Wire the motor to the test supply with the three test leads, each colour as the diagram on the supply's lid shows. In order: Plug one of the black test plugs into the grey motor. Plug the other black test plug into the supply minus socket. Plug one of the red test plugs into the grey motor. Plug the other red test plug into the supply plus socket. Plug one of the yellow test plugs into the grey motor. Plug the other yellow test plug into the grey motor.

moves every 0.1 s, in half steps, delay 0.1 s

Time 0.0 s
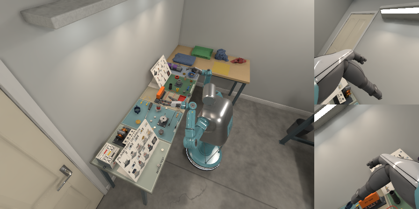C546 R599737600418510444443474578096t515488623i521606624m504606625e669809622 L522712468424510565564529571096t515512623i521394624m504394625e571753393

hold
R502496500 L502496500
R501486498e514484499 L503486497e507486496
R503474497e524470496 L505474497e515470492
R505462497500500502500e525460492 L505462497500500502500e519456491
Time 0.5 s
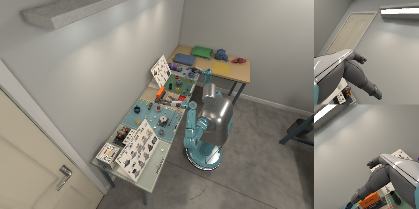C546 R599735600418510444443474578096t515488623i521606624m504606625e670807622 L523710468424510565564529571096t515512623i521394624m504394625e572752393

R504456499e521454493 L503456497e521448493
R500448500e517444496 L500448500e523440494
R502448500e515444494 L502450500e521442495
R502454500e512452491 L502456500e517446494
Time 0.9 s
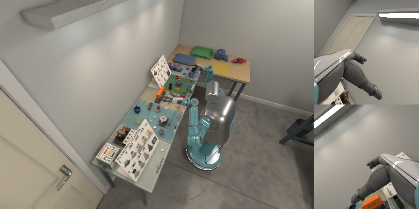C546 R600724599418509443443473578096t515488623i521606624m504606625e675797621 L524699467424509565564530571096t515512623i521394624m504394625e576741391

R500460500e512458489 L500460498e517448494
R498460499e512458489 L498458500e517448494
R500458500e512456491 L500456500e516446496
R500460502e512458489 L500460500e514448497
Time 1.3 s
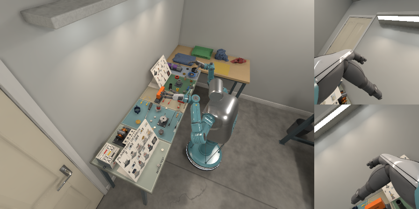C546 R600715599418509443443473578096t515488623i521606624m504606625e677787619 L524690467424509565564530571096t515512623i521394624m504394625e580729390

R500460500e510458489 L500460500e513448495
R498458500e510456489 L498460500e514448497
R498458500e510454491 L500458500e514448497
R498460500e508456492 L500458502e512448497
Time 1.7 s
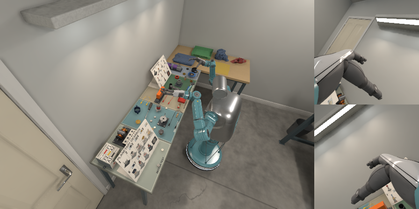C546 R600706599418509443443473578096t515488623i521606624m504606625e680777617 L524681467424509565564529571096t515512623i521394624m504394625e583717389

R500458502e506456492 L499458502e512448499
R500460502e506458492 L498460500e510450500
R498462500e508458492 L498462500e510452498
R498462500e508458492 L498462500e510452498
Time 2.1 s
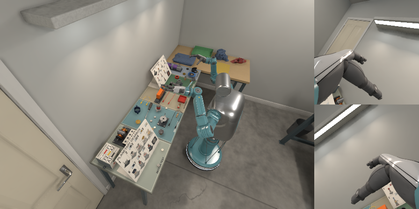C546 R600697599418509443443474578096t515488623i521606624m504606625e681768615 L523672467424509565564529571096t515512623i521394624m504394625e586706389

R498462500e506458492 L498462500e508452500
R499466502e506460492 L499466502e506454501
R497474503500500498500e508466490 L497474503e504458499
R497484503e508476492 L497484503500500498500e500470498
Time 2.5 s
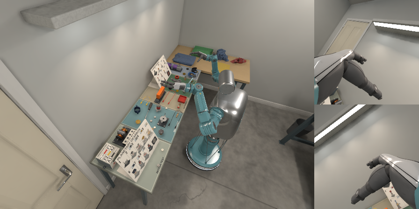C546 R599689600418509443443474578096t515488623i521606624m504606625e683759614 L523664468424509565564529571096t515512623i521394624m504394625e587696389

R498494500 L496494501
hold
hold
hold
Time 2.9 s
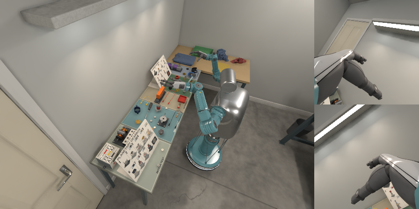C546 R599689600418510443443474578096t515488623i521606624m504606625e684757612 L522664468424510565564529571096t515512623i521394624m504394625e587692389

hold
R500498500
Ri499500500m500492500
Ri497500500m500470494
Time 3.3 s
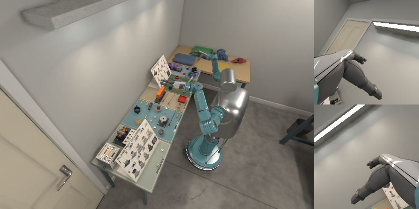C546 R599688600418510443443474578096t515488623i521606624m504606625e684756613 L522663468424510565564529571096t515512623i521394624m504394625e587692389

Ri495500500m501447474
Ri495500500m502447453
Rm502468456
Rm501489473
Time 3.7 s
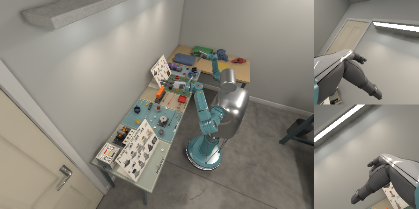C546 R599688600418510443443474578073t515488623i516605624m505548592e684756613 L522663468424510565564529571096t515512623i521394624m504394625e587692389

hold
Rm500499497
hold
B499504500
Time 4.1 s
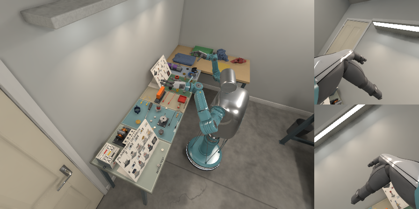C546 R599688600418510443443474578072t515488623i515605624m506544575e684756613 L522663468424510565564529571096t515512623i521394624m504394625e587692389

B498512499
B497522497
L497502495 B495533496
B493543496
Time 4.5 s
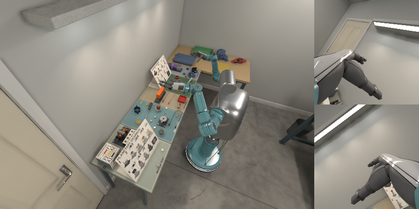C546 R597688594418510444443474578071t515488623i515605624m506543574e682756608 L520663463425510565565529570096t515512623i521394624m504394625e585692384

B492550495
B491556494
B490560494
B490562494
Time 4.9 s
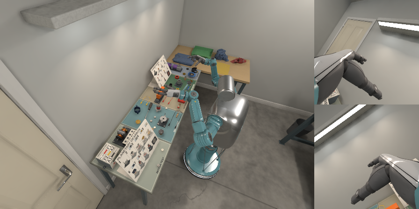C546 R588688574417510445445474579071t515488623i515605624m506543574e675756588 L509663444426510566566529569096t515512623i521394624m504394625e574692366

B490563493
B490562493
B490560494
B491555494
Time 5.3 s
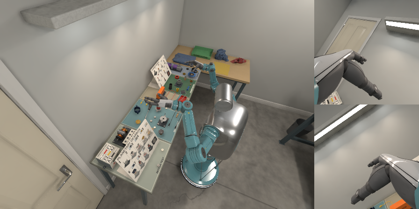C546 R578688549416510447446474580071t515488623i515605624m506543574e665756562 L496663421427510568567529568096t515512623i521394624m504394625e559692342

B492548495
B494540496
B495531497
B497522497
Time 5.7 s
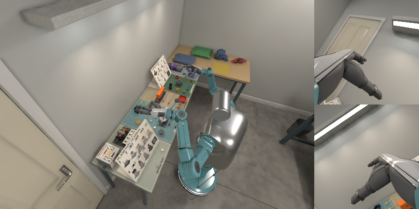C546 R569688530415510448448474581071t515488623i515605624m506543574e656756538 L486663403428510569568529567096t515512623i521394624m504394625e546692321

B498511499
hold
hold
hold
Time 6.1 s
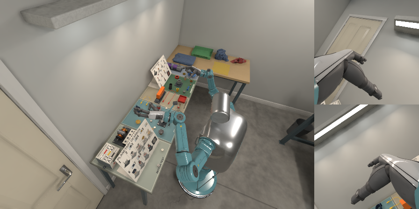C546 R569688528415510449448474581071t515488623i515605624m506543574e654756536 L485663401428510569569529567096t515512623i521394624m504394625e544692318

hold
hold
hold
hold
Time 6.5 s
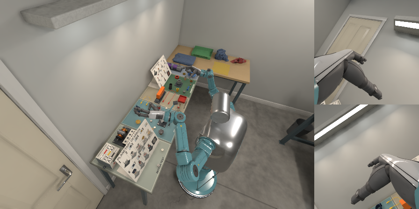C546 R569688528415510448448474581071t515488623i515605624m506543574e655756536 L485663401428510569569529567096t515512623i521394624m504394625e545692318

hold
hold
hold
hold
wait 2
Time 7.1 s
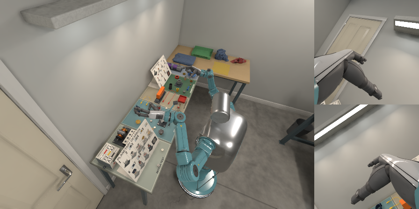C546 R569688528415510448448474581071t515488623i515605624m506543574e654756536 L485663401428510569569529567096t515512623i521394624m504394625e545692318

R499512496t500502501i500492502
R498528490t500507502i500487502
R496548483501496496500t500512501i500484497
R494568475502492489500t500512501i500488494
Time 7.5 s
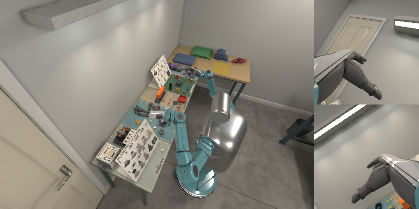C546 R568692527415510448448474581063t515491624i515596626m506543574e655759535 L485663401428510569569529567096t515512623i521394624m504394625e545692318

R494584468503490485500t500510500i500489488
R493594465504488483500i500489485
R491596463504486483500t500502497i501489488
R491596463505484480500t500505494i501490494
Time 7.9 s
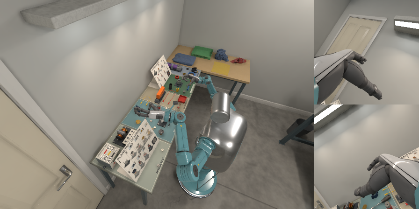C546 R567711520421520442439479576042t515503625i516578611m506543574e661766532 L485663401428510569569529567096t515512623i521394624m504394625e545692318

R491596461507484478500t500510486i501493498
R491596461509484477500t501511484
R490596459509486477500t501510487
R490596459509486479500t501509493i500499500
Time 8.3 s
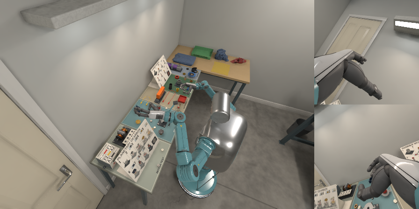C546 R566732511432535435428485568027t516515611i517570607m506543574e666772528 L485663401428510569569529567096t515512623i521394624m504394625e545692318

R490594457511486479500t500504499
R490594457511486479500t500505499i501492498m500500499
R490594457514488480500t500499499i500500501m500501500
R490594457514490482500t501503499i500501500
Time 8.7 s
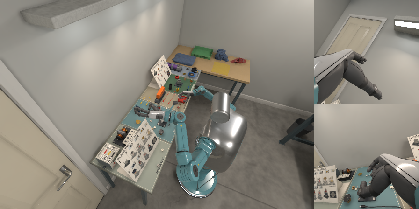C546 R564753502445550433420492559018t516521607i517566607m506543574e668776525 L485663401428510569569529567096t515512623i521394624m504394625e545692318

R490594457514490482500t501503500m500500501
R488596460515490484500
R488596460515492484500
R490596459515492486500
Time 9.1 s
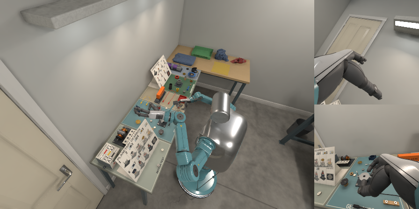C546 R562774493457563435415496552017t517524607i517569607m506544574e667780522 L485663401428510569569529567096t515512623i521394624m504394625e545692318

R493596463513492487500
R492598465514494488500
R492598469514496488500
R494596475512496491500
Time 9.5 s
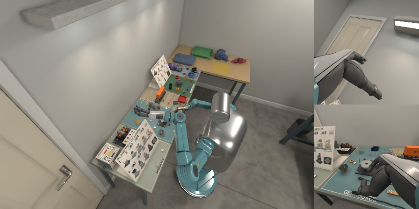C546 R560798484468574441412499547016t517525607i517569607m506543574e665788514 L485663401428510569569529567096t515512623i521394624m504394625e545692318

R496584483507496494500
R497570488
R499550494
R501532498
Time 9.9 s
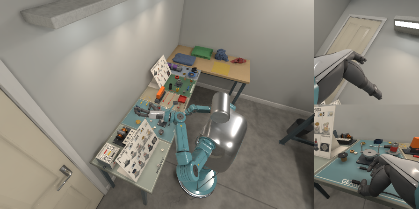C546 R560813482471576442411500546016t517525607i517569607m506543574e666791510 L485663401428510569569529567096t515512623i521394624m504394625e545692318

R500516500
R500504500
hold
hold
hold
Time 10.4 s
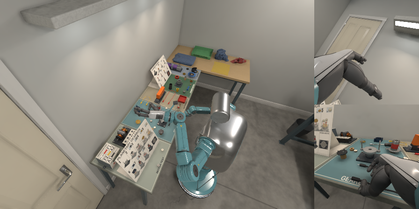C546 R560815482471576443411500546016t517525607i517569607m506543574e667792509 L485663401428510569569529567096t515512623i521394624m504394625e545692318

R496502493
R489504482500498500500
R484510469502494500500
R481518465502490500500
R485524471500492500500
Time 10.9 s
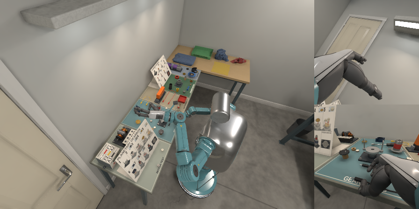C546 R558817478472577442410500544016t517525607i517569607m506543574e665794507 L485663401428510569569529567096t515512623i521394624m504394625e545692318

R491526481500496500500
R498522490500498500500
R500514498
R500506500
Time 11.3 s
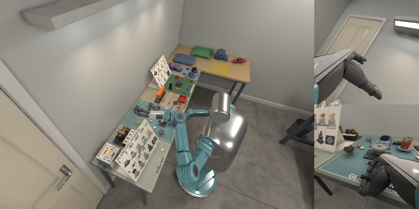C546 R556822473474577441408500540016t517525607i517569607m506543574e662796505 L485663401428510569569529567096t515512623i521394624m504394625e545692318

hold
hold
hold
R500502500
R500506500
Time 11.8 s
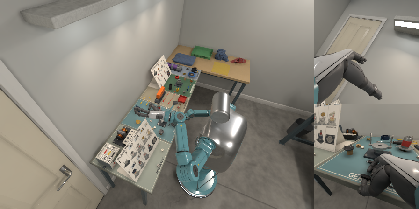C546 R556822473474577441408500540016t517525607i517569607m506543574e662796505 L485663401428510569569529567096t515512623i521394624m504394625e545692318

R500510500
R500510500
R500500500
Ri500500501
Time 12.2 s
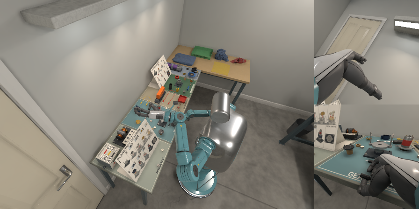C546 R556824473474577441408500540017t518525606i517569607m506543574e662796504 L485663401428510569569529567096t515512623i521394624m504394625e545692318

Rt499499500
hold
hold
hold
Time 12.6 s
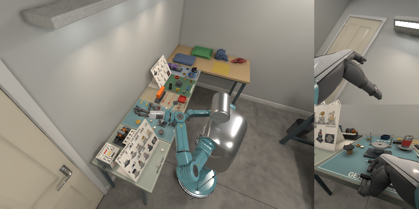C546 R556823473474577441408500540017t517524606i517569608m506543574e662796505 L485663401428510569569529567096t515512623i521394624m504394625e545692318

hold
R502500500
R504500499
R504504501i499500499
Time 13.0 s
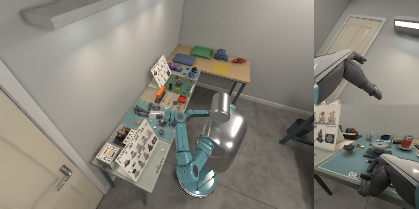C546 R556823473474577441408500540017t517524606i517569608m506543574e662796504 L485663401428510569569529567096t515512623i521394624m504394625e545692318

R502506501
hold
R500506500
Rt499500500
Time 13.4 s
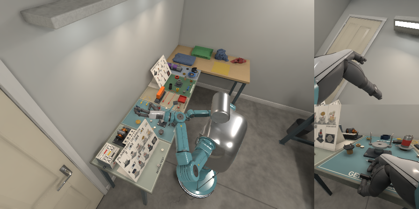C546 R557824473474577441408500540017t518524606i517569607m506543574e663796504 L485663401428510569569529567096t515512623i521394624m504394625e545692318

Ri500501501
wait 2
Rt500505501i500496501
hold
R502506500498500500500i500495500
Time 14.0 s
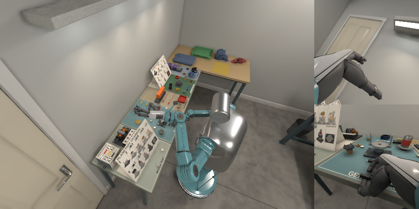C546 R556824473474577441408500540017t518524606i517569607m506543574e663796504 L485663401428510569569529567096t515512623i521394624m504394625e545692318

Ri500495500
Ri500495500
Rt499502499i500495500
R500506500t499503499i500495500
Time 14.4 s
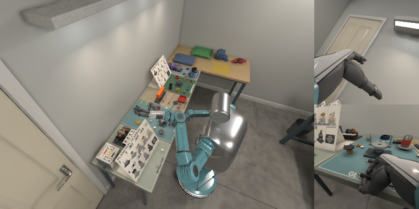C546 R557824473474576441408499540009t518529607i518563608m506543574e663796504 L485663401428510569569529567096t515512623i521394624m504394625e545692318

Rt499504499i500495500
Rt499504500i500495500
Rt499498500i500495500
Rt500499500i500500501
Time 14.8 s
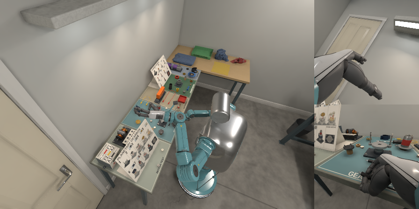C546 R556824473474576441408499540004t518532606i518558608m506543574e663796504 L485663401428510569569529567096t515512623i521394624m504394625e545692318

Rt500503498i501497498m500500499
Rt500509497i501494496m500500497
Rt501512495i502491494
Rm500500497
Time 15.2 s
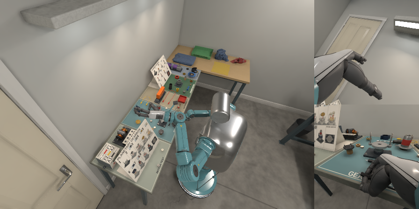C546 R557824473474576441408500540003t518533606i519557607m506544573e663796504 L485663401428510569569529567096t515512623i521394624m504394625e545692318

Rt501511495i502490495m500500497
Rt500510496m500500497
Rm500500497
hold
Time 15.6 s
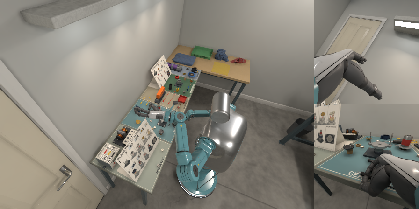C546 R557824473474576441409500540001t518535605i519557607m506544569e663796504 L485663401428510569569529567096t515512623i521394624m504394625e545692318

Ri502489494m500500497
hold
R500500500
R500496500t501509496m500500497
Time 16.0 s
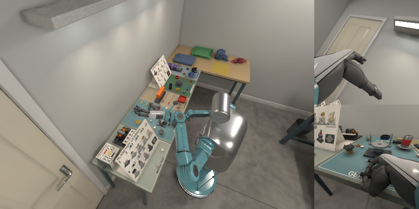C546 R557824473474576441409500540001t518535605i522557608m506544566e663796504 L485663401428510569569529567096t515512623i521394624m504394625e545692318

R500490500
R500480502t502506497i497492495m500501498
R507462519t503503498i497495496m500501499
R515448537499500502500
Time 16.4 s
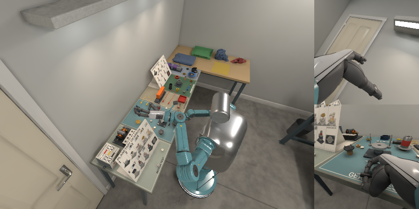C546 R557822474474576441409500540001t517535606i522557608m506544563e663796505 L485663401428510569569529567096t515512623i521394624m504394625e545692318

R520436551495502505500i499495497
R522428556494504508500
R520424559491506513500
R520424559489506513500
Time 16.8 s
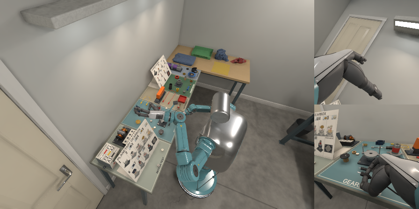C546 R560808483470574439409498542002t519534606i518557608m506545563e668789513 L485663401428510569569529567096t515512623i521394624m504394625e545692318

R520424559489506513500
R518424559491508513500
R518424557491508514500t500503499
R520424557489508515500
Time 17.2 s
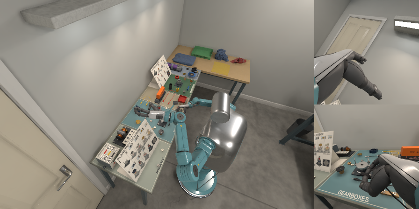C546 R564792496460566436412493547002t519534606i518557608m506545563e676780520 L485663401428510569569529567096t515512623i521394624m504394625e545692318

R520424559491508514500
R520424557493508514500
R519422555493508512500
R518420549493508512500
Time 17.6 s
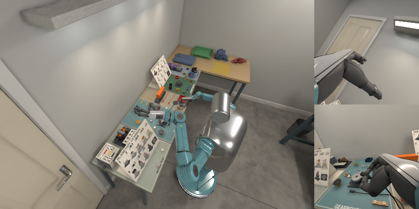C546 R568775508450557435416486553002t519534606i518557608m506545563e683771524 L485663401428510569569529567096t515512623i521394624m504394625e545692318

R512416534492506510500
R505414513490502509500
R490428474481498505500
R475446438474494502500t501505498i501494497
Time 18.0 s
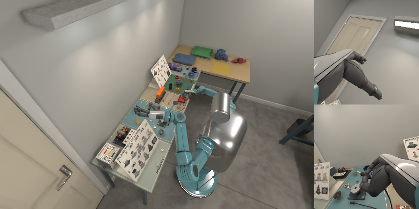C546 R571756515443549434419484557002t519534606i518557608m506545563e685765527 L485663401428510569569529567096t515512623i521394624m504394625e545692318

R464456418472492503500t501506497i502493496
R459460415472492503500t501507497i502492496
R458458420474494504500t501508496i502491495
R457452424476496504500t501509496i501490494
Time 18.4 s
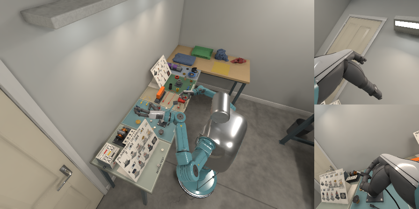C546 R564745500446533423417494555002t519534606i519557608m506545563e673768529 L485663401428510569568529567096t515512623i521394624m504394625e545692318

R454444429478498503500t501505498i500493496
R454438437481500505500t501504498i500494496
R455428449483502506500t501505498i501493496
R457422459485504506500t501507497
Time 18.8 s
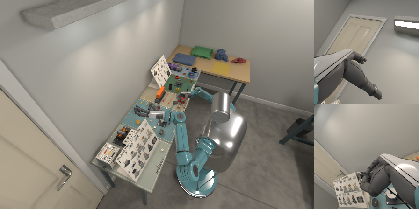C546 R553731483447518417416501554001t518534606i518557608m506545563e648772528 L484663401428510569568529567096t515512623i521394624m504394625e545692318

R460416471487506507500t501503499i501495498
R462412480489508507500t501504498i501494497
R464410486494510508500t501503499i501495497
R467408490496510507500
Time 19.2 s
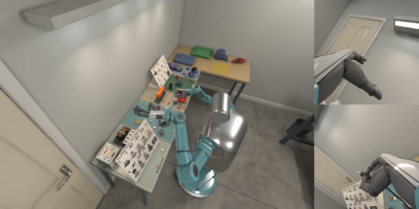C546 R546715477443509418418502557002t519534606i518557608m506545563e633767527 L485663401428510569568529567096t515512623i521394624m504394625e545692318

R468404493496510507500
R468404493498512509500
R468404495500512508500
R469404499500512508500t500504498
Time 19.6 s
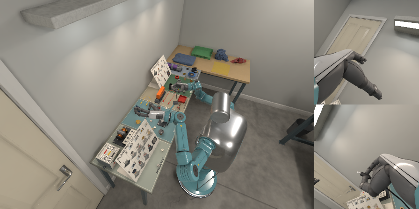C546 R538694476437503423422499563002t519534606i518557608m506545563e618755524 L485663401428510569568529567096t515512623i521394624m504394625e545692318

R470402503500514508500
R471402507502514510500
R473402509504514509500t501505497i501494496
R474402510504514509500t501506497i502493496e490412492
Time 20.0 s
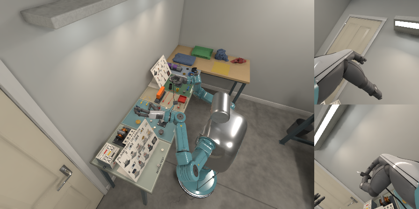C546 R531673476430500429429494570002t518534606i518557608m506545563e608738521 L485663401428510569568529567096t515512623i521394624m504394625e545692318

R474402510504514509500t501507497i502492495e503400495
R477402514506514509500t501508496i502490494e513400495
R478404511506512509500t501509496e513402487
R479404513507514511500e513410478
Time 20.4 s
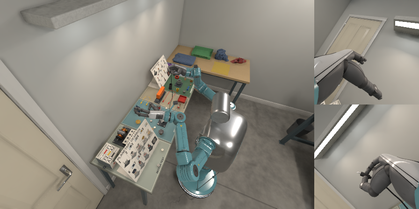C546 R525652479423498436436487576001t518534606i519556608m506545563e607718518 L485663401428510569568529567096t515512623i521394624m504394625e545692318

R480406513507514511500t501511495i502488493e504420466
R480412513507514511500
R479420513508512508500
R480432511508512506500
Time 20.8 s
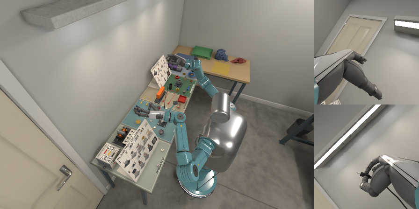C546 R521632482418496443445478581001t518534606i522556608m506545563e608700512 L484663401428510569569529567096t515512623i521394624m504394625e545693318

R483450508503508505500
R487468505501504504500
R493486504t504510495i497490493
R498496500t504506497i496493496
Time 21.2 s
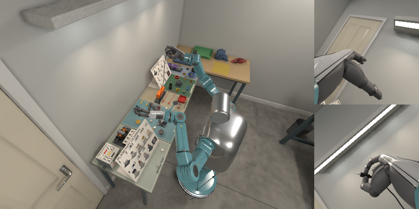C546 R517621484415495447450473583001t516534606i524555608m506545563e607692503 L485663401428510569568529567096t515512623i521394624m504394625e545693318

Rt504505498i496494497
hold
Ri499495497
hold
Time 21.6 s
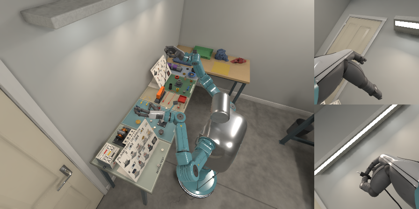C546 R517620484415495447451473583002t519534607i519556608m506545563e607691502 L485663401428510569569529567096t515512623i521394624m504394625e545693318

Li499500500m500508500
Li497500500m500530494
Li495500500m501553474
Li495500500m502552453
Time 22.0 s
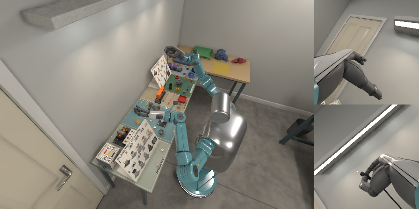C546 R517620484415494448451473583002t519534607i518556608m506545563e607691502 L485663401428510569569529567096t515512623i520394624m504404625e545693318

Lm502532456
hold
hold
hold
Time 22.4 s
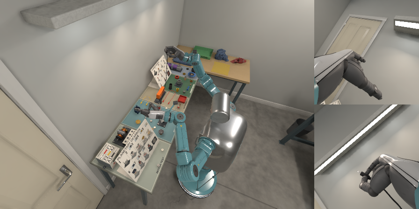C546 R517620484415494448451473583002t519534607i518556608m506545563e607691502 L485663401428510569569529567072t515512623i515395624m506456577e545693318

Li500502501
L500504502500504500500t500494502i500511502
L503508505500508502500t500489501i500517499
L503510505503516503500t500489501
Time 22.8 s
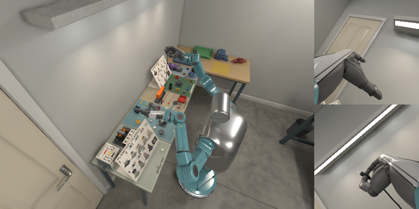C546 R517620484415494448451473583002t519534607i518556608m506545563e607691502 L485664402430510570570529565066t515510624i515401626m507456575e544694318

L503512505505524505500t500489500i500510491
L503516505505530505500t500491496i500510484
L504518507505536505500t500489490i501511486
L507518511505538505500t500487483i501510491
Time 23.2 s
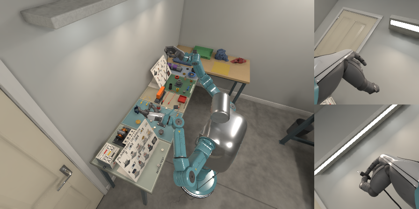C546 R517620484415495447451473583002t519534607i518556608m506545563e607691502 L486666403441506581578530555045t515497624i515417617m507456575e541703314

L507520511505536505500i501510497
L507520513505536505500t501490490i501506499
L507520513505536505500t501490496i501505499
L507522513505538505500t500498500i500503499m500500499
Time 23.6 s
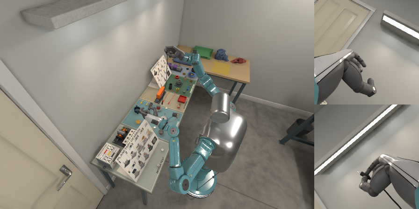C546 R517620484415495447451473583002t519534607i518556608m506545563e607691502 L488670406465501594589531533026t516483608i517429608m507456575e536720312

L510524514503538503500t500491498i502512496m500500497
L510526516502538501500t500499500i500500501m500500499
Rt500505498 L511526518502536501500t501498499
L511526520502536501500t501500500i499494502
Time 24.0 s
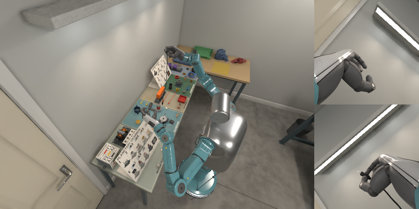C546 R516620484415495448451473583002t519534607i518556608m506545563e607691502 L491675410492498600594533508013t516475606i518437606m507456573e534733312

L511528522502538500500
L512532524500538500500
L512532526500536500500
L515536527497536497500
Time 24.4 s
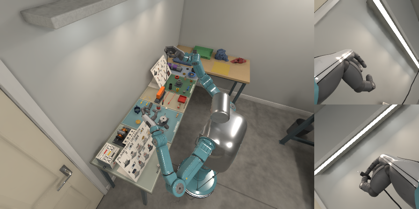C546 R517620484415494448451473583002t519534607i518556608m506545563e607691502 L495681414519496598593533483016t517475606i517431608m507456574e534737313

L517538529495536495500
L521540534495536495500e477514524
L522544538493534496500e470534536
R498500500 L528556549487532491500
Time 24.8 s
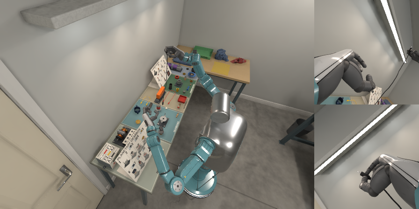C546 R517620484415494448451473583002t519534607i518556608m506545563e607691502 L500690421547498588585529456016t517475606i517431608m507456574e529740318

L532566556485530487500
L533572562482524486500
L532576564482518484500
L532576566482512484500
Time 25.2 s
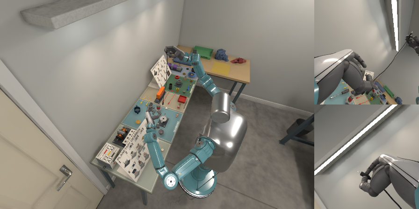C546 R516620484415494448451473583002t519534607i518556608m506545563e607691503 L507704433563502577576515437016t517475606i517431608m507456574e524746326

L529576567484508485500
L527576568487506489500
L523576569
L519574570498500499500
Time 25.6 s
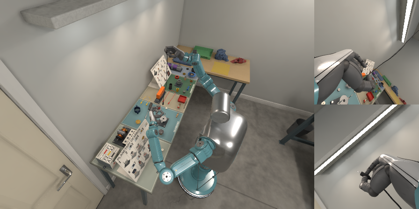C546 R516620484415494448451473583002t519534607i518556608m506545563e607691503 L513719445568503573573502432016t517475606i517431608m507456574e521750332

L515574572
L512572575
L506572577e490532560
L502568578e491530566
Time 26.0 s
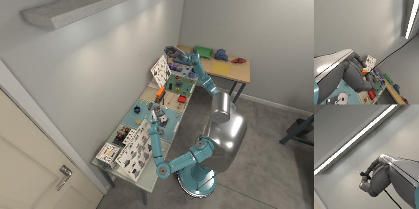C546 R516620484415495448451473583002t519534607i518556608m506545563e607691503 L516734461569503573573500431016t517475606i517431608m507456574e519758343

L498562579e497536571
L497550573
L499538562
L503522545
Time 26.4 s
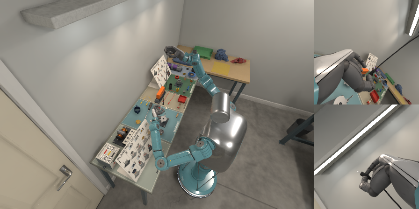C546 R516620484415495448451473583002t519534607i518556608m506545563e607691502 L516747478569503573573500431016t517475606i517431608m507456574e518766358

Rt499505497i501494497 L507512529
L506504515
hold
hold
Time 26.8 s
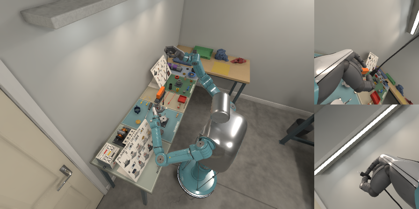C546 R516620484415494448451473583002t518534606i518556608m506545563e607691502 L517751485568503573573501432016t517475606i517431608m507456574e518768365

hold
hold
L500504502498494500500
L502506501498488500500
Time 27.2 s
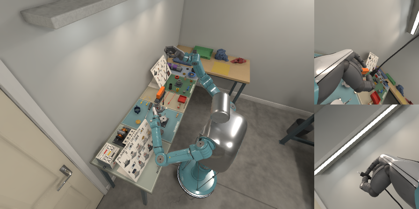C546 R516620484415494447451473583002t518534606i518556608m506545563e607691502 L517751485568503573573500432016t517475606i517431608m507456574e518767365

L506506501500484500500e497488486
L509502502502484501500
L511502503502484501500e522546507
L507502504502480501500
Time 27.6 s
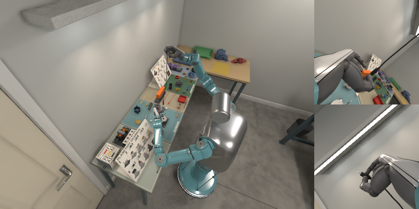C546 R516620484415494447451473583002t518534606i518556608m506545563e607691503 L518752486560504580580501439016t517475606i517431608m507456574e518766363

L506504507502474501500
L507504511502470501500
L509504520500474502500
L511502528500482502500
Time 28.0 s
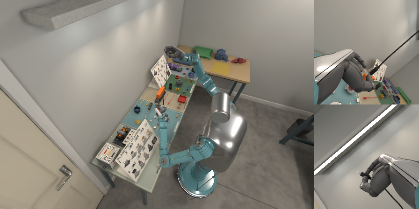C546 R516620484415495447451473583002t518534606i518556608m506545563e607691502 L519752487546503589589502454016t517475606i517431608m507456574e529783368

L512502526
L509502520
hold
L503500503
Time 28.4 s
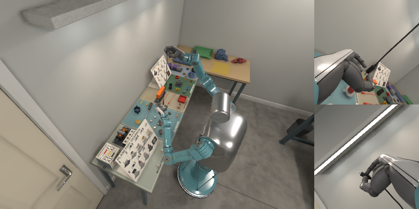C546 R516620484415494448451473583002t518534606i518556608m506545563e607691502 L521753493538503592592503461016t517475606i517431608m507456574e535789376

hold
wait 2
L500500502t500497500i500503500
L499500506t500496500i500505500
Lt500496500
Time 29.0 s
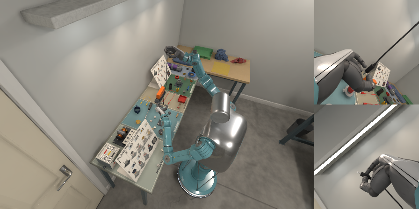C546 R516620484415494448451473583002t518534606i518556608m506545563e607691502 L522753493539503592592503461015t517474606i517433608m507456574e535789377

Lt500497500i500505500
Li500505500
Lt500498500i500505500
Lt501498500i501505500
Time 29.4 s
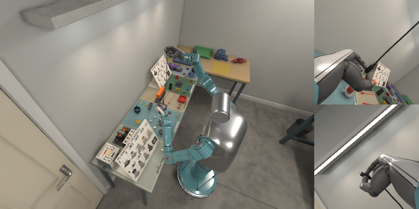C546 R516620484415494448451473583002t518534606i518556608m506545563e607691502 L522753494539503592592503461008t517470606i518439608m507456574e535789378

Lt501497500i501505500
Lt500497500i500505500
Lt500499500i500501500
Lt500498499i501503498
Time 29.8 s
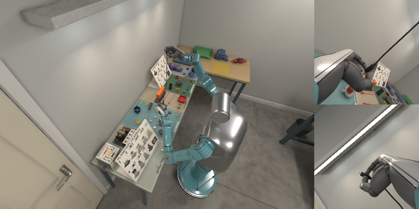C546 R516620484415494448451473583002t518534606i518556608m506545563e607691502 L522753494539503592592503461003t518468607i518443609m507456574e535789378

Lt501494496i502506495m500500497
Lt501491495i502509494
Lm500500497
Lt501492497i501510496m500500497
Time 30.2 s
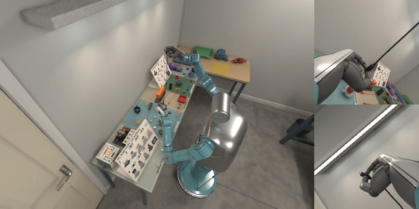C546 R516620484415494448451473583002t518534606i518556608m506545563e607691502 L522753494539503592592503461001t518466605i519443607m507456571e535789378

Lm500500497
Lm500500497
Li502510494m500500497
R502502500t501505498
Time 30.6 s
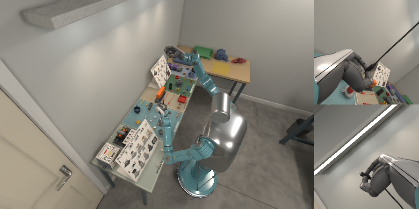C546 R516620484415494448451473583002t518534606i518556608m506545563e607691502 L522753494539503592592503461001t518466606i519444608m507456568e535789378

R505512497504500501500 L500496498500500498500i501510494m500500497
R511526495508498500500 L499492496497502497500
R520548497515494501500 L497484495494504493500m500500497
R529566499523492501500e522552565 L496476493493508489500
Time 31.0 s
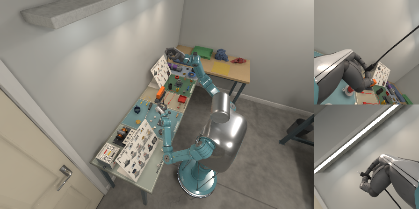C546 R518624483416496446450470581002t518534606i518556608m506545563e607694505 L521752493540504592592501460001t518466606i519444608m507456565e535788377

R535582502531490501500i501494496 L496466491490510486500
R541588500535490502500t501507497i502493495 L493462487490510484500e456452490
R540588496536488504500t501508497i502491495 L492460485490512484500e458448489
R537584491536488504500t501509496i502491495 L491460481488512484500
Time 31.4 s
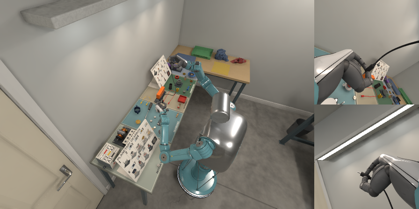C546 R527644483420509441446449567002t518534606i519556608m506545563e615710523 L520744490548505588588487453001t518466606i519444608m507456563e525778376

R536582485538488503500t502510495i502490494 L492458477488512484500
R534578479538488503500t502511495i502489493 L493460473488512482500
R532574470536488506500 L494460466488514482500
R530572462534488506500t502512494i498488492 L495458462486516483500
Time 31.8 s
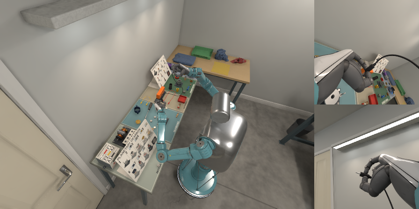C546 R535661478424522439443432546001t518534607i525555608m506545563e623721530 L519735485556507582580471448001t518466606i519444608m507456563e519768373

R528568454535488508500 L496458458486516483500
R525562451533490509500e522520513 L498462457486514483500
R522554454529492508500t503510495i501491494 L499470461488512486500
R517544461522492505500t502508496i501492495 L499478469491510490500
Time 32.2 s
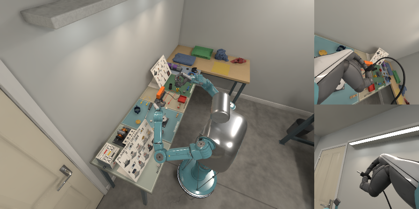C546 R540675468426532441446420525001t518534606i519556608m506545563e627726533 L519727475565508576570457444001t518466606i519444608m507456563e515760369

R512532472515494503500t501505498i500495497 L500486482494508493500
R509520486509498502500 L498492490497504495500
R505510495t501505498
hold
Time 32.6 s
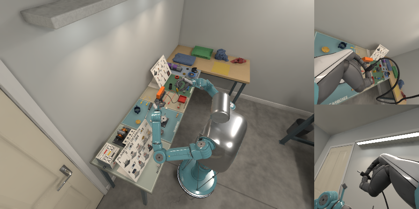C546 R542680465427535442447417517002t519534607i519556608m506545563e628728534 L519725473568507573567453442001t518466606i519444608m507456563e514759369

hold
hold
B501500501
B505502509
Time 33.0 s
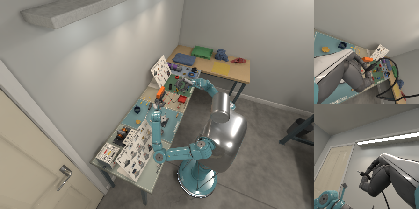C546 R542680464427535442447417517002t519534607i519556608m506545563e628728534 L519725473568507573567453442001t518466606i519444608m507456563e514759369

B513505523
B522507537
B529510550
B534513560
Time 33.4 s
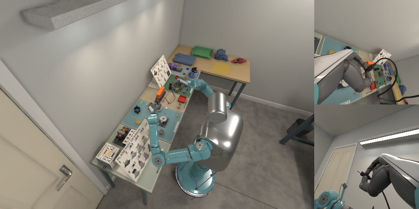C546 R531680459432535436445417513002t519534607i519556608m506545563e614728535 L507725465561507579571453448001t518466606i519444608m507456563e511759363

L500500498 B538514566
B540515569
B539515568
B537514564
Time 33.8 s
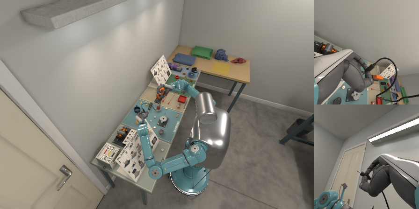C546 R504680440447535423444417501002t519534607i519556608m506545563e571728532 L479725441544507590581453464001t518466606i519444608m507456563e505759343

B533512557
B527510548
B519508535
B511504521
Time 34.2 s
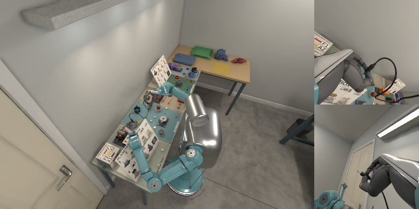C546 R485681421461535415444417492002t519534607i519556608m506545563e534728522 L461725418528507596585452478001t518466606i519444608m507456563e503759324

hold
hold
hold
hold
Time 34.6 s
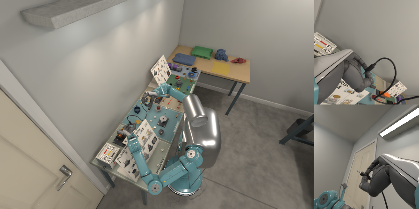C546 R484680419462535414445417490002t519534607i519556608m506545563e527728520 L460725415526507596586453480001t518466606i519444608m507456563e504759321

hold
hold
hold
hold
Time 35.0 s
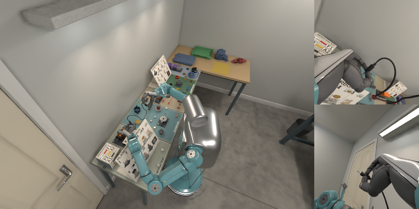C546 R484680419462535414445417490002t519534607i519556608m506545563e527728520 L460725415526507596586453480001t518466606i519444608m507456563e504759321

hold
hold
Lm500499500
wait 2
R498502500502500501500
R497508503505500503500 L501500498t500491495
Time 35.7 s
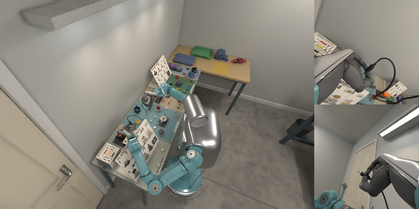C546 R484681419462536414445417490002t519534607i519556608m506545563e527728520 L460725415526507596586453480001t518466606i519444608m507455563e504759321

R496514507512500505500
R495518514519500510500 L501500496
R493520520524498515500 L501502496
R490526525529498518500 L501502496502500501500
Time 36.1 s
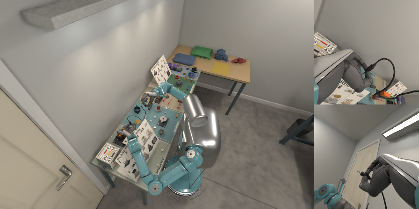C546 R483684421460542418450416481002t519534607i519556608m506545563e530726522 L460725414526507596586453480001t518466606i519444608m507455563e504759320

R486530526531498519500 L499500496
R484534527533496519500 L499500496
R481538525531496519500 L497500497
R479542524531496519500 L497502497
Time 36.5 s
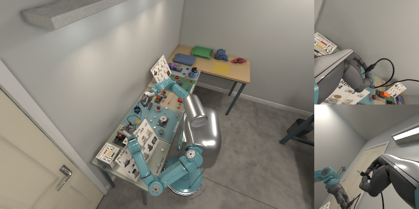C546 R479692428455555430464416459002t519534607i519556608m506545563e537720529 L460725413526506596586453480001t518466606i519444608m507455563e505759320

R476548520531496519500
R473552517531494519500t499505498
R472558513531492519500 L500500498
R469562509532492521500
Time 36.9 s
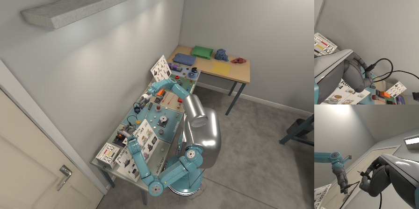C546 R474702431450562439475423442002t519534607i519556608m506545563e538722530 L459726413526506596586453480001t518466606i519444608m507455563e505760319

R467564508530492522500
R466568506530492522500
R464572503530490522500e485528487
R461574501530490522500
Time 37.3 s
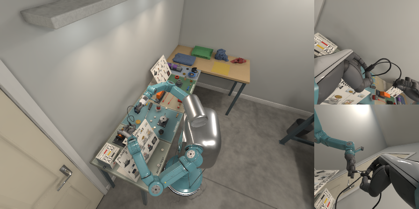C546 R467716433443565450491435425002t518534607i519556608m506545563e535729528 L459726413526506596586453480001t518466606i519444608m507455563e505760319

R463576499528488522500
R462580495526488523500
R459582493526488523500 L502500500500498500500
R457586492526488524500
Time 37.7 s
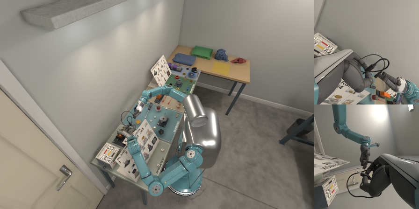C546 R458733433437565458507451413002t518534607i519556608m506545563e531736524 L459726413526506596586453480001t518466606i519444608m507455563e505759319

R458588489526488524500e481534472 L504498499
R458590488526486524500e482534469
R458592488525486525500t501506497i501494497e481538465 L504500501498500500500
R457594486525486525500t501505497i501495497e484542461 L504500501
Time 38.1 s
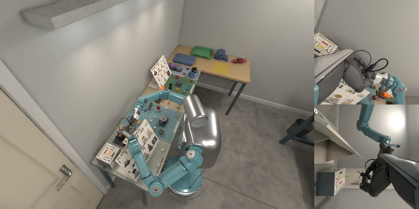C546 R448752431429560463524471407002t518534607i519556608m506545563e527745517 L460725413525506597586453481001t518466606i519444608m507455563e505759319

R459596485523486525500e486544458 L504498499
R459596483523486525500t501506497i501494497e487544456 L504498499
R461598485523486525500t500505498e489542455 L506500499
R466596486521486526500t500506497e491540455 L506500499498500499500
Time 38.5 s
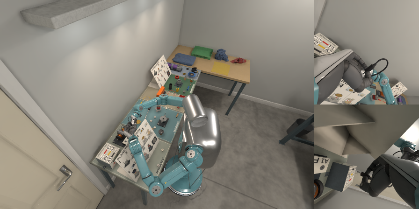C546 R438775427422552465538495408002t518534606i519556608m506545563e523756506 L461725413525507597586453481001t518466606i519444608m507455563e505759318

R474586488518488522500t501507497i502492496 L505498497
R481572490515490519500t501509496i502491495
R488554495512494514500t501510495i502490494 L503500497
R495536497506498509500t501506497i501494496
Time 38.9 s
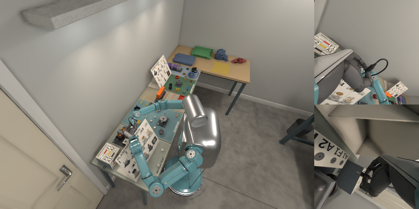C546 R434790425418545463545509411001t518534606i519556608m506545563e522762499 L462725412525508597586453482001t518466606i519444608m507455563e505759318

R498520500t501505498i500495497
R500508500 L502500500
hold
hold
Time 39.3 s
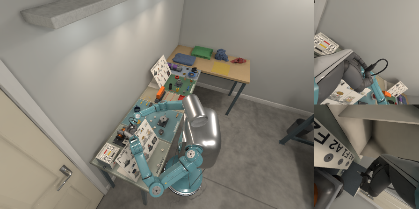C546 R434793425417543464545512411002t518534606i519556608m506545563e523765497 L462725412525508596586453482001t518466606i519444608m507455563e505759317

hold
hold
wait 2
R500512498499500496500
R499526494496500493500
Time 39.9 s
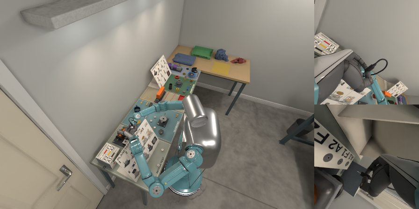C546 R434794425418544464545511411002t518534606i519556608m506545563e522765497 L462725412525508596586453482001t518466606i519444608m507455563e505759317

R498536492496500493500
R499538494496500493500
R500532498497500495500
R500520498
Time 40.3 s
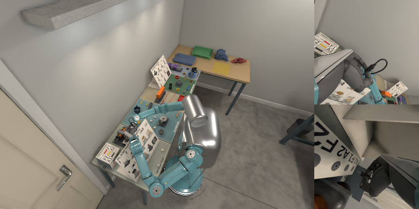C546 R433801424420547463546507411002t518534606i519556608m506545563e522768493 L462725412525508596586453482001t518466606i519444608m507455563e505759317

R498510500
R500504500
hold
hold
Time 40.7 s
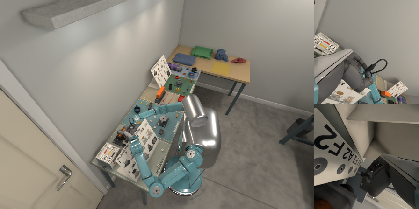C546 R433803423420547462546506411002t518534606i519556608m506545563e523769491 L462725412525508596586453482001t518466606i519444608m507455563e505759317

hold
R500502500
R500504500
R500506500
R500506500
hold
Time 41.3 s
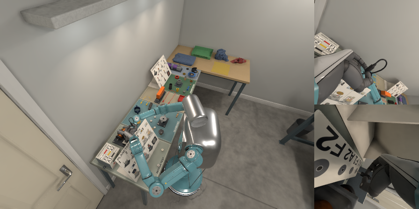C546 R433804424420547462545506411002t518534606i519556608m506545563e523769491 L462725412525508596586453482001t518466606i519444608m507455563e505759317

R500502500
hold
hold
R500502498
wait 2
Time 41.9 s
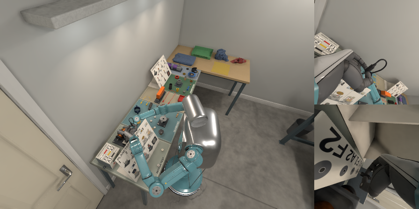C546 R433805423420547462546506411002t518534606i519556608m506545563e523770491 L462725412525508596586453482001t518466606i519444608m507455563e505759317

hold
R502502501
hold
R500502500
hold
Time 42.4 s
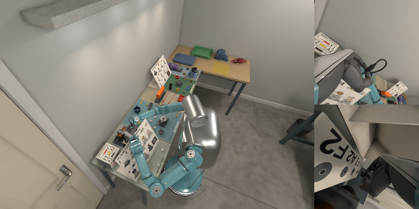C546 R434805423420547462545506411002t518534606i519556608m506545563e523770491 L462725412525508596586453482001t518466606i519444608m507455563e505759317

hold
Lt502492496i502509495
hold
hold
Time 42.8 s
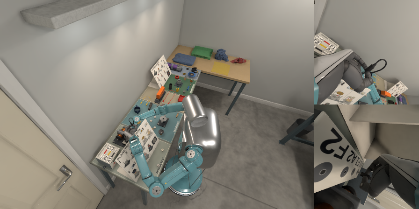C546 R433805423420547462545506411002t518534607i519556608m506545563e523770491 L462725412525508596586453482001t518466606i519444608m507455563e505759317

R500502500
hold
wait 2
R500504500
hold
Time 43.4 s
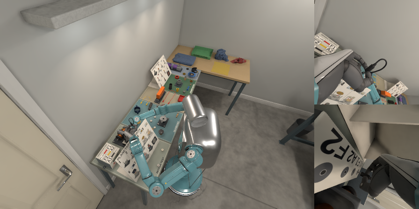C546 R433805423420547462545506411002t518534607i519556608m506545563e523770491 L462725412525508596586453482001t518466606i520444608m507455563e505759317

hold
Rt501506497i501493497
Rt501508496i502492496
Ri502491495
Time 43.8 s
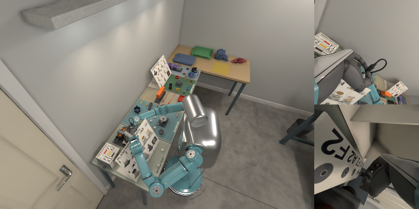C546 R433805423420547462545506411002t518534606i519556608m506545563e523770490 L462725412525508596586453482001t518466606i520444608m507455563e505759317

R500504502t501510495i502490494
R499506502t502511494i502489493
R499510504
R499512504
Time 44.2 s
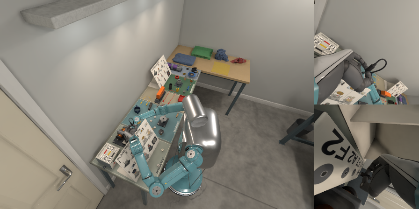C546 R433806423420547462546506411001t518534606i519556608m506545563e523770490 L462725412525508596586453482001t518466606i520444608m507455563e505759317

R499512506t501511495i500488492
R499510506
hold
hold
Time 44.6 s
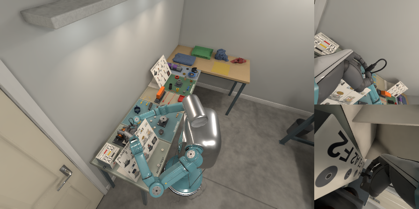C546 R434807423420547462546506411001t517535605i519557608m506545563e523771490 L462725412525508596586453482001t518466606i520444608m507455563e505759317

hold
hold
R499510504t503513494i503486491
R499514504t505521487i505479484m500500501
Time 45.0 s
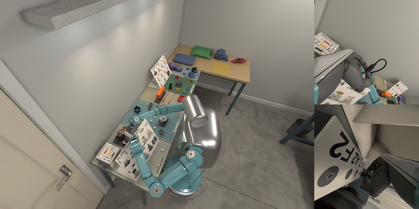C546 R434807423420547462546506411001t517535605i518557608m506545563e523771490 L462725412525508596586453482001t518466606i520444608m507455563e505759317

R499518504t505525484i506475480 L498500500
R498522507t505526483
R498526509i506475479m500500499
R500528508i507474479
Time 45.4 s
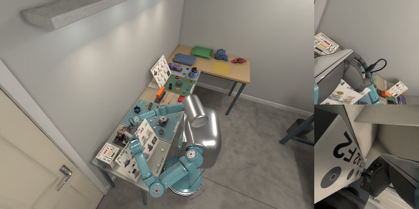C546 R433808423420546462546506411000t517536605i518557608m506545564e523771489 L462725412525508596586453482001t518466606i520444608m507455563e505759317

hold
hold
hold
R501512504
R502504501
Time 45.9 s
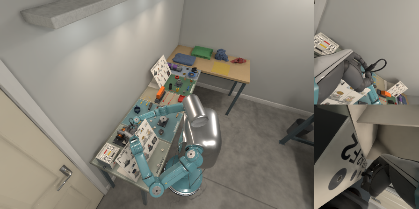C546 R433809424420546462546505411000t517536605i518557608m506545562e523771488 L463725412525508596586453482001t518466606i520444608m507455563e505759317

R502496500e498492509
R501492498
R501492498
Rt504525481
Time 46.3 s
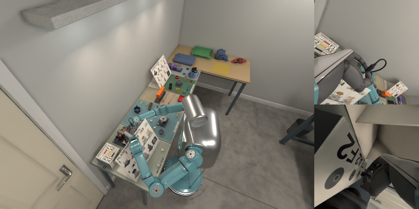C546 R433808423420547462545506411000t518536606i518557609m506545562e523770489 L462725412525508596586453481001t518466606i520444608m507455563e505759317

hold
hold
R502500500
hold
hold
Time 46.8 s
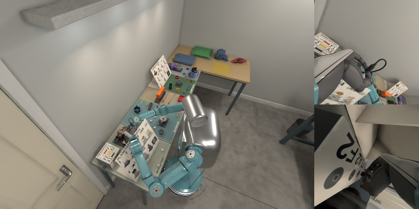C546 R433808423420547462545506411000t518536606i518556609m506545562e523771489 L462725412525508596586453482001t518466606i520444608m507455563e505759317

hold
R500500500500500500500
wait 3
R500500500500500500500
hold
hold
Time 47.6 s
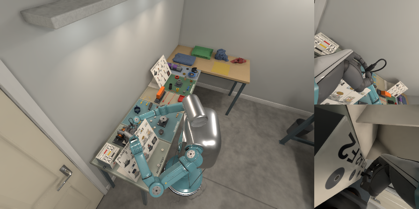C546 R433808423420546462546506411000t518536606i518557609m506545562e523771489 L462725412525508596586453482001t518466606i520444608m507455563e505759317

hold
Rt502521486i505478484
Rt501509495i502491495
Rt500499500i500500501
Rt500499500i500501500
Rt500498500i499502500
Rt500498500i499502499
Rt500495500i499505499m500500501
Rt500491501i499509498m500499505
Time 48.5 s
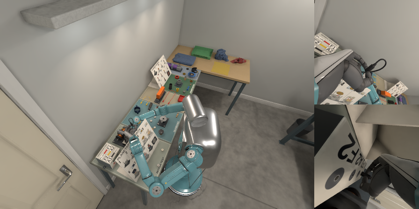C546 R433808423420546462546506411004t518533606i518560609m506545562e523771489 L462725412525508596586453482001t518466606i520444608m507455563e505759317

Rt499492501i499507499m500499506
Rt500498500i500503500m500500506
Rm500500506
R504496501i500499500m500500505
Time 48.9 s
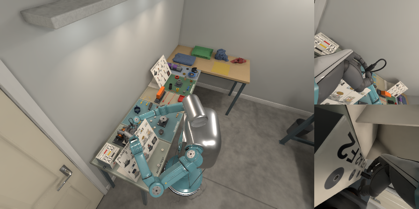C546 R433808423420546462546506411015t517525607i517567608m506544568e523771489 L462725412525508596586453482001t518466606i520444608m507455563e505759317

R511490503502500500500t500501500m500499504
R520486507
R526482512
R528470522500500498500m500500501
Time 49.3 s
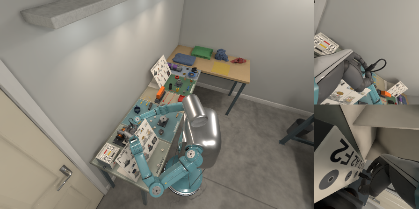C546 R435806424420547463546507411012t518527607i517566608m506543573e524771493 L462725412525508596586453481001t518466606i520444608m507455563e505759317

R528454530498498499500
R519430535493498496500
R508410535490496494500e500464541
R503398530488496493500e493456532
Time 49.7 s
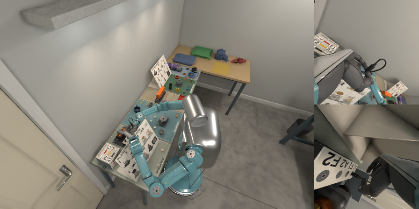C546 R441794431421547460546503411012t518528607i517566608m506543574e527766506 L462725412525508596586453481001t518466606i520444608m507455563e505759317

R502394524488496493500e492456527
R505394519490496492500
R508394517490496492500
R513394509488496493500
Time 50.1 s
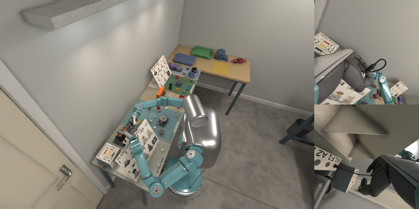C546 R442774435425548455548494413012t518528607i517566608m506543574e526759510 L462725412525508596586453482001t518466606i520444608m507455563e505759317

R516396506488496493500e493456514
R520396499488498493500
R523396494490498492500
R528398489490498492500
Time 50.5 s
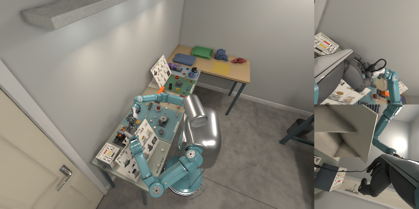C546 R445752436428548449550484415012t518527607i517566608m506543574e525750513 L462725412525508596586453481001t518466606i520444608m507455563e505759317

R535402483489498490500e498456509
R541406476487500491500 Lt502491496
R546410468488502493500
R550418459490502492500
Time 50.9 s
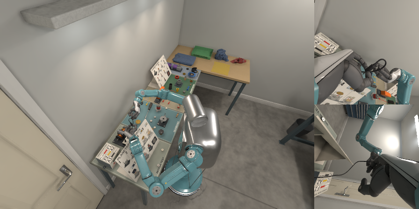C546 R453730433432549445549474417012t518527607i517566608m506543574e524741515 L462725412525508596586453481001t519466606i520444608m507455563e506759317

R552426450489502490500
R544448436487502491500e492464492
R530472427487504491500e488474482
R506496441e484492475
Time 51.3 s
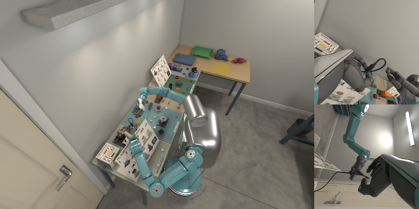C546 R463715422434549443545465418012t518527607i517566608m506543574e523733515 L462725412525508596586453481002t519466606i520444608m507455563e505759317

R487512462e486506477
R475522475e486512475
R474522477e488512476
R479520480
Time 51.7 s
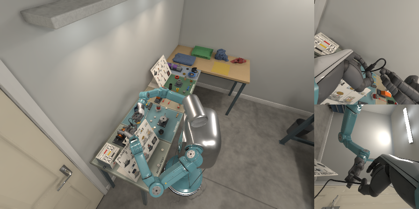C546 R462716412435549442543461419012t518527607i517566608m506543574e520733509 L462725412525508596586453482002t519466606i520444608m507455563e505759317

R484516483
R487512489 Lt499490495i501511494
R492506494
R495502497
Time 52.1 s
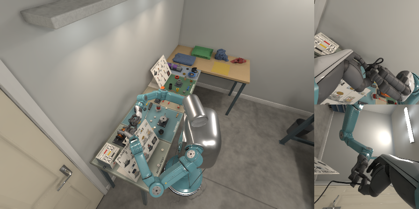C546 R458720409435549442543461419012t518527607i517566608m506543574e518735505 L462725412525508596586453482002t519466606i519444608m507455563e506759317

hold
hold
Rt499501500
hold
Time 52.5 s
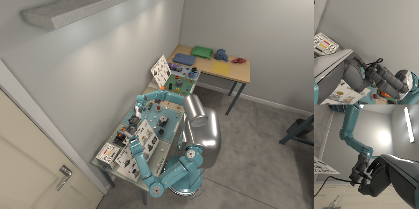C546 R458720408435549442543461419012t517528607i517566608m506543574e518735505 L462725412525508596586453482001t518466606i519444608m507455563e506759317

hold
R498504500t500505500i500495500
R496506501i501495500
Ri501495500
Ri501495500
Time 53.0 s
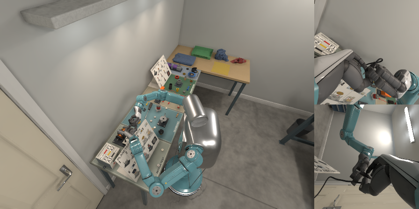C546 R457721409435549442543461419006t517532607i518562608m506543574e518735504 L462725412525508596586453482001t518466606i519444608m507455563e506759317

Ri500495500
Rt500502500i500495500
Rt501503500i500500499
Rt500500499i500499499
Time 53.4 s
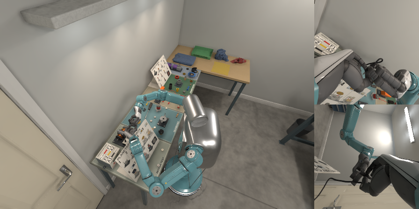C546 R457721408435549442543461419002t517533607i518558609m506543574e518735504 L462725412525508596586453482001t518466606i519444608m507455563e506759317

Rt501503497i501495497m500500499
Rt501507496i502491496m500500497
Rt501510495i502489494
Ri502490495m500500497 Lt501492496i502509495
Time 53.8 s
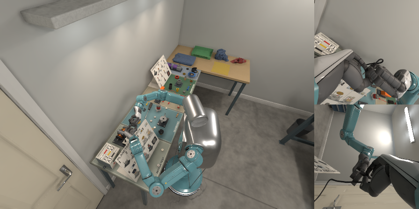C546 R457721408435549442543461419001t518534606i519557607m506543572e518735504 L462725412525508596586453482001t517466606i519444608m507455563e506759317

Rm500500497 Lt500497498i500502497m500501505
Rm500500497 Lt500504500i499493499m500502508
Rt501509496i501490495m500500497 Lt500507501i499491500m500501507
Rm500500497 Lt500508501i499491500
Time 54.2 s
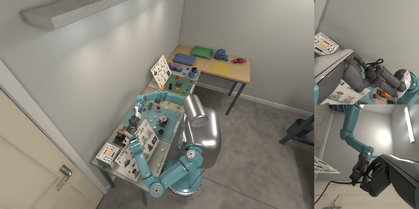C546 R457721408435549442543461419000t518535606i520556608m506543569e518735504 L462725412525508596586453481004t517467606i518440607m507457569e506759317

Lt500504501m499500505
Ri502490495m500500497 Lt500501500i499498500
hold
L500500498i500501500
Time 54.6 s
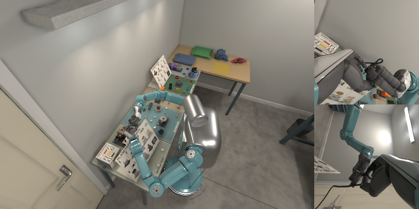C546 R457721408435549442543461419000t518535606i519556608m506543565e518735504 L462725412525508596586453482013t517473607i517433608m506457574e506759317

Rt501510495m500501498 L500502492
L498504482
L497506472
L497508464
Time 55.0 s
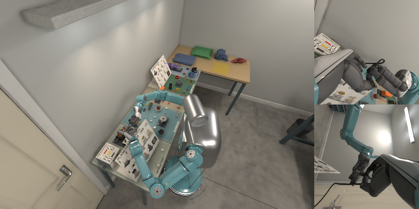C546 R457721408435549442543461419001t518535606i519556608m506544563e518735504 L462726409525508597586453482012t517473607i517434608m506457574e506759316

L496508458
L494508458
L495508464
L497506472
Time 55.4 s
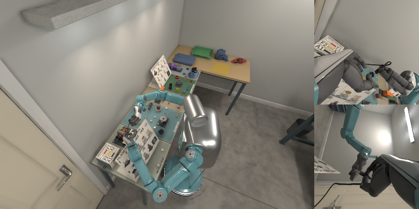C546 R457721408435549442543461419001t518535606i519556608m506544563e518735504 L461727401525508597586453482012t517473607i517434608m506457574e510760311

L498502482
L498502490
hold
L500500500
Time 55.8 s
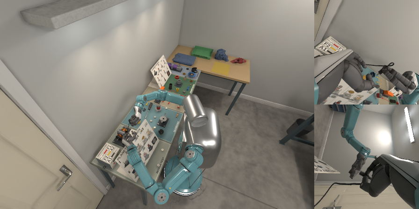C546 R457721408435549442543461419001t518535606i519556608m506544563e518735504 L461728397525508596586453481012t517473607i517434608m506457574e512760309

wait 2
R498502507498502499500
R494502516495506497500
R489502529492514494500
R485502541490522492500
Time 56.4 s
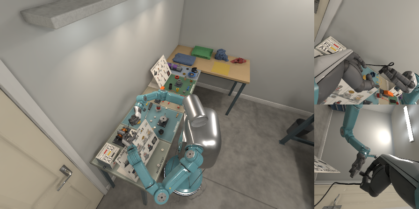C546 R457721410434548443541459418001t518535606i519556608m506544563e518736506 L461728397525508596586453481012t517473607i517434608m506457574e512760309

R480502552487528491500
R475502559487530489500e531486550
R474502562485530487500e530480546
R474502562483532488500
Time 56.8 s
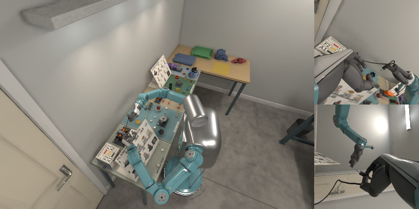C546 R452722421427549452522450416001t518535606i519556608m506544563e523735514 L461728397525508596586453481012t517473607i517434608m506457574e512760309

R474504562483532490500
R475502559483530490500
R477502557481530490500
R478504555481530488500
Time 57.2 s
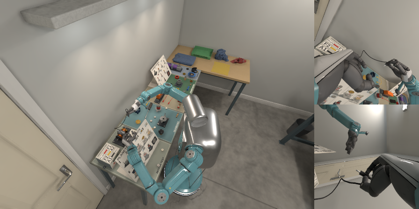C546 R446722434421549463499439421001t518535606i519556608m506544563e530730523 L461728397525508596586453481012t517473607i517434608m506457574e512760309

R478504553481530488500
R477504551481532490500
R479504548479532491500
R481504548479530491500
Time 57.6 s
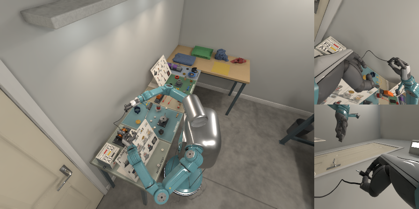C546 R442723446418551474477429433001t518535606i519556608m506544563e532739525 L461728397525508596586453482012t517473607i517434608m506457574e512760309

R482504545480530493500
R483504541480532493500
R484504537480532493500
R486504536482530492500
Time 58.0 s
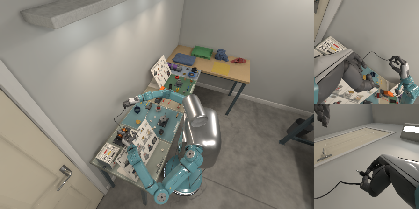C546 R437724457417554486457422455001t518535606i519556608m506544563e532751521 L461728397525508596586453482012t517473607i517434608m506457574e512760309

R488506534482530492500
R489506529480530493500
R490506527480532493500
R490506525480532495500
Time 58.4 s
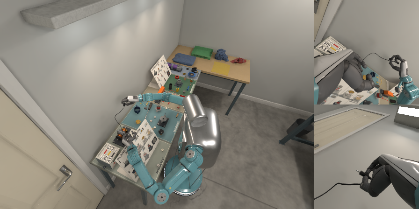C546 R435725464418557494446420474001t518535606i519556608m506544563e530756518 L461728397525508596586453482012t517473607i517434608m506457574e512760309

R491506523480532495500
R493506522480532495500
R494506518480530495500e485506471
R496508515483530496500
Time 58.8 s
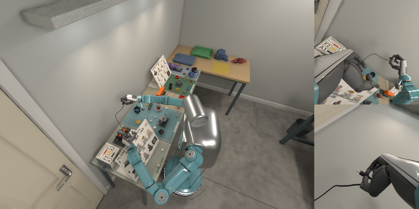C546 R433727469421561504439421500001t518535606i519556608m506544563e527760511 L461728397525508596586453482012t517473607i517434608m506457574e512760309

R497508515483532496500
R497508513483532496500
R495508514483532498500
R496506515483532498500
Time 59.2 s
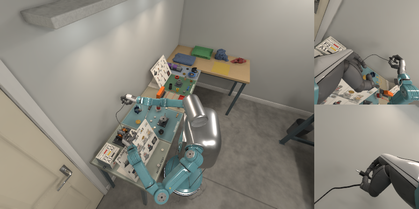C546 R432729473425564513440424525001t518535606i519556608m506544563e524761504 L461728397525508596586453482012t517473607i517434608m506457574e512760309

R496506515485528497500
R495504514489522498500
R495502512494514501500
R497502511496508501500 L500498500
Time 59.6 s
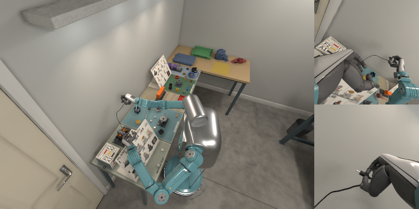C546 R432730477429567521446429545001t518535606i519556608m506544563e520761497 L461728397525508596586453482012t517473607i517434608m506457574e512760309

R498502507 L500490500499500502500
L500482502496498507500
L501478504491498514500
L501476506487498522500
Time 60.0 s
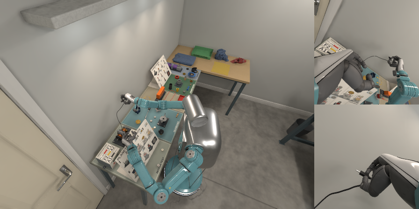C546 R431730478430567522448430548001t518535606i519556608m506544563e520761496 L461726398524510596587454483012t517473607i517434608m506457574e512759309

L502480510482498529500
L501486512481496531500
L501494514481496531500
L502498516481496531500
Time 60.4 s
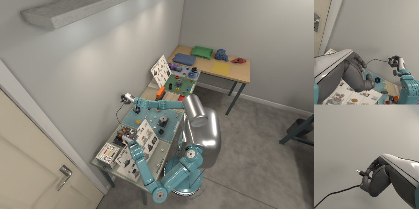C546 R431730478429567522448430548001t518535606i519556608m506544563e520761496 L460723400518528594596473490012t517473607i517434608m506457574e509754310

L500504518481494531500
L500506518479494532500
L500508518479496532500
L498510519479496532500
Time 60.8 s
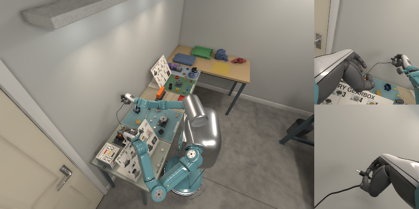C546 R431730478429567522448430548001t518535606i519556608m506544563e520761496 L460724403506545589600495496012t517473607i517434608m506457574e507752311

L499512521481494531500
L499512521481494531500
L499512521479494532500
L497512523479494532500
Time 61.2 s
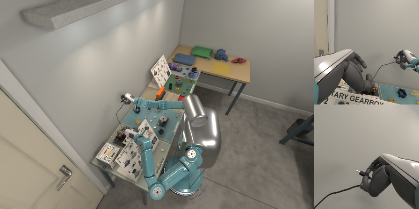C546 R431730478430567522448430548001t518535606i519556608m506544563e520761496 L459727407492556583599516499012t517473607i517434608m506457574e506751313

L498512525478494530500
L496514526478494530500
L496514526480494529500
L496512528480494529500
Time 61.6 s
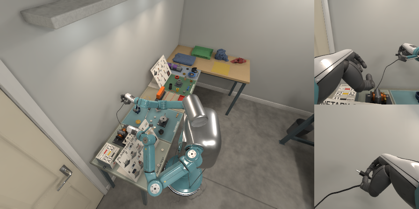C546 R431730478430567522448430548001t518535606i519556608m506544563e520761496 L458730411475565572593538499012t517473607i517434608m506457574e503752317

L496510526481494525500
L497508521486496520500
L498506517491498513500
L497504513494498508500
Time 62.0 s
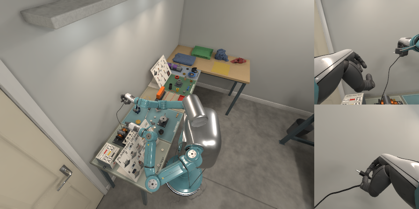C546 R431730478430567522448430548001t518535606i519556608m506544563e520761496 L457732416460567562584554496012t517473607i517434608m506457574e500752323

L498500507
hold
hold
hold
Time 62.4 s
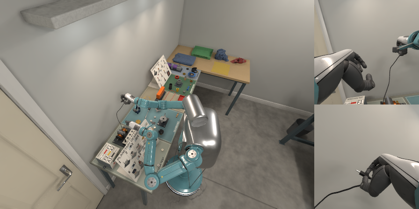C546 R431730478429567522448430548001t518535606i519556608m506544563e520761496 L456732418457567560582557495012t517473607i517434608m506457574e499752325

B500502499
B500506497
B500513495
B500521492
B500528489
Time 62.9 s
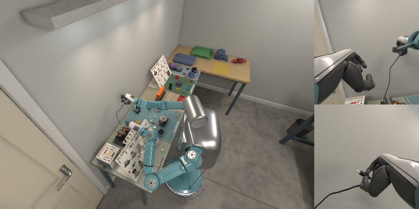C546 R431730477430567523448430548001t518535606i519556608m506544563e520761494 L456732417457568560582557495012t517473607i517434608m506457574e498752323

B500534486
B500540484
B500546482
B500551479
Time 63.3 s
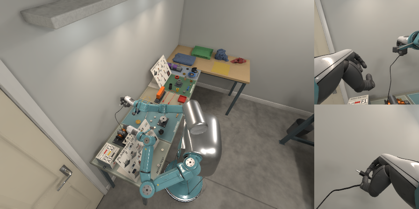C546 R431730469431567525450430551001t518535606i519556608m506544563e521761482 L454732408460568562582557491012t517473607i517434608m506457574e492752312

B500556477
B500559476
B500562475
B500565474
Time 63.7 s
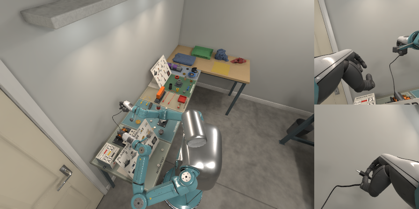C546 R431730456433567530454430554001t518535606i519556608m506544563e522761463 L449732393464567565581557486012t517473607i517434608m506457574e481752295

B501568473
B501569472
B501569472
B501569472
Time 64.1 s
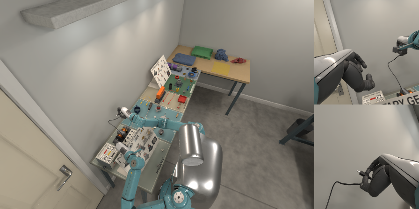C546 R430730440435567536459429558001t518535606i519556608m506544563e521761439 L442732375470567567580557479012t517473607i517434608m506457574e466752276

B500569472
B500567473
B501565474
B501562475
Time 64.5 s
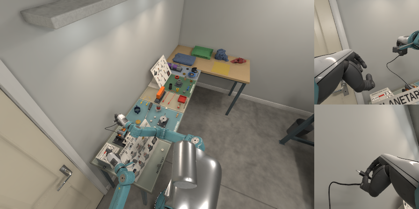C546 R427730423439567541464429561001t518535606i519556608m506544563e518761415 L434732358476567570578557472012t517473607i517434608m506457574e449752257

B500558476
B500553478
B500549480
B500544482
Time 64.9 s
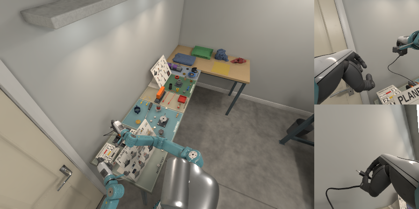C546 R424730410442567546468429563001t518535606i519556608m506544563e514761394 L426732344481567571575557466012t517473607i517434608m506457574e433752242

B500538485
B500532487
B500525490
B500518492
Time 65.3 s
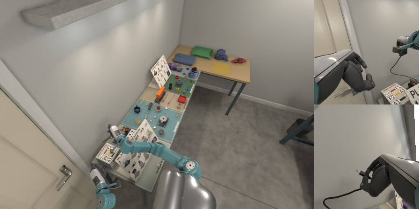C546 R421730400445567549472429565001t518535606i519556608m506544563e509761379 L419732335485567572573557462012t517473607i517434608m506457574e420752232

B500511495
B500505498
B500505498
B500512493
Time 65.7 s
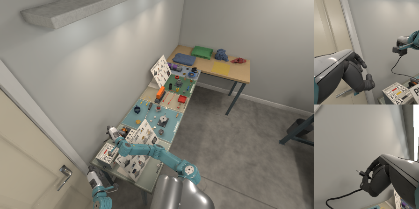C546 R420730398445567550473430565001t518535606i519556608m506544563e508761376 L417732333486567573573557461012t517473607i517434608m506457574e417752230

B500523487
B501533482
B501541478
B501548474
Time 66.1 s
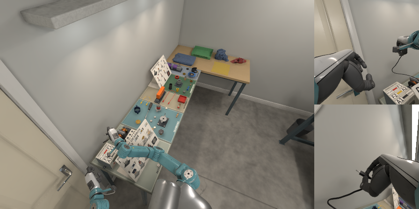C546 R420730395447567552475430566001t518535606i519556608m506544563e507761370 L415732330489567573571557459012t517473607i517434608m506457574e411752227

B502554470
B503559467
B503562465
B503565464
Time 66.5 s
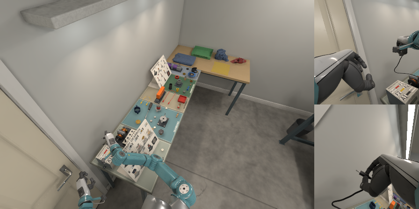C546 R417730387452567556481429568001t518535606i519556608m506544563e502761354 L406732322495567574567557452012t517473607i517434608m506457574e393752220

B503566463
B502565463
B502563465
B503561467
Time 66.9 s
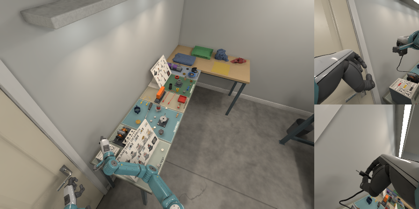C546 R413730377459567561489429570001t518535606i519556608m506544563e494761335 L395732314504567574561557445012t517473607i517434608m506457574e370752214

B503556469
B502550472
B501543475
B501536480
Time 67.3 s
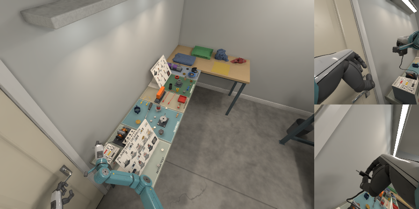C546 R408730368465567565496429571001t518535606i519556608m506544563e485761319 L384733308511567573556557439012t517473607i517434608m506457574e350752211

B501527485
B500517490
B500508495
hold
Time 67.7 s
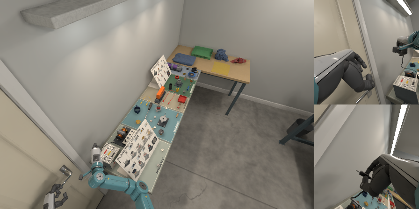C546 R406730364469567567500429571001t518535606i519556608m506544563e480761311 L379733305515567572553557436012t517473607i517434608m506457574e340752210

hold
hold
hold
R501508506
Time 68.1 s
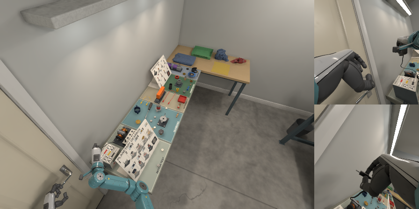C546 R406730365469567567500430571001t518535606i519556608m506544563e480761311 L379732305515567572552557436012t517473607i517434608m506457574e340753210

R505520511
R507542511
R509562504
R512582497
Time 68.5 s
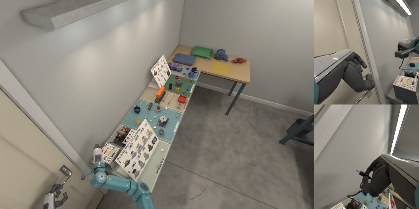C546 R408739366469567567500430571001t518535606i519556608m506544563e483766310 L379732305515567572552557436012t517473607i517434608m506457574e340752210

R515594494e541552484
R519600495501498494500e548546484
R523598494499498488500e548542484
R526596496501500487500e543538481
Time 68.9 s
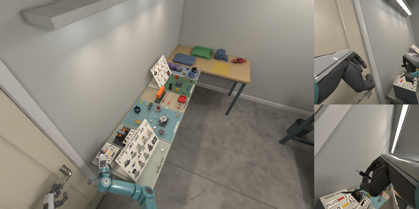C546 R411757365470568567497429571001t518535606i519556608m506544563e490774307 L379732305515567572552557436012t517473607i517434608m506457574e340752210

R528598497502502489500e542538479
R531596499503508495500e537538475
R535596500505514503500e529540468
R538594503506518509500e522540464
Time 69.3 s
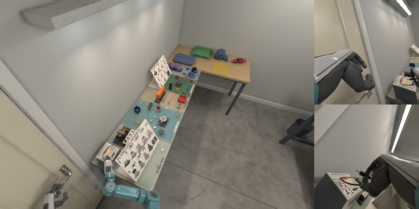C546 R418777365476568569496428570001t518535606i519556608m506544563e499782302 L379732305515567572552557436012t517473607i517434608m506457574e340753210

R540592505506522515500e515538461
R543588508507524519500e510532463
R546580510505524519500e507526468
R544566510504518516500
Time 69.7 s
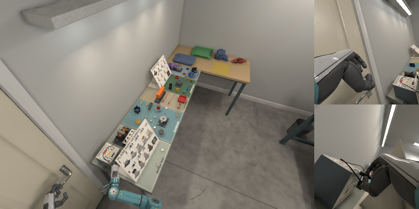C546 R428798367481562576518426565001t518535606i519556608m506544563e503791293 L379732305515567572552557436012t517473607i517434608m506457574e340752210

R538552511502514510500
R527534510501508506500
R516520506
R509510504
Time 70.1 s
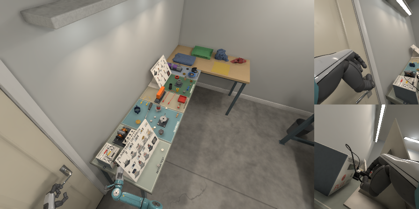C546 R434806369482560578526426562001t518535606i519556608m506544563e504793290 L379732305515567572552557436012t517473607i517434608m506457574e340752210

hold
hold
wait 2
R497498505499502496500
R495496512496508493500
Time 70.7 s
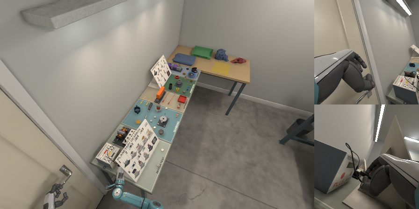C546 R435807369483560578526426562001t518535606i519556608m506544563e505793290 L379732305515567572552557436012t517473607i517434608m506457574e340752210

R493494522495514489500
R491492531495518487500
R493494532495514487500
R496496528496510491500
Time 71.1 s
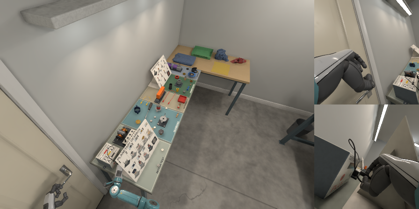C546 R434806373494563577526426562001t518535606i519556608m506544563e498791292 L379732305515567572552557436012t517473607i517434608m506457574e340752210

R501498520497506495500
R501498514500504498500
hold
R500500502500500500500
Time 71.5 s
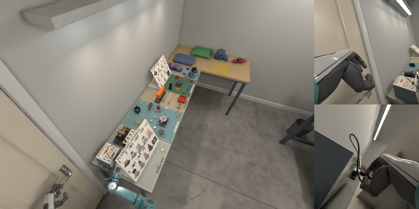C546 R434806378501565576526426562001t518535606i519556608m506544563e493789294 L379732305515567572552557436012t517473607i517434608m506457574e340752210

R500500500
hold
hold
R499504502499504496500
R498508507496510493500
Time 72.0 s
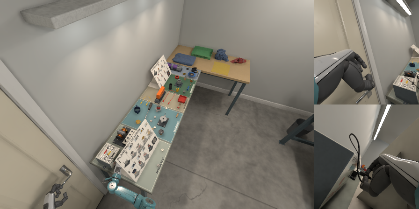C546 R434806378501565576526426562001t518535606i519556608m506544563e493789294 L379732305515567572552557436012t517473607i517434608m506457574e340752210

R497514515496512491500
R501520522496510491500
R504522526499506494500
R506522525
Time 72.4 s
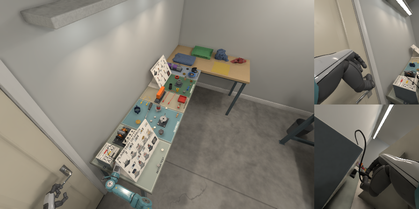C546 R434809381511566574526426562001t518535606i519556608m506544563e486786294 L379732305515567572552557436012t517473607i517434608m506457574e340752210

R508520523
R507516521500498502500
R504510516500496502500
R503508512
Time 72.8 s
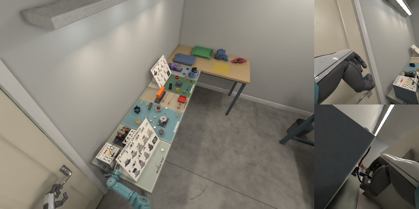C546 R435813386512566574526426562001t518535606i519556608m506544563e483784295 L379732305515567572552557436012t517473607i517434608m506457574e340752210

R503504505500498502500
R500502502
hold
hold
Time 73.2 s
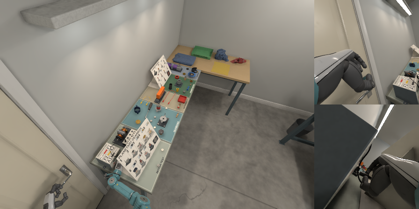C546 R435814387510566574526426562001t518535606i519556608m506544563e483784296 L379732305515567572552557436012t517473607i517434608m506457574e340752210

hold
R500500500500498502500
R500500500501496504500
R500500500501494506500
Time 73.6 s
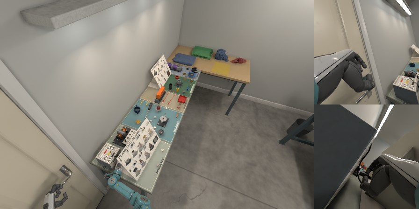C546 R435814387509566575526426562001t518535606i519556608m506544563e484784296 L379732305515567572552557436012t517473607i517434608m506457574e340752210

R500500500501492506500
R500500500501492506500
R500500500501494504500
hold
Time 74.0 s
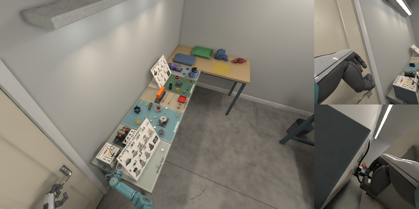C546 R435813387502566576526427563001t518535606i519556608m506544563e487786296 L379732305515567572552557436012t517473607i517434608m506457574e340752210

hold
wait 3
R497500503500500502500
R495500503
hold
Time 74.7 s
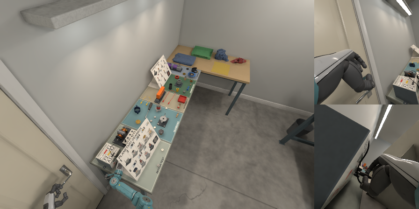C546 R434813388501565576526427563001t518535606i519556608m506544563e487786296 L379732305515567572552557436012t517473607i517434608m506457574e340752210

R498500500
hold
hold
R499500502500498502500
hold
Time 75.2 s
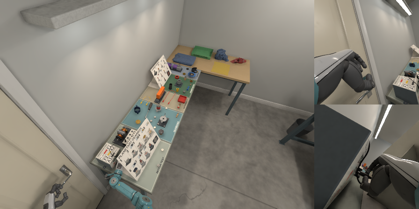C546 R434813388501565576526427563001t517535606i519556608m506544563e487785296 L379732305515567572552557436012t517473607i517434608m506457574e340752210

R496500501
hold
hold
R502500500500498500500
R505500497
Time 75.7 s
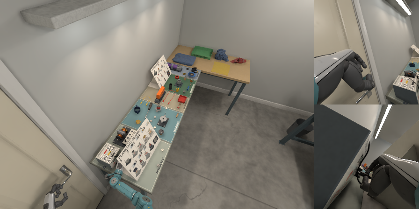C546 R434813388500565576526427563001t517535606i519556608m506544563e487785296 L379732305515567572552557436012t517473607i517434608m506457574e340752210

hold
R501500496
R497500497
R496500499
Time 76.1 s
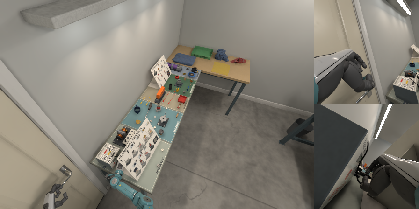C546 R435813387499565576526427563001t518535606i519556608m506544563e489786296 L379732305515567572552557436012t517473607i517434608m506457574e340752210

R496500501
hold
hold
R499500502502500501500
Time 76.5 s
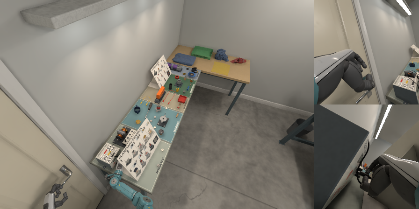C546 R434813387499565576526427563001t518535606i519556608m506544563e488786296 L379732305515567572552557436012t517473607i517434608m506457574e340752210

R499500502502498501500
hold
R498500500
hold
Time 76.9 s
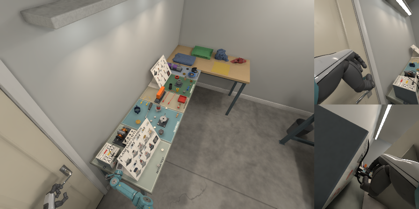C546 R434813387498564577526426562001t517535606i519556608m506544563e488786296 L379732305515567572552557436012t517473607i517434608m506457574e340752210

hold
R502500500
R504500499
R507502504
R509502510
R502502510
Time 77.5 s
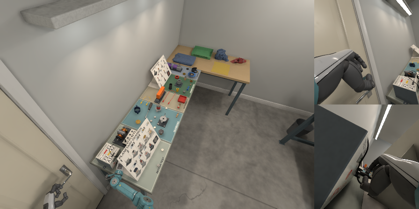C546 R434813388498564577525426563001t518535606i519556608m506544563e489786296 L379732305515567572552557436012t517473607i517434608m506457574e340752210

R497500505
R496500501
hold
hold
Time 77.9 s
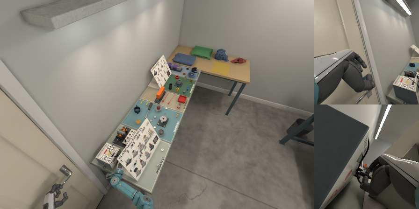C546 R435814389498564577526426562001t518535606i519556608m506544563e488786296 L379732305515567572552557436012t517473607i517434608m506457574e340752210

R498500500
R498502500500498502500
hold
R498500500
hold
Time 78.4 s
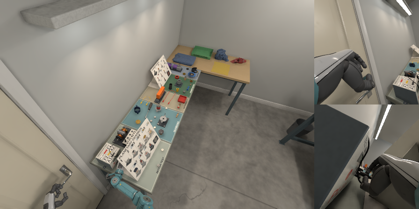C546 R434814389497564577526426563001t517535606i519556608m506544563e488786296 L379732305515567572552557436012t517473607i517434608m506457574e340752210

hold
hold
R499500502500498502500
hold
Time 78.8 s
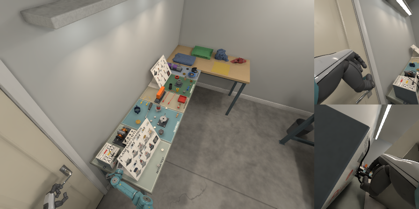C546 R434814389497564577526426563001t517535606i519556608m506544563e488785296 L379732305515567572552557436012t517473607i517434608m506457574e340752210

hold
hold
R498500500
R498500500500498502500
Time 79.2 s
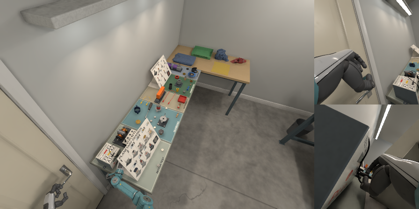C546 R434814389496564577526426563001t517535606i519556608m506544563e488785296 L379732305515567572552557436012t517473607i517434608m506457574e340752210

hold
R498500500
hold
R498500500
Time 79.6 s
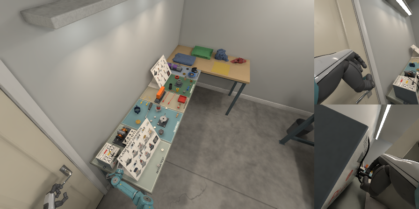C546 R434814390495564577526427563001t517535606i519556608m506544563e489786296 L379732305515567572552557436012t517473607i517434608m506457574e340752210

hold
R498500499500504502500
R498502499501508506500
R496502499503508505500
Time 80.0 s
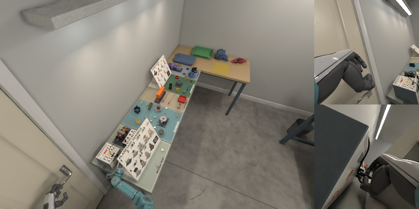C546 R434814389495564577527427562001t517535606i519556608m506544563e488785296 L379732305515567572552557436012t517473607i517434608m506457574e340752210

R496500499503508505500
hold
R498500499
hold
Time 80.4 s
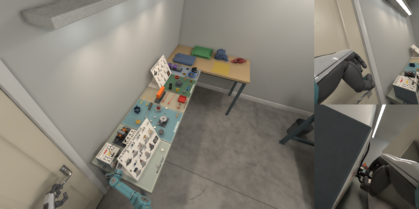C546 R433814389497562578533427560001t517535606i519556608m506544563e484785295 L379732305515567572552557436012t517473607i517434608m506457574e340752210

hold
R494500501
R492500502
R488500503
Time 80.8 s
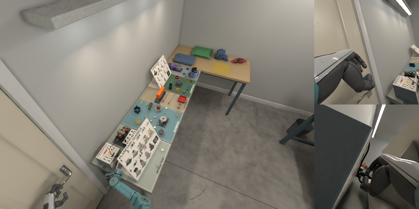C546 R433815389497562578533427560001t517535606i519556608m506544563e484785295 L379732305515567572552557436012t517473607i517434608m506457574e340752210

R488500503
hold
hold
hold
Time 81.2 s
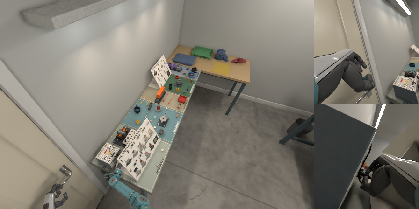C546 R432814390497562578533427559001t517535606i519556608m506544563e482784295 L379732305515567572552557436012t517473607i517434608m506457574e340752210

R488500501t503513493i503487492
R484502502t504521487i505480486m500500501
R480502503t505526482i506475480
R478500501t505526482m500501500
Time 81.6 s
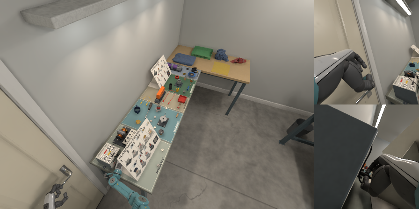C546 R432815390498562578533426559000t516536605i519556608m506544563e481783295 L379732305515567572552557436012t517473607i517434608m506457574e340752210

R474500502
R474502502
R475500500
hold
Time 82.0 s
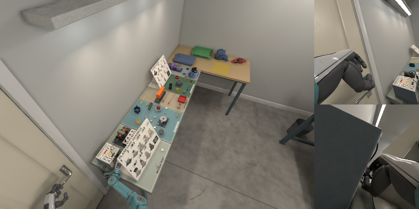C546 R431815390498562579533426559000t515537605i518557608m506545563e478781295 L380732305515567572552557436012t517473607i517434608m506457574e340752210

R477500499
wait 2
R473502500
R469502501
hold
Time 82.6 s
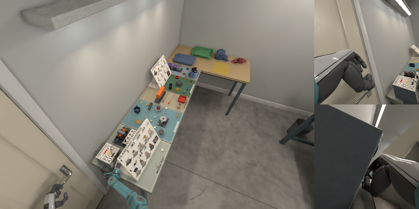C546 R430815390498562579534426559000t514537605i518557608m506545563e477781295 L380732305515567572552557436012t517473607i517434608m506457574e340752210

R473502500
hold
hold
R485500499
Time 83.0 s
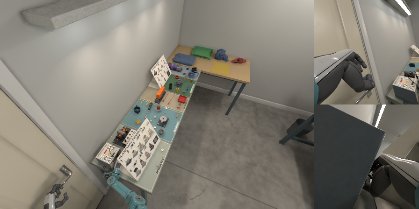C546 R430815391498562579534426559000t513537605i518557608m506545563e476780295 L380732305515567572552557436012t517473607i517434608m506457574e340752210

R495498497
R503498497
R507496496t508525482i507473479m500500499
R505496497
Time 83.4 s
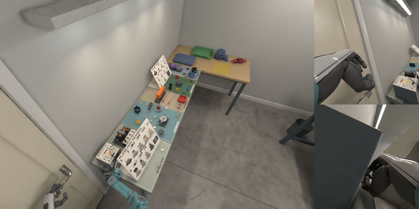C546 R430815390496562578533427560000t514537605i519557608m506545563e479782296 L379732305515567572552557436012t517473607i517434608m506457574e340753210

hold
hold
R502500500500500500500 B500500500
R502500500t507527480i507473478
hold
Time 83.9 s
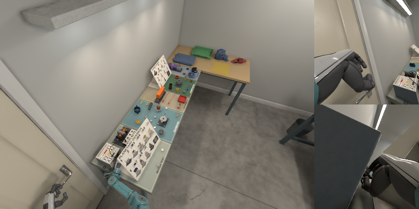C546 R430814390497562578532427560000t515536606i518556609m506545562e480783296 L379732305515567572552557436012t517473607i517434608m506457574e339752210

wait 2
Rt506522486i505478483m500499502
Rt504508495i502493493m500499506
Rt503495501i499507499m500498510
Rt503491502i499510499m500499509
Rt502490503i498510500m500500506
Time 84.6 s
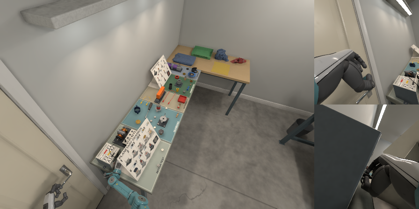C546 R431814390497562578532427560002t516534606i519559607m506543570e480783296 L379732305515567572552557436012t517473607i517434608m506457574e340752210

R500500500t501493501
Rt500498499i500502500
Rt500501498i500499500m500500501
R501498498
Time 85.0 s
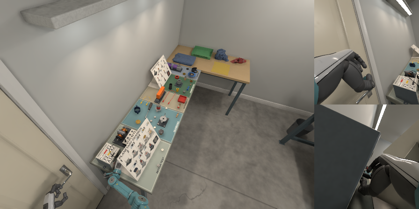C546 R431814390497562578532427560014t518527607i517567608m506544574e481783296 L379732305515567572552557436012t517473607i517434608m506457574e340752210

R504494493
R501488487
R495482481
R492476475
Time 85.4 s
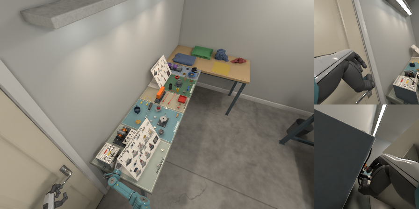C546 R431812388496562578532427560012t518528606i517566608m506543574e483784295 L379732305515567572552557436012t517473607i517434608m506457574e340752210

R491474473
R491474471
R490472467
R487464462
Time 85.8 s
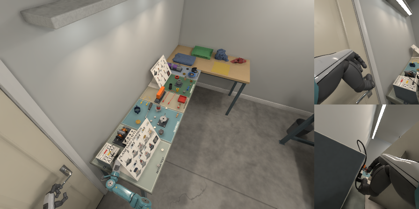C546 R429807382496562578532427560012t518528606i517566608m506543574e486787294 L379732305515567572552557436012t517473607i517434608m506457574e339752210

R483456455
R481450447
R480446441
R477444440
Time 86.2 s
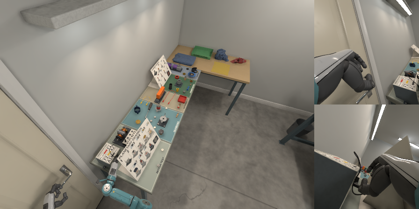C546 R425797372496562578532427560012t518528606i517566608m506543574e487789291 L379732305515567572552557436012t517473607i517434608m506457574e339752210

R477442438
R476442436500502500500e480498493
R476440436
R479438439500498500500
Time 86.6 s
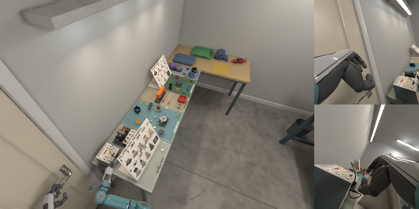C546 R420785358497562578533427560012t518528606i517566608m506543574e484790289 L379732305515567572552557436012t517473607i517434608m506457574e339752210

R485440446498492500500
R507442468494482501500
R529444491490472500500
R545446506490464500500e570500533
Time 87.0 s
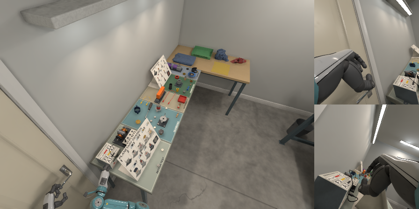C546 R419772349489565575527429565012t518528606i517566608m506543574e483790288 L379732305515567572552557436012t517473607i517434608m506457574e340752210

R552446512490464502500e579494537
R553446516490464502500e578488535
R551446516491464504500e576482533
R549448515491464504500
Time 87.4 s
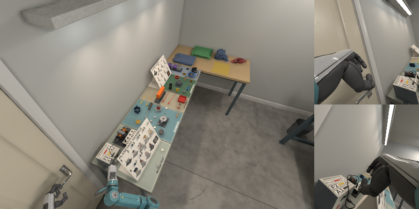C546 R431759351467570563507435576012t518528606i517566608m506543574e502788297 L379732305515567572552557436012t517473607i517434608m506457574e339752210

R546450513491464504500
R542452511491464506500
R539452507492464508500
R536452506490462509500
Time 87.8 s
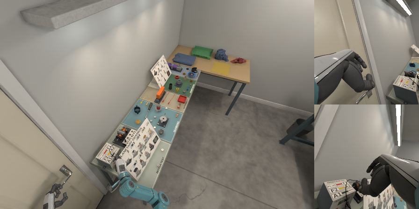C546 R438750353451572549491439579012t518528606i517566608m506543574e513784301 L379732305515567572552557436012t517473607i517434608m506457574e339753210

R532454505492462508500
R529456501492464510500
R524458498492466510500
R520462497494470510500
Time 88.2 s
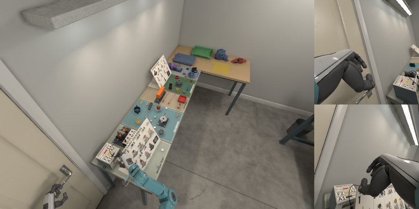C546 R445740353436571530473443578012t518528606i517566608m506543574e526777304 L379732305515567572552557436012t517473607i517434608m506457574e339752210

R518468498496474509500
R514476499498482507500
R510482500497488505500
hold
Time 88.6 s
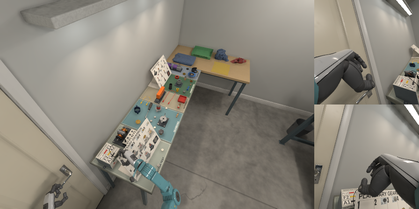C546 R448733352428567517464443574012t518528606i517566608m506543574e531773305 L379732305515567572552557436012t517473607i517434608m506457574e339752210

hold
R500500500
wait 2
B500496502
B501488505
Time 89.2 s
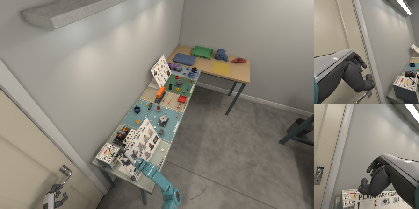C546 R448732352427567515463443574012t518528606i517566608m506543574e532772306 L379732305515567572553557437012t517473607i517434608m506457574e340752210

B501478509
B502469513
B502460516
B503453519
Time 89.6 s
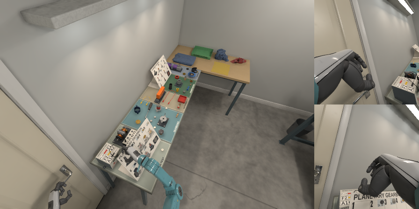C546 R452732358427567513461443572012t518528606i517566608m506543574e536772313 L384732309513567573555557438012t517473607i517434608m506457574e346752212

B504446522
B504441524
B504438526
B504436527
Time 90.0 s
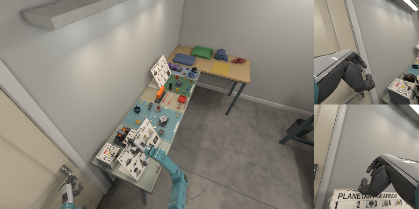C546 R462732374426567507455443569012t518528606i517566608m506543574e550772337 L398732319507567574559557443012t517473607i517434608m506457574e370753220

B505434528
B505434527
B504437526
B504440525
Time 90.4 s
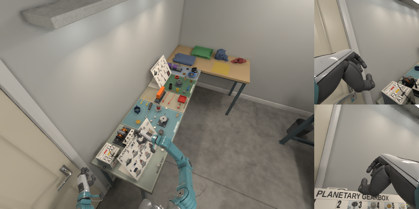C546 R469733389426567501450443565012t518528606i517566608m506543574e559772356 L410732330501567574563557447012t517473607i517434608m506457574e387752228

B504445523
B503451520
B503458518
B502466515
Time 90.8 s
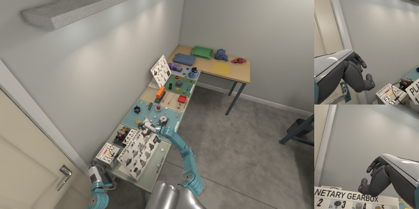C546 R475733404426567496446443562012t518528606i517566608m506543574e567772378 L420732341496568574567557452012t517473607i517434608m506457574e405752237

B501475510
B501484506
B501493503
B501496502
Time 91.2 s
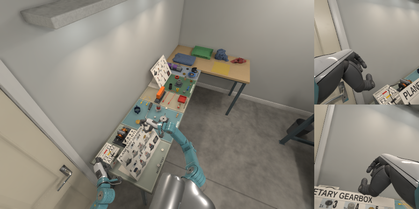C546 R477732410426567494444443560012t518528606i517566608m506543574e570772389 L424732345494568574568557454012t517473607i517434608m506457574e413752243

B501491503
B502483505
B504475507
B506468509
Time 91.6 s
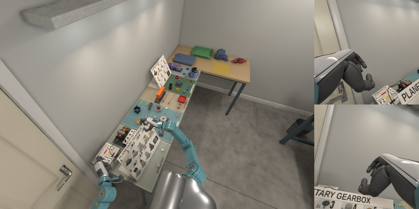C546 R478732413426567493443443559012t518528606i517566608m506543574e571772392 L426732348493567574569557455012t517473607i517434608m506457574e415752245

B507462512
B508456514
B509451515
B510447516
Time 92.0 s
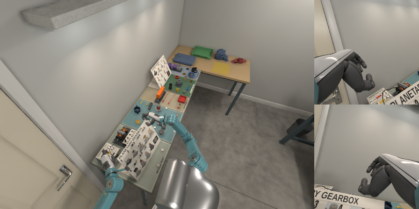C546 R482732426427567491441443557012t518528606i517566608m506543574e575772408 L432732359490567573571557457012t517473607i517434608m506457574e425752255

B510443518
B511439519
B512436520
B513433521
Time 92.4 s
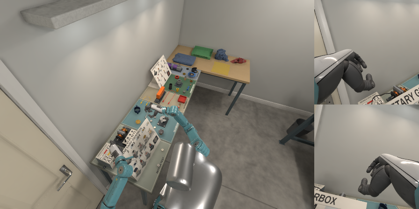C546 R486732446427567486438443554012t518528606i517566608m506543574e580772433 L440732377486567573573557462012t517473607i517434608m506457574e438752271

B513432521
B513432521
B513433521
B512434521
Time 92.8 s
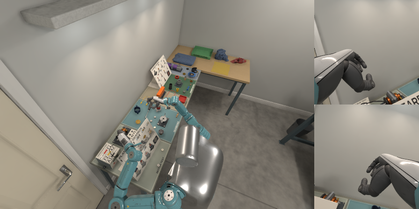C546 R489732470428567481434443550012t518528606i517566608m506543574e584772462 L448732397481567571575557466012t517473607i517434608m506457574e453752292

B512435520
B512437519
B511441519
B510445518
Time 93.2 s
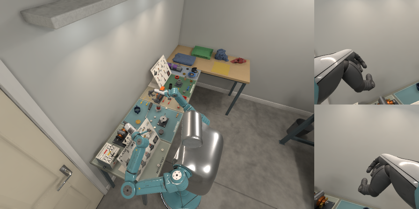C546 R491732493430567477431443545012t518528606i517566608m506543574e586772491 L454732417477567570577557471012t517473607i517434608m506457574e466752313

B509450516
B508455514
B507460512
B506467510
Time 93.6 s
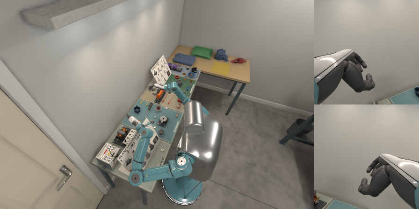C546 R491732509431567473429443542012t518528606i517566608m506543574e586772514 L458732432473567569579557475012t517473607i517434608m506457574e476752329

B505474508
B503480506
B502487504
B501494502
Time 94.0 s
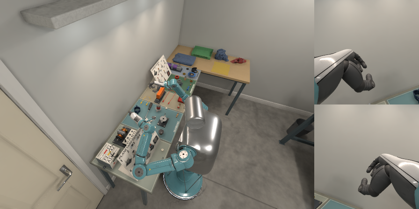C546 R491733518431567472428443540012t518528606i517566608m506543574e586772526 L460733440472567568579557477012t517473607i517434608m506457574e480752339

hold
hold
hold
hold
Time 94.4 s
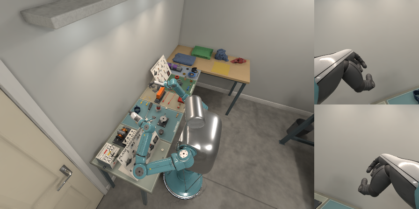C546 R491732518431567472428443540012t518528606i517566608m506543574e586772527 L460732440472567568579557477012t517473607i517434608m506457574e481752340

hold
hold
R505510505
R513522513
R524544523
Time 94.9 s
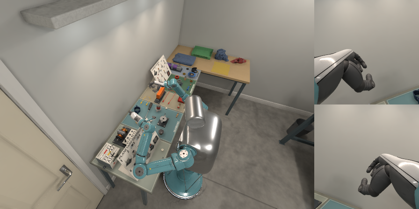C546 R492734519431567472428443540012t518528606i517566608m506543574e589773527 L460732440472567568579557477012t517473607i517434608m506457574e481752340

R530562530
R534580537
R535588541
R537592542500500498500
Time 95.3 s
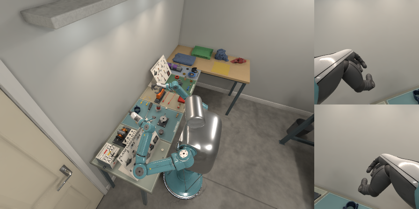C546 R497745525431567472428443540012t518528606i517566608m506543574e599779523 L460732441472567568579557477012t517473607i517434608m506457574e481752340

R537592542499500496500e553530465
R539590544498500490500e545520473
R542586547496498484500e541508482
R547580550496498483500
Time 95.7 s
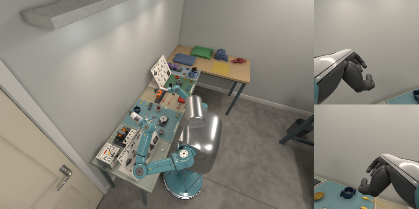C546 R505765534433569471426446541012t518528606i517566608m506543574e611786516 L460732441472567568579557477012t517473607i517434608m506457574e481753340

R551578551493498481500
R554574553493498479500
R556570554493498479500
R561566555492500477500
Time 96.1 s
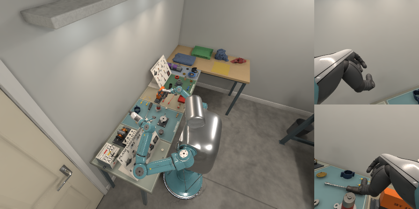C546 R517782545444576467419458541012t518528606i517566608m506543574e618785515 L460732441472567568579557477012t517473607i517434608m506457574e481752340

R563564557490500478500
R565562556488498476500
R566558558488498476500
R565556556486498477500
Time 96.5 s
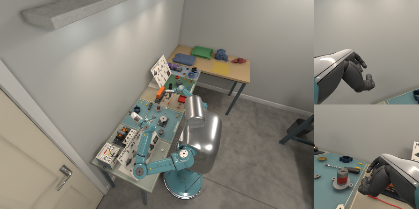C546 R531796557457581460413475543012t518528606i517566608m506543574e621781517 L460732441472567568579557477012t517473607i517434608m506457574e481752340

R564556552486500477500
R554554543487500479500
R539550532490498484500
R523538519493498489500
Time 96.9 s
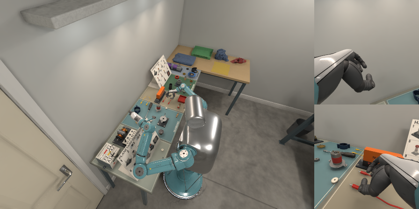C546 R544808567470582451410493544012t518528606i517566608m506543574e620775523 L460732441472567568579557477012t517473607i517434608m506457574e481752340

R511528510496500493500
R503514503
hold
hold
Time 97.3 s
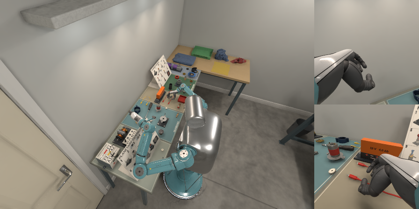C546 R548815570475582448410500543012t518528606i517566608m506543574e617774524 L460732441472567568579557477012t517473607i517434608m506457574e481752340

hold
hold
R493504489
R488508476
R481516463
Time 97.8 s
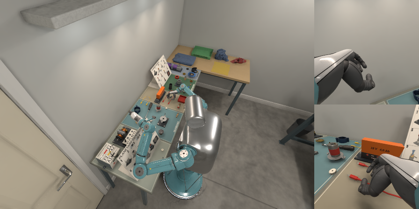C546 R546815568475582448410500544012t518528606i517566608m506543574e618775523 L460732441472567568579557477012t517473607i517434608m506457574e481752340

R477526456
R481536463
R489536478
R495528489
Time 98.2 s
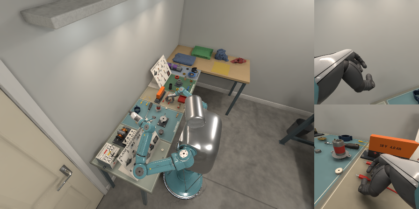C546 R543821561475582448410500544012t518528606i517566608m506543574e619779520 L460732441472567568579557477012t517473607i517434608m506457574e481752340

R497520497
R500510500
Ri500501500
Rt499499501
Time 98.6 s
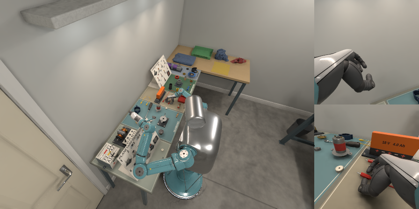C546 R542824560474582448410499544012t518528606i518566607m507543574e618781518 L460732440472567568579557477012t517473607i517434608m506457574e481752340

Ri500502501
Rm499500500
Ri499502501
Rt499502501i500498501
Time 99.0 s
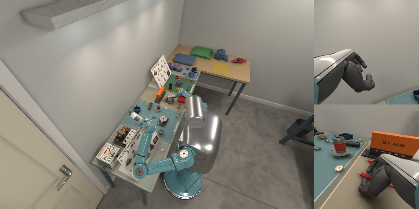C546 R542824560475582448410500544012t518528606i518566607m506543574e618781518 L460732440472567568579557477012t517473607i517434608m506457574e481752340

Rt499504501i500496501
hold
Rt499504500i500495500m501500500
Ri500495500
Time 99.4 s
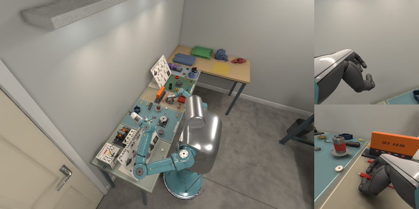C546 R542824560475582449410499544008t518530607i518563608m506543574e618781518 L460732440472567568579557477012t517473607i517434608m506457574e481752340

Rt499503500i500495500
Ri500495500
Rt499503500i500495500
Rt499499500i500499500
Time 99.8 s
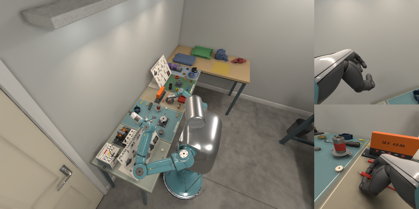C546 R542824560474582449410499544003t518533607i518558608m507543574e618781518 L460732440472567568579557477012t517473607i517434608m506457574e481752340

Rt500503498i501497498m500500499
Rt500507495i501493495m500500497
Rt500511494i502491494
Rt500510495i502491495m500500497
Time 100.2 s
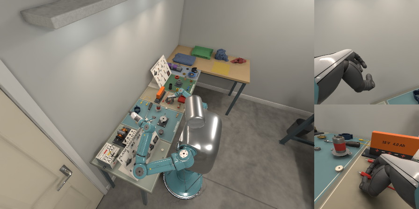C546 R542824560475582448410500544001t519534605i519557607m507544572e618781518 L460732440472567568579557477012t517473607i517434608m506457574e481752340

Rt500510496i502490496m500500497
Rm500500497
Ri501490495m500500497
Rm500500497
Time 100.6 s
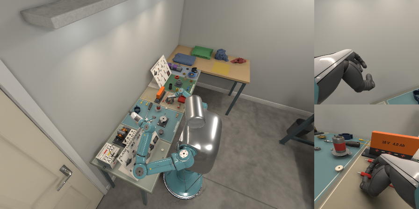C546 R542824560474582449410500544001t518535605i519557607m507544569e618781518 L460732440472567568579557477012t517473607i517434608m506457574e481752340

hold
R502502500m500500497
R502498500
R500490500
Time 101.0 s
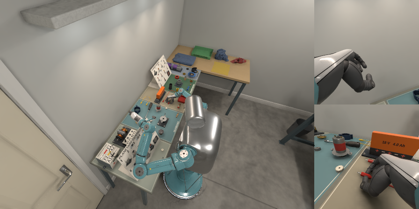C546 R542824560475582448410500544001t518535605i519557607m507544565e618781518 L460732441472567568579557477012t517473607i517434608m506457574e481752340

R500478502t502508497i502491496m500501498
R502456508t501504498i501495497
R501436514t501503499i501496498
R500418518499500502500
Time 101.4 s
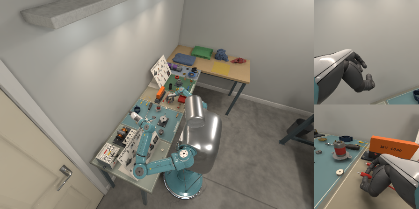C546 R543817561475582448410500544001t518535606i519557608m507545563e619779519 L460732441472567568579557477012t517473607i517434608m506457574e481752340

R501406520495500505500
R500402518490500509500
R498400519487498513500
R496400519487498513500
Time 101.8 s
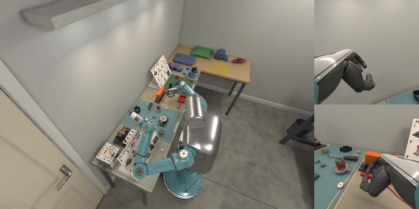C546 R542797565471578445410498544002t518534606i519557608m507545563e620773524 L460732441472567568579557477012t517473607i517434608m506457574e481752340

R496400517487500513500
R496400515485500516500
R496400515485500516500
R495400514487500513500e489456523
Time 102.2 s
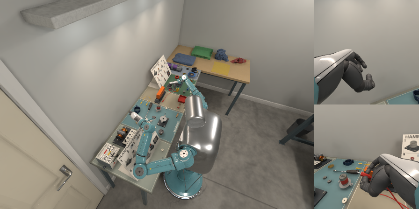C546 R541775568463568437410492544002t518534606i519557608m507545563e616765530 L460732441472567568579557477012t517473607i517434608m506457574e481752340

R495400512487500513500
R492400510485502514500
R492400510485502516500
R492400508487502515500
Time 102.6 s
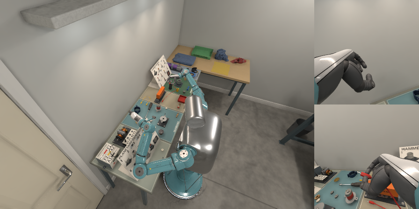C546 R540753570456557431412488545002t518534606i519557608m507545563e613756535 L460732441472567568579557477012t517473607i517434608m506457574e481752340

R491400506487502515500
R489400505487504515500
R488400503487506515500
R487400499487506515500
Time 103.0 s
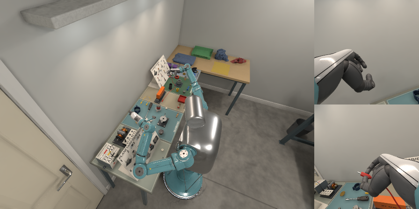C546 R537731572449545427414482549002t518534606i519557608m507545563e609748538 L460732441472567568579557477012t517473607i517434608m506457574e481752340

R485400497487506515500t502504498i501495497
R485400496487506515500t502505498i501494497
R484402492488508517500t502506497i501493496
R483402490490510517500t501508496i501492495
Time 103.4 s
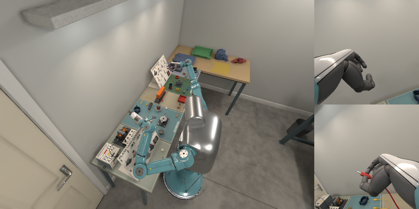C546 R534709571442533426419478554002t519534606i519557608m507545563e604741539 L460732441471567568579557477012t517473607i517434608m506457574e481752340

R481402490490510517500t501509496i501491495
R481400488490510519500t501510495i502490494e484476502
R480402486492510518500
R481402482492512518500t501511495i502489494
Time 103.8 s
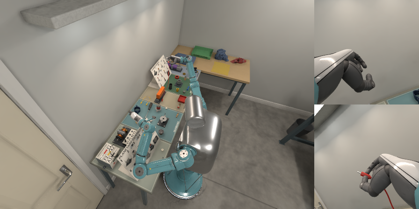C546 R529685568432518429427472562001t518535606i519557607m507545563e599735540 L460732441472567568579557477012t517473607i517434608m506457574e481752340

R479402480492512518500
R476404477492514518500
R475406473495514520500
R474408469495514520500
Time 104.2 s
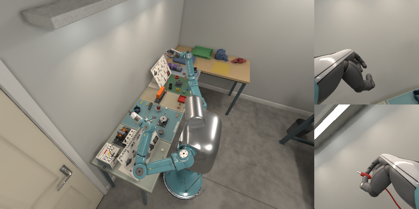C546 R525666564425506434436467569001t518535606i519556608m507545563e595731540 L460732441472567568579557477012t517473607i517434608m506457574e481752340

R472408468495514520500
R471410464496514519500
R470412460498514519500
R467414457498514519500
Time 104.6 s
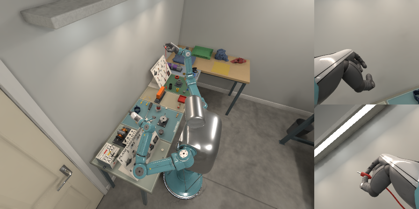C546 R518644556418492443450460577001t518535606i519556608m507545563e586724538 L460732441472567568579557477012t517473607i517434608m506457574e481752340

R465416451498514519500
R465420447498514519500
R462422445500512516500
R461426441499508513500
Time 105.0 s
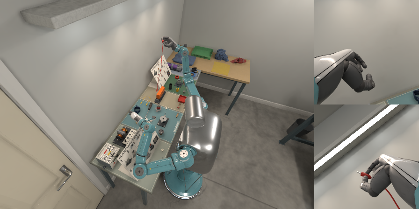C546 R510626545415481451463455581001t518535606i519556608m507545563e577716535 L460732441471567568579557477012t517473607i517434608m506457574e481752340

R458432436500506508500e460450473
R457436434
R457440432
R455448426
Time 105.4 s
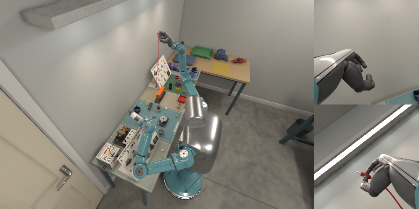C546 R502613533414478453467453582001t518535606i519556608m507545563e570708530 L460732441471567568579557477012t517473607i517434608m506457574e481752340

R453454423t502509497i502490495
R455460423t502505499i501494497
R454466419t502504499i501495497
R453472417
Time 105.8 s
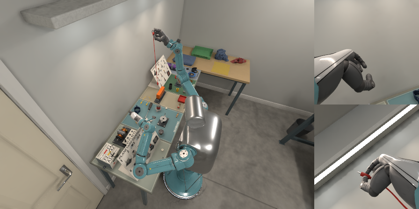C546 R492603516414478453467453582002t519534607i519556608m507545563e562697520 L460732441472567568579557477012t517473607i517434608m506457574e481752340

R453478415
R453486417e473478457
R455492416e473482457
R458498422e471488458
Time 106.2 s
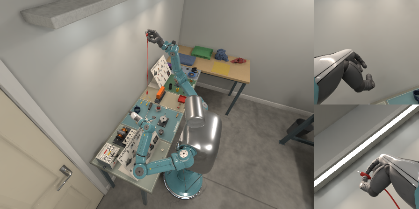C546 R482599498414478453467453582002t519534607i519556608m507545563e555691510 L460732441472567568579557477012t517473607i517434608m506457574e481752340

R461502423e474492461
R461508425
R461510425
R461514423
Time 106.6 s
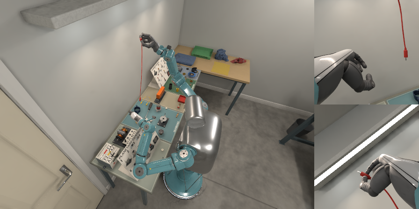C546 R473600480414478453467453582002t519534607i519556608m507545563e547689499 L460732441472567568579557477012t517473607i517434608m506457574e481752340

R461512425
R469510440
R479506458500500502500
R490502478
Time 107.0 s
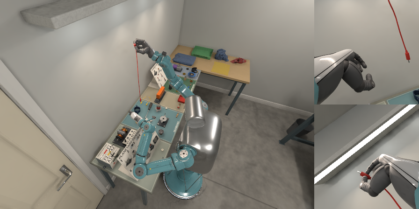C546 R466602466414478453467453582002t519534607i519556608m507545563e543689491 L460732440472567568579557477012t517473607i517434608m506457574e481752340

hold
R500500500
hold
hold
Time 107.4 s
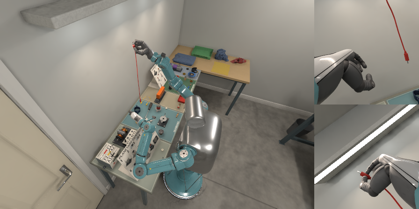C546 R466602466415478453467453582002t519534607i519556608m507545563e542689490 L460732441472567568579557477012t517473607i517434608m506457574e481752340

L501500506503500497500t500502500i500498500
L505500511507500494500
L508502517512500491500
L509502519519500485500
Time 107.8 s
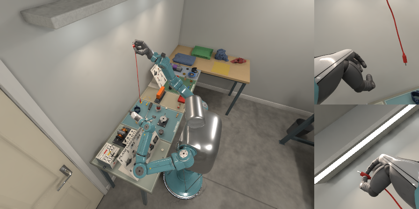C546 R466603466415478453467453582002t519534607i519556608m507545563e542689490 L461732442473566570581555479015t517474606i517432608m506457575e481753341

L509502520524502482500
L509502520528500479500
L511504520529500476500
L511504518529500476500
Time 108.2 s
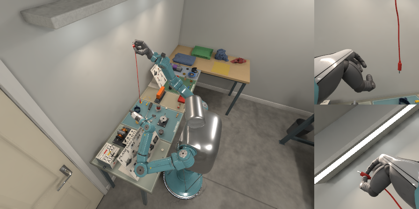C546 R466603466415478453467453582002t519534607i519556608m507545563e542689490 L463733447482555582588546488015t517474607i517432608m506457575e483759345

L510506516527500477500e514536515
L510506516528500479500e516536515
L512506516529500476500e521540518
L512506516529500476500e524542521
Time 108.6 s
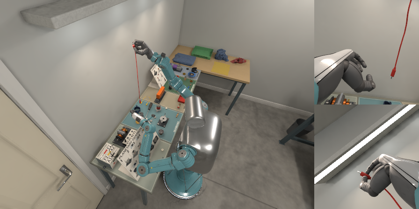C546 R465603466415478453467453582002t519534607i519556608m507545563e542689490 L466733451492537593595530497015t517474607i517432608m506457575e487770349

L512508516527500477500e526542523
L511510518527500477500e529542526
L510508522527498477500e532542529
L510510524525498477500e533538533
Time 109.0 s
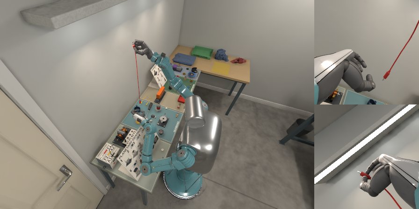C546 R466602466415478453467453582002t519534607i519556608m507545563e542689490 L468734455496520598599515501015t517474607i517432608m506457575e491776353

L509508527522500480500
L504506526519500485500
Rt500505497 L501502522512500491500
L500502518507500494500
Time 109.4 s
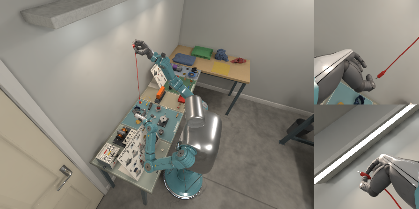C546 R466603466415478453467453582002t519534607i519556608m507545563e542689490 L469735460497505600600502503015t517474607i517432608m506457575e498783360

hold
hold
hold
hold
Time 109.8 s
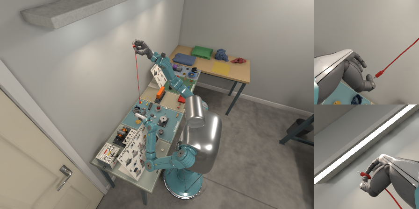C546 R466603466415478453467453582002t519534606i519556608m507545563e542689490 L470735462497503600600500503015t517474607i517432608m506457575e499784363

hold
L501502512500494500500e499498515
L503502522500486502500e501496531
L505502530500476502500e505494546
L505500530500468502500e507490556
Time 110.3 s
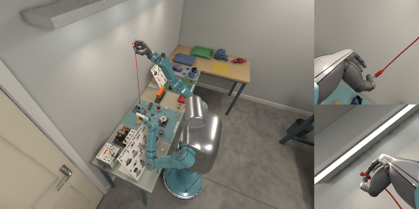C546 R465603466415478453467453582002t519534606i519556608m507545563e542689490 L470735464493503600600500507015t517474607i517432608m506457575e499784366

L505500530499464504500e509486562
L504500532501466504500e515488564
L499502537501474504500e516486558
L493500541500484502500e504478544
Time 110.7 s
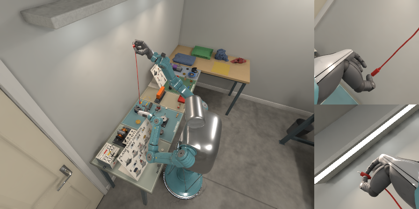C546 R466603466415478453467453582002t519534606i519556608m507545563e542689490 L469735471469502595595503531015t517474607i517432608m506457575e501782378

L492500535e492474527
L491500523500498500500e489480513
L494502510e493490504
hold
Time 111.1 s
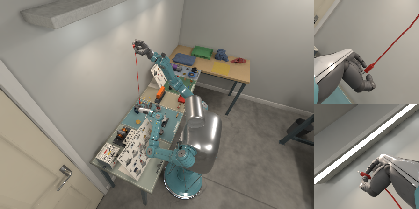C546 R466603466414478453467453582002t519534606i519556608m507545563e542689490 L468735478462502592592503538015t517474607i517432608m506457575e501777385

L500500500
hold
hold
L503498495t500495500i500505500e493496496
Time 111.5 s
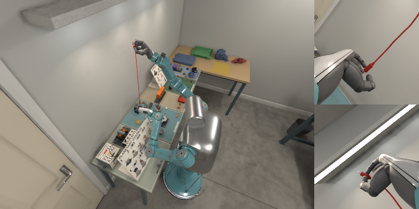C546 R466602466415478453467453582002t519534606i519556608m507545563e542689490 L467735478462502592592503538015t517474607i517432608m506457575e501777385

L504496491e488492493
Li500505500e492494494
Li501505500
Lt500499500i501505500
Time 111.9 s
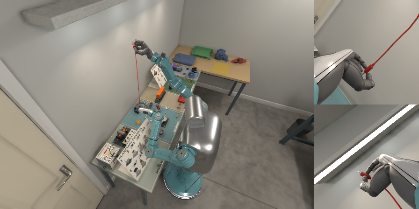C546 R466602465415478453467453582002t519534606i519556608m507545563e542689490 L468735477462502592592503538009t517470607i518436608m506457574e499776384

Lt500499500i501505500
Lt500497500i500505500
Lt500496500i500505500
Li500505500
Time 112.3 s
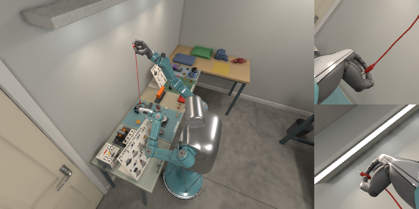C546 R466603466415478453467453582002t519534606i519556608m507545563e542689490 L468735477462502592592503538005t517468607i519441608m506457574e499776384

Lt500499499i500502499m500499500
Lt501496497i501505496m500500498
Lt501492495i502508494m501500497
Lt501491495i502509494m500500497
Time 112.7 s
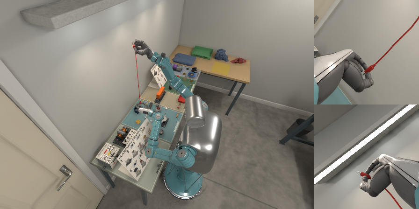C546 R466603466415478453467453582002t519534606i519556608m507545563e542689490 L468735477462502592592503538003t517467607i518443608m506457574e499776384

Lt501490495i502510495m500500497
Lt501491496m500500497
Lm500500497
Lm500500497
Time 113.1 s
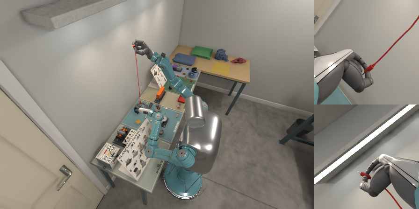C546 R466603466415478453467453582002t519534606i519556608m507545563e542689490 L468735477462502592592503538000t518466606i519444607m506457570e499776384

hold
R500506500 L500500498m500500497
R500516500504500499500e502510518 L499500494
R500528502509498496500 L498502490500502498500m500500497
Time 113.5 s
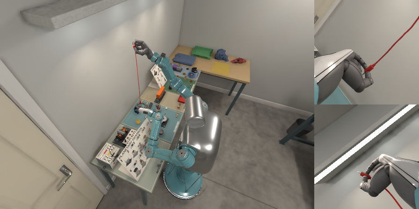C546 R466603465414478453467453582002t519534606i519556608m507545563e542690492 L468735477462502592592503538000t518466606i519444608m506457566e499776383

R503540505519494493500 L497500486501504496500
R506554507527490493500 L493500481502506493500
R511566512532488494500t500505498i501494497 L492498475502508491500m500499499
R513572513534488494500 L491498471502508491500
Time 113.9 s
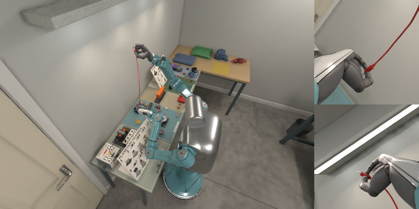C546 R466612466416487448463444574002t519534606i519556608m507545563e543695499 L467735474464502593593500536000t518466606i519444608m506457564e498777381

R516574515535488493500t500507498i502493496e531538569 L491498471502508491500e486500468
R516574515535488493500t500508497i502492495e538536565 L491498469500508492500
R514576515536488495500t501509496i502491495e539536559 L491496469500508492500
R513578513536488497500t501510495i501490494 L491498471502508491500
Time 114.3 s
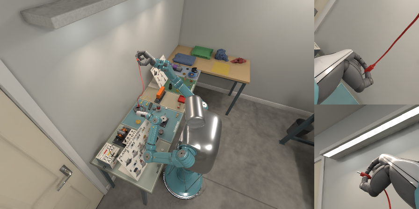C546 R470628469420505440455430555001t518534607i520556608m507545563e549704513 L465735468470503595595494530001t518466606i519444608m506456563e496777374

R513580513536488497500t502511495i501489493 L489500472502508491500
R511580512536488497500 L491500471500508492500
R509580510537486499500 L491498473500508492500
R508582508535486500500 L492498475500508490500
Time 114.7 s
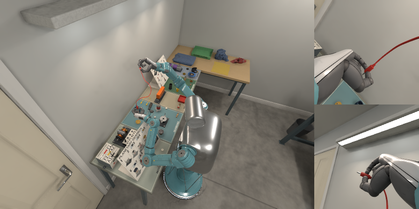C546 R473648472426524437450418527001t518534606i519556608m507545563e558714525 L464734461477505597596487523001t518466606i519444608m506456563e494778366

R506584507535488502500 L492500475500506490500
R505584505535488502500 L492500475500508492500
R503582503536486504500 L492502475500508492500
R500584502536486504500 L494502477502508491500e492494469
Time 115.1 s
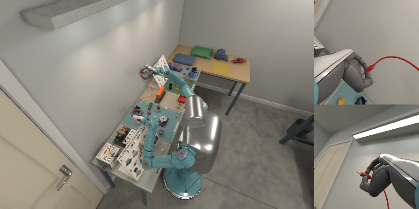C546 R474664473431538438450414504001t518534606i519556608m507545563e561720529 L462734456482506598596481519001t518466606i519444608m506456563e493778362

R500586500536486506500 L495502481500508492500
R498586499535488508500t502509496i501490495 L493502481500508492500
R495586497535488508500t501506498i500494497e500540502 L495502481501508494500
R495586495535486508500t501504498e500536500 L495502481501508494500
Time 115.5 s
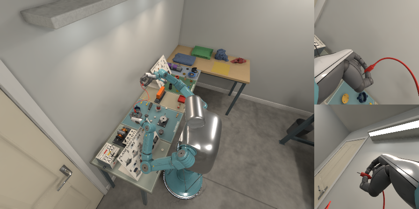C546 R474683473434550443454414477001t518534606i519556608m507545563e562730530 L461735452488506599596475513001t518466606i519444608m506456563e492777356

R492586494535486508500i501495497 L496502483500508492500
R490586492535486510500t501505498 L496504484500508492500
R487588491533486510500 L496504484499508494500
R487588487533486510500 L497504486499508494500
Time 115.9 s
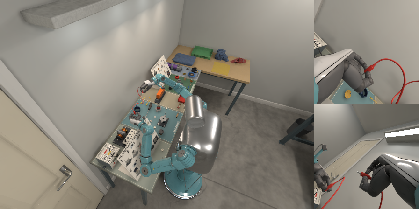C546 R473702472436559451464420452002t519534607i519556608m507545563e562738530 L461736448495507600595470507001t518466606i519444608m506456563e491776351

R484588485534486512500 L497504486500508492500
R484588483532486513500 L499506488500508492500
R481590482532486513500e491530488 L499504488499508494500
R479590480532486515500e490528486 L500506490499508494500
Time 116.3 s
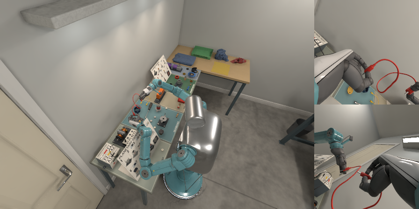C546 R469723469435564460478434429002t519534607i519556608m507545563e559748526 L460737445502507600593464501001t518466606i519444608m506456563e491775345

R476590477530486515500e487530480 L500506492499508494500
R475590475530486515500e485532479 L500506492499508494500
R475590473531486517500e482530478 L500506492499508496500
R470590470531486517500 L499508494499508496500
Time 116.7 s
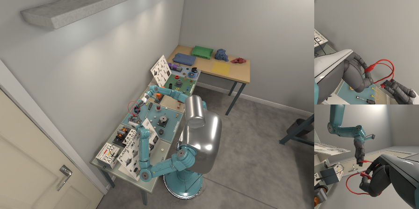C546 R465740465432565467492448415002t519534607i519556608m507545563e556753523 L461738443507508599592461496001t518466606i519444608m506456563e491775343

R470588468529486518500 L501508496499508494500
R469590464529486518500t499506497i501494497 L501508498499508494500
R466590463529486520500 L501506498499508496500
R465588459529486520500t500507497 L501506498499508496500
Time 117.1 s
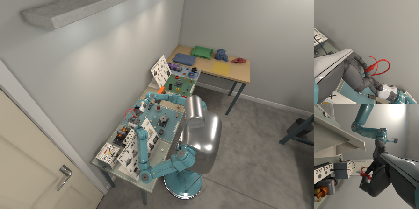C546 R458760459426562473507467406002t518534607i519556608m507545563e552760517 L461739442513508599590457491001t518466606i519444608m506456563e491774341

R464588455527486520500t501508496i502493496 L501508498499508496500
R464586453527486520500t501509496i502492496e474520453 L501508498497508497500
R464586451526486521500t501510495i502491495e474518451 L501506498497508497500
R468576452523488519500t501511494i501489494 L501504498497506497500
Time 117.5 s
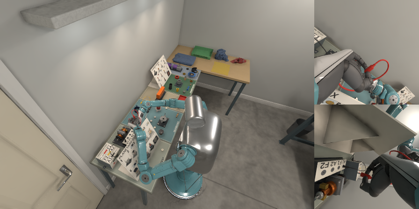C546 R449781448420555477522492403001t517534606i520556608m507545563e545766504 L462741442520509597588454486001t518466606i519444608m506456563e491773338

R473564455520490516500t502512494i501488493 L501504498499506496500
R479546466513492511500 L501502498
R488530476 L500502498500502500500
R494516485t501510495i500490494
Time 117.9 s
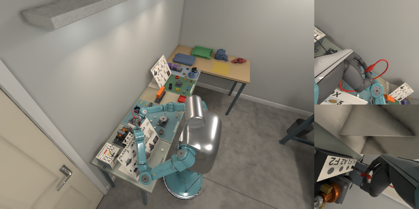C546 R444792440416549478529506404001t517534606i520556608m507545563e542769497 L462742441524510597587453483001t518466606i519444608m506456563e491773338

Rt501507497i500493497
Rt501506497i500494497
hold
hold
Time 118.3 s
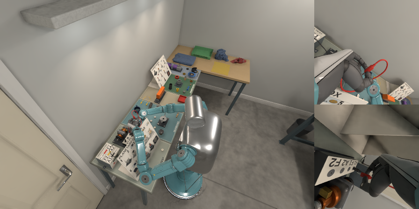C546 R443794438416549478529506405001t517534606i519556608m507545563e541770495 L462742441524510597587453483001t518466606i519444608m506456563e491773338

hold
R493504496
R487510489500500498500
R479518480496500493500
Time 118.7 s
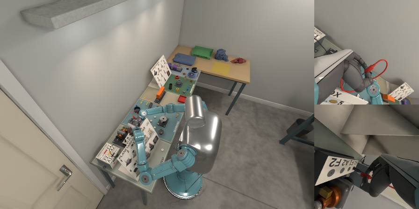C546 R442795438416549478529506405001t517534606i518556608m507545563e541770494 L462742441524510597587453483001t518466606i519444608m506456563e491773338

R473526480491500490500
R477528483492502492500
R487528487497502495500
R494522493 L502500500
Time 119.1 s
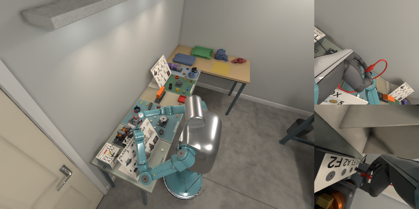C546 R438801433419553475529500404001t517534606i518556608m507545563e536768484 L462742441524510597587453483001t518466606i519444608m506456563e491773338

R498514499
hold
hold
hold
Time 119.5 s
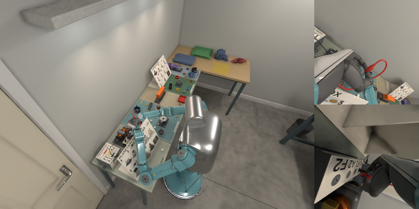C546 R437803433419554476529500404001t517534606i518556608m507545563e535769483 L462742441524510597587453483001t518466606i519444608m506456563e491773338

R500500500
hold
hold
hold
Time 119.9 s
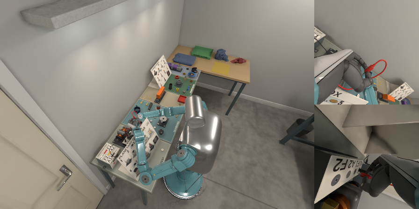C546 R437803433419554476529500404001t517534606i518556608m507545563e535769483 L462742441524510597587453483001t518466606i519444608m506456563e491773338

R500502498
R501504498
R502506500t500505498
R500508500
R500506500
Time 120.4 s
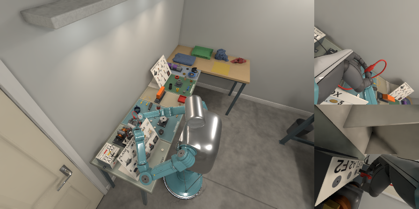C546 R437804433419553476529500404001t517534607i518556608m507545563e536769482 L462742441524510597587453483001t518466606i519444608m506456563e491773338

hold
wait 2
R500502500
hold
hold
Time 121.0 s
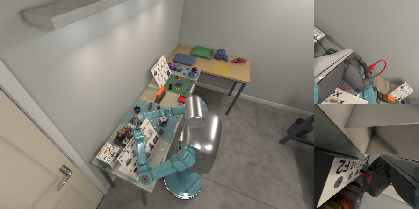C546 R437805433419554476529500404001t517534607i518556608m507545563e536769482 L462742441524510597587453483001t518466606i519444608m506456563e491773338

hold
R500502500
hold
R500502500
hold
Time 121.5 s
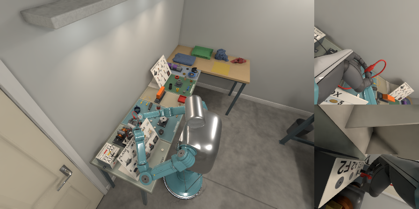C546 R437805433419554476529500404001t517534607i518556608m507545563e536769482 L462742441524510597587453483001t518466606i519444608m506456563e491773338

hold
R500502500
R500504500 Lt502491496m500499499
hold
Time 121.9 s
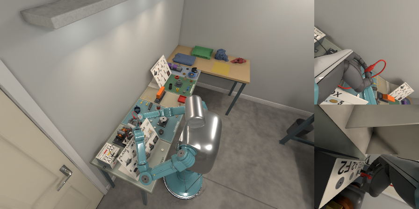C546 R437806433419554476529500404001t517534607i518556608m507545563e536769482 L462742441524510597587453483001t518466606i519444608m506456563e491773338

hold
R500504500
R500506502e497494505
R500508502t501507497i502493496e497494505
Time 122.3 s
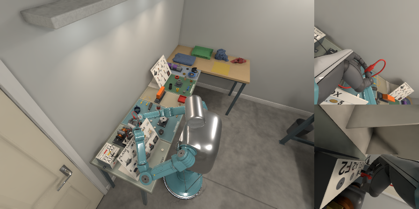C546 R437806433419553476529500404001t517534607i518556608m507545563e536769481 L462742441524510597587453483002t518466606i519444608m506455562e491773338

R499510502t501508496i502492495e497496503
R499510502t501509496i502491495
R499512506t502510495i502490494
Rt502511495i501489494
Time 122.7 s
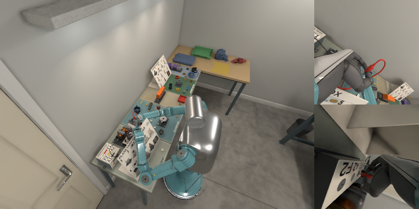C546 R437806432419553475529500404001t516534606i519556608m507545563e535768482 L462742441524510597587453483002t518466606i519444608m506455562e491773338

Ri501488493
hold
Rt504511495
hold
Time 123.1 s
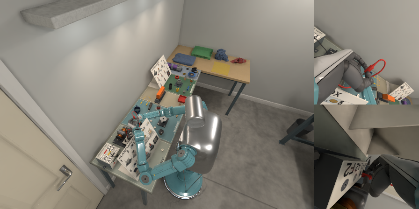C546 R437807433419553475529500404001t515535606i518556608m507545563e535769482 L462742441524510597587453483002t518466606i519444608m506455562e491773338

hold
R498494500
R500488498
R500488498t503509496i502489494
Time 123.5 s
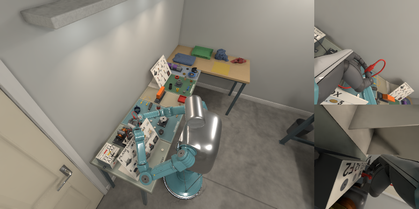C546 R437807433419554476529500404001t516535606i518556608m507545563e535769482 L462742441524510597587453483002t518466606i519444608m506455562e491773338

Rt502511495i502489493
Ri503488492
Rt502508497i502491495
Rt502505498i502494496
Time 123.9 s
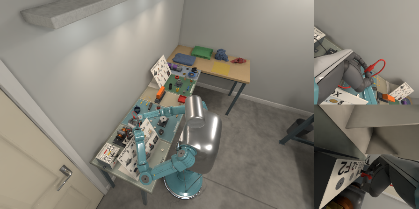C546 R437806433419553476529500404001t516534606i518556608m507545563e535768483 L462742441524510597587453483002t518466606i519444608m506455562e491773338

hold
Ri501494496
R500498500
R500494500
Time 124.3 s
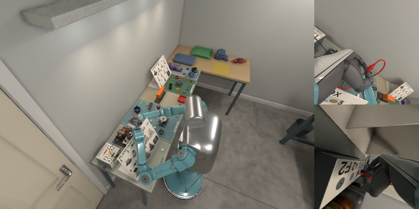C546 R437806433419554476529500404001t517534606i519556608m507545563e535768483 L462742441524510597587453483002t518466606i519444608m506455562e491773338

R500490500
R500486500
R500486500
R500490500
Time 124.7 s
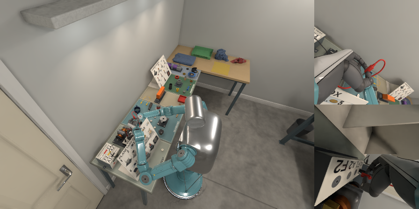C546 R437803433419554476529500404001t517534606i519556608m507545563e535768484 L462742441524510597587453483002t518466606i519444608m506455562e491773338

hold
hold
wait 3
R497506497
R495512495
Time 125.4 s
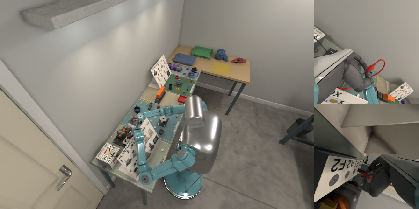C546 R437803433419554476529500404001t517534606i519556608m507545563e535767484 L462742441524510597587453483002t518466606i519444608m506455562e491773338

R495512497
R498508500
R500504500
hold
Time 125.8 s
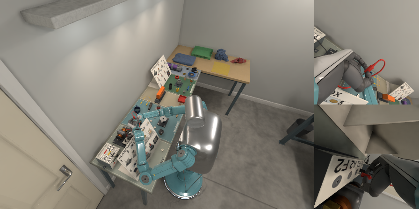C546 R436805432419554476529500404001t517534606i519556608m507545563e535767482 L462742441524510597587453483002t518466606i519444608m506455562e491773338

hold
R500502500
hold
R500502500
hold
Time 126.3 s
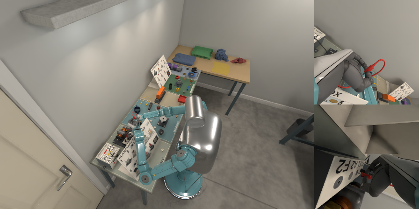C546 R437805432419554476529500404001t517534606i519556608m507545563e535768482 L462742441524510597587453483002t518466606i519444608m506455562e491773338

hold
R500502500
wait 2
R500504500
R500506500
Ri501493496
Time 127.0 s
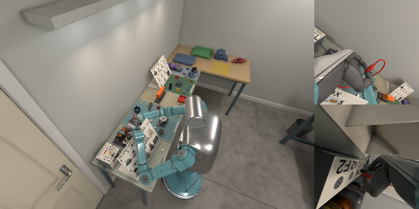C546 R436805432419553476529500404001t517534606i519556608m507545563e535768482 L462742441524510597587453483002t518466606i519444608m506455562e491773338

Rt502507497i501492495
Rt502508497i502491494
Rt502509497i502490494
Rt502511496i502488493
R500506502t502511495e499494502
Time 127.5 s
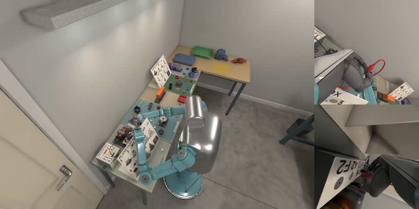C546 R437806432419553476529500404001t516534606i519556608m507545563e535768482 L462742441524510597587453483002t518466606i519444608m506455562e491773338

R500508502t503511495e497492505
hold
Rt505510495i496492494
Rt506511494i496491494
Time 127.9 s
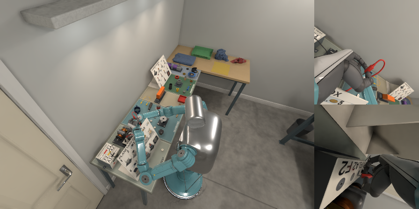C546 R437806432419554476529500404000t514534607i525554607m507545563e534767482 L462742441524510597587453483002t518466606i519444608m506455562e491773338

Rt506512494i497490493
hold
R500502500i502489493
R500492500
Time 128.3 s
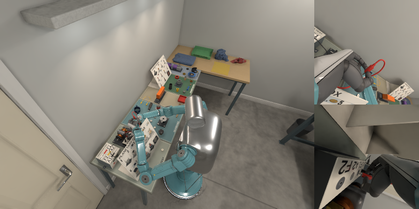C546 R437806432419554476529500404001t515534606i519555608m507545563e534766482 L462742441524510597587453483002t518466606i519444608m506455562e491773338

R501484498
R500486498t503510495i502491494
R500494500t502506497i501494496
Rt502505498i501495497
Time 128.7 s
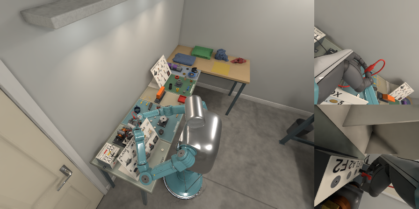C546 R437804432419554476529500404001t518534606i519556608m507545563e534766484 L462742441524510597587453483002t518466606i519444608m506455562e491773338

hold
hold
hold
R500500500501498506500
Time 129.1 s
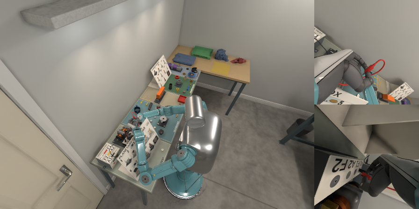C546 R437804432419554476529500404002t519534607i519556608m507545563e534766484 L462742441524510597587453483002t518466606i519444608m506455562e491773338

R502500501500500510500
R503500505501500512500
R503500505501500514500
R503500505502500510500
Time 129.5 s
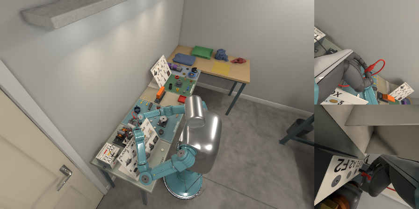C546 R437804433416549476529502404002t519534607i519556608m507545563e536768485 L462742441524510597587453483002t518466606i519444608m506455562e491773338

R503502505
R503500503
hold
R500500500
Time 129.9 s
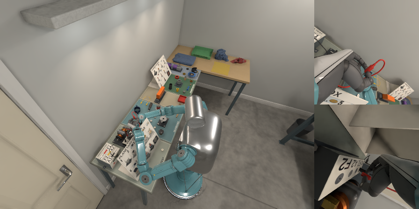C546 R438803434414545476529504404002t519534607i519556608m507545563e538770487 L462742441524510597587453483002t518466606i519444608m506455562e491773338

hold
Rt499506498i501494497
hold
hold
hold
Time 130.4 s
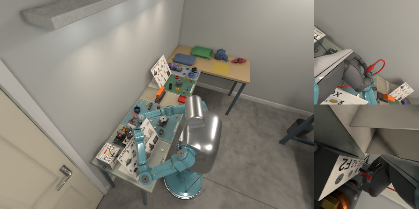C546 R437804434414545476529504404002t518534607i519556608m507545563e537770487 L462742441524510597587453483002t518466606i519444608m506455562e491773338

R499502502
R499504502
R500506502
R500506500
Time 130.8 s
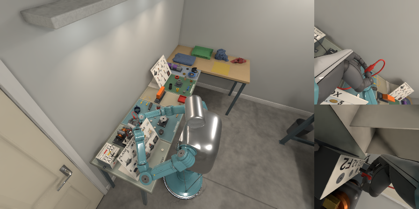C546 R437804434414545476529504404002t517534607i519556608m507545563e537770487 L462742441524510597587453483002t518466606i519444608m506455562e491773338

R500504500
R500502500
hold
hold
R500502500
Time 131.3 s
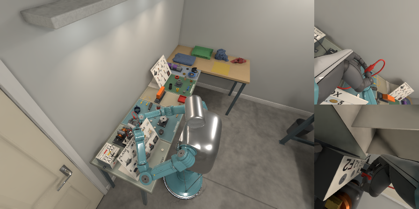C546 R437805434414545476529504404002t517534607i519556608m507545563e537770486 L462742441524510597587453483002t518466606i519444608m506455562e491773338

hold
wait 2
R501502498
R501504498
hold
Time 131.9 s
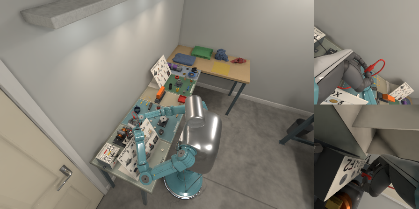C546 R437805434414545476529504404002t517534607i519556608m507545563e537770486 L462742441524510597587453483002t518466606i519444608m506455562e491773338

hold
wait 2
R500504500
hold
Rt502507497
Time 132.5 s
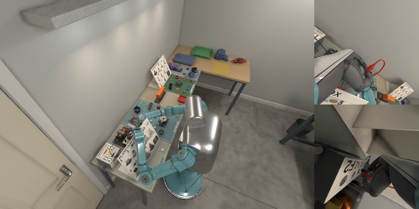C546 R437806434414545476529504404001t516534607i519556608m507545563e538770486 L462742441524510597587453483002t518466606i519444608m506455562e491773338

Rt502508496i501493496
Rt502509495i502492495
R500500502t502511495i502490495
R500494502t502511494i502489494
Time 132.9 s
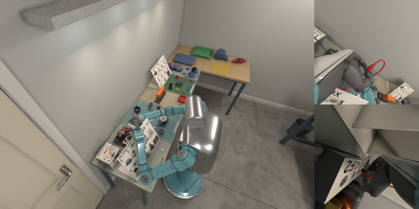C546 R437806434414545476529504404001t516534606i519556608m507545563e538770486 L462742441524510597587453483002t518466606i519444608m506455562e491773338

R498486500t503512494
R498486500t502508496i502492495
R500494500t501505498i501494497
hold
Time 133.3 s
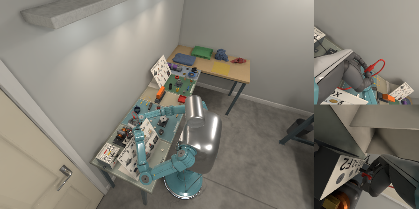C546 R437804434414545476529504404001t517534606i519556608m507545563e537770487 L462742441524510597587453483002t518466606i519444608m506455562e491773338

hold
hold
hold
R499504496
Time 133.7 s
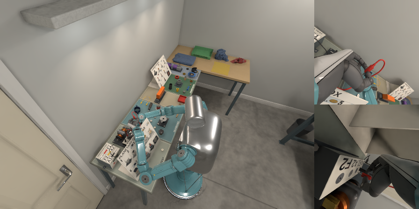C546 R437804434414545476529504404001t517534607i519556608m507545563e537770487 L462742441524510597587453483002t518466606i519444608m506455562e491773338

R498506492
R498506492
R499506496
hold
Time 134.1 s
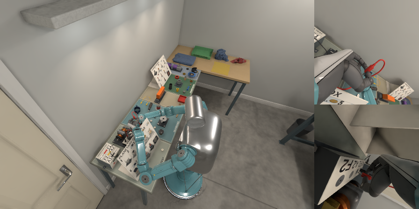C546 R437805433414545476529504404001t517534607i519556608m507545563e537770486 L462742441524510597587453483002t518466606i519444608m506455562e491773338

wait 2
R502502500
hold
R500502500
hold
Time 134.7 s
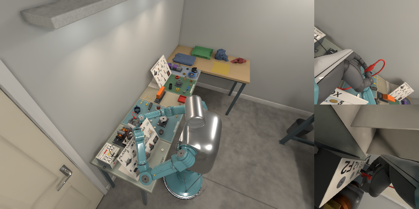C546 R437805433414545476529504404001t517534607i519556608m507545563e537770485 L462742441524510597587453483002t518466606i519444608m506455562e491773338

hold
hold
R500502500
hold
hold
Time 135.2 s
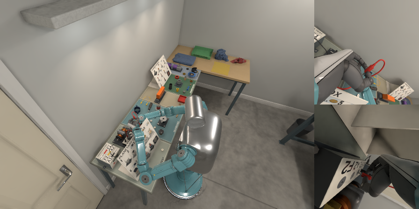C546 R437806433414545476529504404001t517534607i519556608m507545563e537770485 L462742441524510597587453483002t518466606i519444608m506455562e491773338

hold
R500502500
R500504500
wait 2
R500504502
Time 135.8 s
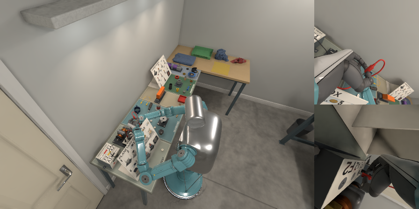C546 R437806432414545476529504404001t517534607i519556608m507545563e537771485 L462742441524510597587453483002t518466606i519444608m506455562e491773338

R501506504
R501508504
R500510502t501507496i501493496
R500510502t502508496i502492496
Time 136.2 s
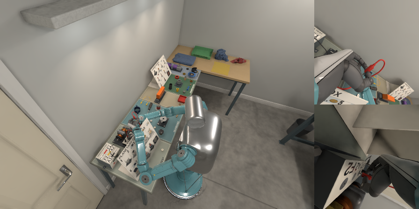C546 R437807433414545476529504404001t517534607i518556608m507545563e537771485 L462742441524510597587453483002t518466606i519444608m506455562e491773338

R499510504t502509496i502491495
R499510504t502510495i502490494
Rt502511495i502489494
Rt502512494i502488493
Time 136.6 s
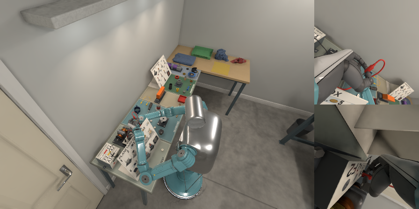C546 R437807433414545476529504404001t517534606i519556608m507545563e537771484 L462742441524510597587453483002t518466606i519444608m506455562e491773338

hold
hold
R499510504
R499514504t504518490i502481486m500500501
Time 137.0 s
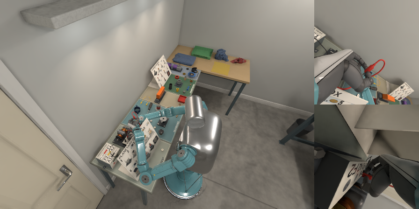C546 R437808433414545476529504404001t516535606i521557609m507545563e538771484 L462742441524510597587453483002t518466606i519444608m506455562e491773338

R499518506t506525483i504475478
R499522506t507526482i505474478
R499524506m500500499
R502526508
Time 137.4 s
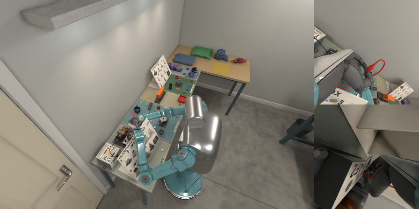C546 R437808433414545476529504404000t514536605i519557608m507545564e537771483 L462742441524510597587453483002t518466606i519444608m506455562e491773338

R502530510
R502534510
hold
hold
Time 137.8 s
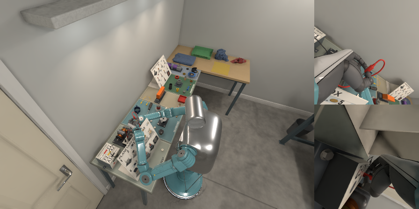C546 R437810433414545475529503404000t515536605i518557609m507545563e537772482 L462742441524510597587453483002t518466606i519444608m506455562e491773338

hold
hold
R501514506
R502504501
R502496500
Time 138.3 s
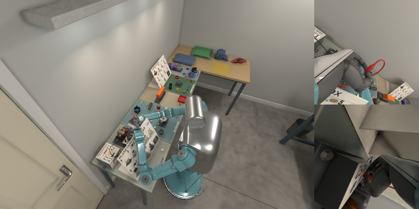C546 R437810433414545476529504404000t515536605i518557609m507545563e537772482 L462742441524510597587453483002t518466606i519444608m506455562e491773338

R503492497
R503492497
Rt505526481
hold
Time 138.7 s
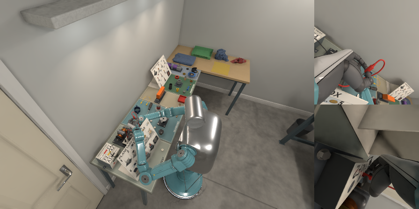C546 R437809433414546476529504404000t516536606i518556609m507545563e538772483 L462742441524510597587453483002t518466606i519444608m506455562e491773338

hold
R502498500
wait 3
R500500500500500500500
hold
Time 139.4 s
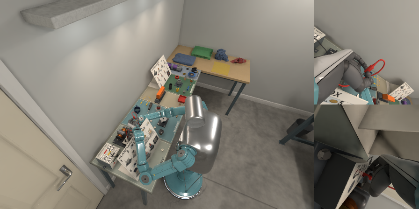C546 R437809433414545476529504404000t516536606i518556609m507545563e538772483 L462742441524510597587453483002t518466606i519444608m506455562e491773338

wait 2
Rt503520488i504480486
Rt501506497i501493497
Rt500499500i500501500
R500500500t500498500
Rt500498500i500502500
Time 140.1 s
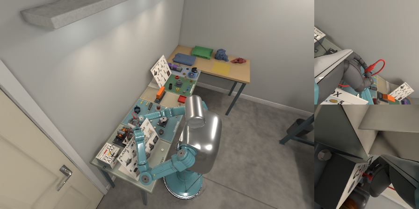C546 R437809433414545476529504404001t516535606i518557609m507545563e538772483 L462742441524510597587453483002t518466606i519444608m506455562e491773338

Rt501497500
Rt500494500i499507499m500499502
Rt501491500i499510498m500499506
Rt501495500i499507498
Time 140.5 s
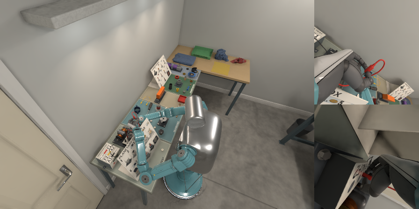C546 R437809433414545476529504404008t516530606i518562609m507544564e538772483 L462742441524510597587453483002t518466606i519444608m506455562e491773338

Rt501499500m500500506
R502498500i500499500m499500506
R504492499m499500505
R508486500t500501500
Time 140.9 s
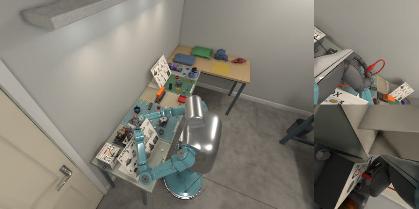C546 R437809433414545476529504404013t517527606i517567607m506543572e538772483 L462742441524510597587453483002t518466606i519444608m506455562e491773338

R515480503m500500502
R522476507
R526466514500500498500
R526454524497498497500
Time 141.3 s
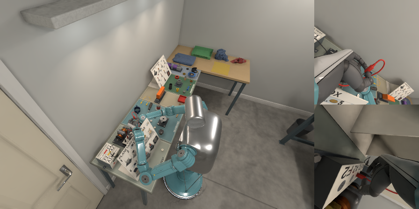C546 R441804434414545476529504404012t517528606i517566608m506543574e540773489 L462742441524510597587453483002t518466606i519444608m506455562e491773338

R526438539495496495500
R524424550492496492500
R521414555491496490500e509460555
R519412553493496489500e506454550
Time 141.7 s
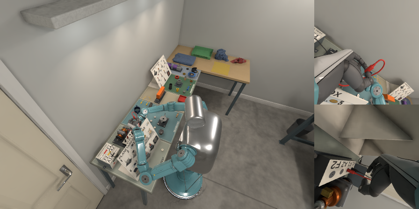C546 R447790443417548473530499405012t517528606i517566608m506543574e544769500 L462742441524510597587453483002t518466606i519444608m506455562e491773338

R517410552493496487500e504452540
R516408550493498487500e502452533
R517408545492498485500e501452529 Lt500491496
R518406541492498485500e497448523
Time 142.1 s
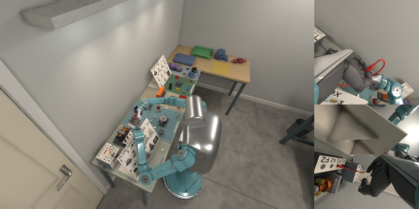C546 R451771453422554469532491406012t517528606i517566608m506543574e545759509 L462742441524510597587453483002t518466606i519444608m506455562e491773338

R519404537492498483500e496446519
R522402530493500481500e496442515
R523402519495500481500e492440510
R527400508495502479500e491436506
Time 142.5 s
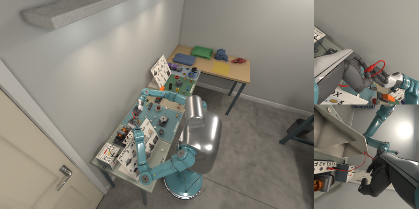C546 R456751460430562465531482406012t517528606i517566608m506543574e544747514 L462742441524510597587453483002t517466606i519444608m506455562e491773338

R530404489494504475500e492438502
R533414467496506474500
R534434438498506474500
R530458421501504477500
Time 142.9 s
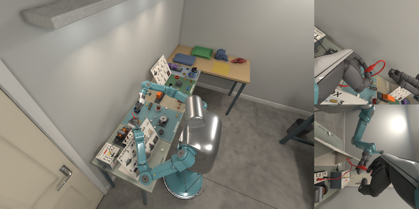C546 R463731456441573465524474406012t517528606i517566608m506543574e542734514 L462742441524510597587453483002t517466606i519444608m506455562e491773338

R517490418501502485500
R502512430
R485524456500502498500
R476524479
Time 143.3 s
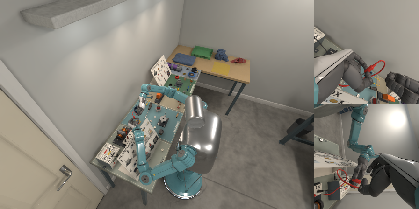C546 R466730440447578466520473406012t517528606i517566608m506543574e538730510 L462742441524510597587453483002t517466606i519444608m506455562e491773338

R477522489
R480522495e493504489
R484518500
R484514502
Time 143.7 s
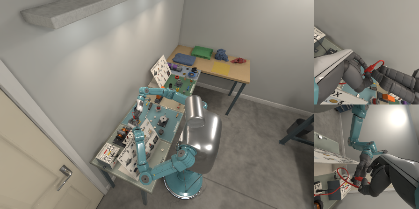C546 R461735438447578467519473406012t517528606i517566608m506543574e536732506 L462742441524510597587453483002t517466606i519444608m506455562e491773338

R485514499
R489512497
R493508496
R495504497
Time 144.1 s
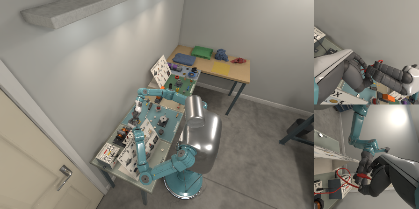C546 R458738438447578467519473406012t517528606i517566608m506543574e535733504 L462742441524510597587453483002t517466606i519444608m506455562e491773338

hold
hold
hold
hold
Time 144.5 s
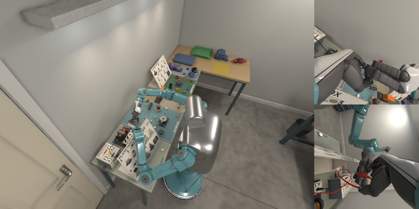C546 R458738438447578467519473406012t517528606i517566608m506543574e534733504 L462742441524510597587453483002t517466606i519444608m506455562e491773338

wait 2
R499502502t501504500i501495500
R499504502
R498504500t500504500i500495500
Ri500495500
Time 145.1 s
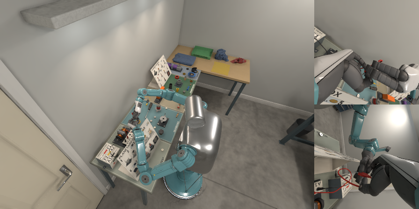C546 R457738438447578467519473406007t518531606i518562608m506543574e534733504 L462742441524510597587453483002t517466606i519444608m506455562e491773338

Rt500502500i501495500
Rt500502500i501495500
Rt500503500i500497500
Rt500501499i500498498
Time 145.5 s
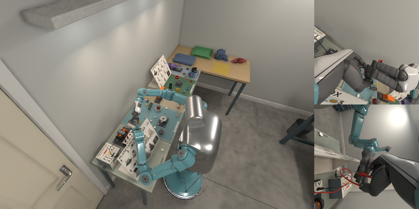C546 R457739438447578467519473406003t518533606i519558608m506543574e534733504 L462742441524510597587453483002t517466606i519444608m506455562e491773338

Rt501505497i501494496m500500498 Lt502491496
Rt501509495i502490494m500500497
Ri502490495m500500497
Rt501509496m500500497 Lt501496498i501505497
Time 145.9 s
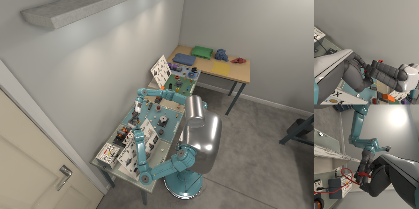C546 R457739438447578467519473406001t518534605i519557607m506543572e534733504 L462742441524510597587453483002t518466606i519444608m506455562e491773338

Ri502490495m500500497 Lt499500500i500501500
Rm500500497 Lt500501500i500499500
Rt501509496m500500497 Lt500502500i500499500
Lt500503500i500498499
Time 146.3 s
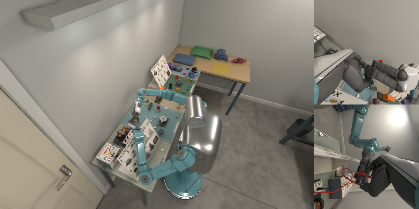C546 R457739438447578467519473406001t518534606i519556607m506543568e534733504 L462742441524510597587453483004t517467607i519442608m506455562e491773338

Rm500500497 Lt500503499i500498499
Lt500507500i499491499m500501504
Rt501510495m500500497 Lt500504500i499493500m500502507
Lt500502500m500501508
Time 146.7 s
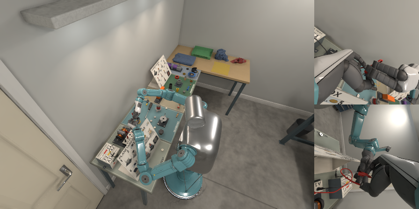C546 R457739438447578467519473406001t518534606i519556608m506543565e534733504 L462742441524510597587453483011t517472606i519437607m506456564e491773338

Lt500499500m500501507
Rm500501499 L500500498i499500500m500500505
L498502492
L498504482
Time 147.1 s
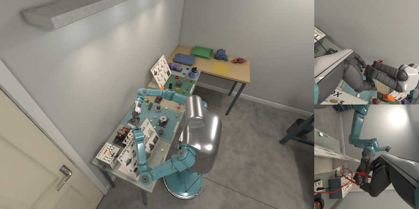C546 R457739438447578467519473406001t518534606i519556608m506544564e534733504 L462742441524510597587453483012t517473606i518434607m506457573e491773337

L499506471m500500501
L497508464
L498510457
L496510458
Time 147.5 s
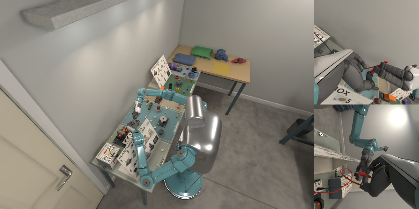C546 R457739438447578467519473406001t518534606i519556608m506544563e534733504 L461743434524510597587453483012t517472606i517434607m506457574e493773332

L497508464
L498506474
L498504482
L500502490
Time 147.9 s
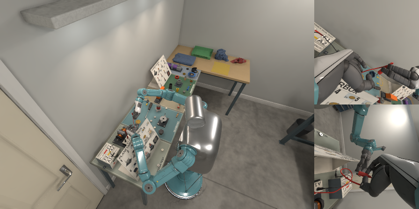C546 R457739438447578467519473406001t518534606i519556608m506544563e534733504 L461745427524510597587453483012t517472606i517434607m506457574e496773324

hold
hold
hold
R500500508498502499500
R498502519496506499500
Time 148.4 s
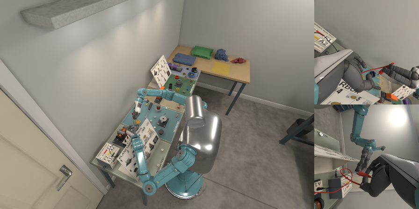C546 R457739438447578467519472406001t518534606i519556608m506544563e534733504 L461745426524510597587453483012t517472606i517434607m506457574e497773323

R498502527491514498500
R499502531486522495500
R500504535482528494500
R500506535482530494500
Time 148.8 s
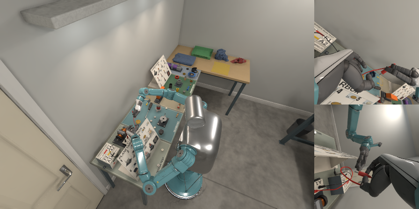C546 R457739444445577467506465407001t518534606i519556608m506544563e538736508 L461745426524510597587453483012t517472606i517434607m506457574e497773323

R502506534480530495500e539516542
R504504532481532496500
R504504532481532496500
R503504530480532495500
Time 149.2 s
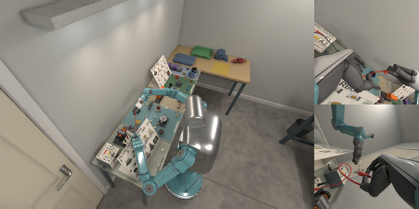C546 R457740451440574470484452414001t518534606i519556608m506544563e545739517 L461745426524510597587453483012t517472606i517434607m506457574e497773323

R501504531478532495500
R499504529481532496500
R499504529481532496500
R499502529479532497500
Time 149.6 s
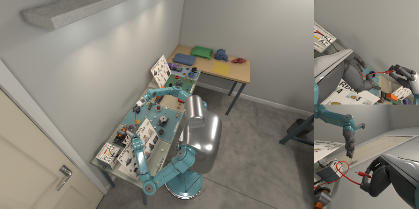C546 R457741458436572474463441428001t518534606i519556608m506544563e553740524 L461745426524510597587453483012t517472606i517434607m506457574e497773323

R497504530479530497500
R496502528479530497500
R494502528479532497500
R492500529479532497500
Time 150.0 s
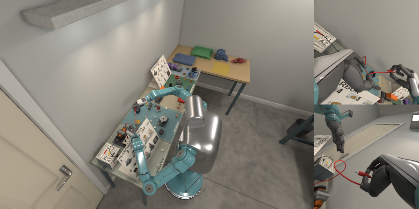C546 R456741465432570479446432451001t518535606i519556608m506544563e559744527 L461745426524510597587453483012t517472606i517434607m506457574e497773323

R493500531477532497500
R491500531477532499500
R490500533479532499500
R489498531479532499500
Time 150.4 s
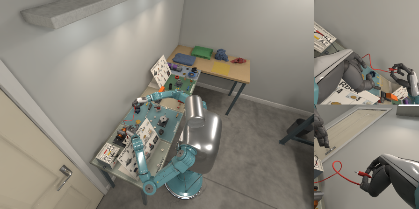C546 R455741471429568483437427474001t518535606i519556608m506544563e559752525 L461745426524510597587453483012t517472606i517434607m506457574e497773323

R488498534477532499500
R487500532477532499500
R486500534479532497500
R486498534479530499500
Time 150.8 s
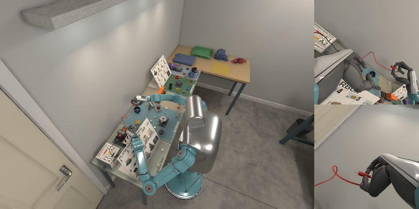C546 R452741478426566488433426502001t518535606i519556608m506544563e558761521 L461745426524510597587453483012t517472606i517434607m506457574e497773323

R484498537479530499500e485516479
R484500537479532499500e483512479
R483498539477532499500
R483498541479528499500
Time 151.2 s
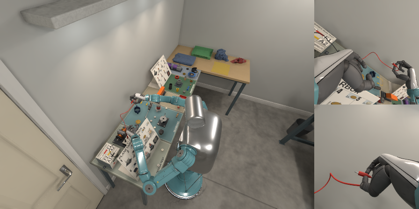C546 R448740487425566495436429529001t518535606i519556608m506544563e554764516 L461745426524510597587453483012t517472606i517434607m506457574e497773323

R485498539481524498500
R488500534485520499500
R492500527492514500500 L498492500499500502500
R495500520496508501500 L499480502496500507500
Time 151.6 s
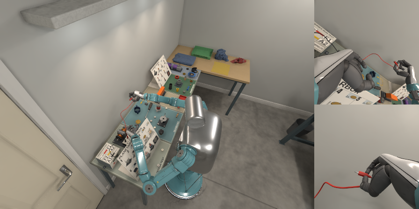C546 R445740495425566499442435549001t518535606i519556608m506544563e551766511 L461745426524510597587453483012t517472606i517434607m506457574e497773323

R497498511498504500500 L499472506491500514500
R499500504 L498468509489500521500
L495472512484502527500
L493476514483502531500
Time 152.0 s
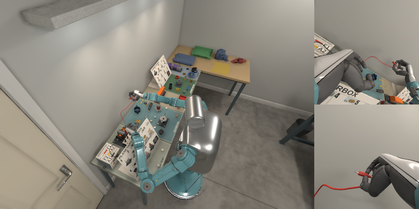C546 R445740497425566500443435550001t518535606i519556608m506544563e550766511 L460740428522519595592463486012t517472606i517434607m506457574e493769325

L494480518483502533500
L496486517481500533500
L496490517481500533500
L498490517483502533500
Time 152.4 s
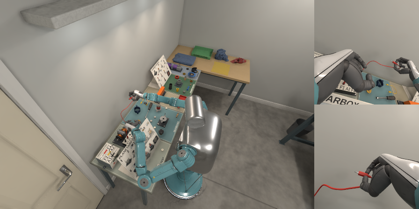C546 R445740497425566500443435550001t518535606i519556608m506544563e550766511 L459737431516537591598484489012t517472606i517434607m506457574e488764330

L500492516483502533500
L500494518483500533500
L502494518483500533500
L502494516483502533500
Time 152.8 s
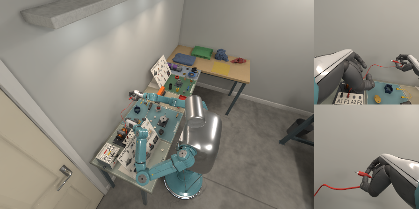C546 R445740497425566500443435550001t518535606i519556608m506544563e550766511 L458736435506551586599507489012t517472606i517434607m506457574e485760333

L504494516483502533500
L504496516483502533500
L506494515483502533500
L505494513485502532500
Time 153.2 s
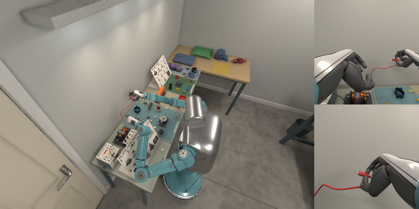C546 R445740497425566500443435550001t518535606i519556608m506544563e550766511 L459735438491563577593532484012t517472606i517434607m506457574e483757337

L507492513485502532500
L507494513485502532500e492484510
L505494511488500528500e494484508
L504494509491500521500
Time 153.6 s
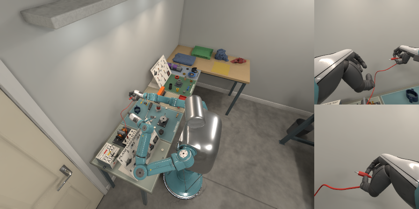C546 R445740497425566500443435550001t518535606i519556608m506544563e550766511 L459734440478567571585549479012t517472606i517434607m506457574e482754339

L504494507493502514500
L501496506496502509500
hold
L500500500499500502500
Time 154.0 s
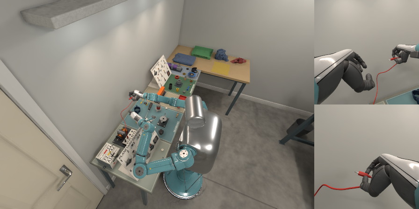C546 R445740497425566500443435550001t518535606i519556608m506544563e550766511 L460733441472567568579556477012t517472606i517434607m506457574e481753340

hold
hold
hold
B499503499
B499508498
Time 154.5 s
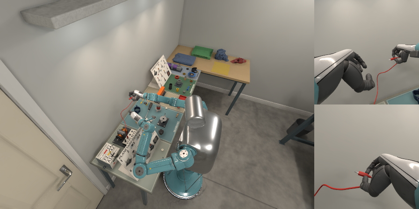C546 R445740497425566500443435550001t518535606i519556608m506544563e550766511 L460733441472568568579557476012t517472606i517434607m506457574e481753341

B498514497
B497519495
B496525493
B495530492
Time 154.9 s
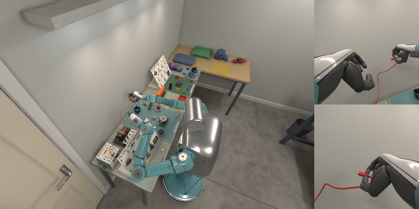C546 R444740492425566501444435551001t518535606i519556608m506544563e550766506 L458733436473568568579557475012t517472606i517434607m506457574e479753336

B494535491
B493540490
B493544489
B493548487
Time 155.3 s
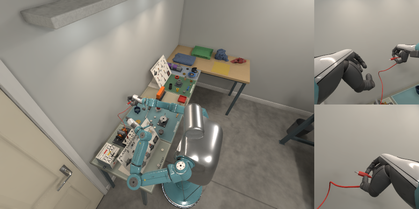C546 R443740480425566503445435553001t518535606i519556608m506544563e549766492 L456733424475568569578557473012t517472606i517434607m506457574e474753324

B492552486
B491556486
B490559485
B490562484
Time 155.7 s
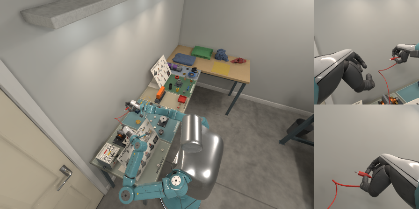C546 R441740462425566506447435555001t518535606i519556608m506544563e547766471 L451733406478568570577557470012t517472606i517434607m506457574e465753306

B490565483
B490567483
B490568482
B490569482
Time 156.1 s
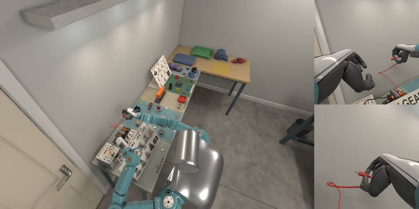C546 R437740441425566510450435558001t518535606i519556608m506544563e544766445 L444733385482568571575557466012t517472606i517434607m506457574e453753285

B489570482
B489571482
B489570481
B489569482
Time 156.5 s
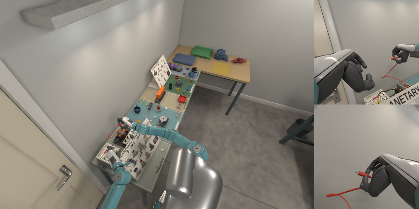C546 R430740416426566515454435561001t518535606i519556608m506544563e537766409 L434733359486568572573557461012t517472606i517434607m506457574e434753256

B489569482
B490567483
B490565483
B490563484
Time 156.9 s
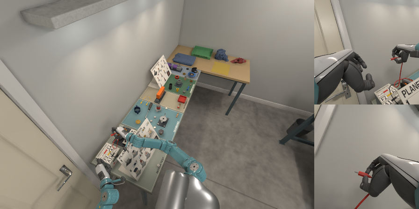C546 R425740398427566519457435563001t518535606i519556608m506544563e531766389 L425733341490568573571557457012t517472606i517434607m506457574e422753240

B491560484
B491557485
B492553486
B492549487
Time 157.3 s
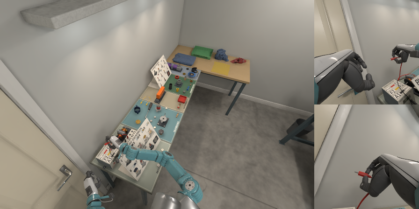C546 R418740380428566522460435565001t518535606i519556608m506544563e524766365 L415733323493568573568557454012t517472606i517434607m506457574e408753222

B493545488
B493541490
B494537491
B495532492
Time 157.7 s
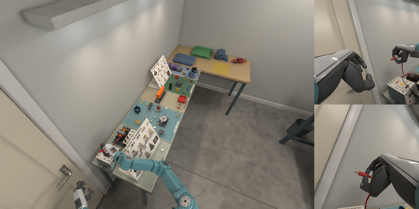C546 R412740367429566525463435566001t518535606i519556608m506544563e518766347 L408733310496568574567557452012t517472606i517434607m506457574e396753209

B496526493
B497520494
B497515496
B498510498
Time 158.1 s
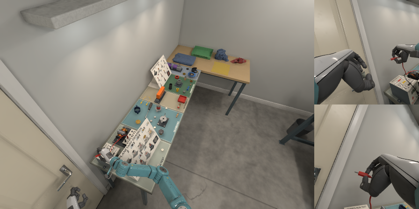C546 R409740359430566526464435567001t518535606i519556608m506544563e513766336 L403733302498568574566557450012t517472606i517434607m506457574e388753200

hold
hold
hold
hold
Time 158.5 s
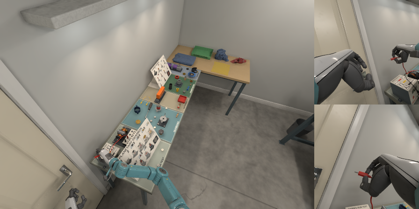C546 R409740359430566526464435567001t518535606i519556608m506544563e512766335 L403733302498568574566557450012t517472606i517434607m506457574e387753200

hold
hold
hold
R502510500498504500500
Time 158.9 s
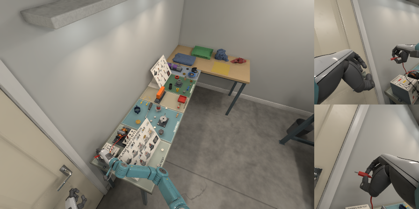C546 R409740359429566526464435567001t518535606i519556608m506544563e512766335 L403733302498568574566557450012t517472606i517434607m506457574e387753200

R503522497496508499500
R506544492493514498500
R509564487491522498500
R512582481487530499500
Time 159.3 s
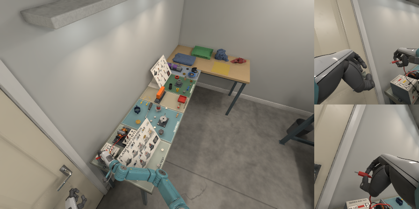C546 R410747358432568529469438572001t518535606i519556608m506544563e512769333 L403733302498568574566557450012t517472606i517434607m506457574e387753200

R513592476487534499500e489550455
R513594476487534499500e489546455
R516590480488536501500e488542451
R517586484488536503500e488538451
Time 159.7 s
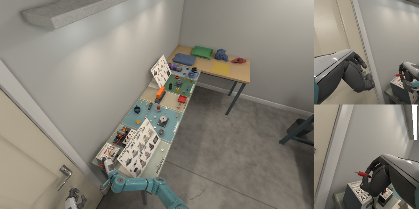C546 R413766353441571538488445583001t518535606i519556608m506544563e510779324 L403733302498568574566557450012t517472606i517434607m506457574e387753200

R518582488490536502500e489532453
R521582495490536502500e490528457
R523582503493536504500e493524461
R527584516493534504500e496520466
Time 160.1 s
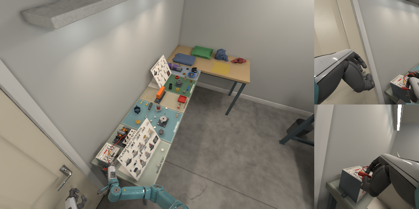C546 R418784352450573547512452587001t518535606i519556608m506544563e508786314 L403733302498568574566557450012t517472606i517434607m506457574e387753200

R531586527493534504500e500516473
R534584539493530504500e504512485
R532580546495524503500
R527566545497516503500
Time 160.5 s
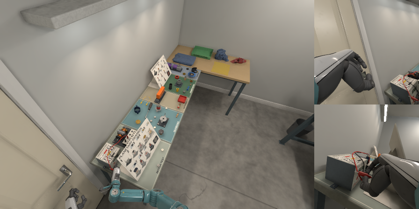C546 R425802359460574554534457584001t518535606i519556608m506544563e508790308 L403733302498568574566557450012t517472606i517434607m506457574e387753200

R522552538499510502500
R517534529
R511520518500502500500
R504510509
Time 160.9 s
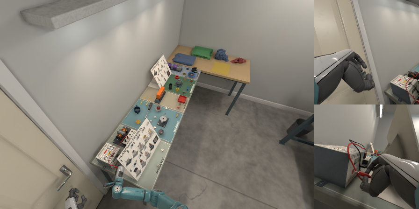C546 R429812366462574556540458582001t518535606i519556608m506544563e509791308 L403733302498568574566557450012t517472606i517434607m506457574e387753200

hold
hold
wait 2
R502498500500502502500
R506496499501502506500
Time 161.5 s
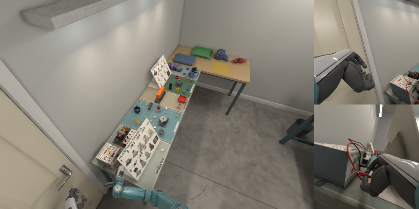C546 R429813367462574556540458581001t518535606i519556608m506544563e510791308 L403733302498568574566557450012t517472606i517434607m506457574e387753200

R507494496504502509500
R509492496505504511500
R507494494504504509500
R503496497504504507500
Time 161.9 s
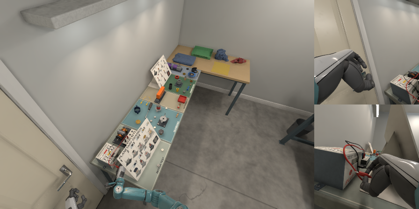C546 R431812366459570559544458580001t517535606i519556608m506544563e511792308 L403733302498568574566557450012t517472606i517434607m506457574e387753200

R501498498
hold
hold
hold
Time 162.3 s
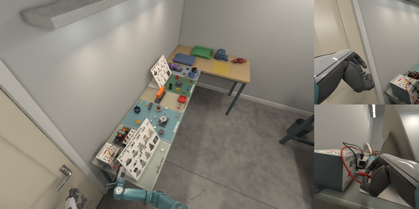C546 R431811366458568561547459578001t517535606i519556608m506544563e512793307 L403733302498568574566557450012t517472606i517434607m506457574e387753200

hold
R501504506500500498500
R500508510497500497500
R498512517496500493500
R496514519495500489500
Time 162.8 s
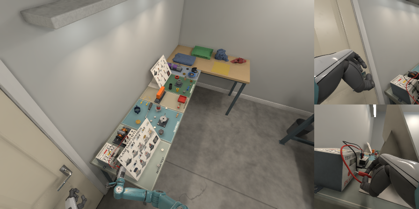C546 R431812367460569560546459579001t517535606i519556608m506544563e512793307 L403733302498568574566557450012t517472606i517434607m506457574e387753200

R493514520493502487500
R490512519493502487500
R489506513495500489500
R491504506496500493500
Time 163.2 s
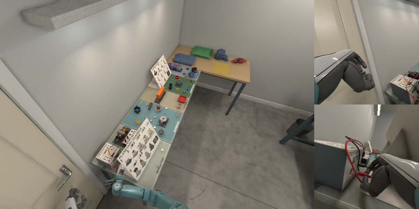C546 R430815371467575557543458580001t518535606i519556608m506544563e507790309 L403733302498568574566557450012t517472606i517434607m506457574e387753200

hold
hold
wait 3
R497500503
R495500503
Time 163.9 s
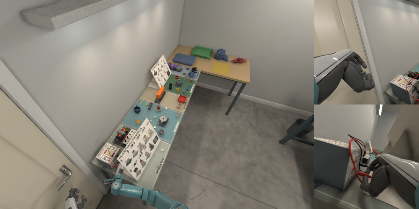C546 R429815372468576556542458580001t518535606i519556608m506544563e505788309 L403733302498568574566557450012t517472606i517434607m506457574e387753200

R494500501
R494500501
hold
hold
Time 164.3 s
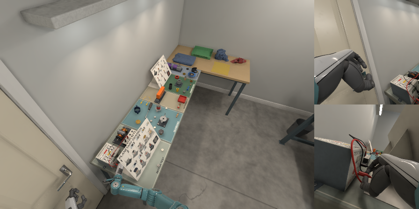C546 R428815372468576556542458580001t518535606i519556608m506544563e504788309 L403733302498568574566557450012t517472606i517434607m506457574e387753200

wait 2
R498500500
hold
R498500500
hold
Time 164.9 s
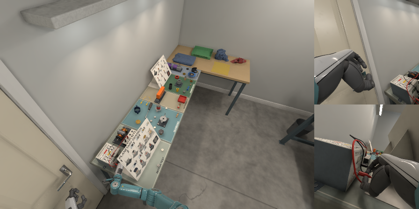C546 R427815372468576556542458580001t518535606i519556608m506544563e503787309 L403733302498568574566557450012t517472606i517434607m506457574e387753200

hold
hold
R498500500
hold
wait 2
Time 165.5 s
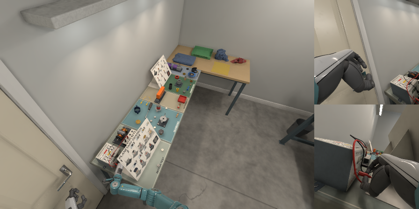C546 R427815372468576556542458580001t518535606i519556608m506544563e503787308 L403733302498568574566557450012t517472606i517434607m506457574e387753200

R498502500
hold
R498500500
hold
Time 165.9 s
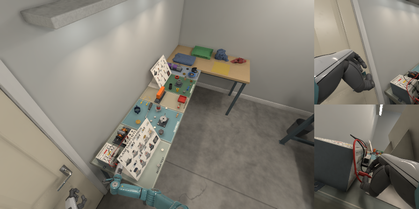C546 R427816373468576556542458580001t518535606i519556608m506544563e503787308 L403733302498568574566557450012t517472606i517434607m506457574e387753200

hold
R494500501
R491500504
R490500502
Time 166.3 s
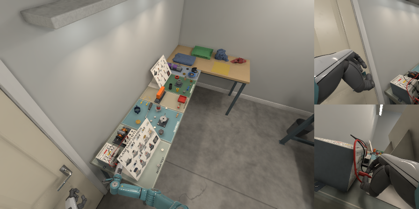C546 R427816373468576556542458580001t517535606i519556608m506544563e502787308 L403733302498568574566557450012t517472606i517434607m506457574e387753200

R488500503
hold
R494500499
hold
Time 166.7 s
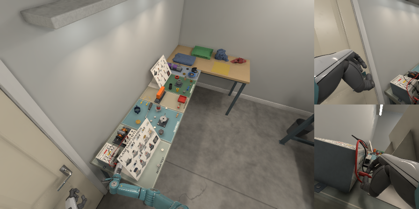C546 R426816373468576556542458580001t517535606i519556608m506544563e501786308 L403733301498568574566557450012t517472606i517434607m506457574e387753200

hold
R490502500t502512494i502487493
R486502501t503520488i504480487m500500501
R482500502t504526483i505475481
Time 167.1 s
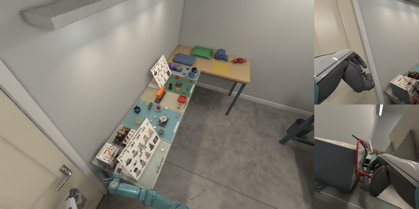C546 R425816373469576557543458580000t517535605i519557607m506544563e501785308 L403733301498568574565557450012t517472606i517434607m506457574e387753200

R480502503m500501500
R478500501i506475481
R474500502
R473502500t506525483m500500499e478478503
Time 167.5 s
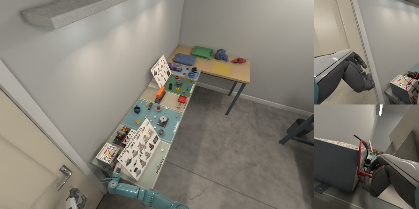C546 R424816374469576557543458580000t515536605i519557607m506545563e498784308 L403733301498568574565557450012t517472606i517434607m506457574e388753200

R473502500e479478505
hold
hold
hold
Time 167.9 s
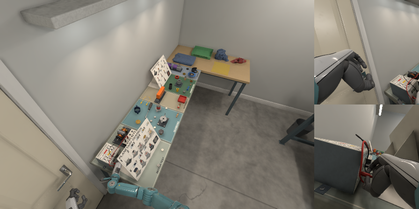C546 R423816374469576557544458580000t513537604i518557608m506545563e497782309 L404732301498568574565557450012t517472606i517434607m506457574e387753200

R487502499
R498502499
R504500499
R508500498
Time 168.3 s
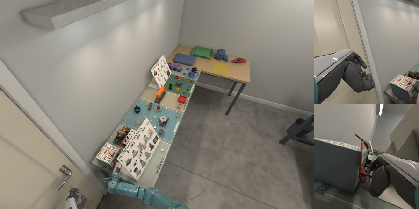C546 R423816374468576557543458580000t514537605i518557608m506545563e498783309 L403733301498568574566557450012t517472606i517434607m506457574e387753200

hold
R504502499500500498500t507525482i506474479
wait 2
R500500500500500500500
hold
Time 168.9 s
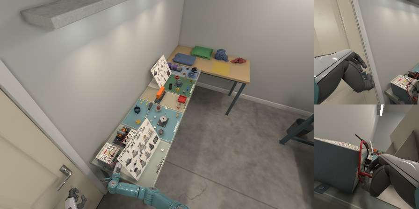C546 R424815374468576556542458581000t515537605i519557608m506545563e500784310 L403733302498568574566557450012t517472606i517434607m506457574e387753200

hold
hold
R500500500
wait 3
Ri506474480 Li500499500
Rt505517489i504482487m500499503
Rt503502498i500498496m500499506
Rt503492502i499508499m500499510
Rt503490503i499510500
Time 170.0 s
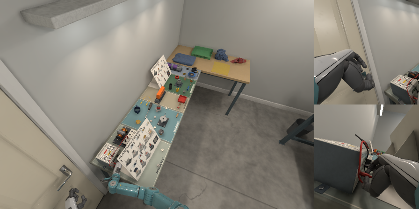C546 R424815374468576556542458581000t515536605i518558608m506544567e499784310 L403733302498568574566557450012t517472606i517433607m506457574e387753200

Rt503490503i499510500m500500505
Rt501493501i499504501m500500502
Rt501496499m500500502
R500500498
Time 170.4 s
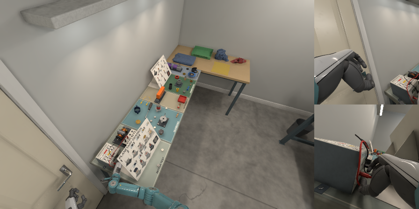C546 R424815374468576556542458580014t518526608i517568607m506544573e499784310 L403733302498568574566557450012t517472606i517433607m506457574e387753200

R503496495t500500499i500499500 L497498495498498499500
R504492493 L493496489493496498500
R502484489t500502500 L491490481486494495500
R498476484t500502500 L488488476480492495500
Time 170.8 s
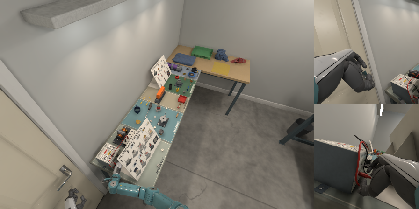C546 R424814373468576556542458581015t518525606i517567608m506544574e501785310 L402732300497570571567554449012t517472606i517433607m506457574e387750200

R496468483t499502500 L482484467476488493500
R491462481t499502500 L478484460471486492500
R487450479 L477484454469486493500
R482440476t500501500 L477486454472488494500
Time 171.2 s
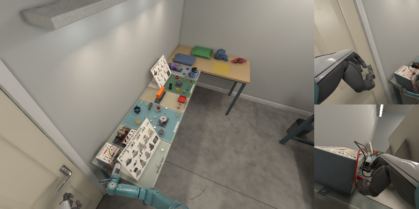C546 R423808369468576556542458581013t517527606i517567608m506544574e500785309 L399730293496581559573543447012t517472606i517433607m506457574e386743200

R478428477 L479488458476490495500
R474420477 L484492467481490496500
R469416481e464456513 L487494479487494499500
R470414485500498500500e471442532 L493496487492496500500
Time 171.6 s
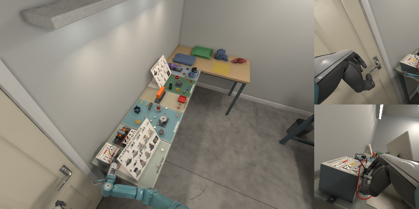C546 R418791364468576556542458581012t517528606i517567608m506544574e493778310 L394728283495590542579530447012t517472606i517433607m506457574e385735200

R479414497504488499500e490450544 L496498493
R490412509506478499500e513470544 L500500498
R507412521506470499500e535486551
R521412528506464501500e553492559
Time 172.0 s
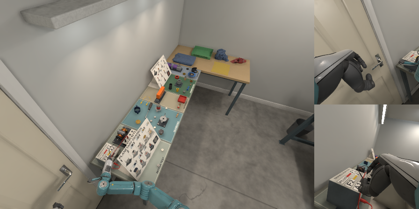C546 R414775363464575555535456583012t517528606i517567608m506544574e493771317 L393727282494591540580528447012t517472606i517433607m506457574e385735200

R532414529506462501500e563496557
R540418527506462501500e566498550
R547426524507462502500
R552432520507462502500
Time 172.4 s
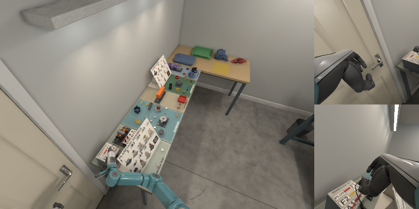C546 R420756369450573547512452587012t517528606i517567608m506544574e505770328 L393727282494591540580528447012t517472606i517433607m506457574e385735200

R555440515507462502500
R560446508505462503500
R563452503504462501500
R565458497504462501500
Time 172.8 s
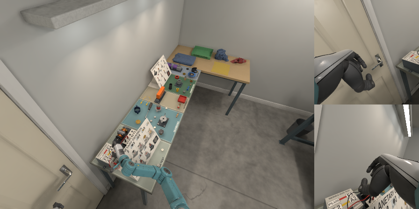C546 R431743371437570534488448585012t517528606i517567608m506544574e522768337 L393727282494591540580528447012t517472606i517433607m506457574e385735200

R568466490503462503500e602482523
R570476485500462502500
R570482481502462501500
R563488479502462501500
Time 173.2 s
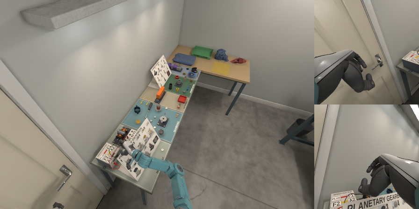C546 R445735369429568517466445577012t517528606i517567608m506544574e543764342 L393727282494591540580528447012t517472606i517433607m506457574e384735200

R551494480500468502500
R537496485500474500500
R524496490500482500500
R513496495500490500500
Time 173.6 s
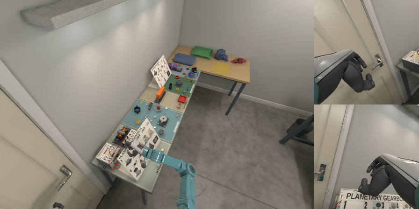C546 R456733364426568501450444565012t517528606i517567608m506544574e561760341 L393727282494591540580528447012t517472606i517433607m506457574e385735200

hold
hold
hold
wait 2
B501498500
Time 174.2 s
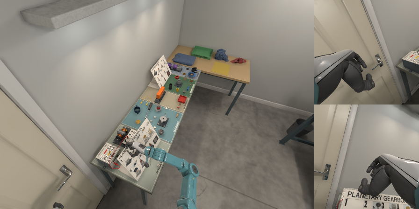C546 R458732363426568498447444563012t517528606i517567608m506544574e563759341 L393727282494591540580528447012t517472606i517433607m506457574e385735200

B502494500
B503490500
B504486501
R502500501500498500500 B505483501
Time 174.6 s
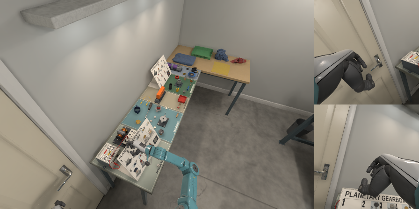C546 R460732367426568498447444563012t517528606i517567608m506544574e565759345 L395727285494591540580528447012t517472606i517433607m506457574e386735203

B507479501
B508475501
B509471501
B510468501
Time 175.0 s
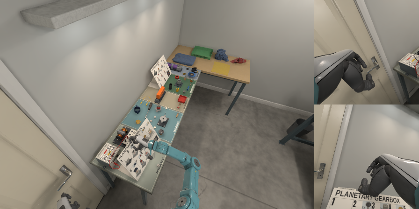C546 R464732376426568497446444562012t517528606i517567608m506544574e569759352 L399727294494591540580528447012t517472606i517433607m506457574e390735210

B511465502
B512462502
B513459502
B514456501
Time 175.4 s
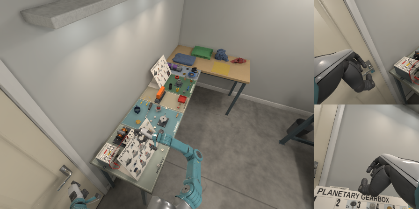C546 R470732391426568497446444562012t517528606i517567608m506544574e575759367 L406727309494591540580528448012t517472606i517433607m506457574e397735224

B515453502
B516450502
B517447502
B517445502
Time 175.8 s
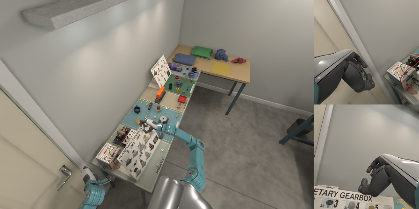C546 R479732411427568497445444562012t517528606i517567608m506544574e584759387 L415727329493591540581528448012t517472606i517433607m506457574e407735244

B518443502
B519440503
B520438503
B520437503
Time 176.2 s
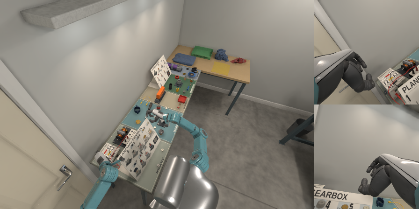C546 R489732436427568496445444561012t517528606i517567608m506544574e594759412 L426727353493591540581528449012t517472606i517433607m506457574e418735267

B520436502
B521434502
B522433503
B522432503
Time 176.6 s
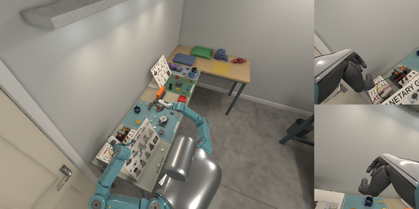C546 R503732467427568495444444561012t517528606i517567608m506544574e609759448 L440727384493591540582528450012t517472606i517433607m506457574e434735301

B522431503
B522430503
B522430503
B522430503
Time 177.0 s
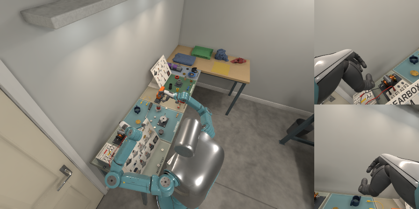C546 R513732493427568495444444560012t517528606i517567608m506544574e618759471 L451727409492591540582528450012t517472606i517433607m506457574e444735323

B522430503
B522431503
B522431503
B521432502
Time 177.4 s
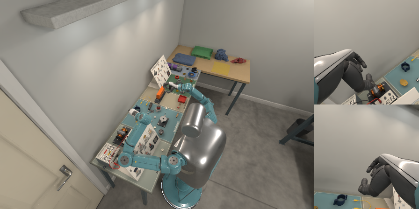C546 R526732527427568494443444560012t517528606i517567608m506544574e633759510 L465727442492591540583528451012t517472606i517433607m506457574e461735359

B521433502
B521434503
B521435503
B520437503
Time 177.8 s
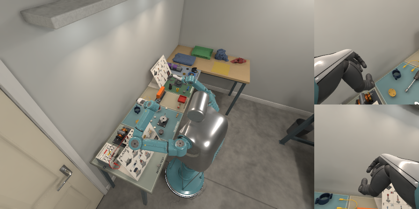C546 R537732555427568493443444559012t517528606i517567608m506544574e644759539 L477727470492591540583528452012t517472606i517433607m506457574e473735387

B519438502
R500500498 B519440502
B519443502
B518445503
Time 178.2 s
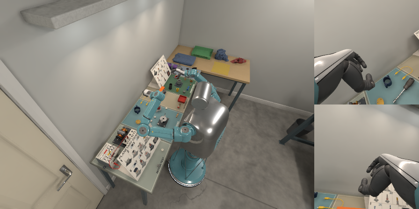C546 R546732578427568493442444559012t517528606i517567608m506544574e652759559 L486727492491591540583529452012t517472606i517433607m506457574e482735407

B517447503
B516450502
B515452501
B514455502
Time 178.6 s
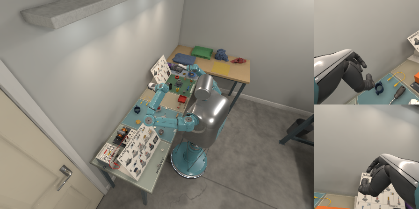C546 R554732600427568492442444559012t517528606i517567608m506544574e660759583 L495727515491591540584528453012t517472606i517433607m506457574e491735429

B513458502
B512462502
B511465501
B510468501
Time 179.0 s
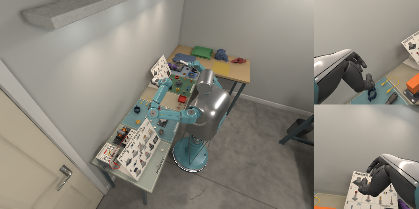C546 R561732620427568492441444558012t517528606i517567608m506544574e668759606 L502727533491591540584528454012t517472606i517433607m506457574e500735451

B509471501
B508475501
B507479501
B505483501
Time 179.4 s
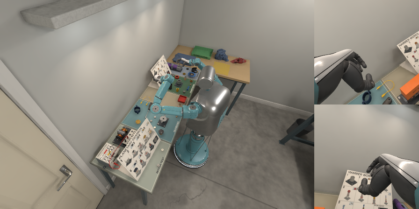C546 R565733630427568492441444558012t517528606i517567608m506544574e671759615 L506727544491591539584528454012t517472606i517433607m506457574e504735460

B504486501
B503490500
B502493500
hold
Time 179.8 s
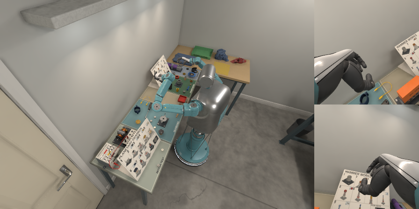C546 R567733635427568492441444558012t517528606i517567608m506544574e673759621 L509727549491591539584528454012t517472606i517433607m506457574e506735466

hold
hold
L494510501
L486524503
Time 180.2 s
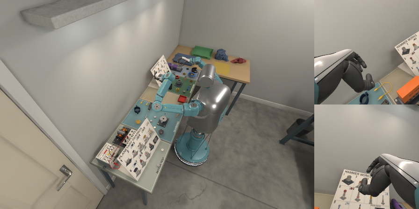C546 R567732635427568492441444558012t517528606i517567608m506544574e674759622 L508727549491591540584529454012t517472606i517433607m506457574e507735466

L472542505496498499500
L461558507493496496500
L451574512490496494500
L444582514488496495500
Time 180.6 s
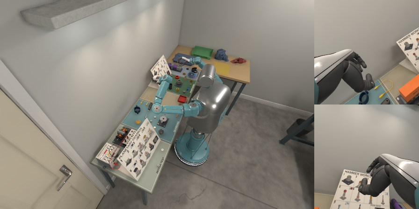C546 R567732635427568492441444558012t517528606i517567608m506544574e674759622 L502738550492593536585525454012t517472606i517433607m506457574e507739464

L439584513486494495500
L439584513485494496500
L443586512485494496500
L443586512485492496500e504518509
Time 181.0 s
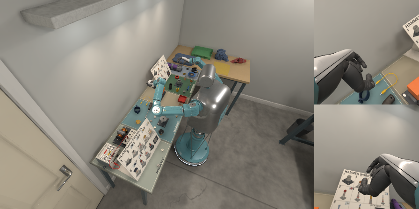C546 R567732635427568492441444558012t517528606i517567608m506544574e674759622 L488758553495597524588515456012t517472606i517433607m506457574e508748464

L445586509485492496500
L447588509485492496500
L448590506487492497500
L449590508487492497500
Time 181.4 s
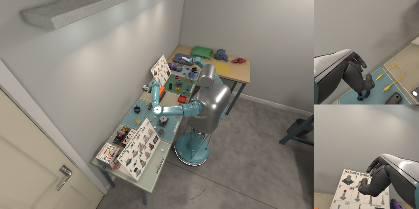C546 R567732635427568492441444558012t517528606i517567608m506544574e674759622 L477775554498599514591508459012t517472606i517433607m506457574e509750467

L452592507487492497500
L455592509487492499500
L457592508489492498500
L459586510491494498500e516514539
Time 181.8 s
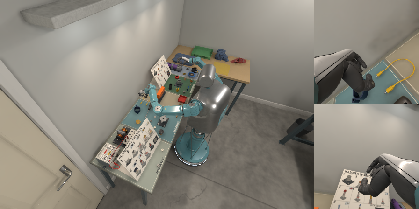C546 R567732635427568492441444558012t517528606i517567608m506544574e674759622 L467795555500600504593502464012t517472606i517433607m506457574e512756474

L465576510494496499500e515510537
L472560511
L482540511
L489524507
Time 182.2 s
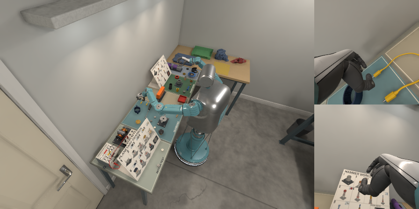C546 R567732636427568492441444558012t517528606i517567608m506544574e674759622 L460810557501600500594499467012t517472606i517433607m506457574e515758482

L495512503
hold
hold
hold
hold
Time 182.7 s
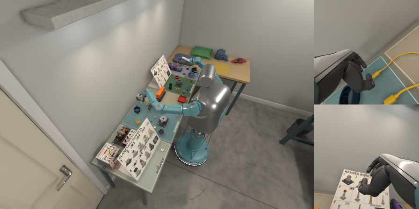C546 R567732635427568492441444558012t517528606i517567608m506544574e674759622 L459812558500600500594500466012t517472606i517433607m506457574e516759484

L500508498
L497520497
L497534495
L499544494498500500500
L500544498
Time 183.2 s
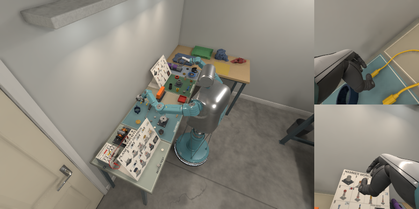C546 R567732635427568492441444558012t517528606i517567608m506544574e674759622 L459816557500600500594500466012t517472606i517433607m506457574e517761484

L500536500
L500524500
L500514498
L500508498
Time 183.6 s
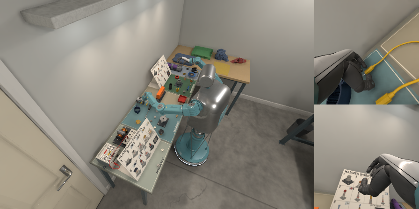C546 R567732635427568492441444558012t517528606i517567608m506544574e674759622 L459824557500600500594500466012t517472606i518433607m506457574e519763487

L500506498500500500500t500501500i500500501
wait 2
Lt500495500i500504501
hold
Li500504501
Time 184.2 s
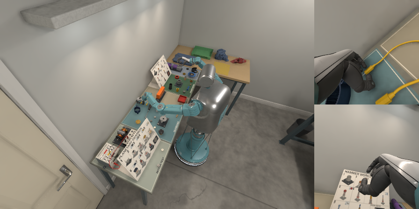C546 R567732635427568492441444558012t517528606i517567608m506544574e674759622 L459824557500600500594500466012t517472606i518434607m506457574e519764486

Li500504500
Li500504500
Lt500499500i500504500
Lt500498501i500504501
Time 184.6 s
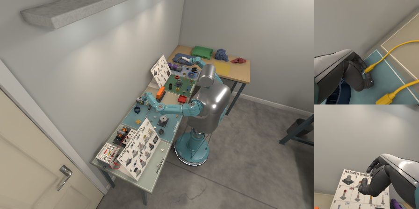C546 R567732635427568492441444558012t517528606i517567608m506544574e674759622 L458824557499600500594501466005t517468606i518439607m506457574e519764486

Lt500497501i500504501
Lt500496500i500504501
Lt501497498i501502498m500500499
Lt501493496i501506496m500500497
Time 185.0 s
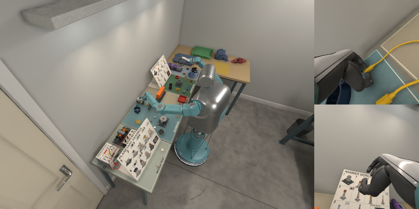C546 R567732635427568492441444558012t517528606i517567608m506544574e674759622 L458824557499600500594501466002t517466607i518441608m506457574e519764486

Lt501490494i502509494
L502506500t501491495m500500497
Lt501491495i502510496m500500497
Lt501491496m500500497
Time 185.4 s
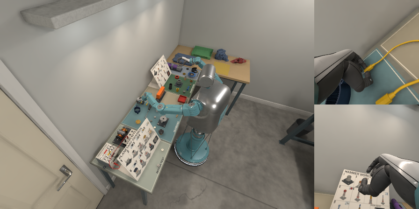C546 R567732635427568492441444558012t517528606i517567608m506544574e674759622 L458824557499600500594500466000t518464605i519442606m506457571e519764486

Lm500500497
Lm500500497
L504504501
L504500501m500500497
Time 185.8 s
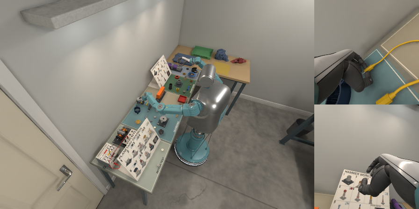C546 R567732635427568492441444558012t517528606i517567608m506544574e674759622 L458824557499600500594501467000t518464606i519442607m506457567e519764486

L502494500
L500486500
L500466500497502503500m500499498
L504442499491506506500
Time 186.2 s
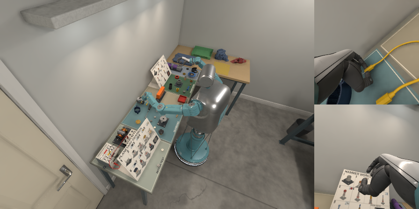C546 R567732635427568492441444558012t517528606i517567608m506544574e674759622 L459823557500600500594500466000t518464606i519443607m506457565e518763486

L507418496488512509500e477466483
L510404491484514510500e476458479
L511400487482514511500e477456481
L511398487482514512500
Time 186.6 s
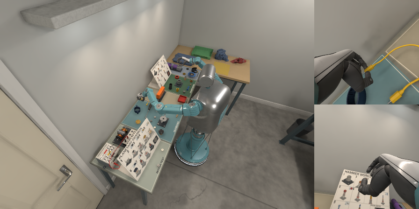C546 R567732635427568492441444558012t517528606i517567608m506544574e674759622 L460807556493599492591503460000t518464606i519443607m506456563e514757482

L511398487484514512500
L514398488484514512500
L516398490484514512500
L517398494485514514500
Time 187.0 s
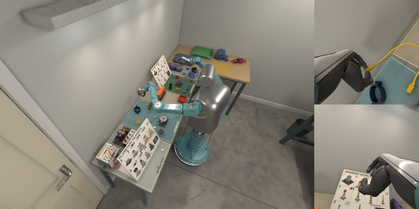C546 R567732635427568492441444558012t517528606i517567608m506544574e674759622 L463782552481596480585506448000t518464606i519443607m506456563e510746478

L518398498485516514500e493444504
L521398501485516514500
L524398505485518516500
L525400508485518516500
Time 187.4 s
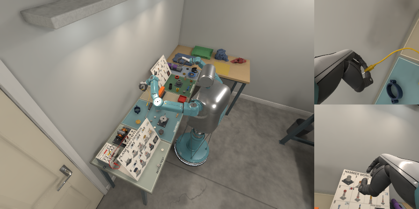C546 R567732635427568492441444558012t517528606i517567608m506544574e674759622 L466760551468591473578509438000t518464606i519443607m506456563e509735479

L523400511488518517500
L526400514488520519500
L529402518489522521500
L530404522489524521500e510446508
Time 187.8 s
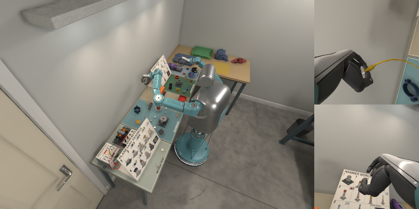C546 R567732635427568492441444558012t517528606i517567608m506544574e674759622 L470741553454584470568512428000t518464606i519443607m506456563e510727481

L530408524491524523500
L531410525493526524500
L529414526495526524500
L529416526496526526500
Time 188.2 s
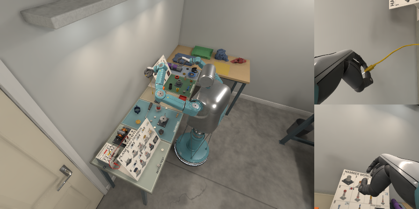C546 R567732635427568492441444558012t517528606i517567608m506544574e674759622 L476720558435572475551517416000t518464606i519443607m506456563e512717484

L529420526498526525500
L529424528500526525500
L530430530503524522500
L529436534504518517500
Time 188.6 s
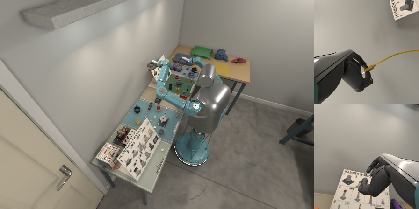C546 R567732635427568492441444558012t517528606i517567608m506544574e674759622 L482702565420558488530523407000t518464606i519443607m506456563e514710485

L524448531503512512500
L518462522501506506500e515476513
L511478510500502502500
hold
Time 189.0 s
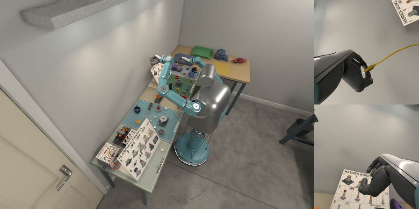C546 R567733636427568492441444558012t517528606i517567608m506544574e674759622 L487691571414551497519527406000t518464606i519443607m506456563e517705488

L500498500
hold
hold
hold
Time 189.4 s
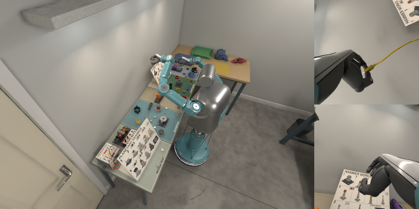C546 R567732635427568492441444558012t517528606i517567608m506544574e674759622 L487689571414550497519527406000t518464606i519443607m506456563e518704488

R492502494502498500500t500497500i500502500
R484506485506496501500
R475510475514492499500t500498500
R470514468522488499500
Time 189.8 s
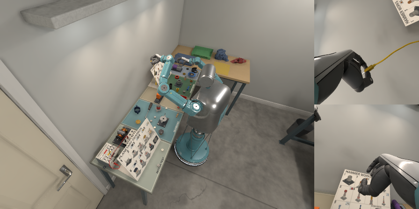C546 R565733634427568492440443556015t517526606i517568608m506544574e672760622 L487689571414550497519527406000t518464606i519443607m506456563e518704488

R464518461529484499500 Lt502491495i501510494m500499500
R460522460533484498500
R459522458534484498500
R459522458534482496500
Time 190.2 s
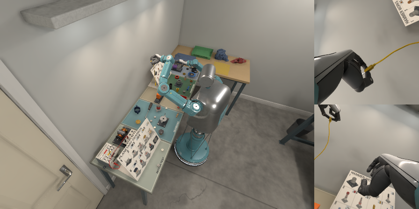C546 R558737627428570498435434537015t517526606i517569608m506544574e667762622 L487689571414550497519527406001t518465606i519443607m506455563e518704488

R459522456534482496500
R461522456533482498500
R460522454533482498500
R460520454534484496500
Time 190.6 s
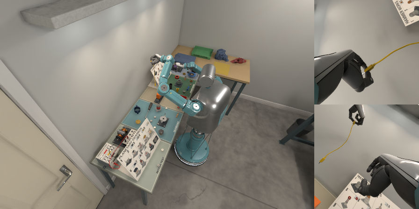C546 R549742618430571507430429511015t517526606i517569608m506544574e660764622 L487689571414550497519527406001t519465606i519443607m506455563e518704488

R460518454534484496500
R462518454532484496500
R462516452532484496500
R461514450534482496500
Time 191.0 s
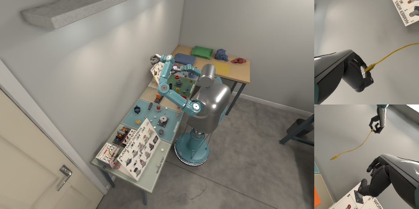C546 R540746608430570516428432485015t517526606i517569608m506544574e652765621 L487689571414550497519527406001t519465606i519443607m506455563e518704488

R461516450534482496500
R459514450534484496500
R459512450534484496500
R461510450534484494500
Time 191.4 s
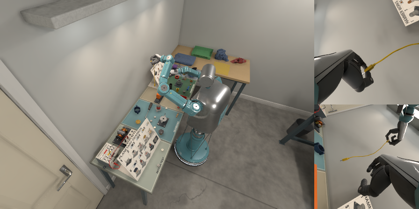C546 R532749598430567525430441460015t517526606i517569608m506544574e642763620 L487689571414550497519527406001t519465606i519443607m506455563e518704488

R461510450534484494500
R461508450532484494500
R461508450532482494500
R460506452534482494500
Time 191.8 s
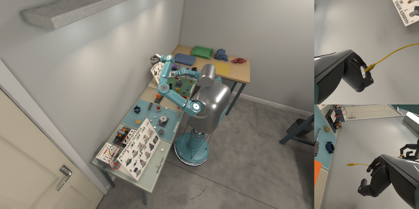C546 R523751587429562533434457439015t517526606i517569608m506544574e630760618 L487689571414550497519527406001t519465606i519443607m506455563e518704488

R460504452534484494500
R460504454532484494500
R462502460531482492500
R461502468531482492500
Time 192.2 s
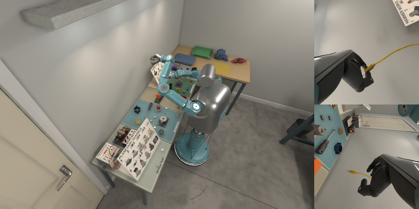C546 R514752577427557539441477423015t517526606i517569608m506544574e619753615 L487689571414550497519527406001t519465606i519443607m506455563e518704488

R466500479527486493500
R472500488521490495500
R480500495514492497500
R485500499508494498500
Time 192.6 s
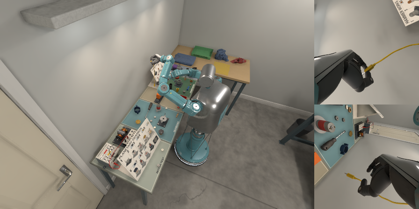C546 R506752572426552542450498414015t517526606i517569608m506544574e610745611 L487689571414550497519527406001t519465606i519443607m506455563e518704488

R492500502
hold
hold
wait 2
R499512504500498500500
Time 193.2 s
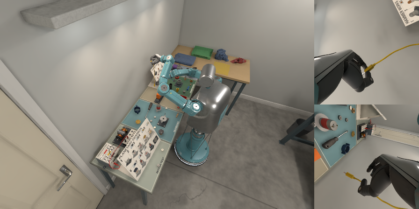C546 R505752572425551542451500413015t517526606i517569608m506544574e609744611 L487689571414550497519527406001t519465606i519443607m506455563e518704488

R499524506498494500500
R498532509495484503500
R496534509494474508500
R494532510494470508500
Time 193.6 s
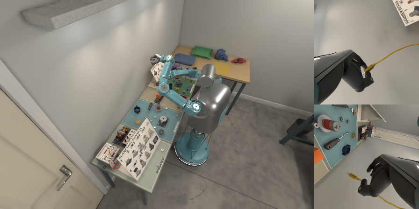C546 R505756573422551536456498410015t517526606i517569608m506544574e612747612 L487689571414550497519527406001t519465606i519443607m506455563e518704488

R493528512494470508500
R489524513494472508500 L500500500
R486522510494476508500
R477518506495484505500
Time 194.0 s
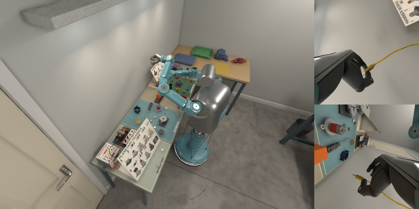C546 R503762575414548517477492403015t517526606i517569608m506544574e615749614 L487689571414550497519527406001t519465606i519443607m506455563e518704488

R470516505497492503500
R474510502
R484504502
R492500502
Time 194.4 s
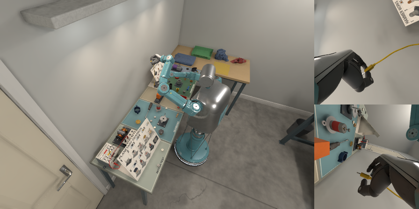C546 R497766576412546508485488402015t517526606i517569608m506544574e611754609 L487689571414550497519527406001t519465606i519443607m506455563e518704488

hold
hold
hold
hold
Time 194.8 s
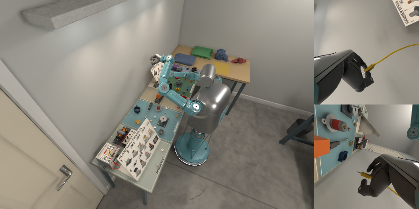C546 R496766576412546508484488402015t517526606i517569608m506544574e610754608 L487689571414550497519527406001t519465606i519443607m506455563e518704488

R500500498t500505500i500495500 Lt500491496
R498500499
Ri500495500
Ri501495500
Ri501495500
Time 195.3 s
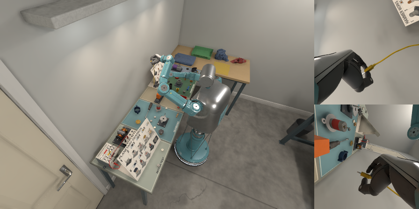C546 R496766576412546509484488402009t517530606i517564608m506544574e610754608 L487689571414550497519527406001t518465606i519443607m506455563e518704488

Rt501501500i501495500
Rt500502500i500494500
Rt500504500i500495500
Rt500504500i501494500
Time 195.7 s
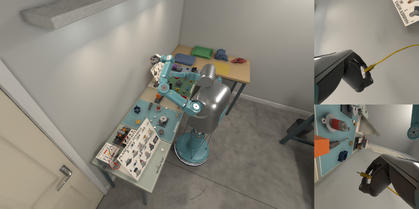C546 R496766576412546509484488402004t518531606i518559608m506544574e610754608 L487689571414550497519527406001t518465606i519443607m506455563e518704488

Rt500501499i500498498
Rt501504497i501495496m500500497
Rt501508495i501492494
Rt501509495i502491495m500500497
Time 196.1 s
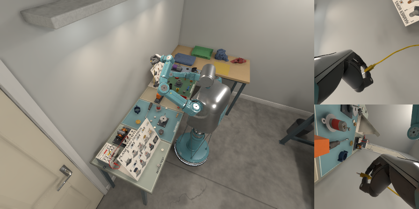C546 R496766576412546509484488402002t517533606i519556608m506544574e610754608 L487689571414550497519527406001t518465606i519443607m506455563e518704488

Rt501510496i502490495m500500497
Rm500500497
Rm500500497
Rm500500497
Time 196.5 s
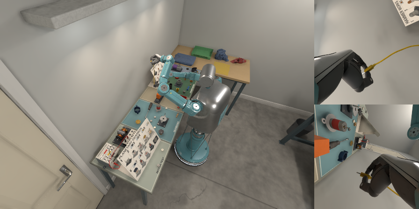C546 R496766576412546509484488402001t518534606i519556608m506544570e610754608 L487689571414550497519527406001t518465606i519443607m506455563e518704488

hold
Rt501510495m500500497 B499507503
B496521509
R497500495502498500500m500500497 B492535515
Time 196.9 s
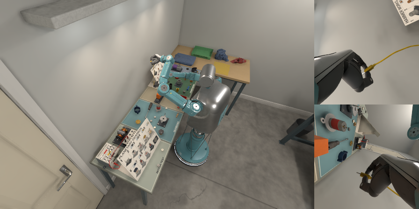C546 R495766574411546508485488402001t518534606i519556608m506544566e609754607 L487689570414550496519527406001t518465606i519443607m506455563e517704487

Re499494502 B490546519
B488553522
Rm500501498 B487556523
B488554523
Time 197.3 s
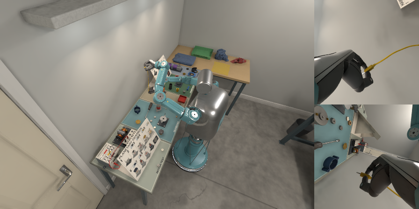C546 R480766545411546502492489401001t518534606i519556608m506544564e594753588 L472690540414550491525527407001t518465606i519443607m506455563e510704463

B489548521
B491539517
R503500503 B494527511
B498512505
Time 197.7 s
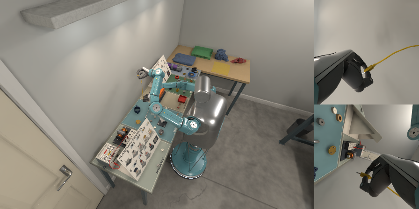C546 R469766516411546497498489401001t518534606i519556608m506545562e578753565 L461689510415550486531527409001t518465606i519443607m506455563e502704434

B500507503
R502500508 B499515507
B498530513
B497544519
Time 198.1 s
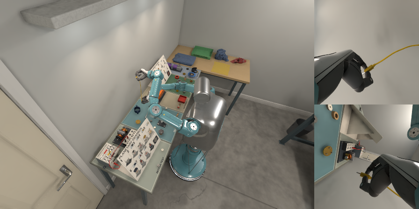C546 R466766509411546495500488401001t518534606i519556608m506545562e574753559 L458689504415550484532526409001t518465606i519443607m506455563e500704427

B496553523
B495557524
B495557524
B496552523
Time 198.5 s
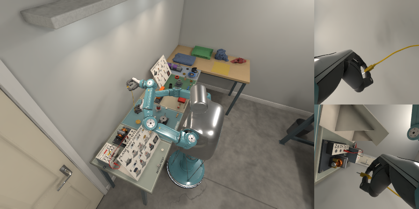C546 R451766476412546489507489401001t518534606i519556608m506545562e557753535 L444689470416550479539527412001t518465606i519443607m506455563e493704399

B497543519
B498532513
B499517507
hold
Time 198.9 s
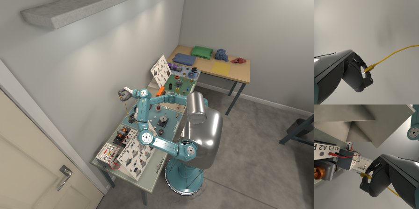C546 R442766451413546484512489401001t518534606i519556608m506545562e544753514 L435689444418551474543527414001t518465606i519443607m506455563e487704374

hold
hold
hold
hold
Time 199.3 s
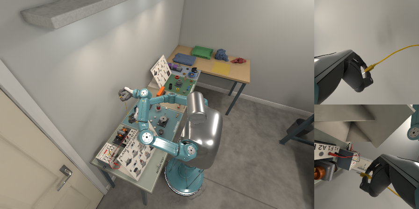C546 R442766452413546484512489401001t518534606i519556608m506545562e543753513 L436689445418550474543527414001t518465606i519443607m506455563e487704373

hold
hold
L501510498501498498500
R502498500 L502520493503496495500
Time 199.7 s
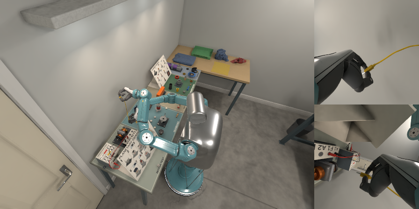C546 R442766451413546484512489401001t518534606i519556608m506545562e543753513 L435690445418550474544527414001t518465606i519443607m506455563e487704373

R506490499 L500530490507492488500
R510480500500500498500 L492536485512488481500
R515470501497500497500 L484540477517486475500
R517462502494500493500 L479540472518484473500
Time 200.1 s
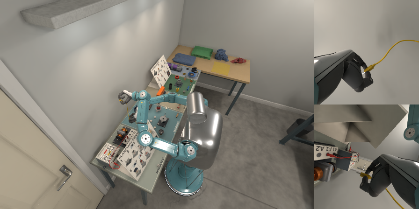C546 R444763451413547484512488401001t518534606i519556608m506545562e543752514 L435697442425561473552528419001t518465606i519443607m506455563e486707372

R519460502494500493500 L476540471518482471500
R518460500496500493500 L477538473518482471500
R516460500496500493500 L477536473518482471500
R516462500496500493500 L477534473518482473500
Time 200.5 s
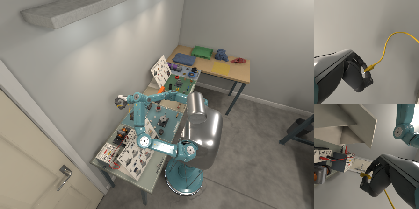C546 R448754451415550482511484402001t518534606i519556608m506545562e544748517 L431706436444578474567525431001t518465606i519443607m506455563e485711371

R515468501494498493500 L477532475518482473500
R512470499495498495500 L480532478518482473500
R512474499497500495500e502478508 L485530481520482473500
R510478498497500495500 L487530480520482473500
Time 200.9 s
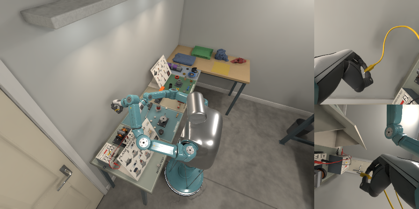C546 R451748451418554480511480403001t518534606i519556608m506545562e545744519 L427713431464591479580519444001t518465606i519443607m506455563e484713370

R507482496497498497500 L489530482518482473500
R505488497497498497500 L492530485518484473500
R503492497497498497500 L497530488518484473500
R503494495 L500528490518482473500
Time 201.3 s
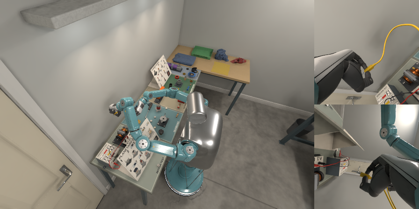C546 R453744450420556478511478403001t518534606i519556608m506545562e545741519 L426720428486598490590508456001t518465606i519443607m506455563e483716370

R501500496 L502528491520482473500
R501504494500498500500 L505528495520484473500
R498510492500496500500 L507528496520484473500e498514490
R496514493 L512528497520484473500e496516491
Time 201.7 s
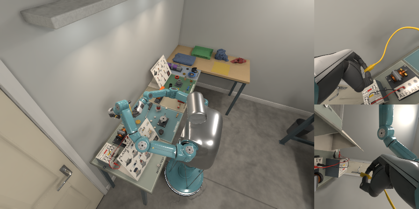C546 R453745449420556477512477403001t518534606i519556608m506545562e544741519 L428726427507600504595495468001t518465606i519443607m506455563e483719370

R494518493500496502500 L516530498520484471500e496520491
R492522494 L519530504520484471500e496524491
R490528492501496504500 L520530505520484473500
R488534493503496505500 L522530507518484473500
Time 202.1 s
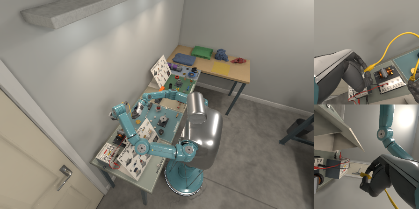C546 R452749448420555475515478404001t518534606i519556608m506545562e543744517 L432732428526594521595478478001t518465606i519443607m506455563e482723368

R487536491503496505500 L527530508520484473500
R487540491503496505500 L531532509520486473500
R487546491503496505500 L533534510520486471500
R485550489503496505500 L536534512520486471500
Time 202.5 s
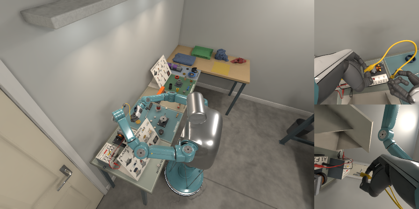C546 R449757445419553473519481404001t518534606i519556608m506545562e542749514 L438739430541583538591462484001t518465606i519443607m506455563e481731365

R483556490506496507500e497526478 L538534513520484471500
R483560490506496507500e496526474 L539536515520486471500
R482566492506496507500e495532470 L541538517520486471500
R482570492504494507500e496536466 L543540516520486471500
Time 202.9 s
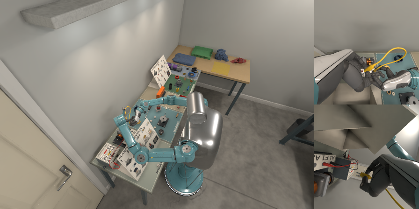C546 R445769443418550473523485404001t518534606i519556608m506545562e541755509 L447745434552566554583445487001t518465606i519443607m506455563e482742361

R483574490504494509500e495536464 L543544516520486471500
R486574491506496509500 L543544514520488473500
R488568495506496507500 L537542510517490475500
R491558496505496505500 L528536506514492480500
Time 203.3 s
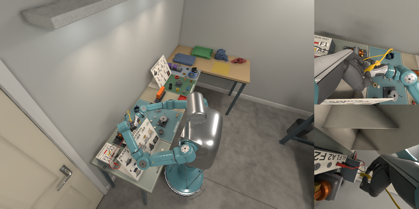C546 R442785441416546471527490404001t518534606i519556608m506545562e541763501 L457754438558546568571431486001t518465606i519443607m506455563e485757357

R495544497503498503500 L517530504507494488500
R498530499 L511522502503498495500
R500516500 L506510501501500498500
L502504500
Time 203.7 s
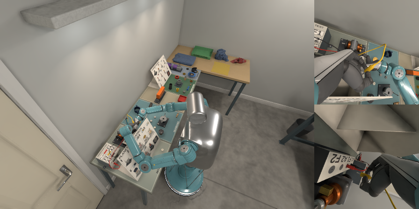C546 R441793441415544470529492405001t518534606i519556608m506545562e541767496 L460759438558538572566427485001t518465606i519443607m506455563e489765355

hold
hold
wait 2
R500512502
R501526504499500502500
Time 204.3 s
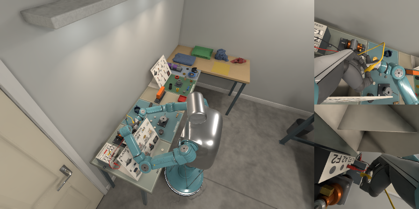C546 R441793441415544471529492405001t518534606i519556608m506545562e541767495 L460760438559537572566426485001t518465606i519443607m506455563e489765355

R501536504
R500538502
R500530502
R500522502
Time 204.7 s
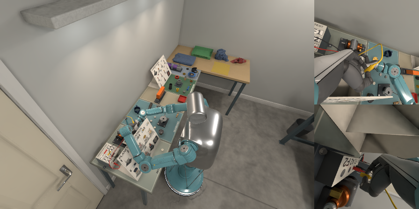C546 R441800442415543470529492405001t518534606i519556608m506545562e541770493 L460760438559537572566426485001t518465606i519443607m506455563e489765355

hold
hold
hold
R500500500
hold
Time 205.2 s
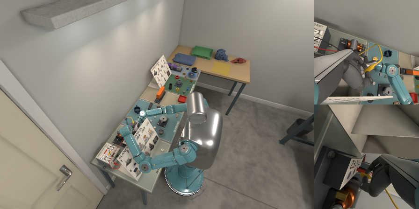C546 R441803442415543470529492405001t518534606i519556608m506545562e541771492 L460760438559537572566426484001t518465606i519443607m506455563e489765355

hold
R500504498t502510494i502491495
R500508498
R500508498
R500506500
hold
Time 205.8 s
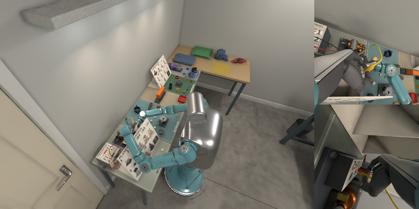C546 R441804442415543470529492405001t519534606i521556608m506545562e541771491 L460760438559537572566426484001t518465606i519443607m506455563e489765355

hold
R500504500
hold
hold
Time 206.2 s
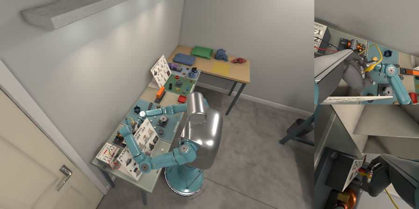C546 R441804441415543470529492405001t519534606i521556609m506545562e541771491 L460759438559537572566426484001t518465606i519443607m506455563e489765355

R500500500
R500496500
R501494504
R503496505
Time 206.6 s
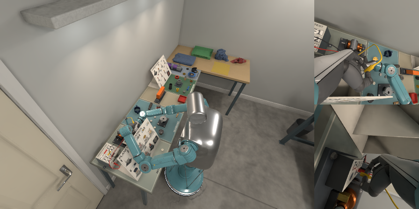C546 R441804441415543470529492405001t519534606i521556609m506545562e541771491 L460760438559537572566426484001t518465606i519443607m506455563e489765355

R503502503
R502506500
hold
hold
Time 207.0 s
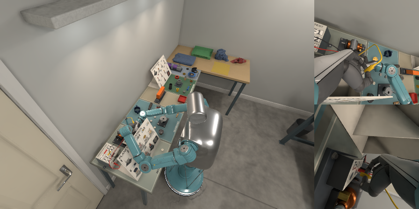C546 R441804442415543470529492405001t519534606i521556609m506545562e542772492 L460760438559537572566426484001t518465606i519443607m506455563e489765355

hold
R500502500
hold
R500502500
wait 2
R500504500
hold
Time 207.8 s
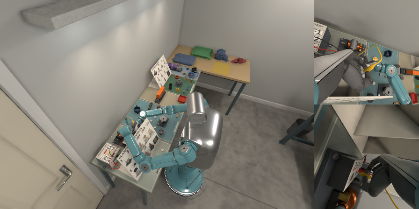C546 R441804442415543470529492405001t519534606i521556609m506545562e542772491 L460760438559537572566426484001t518465606i519443607m506455563e489765355

hold
hold
R500502500
R500504500
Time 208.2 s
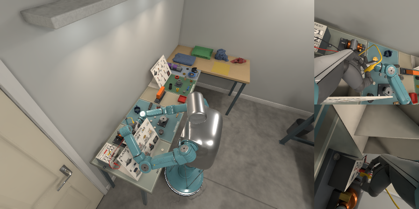C546 R441805442415543470529492405001t519534606i521556609m506545562e542772491 L460760438559537572566426484001t518465606i519443607m506455563e489765355

hold
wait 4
R500506500
R500510500
R500512502
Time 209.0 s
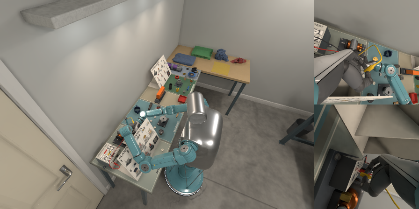C546 R441805442415543470529492405001t518534606i521556609m506545562e542772491 L460759438559537572566426484001t518465606i519443607m506455563e489765355

R499510502
R500508502
hold
R500508502500500500500t503509495i500490494
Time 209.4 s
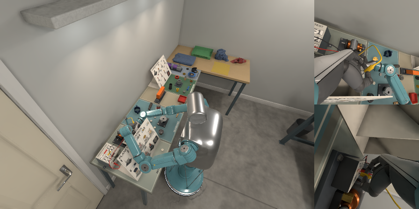C546 R441806442415543470529492405001t518534606i521556609m506545562e542772490 L460759438559537572566426484001t518465606i519443607m506455563e489765355

hold
hold
hold
R500510500t503516491i503484490m500500501e499496502
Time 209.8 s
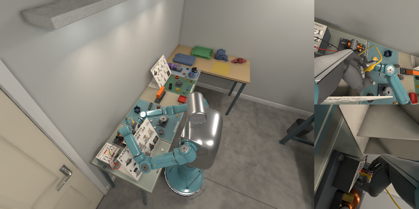C546 R441807442415543470529492405001t519534606i519556608m506545562e542772490 L460759438559537572566426484001t518465606i519443607m506455563e489765355

R500514502t504524484i505477483e498496500
R499518504t505526482i506476481e497498497
R499520504t505527481i506475481e497500495
R501524506e499500494 L498500500
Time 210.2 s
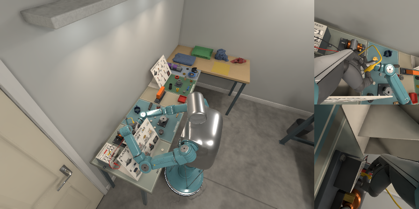C546 R441808443415543470529492405001t518535606i519556608m506545563e541771490 L460759438559537572566426484001t518465606i519443607m506455563e489765355

R501522506e499498494
R501526506i506474480e498500492
R500530508t504526481i507474478m500500499e498502492
Re499504494
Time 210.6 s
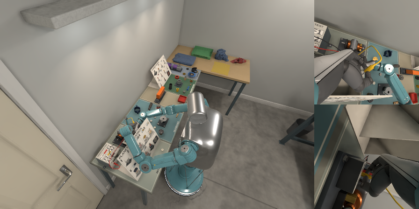C546 R441808443415542470530491405000t517536606i518557609m506545563e540770489 L461759438559537572566426484001t518465606i519443607m506455563e489765355

hold
hold
hold
R501514504
R500504500
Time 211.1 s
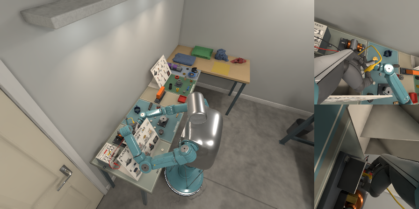C546 R441809443415543470530491405000t515536605i518557609m507545562e540770490 L461759438559537572566426484001t518465606i519443607m506455563e489765355

R501496498
R501492496
R501492496
hold
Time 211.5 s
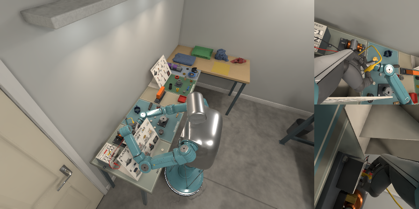C546 R441809443415544471529492405000t517536606i518556609m507545562e541770491 L460759438559537572566426484001t518465606i519443607m506455563e489765355

hold
R500500500500500500500
hold
hold
hold
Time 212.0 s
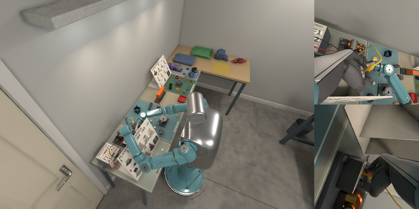C546 R441808443415543471529493405000t517536606i518556609m507545562e541770491 L460759438559537572566426484001t518465606i519443607m506455563e489765355

Rt504523485i506477482
Rt501510494i502489494
Rt500499500i500499500
Ri500501500
R500500500t500498500i500502500
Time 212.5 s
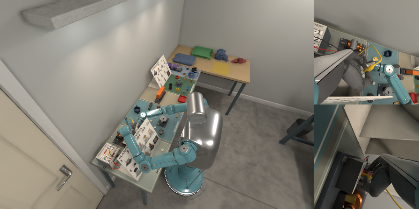C546 R441808442415543471529492405001t517535606i518557609m507545562e541770491 L460759438559537572566426484001t518465606i519443607m506455563e489765355

Rt500498499i500502499 Lt502491496i502510494
Rt500495499i499504499m500500501
Rt501491501i499510499m500499505
Rt500494500i499508499m500498507
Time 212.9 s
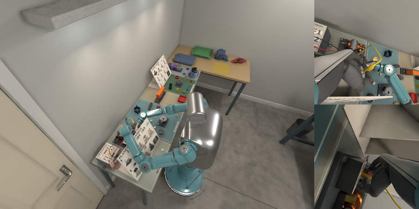C546 R441808442415543471529492405007t517531606i518561608m506545563e541770491 L460759438559537572566426484001t518465606i519443607m506455563e489765355

Rt501498501i500504500m500498508
Rm500500506
R504496501i500499500m500501505
R509490502498500500500t500501500
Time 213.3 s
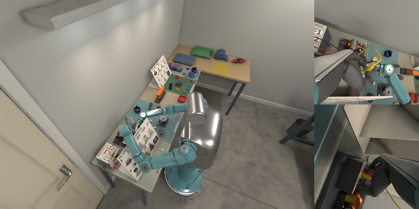C546 R441808442415543471529492405013t517527607i518566608m507543572e541770492 L460759438559537572566426484001t519465606i519443607m506455563e489765355

R517488504
R525486508
R532474521497500497500
R533460533492500492500
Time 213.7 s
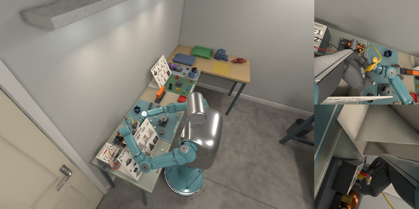C546 R445805444415543470529491405012t517528607i517566608m507544574e544772497 L460759438559537572566426484001t519465606i519443607m506455563e489765355

R528442549484502483500
R520426559478502477500e514466558
R518412559477502475500
R519408555477502473500
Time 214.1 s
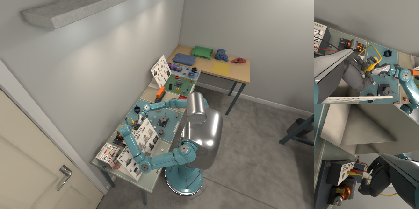C546 R451792455421550466525476406012t517528607i517566608m507544574e549769510 L460759438559537572566426484001t519465606i519443607m506455563e489765355

R521406544475504473500
R522406532475506473500e512458540
R524408515475506471500e511456536
R527412502475506471500e509460531
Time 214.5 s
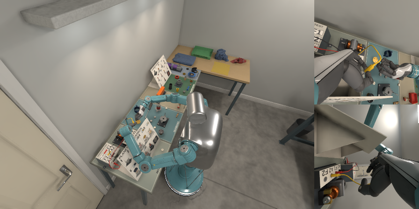C546 R456772463430559459515456412012t517528607i517566608m507544574e552760520 L460759438559537572566426484001t519465606i519443607m506455563e489765355

R527418485475506473500
R528422473475508473500
R525432457475510473500
R520442446475510473500
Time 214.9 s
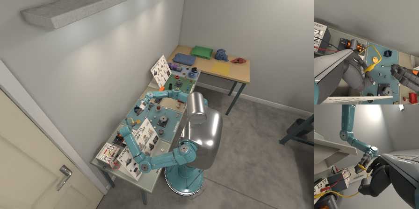C546 R463755458441564451499439421012t517528607i517566608m507544574e554752526 L460759438559537572566426484001t519465606i519443607m506455563e489765355

R507464435475510473500e486474495
R492488432478508477500e475482481
R479508447486506485500
R472520470
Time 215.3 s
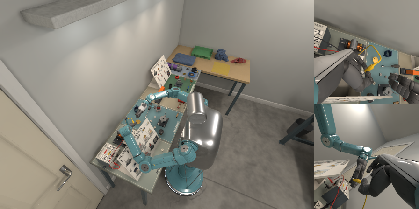C546 R463749445449566444482429432012t517528607i517566608m507544574e551746525 L460759438559537572566426484001t519465606i519443607m506455563e489765355

R473524482
R473524484
R476520485
R481516488
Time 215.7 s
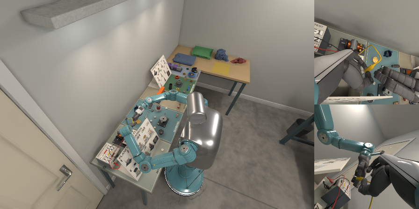C546 R457754440449566444480428433012t517528607i517566608m507544574e545750518 L460759438559537572566426485001t519465606i519443607m506455563e489765355

R486512491
R490508494
R495504497
hold
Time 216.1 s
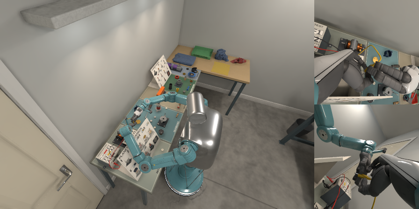C546 R455756439449566444481428433012t517528607i517566608m507544574e544751515 L460759438559537572566426484001t519465606i519443607m506455563e489765355

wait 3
R498504500t500504500i500495500
R498506500
R498504500i501495500
R498502500t501503500i501495500
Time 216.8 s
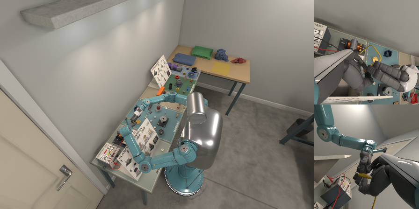C546 R454757439449566444480428433008t517530607i518563608m507544574e544752515 L460759438559537572566426484001t519465606i519443607m506455563e489765355

Rt500502500i500495500
Rt500502500i500495500
Rt500500499i501495500
Ri500498498
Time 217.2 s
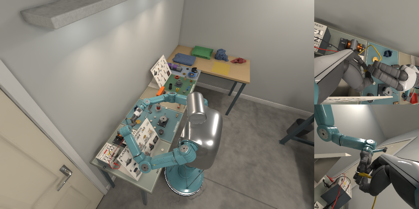C546 R454757439449566444480428433003t518533607i518558608m507544574e544752515 L460759438559537572566426485001t519465606i519443607m506455563e489765355

Rt500504497i501495496m500500498
Rt501509495i502492494m500500497
Lt500491496
Rt501509496i502491495m500500497 Lt500496498i501505497
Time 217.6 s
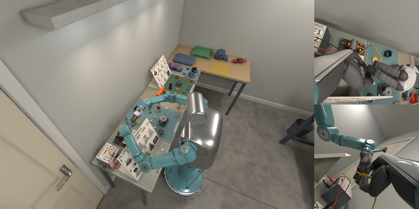C546 R454757439449566444480428433001t518534606i519556607m507544572e544752515 L460759438559537572566426484001t519465606i519443607m506455563e489765355

Ri501490495m500500497 Lt501500500i500501500
Rm500500497 Lt501501500i500499500
Rm500500497 Lt500501500i500498500
Lt500502499i500498499
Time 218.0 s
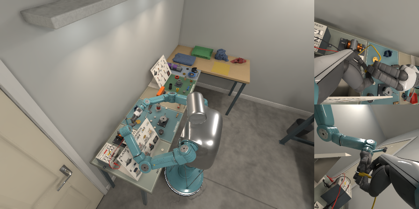C546 R454757439449566444480428433001t518534606i519556607m507544569e544752515 L460759438559537572566426484003t519466607i518442607m506455563e489765355

Rm500500497 Lt500503500i500497499
Lt499507500i499493500m500501504
Rm500500497 Lt499505501i499494501m500502507
Lt499503500m500502507
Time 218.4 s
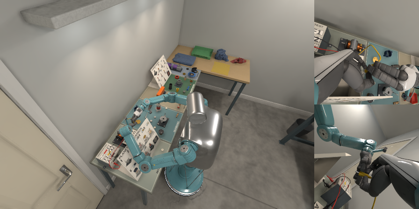C546 R454757439449566444480428433001t518534606i519556608m507544565e544752515 L460759438559537572566426484008t519470606i518438606m506455564e489765355

Lt499500500m500500507
Rm500501499 L499500496
L496498493m500500503
L492496483m500500502
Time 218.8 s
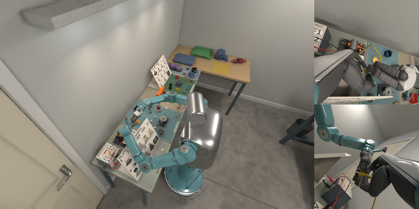C546 R454757439449566444480428433001t518534606i519556608m507544563e544752515 L460759438559537572566426484012t517473606i517434607m506456572e489765355

L488494474
L484492467
L480490462
L480492462
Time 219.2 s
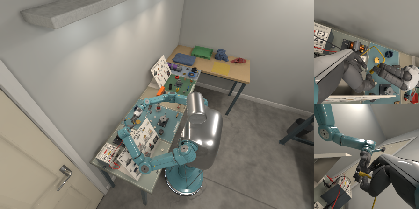C546 R454757439449566444480428433001t518534606i519556608m507545563e544752515 L458758433559537572566426484012t517472606i517434607m506457574e489764352

L484494469
L489494478
L492496485
L496498491
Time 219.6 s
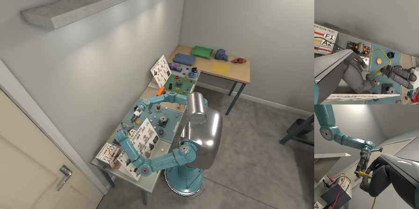C546 R454757439449566444480428433001t518534606i519556608m507545563e544752515 L454757426559537572566426484012t517472606i517434607m506457574e488762349

hold
hold
hold
L502492500499500504500
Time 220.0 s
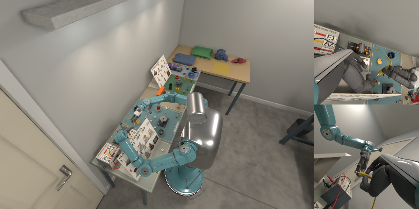C546 R454757439449566444480428433001t518534606i519556608m507545563e544752515 L454756425559537572566426484012t517472606i517434607m506457574e488762348

L503480495500500508500
L503472487500500516500
L505468478500500525500
L509466469499502531500
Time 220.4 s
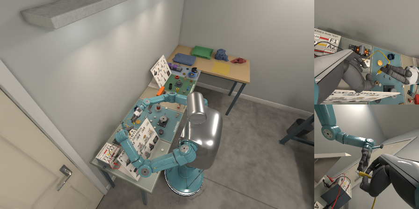C546 R454757439449566444480428433001t518534606i519556608m507545563e544752515 L454752423555543572572433485012t517472606i517434607m506457574e488761347

L510468463498504533500
L507472459498502535500
L505476460501502537500
L503478462501504537500
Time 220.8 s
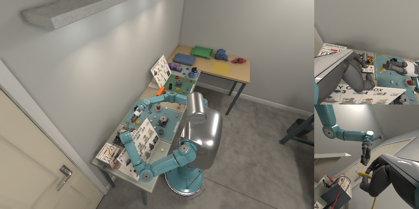C546 R454757439449566444480428433001t518534606i519556608m507545563e544752515 L455746415543556571587453484012t517472606i517434607m506457574e490759339

L502482465498504535500
L499484469498502535500
L497484472501502537500
L494486475501502537500
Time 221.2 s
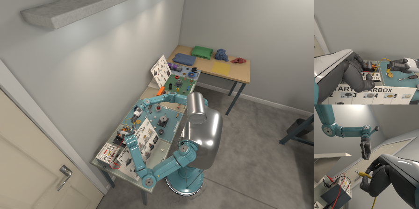C546 R454757439449566444480428433001t518534606i519556608m507545563e544752515 L455743408528567569596478483012t517472606i517434607m506457574e493759330

L493488479498502535500
L490488484498504535500
L487488487501504537500
L483486490501502537500
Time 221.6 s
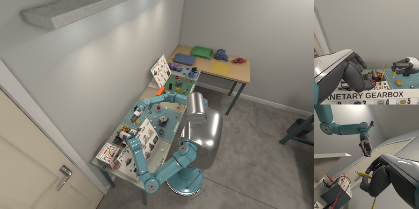C546 R454757439449566444480428433001t518534606i519556608m507545563e544752515 L452740403508572569598508480012t517472606i517434607m506457574e499761323

L482486494501502537500
L481488498501502537500
L478488501498502535500
L476486502498502535500
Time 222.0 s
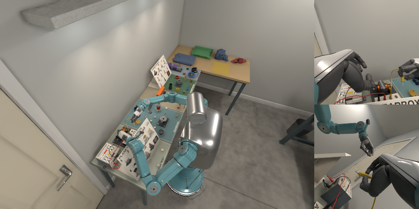C546 R454757439449566444480428433001t518534606i519556608m507545563e544752515 L447737403491572569593531479012t517472606i517434607m506456574e501763321

L476486504500502535500
L480488503501502529500
L484486500499502523500
R499508502500498502500 L488488495500502516500
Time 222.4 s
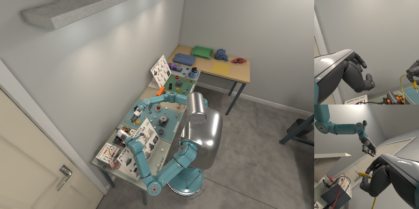C546 R454757439449566444480428433001t518534606i519556608m507545563e544752515 L442734403476569568583551477012t517472606i517434607m506456574e502766321

R496518507505498505500 L492492494500500510500
R491528513511496510500
R487536515516492517500
R484544518521490520500
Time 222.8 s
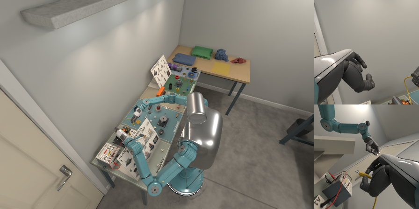C546 R453761441447566446486431429001t518534606i519556608m507545563e544754513 L441733402472567568579557477012t517472606i517434607m506456574e503766321

R482544521524488523500
R484542520526488524500e490500484
R484540520526490524500
R485536516526490524500
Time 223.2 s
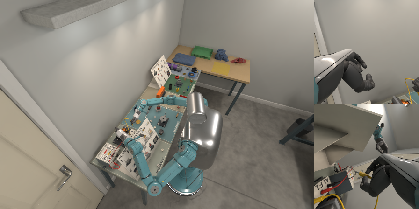C546 R448771446439564454506446416001t518534606i519556608m507545563e541756509 L441733402472567568579557477012t517472606i517434607m506456574e503766321

R487538515525488525500
R491536513525488525500
R493534512525490525500
R492534510525490525500
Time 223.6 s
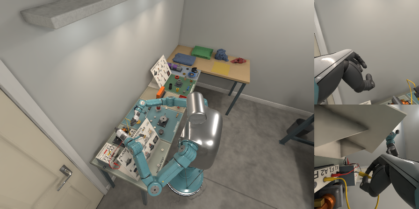C546 R446778449432561459520462410001t518534606i519556608m507545563e540757506 L441733402472567568579557477012t517472606i517434607m506456574e503766321

R494534508525490525500
R497536505524490523500
R499536504524490523500
R499534502519492520500
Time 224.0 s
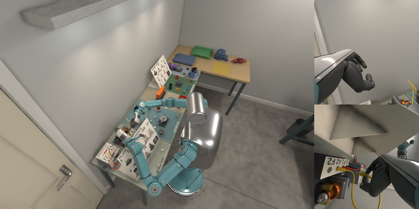C546 R445786450424554464532483407001t518534606i519556608m507545563e540759504 L441733402472567568579557477012t517472606i517434607m506456574e503766321

R500528500516494517500e502504501
R500524500511496510500
R500518502505498505500
R500510500502498501500
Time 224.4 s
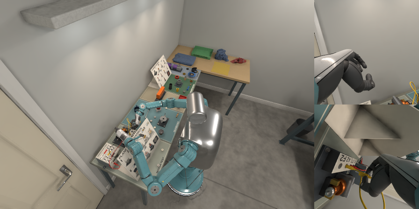C546 R445791451420550466537497407001t518534606i519556608m507545563e541760504 L441733402472567568579557477012t517472606i517434607m506456574e503766321

hold
hold
hold
hold
R500514500
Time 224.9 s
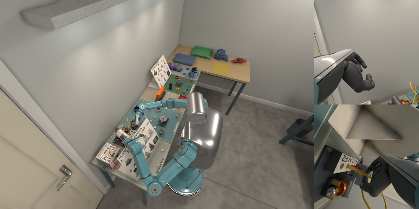C546 R445792451420550466538497407001t518534606i519556608m507545563e540761503 L441733402472567568579557477012t517472606i517434607m506456574e503766321

R500528500499502502500
R500538500
R500540500
R500532500498500500500
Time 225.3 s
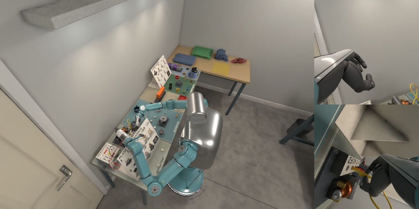C546 R445799451419548466537497407001t518534606i519556608m507545563e541764501 L441733402472567568579557477012t517472606i517434607m506456574e503766321

R500520500
R500510500
hold
hold
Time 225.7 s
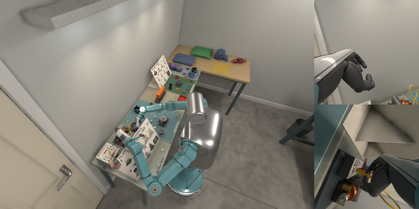C546 R445802451419548466537496407001t518534606i519556608m507545563e541766499 L441733402472567568579557477012t517472606i517434607m506456574e503766321

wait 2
R501502504
R503504505
R503506503
R500506502
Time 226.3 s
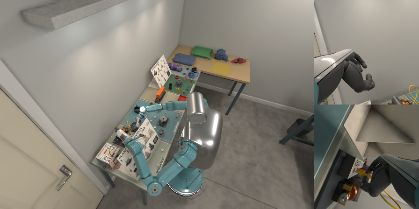C546 R445802451419548466537497407001t518534606i519556608m507545563e541766500 L441733402472567568579557477012t517472606i517434607m506456574e503766321

R500504500
hold
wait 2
R500502500
hold
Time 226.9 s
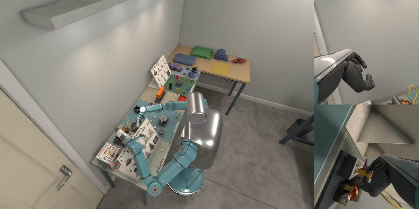C546 R445803451419548466537497407001t518534606i519556608m507545563e541766499 L441733402472567568579557477012t517472606i517434607m506456574e503766321

R500502500
hold
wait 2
R500502500
hold
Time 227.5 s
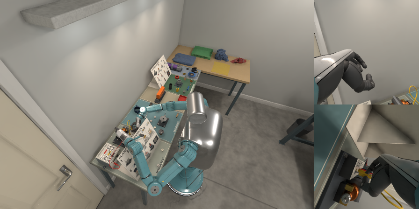C546 R445804451419548466537497407001t518534606i519556608m507545563e541766499 L441733402472567568579557477012t517472606i517434607m506456574e503766321

R500502500
hold
hold
R500502500
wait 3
R500506502
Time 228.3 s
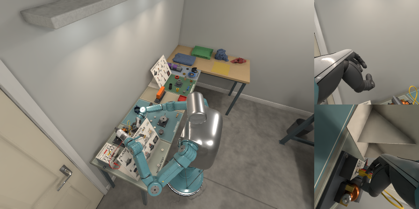C546 R445804451419548466537497407001t518534606i519556608m507545563e541767499 L441733402472567568579557477012t517472606i517434607m506456574e503766321

R500508502
R500510502
R500510502
R499508502
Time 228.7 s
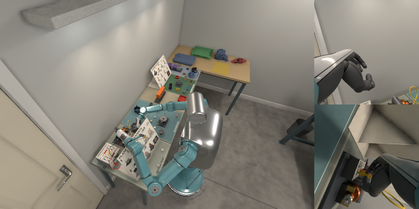C546 R445805451419548466537496407001t518534606i519556608m507545563e541767498 L441733402472567568579557477012t517472606i517434607m506456574e503766321

hold
hold
R500504502
hold
hold
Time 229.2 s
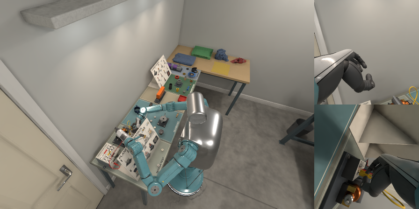C546 R445805451419548466537496407001t518535606i519556608m507545563e541767498 L441733402472567568579557477012t517472606i517434607m506456574e503766321

R499510504t501511495i502488493
R499514504t502519488i504481486m500500501
R499518506t504525483i505476480
R500520508i502475478
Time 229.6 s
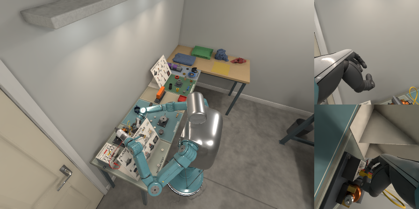C546 R445806451419548465537496407001t517535605i522557609m507545563e541767497 L441733402472567568579557477012t517472606i517434607m506456574e503766321

R500520508t506525484i505473478m500500499
R500520508 L498500500
R500522508
R500526508
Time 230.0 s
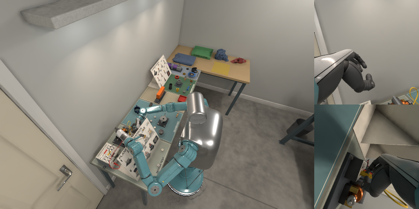C546 R445808452419547465537496407000t516536605i518557608m507545563e541767496 L441733402472567568579557477012t517472606i517434607m506456574e503766321

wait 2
R500524510
hold
R500522508
R499514506
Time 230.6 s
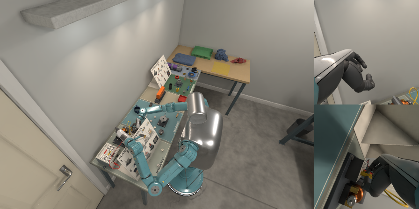C546 R445808452419547465537496407000t515537605i518557608m507545563e540767495 L441732402472567568579557477012t517472606i517434607m506456574e503766321

R501504504
R502496500
R501492498t506525483i507474479
R501492498
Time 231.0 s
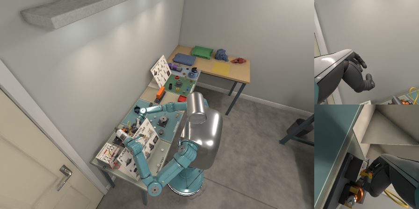C546 R445808452419548466537496407000t516536605i518557608m507545563e541768497 L440733402472567568579557477012t517472606i517434607m506456574e503766321

hold
hold
hold
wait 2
R500494500
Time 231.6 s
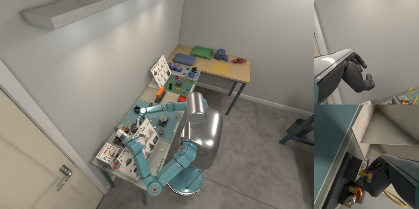C546 R445807451419548466537497407000t516536606i518556609m507545563e541768497 L440733402472567568579557477012t517472606i517434607m506456574e503766321

R502492500
Rt504526481i506475479
hold
hold
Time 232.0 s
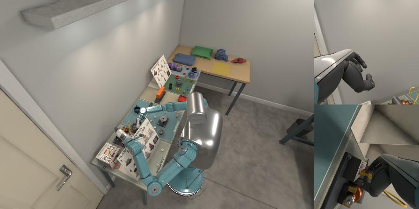C546 R445806451419548466537497407000t516536606i518556609m507545563e542768498 L440733402472567568579557477012t517472606i517434607m506456574e503766321

R500496500
Re498494507
hold
Rt505525482
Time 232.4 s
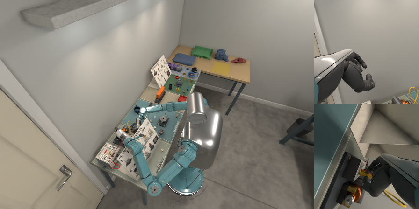C546 R445806451419548466537497407000t516536606i519556609m507545563e541767498 L440733402472567568579557477012t517472606i517434607m506456574e503766321

R502496500t504522485i505478483
R502492500t503519487i504480485
R500490500t503517488i504482487
R500490500t503516489i504483488
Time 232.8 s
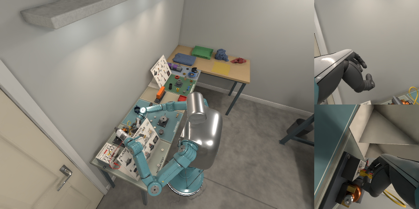C546 R445805451419548466537497407000t516536606i519556609m507545563e541767499 L440733402472567568579557477012t517472606i517434607m506456574e503766321

R500490500t503515490i503483489
R500492502t503515491i504484490
R500494502
R500496502t503514492i503485490
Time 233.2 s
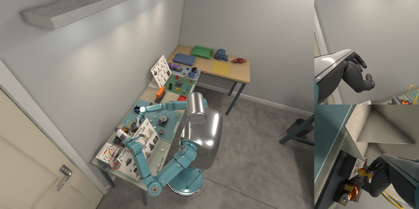C546 R445803451419548466537496407000t516536606i518556609m507545563e541766500 L441733402472567568579557477012t517472606i517434607m506456574e503766321

R500498500
Ri503485491
hold
hold
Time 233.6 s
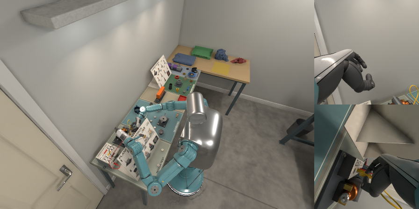C546 R445803451419548466537497407000t516535606i519556609m507545563e541766500 L441733402472567568579557477012t517472606i517434607m506456574e503766321

hold
hold
R500502502
R500504502
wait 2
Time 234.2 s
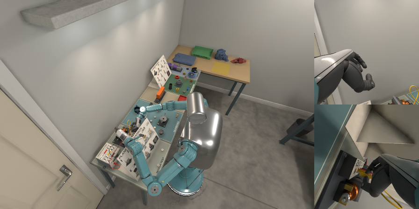C546 R445803452419548466537497407000t516535606i519556609m507545563e541766500 L441733402472567568579557477012t517472606i517434607m506456574e503766321

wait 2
R500504498
R500506498
R502508500
R500510500
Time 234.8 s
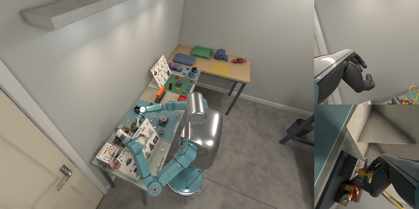C546 R445804451419548466537497407000t516535606i519556609m507545563e541766499 L441733402472567568579557477012t517472606i517434607m506456574e503766321

R500510500
R500510500
R500508502
hold
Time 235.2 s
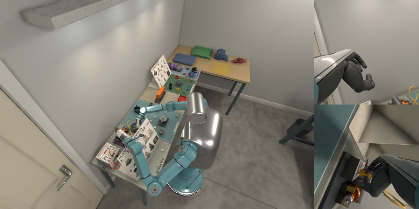C546 R445805451419548466537496407000t516535606i519556609m507545563e541767498 L441733402472567568579557477012t517472606i517434607m506456574e503766321

hold
R500508502t503517490i503483489
R499512504t505524483i505476482m500500501
R499514504t505526481i505475479
R499516504t505527481i506474479
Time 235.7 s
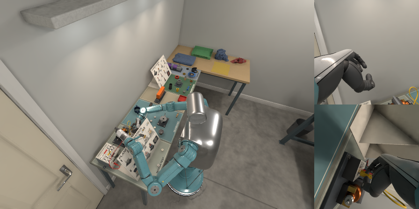C546 R445806451419548466537496407000t515536605i519556609m507545563e541767498 L441733402472567568579557477012t517472606i517434607m506456574e503766321

R499518504m500500499
R499520506
R499520506
R499520506
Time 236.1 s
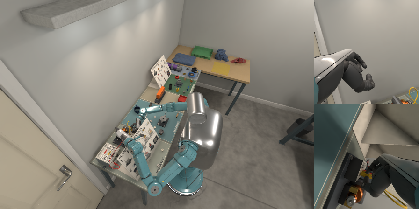C546 R445808451419548465537496407000t515536605i518557609m507545563e541767496 L441733402472567568579557477012t517472606i517434607m506456574e503766321

R500524508
R498526509
R498526509t508525482i507473478
hold
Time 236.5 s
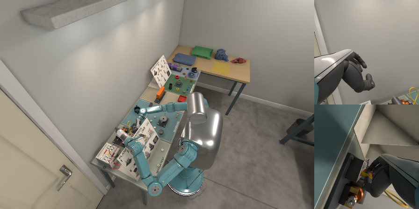C546 R445808452419547465538496407000t513537605i518557609m507545562e540767496 L441732402472567568579557477012t517472606i517434607m506456574e503766321

hold
R499518506
R501512504
R500506502
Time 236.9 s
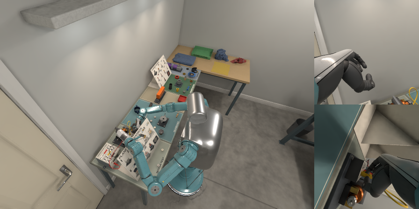C546 R445808452419547465537496407000t514536605i518557609m507545562e540767496 L441733402472567568579557477012t517472606i517434607m506456574e503766321

R500502500
R500498500
R500496500
R500496500
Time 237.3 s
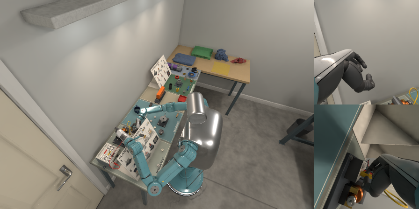C546 R445808451419548466537497407000t515536606i518557609m507545562e541768497 L441733402472567568579557477012t517472606i517434607m506456574e503766321

R500494498
hold
hold
hold
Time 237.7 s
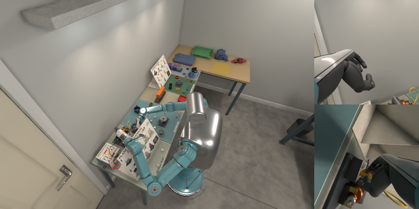C546 R445807451419548466537497407000t516536606i518556609m507545562e541768497 L440733402472567568579557477012t517472606i517434607m506456574e503766321

hold
hold
R501492498
hold
hold
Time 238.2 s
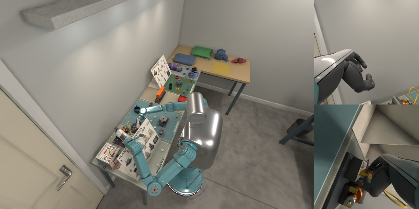C546 R445807451419548466537497407000t516536606i518556609m507545562e541768497 L440733402472567568579557477012t517472606i517434607m506456574e503766321

R500492500t504526480
R500490500
hold
hold
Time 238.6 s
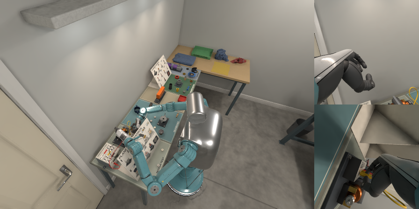C546 R445806451419548466537497407000t516536606i518556609m507545562e541768498 L440733402472567568579557477012t517472606i517434607m506456574e503766321

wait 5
R500500502
R502502501
hold
hold
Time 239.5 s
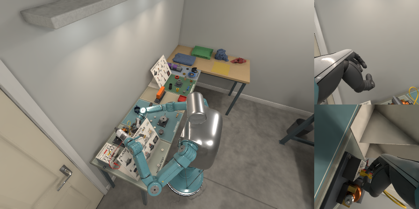C546 R445806451419548466537496407000t516536606i518556609m507545562e541768498 L440733402472567568579557477012t517472606i517434607m506456574e503766321

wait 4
R500502502
R501504504
R501506504
hold
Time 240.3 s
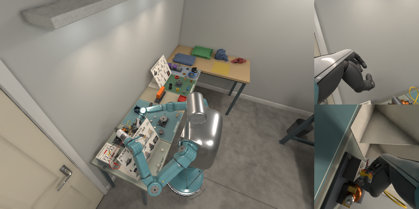C546 R445806451419548466537496407000t515536606i518556609m507545562e541768498 L441733402472567568579557477012t517472606i517434607m506456574e503766321

hold
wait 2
R501504504t505523483i506475480
R500500502t504521486i505478484
R500494502t503519488i504479486
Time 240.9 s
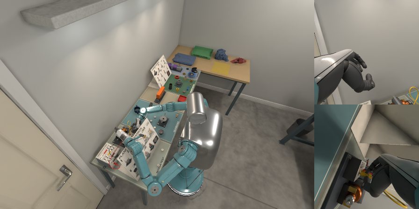C546 R445806451419548466537496407000t515536606i518556609m507545562e541768498 L441733402472567568579557477012t517472606i517434607m506456574e503766321

R500490502t503517489i504481487
R500488500t503516489
R500484500t502516490i503482488
R500486500t502515490i503483488
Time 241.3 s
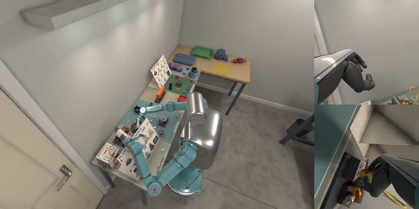C546 R445805451419548466537496407000t515536606i519556610m507545562e542767499 L440733402472567568579557477012t517472606i517434607m506456574e503766321

Rt502515491i503483489
R500502500
R500506500 L500500500
R500510500t504515491i503485490
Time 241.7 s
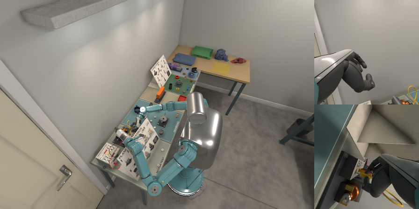C546 R445804452419548466537497407000t513535606i519556609m507545562e542767499 L441733402472567568579557477012t517472606i517434607m506456574e503766321

R500512500
R502514500
hold
R498500500500500500500
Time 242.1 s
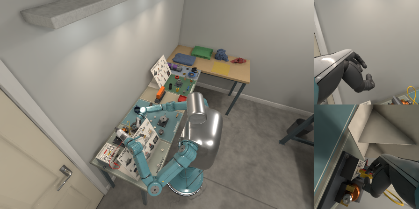C546 R445805451419548466537496407000t512536606i518556609m507545562e542767498 L441732402472567568579557477012t517472606i517434607m506456574e503766321

R499500502
hold
hold
hold
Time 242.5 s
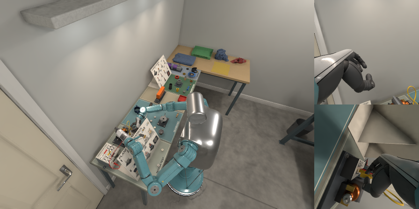C546 R445804451419548466537497407000t512535606i518556609m507545562e542767499 L441733402472567568579557477012t517472606i517434607m506456574e503766321

hold
R502498500
R502494500
R501494498
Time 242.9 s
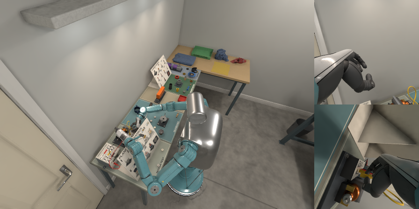C546 R445804451419548466537497407000t513535606i518556609m507545562e542768499 L441733402472567568579557477012t517472606i517434607m506456574e503766321

R501496496500500500500
R501498496
hold
hold
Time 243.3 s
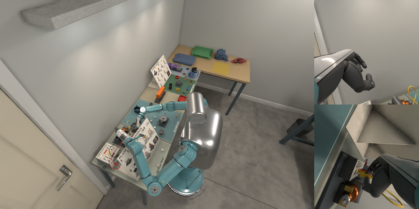C546 R445804451419548466537497407000t513535606i518556609m507545562e542768499 L441733402472567568579557477012t517472606i517434607m506456574e503766321

hold
Rt505515491i503486491
hold
R500498498
hold
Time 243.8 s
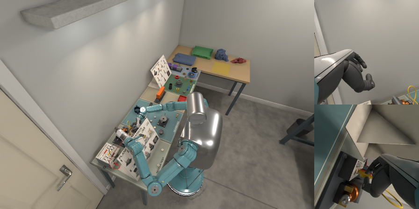C546 R445804451419548466537496407000t513535606i519556609m507545562e542768499 L441733402472567568579557477012t517472606i517434607m506456574e503766321

hold
hold
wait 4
R500502500
R500506498
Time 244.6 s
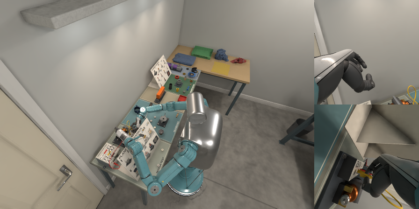C546 R445803451419548466537497407000t514535606i519556609m507545562e542767499 L441733402472567568579557477012t517472606i517434607m506456574e503766321

R500508498
R500506500
R500506500
R500508500
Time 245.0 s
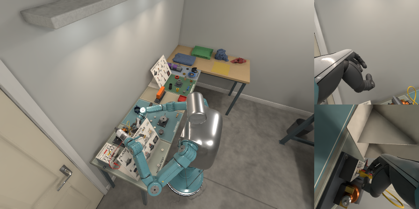C546 R445805450419548466537496407000t514535606i519556609m507545562e542768499 L441733402472567568579557477012t517472606i517434607m506456574e503766321

R500508502
R499508502
hold
R500500500
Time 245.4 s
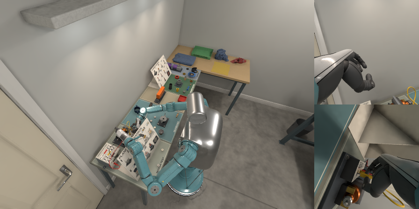C546 R445805450419548466537496407000t513535606i519556609m507545562e542768498 L441732402472567568579557477012t517472606i517434607m506456574e503766321

Rt505515490i503486492
hold
hold
hold
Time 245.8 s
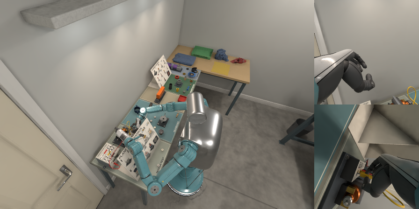C546 R445805451419548466537497407000t514535606i518556609m507545562e542768498 L441733402472567568579557477012t517472606i517434607m506456574e503766321

hold
R500502500
R500504502
R500506502
R499508502
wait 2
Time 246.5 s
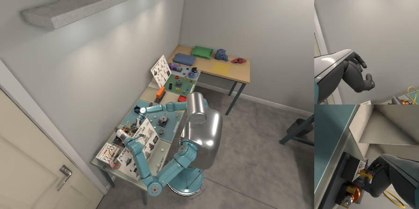C546 R445806451419548466537496407000t514535606i518556609m507545562e542768498 L441732402472567568579557477012t517472606i517434607m506456574e503766321

R500504502
hold
Rt505518487i503483490m500500501
R500508502t507526481i506476483
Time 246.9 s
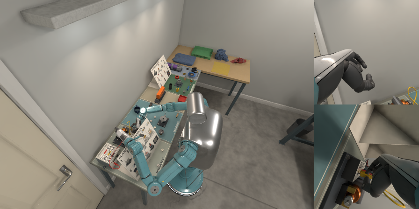C546 R445806451419548466537496407000t514535606i518556609m507545562e542768498 L441733402472567568579557477012t517472606i517434607m506456574e503766321

R499512504t507527479i506475481
R499514504t507527478i506474480
R499518504
R499520504
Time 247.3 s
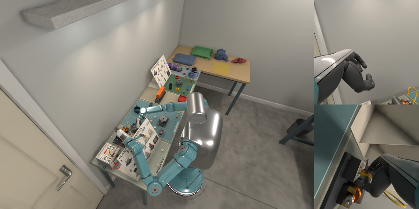C546 R445806451419547465537496407000t513536605i518556609m507545563e541768497 L441732402472567568579557477012t517472606i517434607m506456574e503766321

R499524506
R499526506
R499528506
R499528506
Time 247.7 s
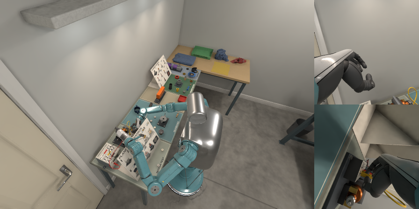C546 R445808451419547465537496407000t513537605i518557609m507545563e541768496 L441732402472567568579557477012t517472606i517434607m506456574e503766321

R499528506t508525482i507472477m500500499
hold
hold
R499520504
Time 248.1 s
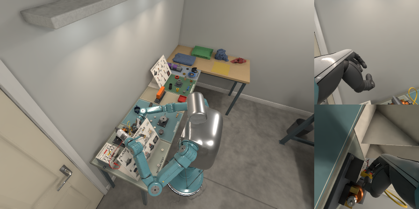C546 R445808452419547465537496407000t513537605i518557609m507545562e541768495 L441732402472567568579557477012t517472606i517434607m506456574e503766321

R500512502
R500506502
R500500500
R500496500
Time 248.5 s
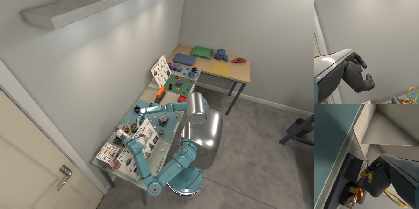C546 R445808451419548466537496407000t514536606i518556609m507545562e541769497 L441733402472567568579557477012t517472606i517434607m506456574e503766321

R500494500
hold
hold
hold
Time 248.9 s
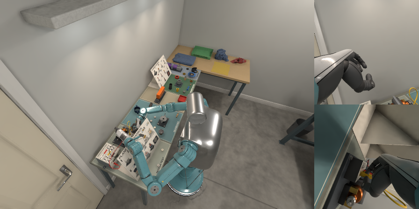C546 R445807451419548466537496407000t515536606i518556609m507545562e542769497 L440733402472567568579557477012t517472606i517434607m506456574e502766321

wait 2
R500494500
hold
Rt506527480
R500494500
hold
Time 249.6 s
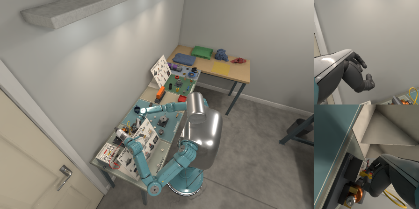C546 R445807451419548466537496407000t516536606i518556609m507545562e542769497 L440733402472567568579557477012t517472606i517434607m506456574e503766321

Rt504521486i505478484
R500496500t501508496i502492496
R500498500t500499500i500501500
hold
R500500500t499498500i499501500
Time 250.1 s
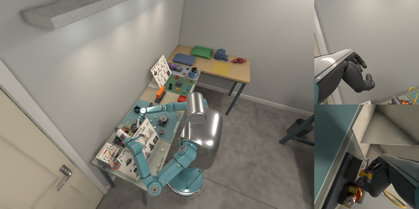C546 R445807451419547466537496407001t516535606i519557610m507545562e542769497 L441732402472567568579557477012t517472606i517434607m506456574e503766321

R500502500501500498500t499498499i499501499
Rt499494500i499506499m500499502
Rt500490500i499510498m500499506
Rt501493501i499508498m500498507
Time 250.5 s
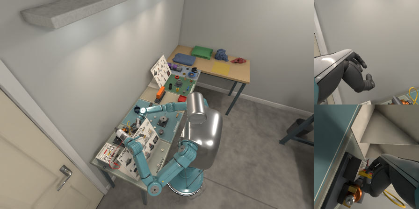C546 R445807451419548466537496407005t516532606i518560609m507545563e541768497 L441733402472567568579557477012t517472606i517434607m506456574e503766321

Rt502499500i500503499m500499507
Rm500500506
hold
Rm499501503
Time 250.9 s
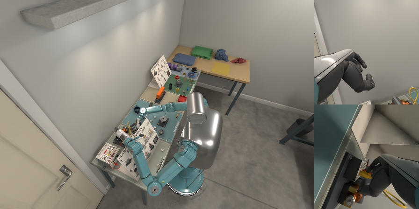C546 R445807451419548466537497407013t517527607i517567608m507543571e541768497 L441733402472567568579557477012t517472606i517434607m506456574e503766321

R502502500
R502504500
R500504500
hold
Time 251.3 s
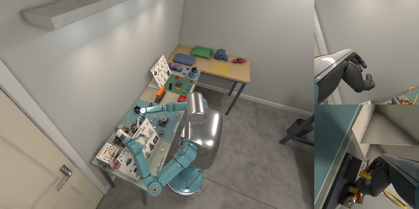C546 R445807451419548466537497407012t518528606i518567608m506544574e542769497 L441733402472567568579557477012t517472606i517434607m506456574e503766321

hold
hold
R505498503
R512494505
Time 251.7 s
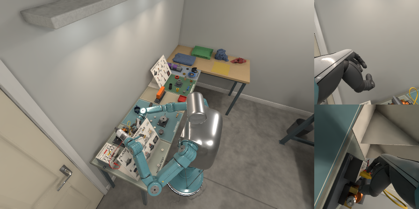C546 R445807451419548466537497407012t518528606i518567608m506544574e541769497 L441733402472567568579557477012t517472606i517434607m506456574e503766321

R518490508
R526484512
R528470516497506497500
R529460520494514493500e536496563
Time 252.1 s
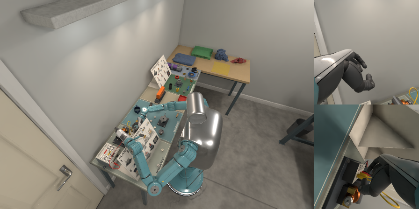C546 R449805454419549467536496407012t518528606i518567608m506544574e545770503 L441733402472567568579557477012t517472606i517434607m506456574e503766321

R529454526489522488500e539488567
R526450533486526485500
R526450539484528483500
R526452541480528484500
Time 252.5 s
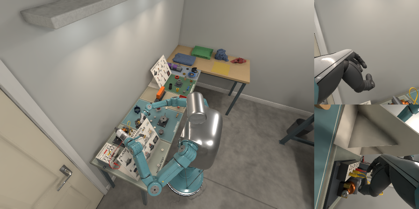C546 R455795460419554476519487403012t518528606i518567608m506544574e553768516 L441733402472567568579557477012t517472606i517434607m506456574e503766321

R527454543478528485500
R527454545478528485500
R525456545478526485500e538464546
R523458544476526485500e537462542
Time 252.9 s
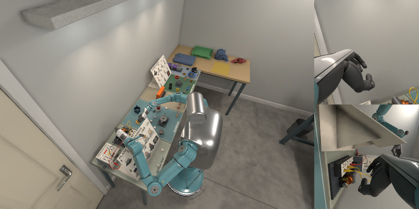C546 R461785470421560485496470405012t518528606i518567608m506544574e562763528 L441733402472567568579557477012t517472606i517434607m506456574e503766321

R523460544474526486500e536466539
R523462544474524486500
R522462542474522486500
R522462542474522486500
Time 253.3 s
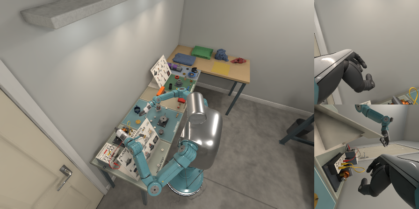C546 R466777479425565487475455414012t518528606i518567608m506544574e570755537 L441733402472567568579557477012t517472606i517434607m506456574e503766321

R520464540472524486500
R520466540472524486500
R520466540472522486500e536454522
R520466538470522487500
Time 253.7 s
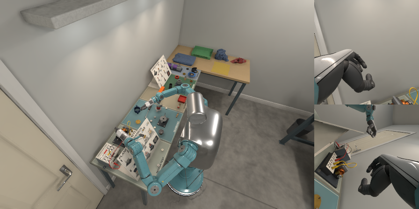C546 R471769488430570486457443431012t518528606i518567608m506544574e578747542 L441733402472567568579557477012t517472606i517434607m506456574e502766321

R519466537471522489500e534470514
R519468537471522489500
R520470538470522487500
R519470537471522489500
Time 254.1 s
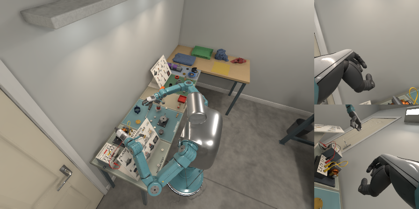C546 R475762496433572482442434452012t518528606i518567608m506544574e586741546 L441733402472567568579557477012t517472606i517434607m506456574e503766321

R519470537471522489500
R519470537469522489500
R519468537469524491500
R521468534471524491500
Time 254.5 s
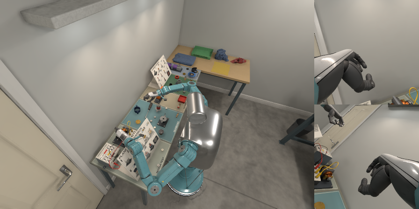C546 R480755505436573476429432481012t518528606i518567608m506544574e595744547 L441733402472567568579557477012t517472606i517434607m506456574e503766321

R521466536471524491500
R522466538471524492500
R522466538471526492500
R524462539472526494500
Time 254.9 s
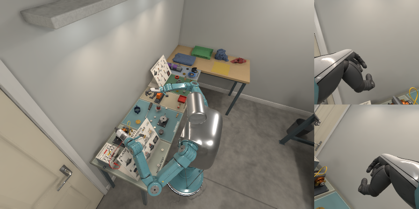C546 R484748512436572473425434505012t518528606i518567608m506544574e600744547 L441733402472567568579557477012t517472606i517434607m506456574e503766321

R525456543474526496500
R528456547474526496500
R527456545479522497500
R524460541483518498500
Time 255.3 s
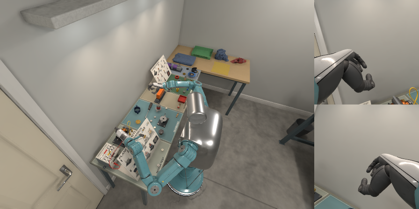C546 R490739521433568471426441532012t518528606i518567608m506544574e606742548 L441733402472567568579557477012t517472606i517434607m506456574e503766321

R520468532489512498500
R513478521
R507490511
hold
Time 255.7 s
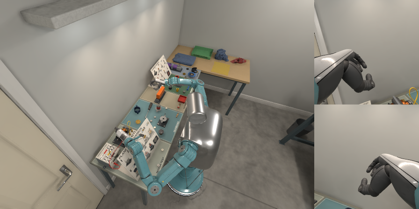C546 R494733527431567472428444541012t518528606i518567608m506544574e611738548 L441733402472567568579557477012t517472606i517434607m506456574e503766321

hold
hold
hold
hold
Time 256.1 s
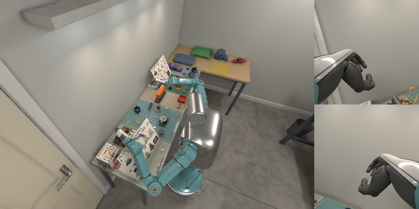C546 R494733527431567472428444541012t518528606i518567608m506544574e611738548 L441733402472567568579557477012t517472606i517434607m506456574e503766321

hold
hold
hold
hold
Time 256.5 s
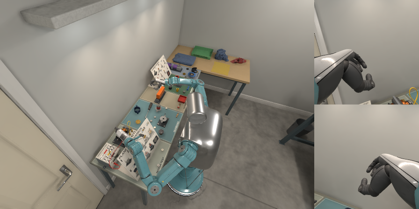C546 R494733527431567472428444541012t518528606i518567608m506544574e611738548 L441733402472567568579557477012t517472606i517434607m506456574e503766321

done
